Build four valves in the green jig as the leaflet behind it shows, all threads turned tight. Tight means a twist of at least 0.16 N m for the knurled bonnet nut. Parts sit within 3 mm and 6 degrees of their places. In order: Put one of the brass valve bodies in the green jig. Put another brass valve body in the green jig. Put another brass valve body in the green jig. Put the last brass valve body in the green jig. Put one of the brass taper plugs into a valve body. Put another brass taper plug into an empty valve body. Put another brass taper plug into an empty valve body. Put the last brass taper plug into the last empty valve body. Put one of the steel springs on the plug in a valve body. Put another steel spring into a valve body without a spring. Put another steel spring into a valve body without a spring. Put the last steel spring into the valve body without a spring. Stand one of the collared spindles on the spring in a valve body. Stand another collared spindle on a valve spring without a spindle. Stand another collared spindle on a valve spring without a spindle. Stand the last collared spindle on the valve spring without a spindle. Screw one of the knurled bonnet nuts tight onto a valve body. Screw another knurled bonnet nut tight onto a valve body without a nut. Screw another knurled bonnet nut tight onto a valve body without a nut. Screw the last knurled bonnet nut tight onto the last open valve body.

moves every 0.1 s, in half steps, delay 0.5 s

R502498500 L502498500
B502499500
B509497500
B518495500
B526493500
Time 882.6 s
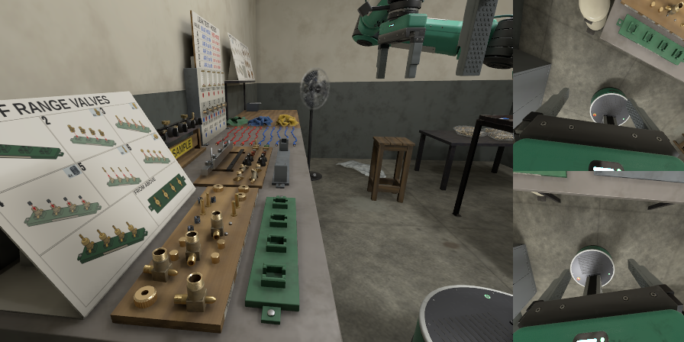C519 R586505426500600499488501599110e604462517 L555505308500600500487500599110e635463261

B534490500
B541488500
B546487500
B549486500
R504498502 B552485500
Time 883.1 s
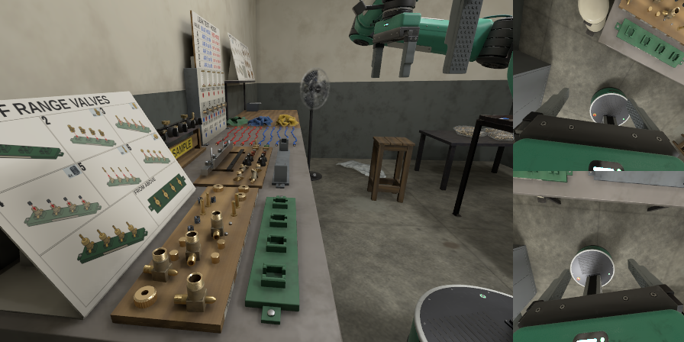C519 R581505427499600499488501599110e599462518 L550505308500600500487500599110e630463262

B553485500
L502498502 B552485500
B550485500
B547486501
B542488501
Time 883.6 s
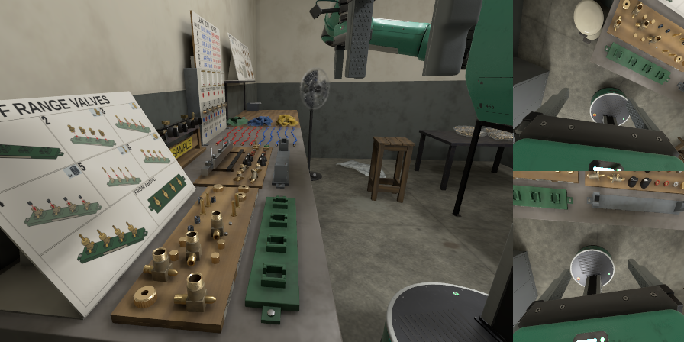C519 R555505431500600499488501599110e576462521 L525505313500600500487500599110e607463266

B535490500
B528492499
B520494500
B511497500
hold
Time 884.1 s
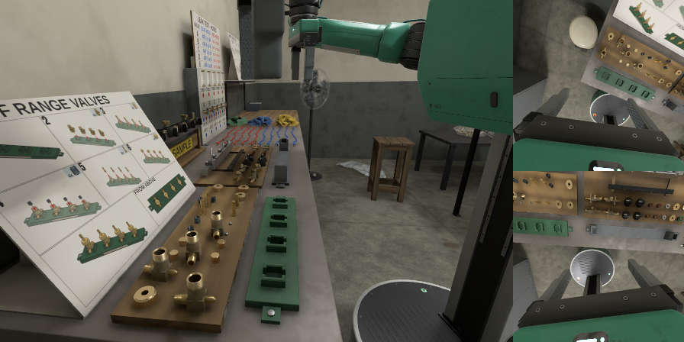C519 R527505436500600499487501599110e547462526 L496505317501600500487500599110e578463270

hold
hold
hold
hold
R515498517 L501508526500504500460
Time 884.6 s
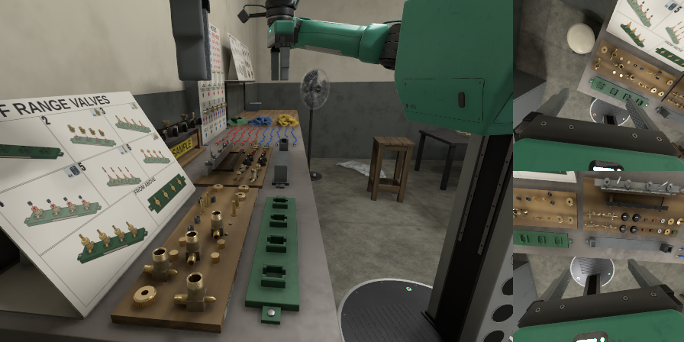C519 R515505438500600499488501599110e533462529 L485505319501600500487500599110e564463272

R531498535 L504516554500508500460
R544498552 L503524580500514500460
R550498562 L499530594500516500460
R550498564 L500534598500516502467e456504546
R552498562 L500536598500516502500
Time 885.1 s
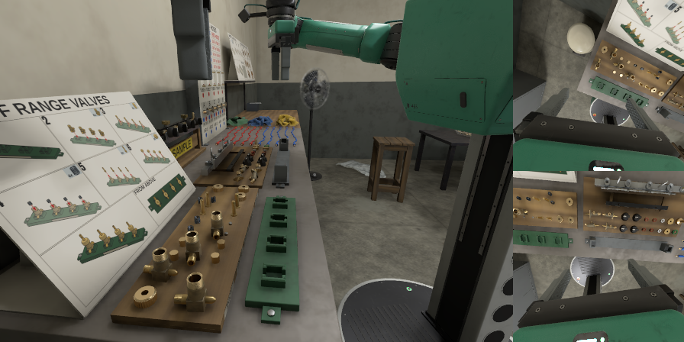C519 R516505438500600499488501599110e533463528 L485505320500600500487500599110e564463272

R554498562 L501534596500516500500
R550498560 L501534592500516500500
R540498547 L501526574502514500500
R527498531e537504527 L500516550502510500500
R516498513 L501508522
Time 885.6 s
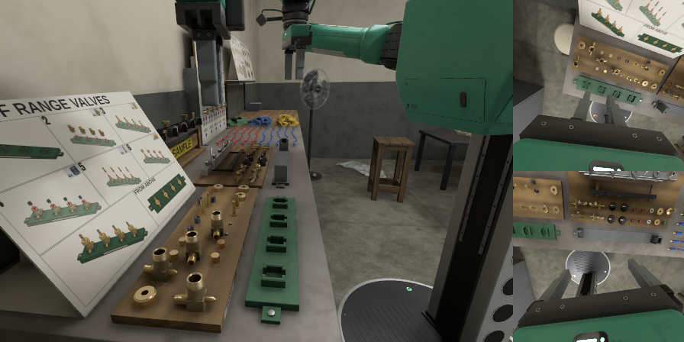C519 R528505453499600499488501599110e544465542 L484514343500600500501500600031e555465281

hold
hold
L502498498
R502498500
hold
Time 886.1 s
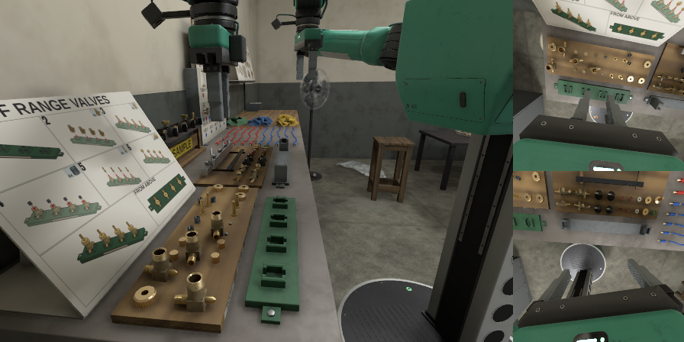C519 R538505466499600499488501599110e559468554 L483521363501600500513500599031e545469293

R504496500 L504498500
L506496498
hold
hold
hold
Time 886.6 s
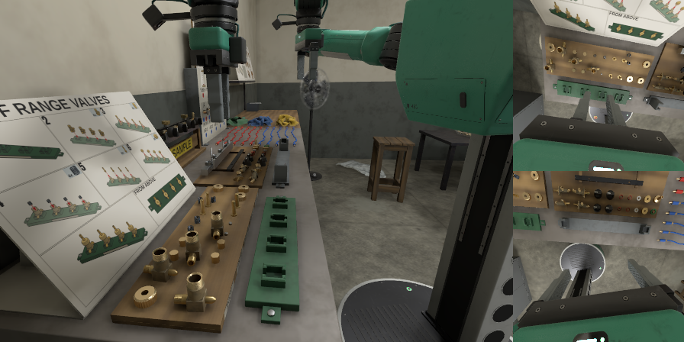C519 R538505466500600499488501599110e560468555 L483521363500600500513500599031e545469293

L489504480500502502500
L474514459500504502500e504506492
L466538441500504500500e506516488
L462558433500506500500
L460570433500506500500
L460576435500506500500
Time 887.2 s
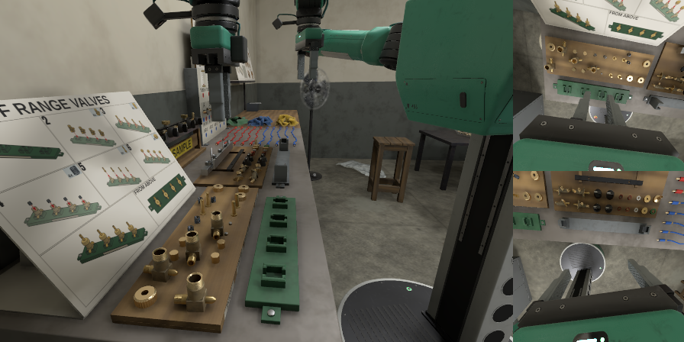C519 R538505466500600499488501599110e560468555 L484521363500600500513500599031e545469293

L462578439500506502500
L466578441498506502500e496540502
L468578445498504502500e496536506
L472574453500504502500e492536510
L483560469
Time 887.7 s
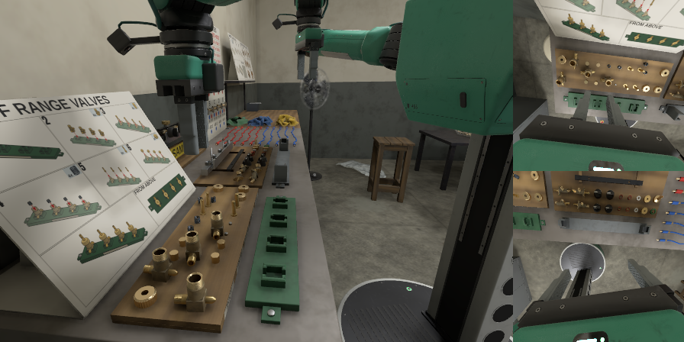C519 R538505466500600499488501599110e560468555 L474533348500600500518500598031e546475289

L491540484500502502500
L498518494
hold
hold
hold
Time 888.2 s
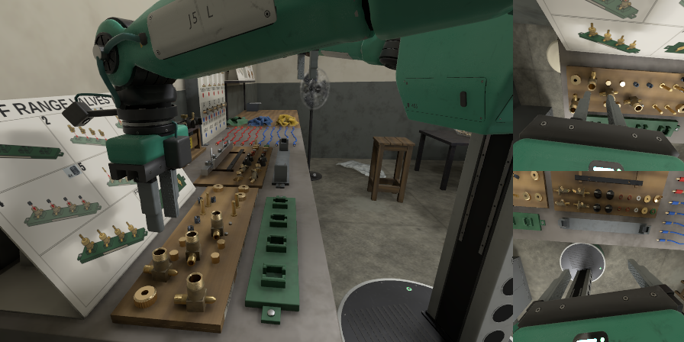C519 R538505466500600499488500599110e560468555 L465555332500600500523500597031e546486289

L502506498
L504514498
L504522498
L502524498
L502526500
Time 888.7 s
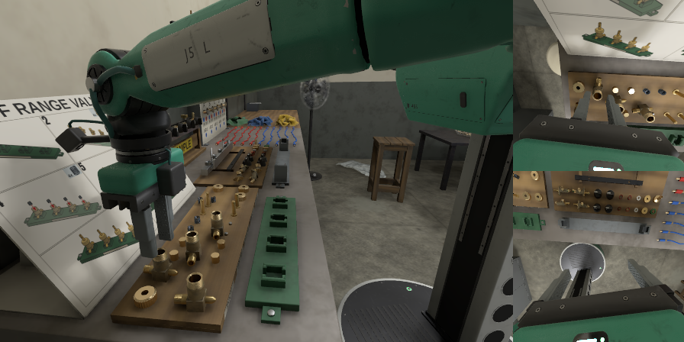C519 R538505466500600499488501599110e560468555 L463561330500600500524501597031e546489290

L502524502
L502518500
L502510498
L502504498
hold
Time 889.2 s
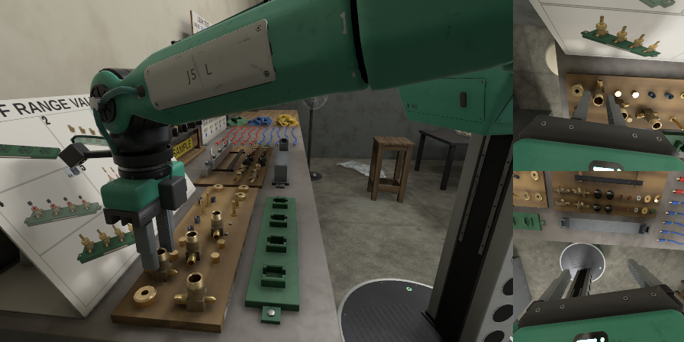C519 R538505466500600499488501599110e560468555 L463567330500600499524501597031e546491290

hold
L504498500500500500482
hold
hold
hold
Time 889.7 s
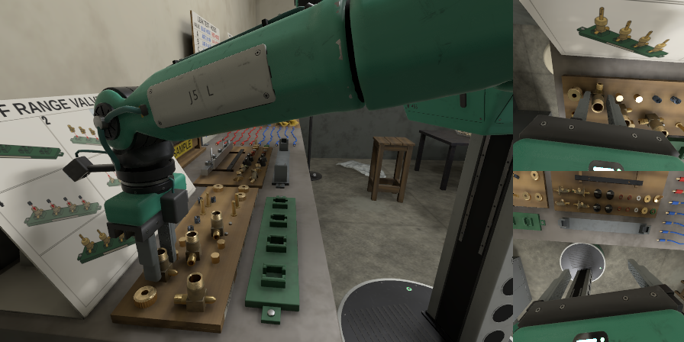C519 R538505466500600499488501599110e560468555 L463571330500600499524501597031e545494291

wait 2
L504474498
L510452498500498500500e500472494
L538442499500496500500
L570450499500494500500
L590466495500494500500
L598484494502494498500
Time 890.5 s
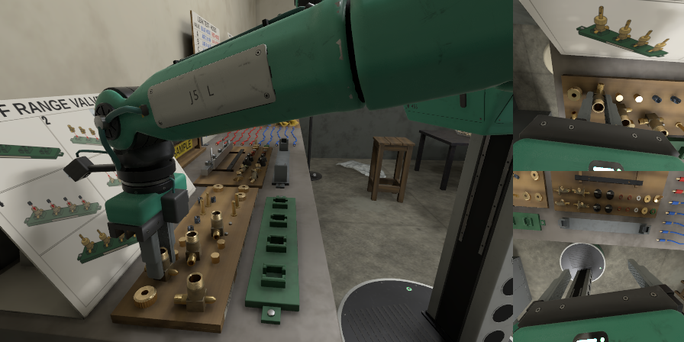C519 R538505466500600499488501599110e560468555 L463571330500600499524501597022e546494291

L598500496502492498500e550494448
L598510498500492498500e548498454
R502498500 L590518499500492498500e543502462
L576524497500494500500
L552528498500496500500
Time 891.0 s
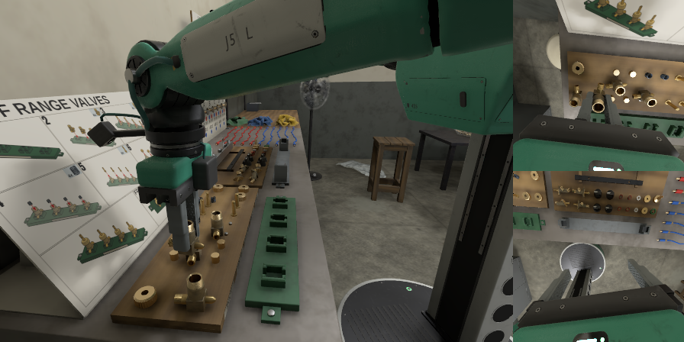C519 R538505466500600499488501599110e560468555 L476559329499600499520501598022e554487280

L530526499
L512514502
L504504500
hold
hold
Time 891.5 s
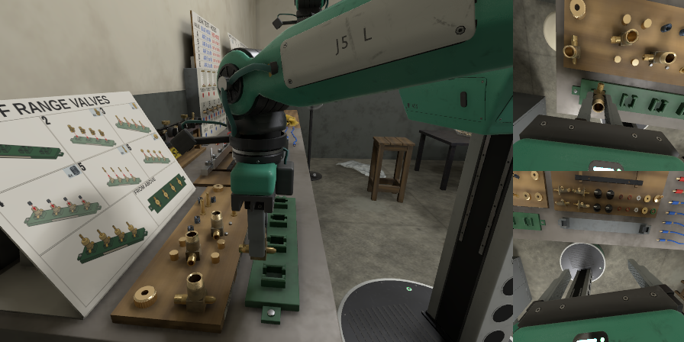C519 R538505466500600499488501599110e560468555 L500562329499600499513501599022e567486268

L502502498
L502510498
L502516498
L500516500
L502514500
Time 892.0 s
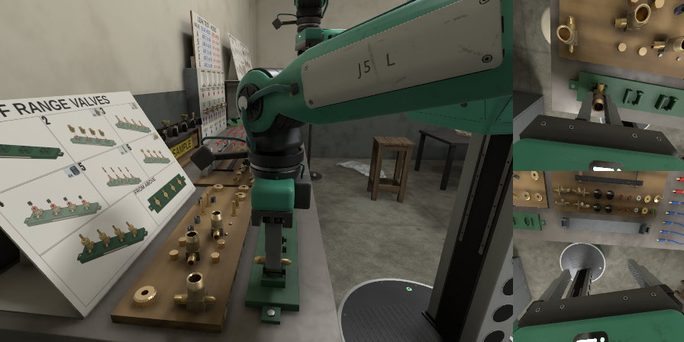C519 R538505466500600499488500599110e560468555 L504566329500600499512501599022e569488266

L502508500
L502502500
hold
hold
L502500500502500500510
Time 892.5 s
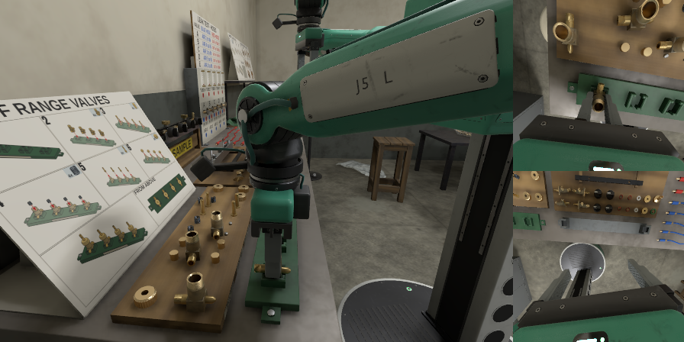C519 R538505466500600499488500599110e560468555 L504570329500600499512501599022e568490267

hold
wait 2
L502484500
L502454498
L492426494500498500500
L474410487498496500500e494460502
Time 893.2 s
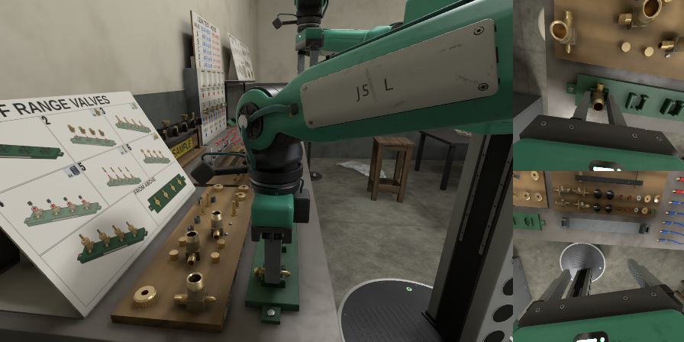C519 R538505466500600499488501599110e560468555 L504571329500600500512500599032e569490267

L449422476498494500500e482464511
L425452465500494500500e473484521
L414496459500492500500e465502529
L419530461500492500500
L441544470500494500500
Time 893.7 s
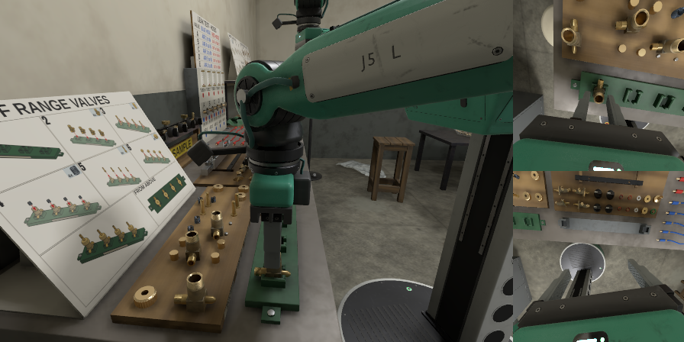C519 R538505466500600499488500599110e560468555 L503562328500600500511500599032e569487266

L469544483500496502500
L488532492
hold
hold
hold
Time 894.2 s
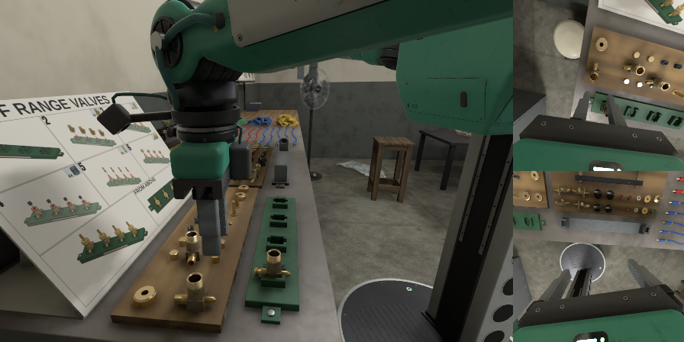C519 R538505466500600499488500599110e560468555 L484554319500600500505500600032e562484271

L502508500
L502516500
L502522500
L502524500
L502526502
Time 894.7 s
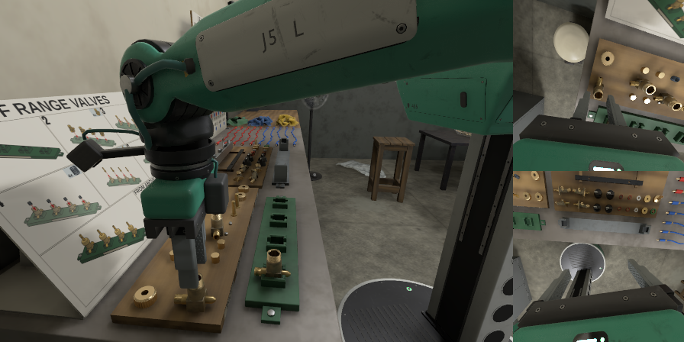C519 R538504466500600499488500599110e560468555 L479561316500600500503500600032e560487274

L502524500
L502518500
L502512500e496500504
hold
hold
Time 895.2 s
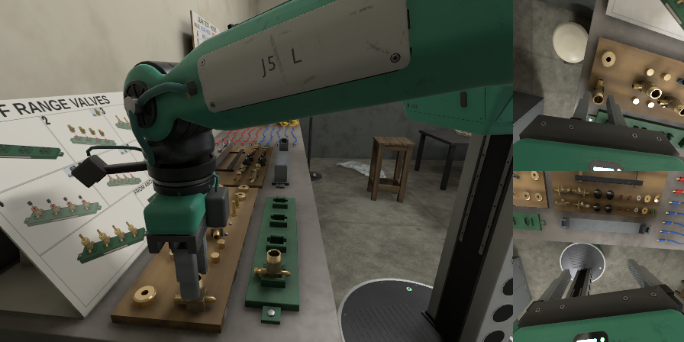C519 R538505466500600499488500599110e560468555 L479566316500600500503500600032e560490274

hold
L502498500500500500481
hold
hold
hold
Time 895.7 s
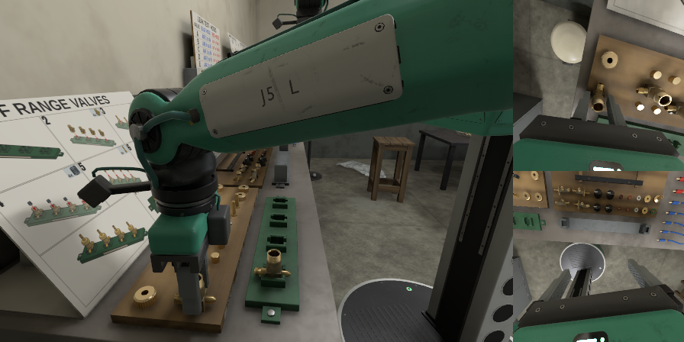C519 R538505466500600499488500599110e560468555 L479571316500600500503500600032e559491275

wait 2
L504474502
L508450508500502500500
L527442529
L550450552500504500500
L562468566500506500500
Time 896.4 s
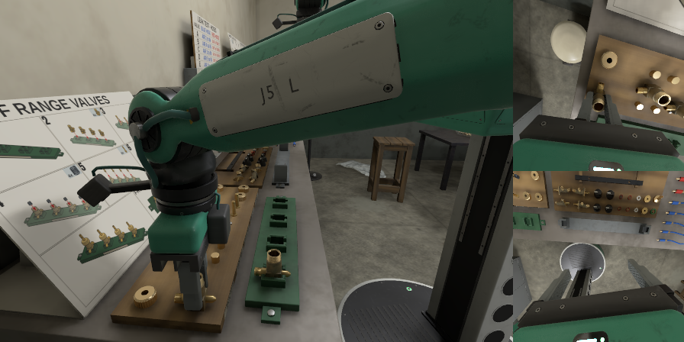C519 R538505466500600499488500599110e560468555 L479571316500600500503500600022e559491275

L565486572500506500500e500492500
L567500574500506500500e492492506
L567508574500506498500
L560516566500504498500
L552522558502504500500
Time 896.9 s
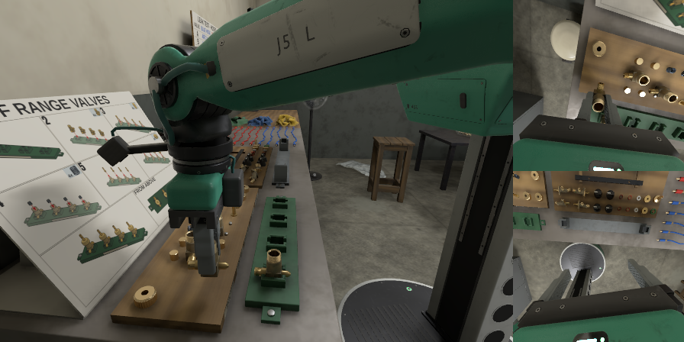C519 R538505466500600499488500599110e560468555 L485560323499600500505500600022e561487272

L537528539
L521526521
L508514508
hold
hold
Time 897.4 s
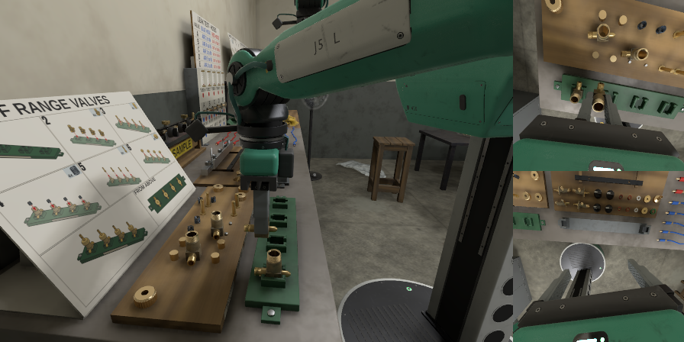C519 R538505466500600499488501599110e560469555 L501561343499600499510501599022e560486273

L504504500
L504510498
L502514498
L500516500
L502514500
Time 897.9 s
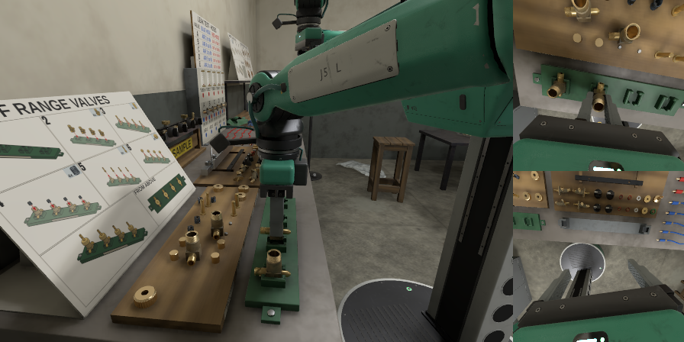C519 R538505466500600499488501599110e560469555 L506566349499600500511500599022e559489275

L502508500
L502504500
hold
hold
L502500500500502500510
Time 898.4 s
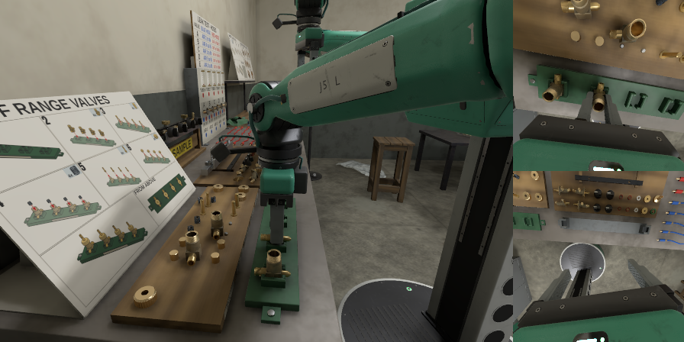C519 R538505466500600499488501599110e560469555 L507570348499600500511500599022e559491275

hold
hold
hold
L502496498500498500500
L500474498500496500500
L494448498500488500500
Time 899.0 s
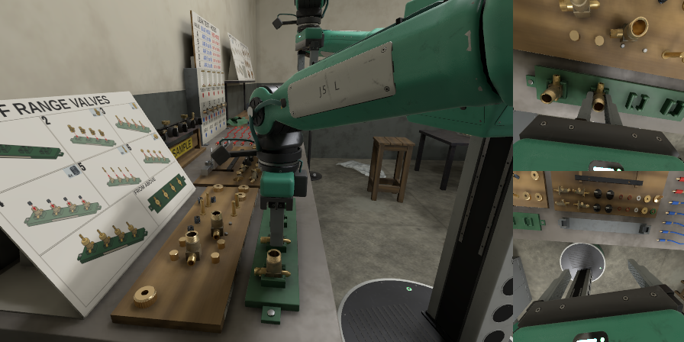C519 R538505466500600499488501599110e560469555 L507571348499600500512500599022e558492275

L478428495500466500500
L462422491500442500500e490464506
L448438488500422500500e483470515
L442458488500410500500e481486519
L438476488500406500500e477496525
L439492486500406500500e475502527
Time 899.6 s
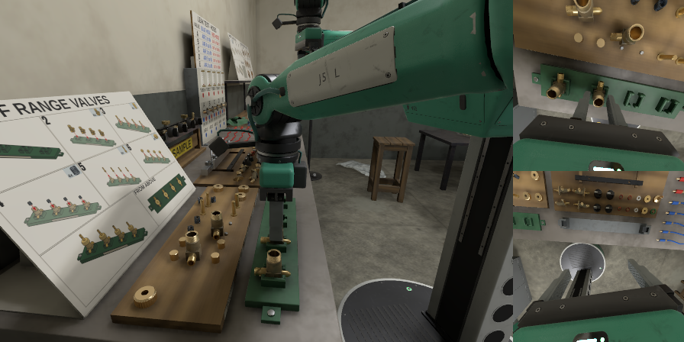C519 R538505466500600499488500599110e560469555 L506566348500600499508501600032e559490275

L439502486500406502500e475504529
L439512486500408502500e473506531
L441526486500412500500
L448536490500420500500
L466538493500446502500
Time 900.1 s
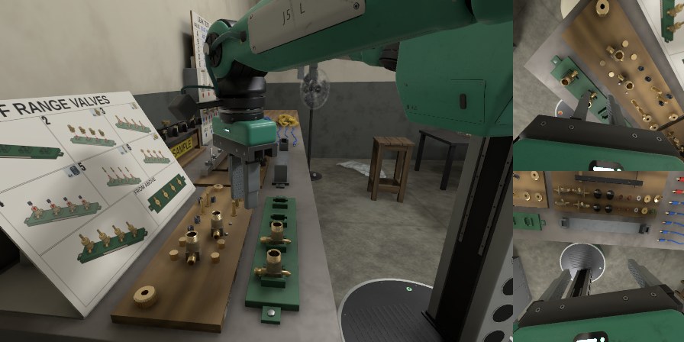C519 R538505466500600499488501599110e560469555 L491551345500600499438501579032e555484279

L484532495500472502500
L496516498500490502500
hold
hold
L502500498
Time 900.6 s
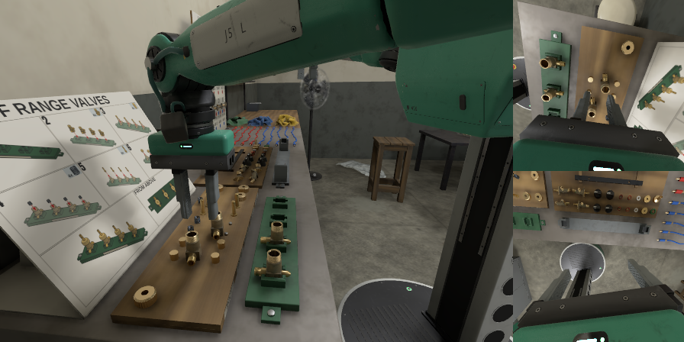C519 R538505466500600499488500599110e560469555 L475557342501600500400501505032e548487287

L502500498
hold
hold
hold
hold
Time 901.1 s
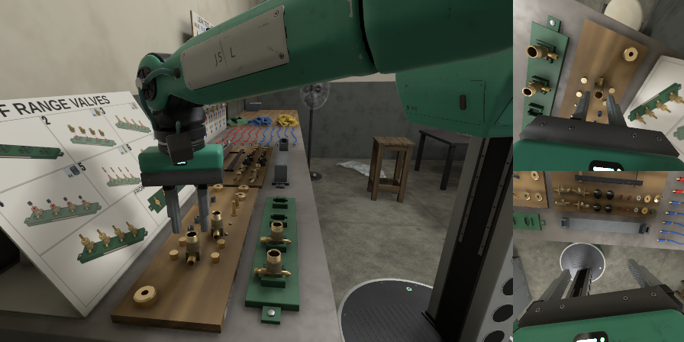C519 R538505466500600499488501599110e560469555 L472561341500600500400500492032e547489288

L502506498
L502516498
L502522498
L502524500
L502526500
L502524500e492508510
L502518498
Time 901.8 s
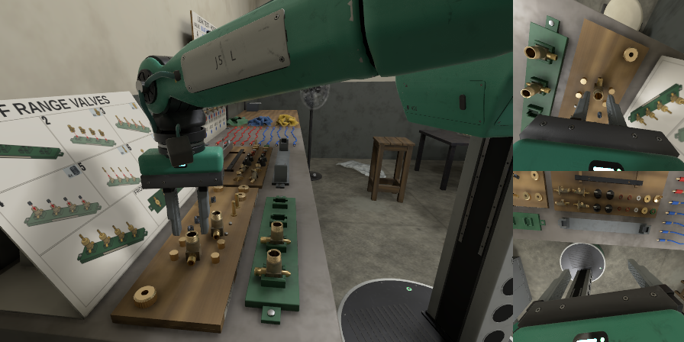C519 R538505466500600499488501599110e560469555 L472563341500600499400500492032e547490288

L502510498
hold
L502500500
L502500500500500500481
hold
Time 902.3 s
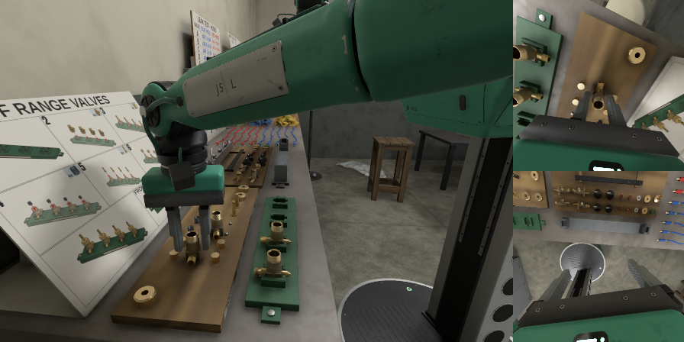C519 R538505466500600499488500599110e560469555 L472570341500600499400500492032e546493289

hold
hold
hold
hold
L504474500
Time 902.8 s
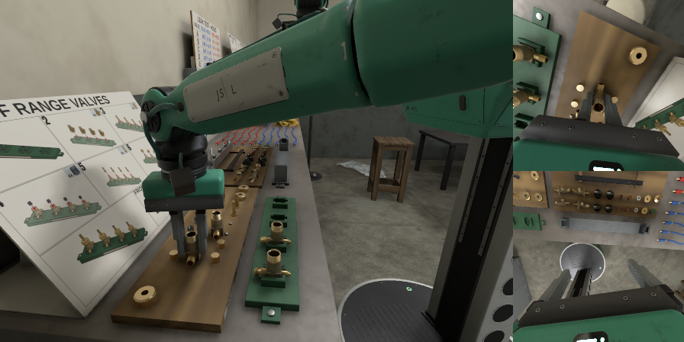C519 R538505466500600499488501599110e560469555 L472571341500600499400500492022e546493289

L508448506500506500500
L521432523500526500500
L540432543500546500500
L552450558500564500500e498476502
L560470568500576500500e494480506
L565488574500580500500e491492514
L565498576500580500500e489502516
L565506576500580498500e485504523
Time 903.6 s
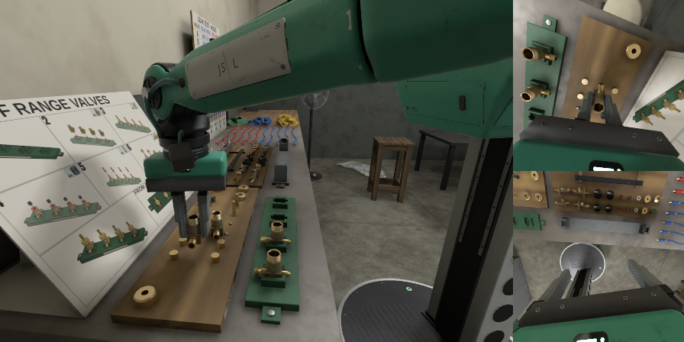C519 R538505466500600499488500599110e560469555 L474562343500600499400500501022e547489288

L567514574500582498500e481506529
L565516574500580500500e479506533
L563522572500576500500
L558528564500570500500
L552532554502562500500
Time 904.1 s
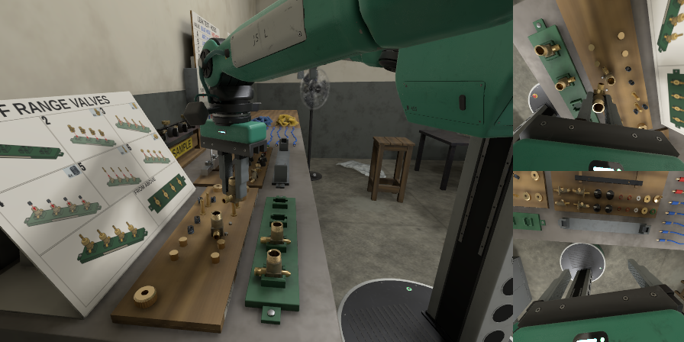C519 R538504466500600499488501599110e560469555 L490555362499600499425500566022e546485290

L535530537502542500500
L521526521500524500500
L510514508500510500500
hold
hold
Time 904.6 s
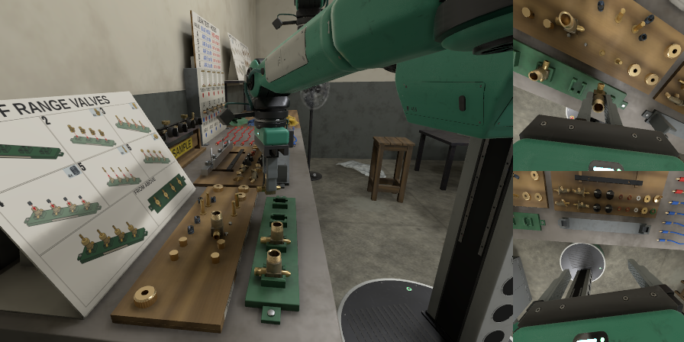C519 R538505466500600499488501599110e560469555 L506561382499600499489501599022e540488298

L502496498500500500500
L502498500
L500504500
L500510498
L502512498
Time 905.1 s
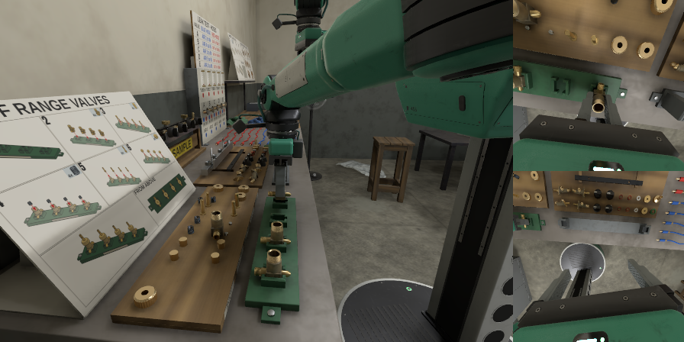C519 R538505466500600499488501599110e560469555 L511567388499600499512501599022e539492302

L502514498e498504506
L502514498
L502510500
hold
hold
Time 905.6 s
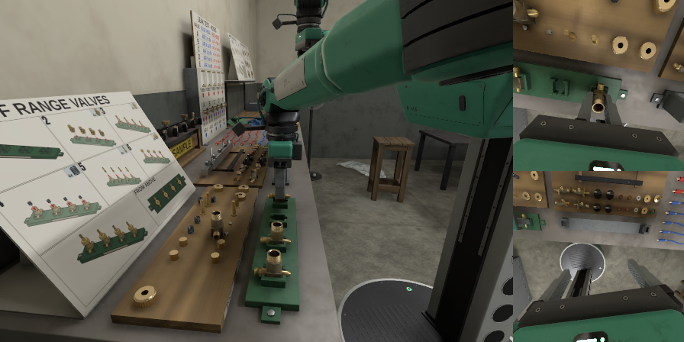C519 R538505466500600499488501599110e560469555 L511568388500600499512501599022e538492303

L502502498500500500510
hold
hold
hold
L502498500
L502472500
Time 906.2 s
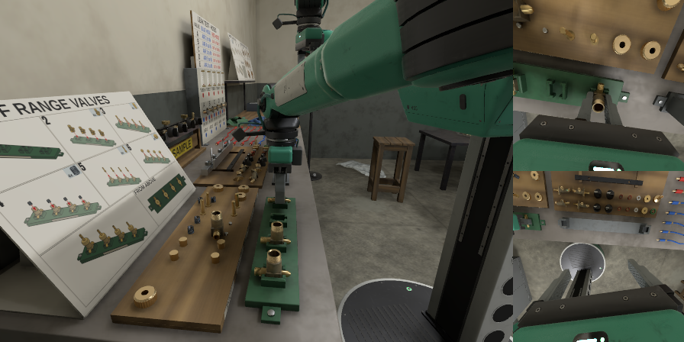C519 R538505466500600499488501599110e560469555 L511571388499600499512501599022e538493303

L500440498500496500500
L489416486500480502500
L477408475500460500500e507450480
L460424457500434500500e511458478
L444448446500410500500e515474473
L438474438500398500500e513488478
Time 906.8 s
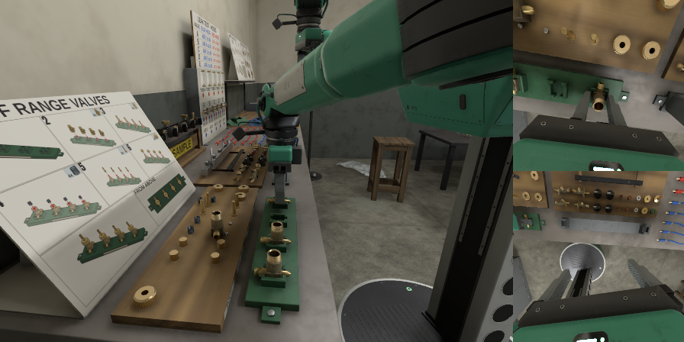C519 R538505466500600499488501599110e560469555 L511569388500600499512501599032e538492303

L436492438500396500500e509500484
L436508438500398500500e509508484
L438524440500400500500e508516488
L442540442500402500500e502522496
L448548450500414502500
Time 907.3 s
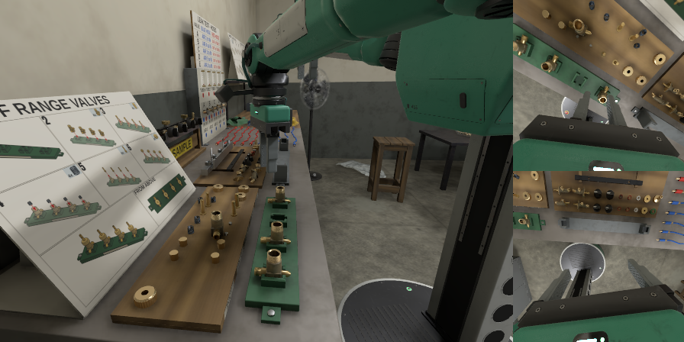C519 R538504466500600499488501599110e560469555 L504550382499600499472501596032e541481297

L465546465500442502500
L483538483500472502500
L496522494500490502500
hold
hold
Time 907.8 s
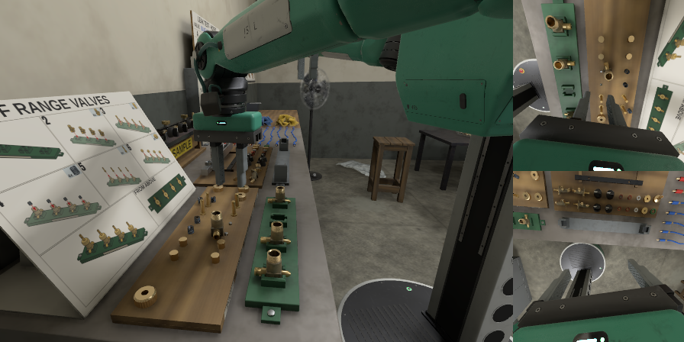C519 R538505466500600499488501599110e560469555 L486552365501600500405501530032e543484293

hold
hold
L502506500
L502514500
L502520500
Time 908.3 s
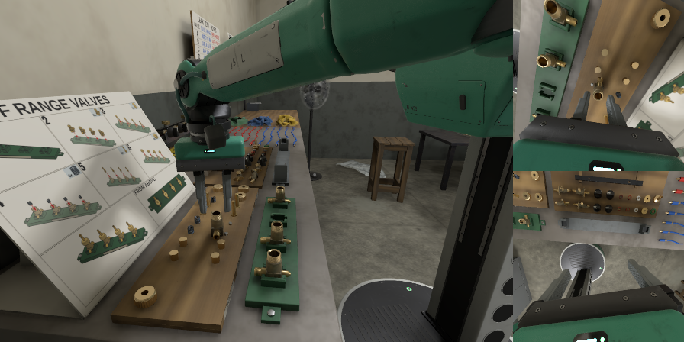C519 R538505466500600499488501599110e560469555 L479562358500600500400500492032e543489293

L504524498
L504526498
L502524498
L500518500
L502512500
hold
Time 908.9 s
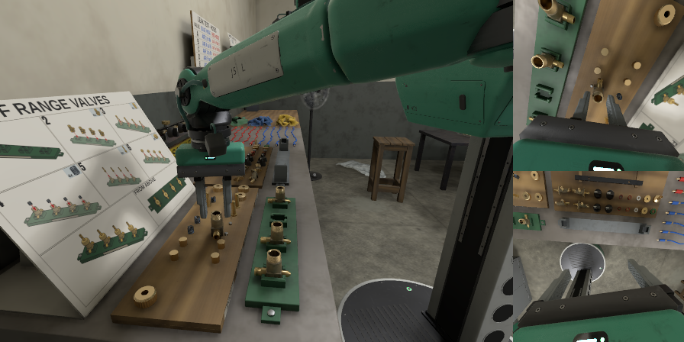C519 R538505466500600499488501599110e560469555 L479564358500600500400500493032e543490294

hold
L502498500500500500481
hold
hold
hold
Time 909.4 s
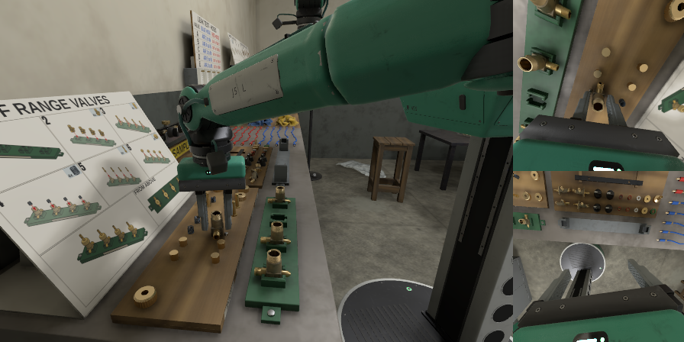C519 R538505466500600499488501599110e560469555 L479571358500600500400500493032e543494294

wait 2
L504470498500502500500e498480500
L510444500500512500500
L528446507500544500500
L549468514500576500500
L559482518500596500500e508488488
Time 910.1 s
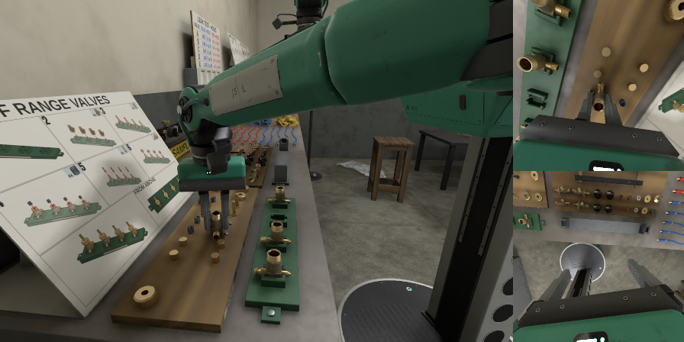C519 R538505466500600499488501599110e560469555 L479571358500600500400500493022e543494294

L561492518500602500500e508488488
L563498518500604500500e509496486
L565504520500604500500e506500492
L563508520500604500500e506502492
L561516518498600500500e502506498
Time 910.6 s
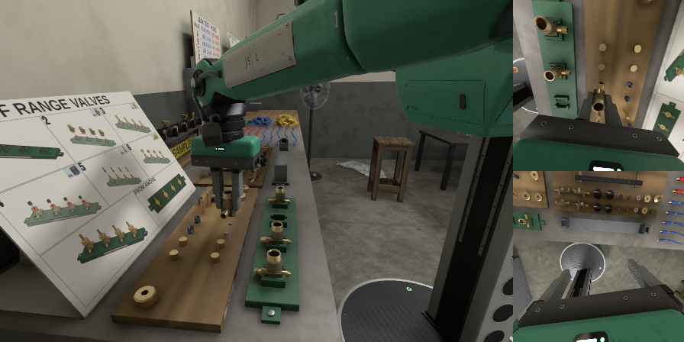C519 R538505466500600499488501599110e560469555 L487561361500600499406500534022e545488291

L549522514500580500500e502510498
L532524509500554498500e498514504
L516516503500526498500e496508506
Le498500502
hold
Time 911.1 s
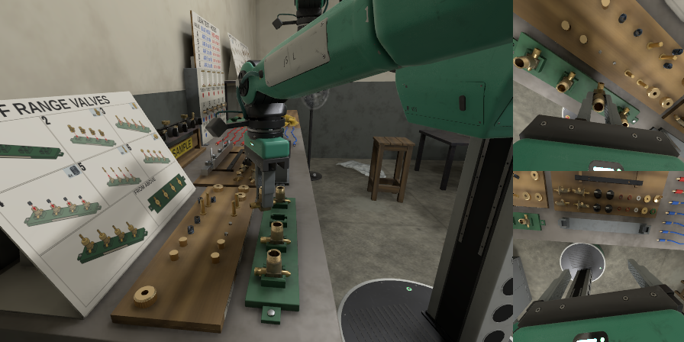C519 R538505466500600499488501599110e560469555 L503562366499600500478500597022e547487288

hold
L502494498
L502492498500498502500
L502490500500488504500
L500492500500476508500
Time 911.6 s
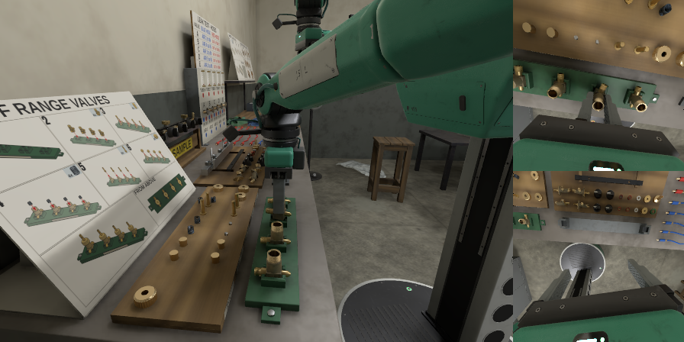C519 R538505466500600499488501599110e560469555 L509567368500600500512500599021e547488287

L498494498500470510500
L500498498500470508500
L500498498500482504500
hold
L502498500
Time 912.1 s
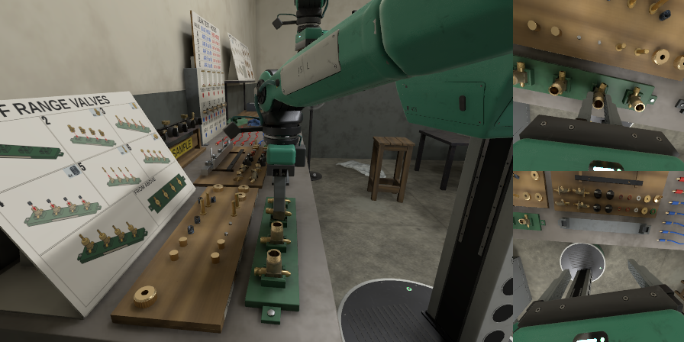C519 R538505466500600499488501599110e560469555 L509565368498600499505501600021e548488287

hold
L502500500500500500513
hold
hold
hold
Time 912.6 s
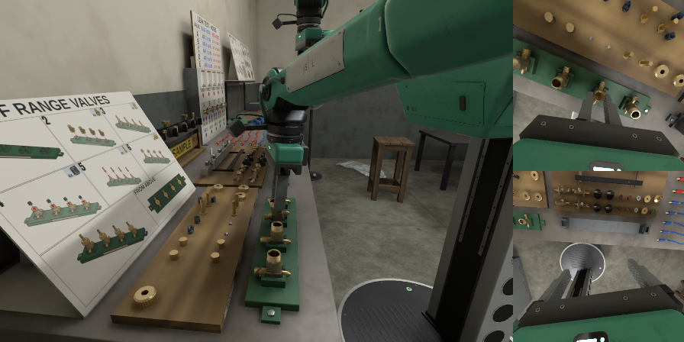C519 R538505466500600499488501599110e560469555 L508565368493600498488501599021e548488286

L502498498502502500500
L502502500502506490500
L502506500501512480500
L502510500501516474500
L502510500499518472500
L502508500499518470500
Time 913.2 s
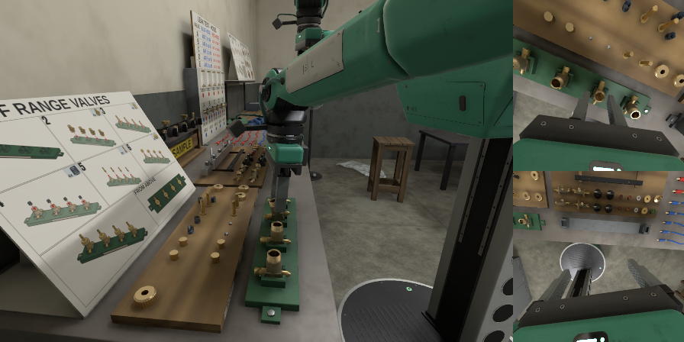C519 R538505466500600499488501599110e560469555 L508565368493600498488501599034e548488287

L502506500499518472500
L500506498499514478500e483506529
L500502498497510484500
L502500498498506492500
L504500498500502498500
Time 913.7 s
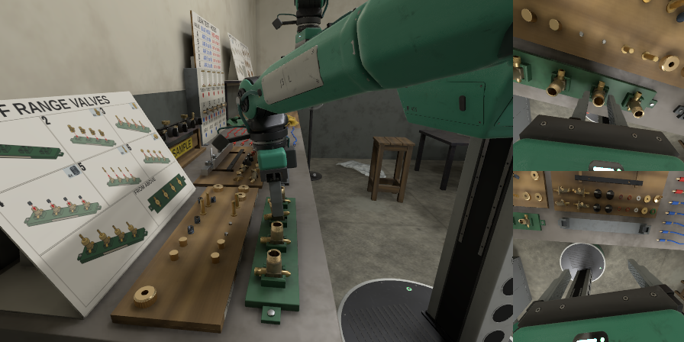C519 R538505466500600499488501599110e560469555 L508567368514599499502501600034e546490290

hold
hold
L504500498500498502500
L506500498500496504479
hold
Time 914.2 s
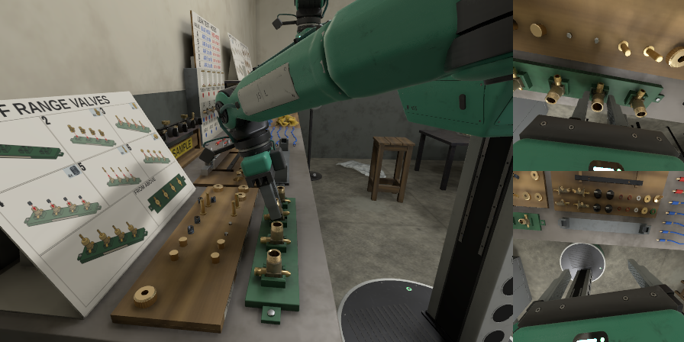C519 R538505466500600499488501599110e560469555 L508569368530595496512501599034e542492296

hold
hold
L502498498500500502500
L502496498500500510500
L502494498503500520500
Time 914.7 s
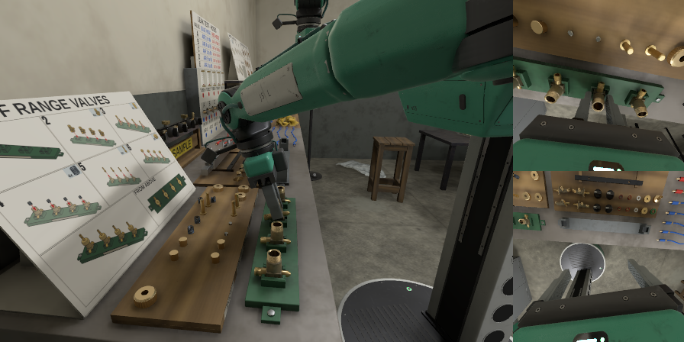C519 R538505466500600499488501599110e560469555 L509569368528596497510501599022e542492295

L502492498503500526500
L502490500503502530500
L502490500503502528500
L502490500505502522500
L502494500
L502496500500500504500
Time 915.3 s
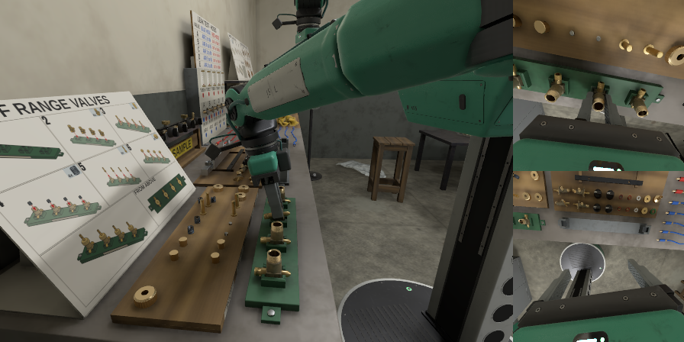C519 R538505466500600499488501599110e560469555 L509569368521598497511501599022e544491293

hold
L502498500500500500500
hold
L504500498500500494500
L506504498500500490500
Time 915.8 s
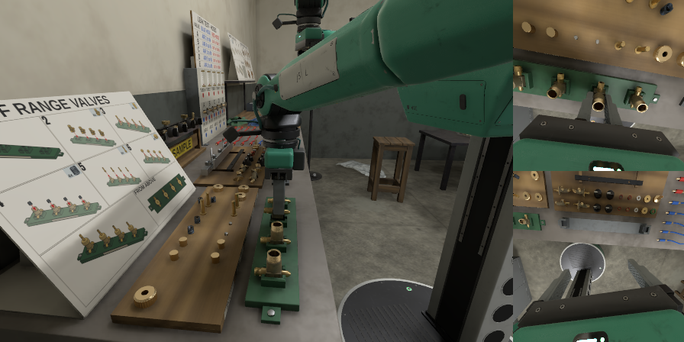C519 R538505466500600499488501599110e560469555 L509567368500600500512500599022e548489287

L504512500
L502518500e494502508
L502516498e496502506
L502508498e498506504
Le500506500
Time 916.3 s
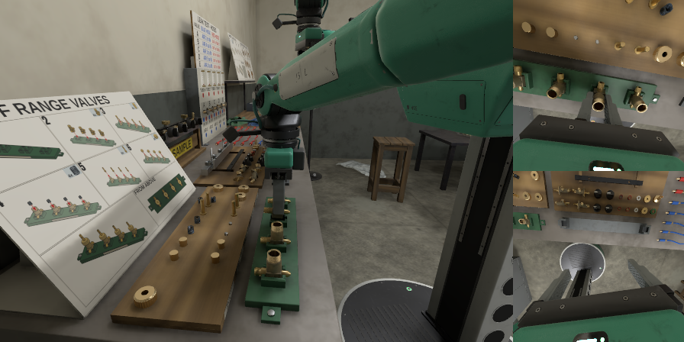C519 R538505466500600499488501599110e560469555 L509567368501600499512501599022e547489288

hold
L502500500
hold
L502500500500500500510
hold
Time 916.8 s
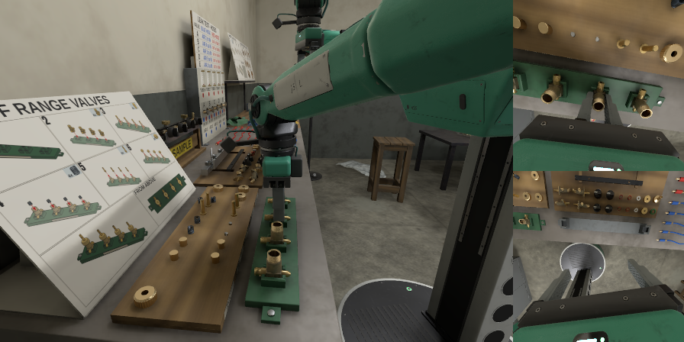C519 R538504466500600499488501599110e560469555 L509571368504600499512500599022e547490289

hold
hold
hold
hold
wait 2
L502496498
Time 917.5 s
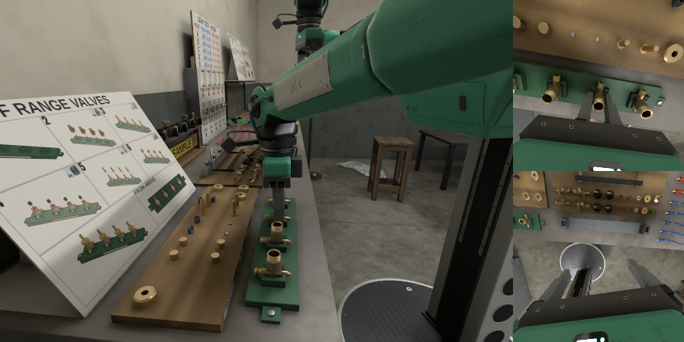C519 R538505466500600499488501599110e560469555 L509571368504600499512501599022e547491289

L502470498
L500440498
L494416492
L481410483500500502491e508452490
L455438464
L432476446500500502500
L424518439500500504500
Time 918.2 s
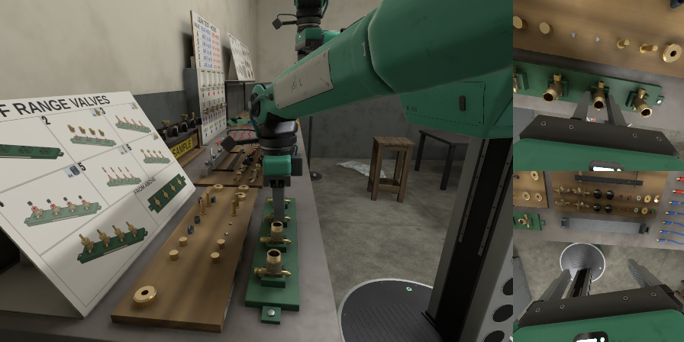C519 R538505466500600499488501599110e560469555 L509568368504600499512500599032e547490288

L426546443500500504500
L436560450500500504500e494528506
L447562460500500504500
L465554471
L483540485
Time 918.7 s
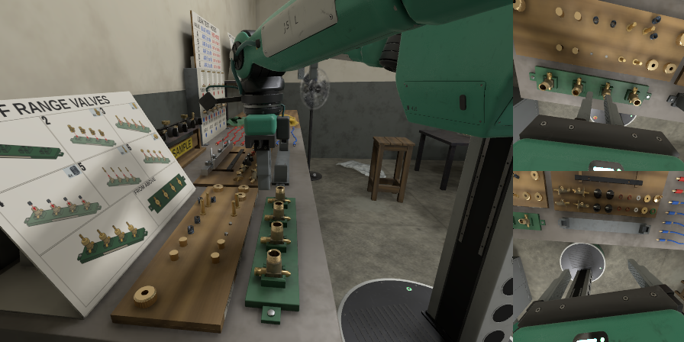C519 R538505466500600499488501599110e560469555 L502552363503600499512500599023e549481285

L496522492
L500506498
L502498500500500502500
hold
L502500500
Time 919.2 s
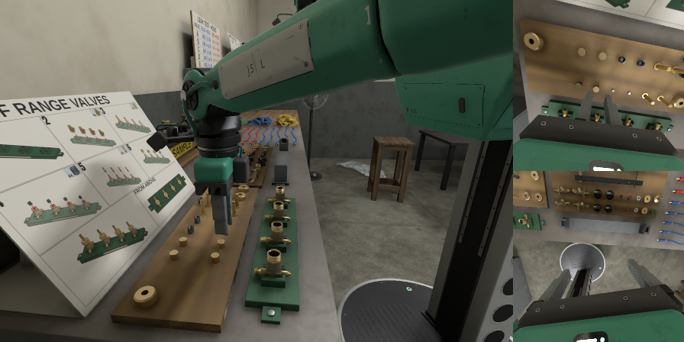C519 R538505466500600499488500599110e560470555 L484565349501600500512500599023e549489286

L502506500
L502514500
L502516500
L502512500
hold
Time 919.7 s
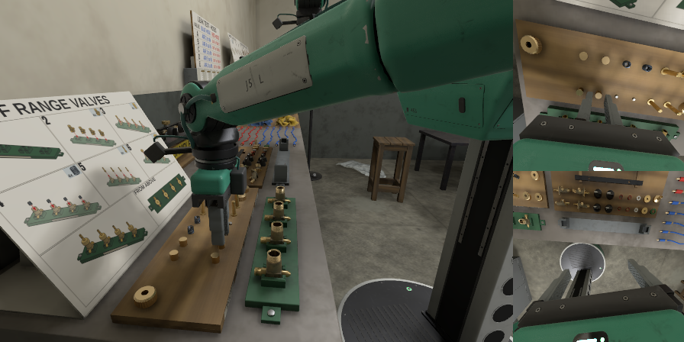C519 R538505466500600499488501599110e560470555 L483569347500600499512501599023e549490286

L502500498
L502498498500500500486
hold
L502498500
hold
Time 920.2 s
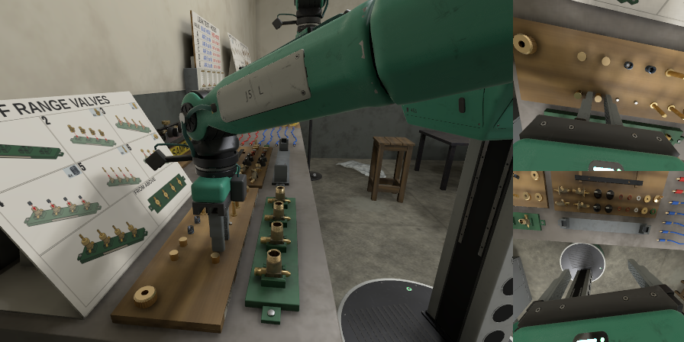C519 R538505466500600499488501599110e560470555 L482573347500600499512501599023e548492287

L502498500500500500496
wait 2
L502468500
L510440500
L542430498
L574436499e531464461
L592456501500502500500e537470459
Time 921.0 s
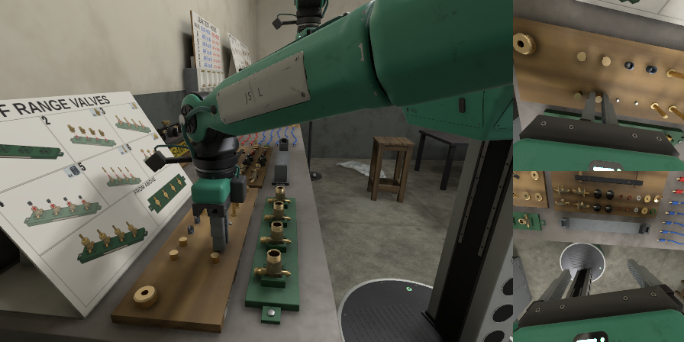C519 R538505466500600499488501599110e560470555 L483573347500600499512501599013e548492287

L594480503e535486463
L570502501
L542512500
L522512501
hold
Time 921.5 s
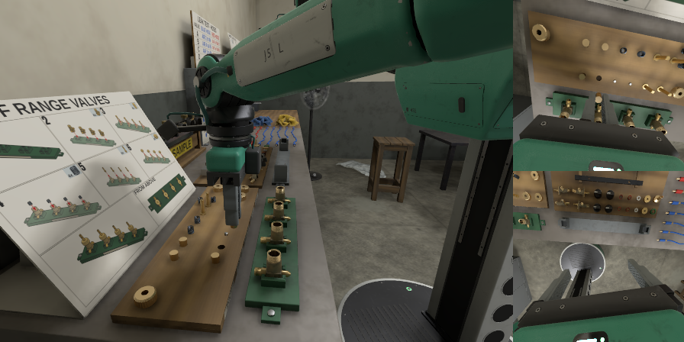C519 R538505466500600499488501599110e560470555 L491559348499600499512501599013e553486281

hold
hold
L502504498
L502510500
L502514500
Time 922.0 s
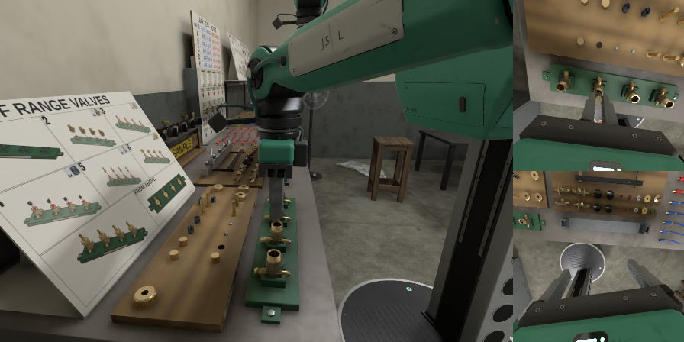C519 R538505466500600499488501599110e560470555 L506559348499600499513501599013e559485274

L502516500
L502514500
L502510500
hold
hold
L502502500500500500511
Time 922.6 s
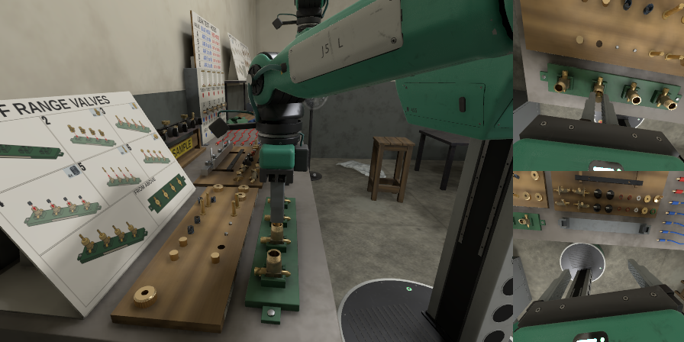C519 R538505466500600499488500599110e560470555 L507561348500600499513501599013e559486275

hold
hold
hold
L498486498
L494466496
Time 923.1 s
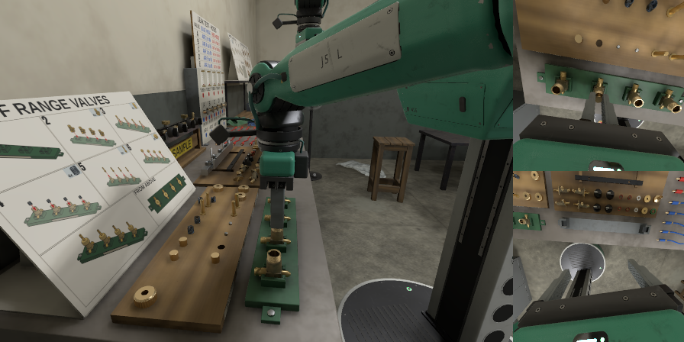C519 R538505466500600499488501599110e560470555 L507563348499600499513501599013e559487275

L474464487
L445478476e488490512
L427496471e481498519
L423514469e477508523
L431530472e477514525
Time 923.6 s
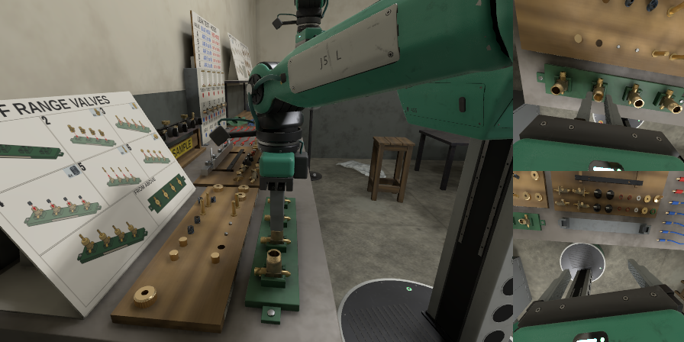C519 R538505466500600499488500599110e560470555 L506563348500600499513501599024e558487275

L443540476500498502500
L461540483
L482534491
L494522496
L500510498
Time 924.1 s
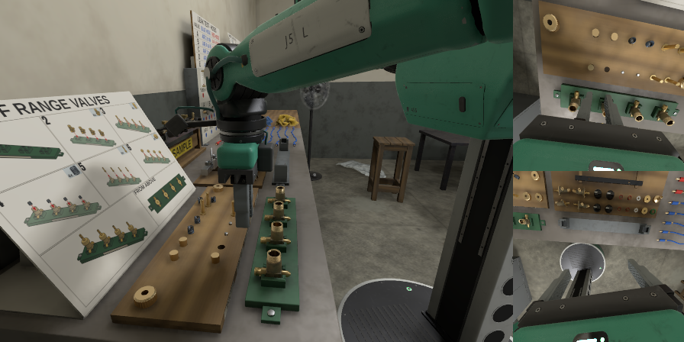C519 R538504466500600499488500599110e560470555 L491559342500600499512501599024e555485278

hold
hold
hold
L500506500
L500514500
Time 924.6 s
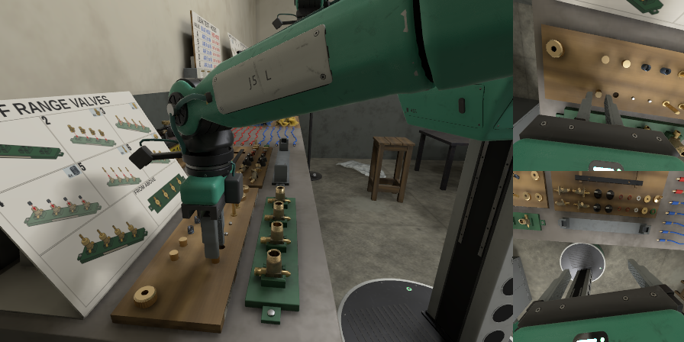C519 R538505466500600499488500599110e560470555 L482569338500600499512501599024e552490282

L502516500
L504512500
hold
L502500500
L500498500500500500486
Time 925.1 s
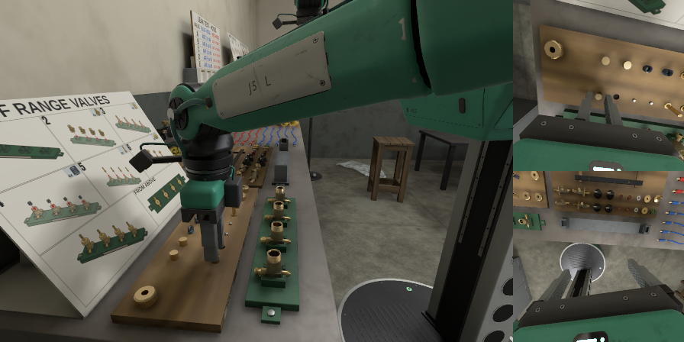C519 R538505466500600499488501599110e560470555 L481570338499600499512501599024e552491282

hold
L502498500
hold
hold
hold
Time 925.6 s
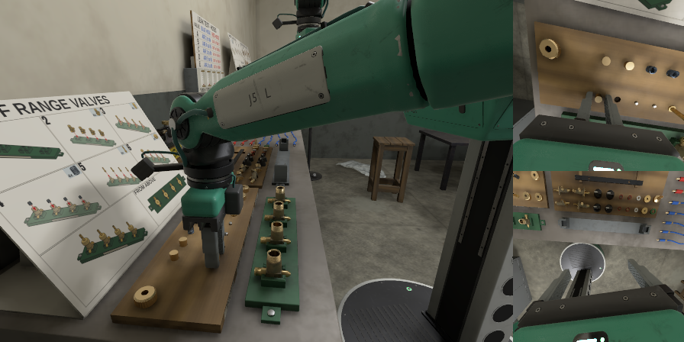C519 R538505466500600499488501599110e560470555 L481573338499600499512501599024e552492282

L502498500500500500495
hold
hold
hold
L504468498
L510438496
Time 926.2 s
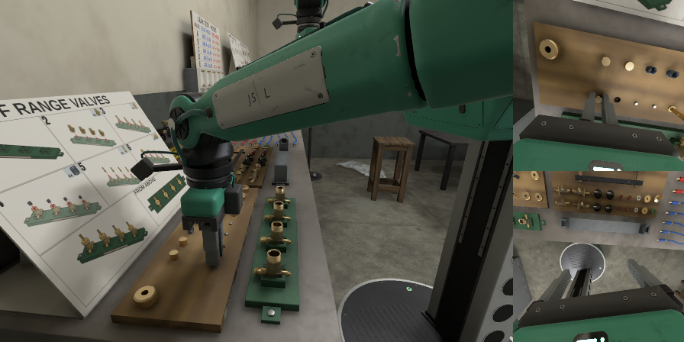C519 R538505466500600499488501599110e560470555 L481573338500600499512501599012e552492282

L537430483e525462469
L569438469500502500500
L587456463
L589478461
L567500470
L541514482
L520512493
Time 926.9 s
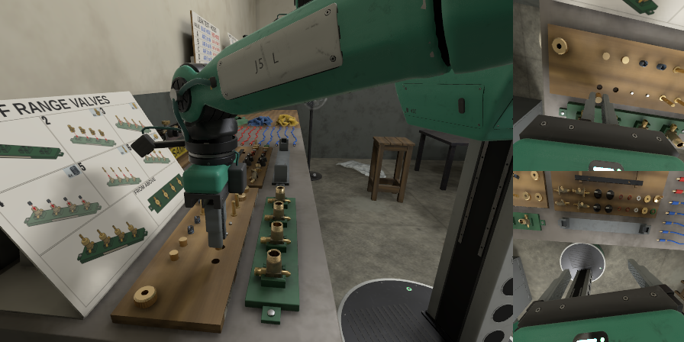C519 R538505466500600499488501599110e560470555 L485563337499600499512501599012e555487279

L508504498
hold
hold
L502504500
L500510500
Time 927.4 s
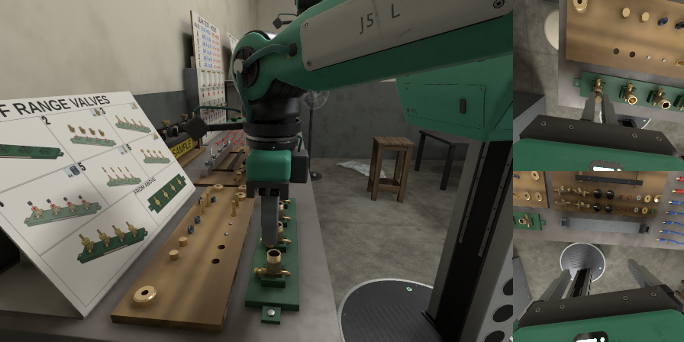C519 R538504466500600499488500599110e560470555 L503558329499600499513501599012e569485266

L500514500
L502516500e494502504
L502514500
L502508502
hold
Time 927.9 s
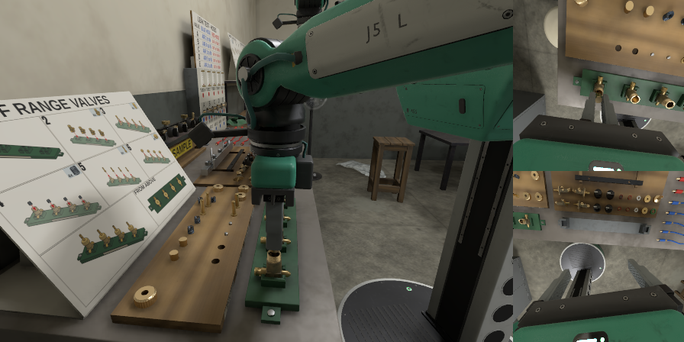C519 R538505466500600499488500599110e560470555 L504560328500600499512501599012e570485266

L502500500
hold
hold
L502500500500500500511
hold
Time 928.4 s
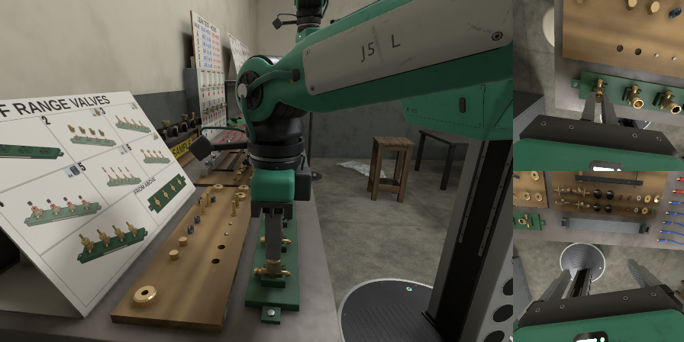C519 R538505466500600499488500599110e560470555 L504563329499600499512501599012e569486266

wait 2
L492490502
L470476509
L443474518
L417484527
L405498529e430502565
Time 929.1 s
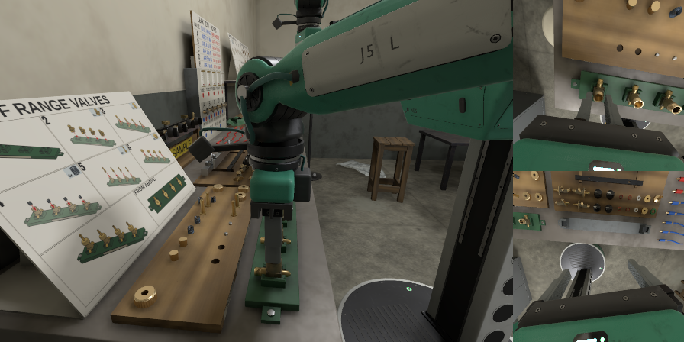C519 R538505466500600499488500599110e560470555 L504564329500600499513501599023e569486266

L401510532e429508575
L405520529e437518574
L413528527e445526574
L433532520e456528564
L458534514e470524547
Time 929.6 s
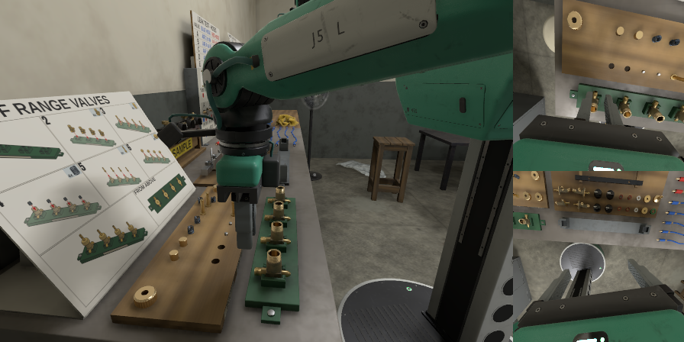C519 R538504466499600500488500599110e560470555 L494560331500600499512501599023e561486273

L480524505500498502500
L494508500
L502502498500500502500
hold
hold
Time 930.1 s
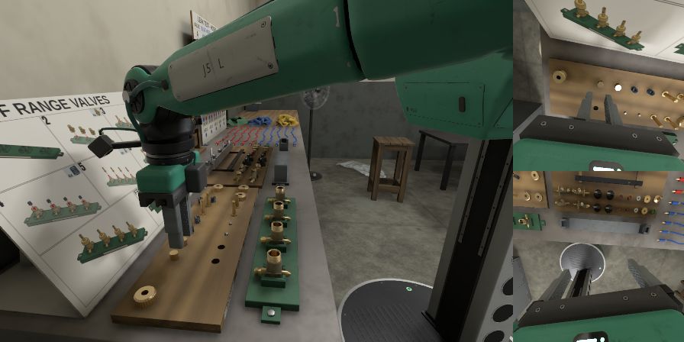C519 R538505466500600499488500599110e560470555 L467566339501600500513500599023e544490292

L502506500
L504512498
L504514498
L502512498
L502506500
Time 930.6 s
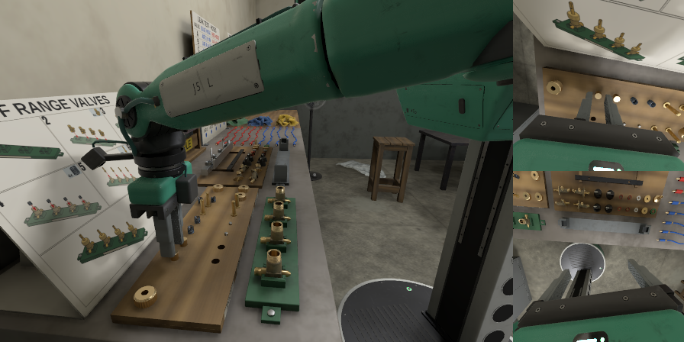C519 R538505466500600499488500599110e560470555 L464569340500600499512501599023e543492295

hold
L502498500500500500486
hold
hold
L502498500500500500495
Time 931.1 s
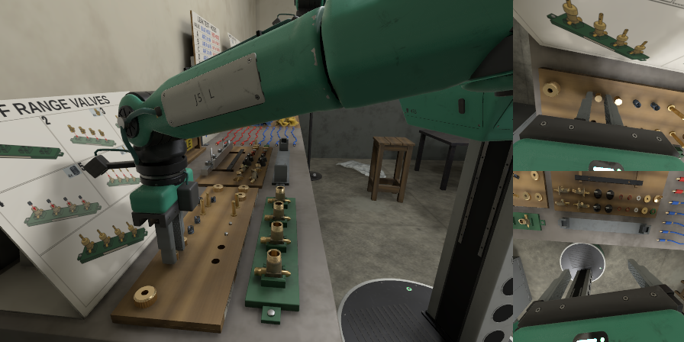C519 R538505466500600499488501599110e560470555 L465573340500600499512501599023e543494295

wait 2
L502474498500500502504
L506448502
L531440517500500500500
L559446532e511466480
L576456543e515466475
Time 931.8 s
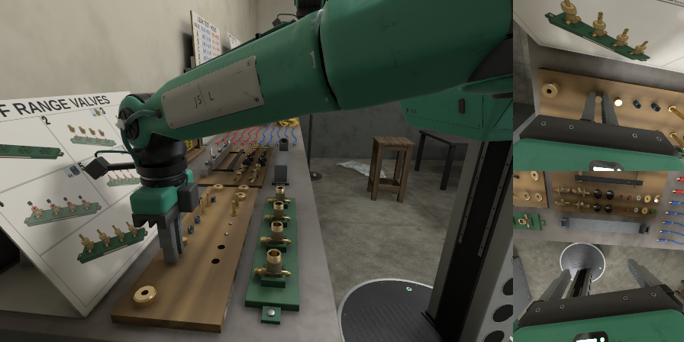C519 R538505466500600499488501599110e560470555 L465573340500600499512501599012e543494295

L582468547
L584478549
L586482551
L588488551
L586492551e502490498
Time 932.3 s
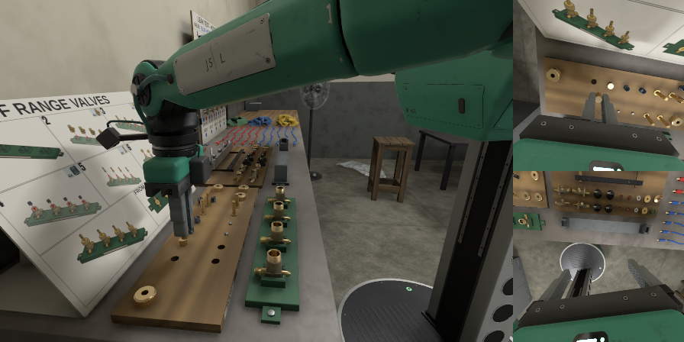C519 R538505466500600499488501599110e560470555 L469563343499600499512501599012e545488291

L580500547500502498500
L572508541
L551516530
L531518517
L514512505
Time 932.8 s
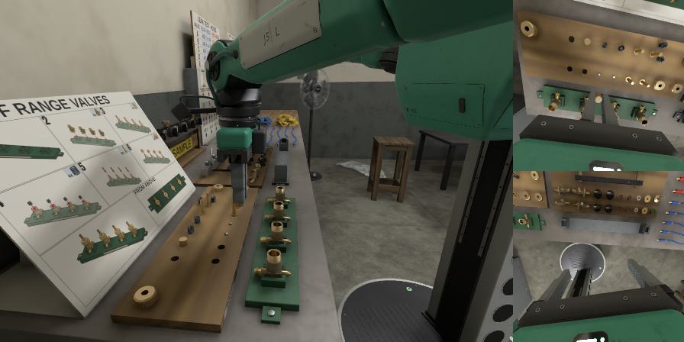C519 R538505466500600499488501599110e560470555 L493555358499600499512501599012e549484286

hold
hold
L502498500
L502500500
L502504500
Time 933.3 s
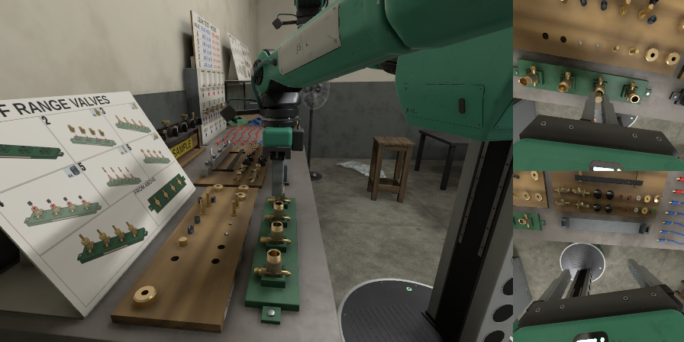C519 R538505466500600499488501599110e560470555 L508558368499600499513501599012e548484287

L500510500
L500514498
L502516498
L502514500
L502510500
hold
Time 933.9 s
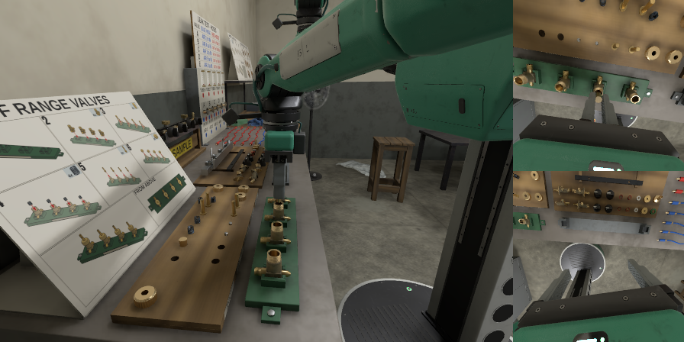C519 R538505466500600499488501599110e560470555 L509559369500600499513501599012e548485287

hold
L502502498502500500511
hold
hold
hold
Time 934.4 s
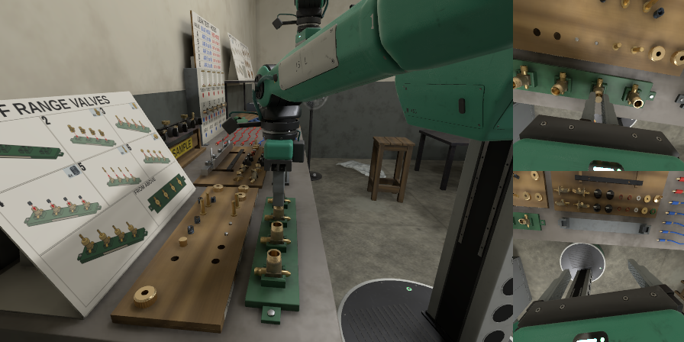C519 R538505466500600499488501599110e560470555 L509563369500600499513501599012e547487287

L498488496
L488466492e500476502
L465458483e500474500
L435470472
L415490463
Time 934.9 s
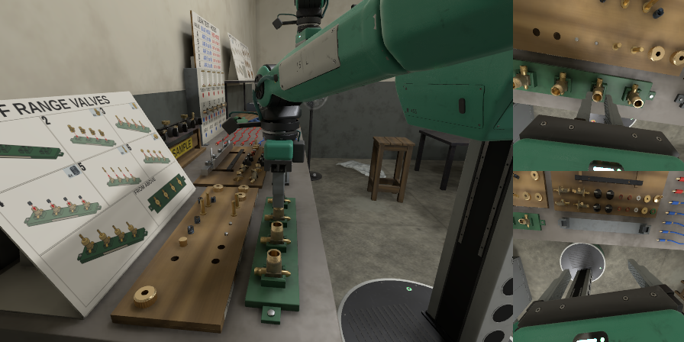C519 R538505466500600499488501599110e560470555 L509563369500600500513500599023e548487287

L406504459
L406514459498498502500e483510525
L410522459e481512529
L417530463500500502500e481522531
L423536467e477528537
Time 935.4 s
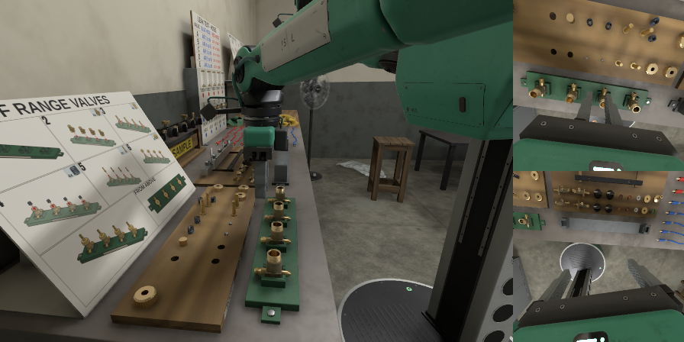C519 R538505466499600499488501599110e560470555 L498556364500600500513500599023e548484287

L439536474
L463534483
L484524491
hold
hold
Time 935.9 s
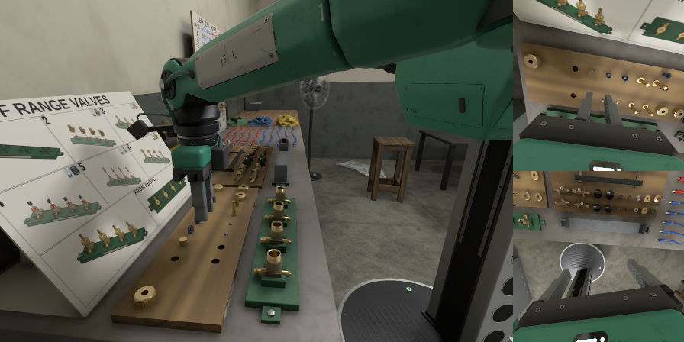C519 R538504466500600499488500599110e560470555 L473563353500600500512500599023e543487293

hold
hold
L502506500
L502514500
L502516500
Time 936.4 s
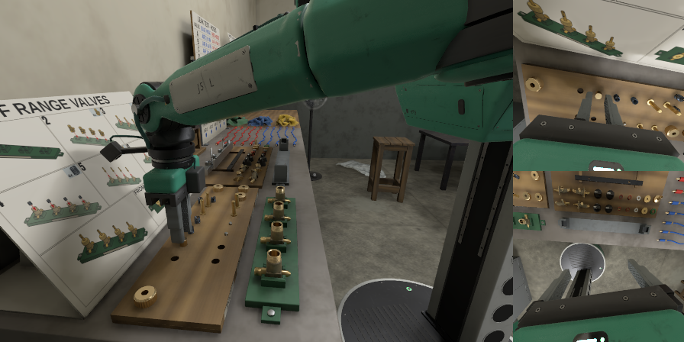C519 R538505466500600499488501599110e560470555 L466569349500600500512500599023e541492298

L502512498
hold
hold
L502498500500500500486
hold
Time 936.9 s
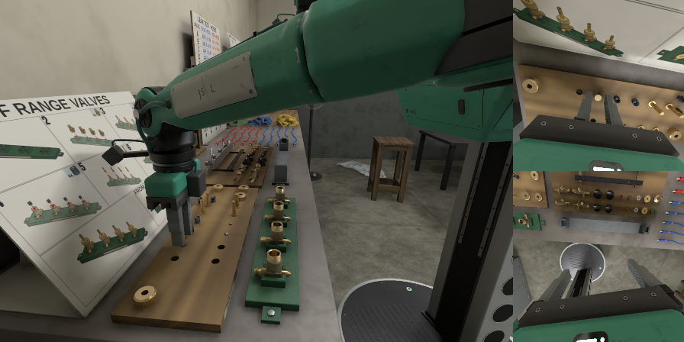C519 R538505466500600499488501599110e560470555 L466571350500600499512501599023e540493299

hold
L502498498500500500495
hold
hold
L502498498500500500504
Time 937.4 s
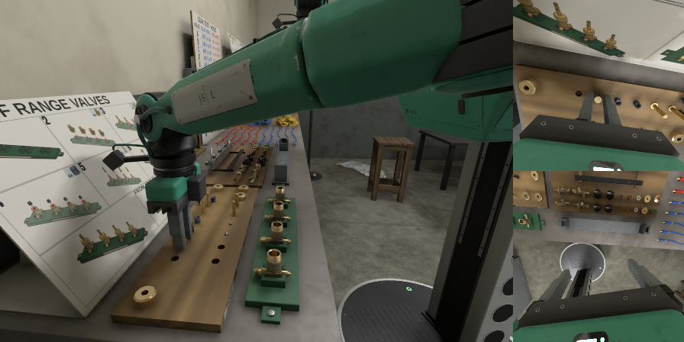C519 R538505466500600499488501599110e560470555 L466573350500600499512501599013e540494299

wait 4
L504470500
L510440506
L533432525e504462490
L560442546e506460488
L576454559
L582468565
L584478567
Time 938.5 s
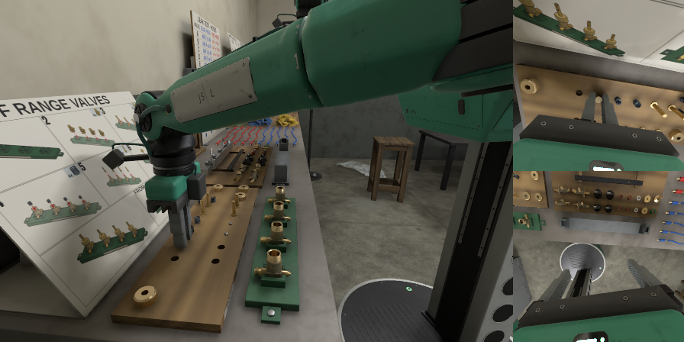C519 R538505466500600499488501599110e560470555 L466571349500600499512501599013e541493298

L587484569
L587492569e491492516
L587498569e487494522
L582504565e487504522
L576512559e485508529
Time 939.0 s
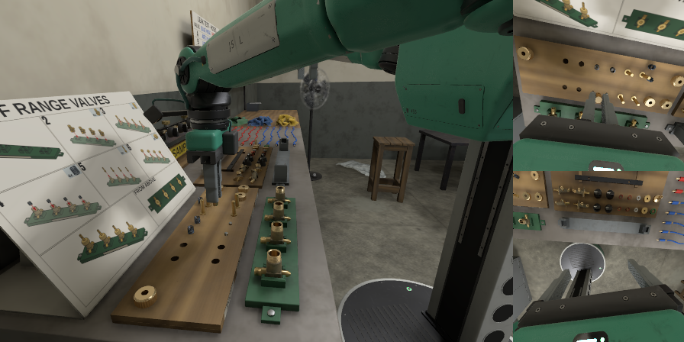C519 R538505466500600499488501599110e560470555 L481556362499600499512501599013e542484295

L556520542
L531520523
L514512509
hold
hold
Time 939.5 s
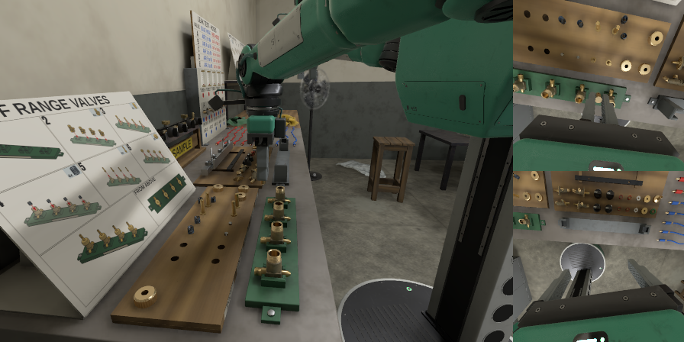C519 R538505466500600499488501599110e560469555 L503555382499600499512501599013e540483299

hold
L502504498
L502510498
L500514500
L502516500
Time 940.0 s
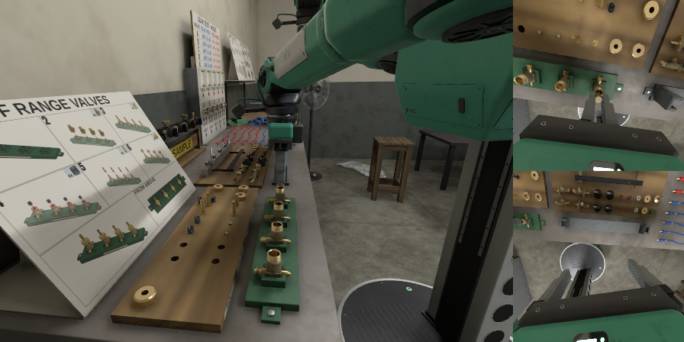C519 R538505466500600499488501599110e560470555 L511559389500600499512501599013e538485302

L502514498
L502508498
L502504498
hold
hold
L502500498500502500511
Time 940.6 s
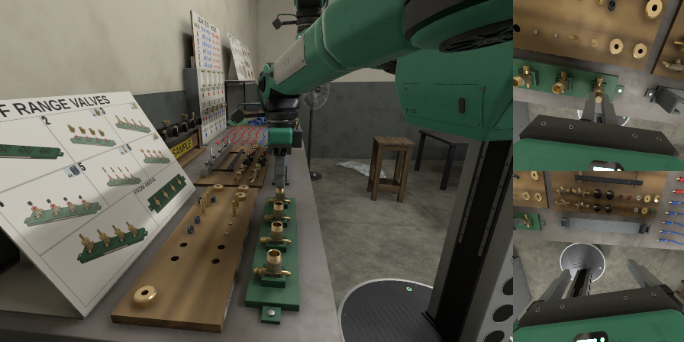C519 R538505466500600499488501599110e560470555 L511562389500600499512501599013e538487303

hold
hold
hold
L496488500
L484468501
L462458501
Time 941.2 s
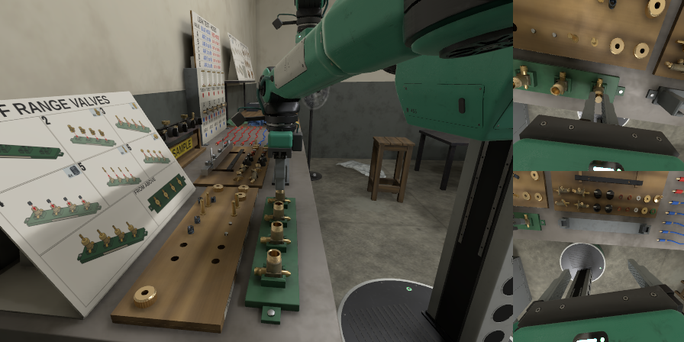C519 R538505466500600499488501599110e560470555 L511563389500600499513501599023e538487303

L436462504e491480520
L416472505500498502500e485484535
L408480505500498502500
L408490505
L408496505
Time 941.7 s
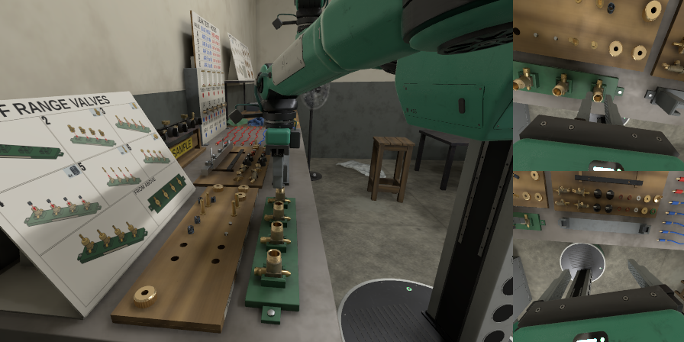C519 R538505466500600499488501599110e560470555 L509560389500600499513501599024e538486303

L408508505e478516559
L408518505e480516567
L426534505
L458554504
L482558499
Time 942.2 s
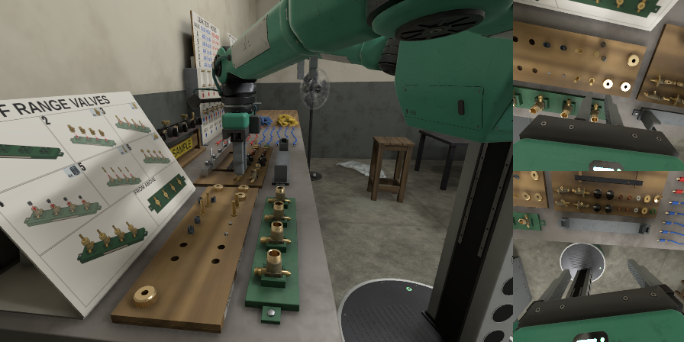C519 R538505466500600499488501599110e560470555 L486554390500600499512501599024e534484312

L496548496
L502528500
L504510500
hold
hold
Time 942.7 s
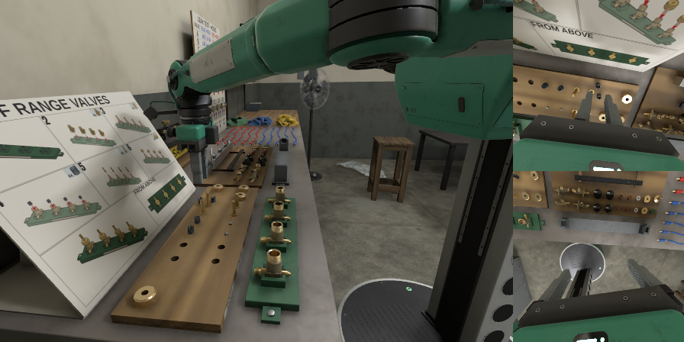C519 R538505467500600499488501599110e560470555 L465561392500600499512501599024e530490326

hold
L502506498
L502514498
L502514498
L502510498
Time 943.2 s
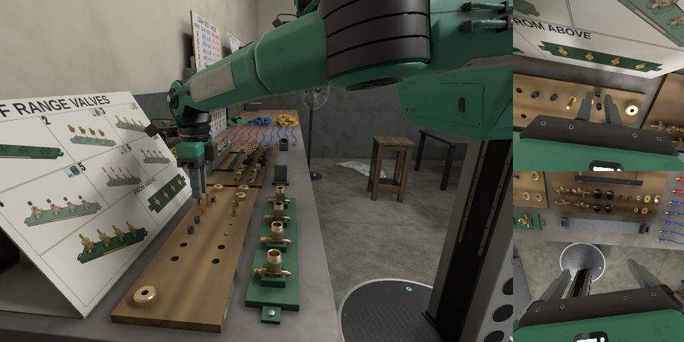C519 R538505466500600499488501599110e560470555 L465569391499600499512501599024e530494328

hold
L504500498
L502498498500500500485
L502498498
hold
hold
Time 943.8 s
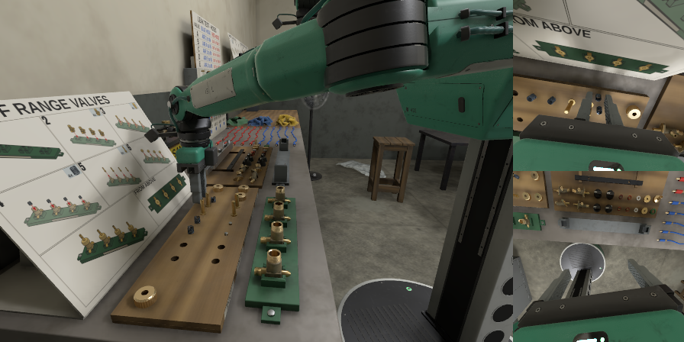C519 R538505466500600499488501599110e560470555 L465572391499600499512501599024e530496328

hold
L502498498500500500497
L502498498500500500497
L502498500500500500497
L502498500502500500497
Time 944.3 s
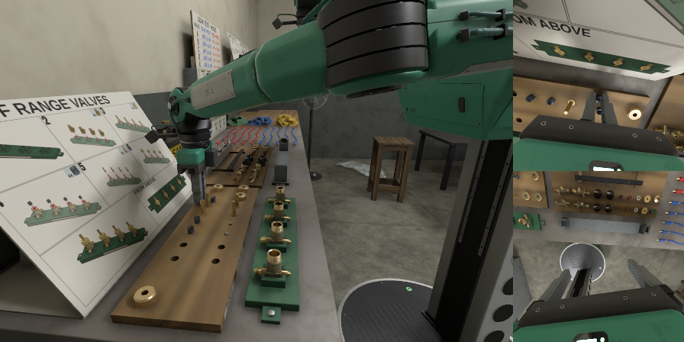C519 R538505466500600499488501599110e560470555 L465572391499600499512501599011e530496328

L502498498502500500497
L504494498500498500497
L504472498500500500497
L504446496500500502497e496468496
L513432486500500500497e503458476
L529428473500500500497e507458460
L546446450500500500497
L562468434500500500497
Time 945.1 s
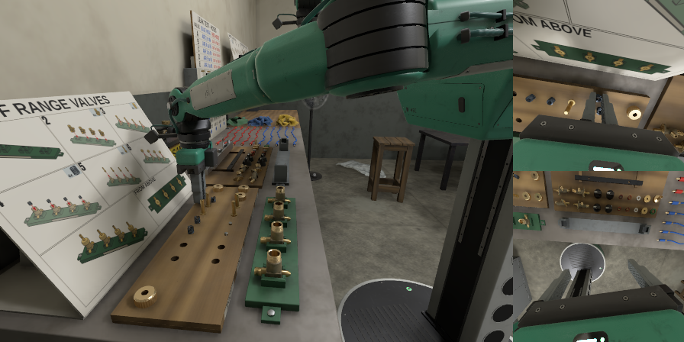C519 R538505466500600499488501599110e560470555 L465572391500600500512500599011e530496328

L569486425500500498497
L571490425500500498497
L571496427500500498497e543488416
L571500427500500500497
L571504425500500500504
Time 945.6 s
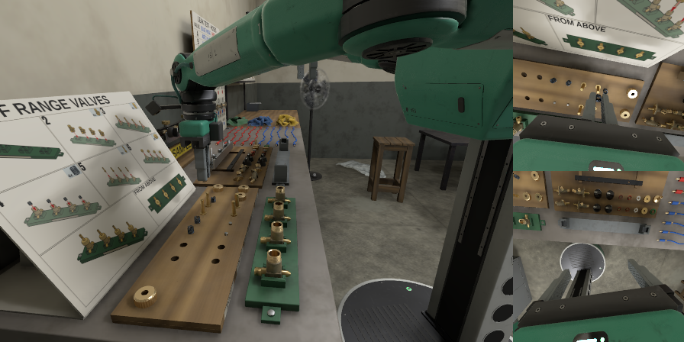C519 R538504466500600499488501599110e560470555 L470556386499600500512501599011e532486317

L569508425500500498500
L564514432
L556520442
L541524461e533506465
L525522477
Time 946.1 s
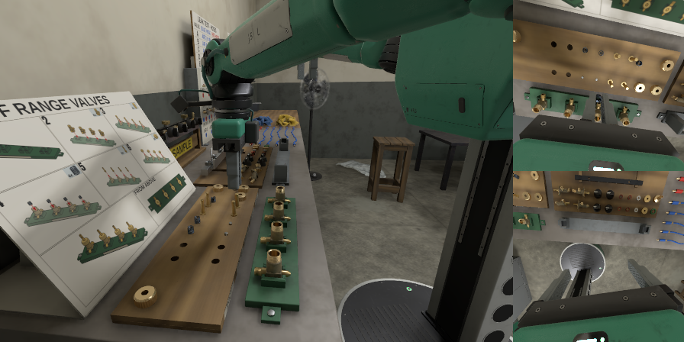C519 R538505466500600499488501599110e560470555 L489554366499600500512501599011e544483292

L512512490
L504504496
hold
L502498500
hold
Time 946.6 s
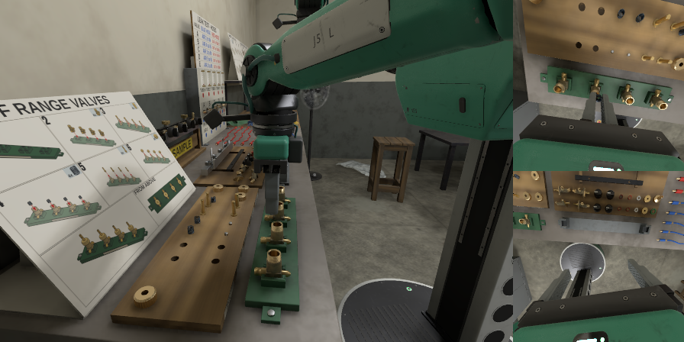C519 R538504466500600499488501599110e560470555 L505558350499600500512500599011e558484276

hold
hold
L500498502
hold
L502498500
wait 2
L502504500
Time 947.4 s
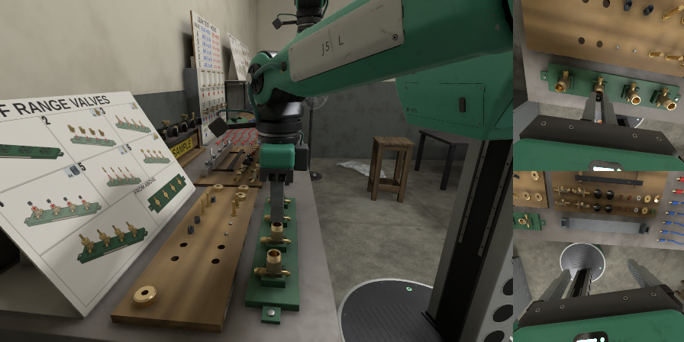C519 R538505466500600499488500599110e560470555 L506560348500600500512501599011e559485275

L502510500
L502514500
L502514498
L502510498
hold
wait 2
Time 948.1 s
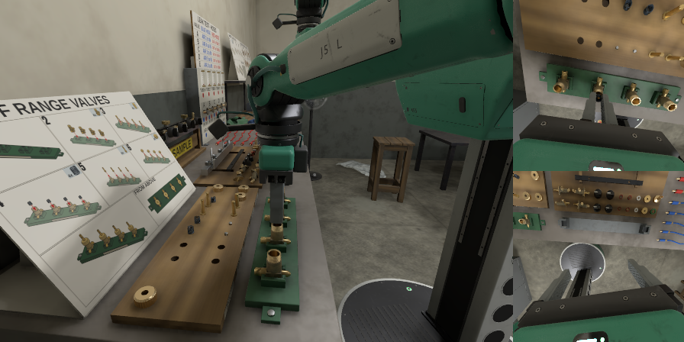C519 R538505466500600499488501599110e560470555 L506561349500600500512501599011e558485275

L502502500500500500512
hold
hold
hold
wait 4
L492488502
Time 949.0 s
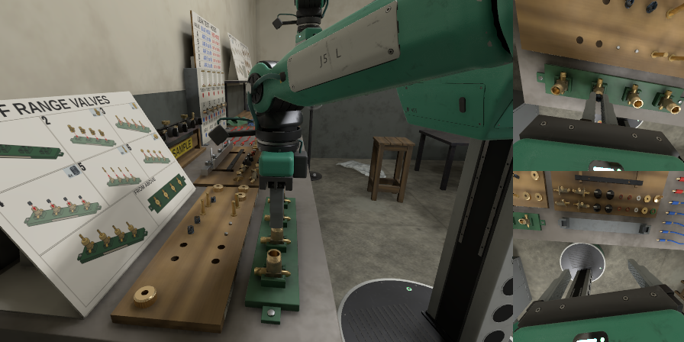C519 R538505466500600499488501599110e560470555 L506563349500600500512501599011e558486275

L470474507
L445474516
L419484523e454494554
L403498528e446500564
L399506530
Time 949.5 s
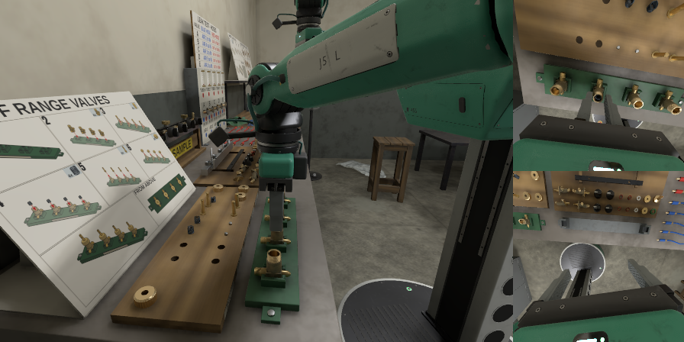C519 R538505466500600499488500599110e560470555 L506564349500600500512500599023e558487275

L405518527
L413526523
L433532518
L458532512
L480524505
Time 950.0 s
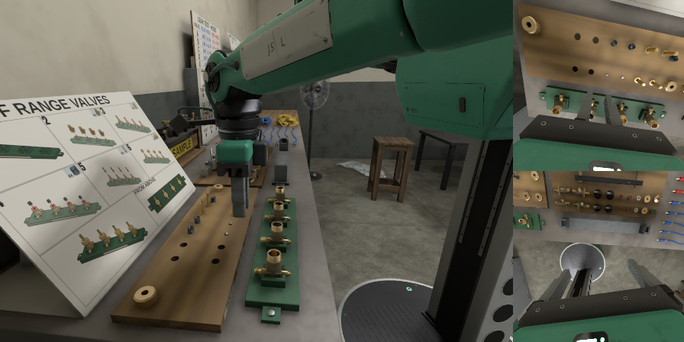C519 R538505466500600500488500599110e560470555 L488560353500600500512500599023e549485285

hold
L502502498
L502498498
hold
L502502498
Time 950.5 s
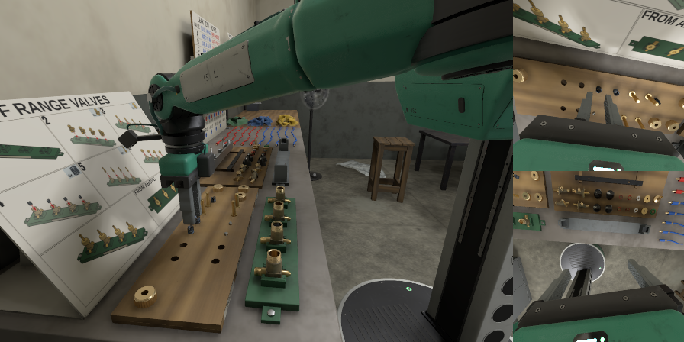C519 R538505466500600499488501599110e560470555 L467567359501600500512500599023e538492302

L502510498e500500504
L504514498
L504512498
L502508498
L502502500
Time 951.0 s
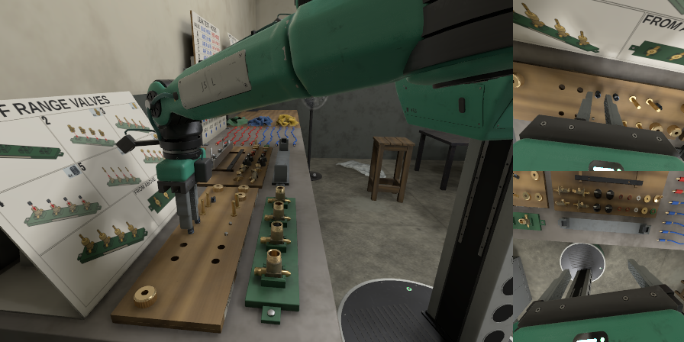C519 R538505466500600499488501599110e560470555 L467569359500600499512501599023e538493303

hold
hold
L502498498500500500486
hold
hold
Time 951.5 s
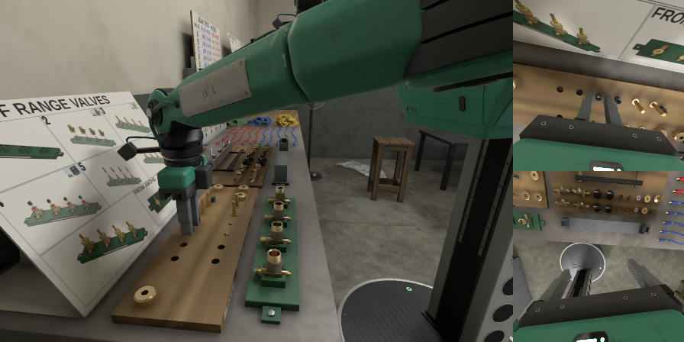C519 R538505466500600499488501599110e560469555 L467572359500600499512501599023e538494303

L502498500500500502496
hold
L502498498500500500500
hold
hold
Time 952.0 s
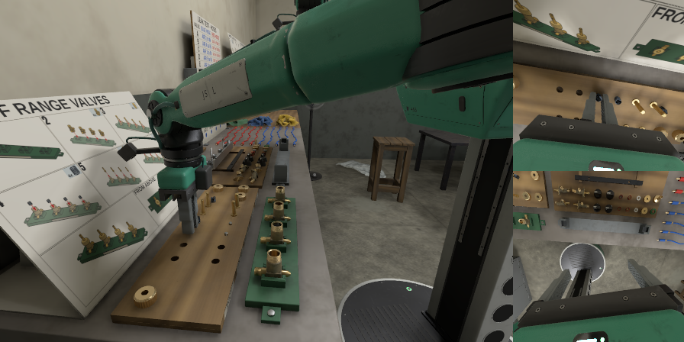C519 R538505466500600499488501599110e560469555 L467572359500600499512501599011e538494304

L504470498
L510442494
L535436471
L564448448e537466429
L578460433
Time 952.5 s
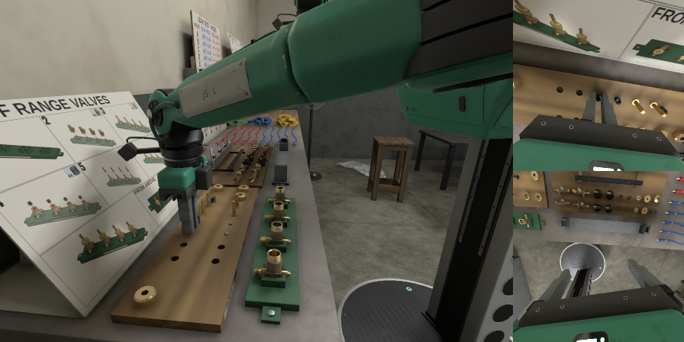C519 R538505466500600499488501599110e560469555 L467572359499600499512501599011e538494303

L581472429
L583482429
L586490431
L582500433e566494436
L574508439
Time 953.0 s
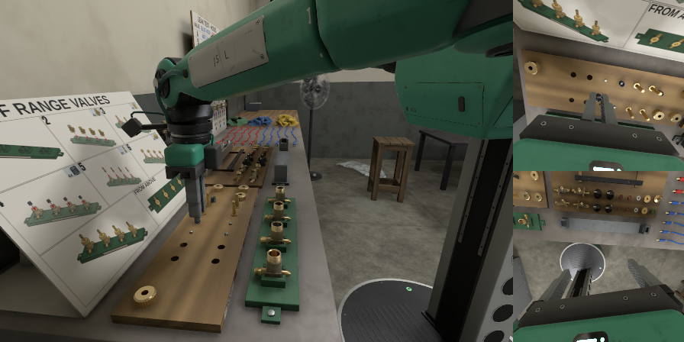C519 R538505466500600499488501599110e560470555 L474560353499600499512501599011e543487293

L552518456
L531524475
L514516489
L506504498
hold
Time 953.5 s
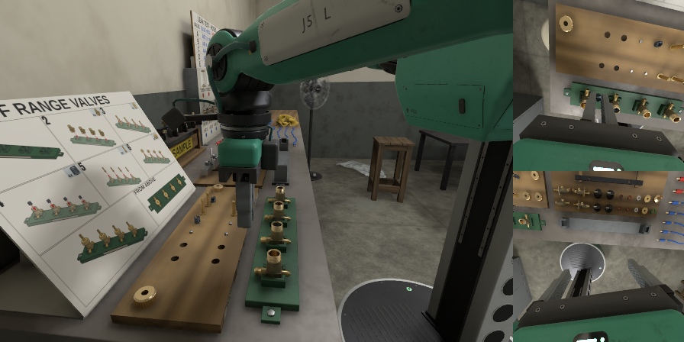C519 R538504466500600499488501599110e560470555 L496556335499600499512501599011e562483271

hold
L502502500
L500510500
L500514500
L502514500
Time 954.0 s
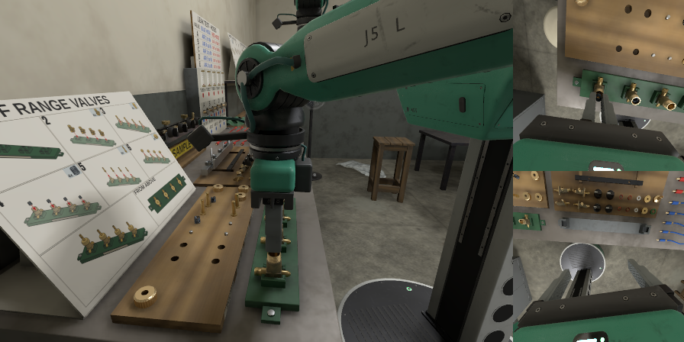C519 R538505466500600499488500599110e560470555 L504560328500600499512501599011e570485266

L502508500
L502502500
hold
hold
L502500500500500500512
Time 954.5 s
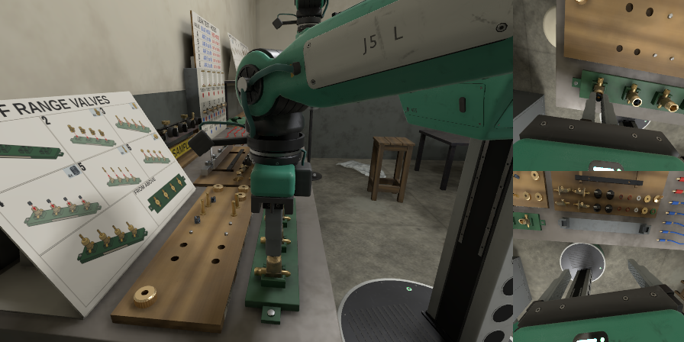C519 R538505466500600499488500599110e560470555 L504562328499600499512501599011e569486266

hold
hold
hold
L498488506
L489470516
L471464533
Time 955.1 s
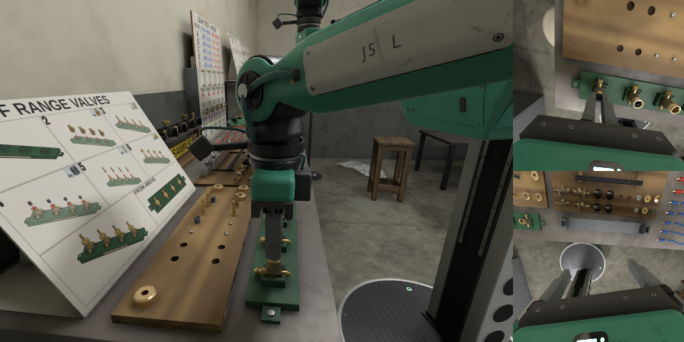C519 R538505466500600499488500599110e560470555 L504563328499600499512501599019e569486266

L454470554e446486546
L442480566e434492558
L439490570e432500568
L441502572e435504572
L441506570e439512574
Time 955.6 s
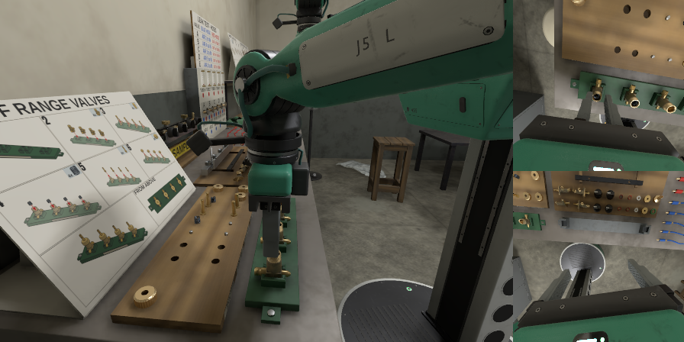C519 R538504466500600500488500599110e560470555 L503561330499600499512501599023e568486267

L439510570e443512578
L440520568
L446528562
L454534554
L465536539
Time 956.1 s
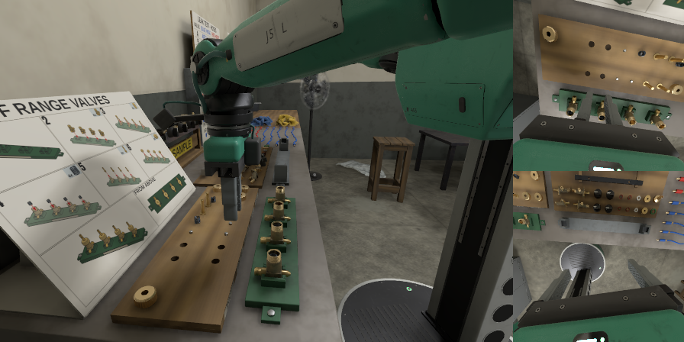C519 R538505466500600500488500599110e560470555 L487557347500600499512501599023e551484283

L481534521
L492524508
hold
hold
hold
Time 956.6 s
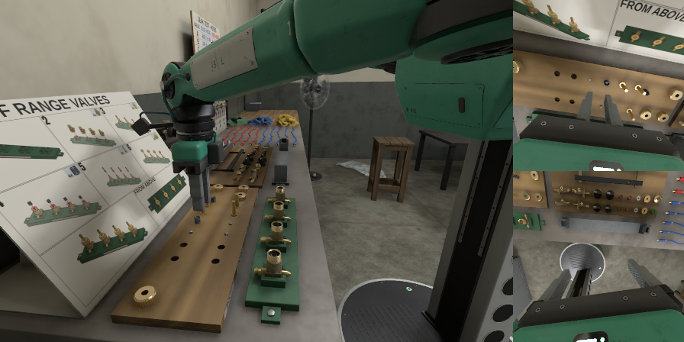C519 R538505466500600499488500599110e560470555 L471563365500600499512501599023e538489304

hold
hold
L502498496
hold
hold
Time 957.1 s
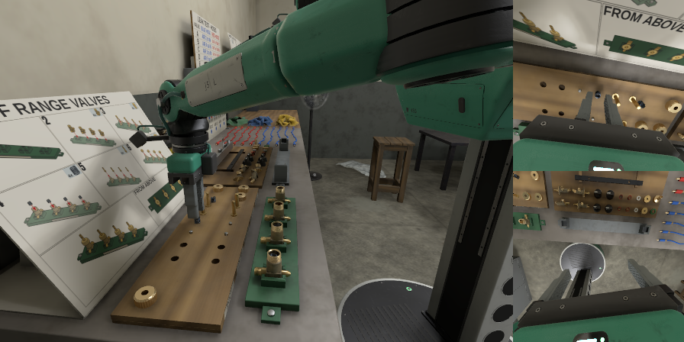C519 R538505466500600499488501599110e560470555 L468569369500600499512501599023e536493308

hold
L502506498
L504514498
L504514498
L502510498
L502506498
Le498496504
hold
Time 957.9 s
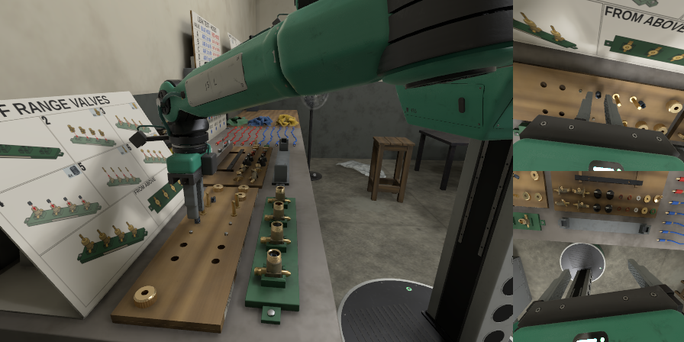C519 R538505466500600499488501599110e560470555 L468569368499600499512501599023e536493308

L502496500500500500486
hold
hold
L502498498500500500496
hold
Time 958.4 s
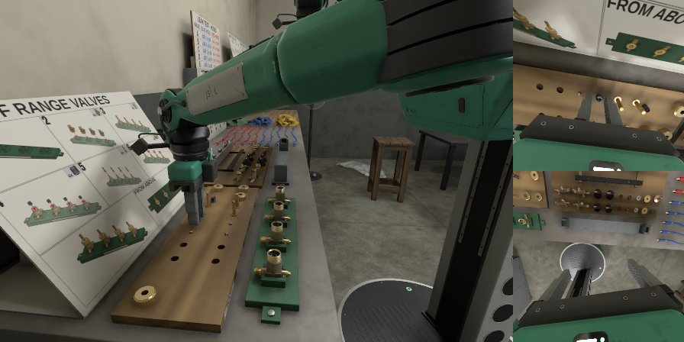C519 R538505466500600499488501599110e560470555 L468572368499600499512501599023e536494309

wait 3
L504474500
L512450500
L538438497
L566442496
L584454497e524470449
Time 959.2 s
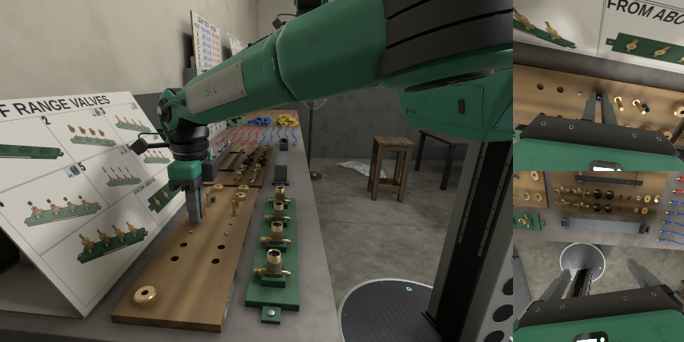C519 R538505466500600499488501599110e560470555 L468572368500600499512501599011e536494309

L594468497e528474449
L598480496e526482455
L598492496
L592502499
L582510499
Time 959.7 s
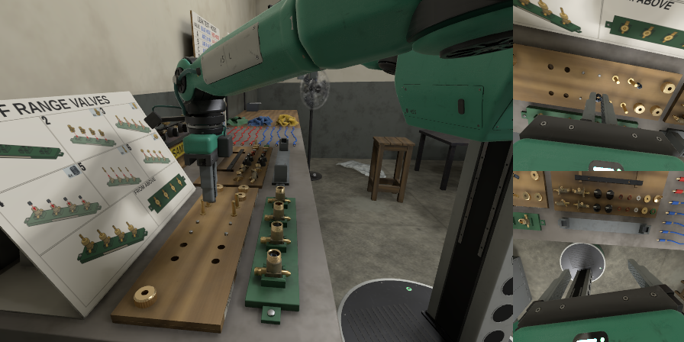C519 R538505466500600499488501599110e560470555 L478559368499600499512501599011e538488302

L558520498
L532524499
L514514499
hold
hold
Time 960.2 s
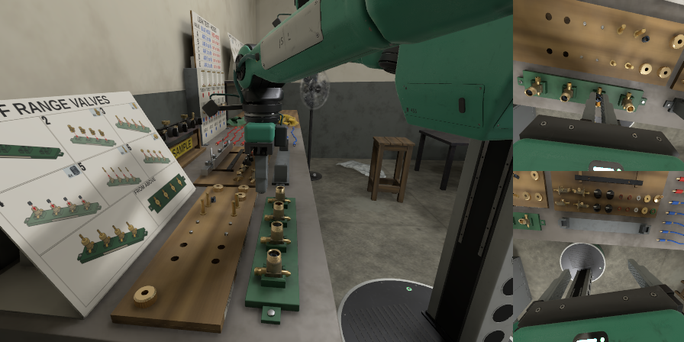C519 R538505466500600499488501599110e560470555 L500556368499600499512501599011e546483289

hold
L502506500
L502512500
L502514500e498506502
L502514500e498504502
L502508500e498502502
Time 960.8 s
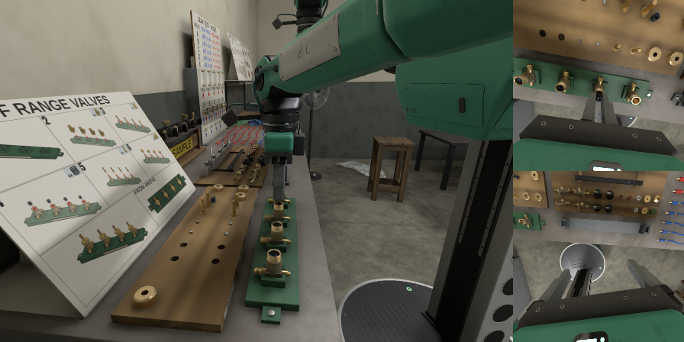C519 R538505466500600499488501599110e560470555 L509560368500600499512501599011e548485287

L502502500
hold
hold
L502500498502500502512
hold
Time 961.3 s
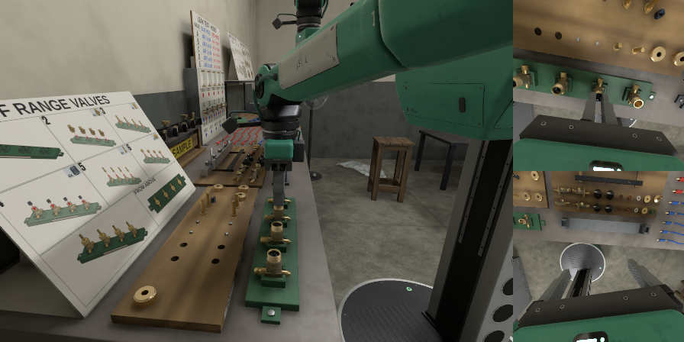C519 R538505466500600499488501599110e560470555 L509563368500600499512501599011e547487287

L502500500500500500500
L502498500
L496486502500496500500
L488468508500492500500
L467462523500482500500
L439470540500466500500
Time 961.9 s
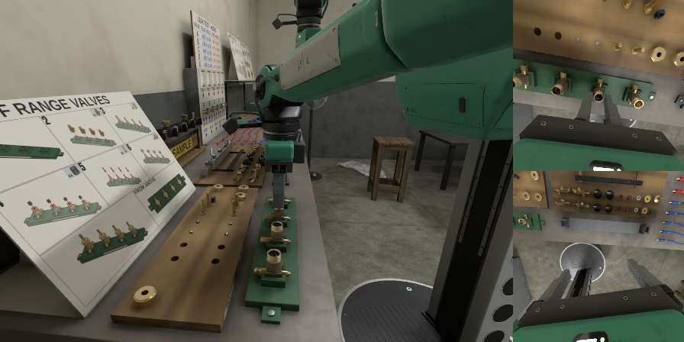C519 R538505466500600499488501599110e560470555 L509563368499600500512500599023e548487287

L422484551500456500500
L420498555500454500500e459502576
L420506555500454502500e457506584
L420512555500454502500e465514583
L426524549500458502500
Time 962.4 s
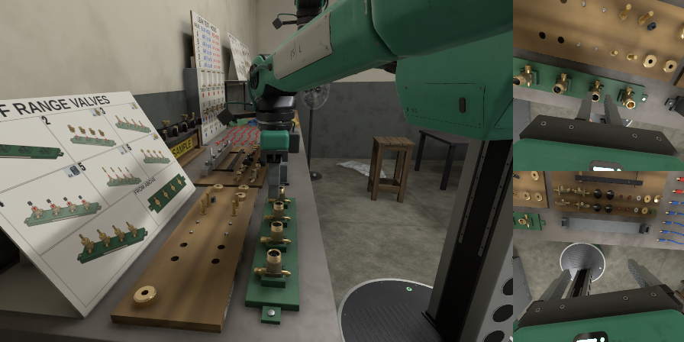C519 R538504466500600499488500599110e560470555 L505558371499600500505500600023e546485290

L435538542500464502500
L457542528500476502500
L482540511500490502500
L498528500
hold
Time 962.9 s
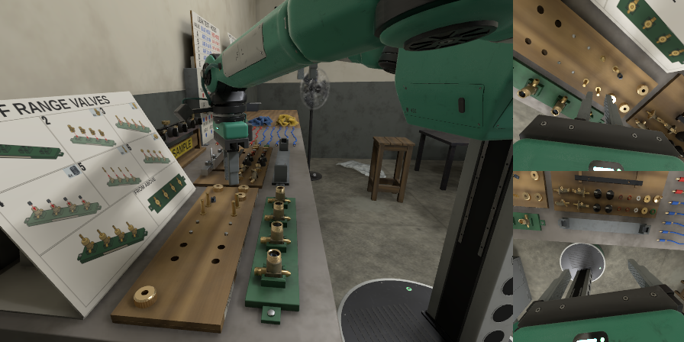C519 R538505466500600499488500599110e560470555 L482558386500600499462501593023e534486311

L502502498
hold
hold
L502506498
L504512496
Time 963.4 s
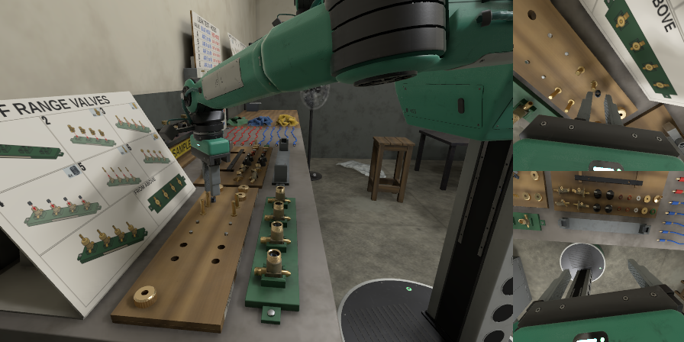C519 R538505466500600499488501599110e560470555 L472568392500600499445501584023e531493323

L504514498
L502510498
L502506498
hold
hold
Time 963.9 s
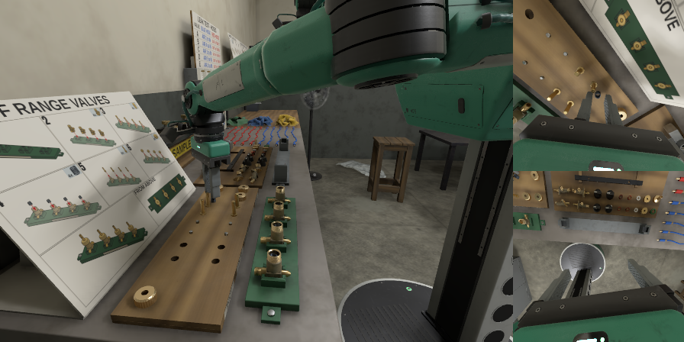C519 R538505466500600499488501599110e560470555 L472569392500600499446501584023e531494323

L502498498502498500486
hold
L502498500500500500500
L502498500500500500497
L502498498500500500497
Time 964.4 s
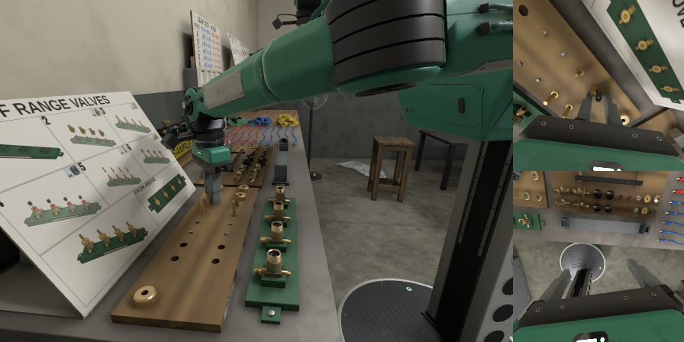C519 R538505466500600499488501599110e560470555 L472572392500600499446501584023e531496323

L502498498500500500497
L502498498500500502497
L502498498500500502497
L502498498500500500497
L504498498500500500497
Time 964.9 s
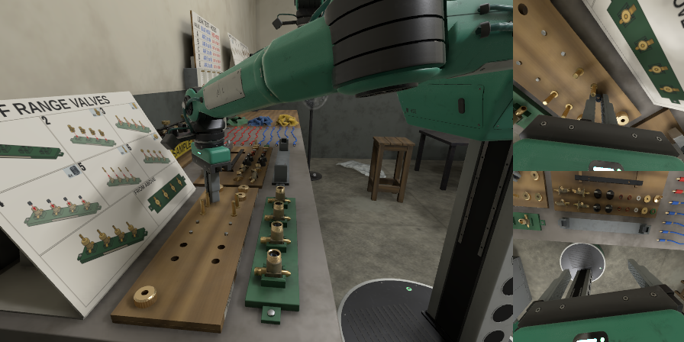C519 R538505466500600499488501599110e560470555 L472572392500600499445500583011e531496323

L504498500500500500497
L502498498500500500497
L502498498500500500497
L502498498500500500497e498496506
L502498500500500500497
L502498500500500500497
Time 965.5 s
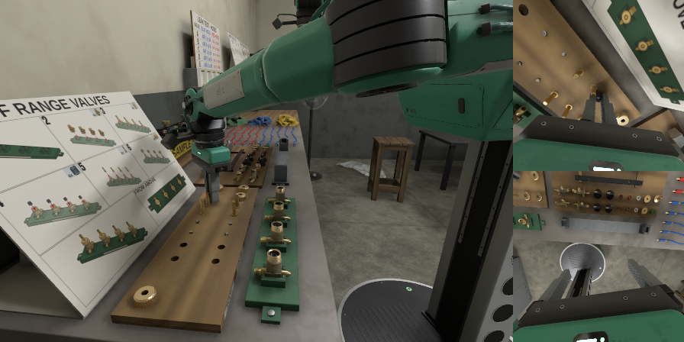C519 R538505466500600499488501599110e560470555 L472572392499600499445500584011e531496323

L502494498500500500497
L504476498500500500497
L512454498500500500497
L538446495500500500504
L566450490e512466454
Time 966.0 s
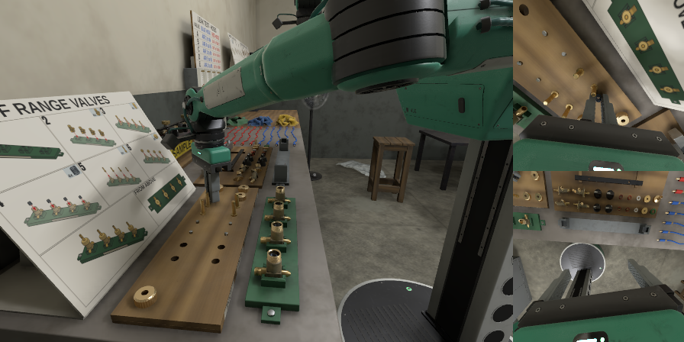C519 R538505466500600499488501599110e560470555 L472572392500600499445501584011e531495323

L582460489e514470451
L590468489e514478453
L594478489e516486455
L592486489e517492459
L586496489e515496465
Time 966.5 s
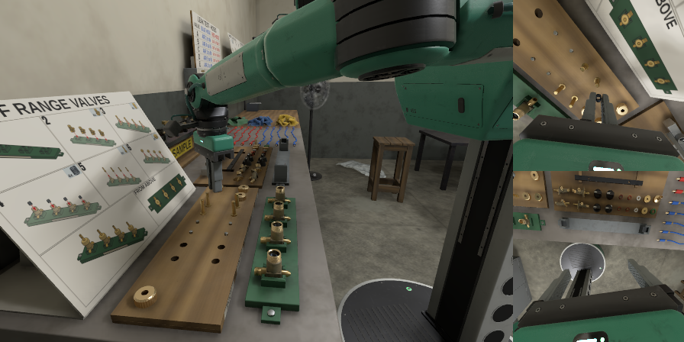C519 R538505466500600499488501599110e560470555 L476564392499600499445501583011e532491320

L576506489e513498472
L554516494
L530518497
L514512497
hold
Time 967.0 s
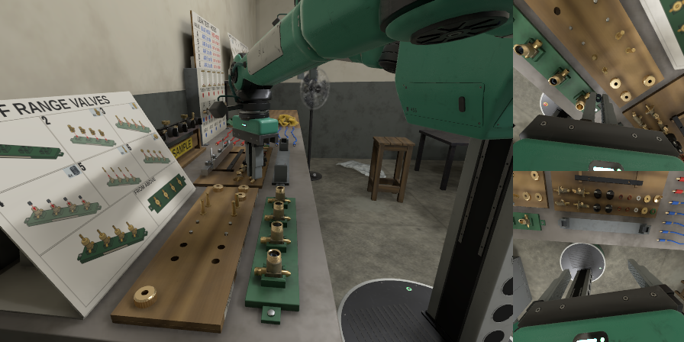C519 R538505466500600499488501599110e560469555 L499557389499600499445500584011e536484306

hold
hold
L502504500
L500510500
L502514500
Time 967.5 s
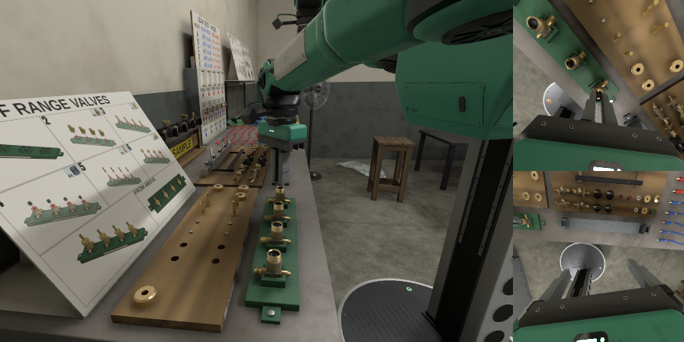C519 R538505466500600499488501599110e560470555 L511560388500600499445501583011e538485302

L502514498
L502508498502500502500
hold
hold
hold
L502502498500500500512
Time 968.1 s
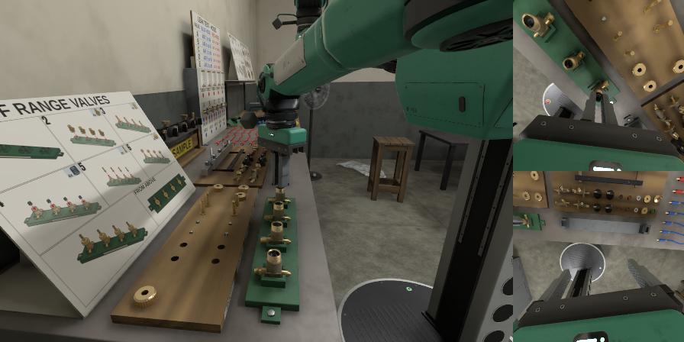C519 R538505466500600499488501599110e560470555 L511562388500600499445501583011e538487303

hold
hold
hold
L496486498500504500500
L488464498500512500500
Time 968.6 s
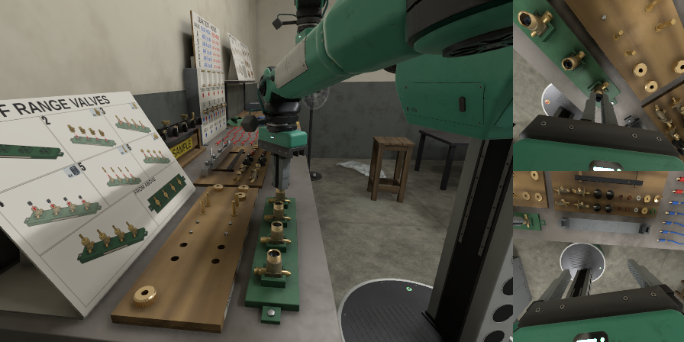C519 R538505466500600499488501599110e560470555 L511563388499600500445500583011e538487302

L464460495500532500496
L434476492500558500500
L416498491500570500500e491502522
L418516491500570500500e487508526
L434524490500556502500
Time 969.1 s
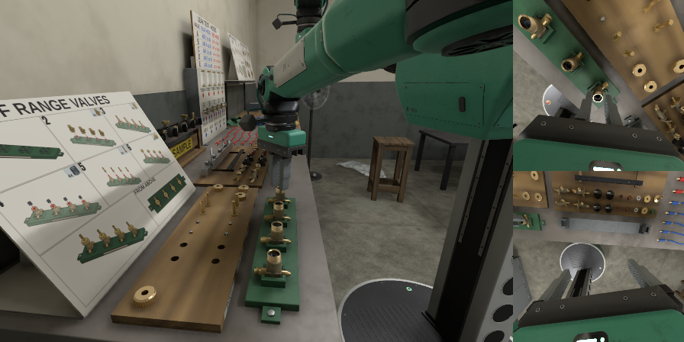C519 R538505466500600499488501599110e560470555 L511563388500600499446500584023e538487302

L462526493500536502500
L484520497500518502500
L494508498
hold
hold
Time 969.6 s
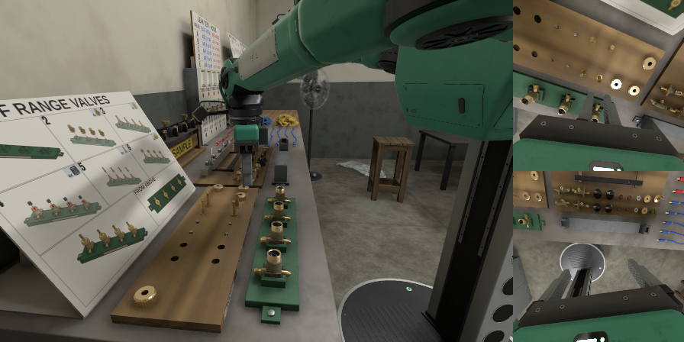C519 R538505466500600499488501599110e560470555 L491560386500600500500500600019e536486307

hold
L502506498
L502514498
L502522498
L504526498
L504520498
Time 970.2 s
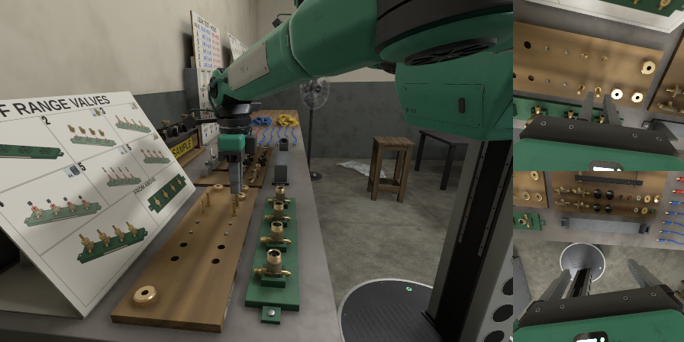C519 R538505466500600499488501599110e560470555 L487564386499600500512500599019e535488309

L502510498
L502504500
hold
hold
L502498498500500500481
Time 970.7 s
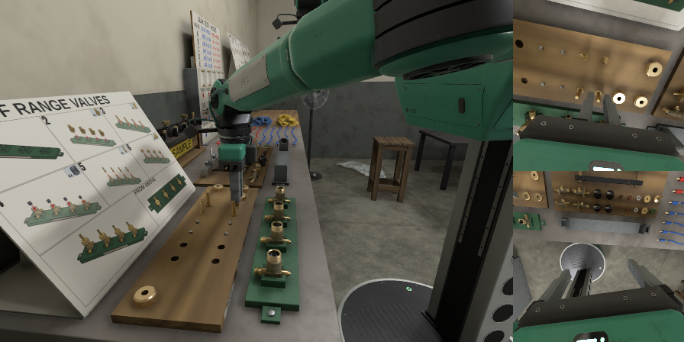C519 R538505466500600499488501599110e560470555 L487569385499600500511500599019e535491309

hold
hold
hold
hold
hold
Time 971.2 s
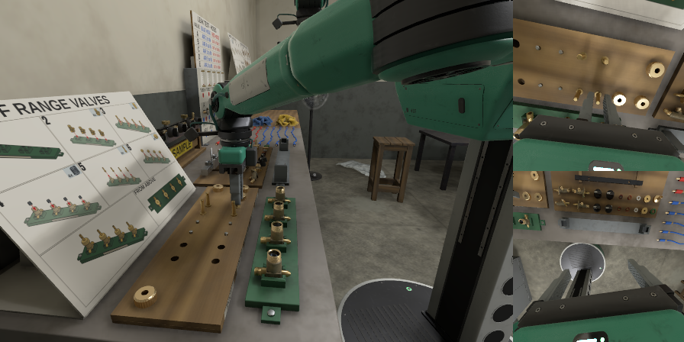C519 R538505466500600499488501599110e560470555 L487570386499600500511501599018e535492309

L504468498
L510440498e502466492
L542430502e505456482
L576436507
L592456507
L594478507
L572500505
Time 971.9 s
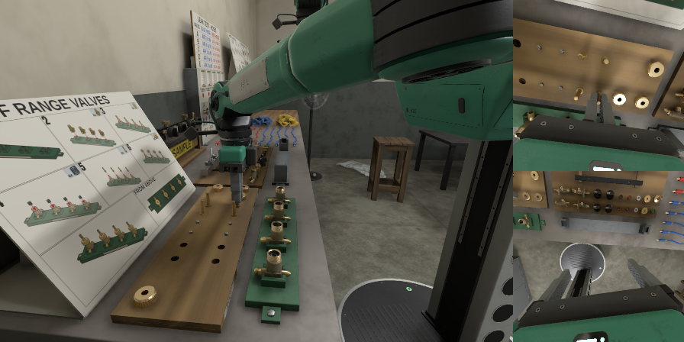C519 R538505466500600499488501599110e560470555 L487568385499600500511501599007e535491309

L546514504e502504496
L524512501
hold
L502498498
hold
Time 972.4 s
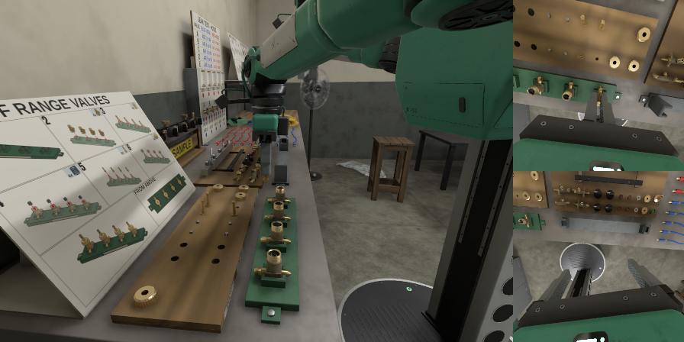C519 R538505466500600499488501599110e560470555 L503554387498600500511501599007e538483302

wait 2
L502504500
L502510500
L502514498
L502514498
L502512498
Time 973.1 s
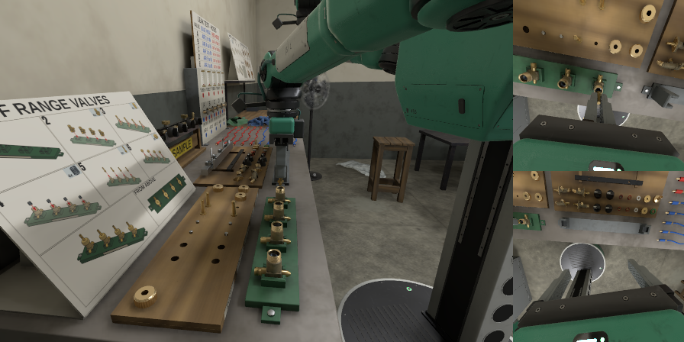C519 R538505466500600499488501599110e560470555 L511556388499600500511500599007e539483302

L502508500
hold
L502500498
hold
hold
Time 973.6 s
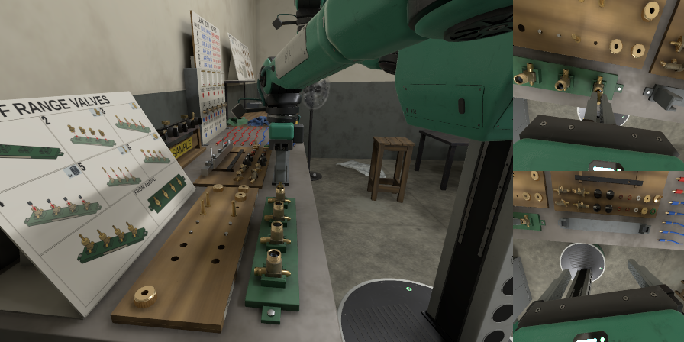C519 R538505466500600499488501599110e560470555 L511559389499600500511500599007e538485302

L502498498500500500513
hold
hold
hold
L498496498
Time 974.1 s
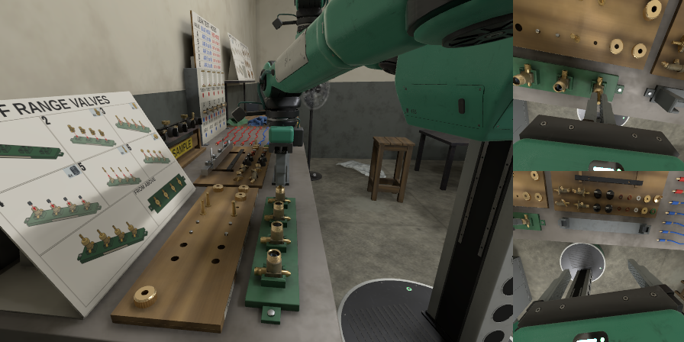C519 R538505466500600499488501599110e560470555 L511561389499600500511501599007e538486302

L482482499
L458470500
L428474499
L406486497e485498533
L398498498e482502543
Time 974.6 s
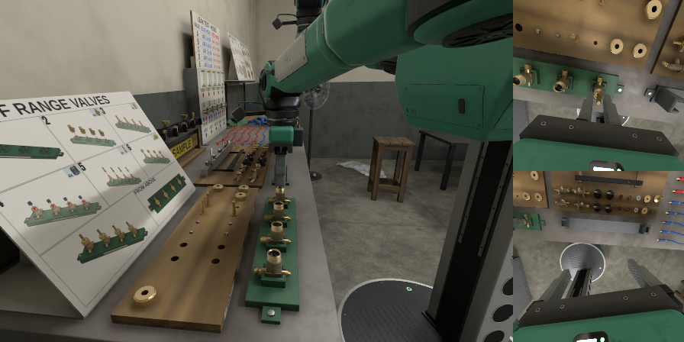C519 R538505466500600499488501599110e560470555 L511561388499600499512501599020e538486302

L398508498e482512545
L402518498e482524551
L414526497e484524551
L442530498
L468528497
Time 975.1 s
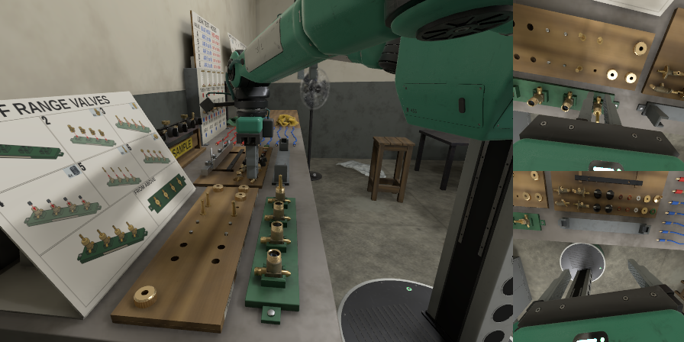C519 R538504466500600499488500599110e560470555 L493556388500600499511501599020e536484306

L488518498
hold
hold
hold
L502506498
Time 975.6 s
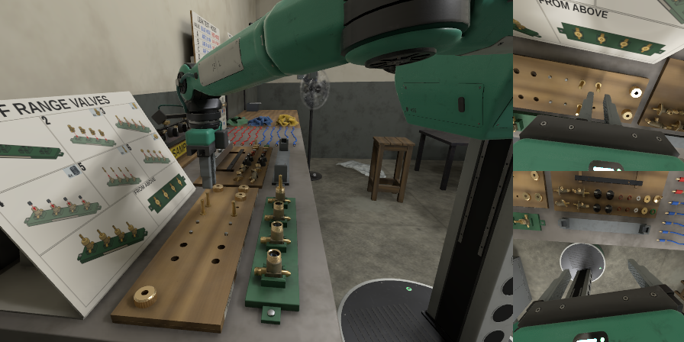C519 R538505466500600499488501599110e560470555 L471562387500600499511501599020e532489319

L504514496
L504522498
L502526498
L502520500
L502510498
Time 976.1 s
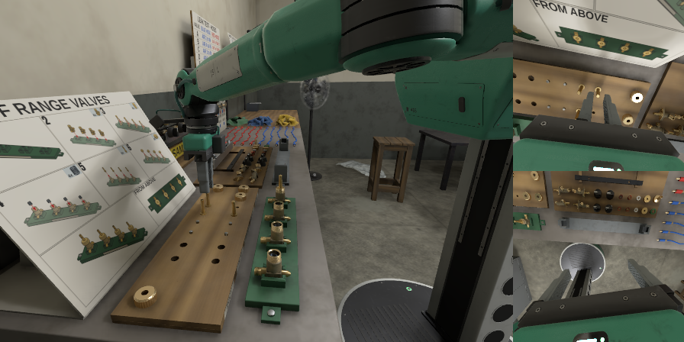C519 R538505466500600499488501599110e560470555 L470564387499600499511501599020e531490320

L502504498
hold
hold
L502498500500502500481
hold
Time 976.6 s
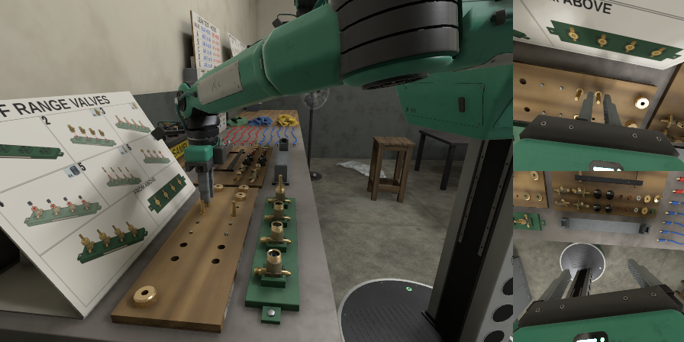C519 R538505466500600499488501599110e560470555 L470570387500600499512501599020e532494321

hold
L504498498
hold
hold
L502470498
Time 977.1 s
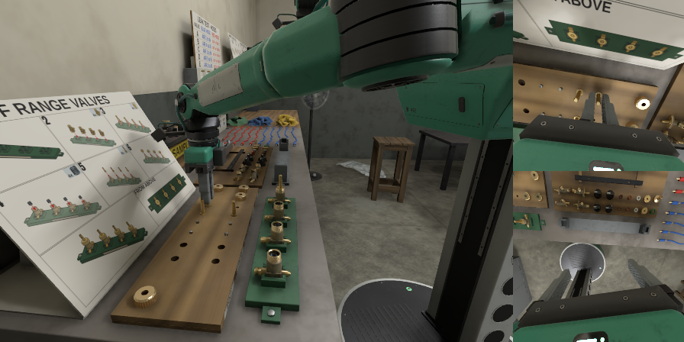C519 R538505466500600499488501599110e560470555 L470570387500600499512501599007e532494321

L508444494e500466492
L535436483
L565444468
L580456457
L586466455
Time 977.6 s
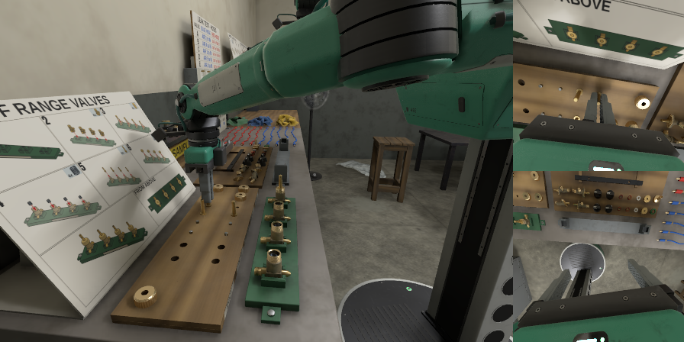C519 R538505466500600499488501599110e560470555 L470570387500600499512501599007e532494321

L590478455e534482431
L590484455e539484429
L588494457e538494437
L579504461e534500447
L555516472
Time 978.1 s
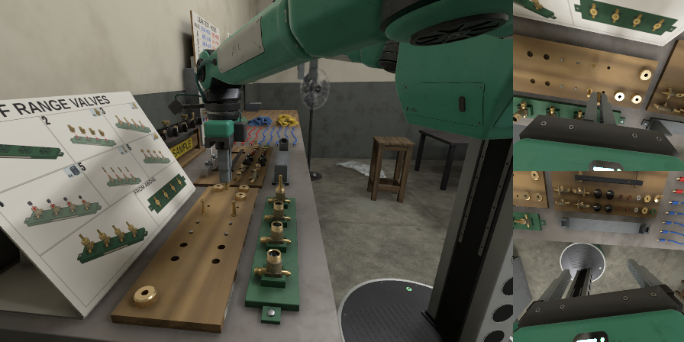C519 R538505466500600499488501599110e560470555 L484555380499600499512501599007e536485307

L533522483
L514512493
L506504498
hold
hold
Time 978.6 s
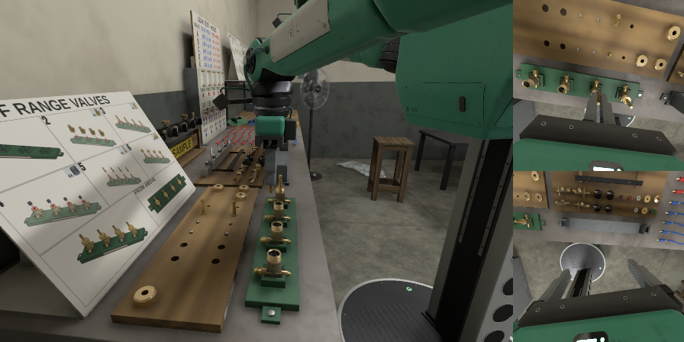C519 R538505466500600499488501599110e560469555 L506554370499600500512501599007e546481289

L502504500
L502510500
L502514500
L502514500
L502512498
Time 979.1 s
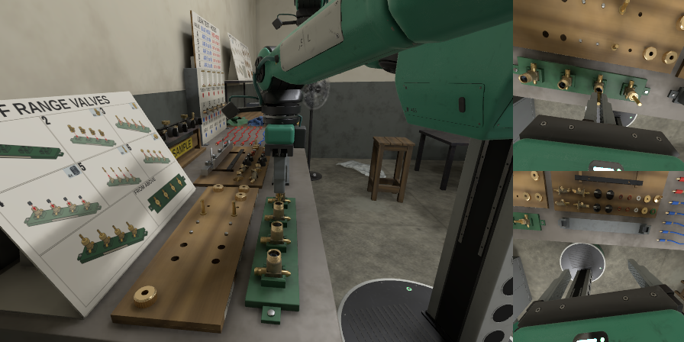C519 R538505466500600499488501599110e560470555 L509557368500600499512501599007e548483286

L502508498
L502504500
hold
hold
hold
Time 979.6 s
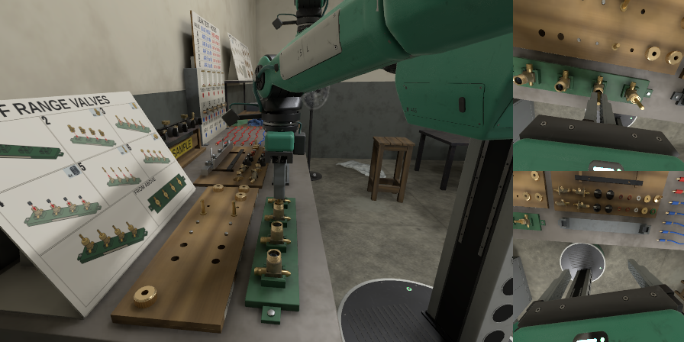C519 R538505466500600499488501599110e560470555 L509560368500600499512501599007e548485287

L502500498500500502513
hold
hold
L502498500
L498482500
L494452502
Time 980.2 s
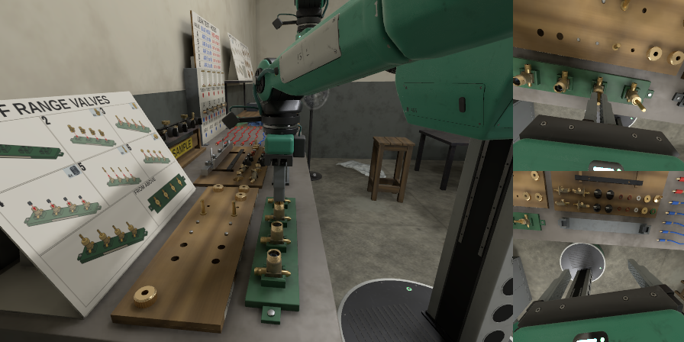C519 R538505466500600499488501599110e560470555 L509561368500600499512501599007e548485287

L472446509
L437468522e473484539
L415504529e462504557
L415538529e460526563
L435552522e468534555
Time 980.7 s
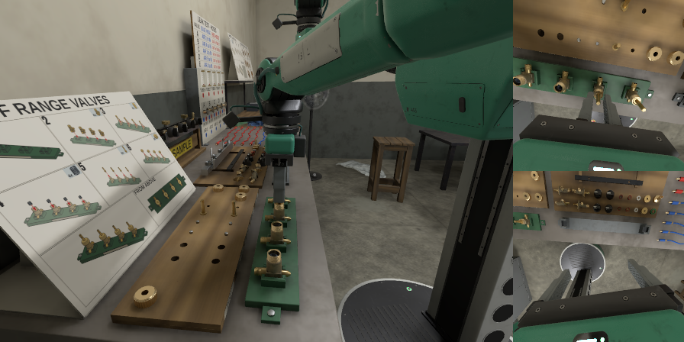C519 R538505466500600499488501599110e560470555 L509560368499600499512501599020e548485287

L462548513e483530533
L482530505e491520518
L494512500
hold
hold
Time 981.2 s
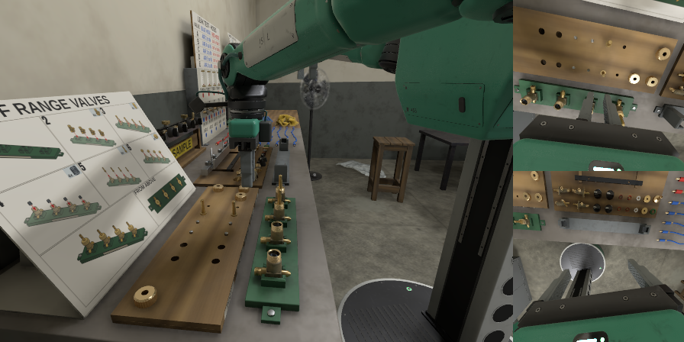C519 R538505466500600499488501599110e560470555 L491556374499600499512501599020e541484297

L504506498
L504516498
L502522498
L502526498
L502520498
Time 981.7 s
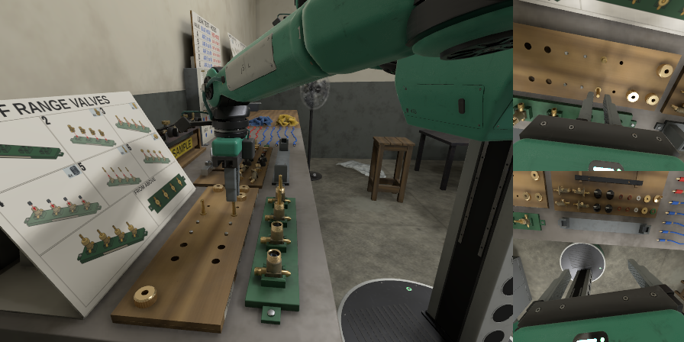C519 R538505466500600499488501599110e560470555 L486564376499600499512501599020e538488302

L502512498
L502504500502498500500
hold
L502498498500500500500
L502498498500500500481
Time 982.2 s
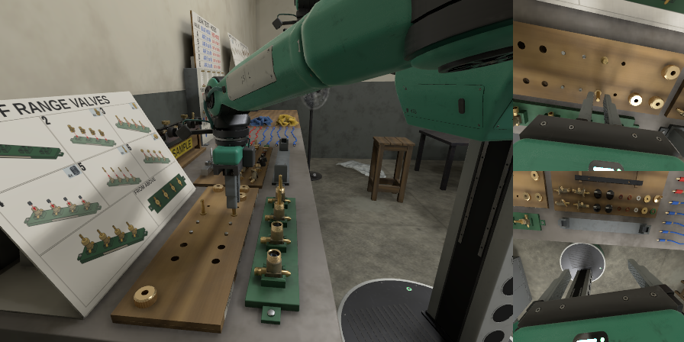C519 R538505466500600499488501599110e560470555 L486568376499600499512501599020e538491303

L502498498500500500500
hold
hold
hold
hold
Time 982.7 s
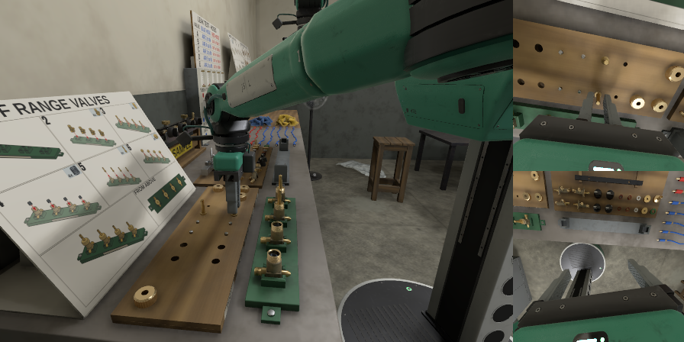C519 R538505466500600499488501599110e560470555 L486570376499600500512500599020e538492303

L502470498
L508444492
L527434467e517460463
L546442440
L555454424
L561470418
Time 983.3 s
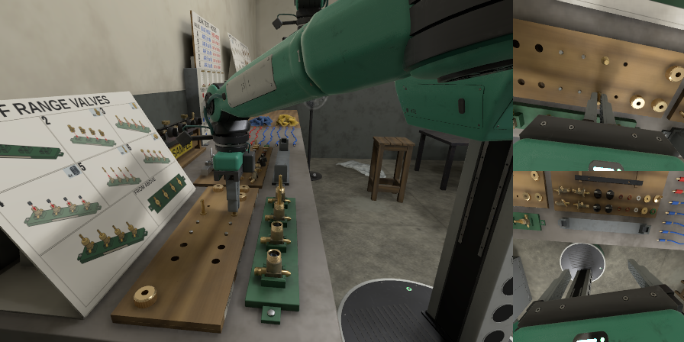C519 R538505466500600499488501599110e560470555 L486570376499600500512500599007e538492303

L561484420
L557494426e558492434
L540508447
L525516469
L512514488
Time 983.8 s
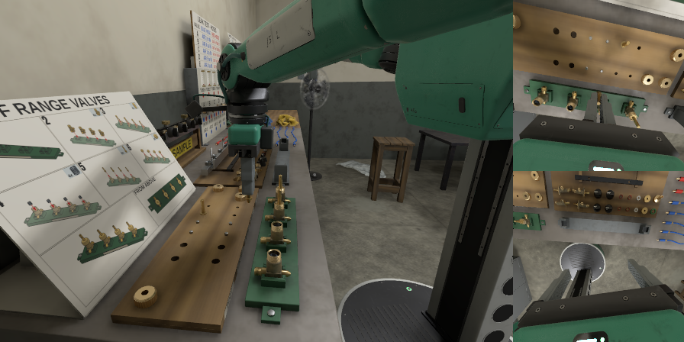C519 R538505466500600499488501599110e560470555 L496555363499600500512500599007e546483289

L504504496
hold
hold
L502504500
L502510500
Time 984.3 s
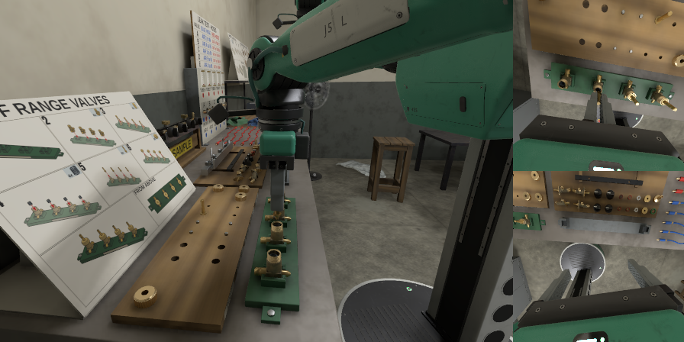C519 R538505466500600499488501599110e560470555 L506556349499600500512500599007e559482274

L502514500
L502514500
L502512500
L502508500
L502504500
hold
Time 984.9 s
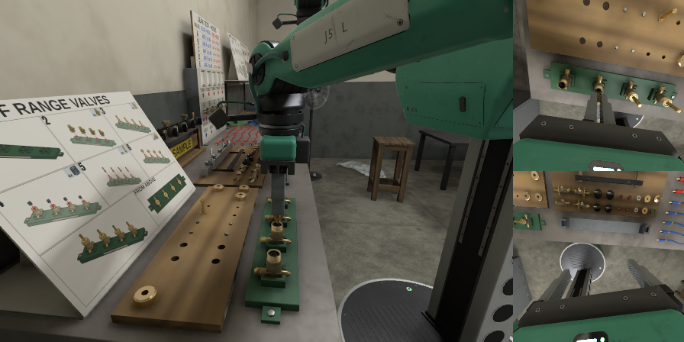C519 R538505466500600499488500599110e560470555 L507557348499600500512500599007e559483274

hold
L502500500500500500513
hold
L502498500
hold
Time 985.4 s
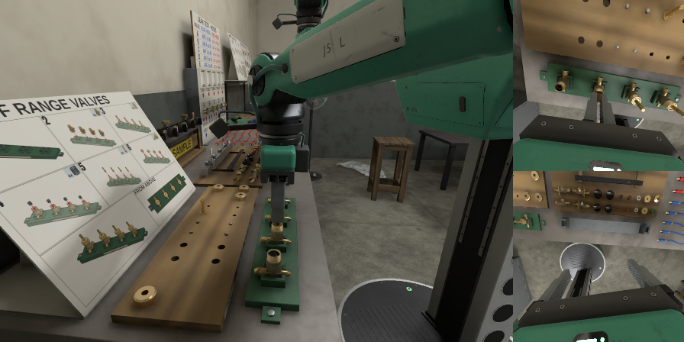C519 R538505466500600499488501599110e560470555 L507561348499600500512500599007e559485274

L502492500
L498468502
L490446508
L465446529e469472533
L438462550
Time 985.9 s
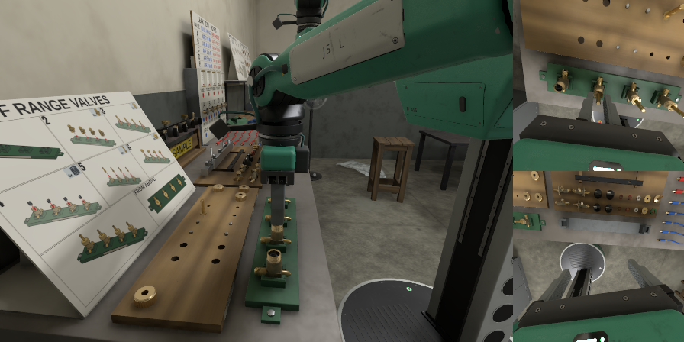C519 R538505466500600499488501599110e560470555 L507561348499600500512500599020e559485274

L420484565
L416504567
L418520567
L422530565
L428538559e453526588
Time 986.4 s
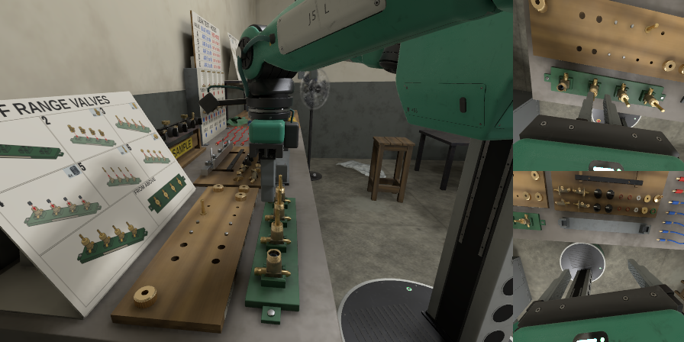C519 R538504466500600500488500599110e560470555 L501551353499600500512500599020e556481277

L436544552e461526585
L455540536
L477536519
L492520504
L500506498
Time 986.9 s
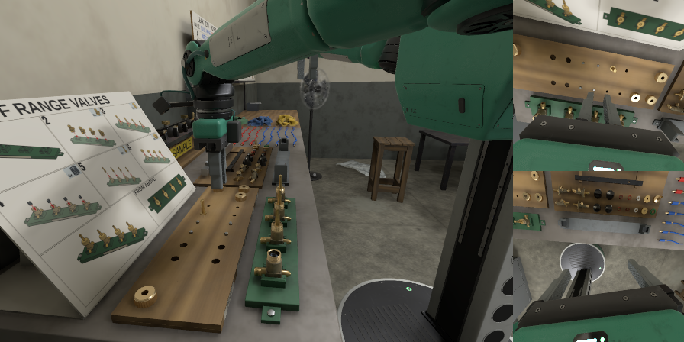C519 R538505466500600500488500599110e560470555 L478555371500600500512500599020e540484300

hold
hold
L502506498
L502514498
L504522498
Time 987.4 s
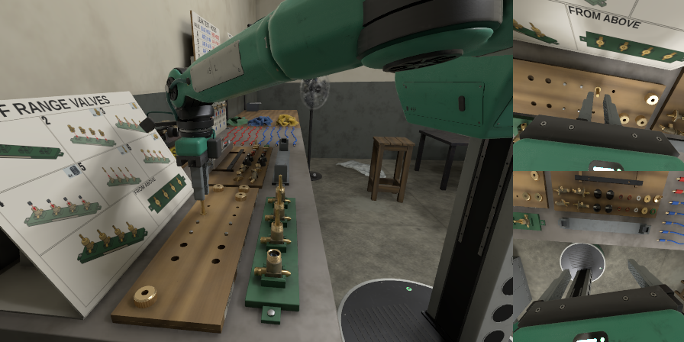C519 R538505466500600499488501599110e560469555 L469564378500600500512500599020e534490314

L504526498
L502522498
L502512498
hold
hold
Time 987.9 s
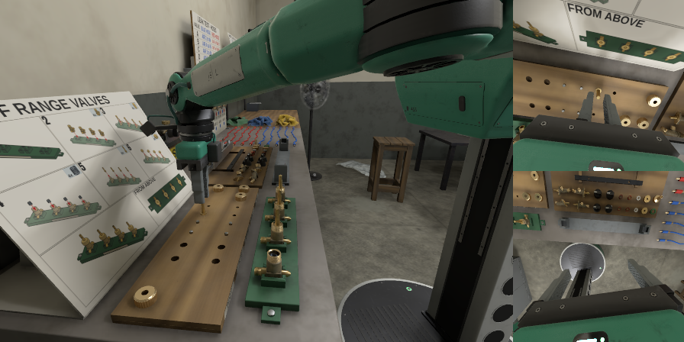C519 R538505466500600499488501599110e560469555 L469566378499600500512501599020e534491314

L502498498500500500481
hold
hold
hold
hold
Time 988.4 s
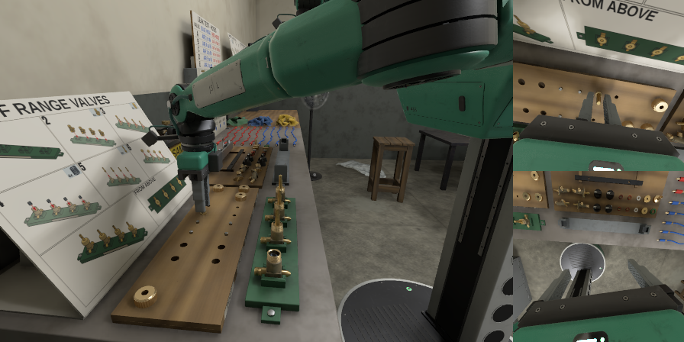C519 R538505466500600499488501599110e560469555 L469570378499600500512500599020e534493314

hold
L504468498
L508440492
L525432465e513458460
L546440436
L557454418
L563470412
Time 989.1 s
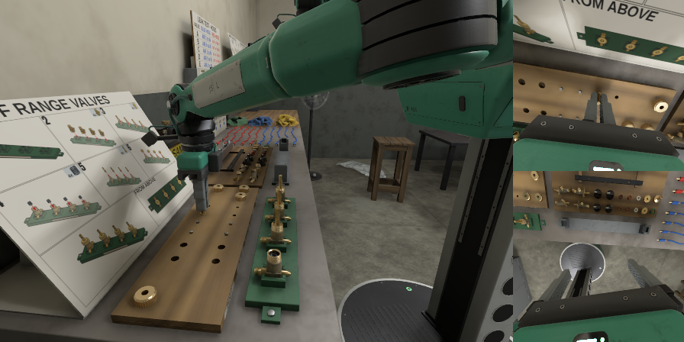C519 R538505466500600499488501599110e560469555 L469570378500600499512501599007e534493314

L563480410e553484416
L565484410e561484416
L567490408e567492418
L565496408
L563506412
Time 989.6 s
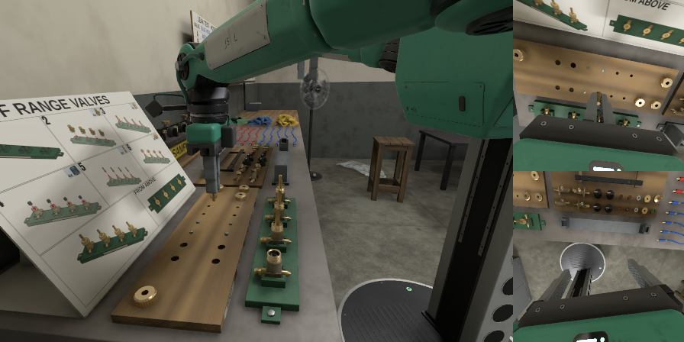C519 R538505466500600499488501599110e560469555 L479555364499600500512500599007e540484299

L555512422
L540518445
L525522467
L511514486
hold
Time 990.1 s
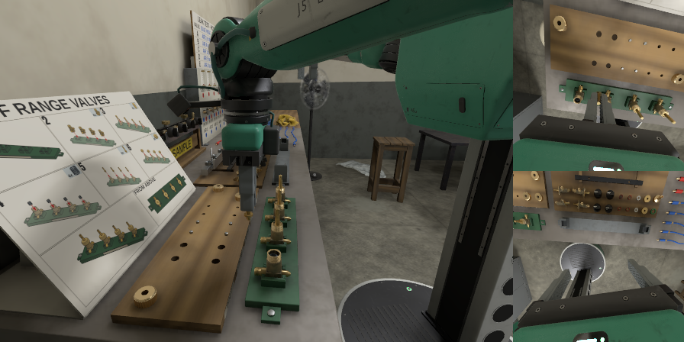C519 R538505466500600499488501599110e560470555 L495552342499600500512500599007e558481275

hold
hold
hold
hold
L502500502
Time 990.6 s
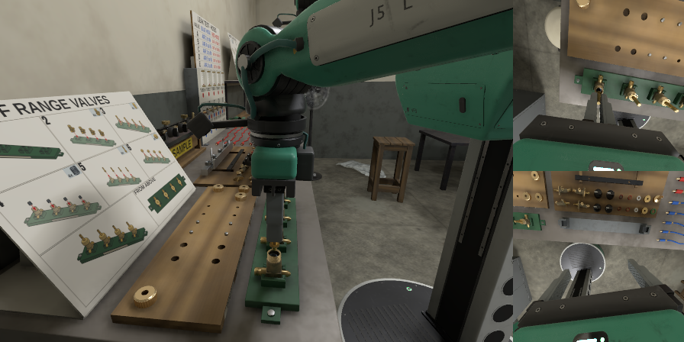C519 R538505466500600499488500599110e560470555 L504556328500600500512500599007e570484265

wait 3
L502504500
L500510500
L500512500e492500506
L502512500
L502510502
L502508500
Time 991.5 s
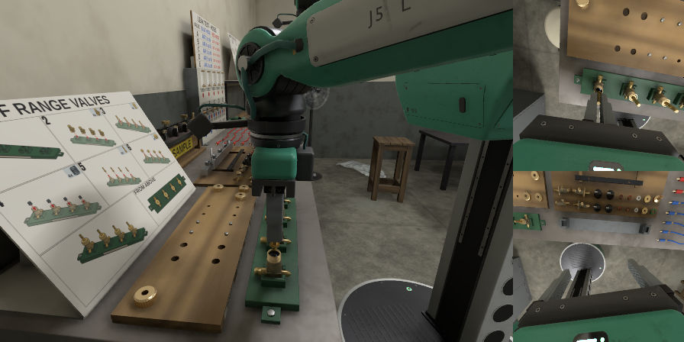C519 R538505466500600499488500599110e560470555 L504557329500600500512500599007e570484265

L502504500
hold
hold
hold
L502500500500500500512
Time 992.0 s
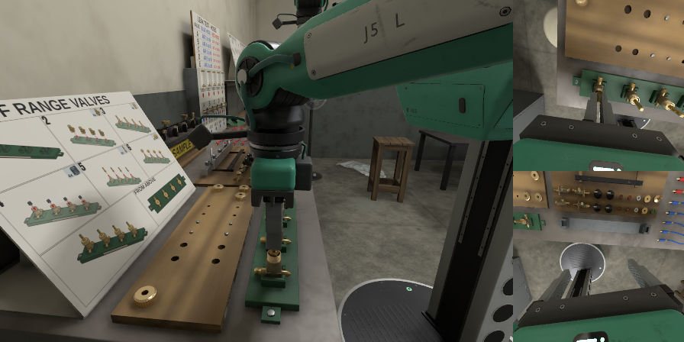C519 R538505466500600499488500599110e560470555 L504560329500600500512500599007e569484266

hold
hold
hold
L494490496500500502518
L478478493
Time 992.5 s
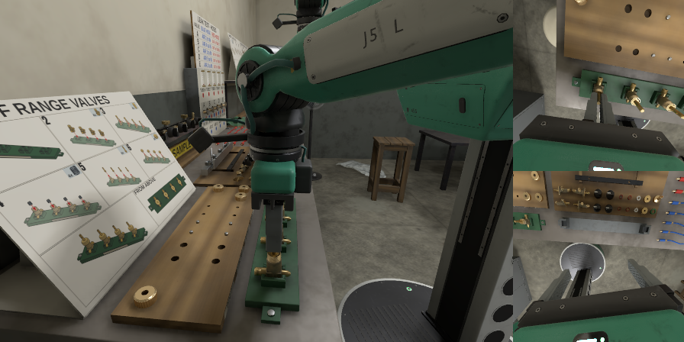C519 R538505466500600499488500599110e560470555 L504561329500600500512500599007e569485266

L454476490
L429486485
L415500481e457502536
L411508481e450506544
L413514481e450512546
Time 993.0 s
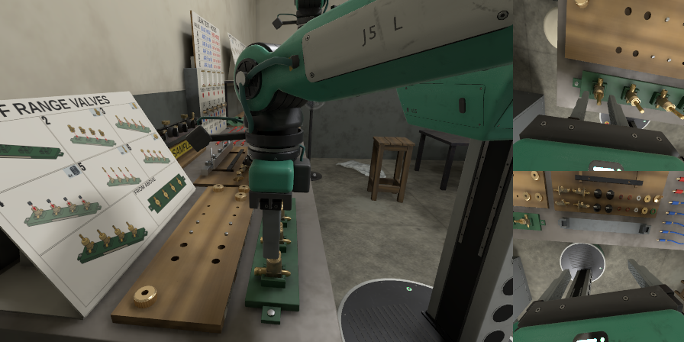C519 R538505466500600499488500599110e560470555 L503560328499600500512501599037e569485266

L415520479e448518552
L419526481
L429530485
L448532488
L470530493
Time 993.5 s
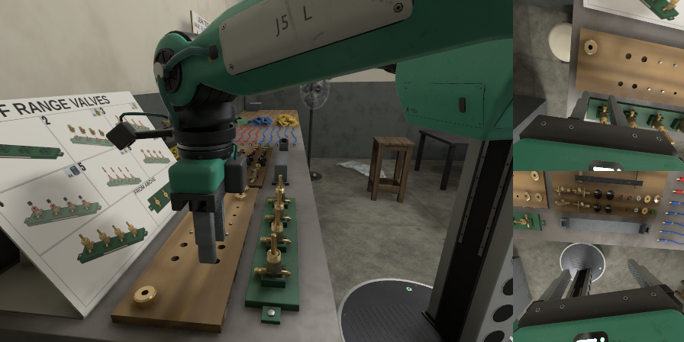C519 R538505466500600500488500599110e560470555 L481559323500600500512500599037e560484273

L486520497
hold
L502500498
hold
hold
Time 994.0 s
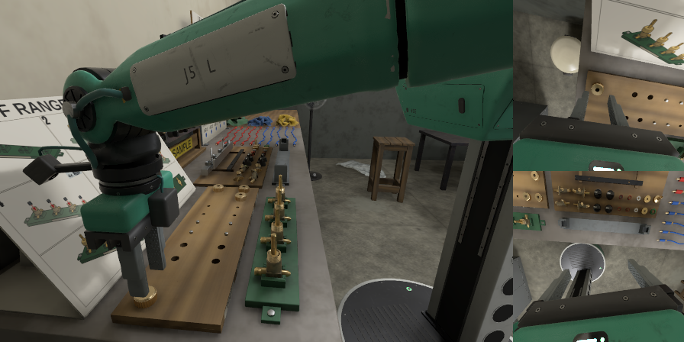C519 R538505466500600499488500599110e560470555 L463567319500600500512500599037e549491286

L502506500
L502514500
L502516500
L502512500
L502506500
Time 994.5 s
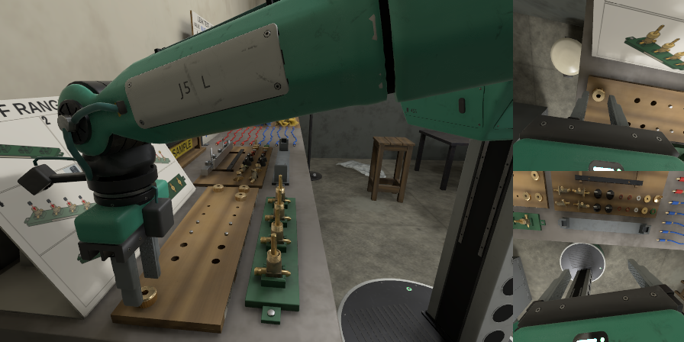C519 R538505466500600499488500599110e560470555 L462569318499600500512501599037e547492288

hold
hold
L504498498500500500483
hold
hold
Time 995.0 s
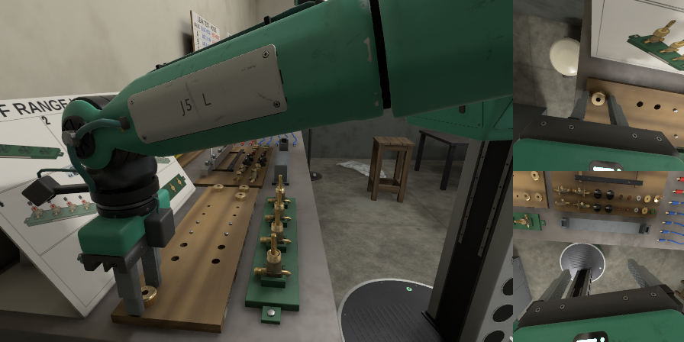C519 R538505466500600499488501599110e560470555 L461572318499600500512501599037e547494288

hold
hold
L502498500
L502498500500500500490
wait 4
L504468500500496500500e498482500
L512440502500486500500e502466492
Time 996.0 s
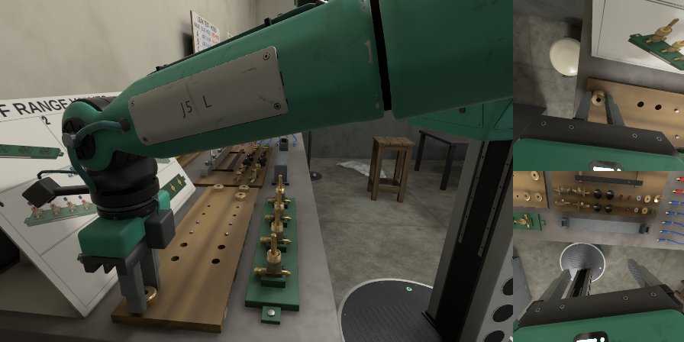C519 R538505466500600499488500599110e560470555 L462573318499600499512501599027e547494288

L534426507500454500500e515458475
L558430512500422500500
L569442514502404500500
L573458515502398498500e535478463
L575470515502396498500e533476467
L575476515502396498500e533480469
L575480515502394498500
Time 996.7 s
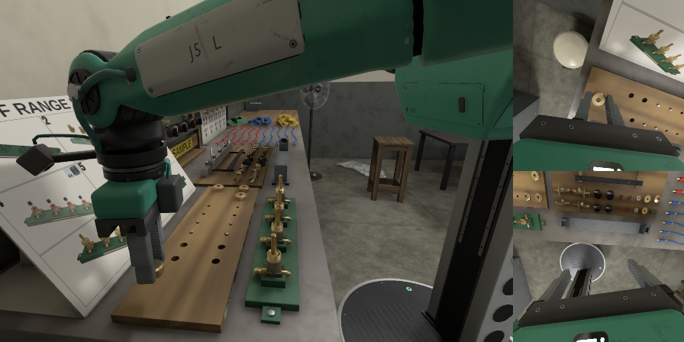C519 R538505466500600499488501599110e560470555 L466561319499600499486501599027e550488284

L575486517500394498500
L575494517500394500500e531494475
L569502516500400500500e529496477
L554512512500422498500e516504487
L536520507500450498500e510506492
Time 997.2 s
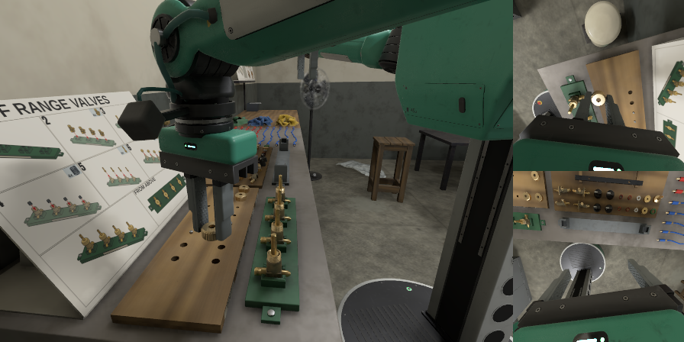C519 R538505466500600499488501599110e560470555 L486551324500600499410500544027e561480273

L518516503500474500500
hold
hold
hold
L502504500
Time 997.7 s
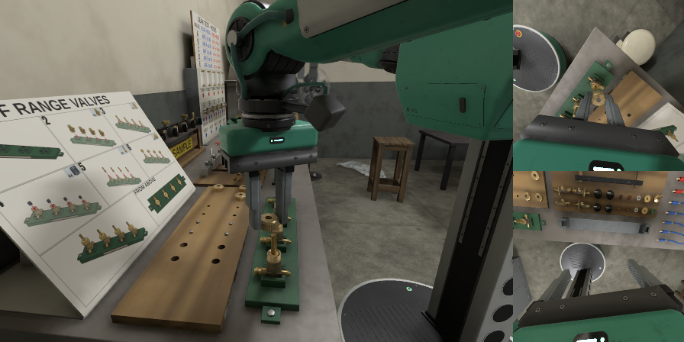C519 R538504466500600499488500599110e560470555 L503552328501600499408500461027e569479266

L502512500
L500522500
L502530500502500500500
L502532500
L502528500
L502520500
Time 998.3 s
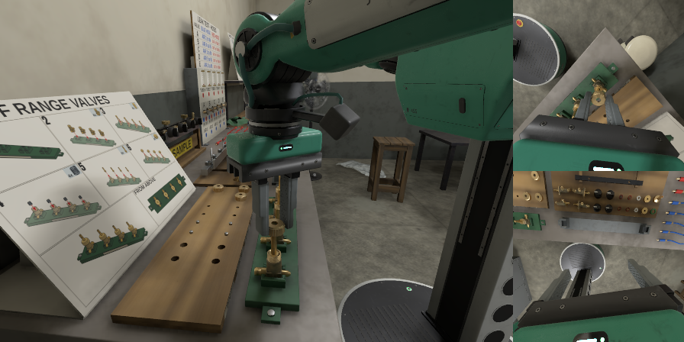C519 R538505466500600499488500599110e560470555 L504554329500600499411500454027e569480266

L502512500
hold
hold
hold
hold
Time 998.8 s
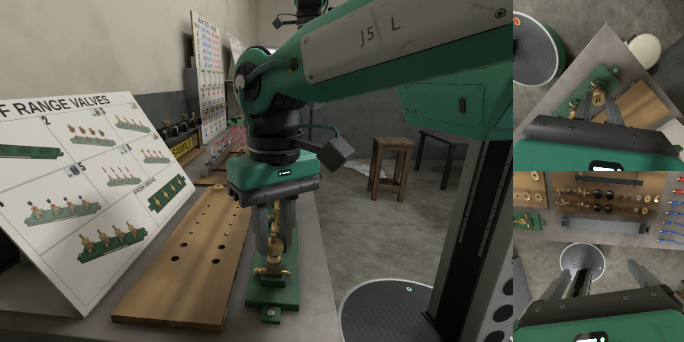C519 R538505466500600499488500599110e560470555 L504562329501600500411500454027e569484266

L502500500500546500500
L502500500500594500500e496498502
L502500500500608500500
L502500500500608500500e496496504
L502500500502608500500
L502500500502608500500
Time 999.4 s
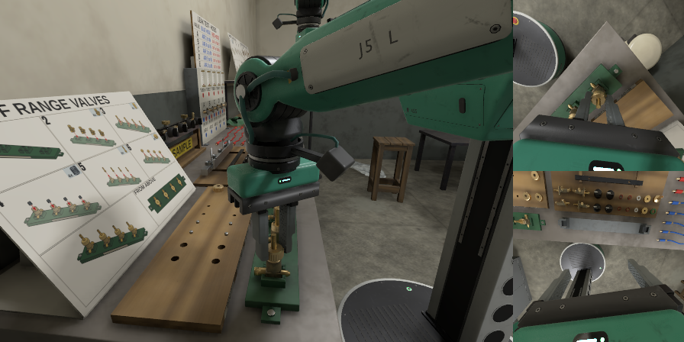C519 R538505466500600499488500599110e560470555 L504563329500600500409500458027e568484266

Re498500498 L502502500500610500500e496498504
L502502500500610500500
L502502500500608500500
L502502500500608500500e498498502
L502502500500608500500
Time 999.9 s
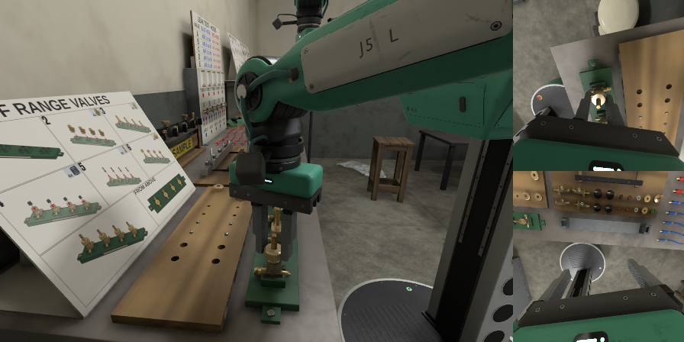C519 R538505466500600499488501599110e560470555 L504563329500600500417500556027e568484267

L502502500500610500500e494498504
L502502500500610500500
L502502500500608500500
Re500502498 L502502500500608500500e496502502
L502502500500610500500
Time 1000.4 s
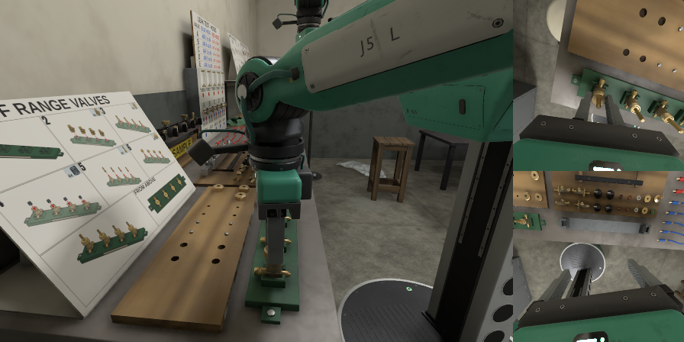C519 R538505466500600499488500599110e560470555 L504563329500600500507500600027e568483267

L502502500500608500500
L502502500500608500500e494498504
Re496506500 L502502500500608500500
L502502500500610500500e498496502
L502502500500608500500
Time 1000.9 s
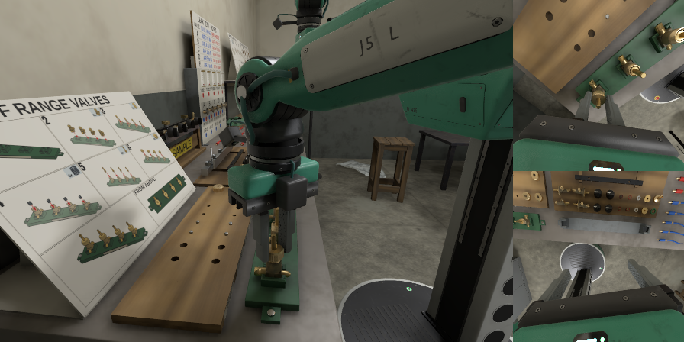C519 R538505466500600499488501599110e560469555 L504564329500600500590500544027e568483267

L502502500500608500500
L502502500500608500500e496498502
L502502500500608500500
L502502500500610500500
L502502500500602500510e500500500
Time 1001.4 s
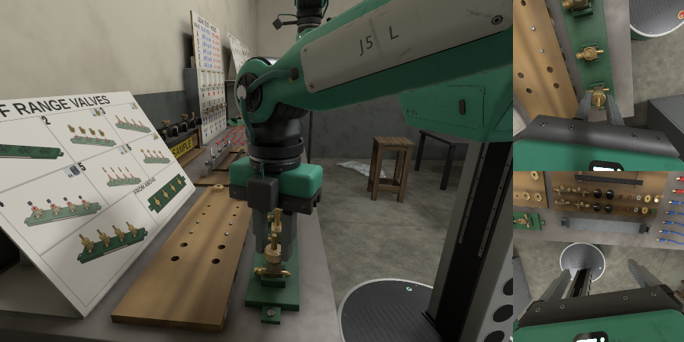C519 R538505466500600499488501599110e560470555 L504564329500600500583500444027e568483267

L502502500502562500500
L502500500500522500500
hold
L502496500500492500500
L502498500500452500500
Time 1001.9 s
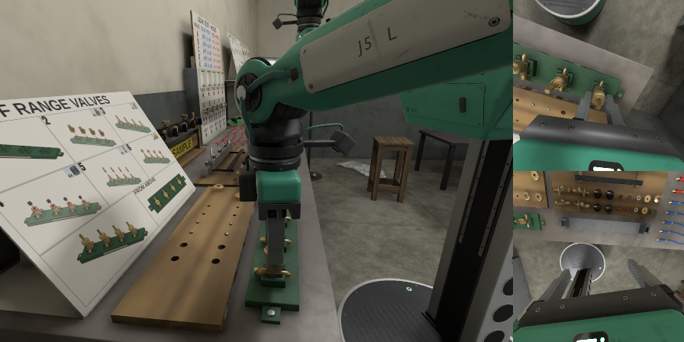C519 R538505466500600499488500599110e560470555 L504564329500600499494499400027e568483267

L502498500500412500500e496502502
L502498500500394500500
L502500500500392502500e498498502
L502502500500392500500
L500496500500392500500
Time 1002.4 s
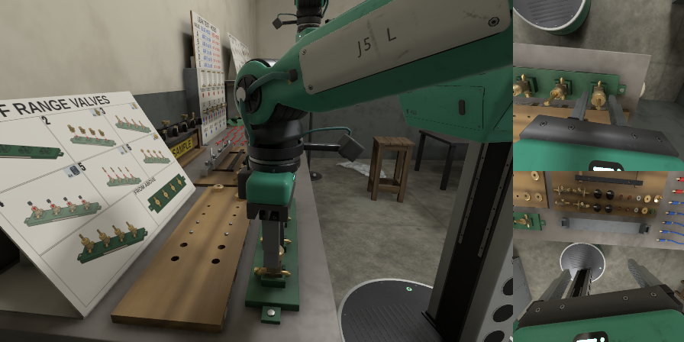C519 R538504466500600499488500599110e560470555 L504564329501600500483500401037e568482267

L502496500500392500500e498498502
L502498500500390500500
L502498500500390500500
L502498500500392500500e494502504
L502498500500392500500
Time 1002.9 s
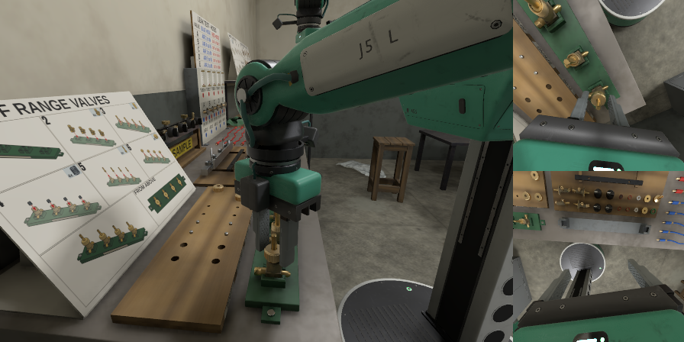C519 R538505466500600499488500599110e560470555 L504564329500600500574500433037e568483267

L502500500500392500500
L502502500500392500500e498502502
L502498500500392500500
L502496500500392498500
L502496500500390500500e496500502
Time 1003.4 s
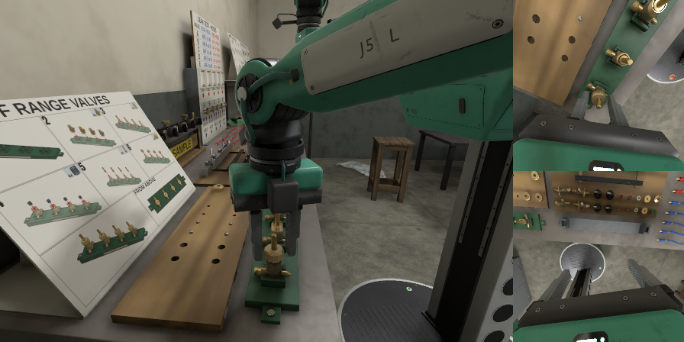C519 R538504466500600499488500599110e560470555 L504564329500600500595500531037e568483267

L502500500500392500500
L502500500500392500500e494500504
L502500500500390500500
L502498500500390500500
L502498498500392500500e500502502
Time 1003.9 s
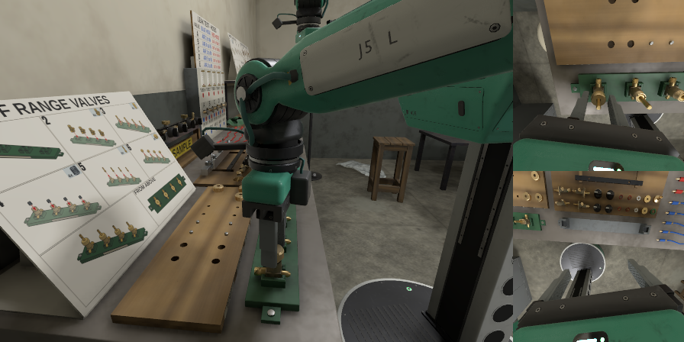C519 R538504466500600499488501599110e560471554 L504564329500600500521500598037e568484267

L502498498500392500500
L502498500500390500500
L502498502500400500500e496502502
L502498500500438500500
hold
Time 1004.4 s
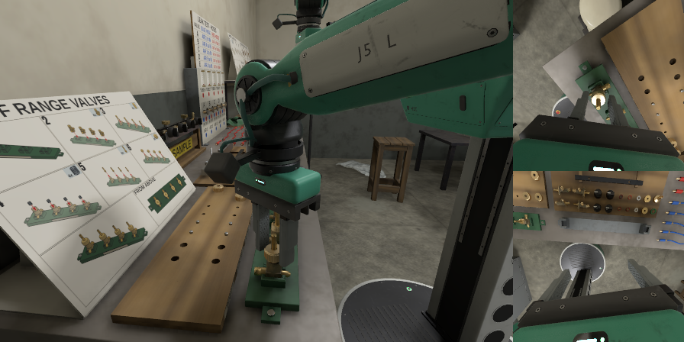C519 R538505466500600499488500599110e560469555 L504564329501600499426501568037e568484267

L502500500500496502500
hold
hold
L502498500500502500483
hold
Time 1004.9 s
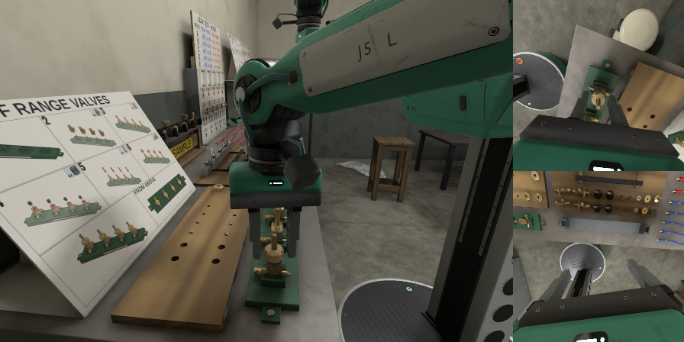C519 R538505466500600499488500599110e560469555 L504564329501600500400501495037e568484267

hold
hold
L502498500500508500500
L502498500500546500500
Re498500496 L502498500500586500490e496496504
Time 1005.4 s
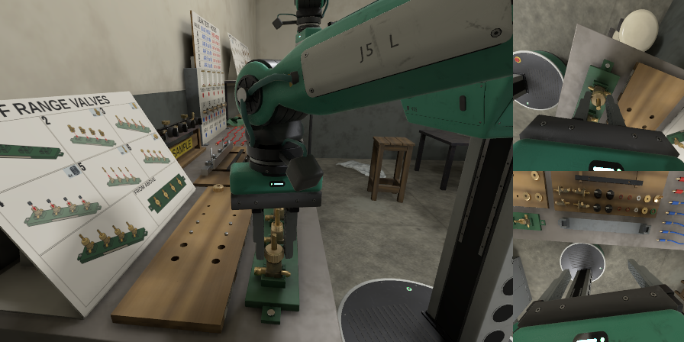C519 R538505466500600499488500599110e560469555 L504564329500600500400500494027e568485266

L502498500500604500500
L502498500500608500500
L502498500500608500500e498496502
L502498500500610500500
L502498500500610500500
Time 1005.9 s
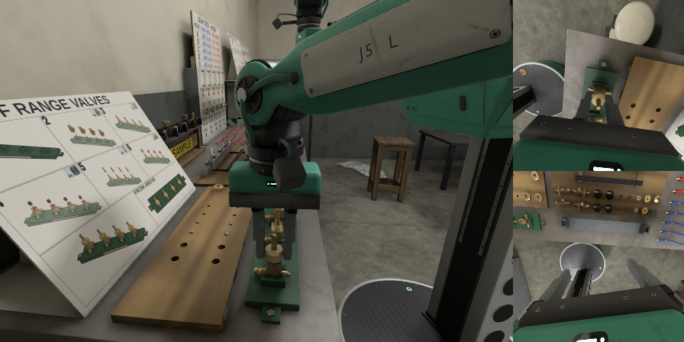C519 R538505466500600499488500599110e560469555 L504564329500600500400500510027e568485266

L502498500500608500500e494496504
L502498500500608500500
L502498500500608502500
L502498500500610502500e498498502
L502498500500610500500
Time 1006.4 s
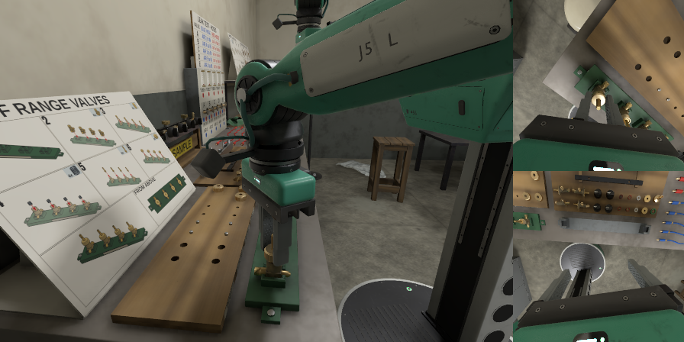C519 R538505466500600499488500599110e560470555 L504564329500600500466501594027e568484267

L502498500500608500500
L502498500500608500500e498498502
L502498500500610500500
L502498500500608500500e494498504
L502498500500608500500
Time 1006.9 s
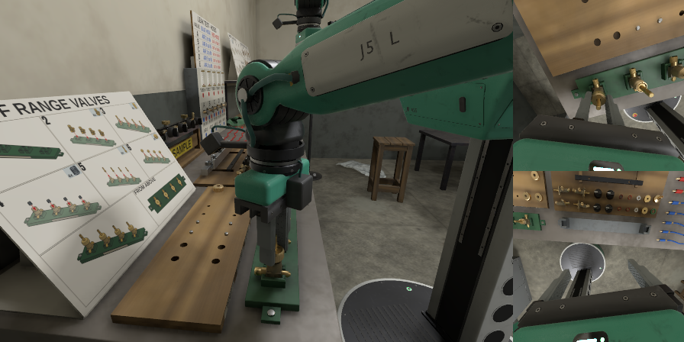C519 R538505466500600499488500599110e560469555 L504564329500600500565500576027e568483267

L502498500500610500500
L502500500500610502500e498498502
L502498500500608500500
L502498500500608500500
L502498500502608500500e500500500
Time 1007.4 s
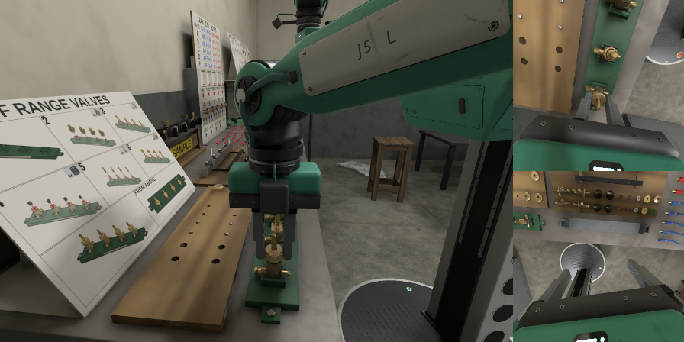C519 R538504466500600499488501599110e560469555 L504564329501600500599499483027e568483267

L502498500502608500500
L502498500500602500510e494500504
L502498500500562500500
L502498500500522500500
hold
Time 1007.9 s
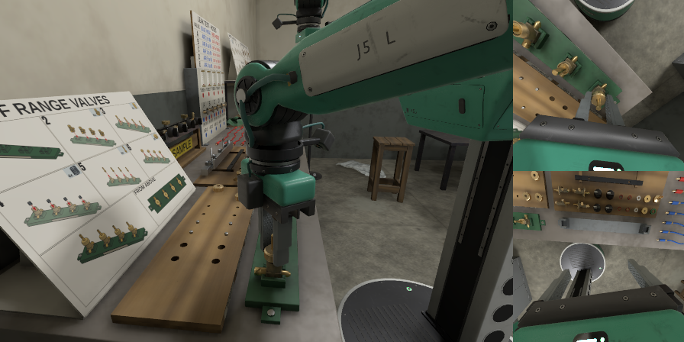C519 R538505466500600499488500599110e560470555 L504564329500600500535499406027e568483267

L502498500500492500500
L502498500500452500500
L502498500500412500500e500500500
L502498500500394500500
L502498500500392500500e500500500
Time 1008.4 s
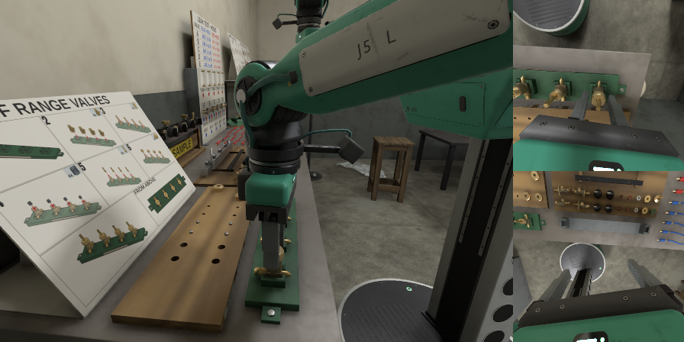C519 R538505466500600499488500599110e560469555 L504564328501600499476500403037e568482267

L502498500500390500500
L502498500498390500500
L502498500498392500500e494502504
L502500500500392500500
L502500500500392500500e498500502
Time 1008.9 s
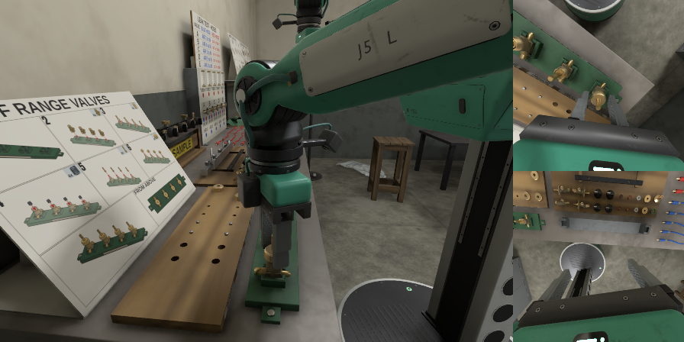C519 R538505466500600499488500599110e560470555 L504564329501600500541500409037e568483267

L502500500500392500500
L500496500500392500500
L502496500500392500500e494498504
L502498500500392500500
L502500500500390500500
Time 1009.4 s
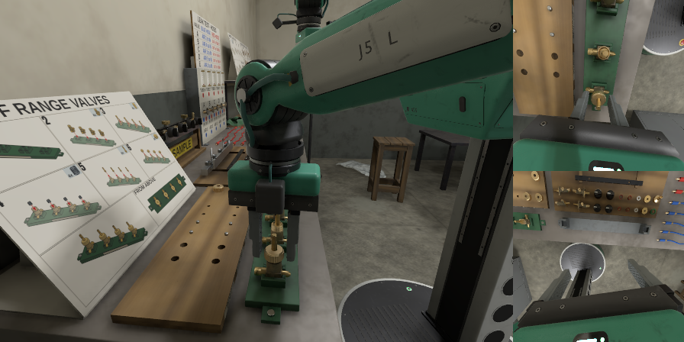C519 R538505466500600499488500599110e560469555 L504565328500600500599500490037e568483267

L502502500500390500500e498502502
L502498500500392500500
L502496500500392500500
L502496500500390500500e494500504
L504500500500392500500
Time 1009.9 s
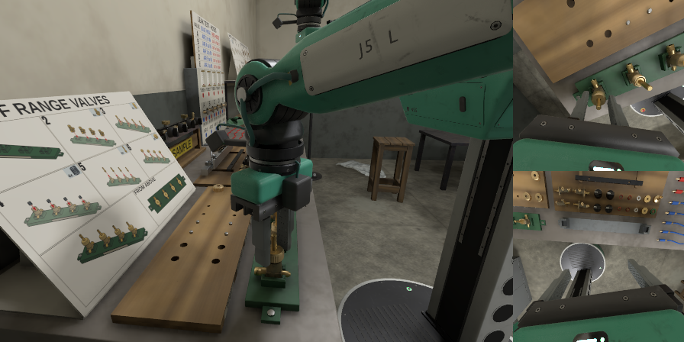C519 R538505466500600499488500599110e560469555 L504564329500600500559500580037e568483267

L502498500500392500500
L502500500500392500500e500504500
L500498500500392500500
L502498500500392500500e496502502
Re496502498 L502498500500400500500
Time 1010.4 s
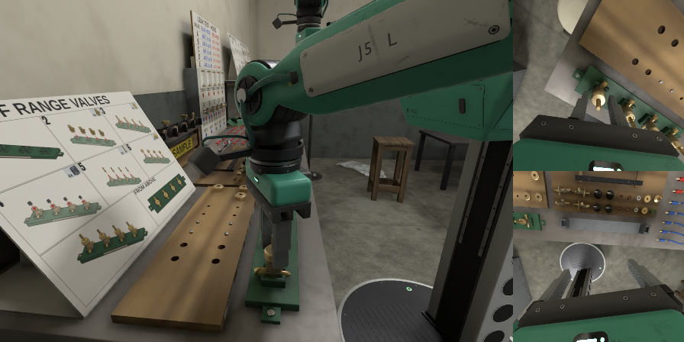C519 R538504466500600499488500599110e560469555 L504564329500600499470501595037e568484267

L502498498500438500500
L502500500500478500500
hold
L502498500
L502498500500500500484
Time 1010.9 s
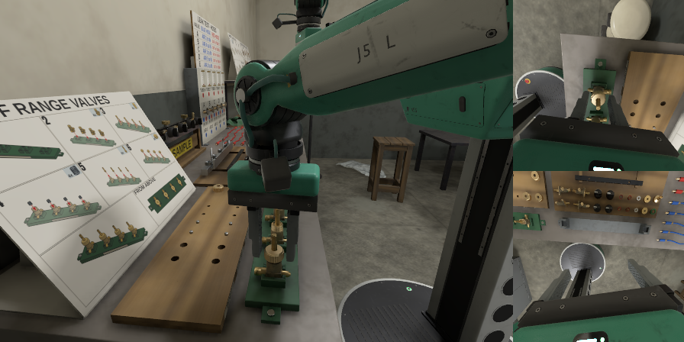C519 R538504466500600499488500599110e560469555 L504564329501600500401501513037e568484267

L502498500
hold
hold
L502498500500508500500
L502498500500548500490e498494502
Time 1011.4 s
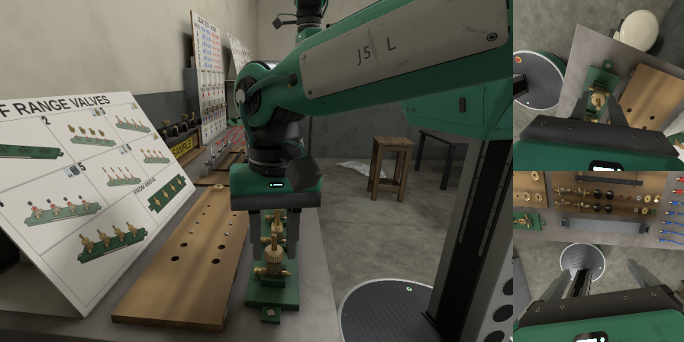C519 R538505466500600499488500599110e560470555 L504564329501600500400501494033e568485267

L502498500500588502500
L502498500500606500500e496498502
L502498500500608500500
L502498500500608500500e496496504
L502498500500608500500
L502498500500608500500
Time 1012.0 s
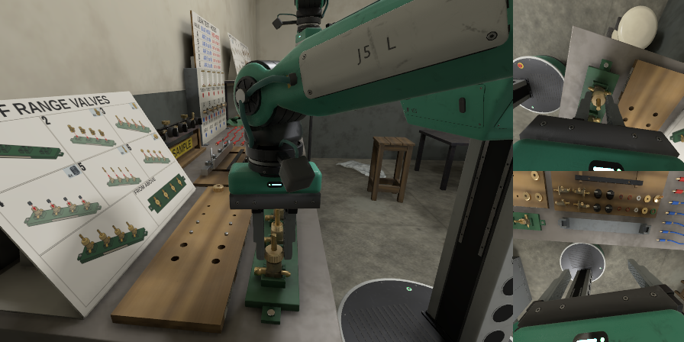C519 R538505466500600499488500599110e560470555 L504564329501600500400501510027e568484267

L502498500500608500500e498496502
L502498500500608500500
L502498500500610500500e494498504
L502498500500610500500
L502500500500608500500
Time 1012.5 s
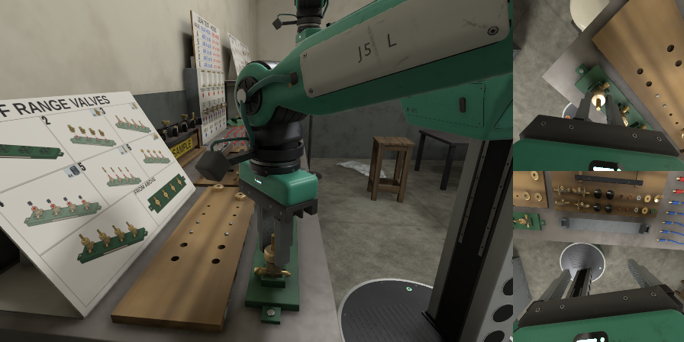C519 R538505466500600499488500599110e560470555 L504564329500600499457501590027e568484267

L502500500500608500500e498500502
L502498500500608500500
L502498500500610500500e500498500
L502498500502610500500
L502498500500608500500e494498504
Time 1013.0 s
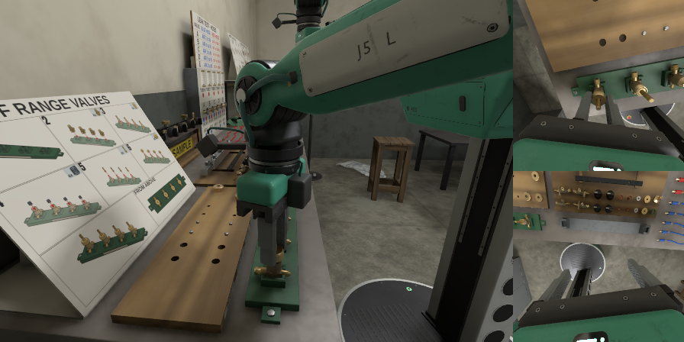C519 R538504466499600499488500599110e560469555 L504564329500600499556500583027e568483267

L502498500500608500500
L502500500500608500500
Re498504498 L502500500500608500500e498498502
L502498500500610500500
L502498500500608500500
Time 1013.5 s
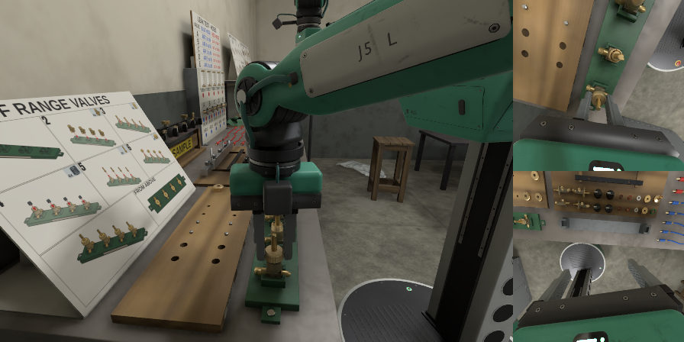C519 R538505466500600499488500599110e560470555 L504565329500600500600500493027e568483267

L502498500502608500500e500498500
L502498500502602500510
L502498500500564500500
hold
hold
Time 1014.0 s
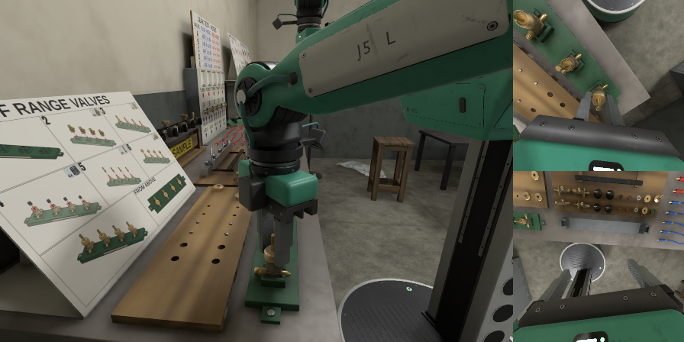C519 R538505466500600499488500599110e560470555 L504565329500600499544499410027e568483267

L502500500500492500500
L502500500500454500500e494498504
Re498500500 L502498500500412502500
L502498500500394502500e498500502
L502498500500392500500
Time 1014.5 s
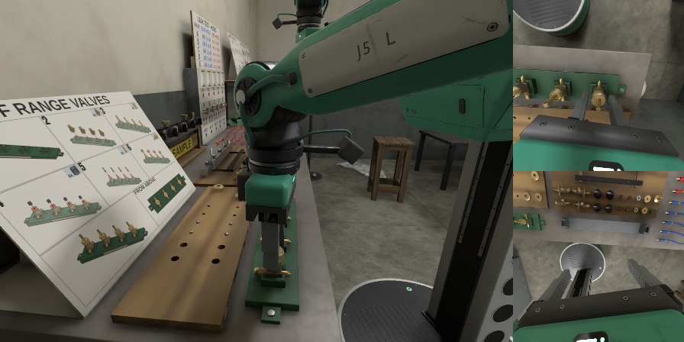C519 R538504466500600499488500599110e560470555 L504565329501600500476500403037e568483267

L500496500500392500500
L502500500500392498500e494502504
L502498500500392500500
L502498500498392500500
L504500500500390500500e498502502
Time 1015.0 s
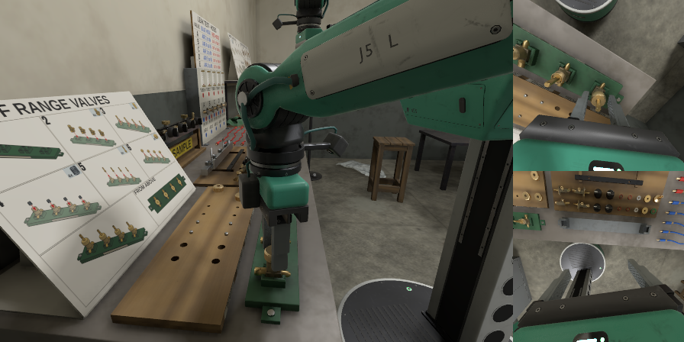C519 R538505466500600499488500599110e560470555 L504565328500600500532500405037e568483267

L502498500500392500500
L502498500500392500500
L502498500500392500500e494500504
Re498502500 L502498498500390500500
L502498500500392500500e498500502
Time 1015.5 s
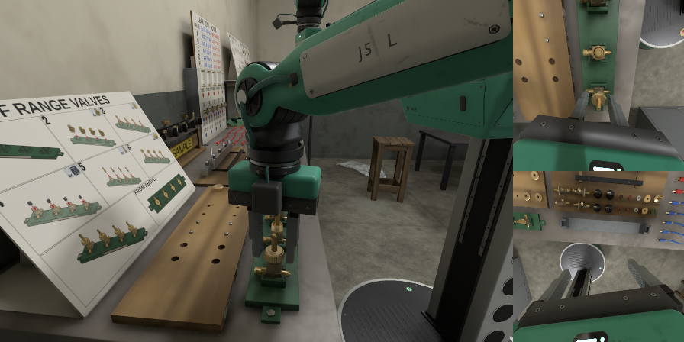C519 R538505466500600499488500599110e560469555 L504565329500600500598500479037e568484267

L502500500500392500500
L500496500500392500500
L504498500500390500500e494500504
L504498500500390500500
L502498500500392500500
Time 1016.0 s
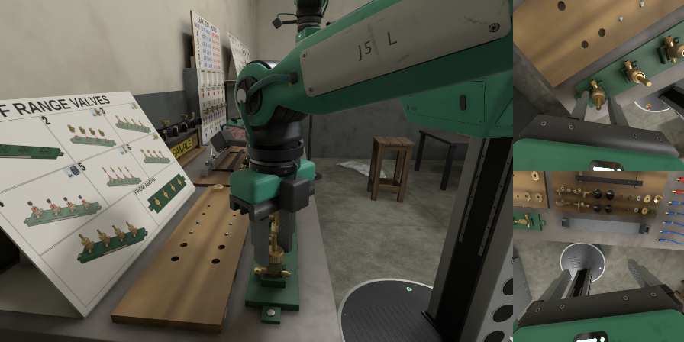C519 R538504466500600499488500599110e560469555 L504564329500600500575500566037e568484267

L502502500500392500500e498502502
L500498500500392500500
L502496500500392500500
L502498500500392500500e500502500
L502500500500400500500
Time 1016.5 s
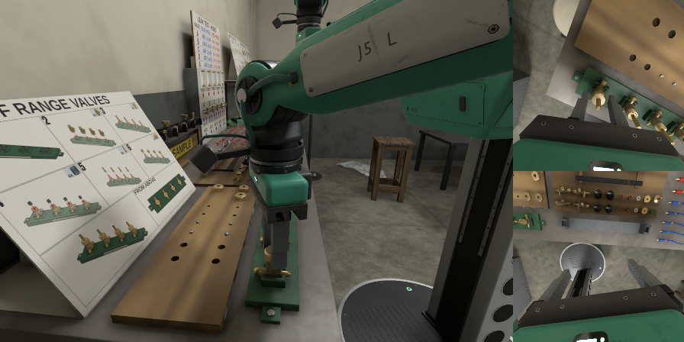C519 R538504466499600499488500599110e560469555 L504564329500600499470501595037e568484267

L502498500500436500500
hold
hold
hold
L502498500500500500480
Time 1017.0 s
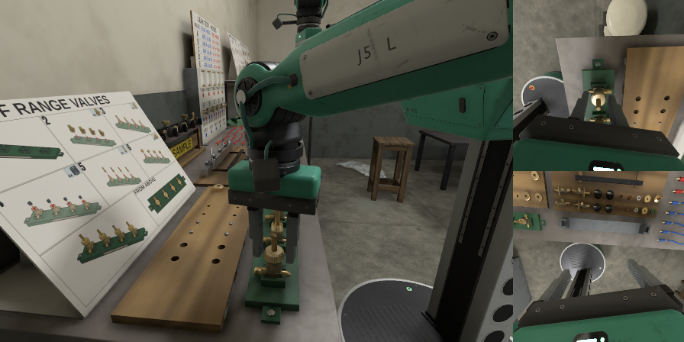C519 R538505466500600499488500599110e560470555 L504565329501600500403501522037e568485267

hold
hold
hold
L502498500500526502500
L502500500500570502500e498496502
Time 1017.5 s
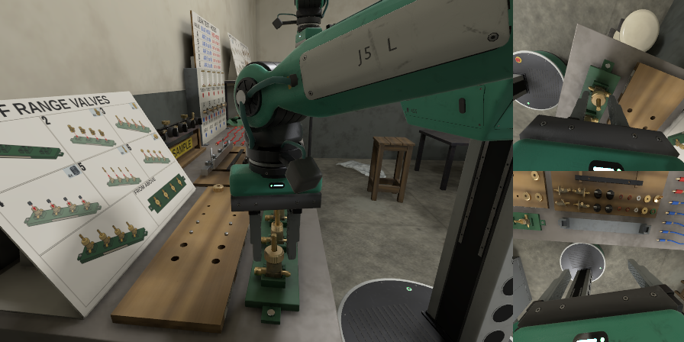C519 R538505466500600499488500599110e560470555 L504565329501600500400501494037e568485267

L502500500500598500500
L500500500500606500500
L500500500500608500500e494498504
L502500500500610500500
L502500500500610502500
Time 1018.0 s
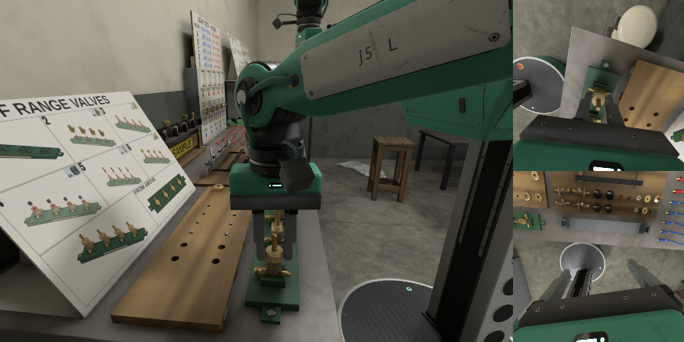C519 R538505466500600499488500599110e560470555 L504565329500600500400500510027e568485266

L502500500502608500500e498500502
L502500500502608500500
L502500500500610500500e498498502
L502500500500608500500
L502500500500608500500e494498504
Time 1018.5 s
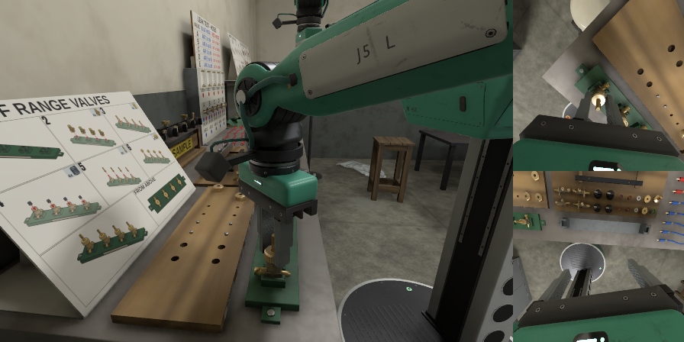C519 R538505466500600499488500599110e560469555 L504565328500600499457501590027e568484267

Re498500500 L502500500500608500500
L502500500500608500500e494498504
Re498502498 L502500500500610500500
L502500500500610500500e498498502
L502500500500608500500
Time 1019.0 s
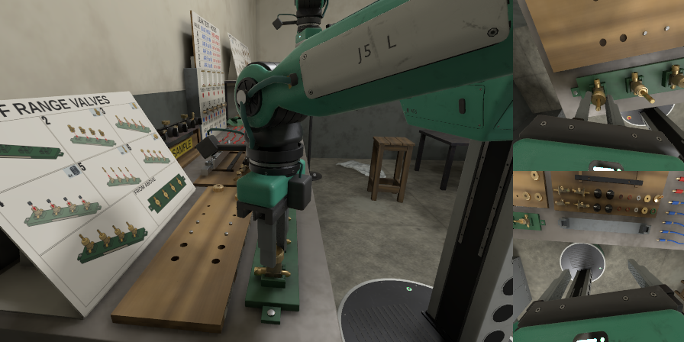C519 R538505466500600499488501599110e560470555 L504565328500600499556500583027e568484267

L502500500500608500500e494498504
L502500500500610500500
L502500500500610500500
L502500500500610500500e498500502
L502498500502610500500
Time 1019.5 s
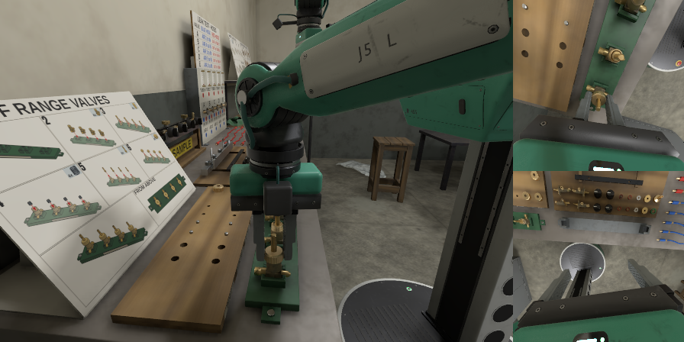C519 R538505466500600499488501599110e560470555 L504565329500600499600500493027e568483267

L502498500500610500500e500498500
L502498500500610500500
L504498500500586500500
L502498500500542500500
hold
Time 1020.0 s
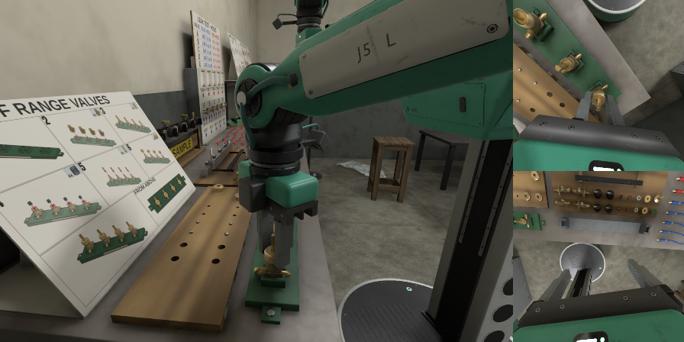C519 R538505466500600499488500599110e560470555 L504565329500600500545499411027e568483267

hold
L502498500500514500500e494494504
L502498500500524500500
L502498500500518502500
hold
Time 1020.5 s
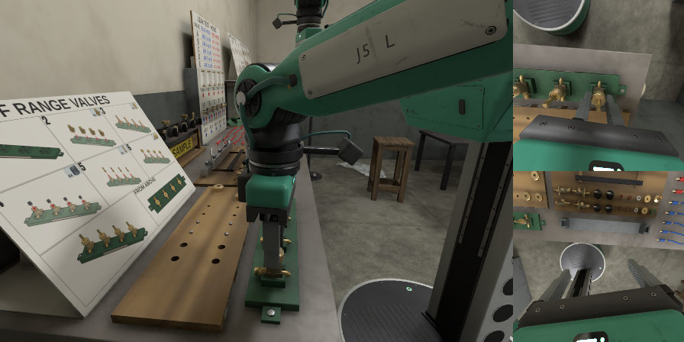C519 R538504466500600499488500599110e560470555 L504565329501600499477500403027e568483267

hold
hold
L502498500500502500510
hold
hold
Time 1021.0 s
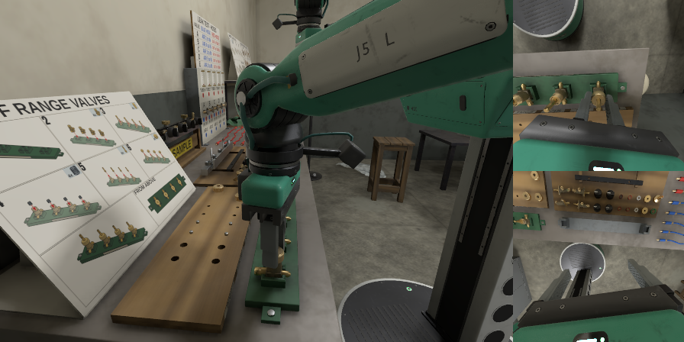C519 R538505466500600499488500599110e560469555 L504565329500600499466499406027e568482267

L502498500500500500500
L502494500
L502470500
L502446502502496500500
L500436512502482500500
L497442526500460500500e485474515
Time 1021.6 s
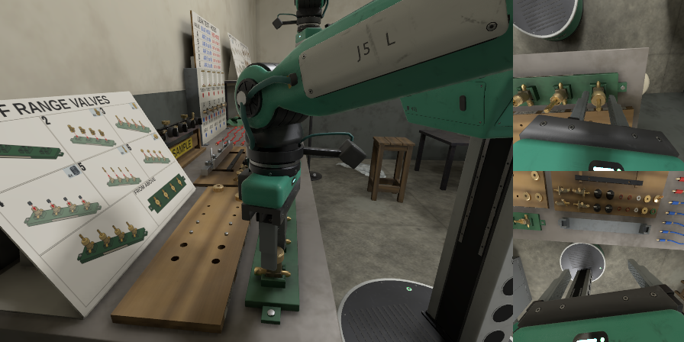C519 R538505466500600499488500599110e560469555 L504565329500600499466500406037e568482267

L490464548498434500500e465476531
L486488565500412500500e453488542
L484500569500402500500
L486504569500400500500
L488508568500400500500e452504548
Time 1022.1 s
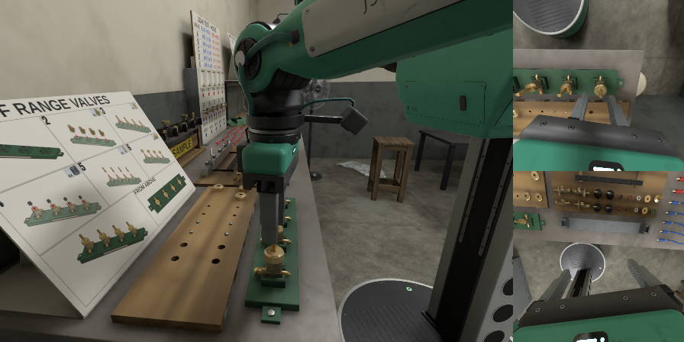C519 R538504466500600500488500599110e560469555 L504554330500600500476501403037e569479266

L489510570500398500500e454500550
L487512571500398500500e456502552
L486514569500400500500e458506554
L486514569500400502500e458508558
L486516569500400502500e460508559
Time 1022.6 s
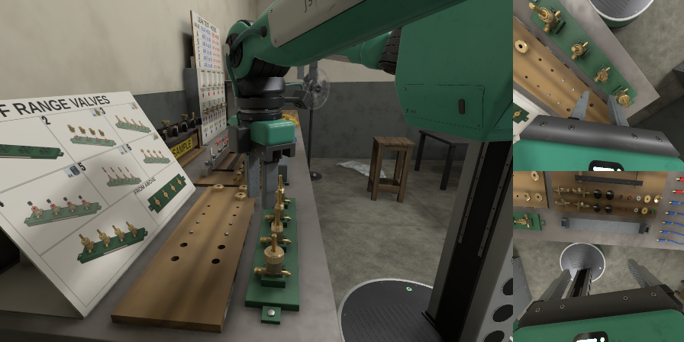C519 R538505466500600499488500599110e560470555 L499552348500600500558500419037e557476277

L486516569502400500500e462508561
L488518568502400500500e464512563
L488520568500400502500e466514565
L486524569500400502500e470520563
L486526567502402502500e472520565
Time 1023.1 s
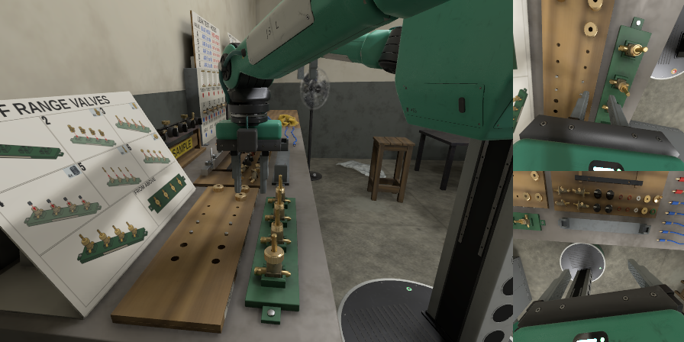C519 R538505466500600499488500599110e560470555 L495556368500600499600500502037e545477291

L488530562502406500500e476522563
L492530544500430500500e484522549
L495526528500456502500e489520534
L498516512502478502500e495514516
hold
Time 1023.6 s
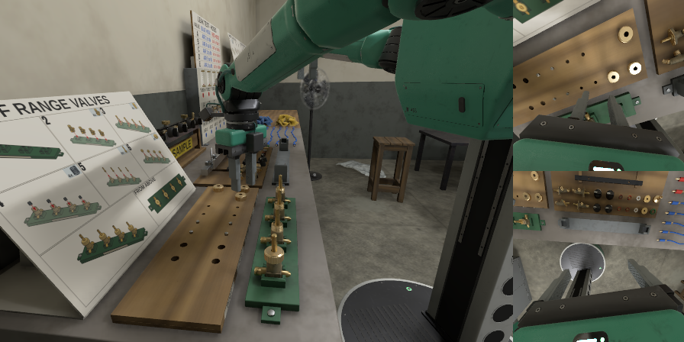C519 R538505466500600499488501599110e560469555 L491561385499600499564501577037e536480309

hold
hold
hold
hold
L502496498
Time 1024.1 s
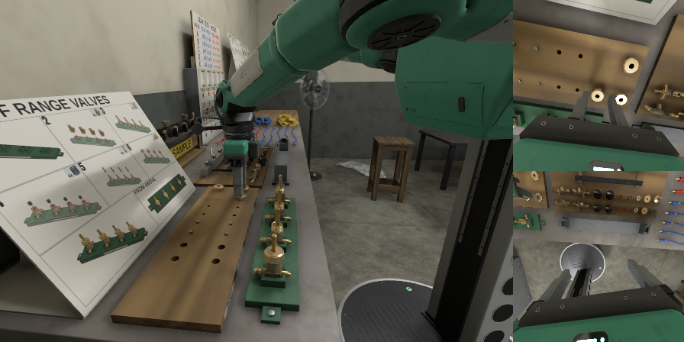C519 R538504466500600499488501599110e560469555 L488569396499600499512501599037e531484320

hold
hold
L502498498
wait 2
L502506498
L502514498
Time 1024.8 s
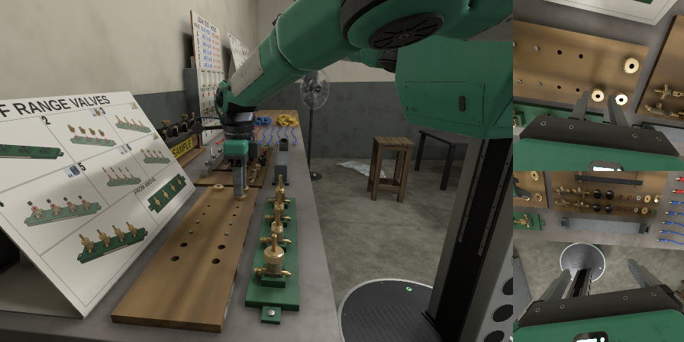C519 R538505466500600499488501599110e560469555 L488569396499600500512500599037e531484320

L502516498
L502512498
L504508498
hold
hold
L502498498500500500484
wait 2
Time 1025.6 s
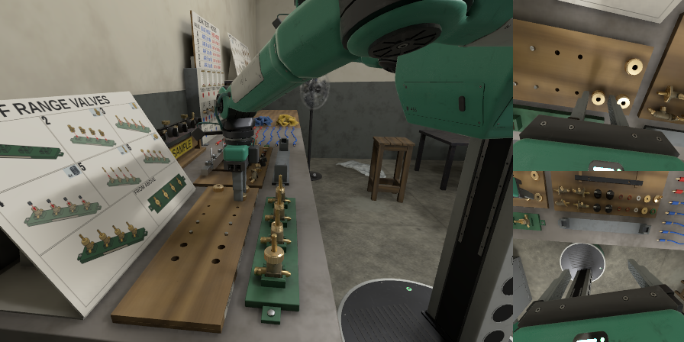C519 R538505466500600499488501599110e560469555 L488572396499600500512501599037e531486320

hold
hold
L502498500500500500490
hold
hold
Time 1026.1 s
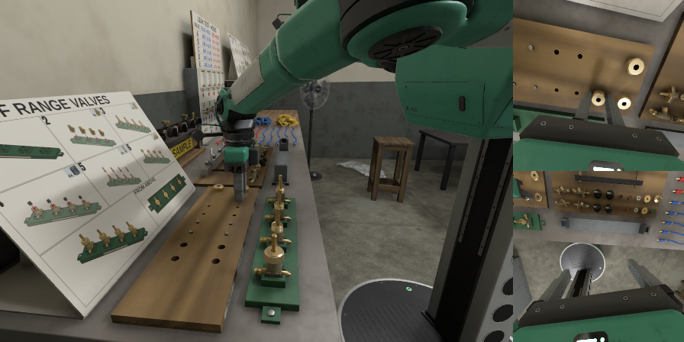C519 R538505466500600499488501599110e560469555 L488573396499600500512501599027e531486320

hold
L504468496500496500500
L508438490500486500500
L521424471500454500500e513448466
L534428455500420500500e520444451
L540442445500402500500e526458441
L542458442500396498500e528468441
L544470440500394498500e530470443
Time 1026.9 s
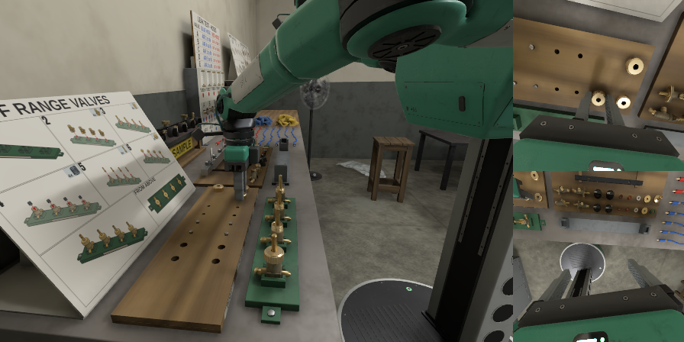C519 R538505466500600499488501599110e560469555 L488570396499600499511501599027e532485319

L544478442500394500500e532474445
L544486442500394500500e534480445
L542494444500400498500e532490449
L532506455500420498500e525496461
L523518469500444500500e515504475
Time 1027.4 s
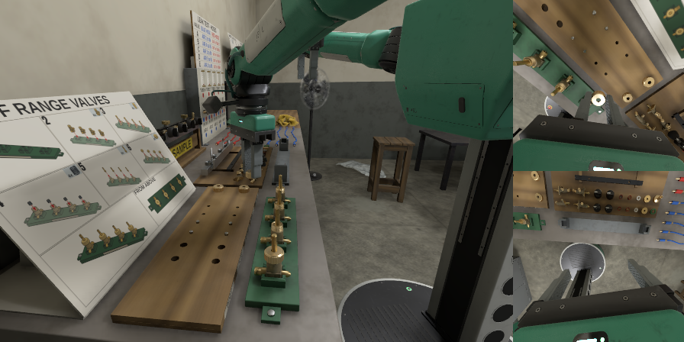C519 R538504466500600499488501599110e560469555 L496554385499600499442500581027e538472306

L513514486500470500500e506502492
Le500502500
hold
L502498498
hold
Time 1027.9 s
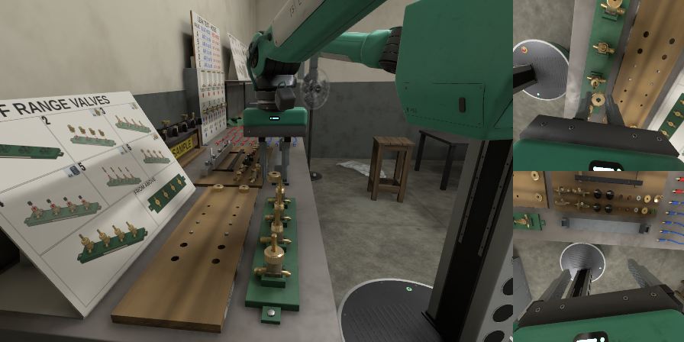C519 R538504466500600499488501599110e560469555 L507551370500600499400500502027e546467292

L502504500
L502512500
L500522500
L500530500
L502532500
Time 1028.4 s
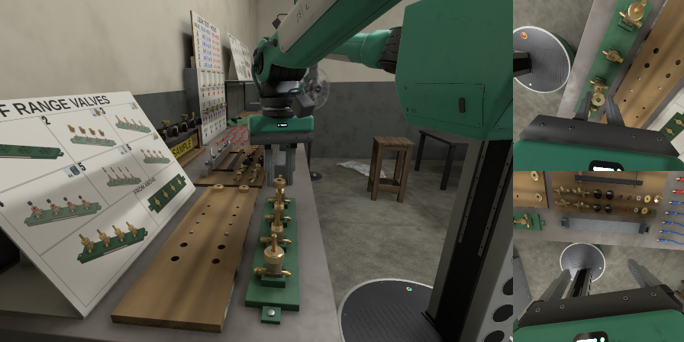C519 R538505466500600499488501599110e560470555 L509553368500600499401500489027e548467290

L502528498
L502520498
L502510498
L502504500
hold
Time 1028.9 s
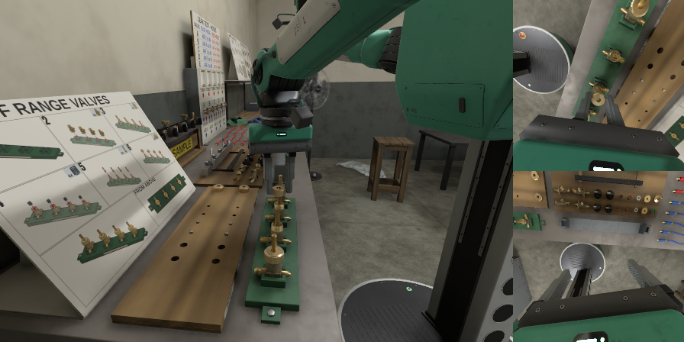C519 R538505466500600499488501599110e560470555 L508558368501600499401501489027e546470291

L502500500
hold
L502500498502508502500
L502500498502546500500e500500500
L502500500500588500500
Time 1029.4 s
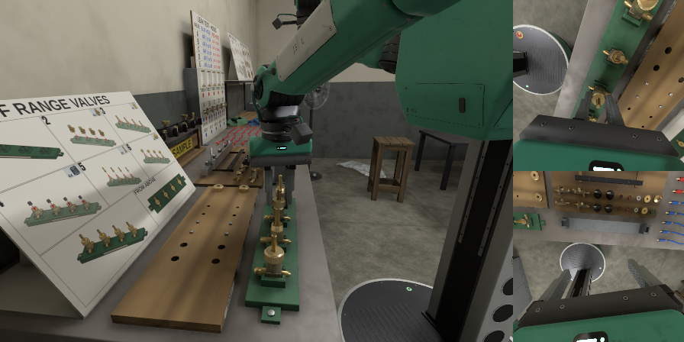C519 R538505466500600499488501599110e560470555 L509563368500600499401500489027e546473291

L502500500500606500500
L502500500500608500500e498504502
L502500498500608500500
L502500498500610500500e500500500
L502500498500608500500
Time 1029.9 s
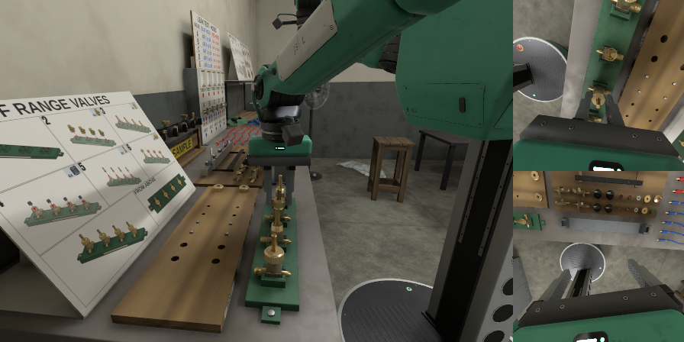C519 R538505466500600499488501599110e560470555 L509563368500600500401500513027e546473291

L502500498500608500500
L502500498500608500500e498504502
L502500498500608500500
L502500498500610500500e498504502
L502500498500610500500
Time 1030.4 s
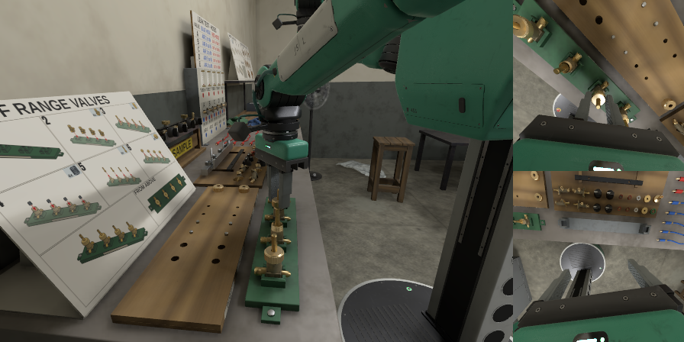C519 R538505466500600499488501599110e560470555 L509563368500600500462500592027e546474291

L502500498498608500500e496500506
L502500498498608500500
L502500498500608500500
L500500498500608500500e498502502
L502500498500610500500
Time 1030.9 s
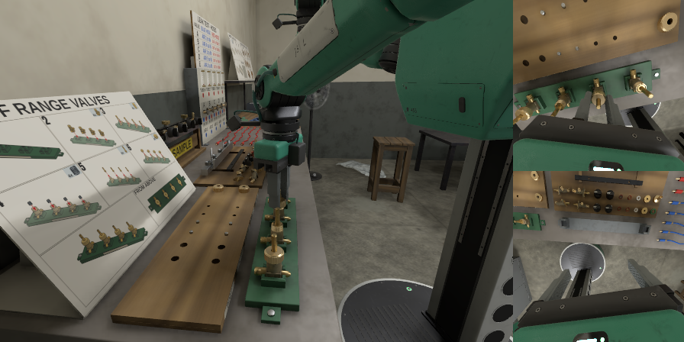C519 R538505466500600499488501599110e560470555 L509563368500600500560500580027e546475290

L502500498500610502500e500502500
L502500498500608502500
L500500498500608500500e498502502
L500500498500608500500
L500500498500608502500e498504502
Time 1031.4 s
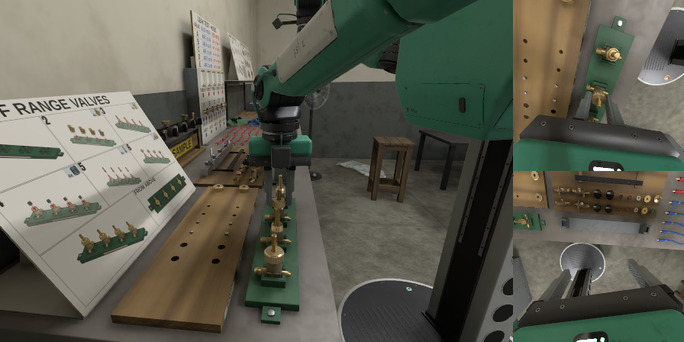C519 R538504466500600499488501599110e560470555 L509563369500600500599500488027e546475290

L500500498500610502500
L500500498500610502500e498498504
L500500498500608500500
L500500498500600500510
L500500498500562502500
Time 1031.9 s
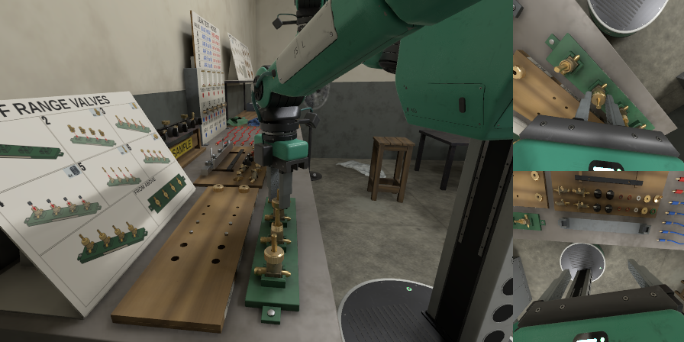C519 R538505466500600499488501599110e560470555 L509564368501600500540500408027e546476290

L502500500500514502500
L504498500500456500500e498498502
L504498500500412500500
L502498500500394500500e500496500
L502500498500392500500
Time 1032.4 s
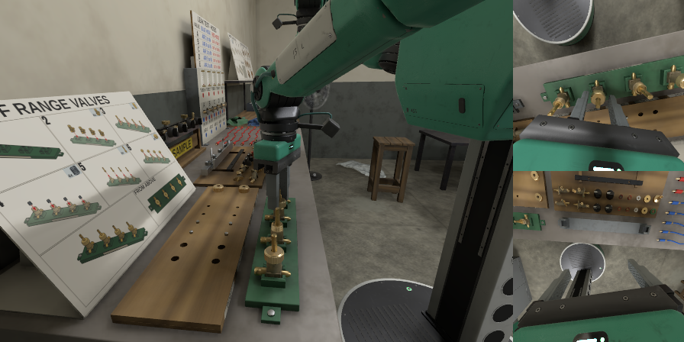C519 R538505466500600499488501599110e560470555 L508564368501600499447500415037e546476290

L502498498500392500500e500500500
L502498498500392500500
L502498500500390502500e498496504
L502500500500392500500
L502498500500392500500
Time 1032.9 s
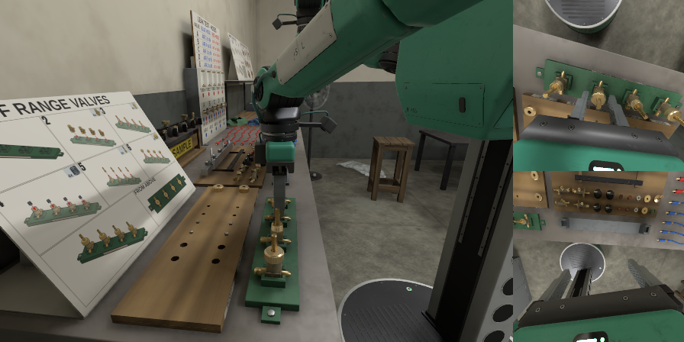C519 R538505466500600499488501599110e560470555 L509564368500600500496500400037e546476290

L502498498500390500500e498502502
L502498498500392500500
L502498500500392500500e496498506
L502500500500392500500
L502498500500390500500e498498504
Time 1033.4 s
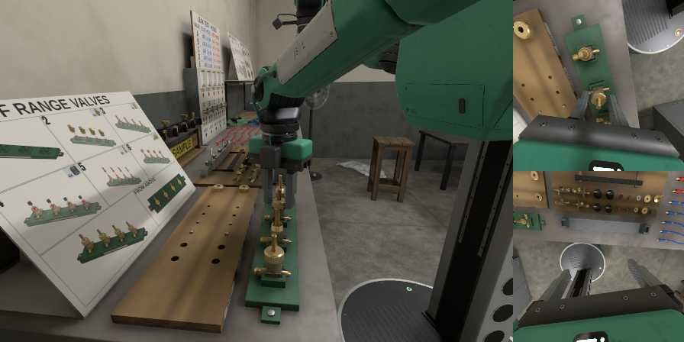C519 R538505466500600499488501599110e560470555 L509564368500600500584500446037e546475290

L502498498500390500500
L502498498500392500500e498498504
L502498498500392500500
L502498500500390500500
L502498500500390500500e498500502
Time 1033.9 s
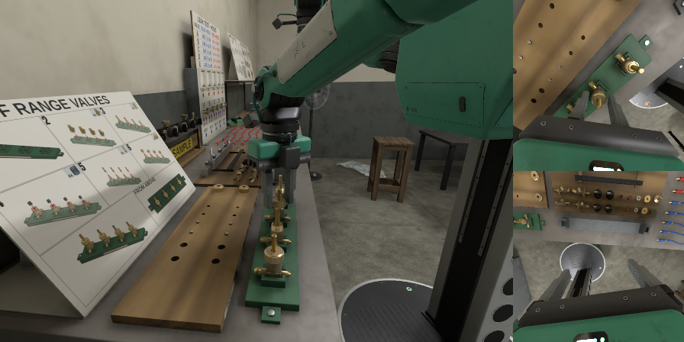C519 R538505466500600499488501599110e560469555 L508564368500600500584500554037e546475290

L502498498500392500500
L502498498500392500500e498496504
L502500498500390500500
L502498500500392502500
L502498500500400502500e498502502
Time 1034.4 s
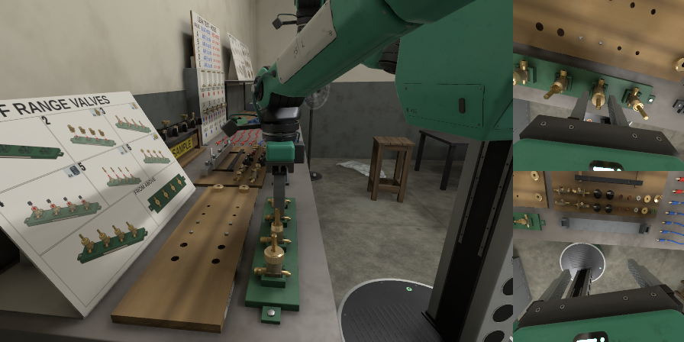C519 R538505466500600499488501599110e560470555 L509564368500600499495501600037e546475291

L502498498500438500500
L502498498500478500500
hold
hold
L502498500500500500483
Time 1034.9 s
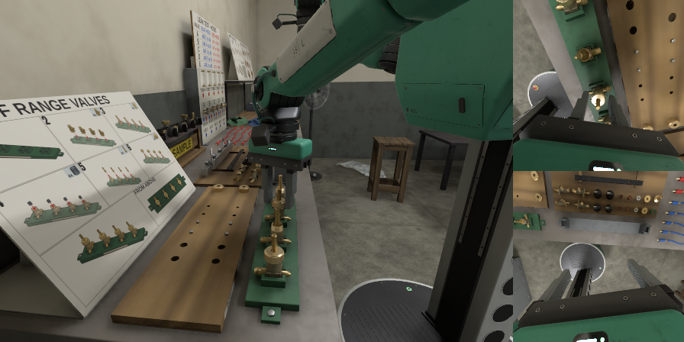C519 R538505466500600499488501599110e560470555 L509564368500600499412500547037e546474291

hold
hold
hold
L502500498500508500500
L502500498502548500500
L502500498502588500490e500504500
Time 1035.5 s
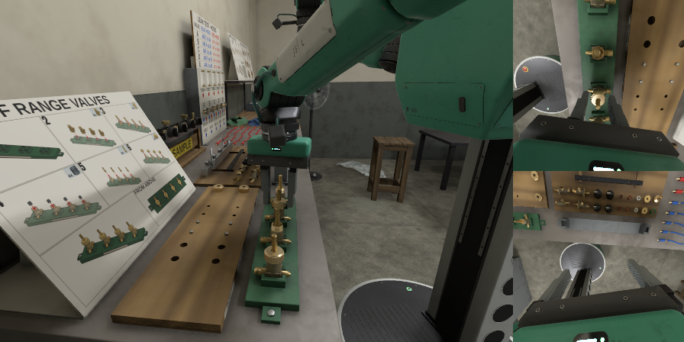C519 R538505466500600499488501599110e560469555 L509564368500600499405500530029e546474291

L502500500500604500500
L502500500500608500500e498502502
L502500498500608500500
L502500498500610500500e498500504
L502500498500610500500
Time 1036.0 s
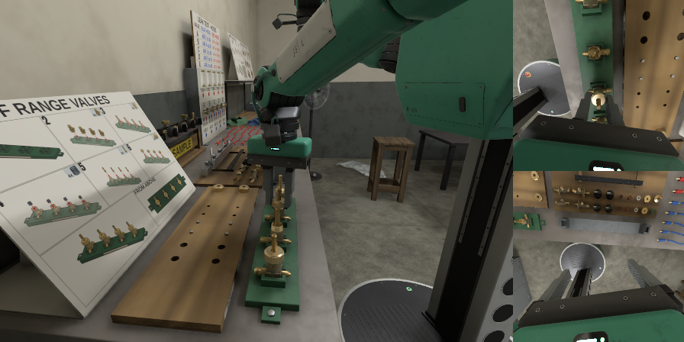C519 R538505466500600499488501599110e560469555 L509564368500600499411500545027e546474291

L502500498500608500500
L502500498500608500500e498502502
L502500498500608500500
L502500498498610500500
L502500498500608502500e498500504
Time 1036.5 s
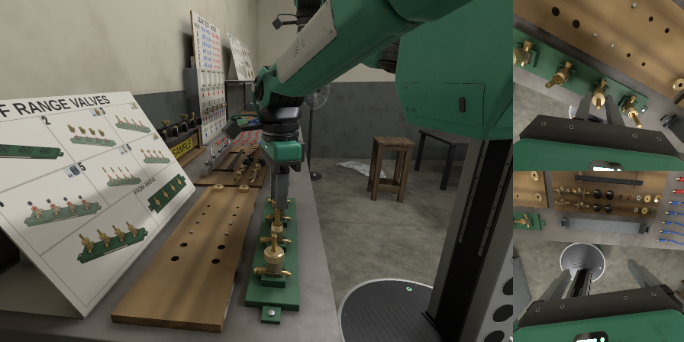C519 R538505466500600499488501599110e560470555 L509564368500600500492500600027e546474291

L502500498500608500500
L502500498500608500500
L500500498500608502500e498502502
L502500498500610502500
L500500498500610502500
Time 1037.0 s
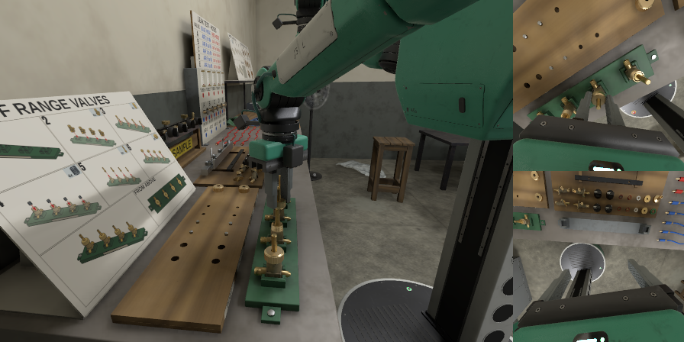C519 R538505466500600499488501599110e560470555 L509564369500600500582500557027e546475290

L500500498500608500500e498502502
L500500498500608500500
L500500498500608502500e498498504
L500500498500608502500
L500500498500610502500
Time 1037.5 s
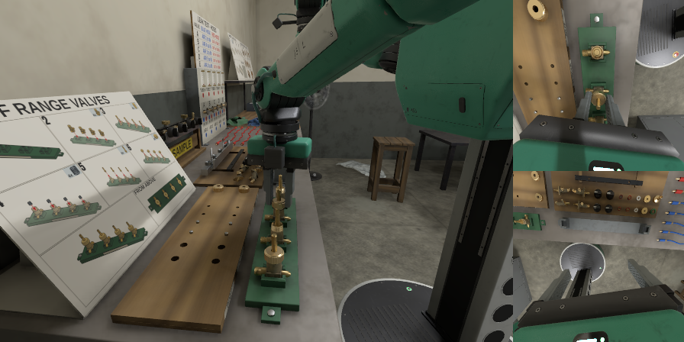C519 R538504466500600499488501599110e560470555 L509564369500600500591500458027e546475290

L500500498502610502500e500500500
L500500498502600502510
L500500498500562502500
hold
L502498500500504500500
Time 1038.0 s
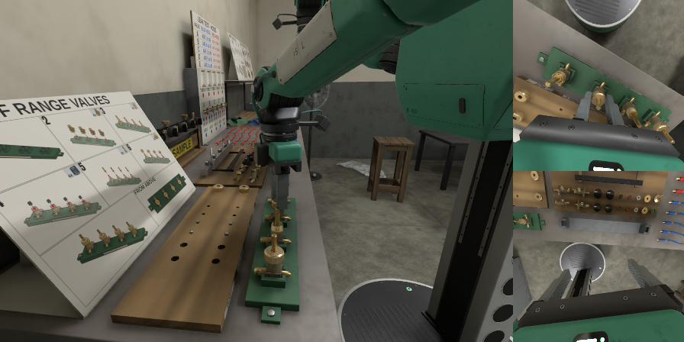C519 R538505466500600499488501599110e560470555 L509564368501600499510499401027e546476291

L504498500500492500500
L504498500500452500500
L502498500500412500500e498500502
L502500498500396500500
L502500498500392500500e500498500
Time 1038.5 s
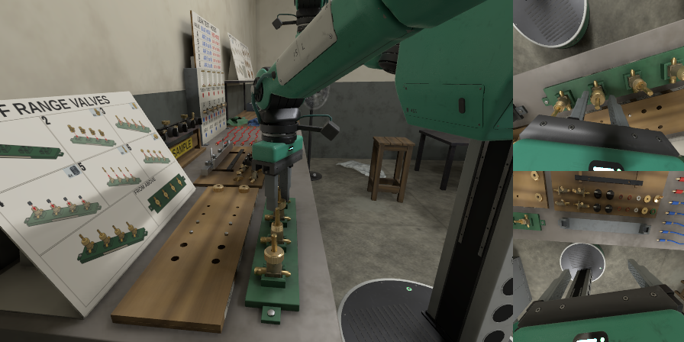C519 R538505466500600499488501599110e560470555 L508564368500600500444500417037e546476290

L502498498500390500500
L502496500500392500500
L502498500500392500500e498500502
L502500500500392500500
L502498500498390500500e498498502
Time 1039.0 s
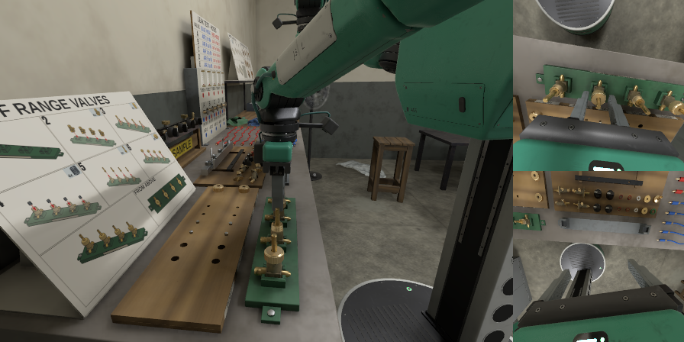C519 R538505466500600499488501599110e560469555 L508564368500600500495500400037e546476290

L502500498500390500500
L502498498500392500500e498496504
L502498498500392500500
L502498500500392500500
L502498500500392500500e498502502
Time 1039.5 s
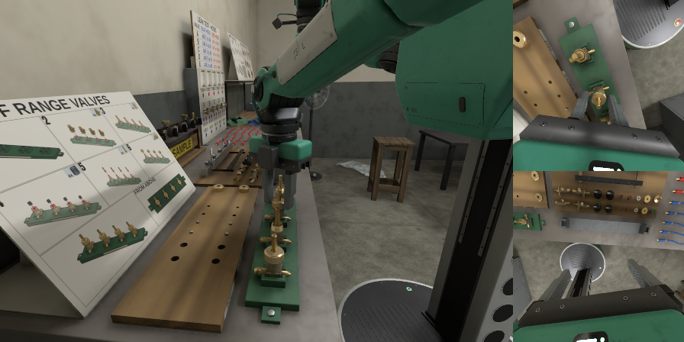C519 R538504466500600499488501599110e560469555 L508564368500600500584500446037e546476290

L502498498500392500500
L502498500500392500500e498494504
L502500500500390500500
L502498500500390500500
L502498498500392500500e500498500
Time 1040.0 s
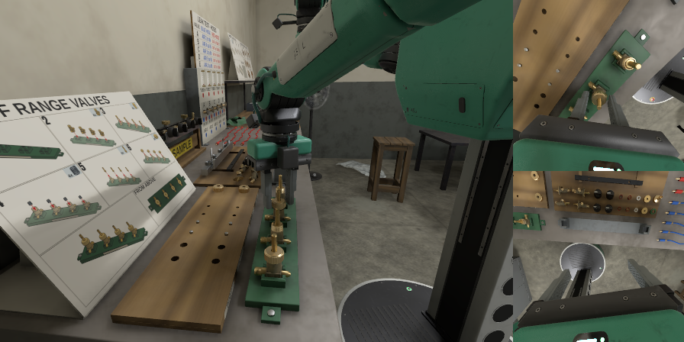C519 R538505466500600499488501599110e560470555 L509564368500600500589500545037e546476290

L502498498500392500500
L502498500500392500500
L502500498500392500500e498500502
L502498498500392502500
L502498500500398502500
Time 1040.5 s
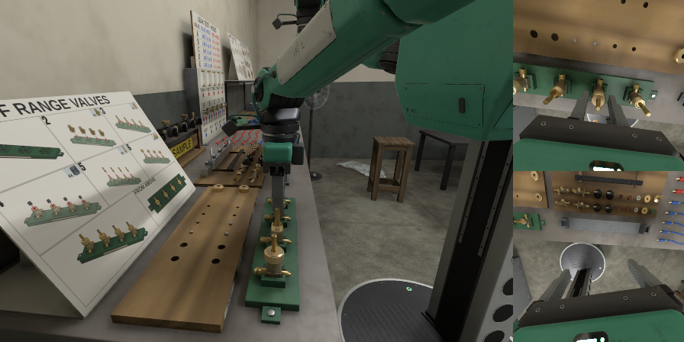C519 R538505466500600499488501599110e560470555 L509564369500600499505501600037e546475291

L502500500500436500500e498502502
hold
hold
L502498498500500500500
L502498498500500500483
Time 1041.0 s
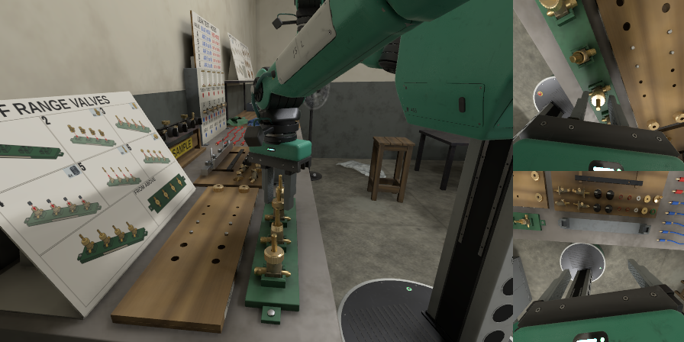C519 R538505466500600499488501599110e560469555 L508564368500600499417500556037e546474291

hold
hold
hold
L502498498500508500500
L502498498500546500500
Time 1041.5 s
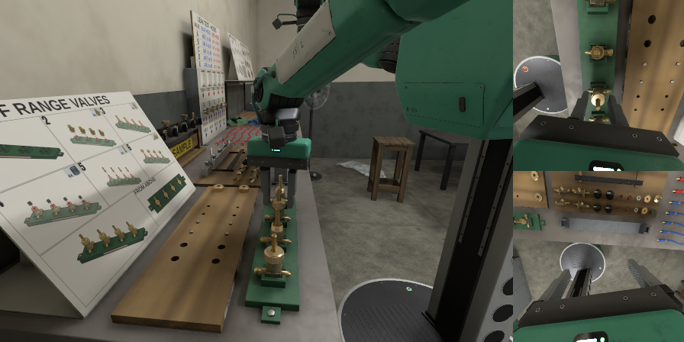C519 R538505466500600499488501599110e560469555 L508564368500600499405500530037e546474291

L502498500500586500490e500500500
L502498500500604500500
L502498498500608500500e500500500
L502498498500610500500
L502498498500610500500e498502502
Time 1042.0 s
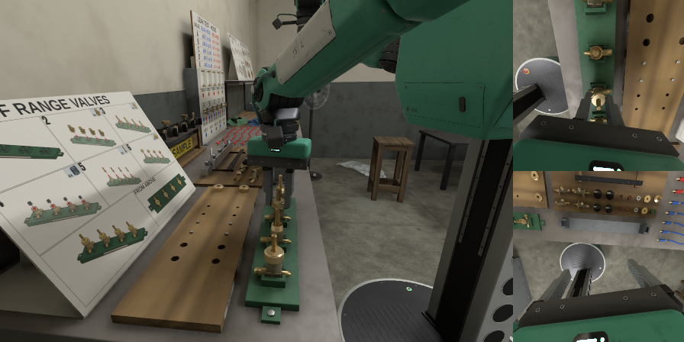C519 R538505466500600499488501599110e560469555 L509564368500600499407501537027e546474291

L502498498500608500500
L502498498500608500500e498502502
L502498498500610500500
L502498498500608502500e500502500
L502498498500608502500
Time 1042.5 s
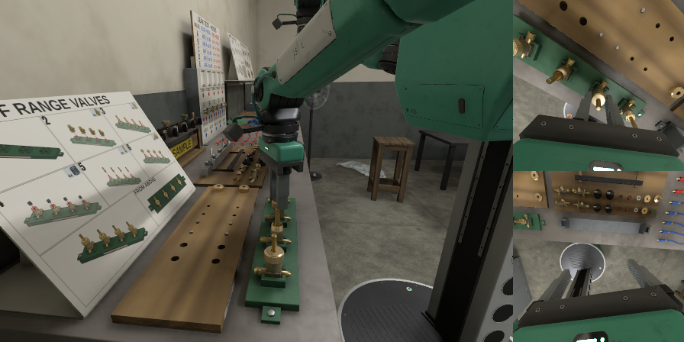C519 R538505466500600499488501599110e560470555 L509564369500600500482500598027e546475291

L502498498498608500500e498498502
L502498498498610500500
L502498498500610502500e498498504
L502498498500608502500
L500498498500608502500
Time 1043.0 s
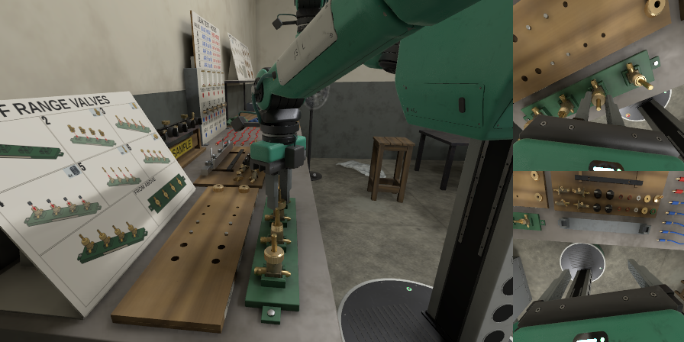C519 R538505466500600499488501599110e560470555 L509564369500600500575500566027e546475290

L500498498500610500500e498504502
L500498498500610502500
L500498498500608502500e498502502
L500498498500608502500
L500498498500608502500e500500500
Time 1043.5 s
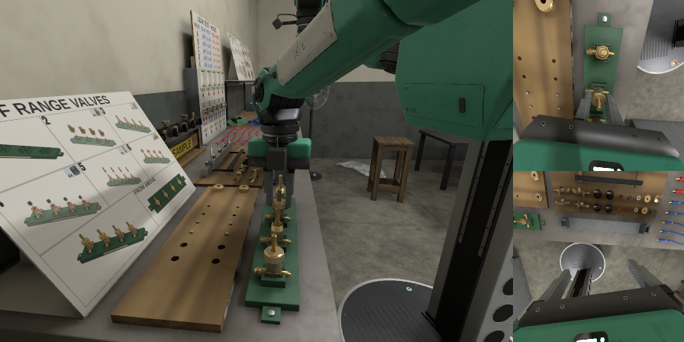C519 R538505466500600499488501599110e560470555 L509564369500600500595500468027e546475291

L502498500502608502500
L502498500500610500500e498502502
L502498500500602500510
L500498500500562500500
L500498498502520502500e500498502
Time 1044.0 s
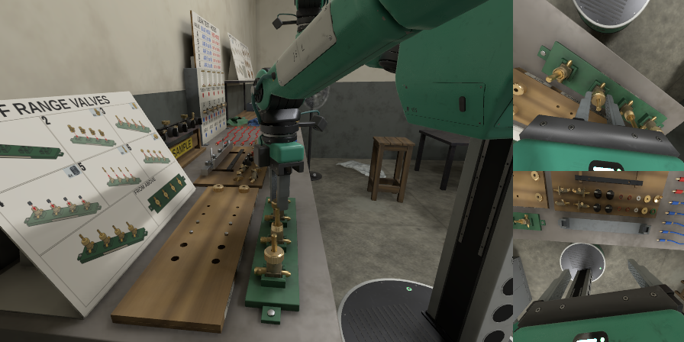C519 R538505466500600499488501599110e560469555 L509564368500600499520499402027e546476290

hold
L504498498500492500500
L504498500500454500500
L502500500500412500500e498502502
L502500498500394500500
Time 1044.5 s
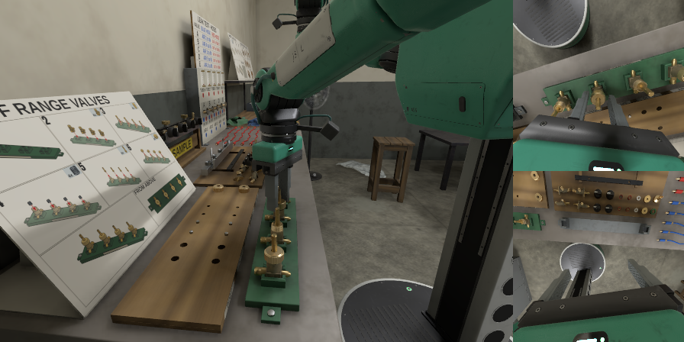C519 R538505466500600499488501599110e560469555 L508564368500600499444500417037e546477290

L502498500500392500500e498502502
L502498500500392500500
L502498498500392500500e498498504
L502500498500392500500
L502498500500390500500e498502502
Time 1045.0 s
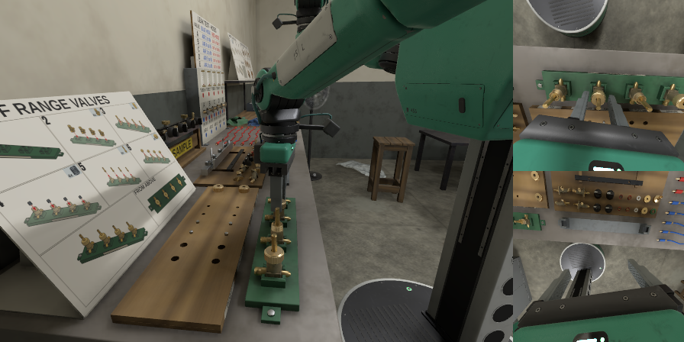C519 R538505466500600499488501599110e560470555 L508564368500600500485500401037e546476290

L502498500500392500500
L502500498500392500500e498496504
L504500498500392500500
L502496500500390500500
L502496500500392500500e498500502
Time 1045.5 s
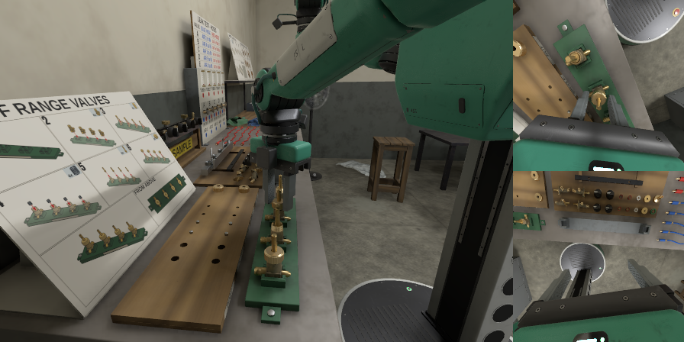C519 R538505466500600499488501599110e560470555 L508565368500600500578500437037e546476290

L502500498500392500500
L502500498500392500500e498500502
L502498500500390500500
L502498500500390500500e498498504
L502500498500392500500
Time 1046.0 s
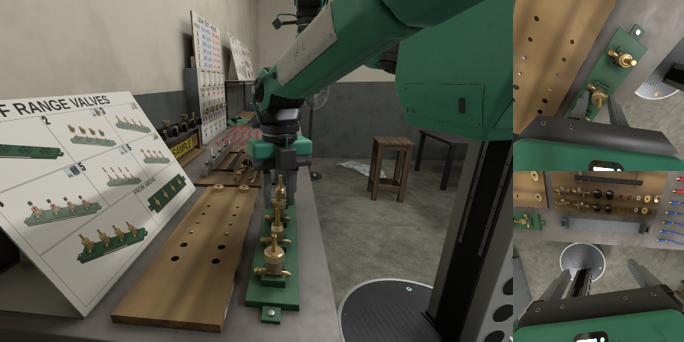C519 R538505466500600499488501599110e560470555 L509564368500600500593500536037e546476290

L502498500500392500500
L502496500500392500500e498500502
L502498498500390500500
L502498498500392502500e498498504
L502500498500392500500
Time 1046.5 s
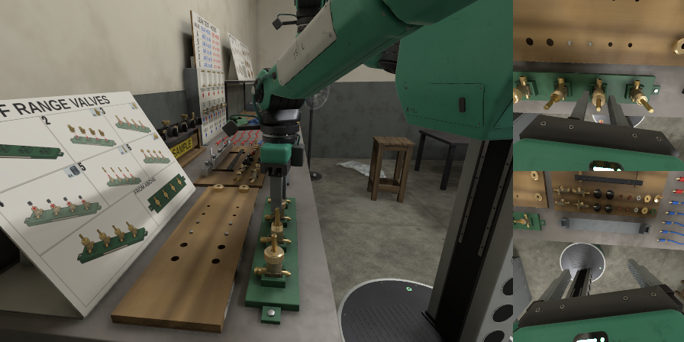C519 R538505466500600499488501599110e560470555 L509565368500600499516501599037e546475291

L502498500500398500500e498496504
L502498500500438500500
L502498500500480502500
hold
L502498498500500500500
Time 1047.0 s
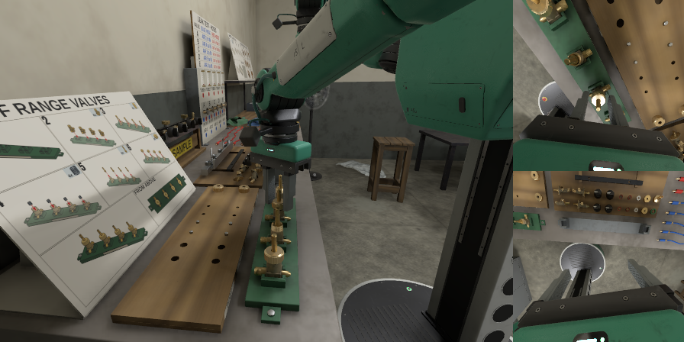C519 R538505466500600499488501599110e560470555 L509565368500600499423500564037e546475291

L502498498
L502498498500500500481
hold
hold
hold
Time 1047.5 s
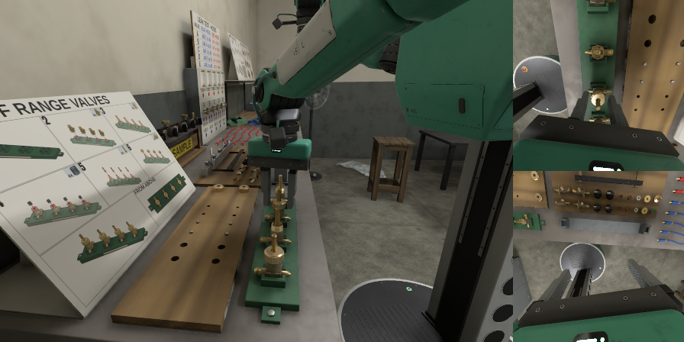C519 R538505466500600499488501599110e560470555 L509565369500600499405500530037e546474291

L502500500500508500500
L502500500500548500500
L502500500500588500500
L502500498502604500500e500500500
L502500498500608500500
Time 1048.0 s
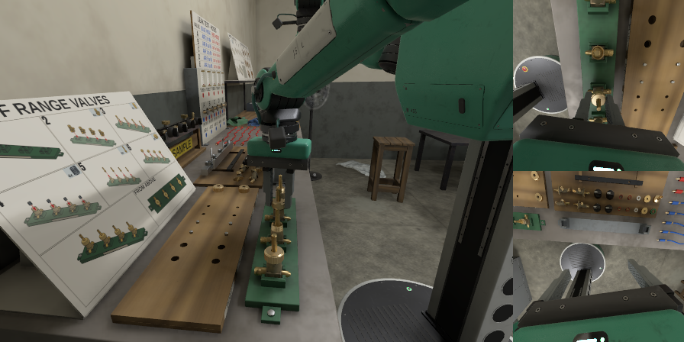C519 R538505466500600499488501599110e560470555 L509564368500600499405500530027e546474291

L502500498500610500500
L502500498500610500500e498504502
L502500498500608500500
L502500498498608500500
L502500498498608500500e498502502
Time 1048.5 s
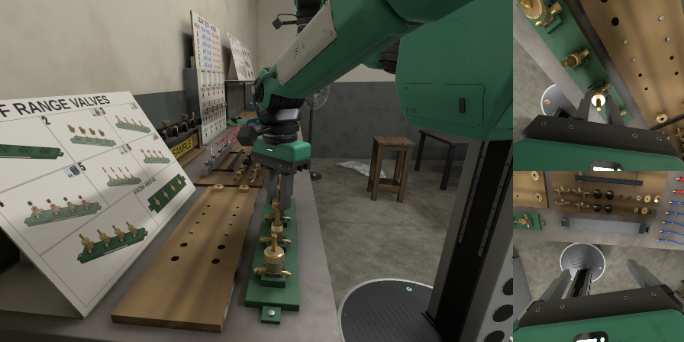C519 R538505466500600499488501599110e560470555 L509564368500600500443500582027e546474291

L502500498498608500500
L502500498498608500500e498498502
L502500498500608500500
L502500496500608502500e500502500
L500500496500608502500
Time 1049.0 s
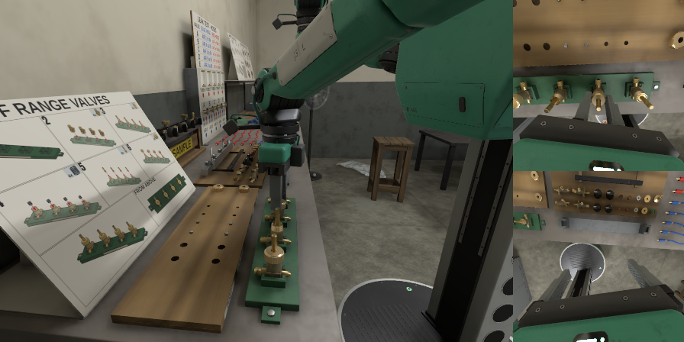C519 R538505466500600499488501599110e560469555 L509565369500600500543500591027e546476290

L500500498500610502500e496500506
L500500498500608500500
L500500498500608502500
L502500498500608502500e500502500
L500500498500610502500
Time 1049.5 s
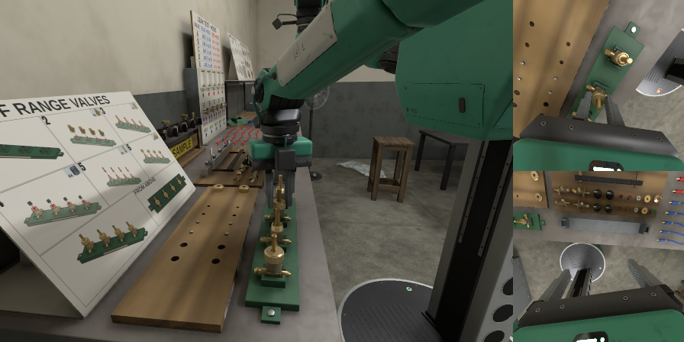C519 R538505466500600499488501599110e560470555 L509565369500600500598500520027e546476290

L500500498500610502500e498498504
L502498500500610500500
L502498500500612500500
L502498498500612500500e498504502
L504498498500604500500
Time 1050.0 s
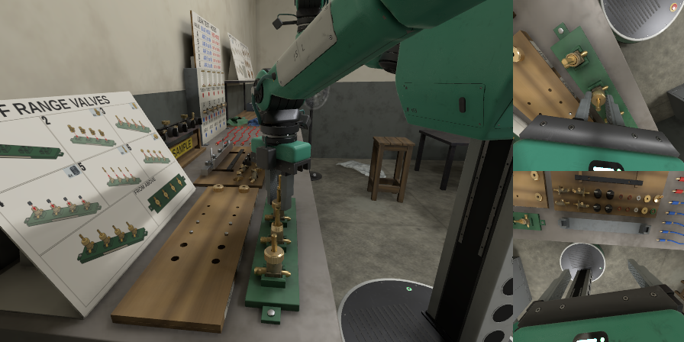C519 R538505466500600499488501599110e560470555 L509565368500600500558499419027e546476290

L504500498500566500500
hold
hold
hold
L502500498500514500500
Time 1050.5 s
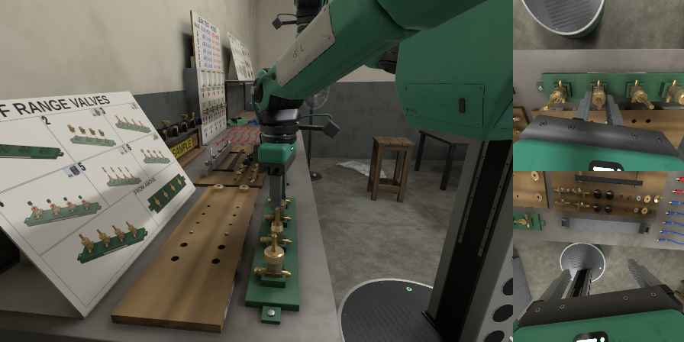C519 R538504466500600499488501599110e560470555 L508565369500600499461499408028e546476291

L502500498500524500500
L502500498500518500500
Le498494504
hold
hold
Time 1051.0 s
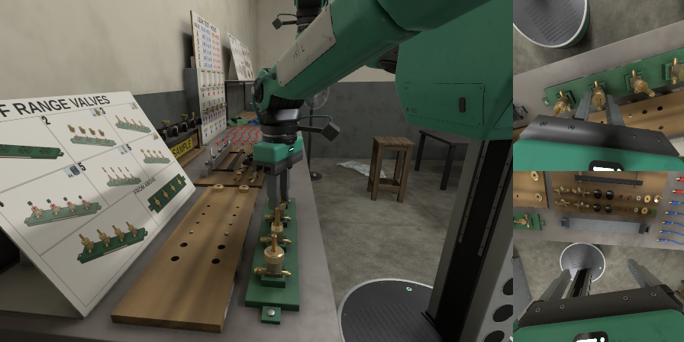C519 R538505466500600499488501599110e560470555 L509565369500600499443500418027e546476290

L502500498500502500510
hold
hold
hold
L502492500
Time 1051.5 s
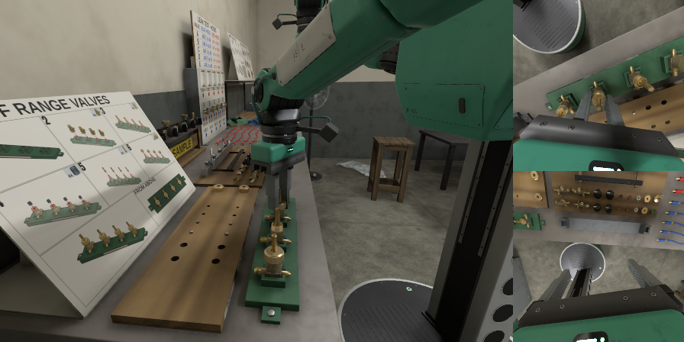C519 R538505466500600499488501599110e560470555 L509565369500600499435500424027e546476291

L500468500500496500500
L498444504500486500500
L495442516500454500500
L489452528500422500500e489474522
L485468535500406500500e483476533
L483482539500400500500e479484539
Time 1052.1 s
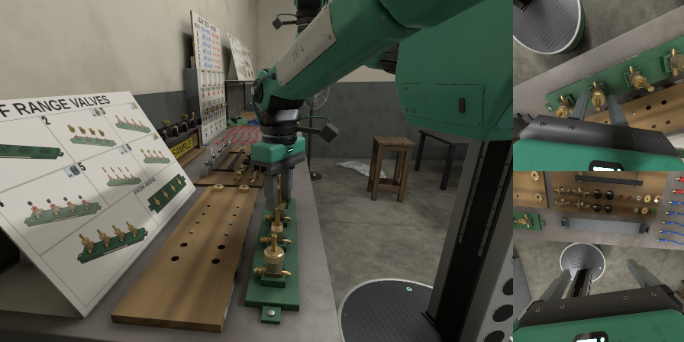C519 R538505466500600499488501599110e560470555 L509565368500600499435500424037e546476291

L483494537500398502500e479492539
L485498537500398502500e479494539
L485502537500396500500e479498541
L485506537500396500500e480500543
L485510537500398500500e480502545
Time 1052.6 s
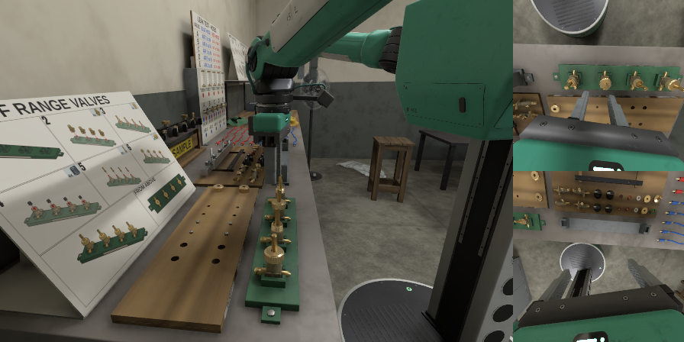C519 R538504466500600499488500599110e560470555 L506552373500600500472500404037e544468295

L483510537500398500500e482500543
L483514537500398502500e482504545
L485516537500396502500e484504545
L485518535500396500500e484506547
L483518537502398500500e486506545
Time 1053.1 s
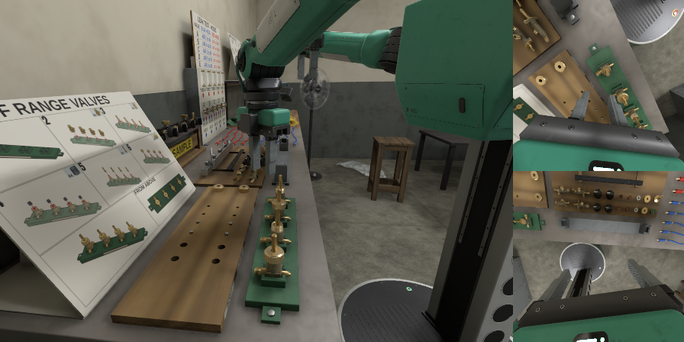C519 R538505466500600499488500599110e560470555 L501552385500600500572500431037e539467305

L485520537502398502500e486508547
L485524535500398502500e486510551
L485528537500398500500e486514555
L485532535500400500500e488520550
L489534526502422502500e490520542
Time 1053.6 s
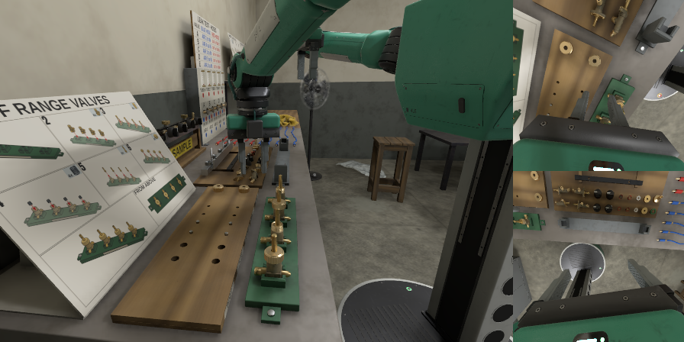C519 R538505466500600499488501599110e560470555 L496556395500600499598500522037e534467318

L493532518502446502500
L498518508500472502500
L500504500500492500500
hold
hold
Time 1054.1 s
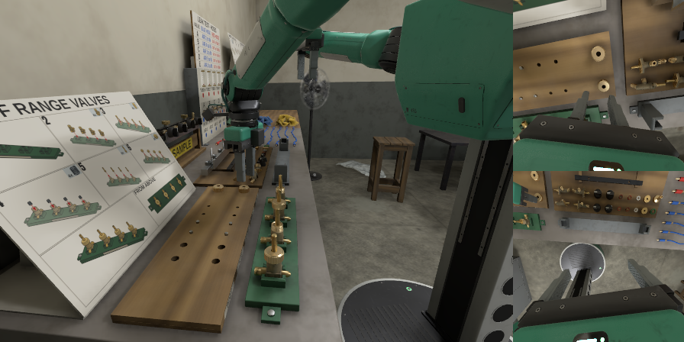C519 R538505466500600499488501599110e560470555 L490564406500600499537501593037e530469332

hold
hold
L504506500
L504512500
L502516498
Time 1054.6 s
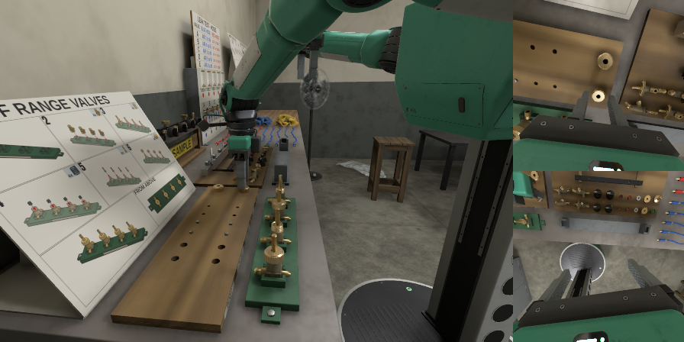C519 R538505466500600499488501599110e560469555 L489569408499600499512501599037e529472335

L502514498
hold
hold
L502498498500500502483
hold
hold
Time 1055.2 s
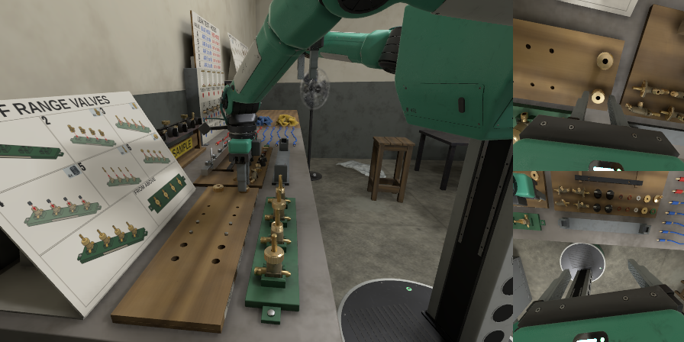C519 R538505466500600499488501599110e560469555 L489571408499600499512501599037e529473336

hold
hold
L502498498500500500490
hold
hold
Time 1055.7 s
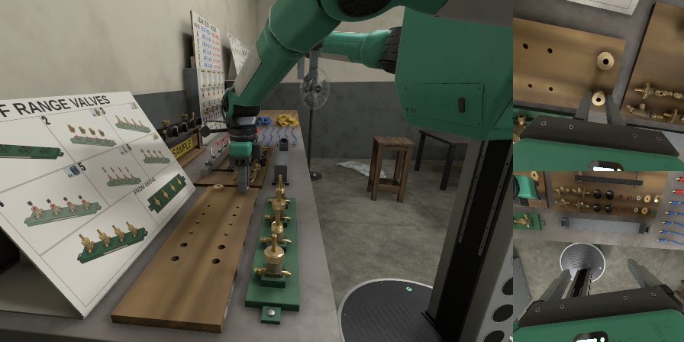C519 R538505466500600499488501599110e560469555 L489572408499600499512501599027e529474336

L504472498502496500500
L508446494500486500500
L521436479500458500500e511448480
L535440467500428500500e517438469
L543450460500412500500e519440467
L545460458500406498500e521446467
L545466458502404498500e523446471
L545474458500404498500e525448473
L547478458500404500500e525452477
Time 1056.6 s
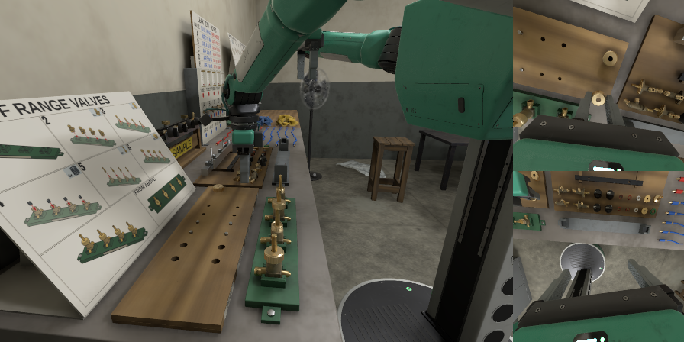C519 R538505466500600499488501599110e560470555 L491564406499600499496500600027e531467333

L545486460500406500500e523456481
L537498465500424500500e518470489
L527508475500446498500e508486498
L514508488500472498500
L504502496500492500500
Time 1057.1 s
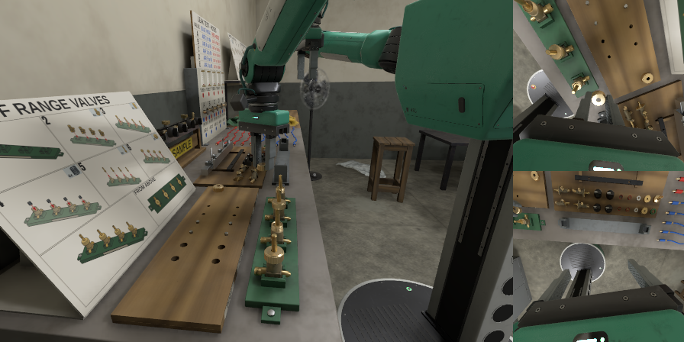C519 R538505466500600499488501599110e560470555 L503553396500600500420500560027e537450324

hold
hold
L502504500
L502512500
L502522500
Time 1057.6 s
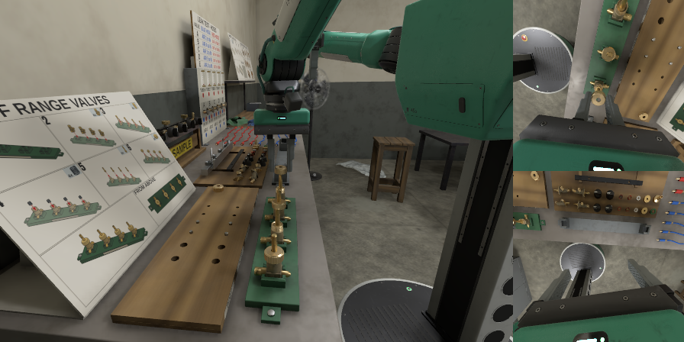C519 R538505466500600499488501599110e560470555 L511553388500600500400500504027e542442321

L502530500
L502532498
L502526498
L502520498
L502512498
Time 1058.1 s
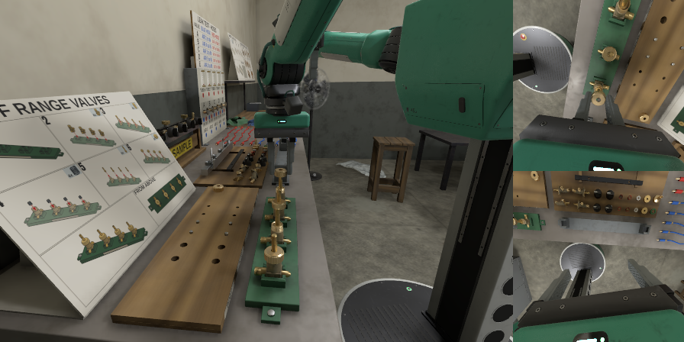C519 R538505466500600499488501599110e560470555 L511555389500600500400500503027e541443321

hold
hold
hold
hold
L502500500
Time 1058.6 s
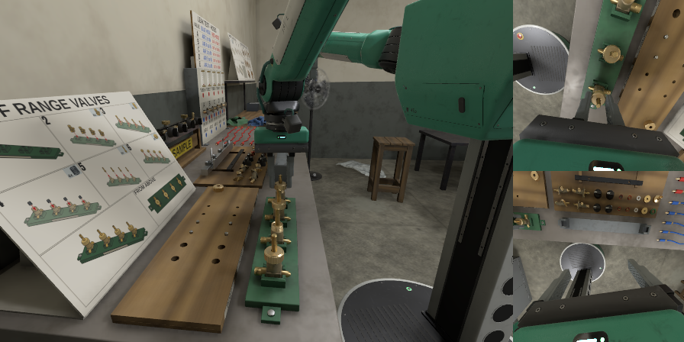C519 R538505466500600499488501599110e560470555 L511563389500600499400500503027e538447323

hold
L504502500
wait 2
L504502500500546500500e496514492
L504502500500592500500e493540470
L502500500502608500500
L502500500502610498500
L502500500502610500500
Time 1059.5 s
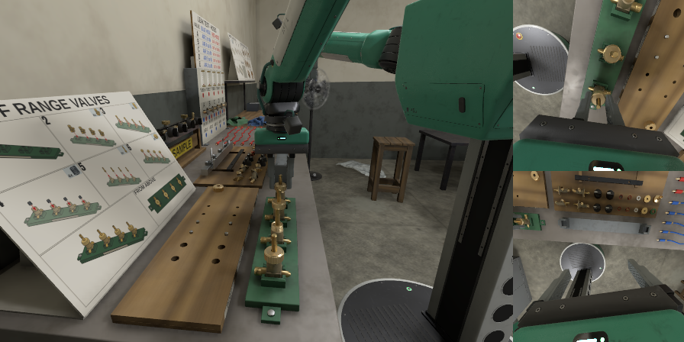C519 R538505466500600499488501599110e560470555 L511563389500600499400500503027e538448324

L502500500502610500500
L502500500500610500500e497522486
L502500500500608500500
L502500500502608500500e498518492
L502500500502610500500
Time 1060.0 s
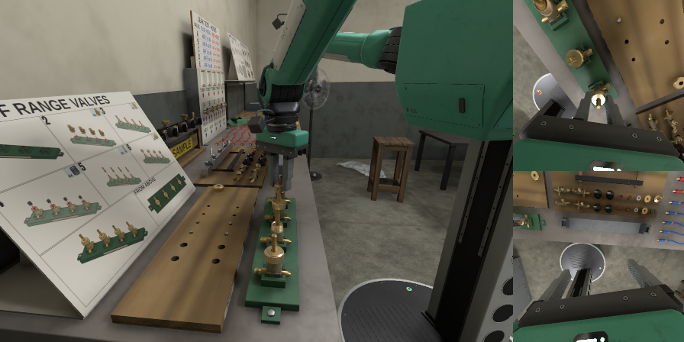C519 R538505466500600499488501599110e560470555 L511563389500600499438501578027e537455317

L502500500500610500500e498520492
L502500500500608500500
L502500500502608500500e498518496
L502500500502608500500
L502500500500608500500e498516496
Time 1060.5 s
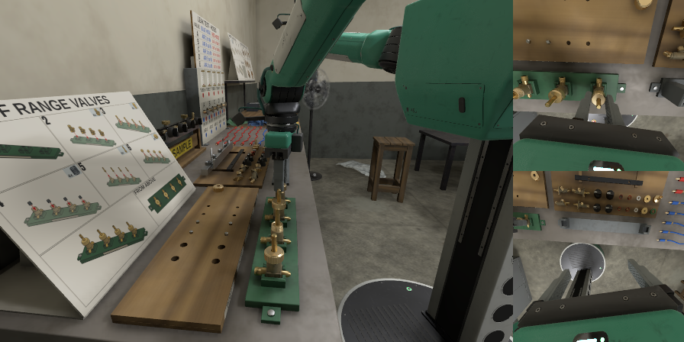C519 R538505466500600499488501599110e560470555 L511563389499600500536501593027e537460313

L502500500500610500500
L502500500502610500500e500514494
L502500500502608500500
L502500500500608500500e498512500
L502500500500608500500
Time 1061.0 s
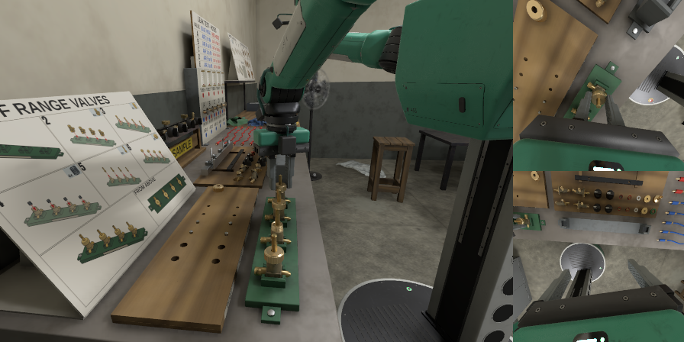C519 R538505466500600499488501599110e560470555 L511563389499600500599501516027e537465311

L502500500502610500500e500512494
L502500500502610500500
L502500500500610500500e498512500
L502500500500608500500
L502500500502608500500e500508498
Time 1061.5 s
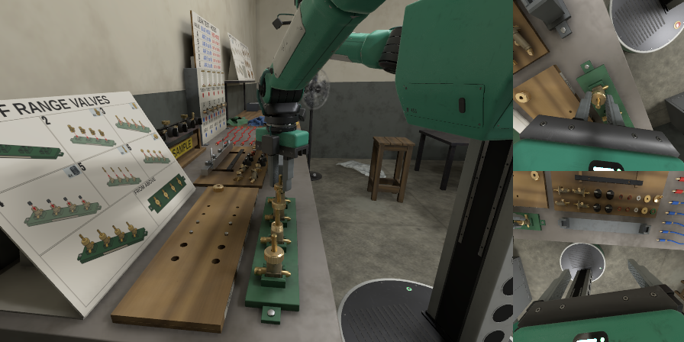C519 R538505466500600499488501599110e560470555 L511563389500600499563499423027e537467310

L502500500502602500510
L502500500502564500500
hold
hold
L502498498500492500500
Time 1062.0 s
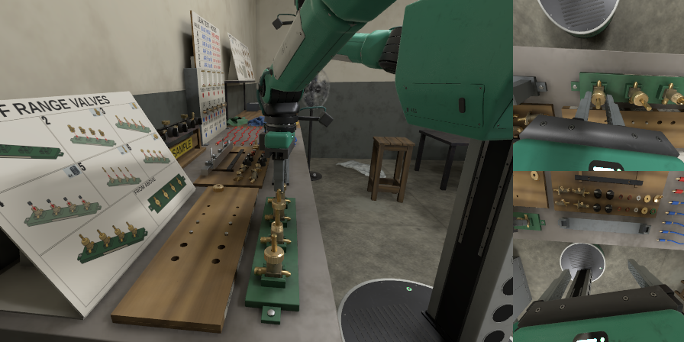C519 R538505466500600499488501599110e560470555 L511563389500600499465499406027e537470309

L502498498500454500500e498496506
L502500498500412502500
L502498500500394502500e498496506
L504498500500392500500
L502498498500390500500e498494508
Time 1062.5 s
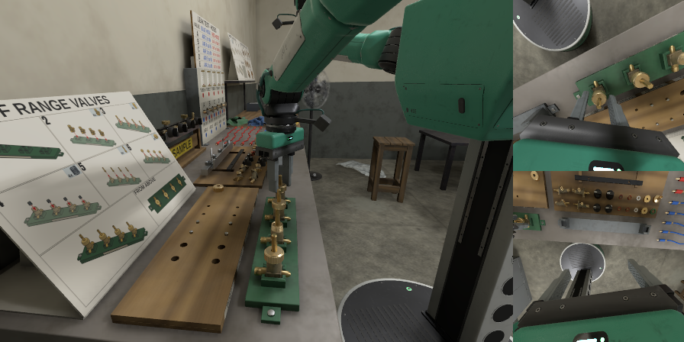C519 R538505466500600499488501599110e560470555 L511564389500600500433500426037e537471308

L502500498500392500500
L502498498500392500500e498494508
L502498498500392500500
L502498498500392500500e500490504
L502498498500392500500
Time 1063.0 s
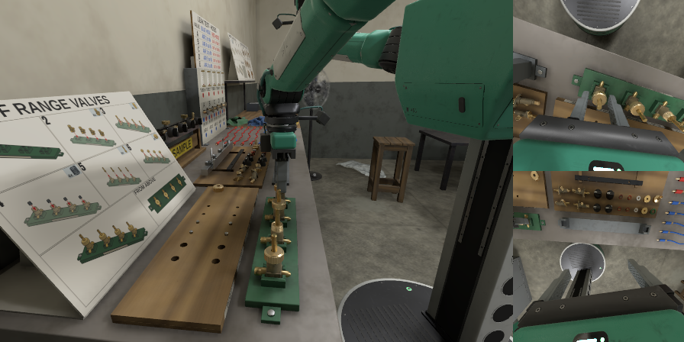C519 R538505466500600499488501599110e560469555 L511564389500600500513500401037e537470309

L502498500500390500500e498490510
L502500498500392500500
L502498498500392500500
L502498498500392500500e500488506
L502498498500392500500
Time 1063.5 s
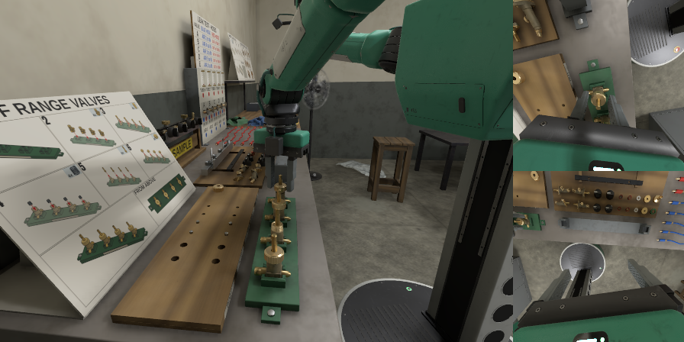C519 R538505466500600499488501599110e560470555 L511564389500600500592500461037e537467310

L502498500500390500500
L504498500500390500500e498490512
L502498498500392500500
L502498498500392500500e500484510
L502500498500392500500
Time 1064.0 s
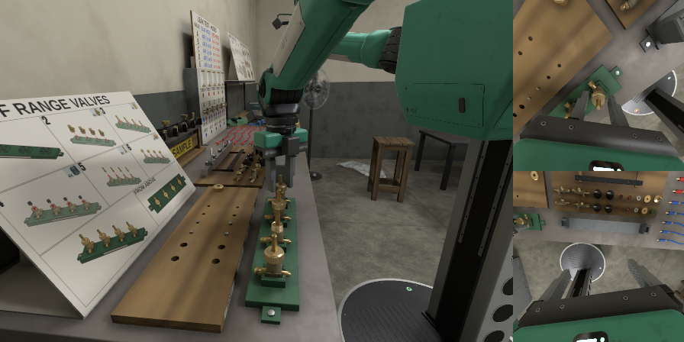C519 R538505466500600499488501599110e560470555 L511564389500600500580500559037e537464312

L502498498500390500500
L502498498500390502500e501484514
L502498498500392502500
L504498500500398500500e501484514
L502500498500438500500
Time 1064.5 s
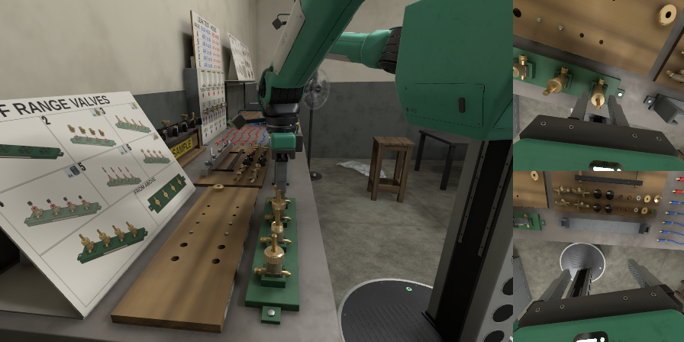C519 R538505466500600499488501599110e560470555 L511564389500600500489500599037e537460314

L502498498500480500500
hold
hold
L502498498500500500483
hold
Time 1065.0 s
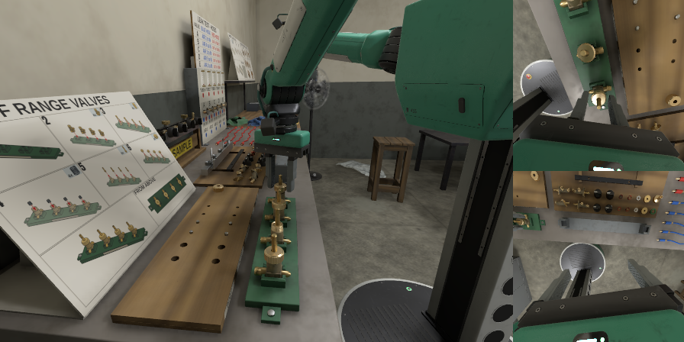C519 R538505466500600499488501599110e560470555 L511564389500600499412500547037e537456317

hold
hold
L502500500500508500500
L502500500500546500500
L502500500502588500490e498518490
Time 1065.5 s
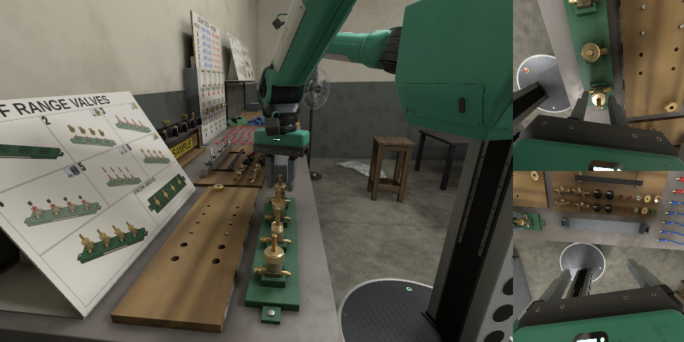C519 R538505466500600499488501599110e560470555 L511564389500600499410500543028e537455318

L502500500502606500500
L502500500502610500500e497520486
L502500500502610500500
L502500500502608500500e498522490
L502500500502608500500
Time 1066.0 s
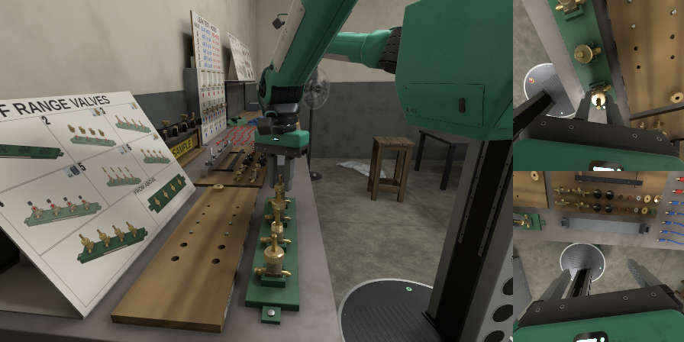C519 R538505466500600499488501599110e560470555 L511564389500600499423501564027e537456317

L502500502502610500500e500518488
L502500502502610500500
L502500502502608500500e500516490
L502500502502608500500
L502500502502610500500e498516496
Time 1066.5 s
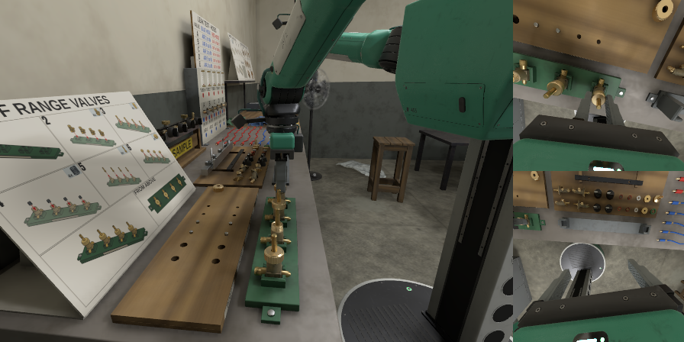C519 R538505466500600499488501599110e560470555 L511564389500600499516501599027e537460314

L502500502502610500500
L502500502500608500500e498514496
L502500500500608500500
L502500500502610500500e500510496
L502500500502608500500
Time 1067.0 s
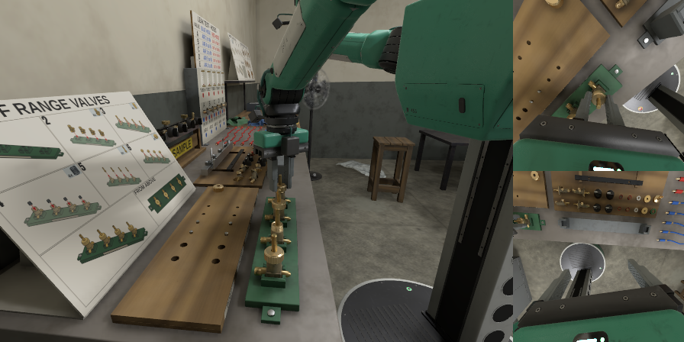C519 R538505466500600499488501599110e560470555 L511564389500600499593501536027e537464311

L502500500502608500500
L502500500502608500500e500510496
L502500500502610500500
L502500500500608502500
L502500500500608502500e500508496
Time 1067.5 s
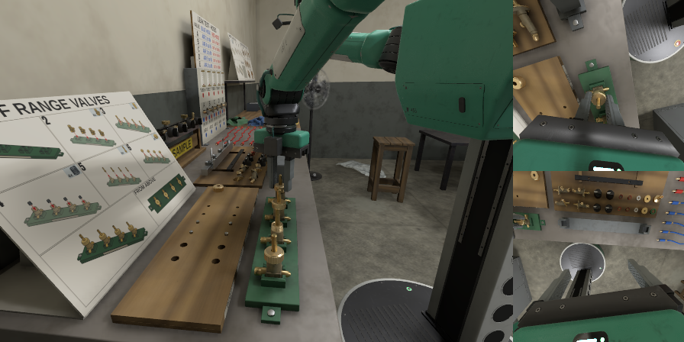C519 R538505466500600499488501599110e560470555 L511564389500600499584500445027e537467310

L502500500502610500500
L502500500502602500510e500510496
L502498500502562500500
L502498500500520500500
hold
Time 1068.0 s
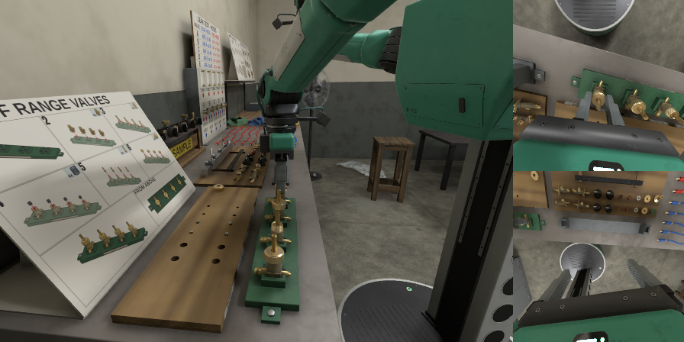C519 R538505466500600499488501599110e560470555 L511564389500600499485499401027e537470309

L502498498500492500500
L502498498500454500500
L502498498500412502500e500496502
L502500498500394502500
L504498500500392500500e500490502
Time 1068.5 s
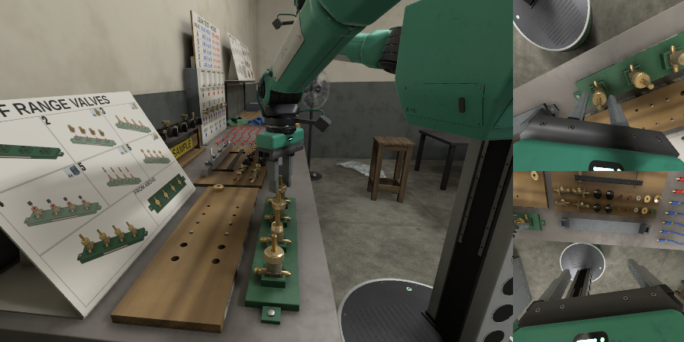C519 R538505466500600499488501599110e560470555 L511564389500600499432500426037e537471308

L502498498500392500500
L502498498500390500500e498496506
L502500498500392500500
L502498500500392500500e500490504
L502498498500392500500
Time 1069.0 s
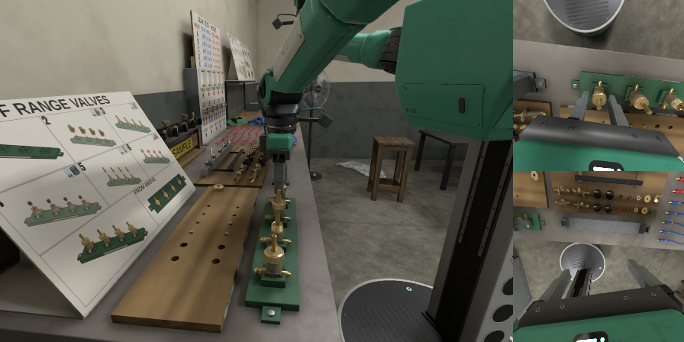C519 R538505466500600499488501599110e560470555 L511564389500600499491499400037e537470309

L502498498500390500500e500490504
L502498498500390500500
L502498498500392500500
L502500498500392500500e498492510
L502500498500392500500
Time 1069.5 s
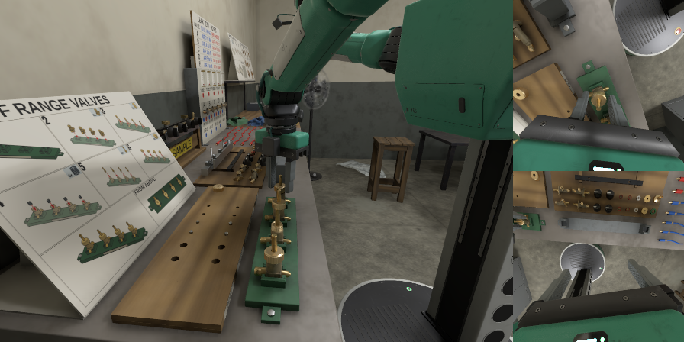C519 R538505466500600499488501599110e560470555 L511564389500600500582500442037e537468310

L502498500500392500500
L502498498500392500500e498488512
L502498498500392500500
L504498500500390500500
L504498498500390500500e500488510
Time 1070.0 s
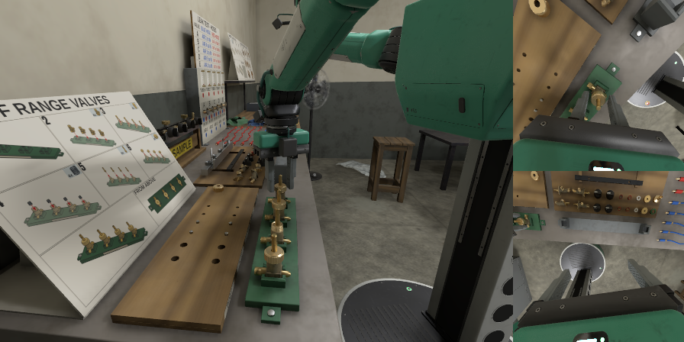C519 R538505466500600499488501599110e560470555 L511564389500600500591500542037e537465311

L502498498500392500500
L502498498500392500500e500484510
L502498498500392500500
L502498498500392502500
L502498500500398500500e501486514
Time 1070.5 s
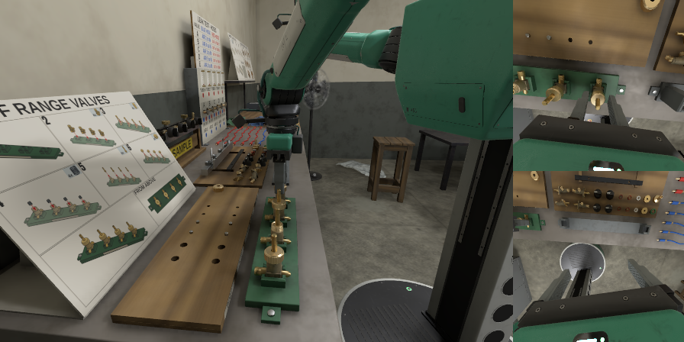C519 R538505466500600499488501599110e560470555 L511564389500600500509500600037e537462313

L502498500500438500500
L502498498500480500500
hold
hold
L502498498500500502483
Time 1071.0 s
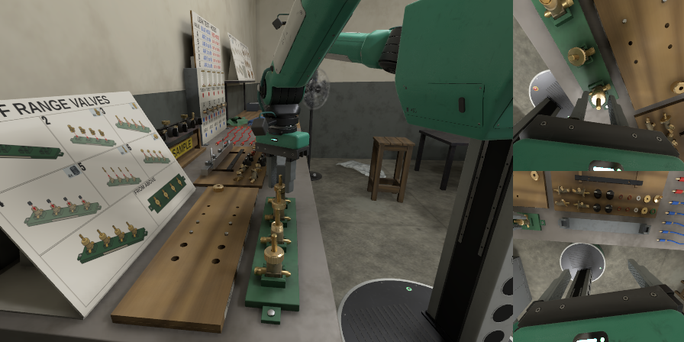C519 R538505466500600499488501599110e560470555 L511564389500600499419500559037e537458316

hold
L502498500500500500500
hold
L502500500500508500500
L502500500500546500500
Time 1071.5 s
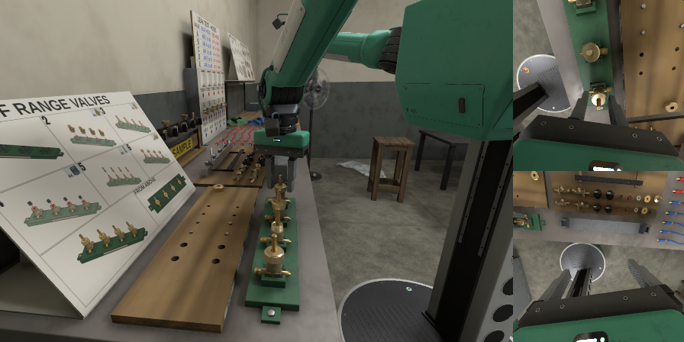C519 R538505466500600499488501599110e560470555 L511564389500600500410500544037e537456317

L502500500500588500490e498518488
L502500500502606500500
L502500500502610500500e498522488
L502500500502610500500
L502500500500610500500e498518492
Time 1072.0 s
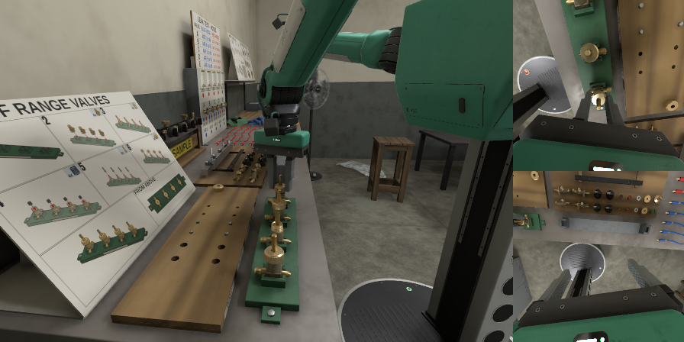C519 R538505466500600499488501599110e560470555 L511564389500600499413500550027e537456317

L502500500500610500500
L502500500502610500500e498520494
L502500500502610498500
L502500502502610500500e500516490
L502500502502610500500
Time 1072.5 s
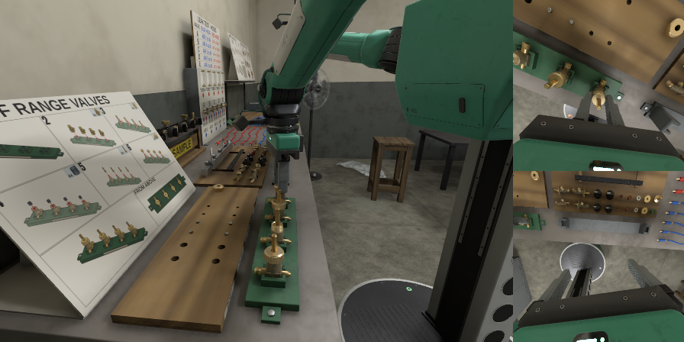C519 R538505466500600499488501599110e560470555 L511564389499600499495501600027e537460314

L502500502500610500500e498514496
L502500502502610500500
L502500502502610500500e500514492
L502500502502610500500
L502500502502610500500e500512494
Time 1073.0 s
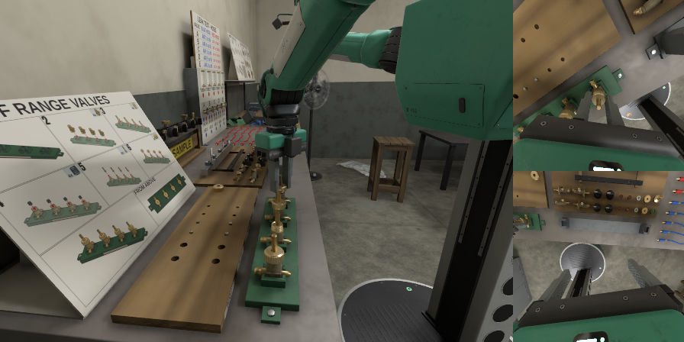C519 R538505466500600499488501599110e560470555 L511564389500600500584501555027e537464312

L502500500502608500500
L502500500502610500500e500510496
L502500502502610500500
L502500502502610500500e500508496
L502500500502610500500
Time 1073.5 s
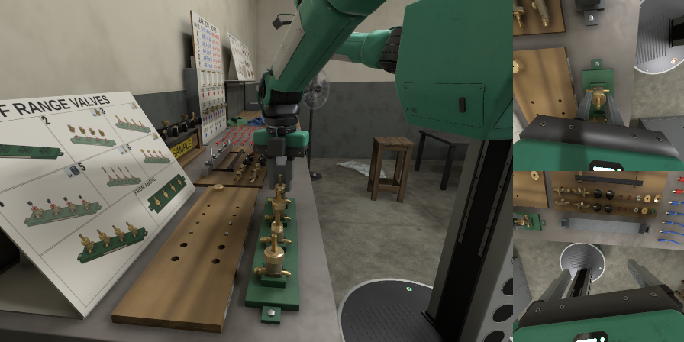C519 R538505466500600499488501599110e560470555 L511564389500600499589500455027e536467310

L502500500502610500500
L504500500502608500500e500510496
L504498500502600500510
L502498500500562500500
L502500500500522500500
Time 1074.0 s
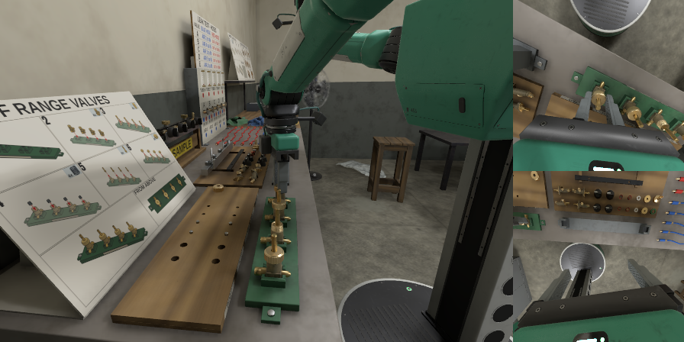C519 R538505466500600499488501599110e560470555 L511564389500600499506499400027e537469309

hold
L502498498500492500500
L502498498500452502500e500494502
L502498498500412502500
L502498498500394500500e500492502
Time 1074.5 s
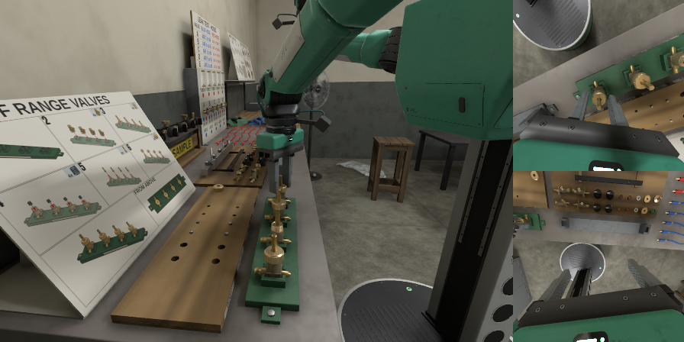C519 R538505466500600499488501599110e560470555 L511564389500600499432499426037e537471308

L502498498500392500500
L502498500500392500500e498496506
L502500500500392500500
L502498498500390500500e500494502
L502498498500392500500
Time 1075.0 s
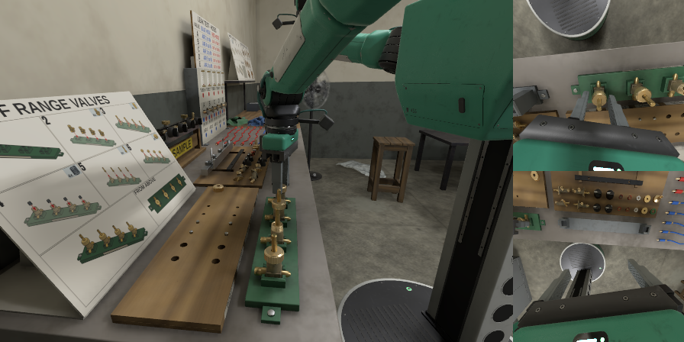C519 R538505466500600499488501599110e560470555 L511565389500600499471499404037e537471309

L502498498500392500500e500490504
L502498498500390500500
L502498498500390500500
L502500498500392500500e498494508
L502498498500392500500
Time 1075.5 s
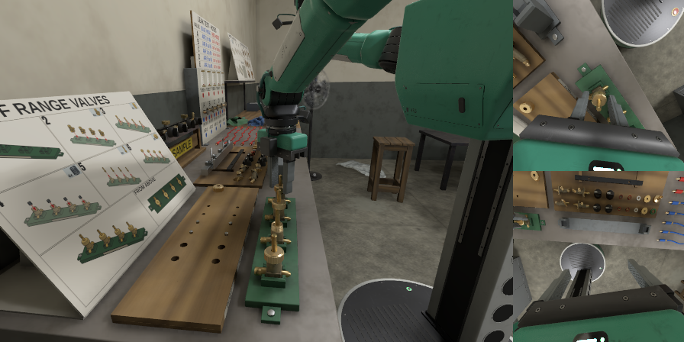C519 R538505466500600499488501599110e560470555 L511564389500600500568500427037e537469309

L502498500500392500500e498490510
L502498500500392500500
L502498498500390500500e498492510
L502498498500390500500
L504498498500392500500e500486508
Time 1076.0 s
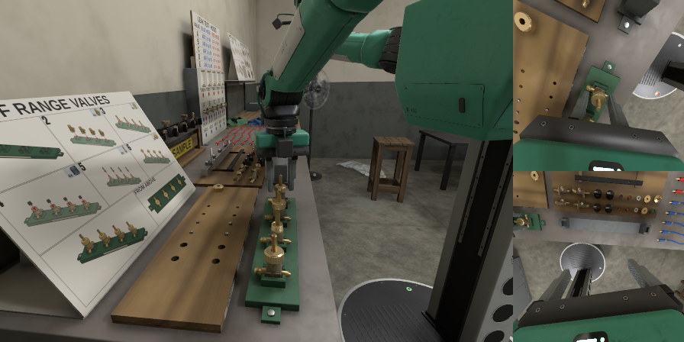C519 R538505466500600499488501599110e560470555 L511565389500600500598500522037e537466311

L504500498500392500500
L502498498500392500500
L500498498500392500500e500486510
L502498498500390500500
L504498500500392500500
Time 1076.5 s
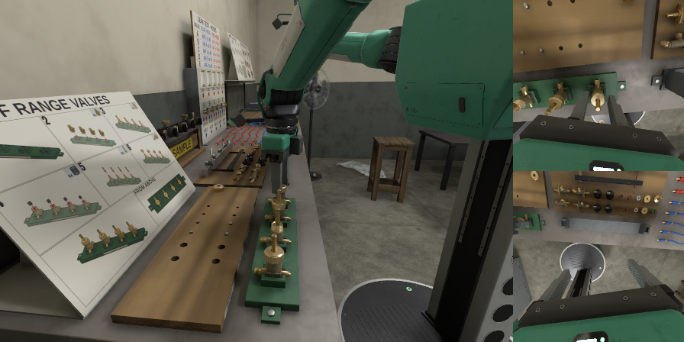C519 R538505466500600499488501599110e560469555 L511564389500600500530500595037e537463312

L502498498500400500500e500484512
L502498498500438500500
L502498498500478502500
hold
hold
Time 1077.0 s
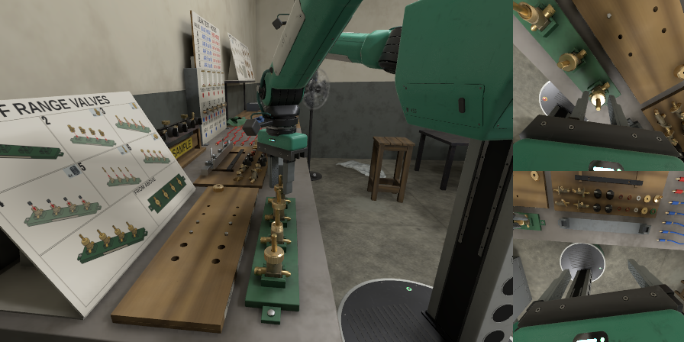C519 R538505466500600499488501599110e560470555 L511565389500600500433500574037e537459315

L502498500500502500481
hold
L502500498500500500500
hold
L502498498500508500500
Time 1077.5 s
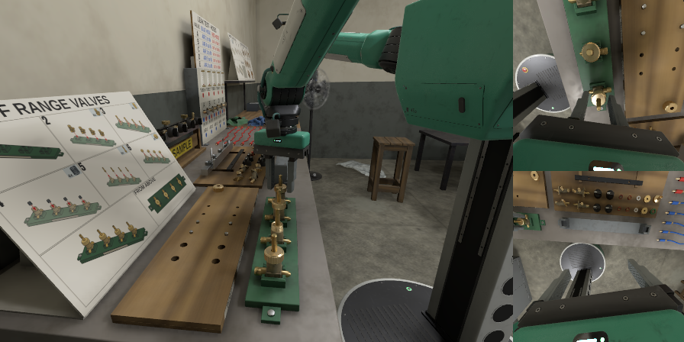C519 R538505466500600499488501599110e560470555 L511564389499600500410500543037e537456317

L502498500500546500500
L502500500500588500500
L502500500502606500500e498520490
L502500500502608500500
L502500500500608500500
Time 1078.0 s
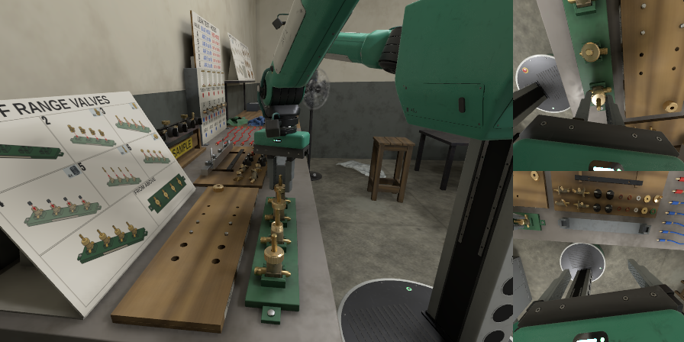C519 R538505466500600499488501599110e560470555 L511564389500600499410500544027e537456317

L502500500500608500500e498518492
L502500500502610500500
L502500500502610500500e500516492
L502500500500608500500
L502498502500608500500e498514496
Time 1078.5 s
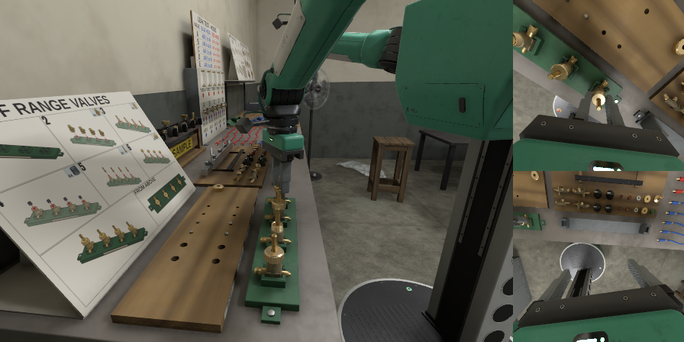C519 R538505466500600499488501599110e560470555 L511564389499600499475501597027e537460314

L502498502502608500500
L502500502502610500500e500514492
L502500500502610500500
L502500502500608500500e498512498
L502500502500608500500
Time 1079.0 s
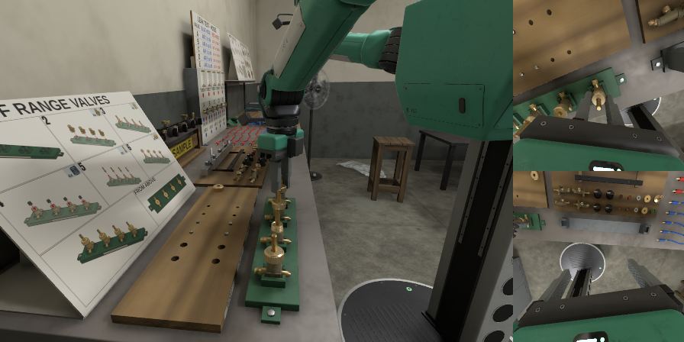C519 R538505466500600499488501599110e560470555 L511565388500600499571501571027e537464312

L502500502502610500500e500510496
L502500500502610500500
L502500500502608500500e500510496
L502500500502608500500
L502500500502610502500e500510496
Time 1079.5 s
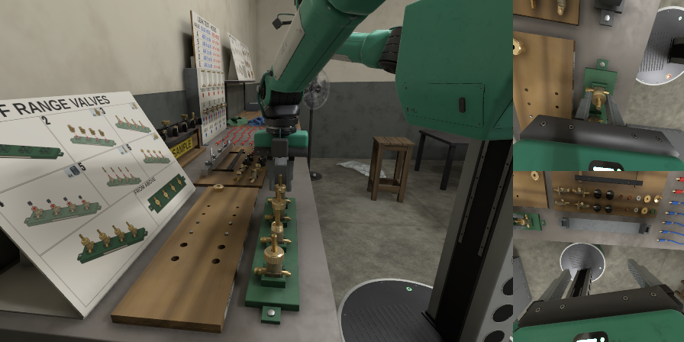C519 R538504466500600499488501599110e560470555 L511565389500600499597500474027e536467310

L502500500502610502500
L502498500502610502500e500508498
L500498502502612500500
L502498502500604500500e498510500
L504498502500564500500
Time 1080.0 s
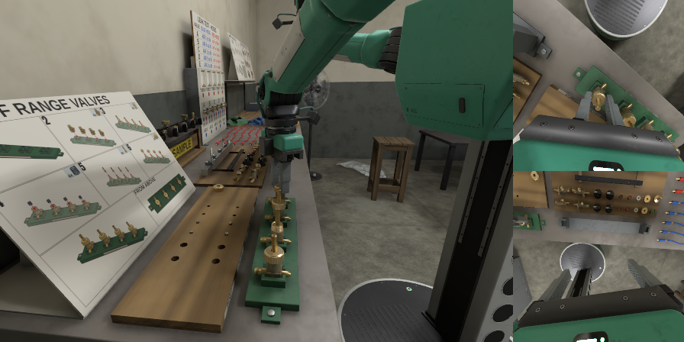C519 R538505466500600499488501599110e560470555 L511565389501600499527499404027e536470309

L504498500502524500500
hold
hold
L502500500500512500500
L502500500500522500500
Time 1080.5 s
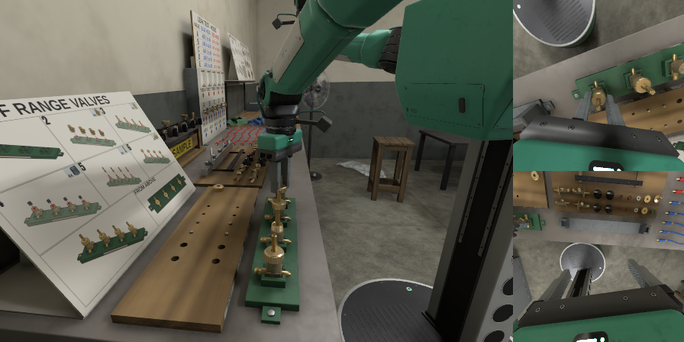C519 R538505466500600499488501599110e560470555 L511565389500600499440499420028e536471309

L504498500502516500500
L504498500502506500500
hold
hold
L504500500500502500510
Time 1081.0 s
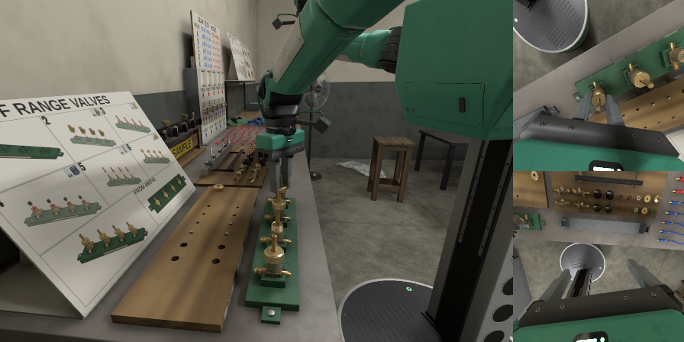C519 R538505466500600499488501599110e560470555 L511565389500600499428499431027e536472308

hold
L502498498
hold
L500496498500494500500
L490486504500470500500e498488508
L476474513500442500500e495484520
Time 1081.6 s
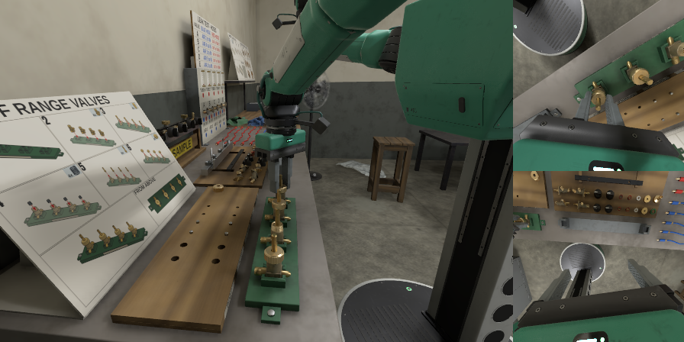C519 R538505466500600499488501599110e560470555 L511565389500600499425499434035e536472308

L469476519500420500500e493490522
L463484521500406500500e489496530
L459492524500400500500e487500536
L459496524500398502500e487500538
L461498521500400502500e489500536
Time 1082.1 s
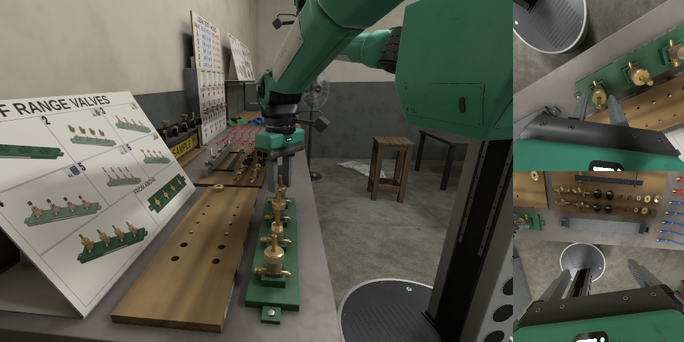C519 R538505466500600499488501599110e560470555 L510564389500600499431499427037e536471309

L461498521502398502500e489500538
L459502524502398500500e489502540
L459502524500400500500
L461504523500398500500
L461508521500398502500e490508546
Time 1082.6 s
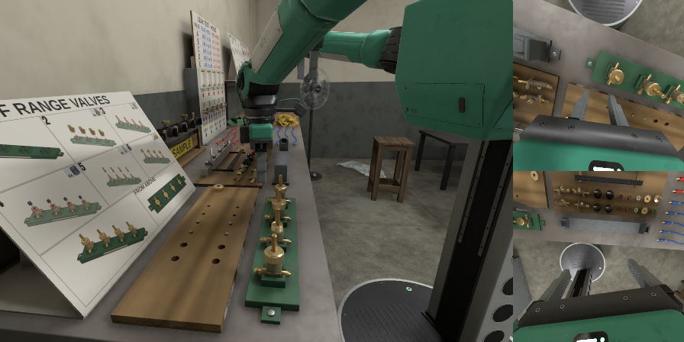C519 R538505466500600499488501599110e560470555 L499560396500600499513499401037e534469317

L461508521500400502500e492504548
L459508522500400502500e492512548
L459514524502398500500e492520550
L461520521502402500500e494520550
L471524517500422502500
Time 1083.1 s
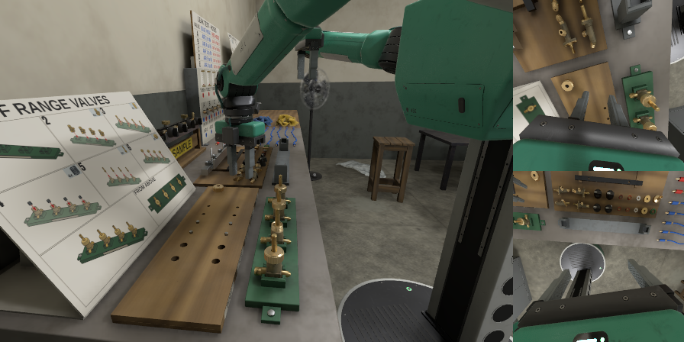C519 R538505466500600499488501599110e560470555 L488561401500600500584500446037e531470328

L480526511500448502500
L492514504500472502500
L500502500
hold
hold
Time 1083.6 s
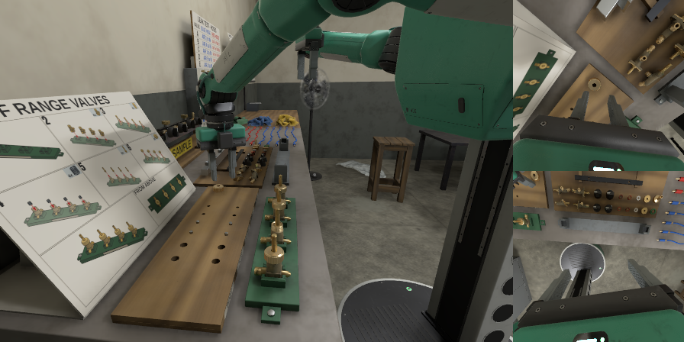C519 R538505466500600499488501599110e560469555 L475565409500600500588500548037e529472341

L502506498
L502514498
L502516498
L502512498
L502506498
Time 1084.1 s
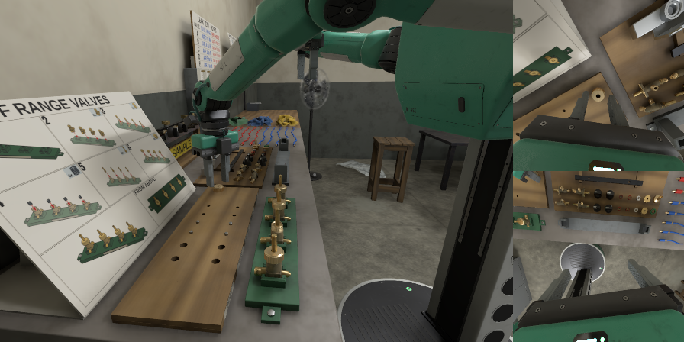C519 R538505466500600499488501599110e560469555 L473569410499600500573501569037e528475345

hold
hold
L502498498502500500483
hold
L502498498500500500500
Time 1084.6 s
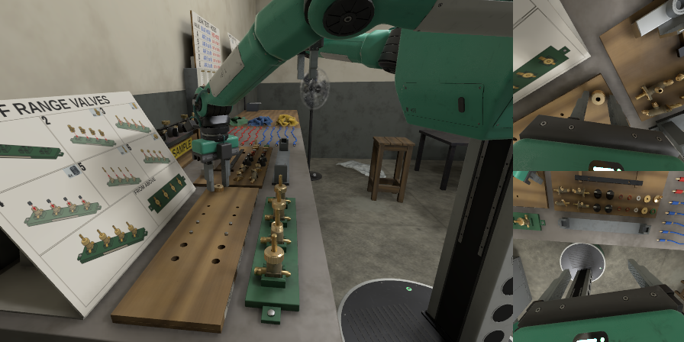C519 R538505466500600499488501599110e560469555 L473572410499600500573501568037e528478345

hold
hold
hold
L504472498500498500490
L506446492500492500500e504468490
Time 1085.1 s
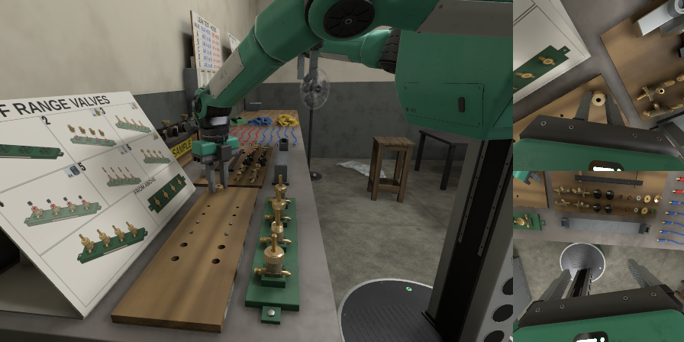C519 R538505466500600499488501599110e560469555 L472572410499600500573501568027e528478345

L517440467500464500500e507446472
L532448443500432498500e512438452
L541458426502414498500e518438437
L545468420502406498500e522446431
L545472418500402498500e523462423
L543474418500402498500e525480417
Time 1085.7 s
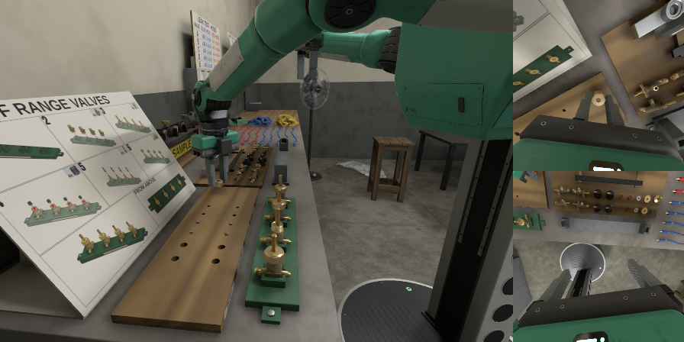C519 R538505466500600499488501599110e560469555 L473567410499600500571501570027e528474344

L543478418500402498500e527484421
L545480418500402498500e531486421
L545482420500402500500e533488425
L545486420498402500500e537502419
L545488420500402498500e541504418
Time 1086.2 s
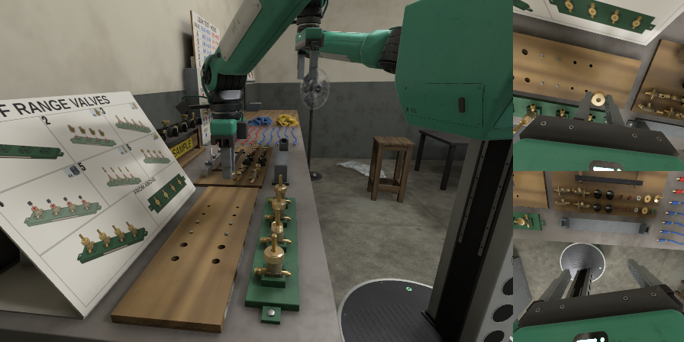C519 R538505466500600499488501599110e560469555 L483556391499600500499500600027e534457326

L543492420500402498500e543512418
L541496422500406500500
L539502429498412500500
L530508449498434500500
L519514469500460500500
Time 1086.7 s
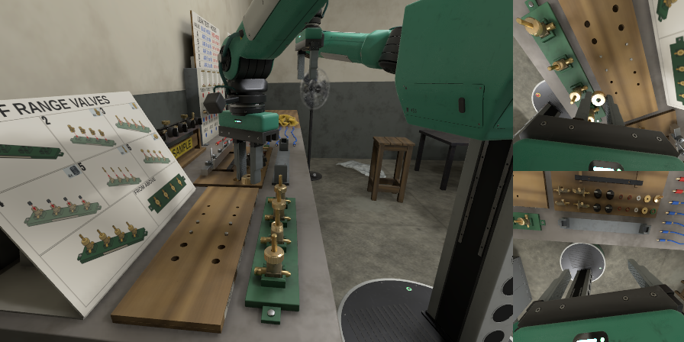C519 R538505466500600499488501599110e560470555 L495551369499600499419500559027e544453303

L509510484500480498500
hold
L502500500
hold
hold
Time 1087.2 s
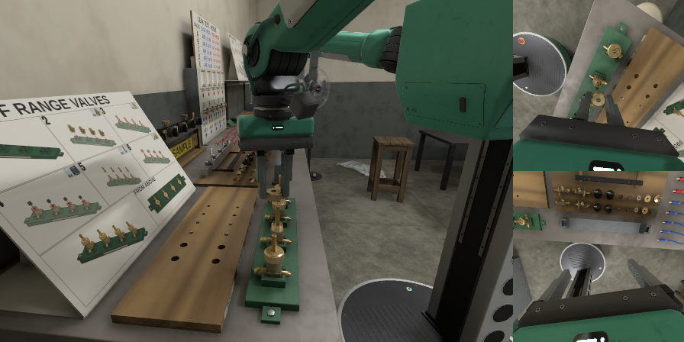C519 R538504466500600499488501599110e560470555 L506552350500600499402499481027e556453285

hold
L502504500
L502510500500500502500
L500522500e492524498
L500530500e492540492
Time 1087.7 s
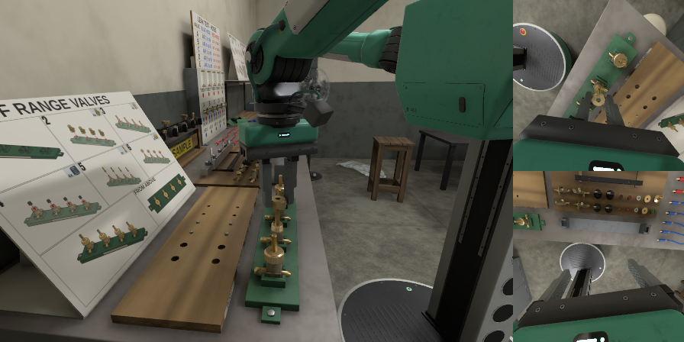C519 R538505466500600499488501599110e560469555 L507553348501600499404500472027e557454284

L502532500
L502528498
L502520500
L502512500
hold
hold
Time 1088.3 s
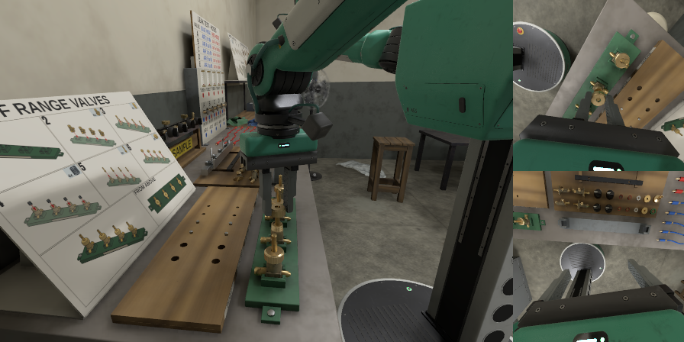C519 R538505466500600499488501599110e560470555 L506558349500600499404500472027e555459284

L502502498502546500500
L502502500502594500500
L502502498500608500500e503536484
L502502498500610500500
L502502500500610500500e498516498
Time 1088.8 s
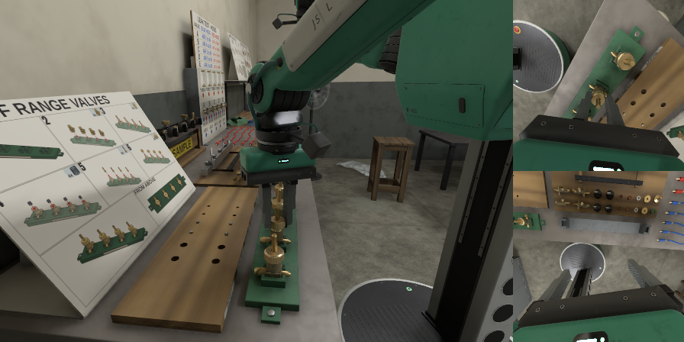C519 R538505466500600499488501599110e560470555 L506563349500600499404500472027e554462284

L502502500500610500500
L502502500500610500500e498508500
L504502500500610500500
L504502500500610500500e498508500
L504502498500610500500
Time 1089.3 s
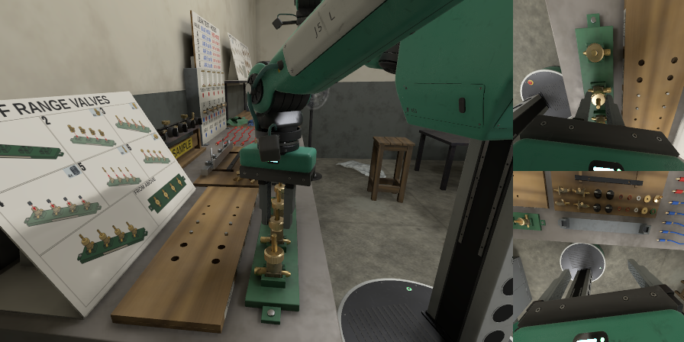C519 R538505466500600499488501599110e560470555 L506563348500600500411500546027e555468281

L504502498500610500500e500508498
L502502498500610500500
L502502498500610500500e496504504
L502502498500610500500
L504502498498610500500
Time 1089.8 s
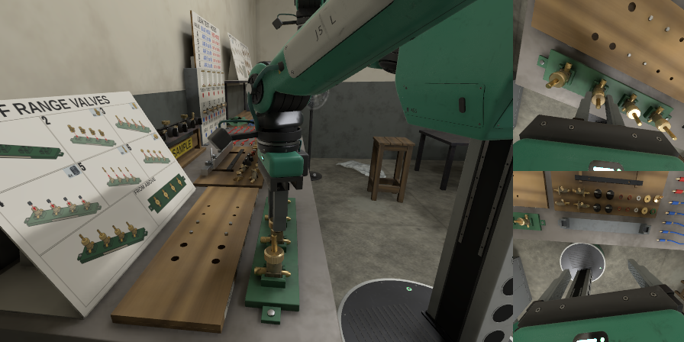C519 R538505466500600499488501599110e560470555 L506563349499600500495500600027e555469280

L504502498498610500500e498506500
L502502498500610500500
L502502498500610500500e496502504
L502502498500610500500
L502502498500610500500
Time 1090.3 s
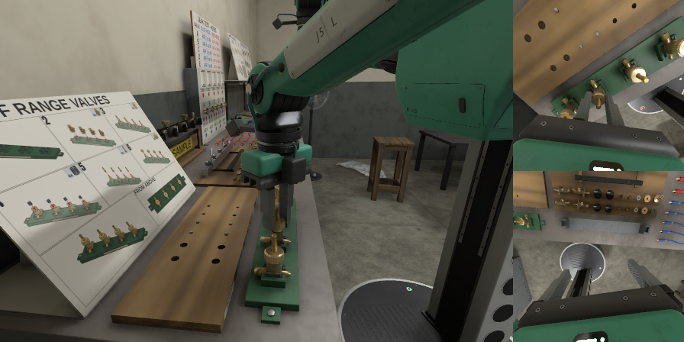C519 R538505466500600499488501599110e560470555 L506563349500600500584500555027e556470279

L502502498500610500500e500506498
L502502498500612500500
L502502498500610500500e496504504
L502502498500610500500
L502502498500610502500e498502502
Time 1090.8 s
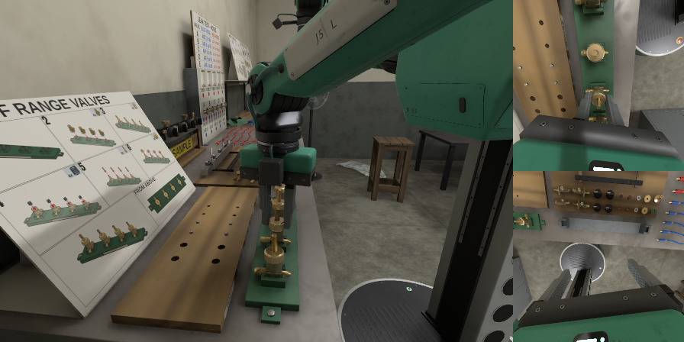C519 R538505466500600499488501599110e560470555 L506563349500600500590500455027e556471279

L502502498500602502510
L502502498500564500500
L502500500500522500500
L502498500500504500500
L502498500500494500500
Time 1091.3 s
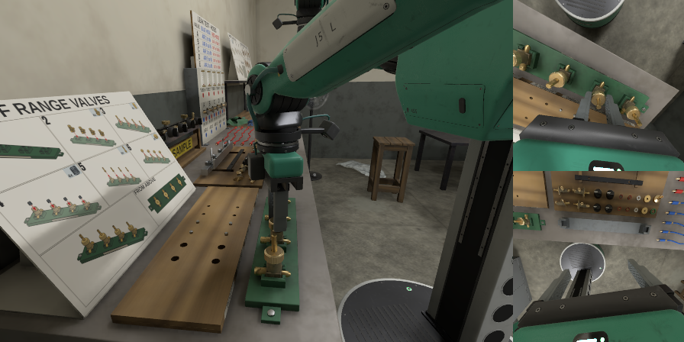C519 R538505466500600499488501599110e560470555 L506564349500600500506500400027e556473279

L502498500500454500500
L502498500500412500500e498496502
L502498498500394500500
L500498500500392500500e498496502
L502500500500390500500
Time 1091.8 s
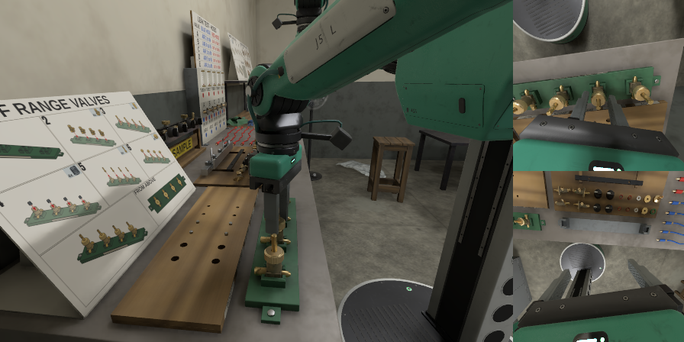C519 R538505466500600499488500599110e560470555 L506564348500600499458500409037e556473279

L502498500500390500500e498500502
L502498498500392500500
L502498500498392500500e496496504
L502500500500392500500
L502498500500392500500e496494506
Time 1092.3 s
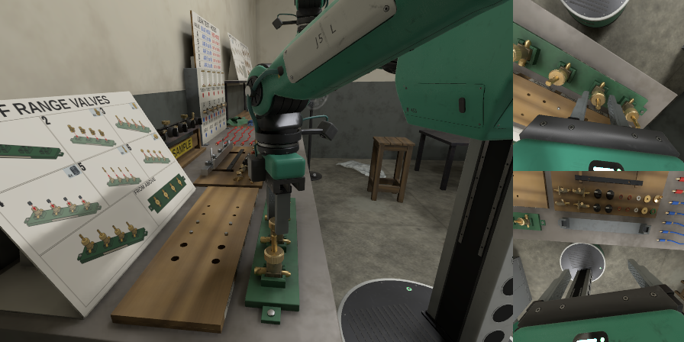C519 R538505466500600499488501599110e560470555 L506564348500600500522500403037e556472279

L502498498500392500500
L502498500500392500500
L502498500500390500500e498496502
L502498500500390500500
L502498500500392500500e494496508
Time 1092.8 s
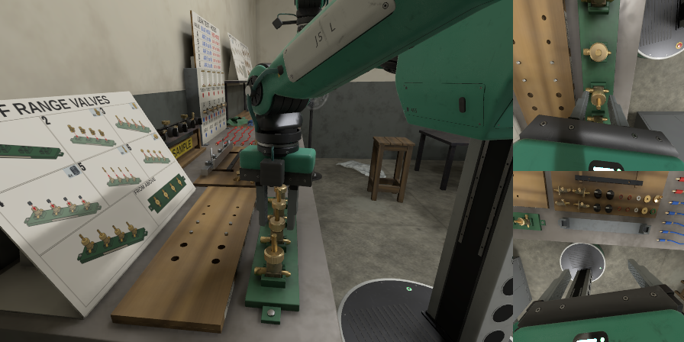C519 R538505466500600499488501599110e560469555 L506564349500600500598500481037e556472279

L502500498500392500500
L502498500500392500500e498496502
L502498500500392500500
L502498500500392500500e498496502
L502500500500390500500
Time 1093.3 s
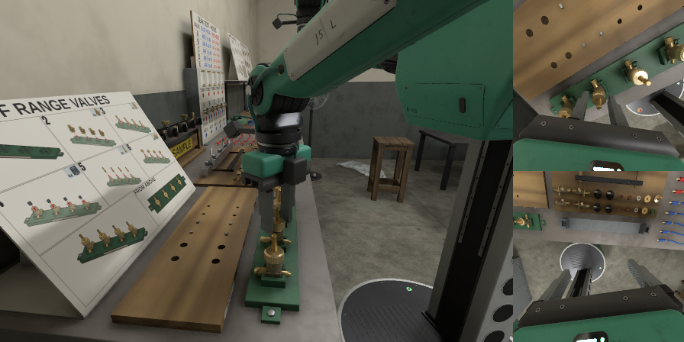C519 R538504466500600499488500599110e560470555 L506564349500600500566500575037e556470279

L502498500500392500500e496494506
L502498498500392500500
L502498498500390500500e496496506
L502500498500398500500
L502498500500438502500
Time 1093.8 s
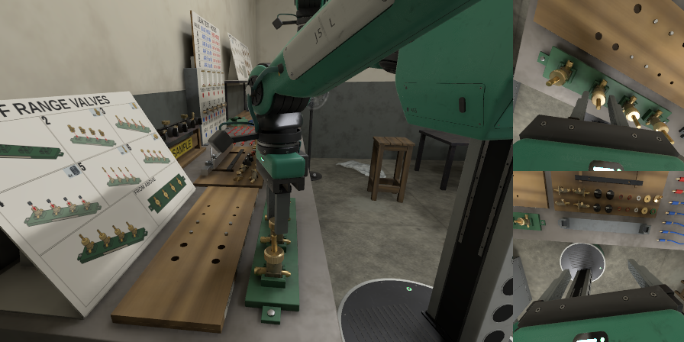C519 R538505466500600499488500599110e560470555 L506564348500600499469500595037e555469280

L502498500500480502500
hold
L502498500500500500500
hold
L502498500500500500483
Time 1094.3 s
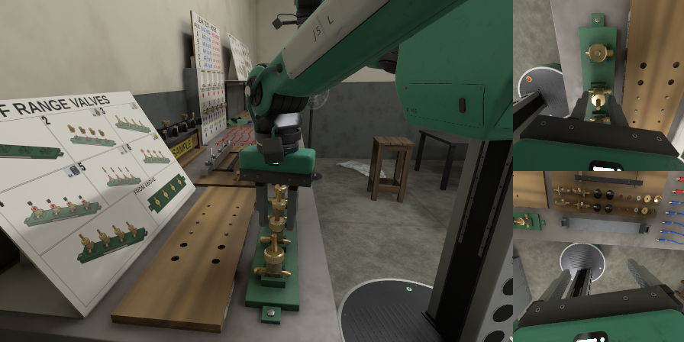C519 R538505466500600499488501599110e560470555 L506564348500600499403500523037e555468281

hold
hold
hold
L502500498500508500500
L502500498500546500490e498500502
L502500498500588500500
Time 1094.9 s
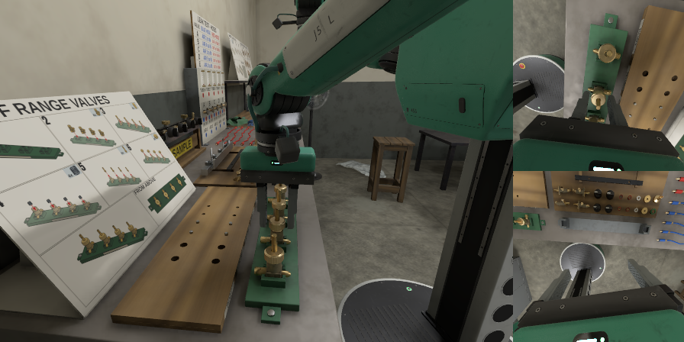C519 R538505466500600499488501599110e560470555 L506564349500600499401500513028e555468281

L502500498500606500500
L502500498500608500500e500506498
L502500498500608500500
L502500500500608500500e498506500
L502500500500610500500
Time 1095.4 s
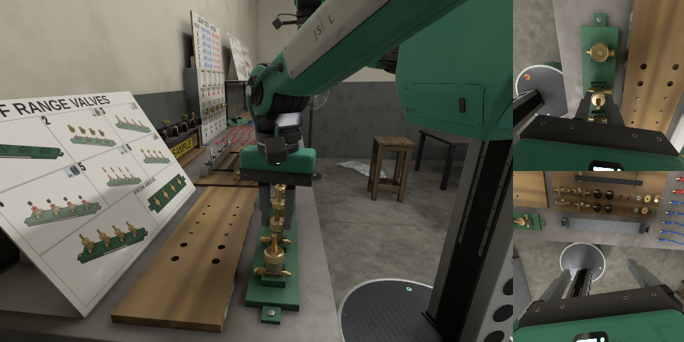C519 R538505466500600499488501599110e560470555 L506564349500600499407500537027e555468281

L502500500500610500500e498506500
L502500498500608500500
L502500498500608500500e498504502
L502500498500610500500
L502500500498608500500e498504500
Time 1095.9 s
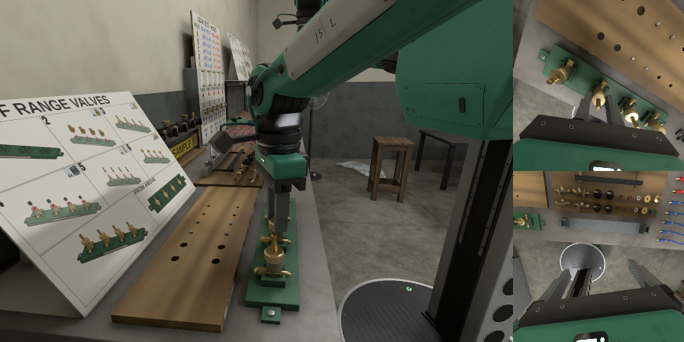C519 R538505466500600499488501599110e560470555 L506564349500600500485500599027e555469280

L502500498500608500500
L502500498500610500500e496502504
L502500498500608500500
L502500498500608502500
L502500498500608502500e496504504
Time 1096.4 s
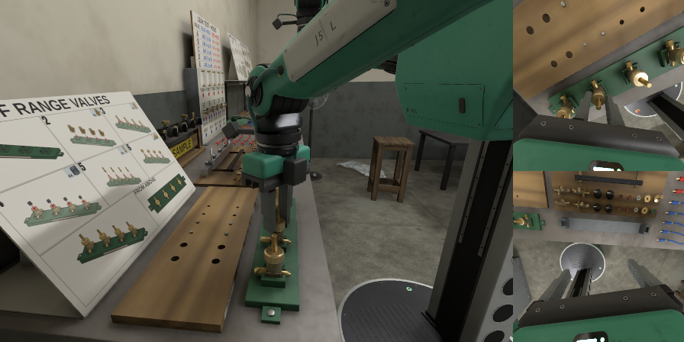C519 R538505466500600499488501599110e560470555 L506564349500600500578500563027e556471279

L502500498500608500500
L502500498500610500500
L502500498500610500500e498502502
L502500498500608502500
L502500498500608502500e498502502
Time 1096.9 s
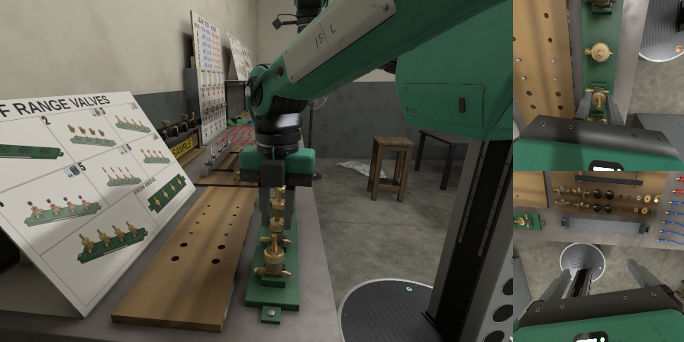C519 R538505466500600499488501599110e560470555 L506564349500600500593500464027e556472279

L502500498500610500500
L502500498500600500510
L502500498500562500500
L502498500500514500500e498496502
L502496500500456500500
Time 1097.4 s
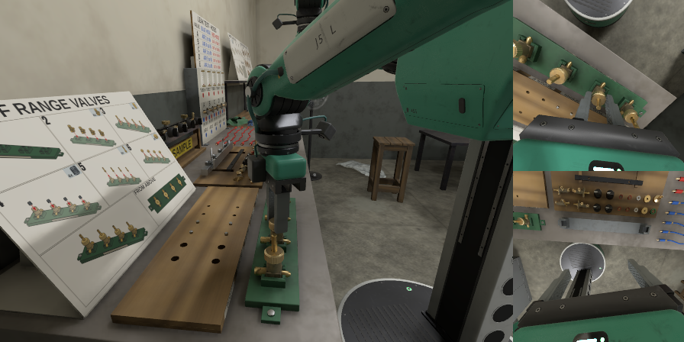C519 R538505466500600499488501599110e560470555 L506564349500600500516500401027e556473279

L502496502500412500500e498496502
L502498500500394500500
L502498500498392500500e496498504
L502500500498392500500
L502498500500392502500e496496506
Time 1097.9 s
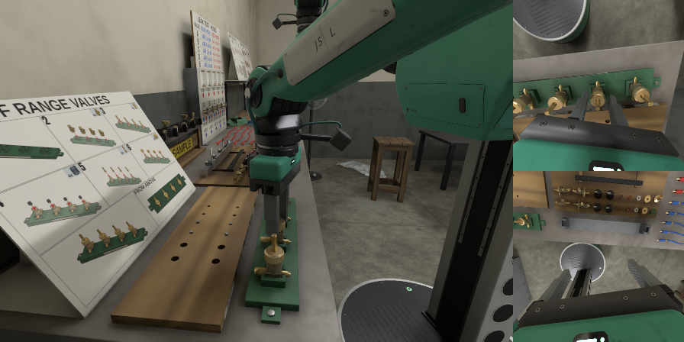C519 R538505466500600499488500599110e560470555 L506564348500600500465500406037e556473279

L502500498500392500500
L502498500500390500500e498498502
L502498500500390500500
L502498500500392500500e498498502
L502500498500392500500
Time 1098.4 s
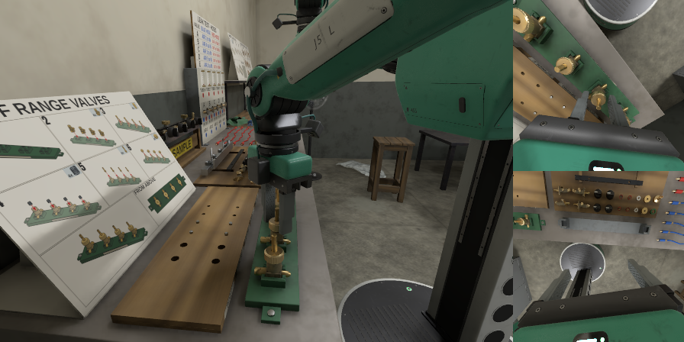C519 R538505466500600499488501599110e560470555 L506564349500600499560499420037e555473279

L502498500500392500500e498496502
L502498500500392500500
L502498500500392500500e496494506
L502498500500392500500
L502498500500392500500
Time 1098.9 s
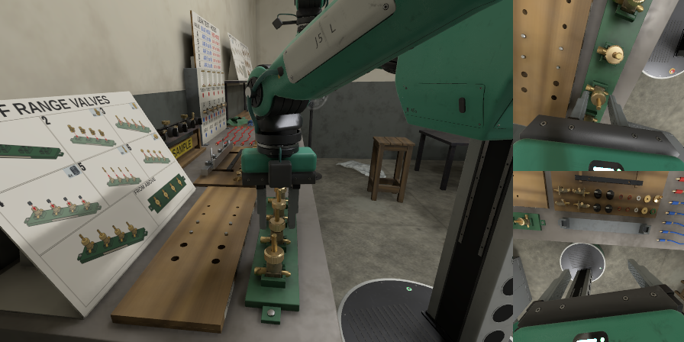C519 R538505466500600499488501599110e560470555 L506564348500600500600500502037e556472279

L502500498500390500500e498496502
L502500498500390500500
L502498500500392500500e496494506
L502498500500392500500
L502496500500392500500
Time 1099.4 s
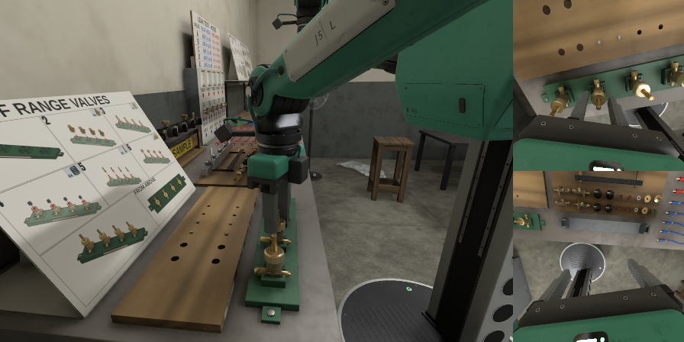C519 R538505466500600499488501599110e560470555 L506564349500600500540500591037e555470280

L502498500500390500500e496496504
L502500500500392500500
L502498500500400500500e496494506
L502498498500436500500
hold
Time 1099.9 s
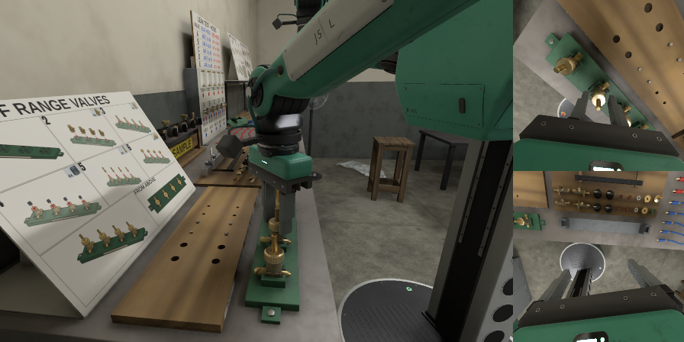C519 R538505466500600499488501599110e560470555 L506564348500600499441500581037e555469280

hold
hold
L502500500500500500483
hold
hold
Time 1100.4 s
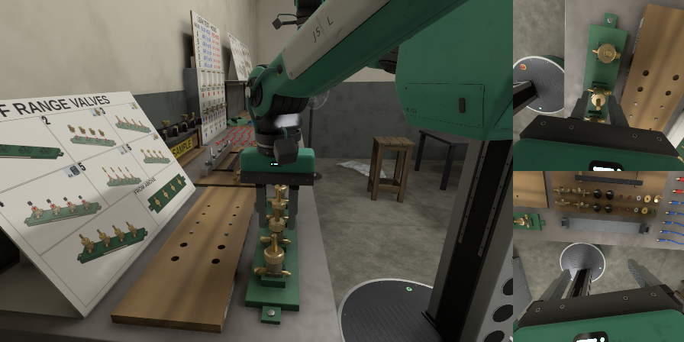C519 R538505466500600499488501599110e560470555 L506564348500600499401500514037e555468281

hold
L502498500500526502500
L502498500500570502500
L502498500500598500490e500506498
L502498500500608500500
L502498500500608500500e500504498
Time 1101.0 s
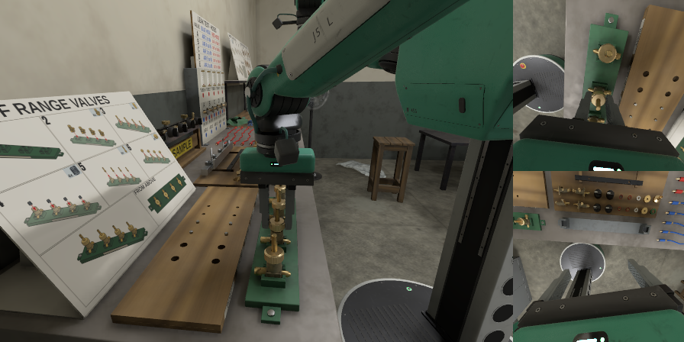C519 R538505466500600499488501599110e560470555 L506564348500600499401500514027e555468281

L502498500500608500500
L502498500500610500500e498502502
L502498500500608500500
L502498500500608500500
L502498500500610500500e500506498
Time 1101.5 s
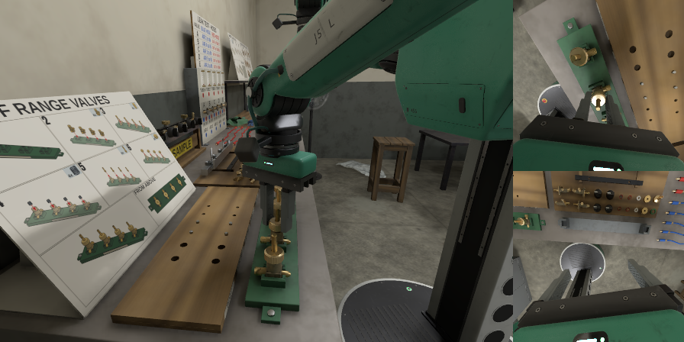C519 R538505466500600499488501599110e560470555 L506564348500600499430500572027e555469280

L504498498500610500500
L504498498500608500500e498502502
L502498500500608500500
L502498500498608500500e494504506
L502498498500608500500
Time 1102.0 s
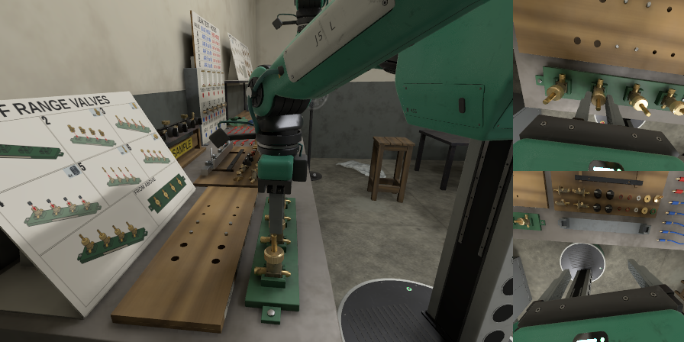C519 R538505466500600499488501599110e560470555 L506564349499600500526500596027e555471280

L502498498500608500500e498502502
L502498498500608500500
L502498498498608500500
L502498498500608500500e498506500
L502498498500610500500
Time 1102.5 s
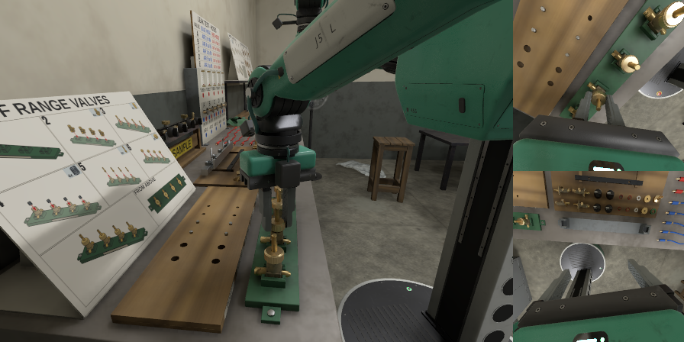C519 R538505466500600499488500599110e560470555 L506565349500600500597500525027e555471279

L502498498500610502500e498500502
L502498498500608502500
L502498500500608500500e498502502
L502498498500610500500
L502498498500584500510
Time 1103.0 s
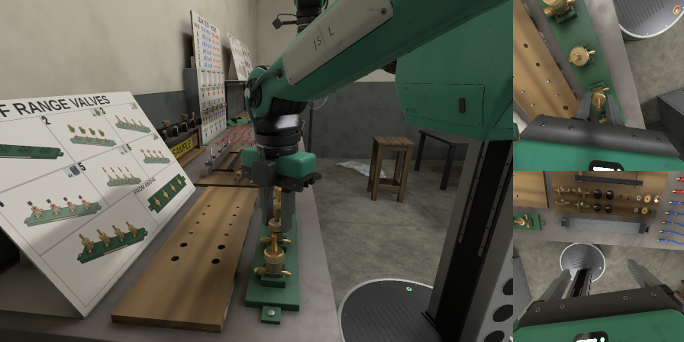C519 R538505466500600499488501599110e560470555 L506565349501600500571499430027e556473279

L502498498500540502500e498498502
hold
L502498500500500500500
L502500500500474500500
L502500500500430500500
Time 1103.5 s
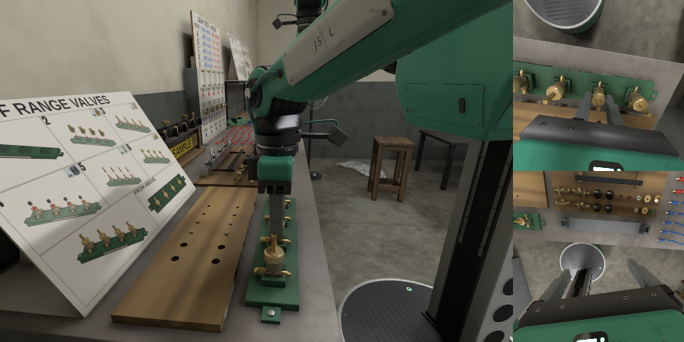C519 R538505466500600499488501599110e560470555 L506565349501600500475500403027e556473279

L502498500500400500500e498498502
L502498500500392500500
L502498500500392500500e496494506
L502498500500392500500
L502498500500390500500
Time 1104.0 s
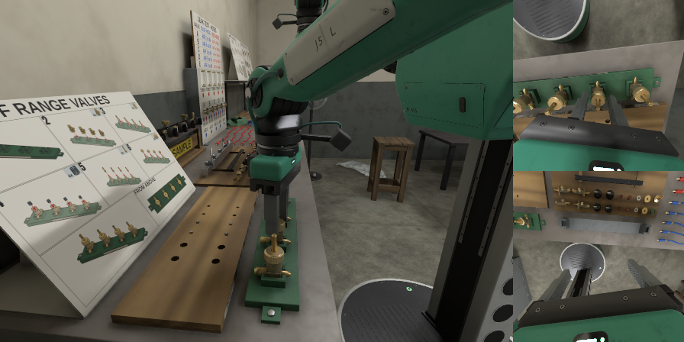C519 R538505466500600499488501599110e560470555 L506565348500600500465500406037e556473279

L504500500500392500500e496500504
L502500498500392500500
L502498500500392500500e498498502
L502498500500392500500
L502498500500392500500e498496502
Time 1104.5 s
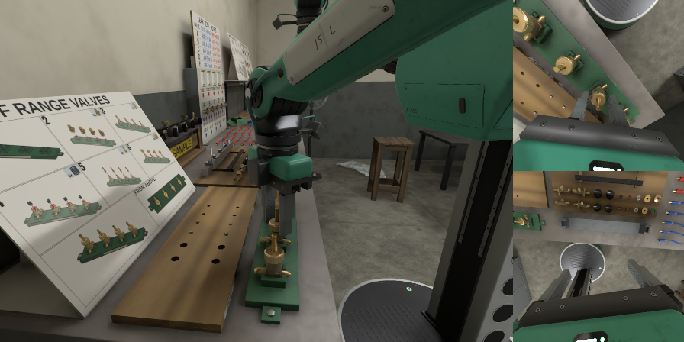C519 R538505466500600499488500599110e560470555 L506565348500600500551500414037e556472279

L502498498500390500500
L502498500500390500500e494496508
L502498500500390500500
L502498500500392500500e498498502
L502498498500392500500
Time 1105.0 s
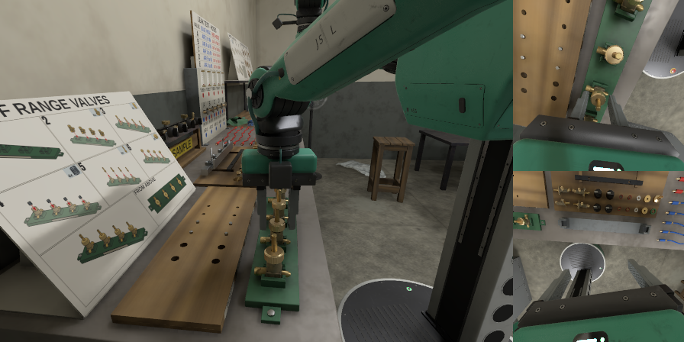C519 R538505466500600499488501599110e560470555 L506565349500600500599500511037e556472279

L502498500500392500500e498496502
L502500500500392500500
L502498500500392500500e498496502
L502498500500392500500
L502498500500392500500e496494506
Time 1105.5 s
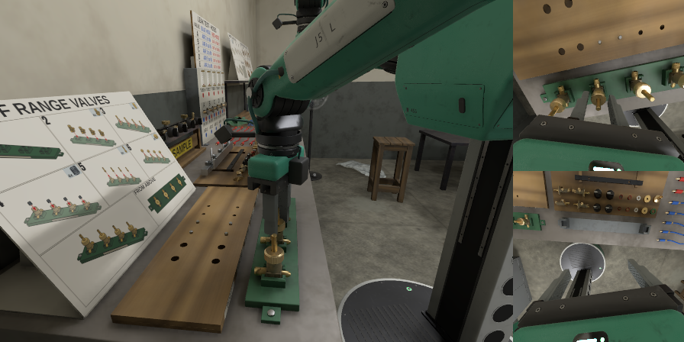C519 R538505466500600499488501599110e560470555 L506565349500600500539501592037e555471280

L502500498500392500500
L502498498500392502500e498494504
L502498500500416502500
L502498500500460500500
hold
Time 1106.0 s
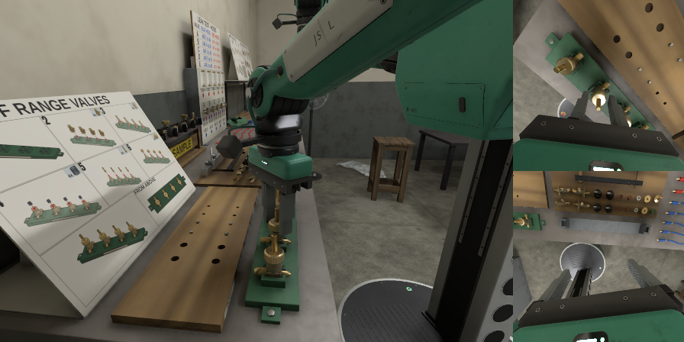C519 R538505466500600499488501599110e560469555 L506565349500600499441501581037e555470280

hold
L502498500500500500480
hold
hold
hold
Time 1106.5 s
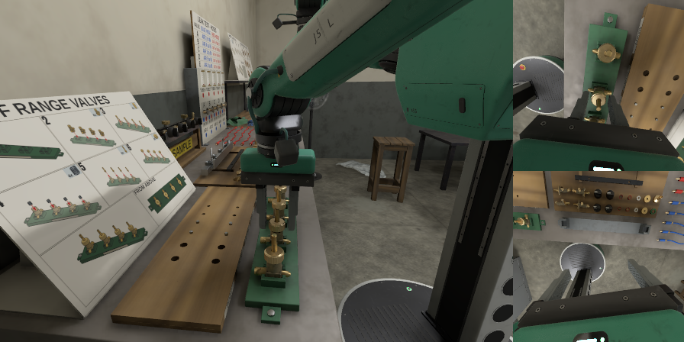C519 R538505466500600499488501599110e560470555 L506565348500600499401500514037e555468281

L502498498500508502500
L502498500502546502500
L502498500500588500500e500504498
L502498500500606500500
L502498500500608500500e500506498
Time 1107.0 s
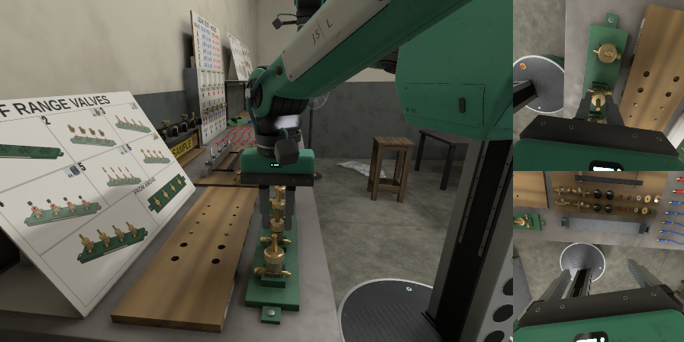C519 R538505466500600499488501599110e560470555 L506565349500600499401500514027e555468281

L502498500500608500500
L502498500500608500500e496504504
L502498500500608500500
L502498500500608500500e500506498
L502498500500610500500
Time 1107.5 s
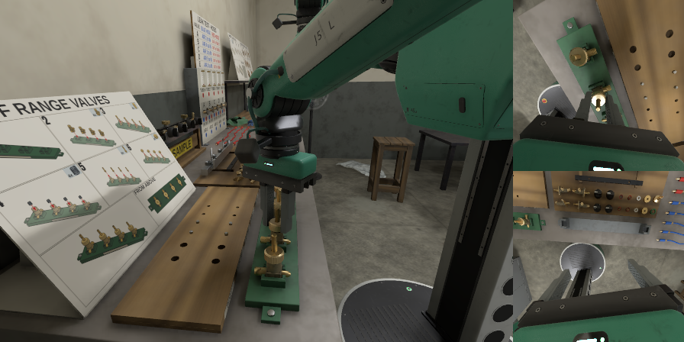C519 R538505466500600499488501599110e560470555 L506565348500600500430500572027e555469280

L502498500500610500500e496504504
L504498500500610500500
L504498498500610500500e498504502
L502498498500608500500
L502498498500608500500
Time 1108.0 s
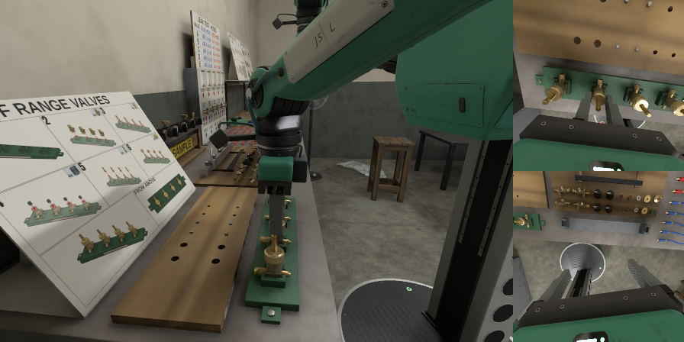C519 R538505466500600499488501599110e560470555 L506565349500600500526500597027e555470280

L502498498498608500500e494504506
L502498498498608500500
L502498498500610500500e498502502
L502498498500610500500
L504498498500608500500e498502502
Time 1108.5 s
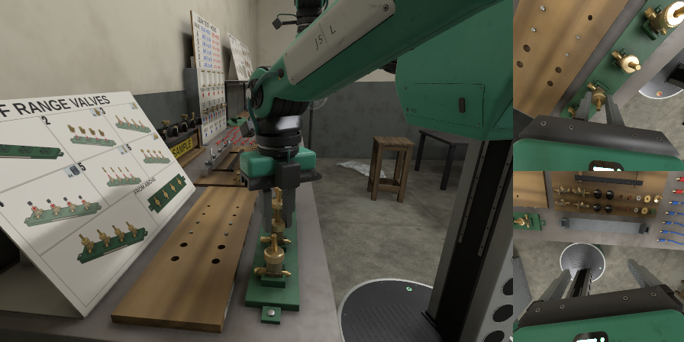C519 R538505466500600499488501599110e560470555 L506565349500600500597500525027e556472279

L502498498500610500500
L504498500500610502500e498502502
L504498500500612502500
L502500498500612500500e498506500
L502500498500604500500
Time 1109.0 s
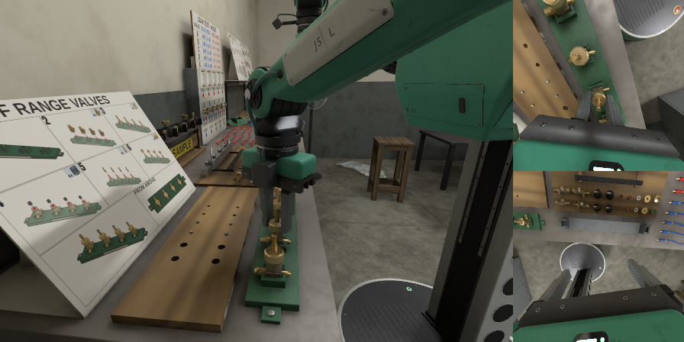C519 R538505466500600499488501599110e560470555 L506565349500600500571500430027e555473279

L502500498500566500500
hold
hold
hold
L502498500500504500510
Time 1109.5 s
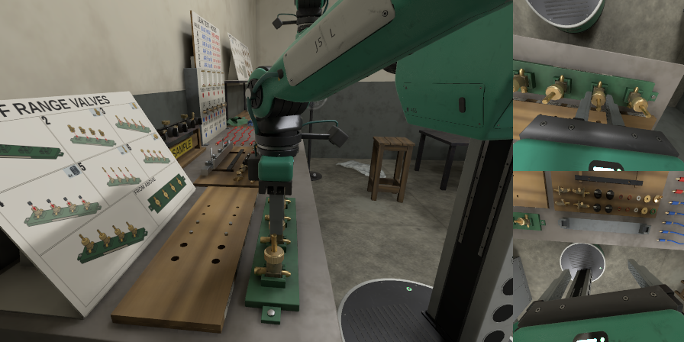C519 R538504466500600499488501599110e560470555 L506565348500600500477500403027e556473279

hold
hold
hold
L502482500e502486500
L502452498e506472500
L510424498500490500500e516460493
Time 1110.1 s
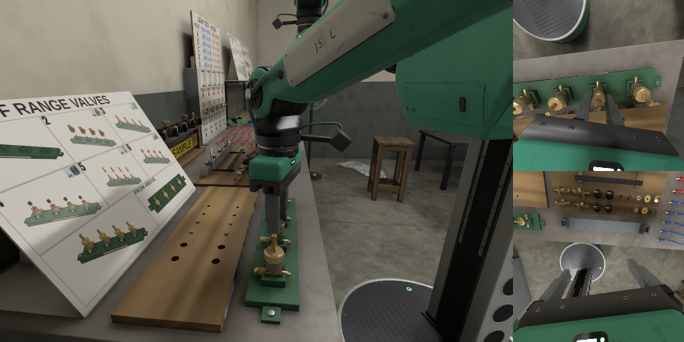C519 R538505466500600499488501599110e560469555 L506565348500600500459500409035e556474279

L524404497500474500500
L538400495500458500500
L548406492500446500500
L548424492500446498500e535460483
L538450495500456498500
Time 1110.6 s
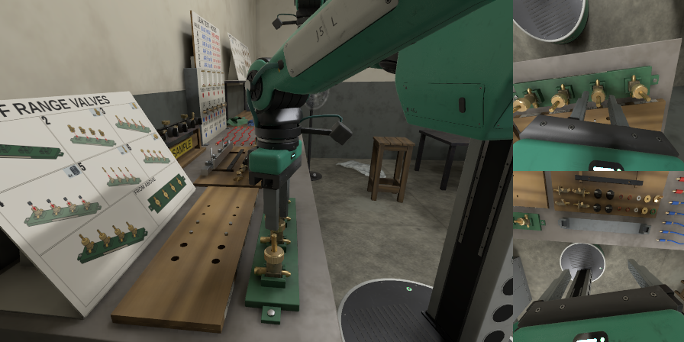C519 R538505466500600499488500599110e560470555 L506560348500600500458500409037e557471278

L524472497500472498500
L512490500500488500500
hold
hold
hold
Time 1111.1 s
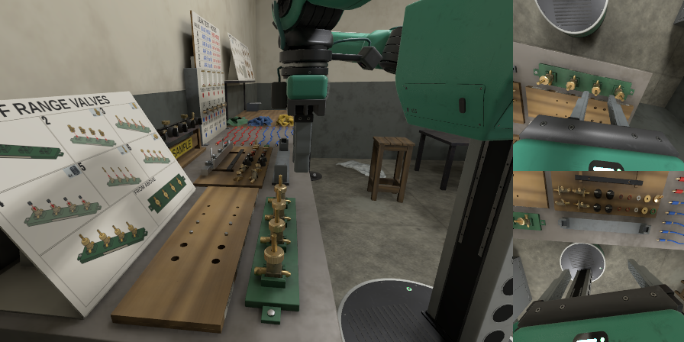C519 R538504466500600499488501599110e560470555 L516536347500600500496500400037e567459273

hold
hold
hold
hold
hold
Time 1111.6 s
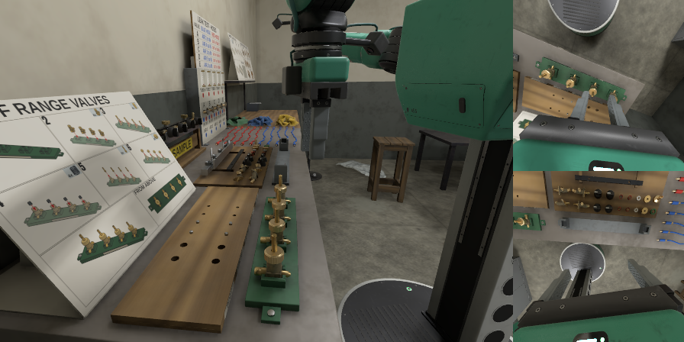C519 R538505466500600499488500599110e560470555 L519532347500600500509500400037e569457271

hold
hold
hold
hold
hold
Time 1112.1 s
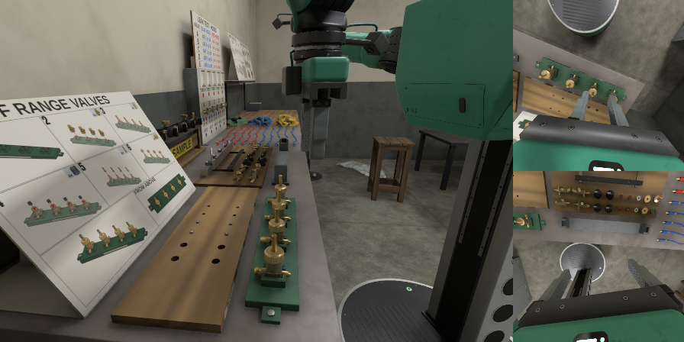C519 R538505466500600499488500599110e560470555 L519532347500600500509500400037e569457271

done
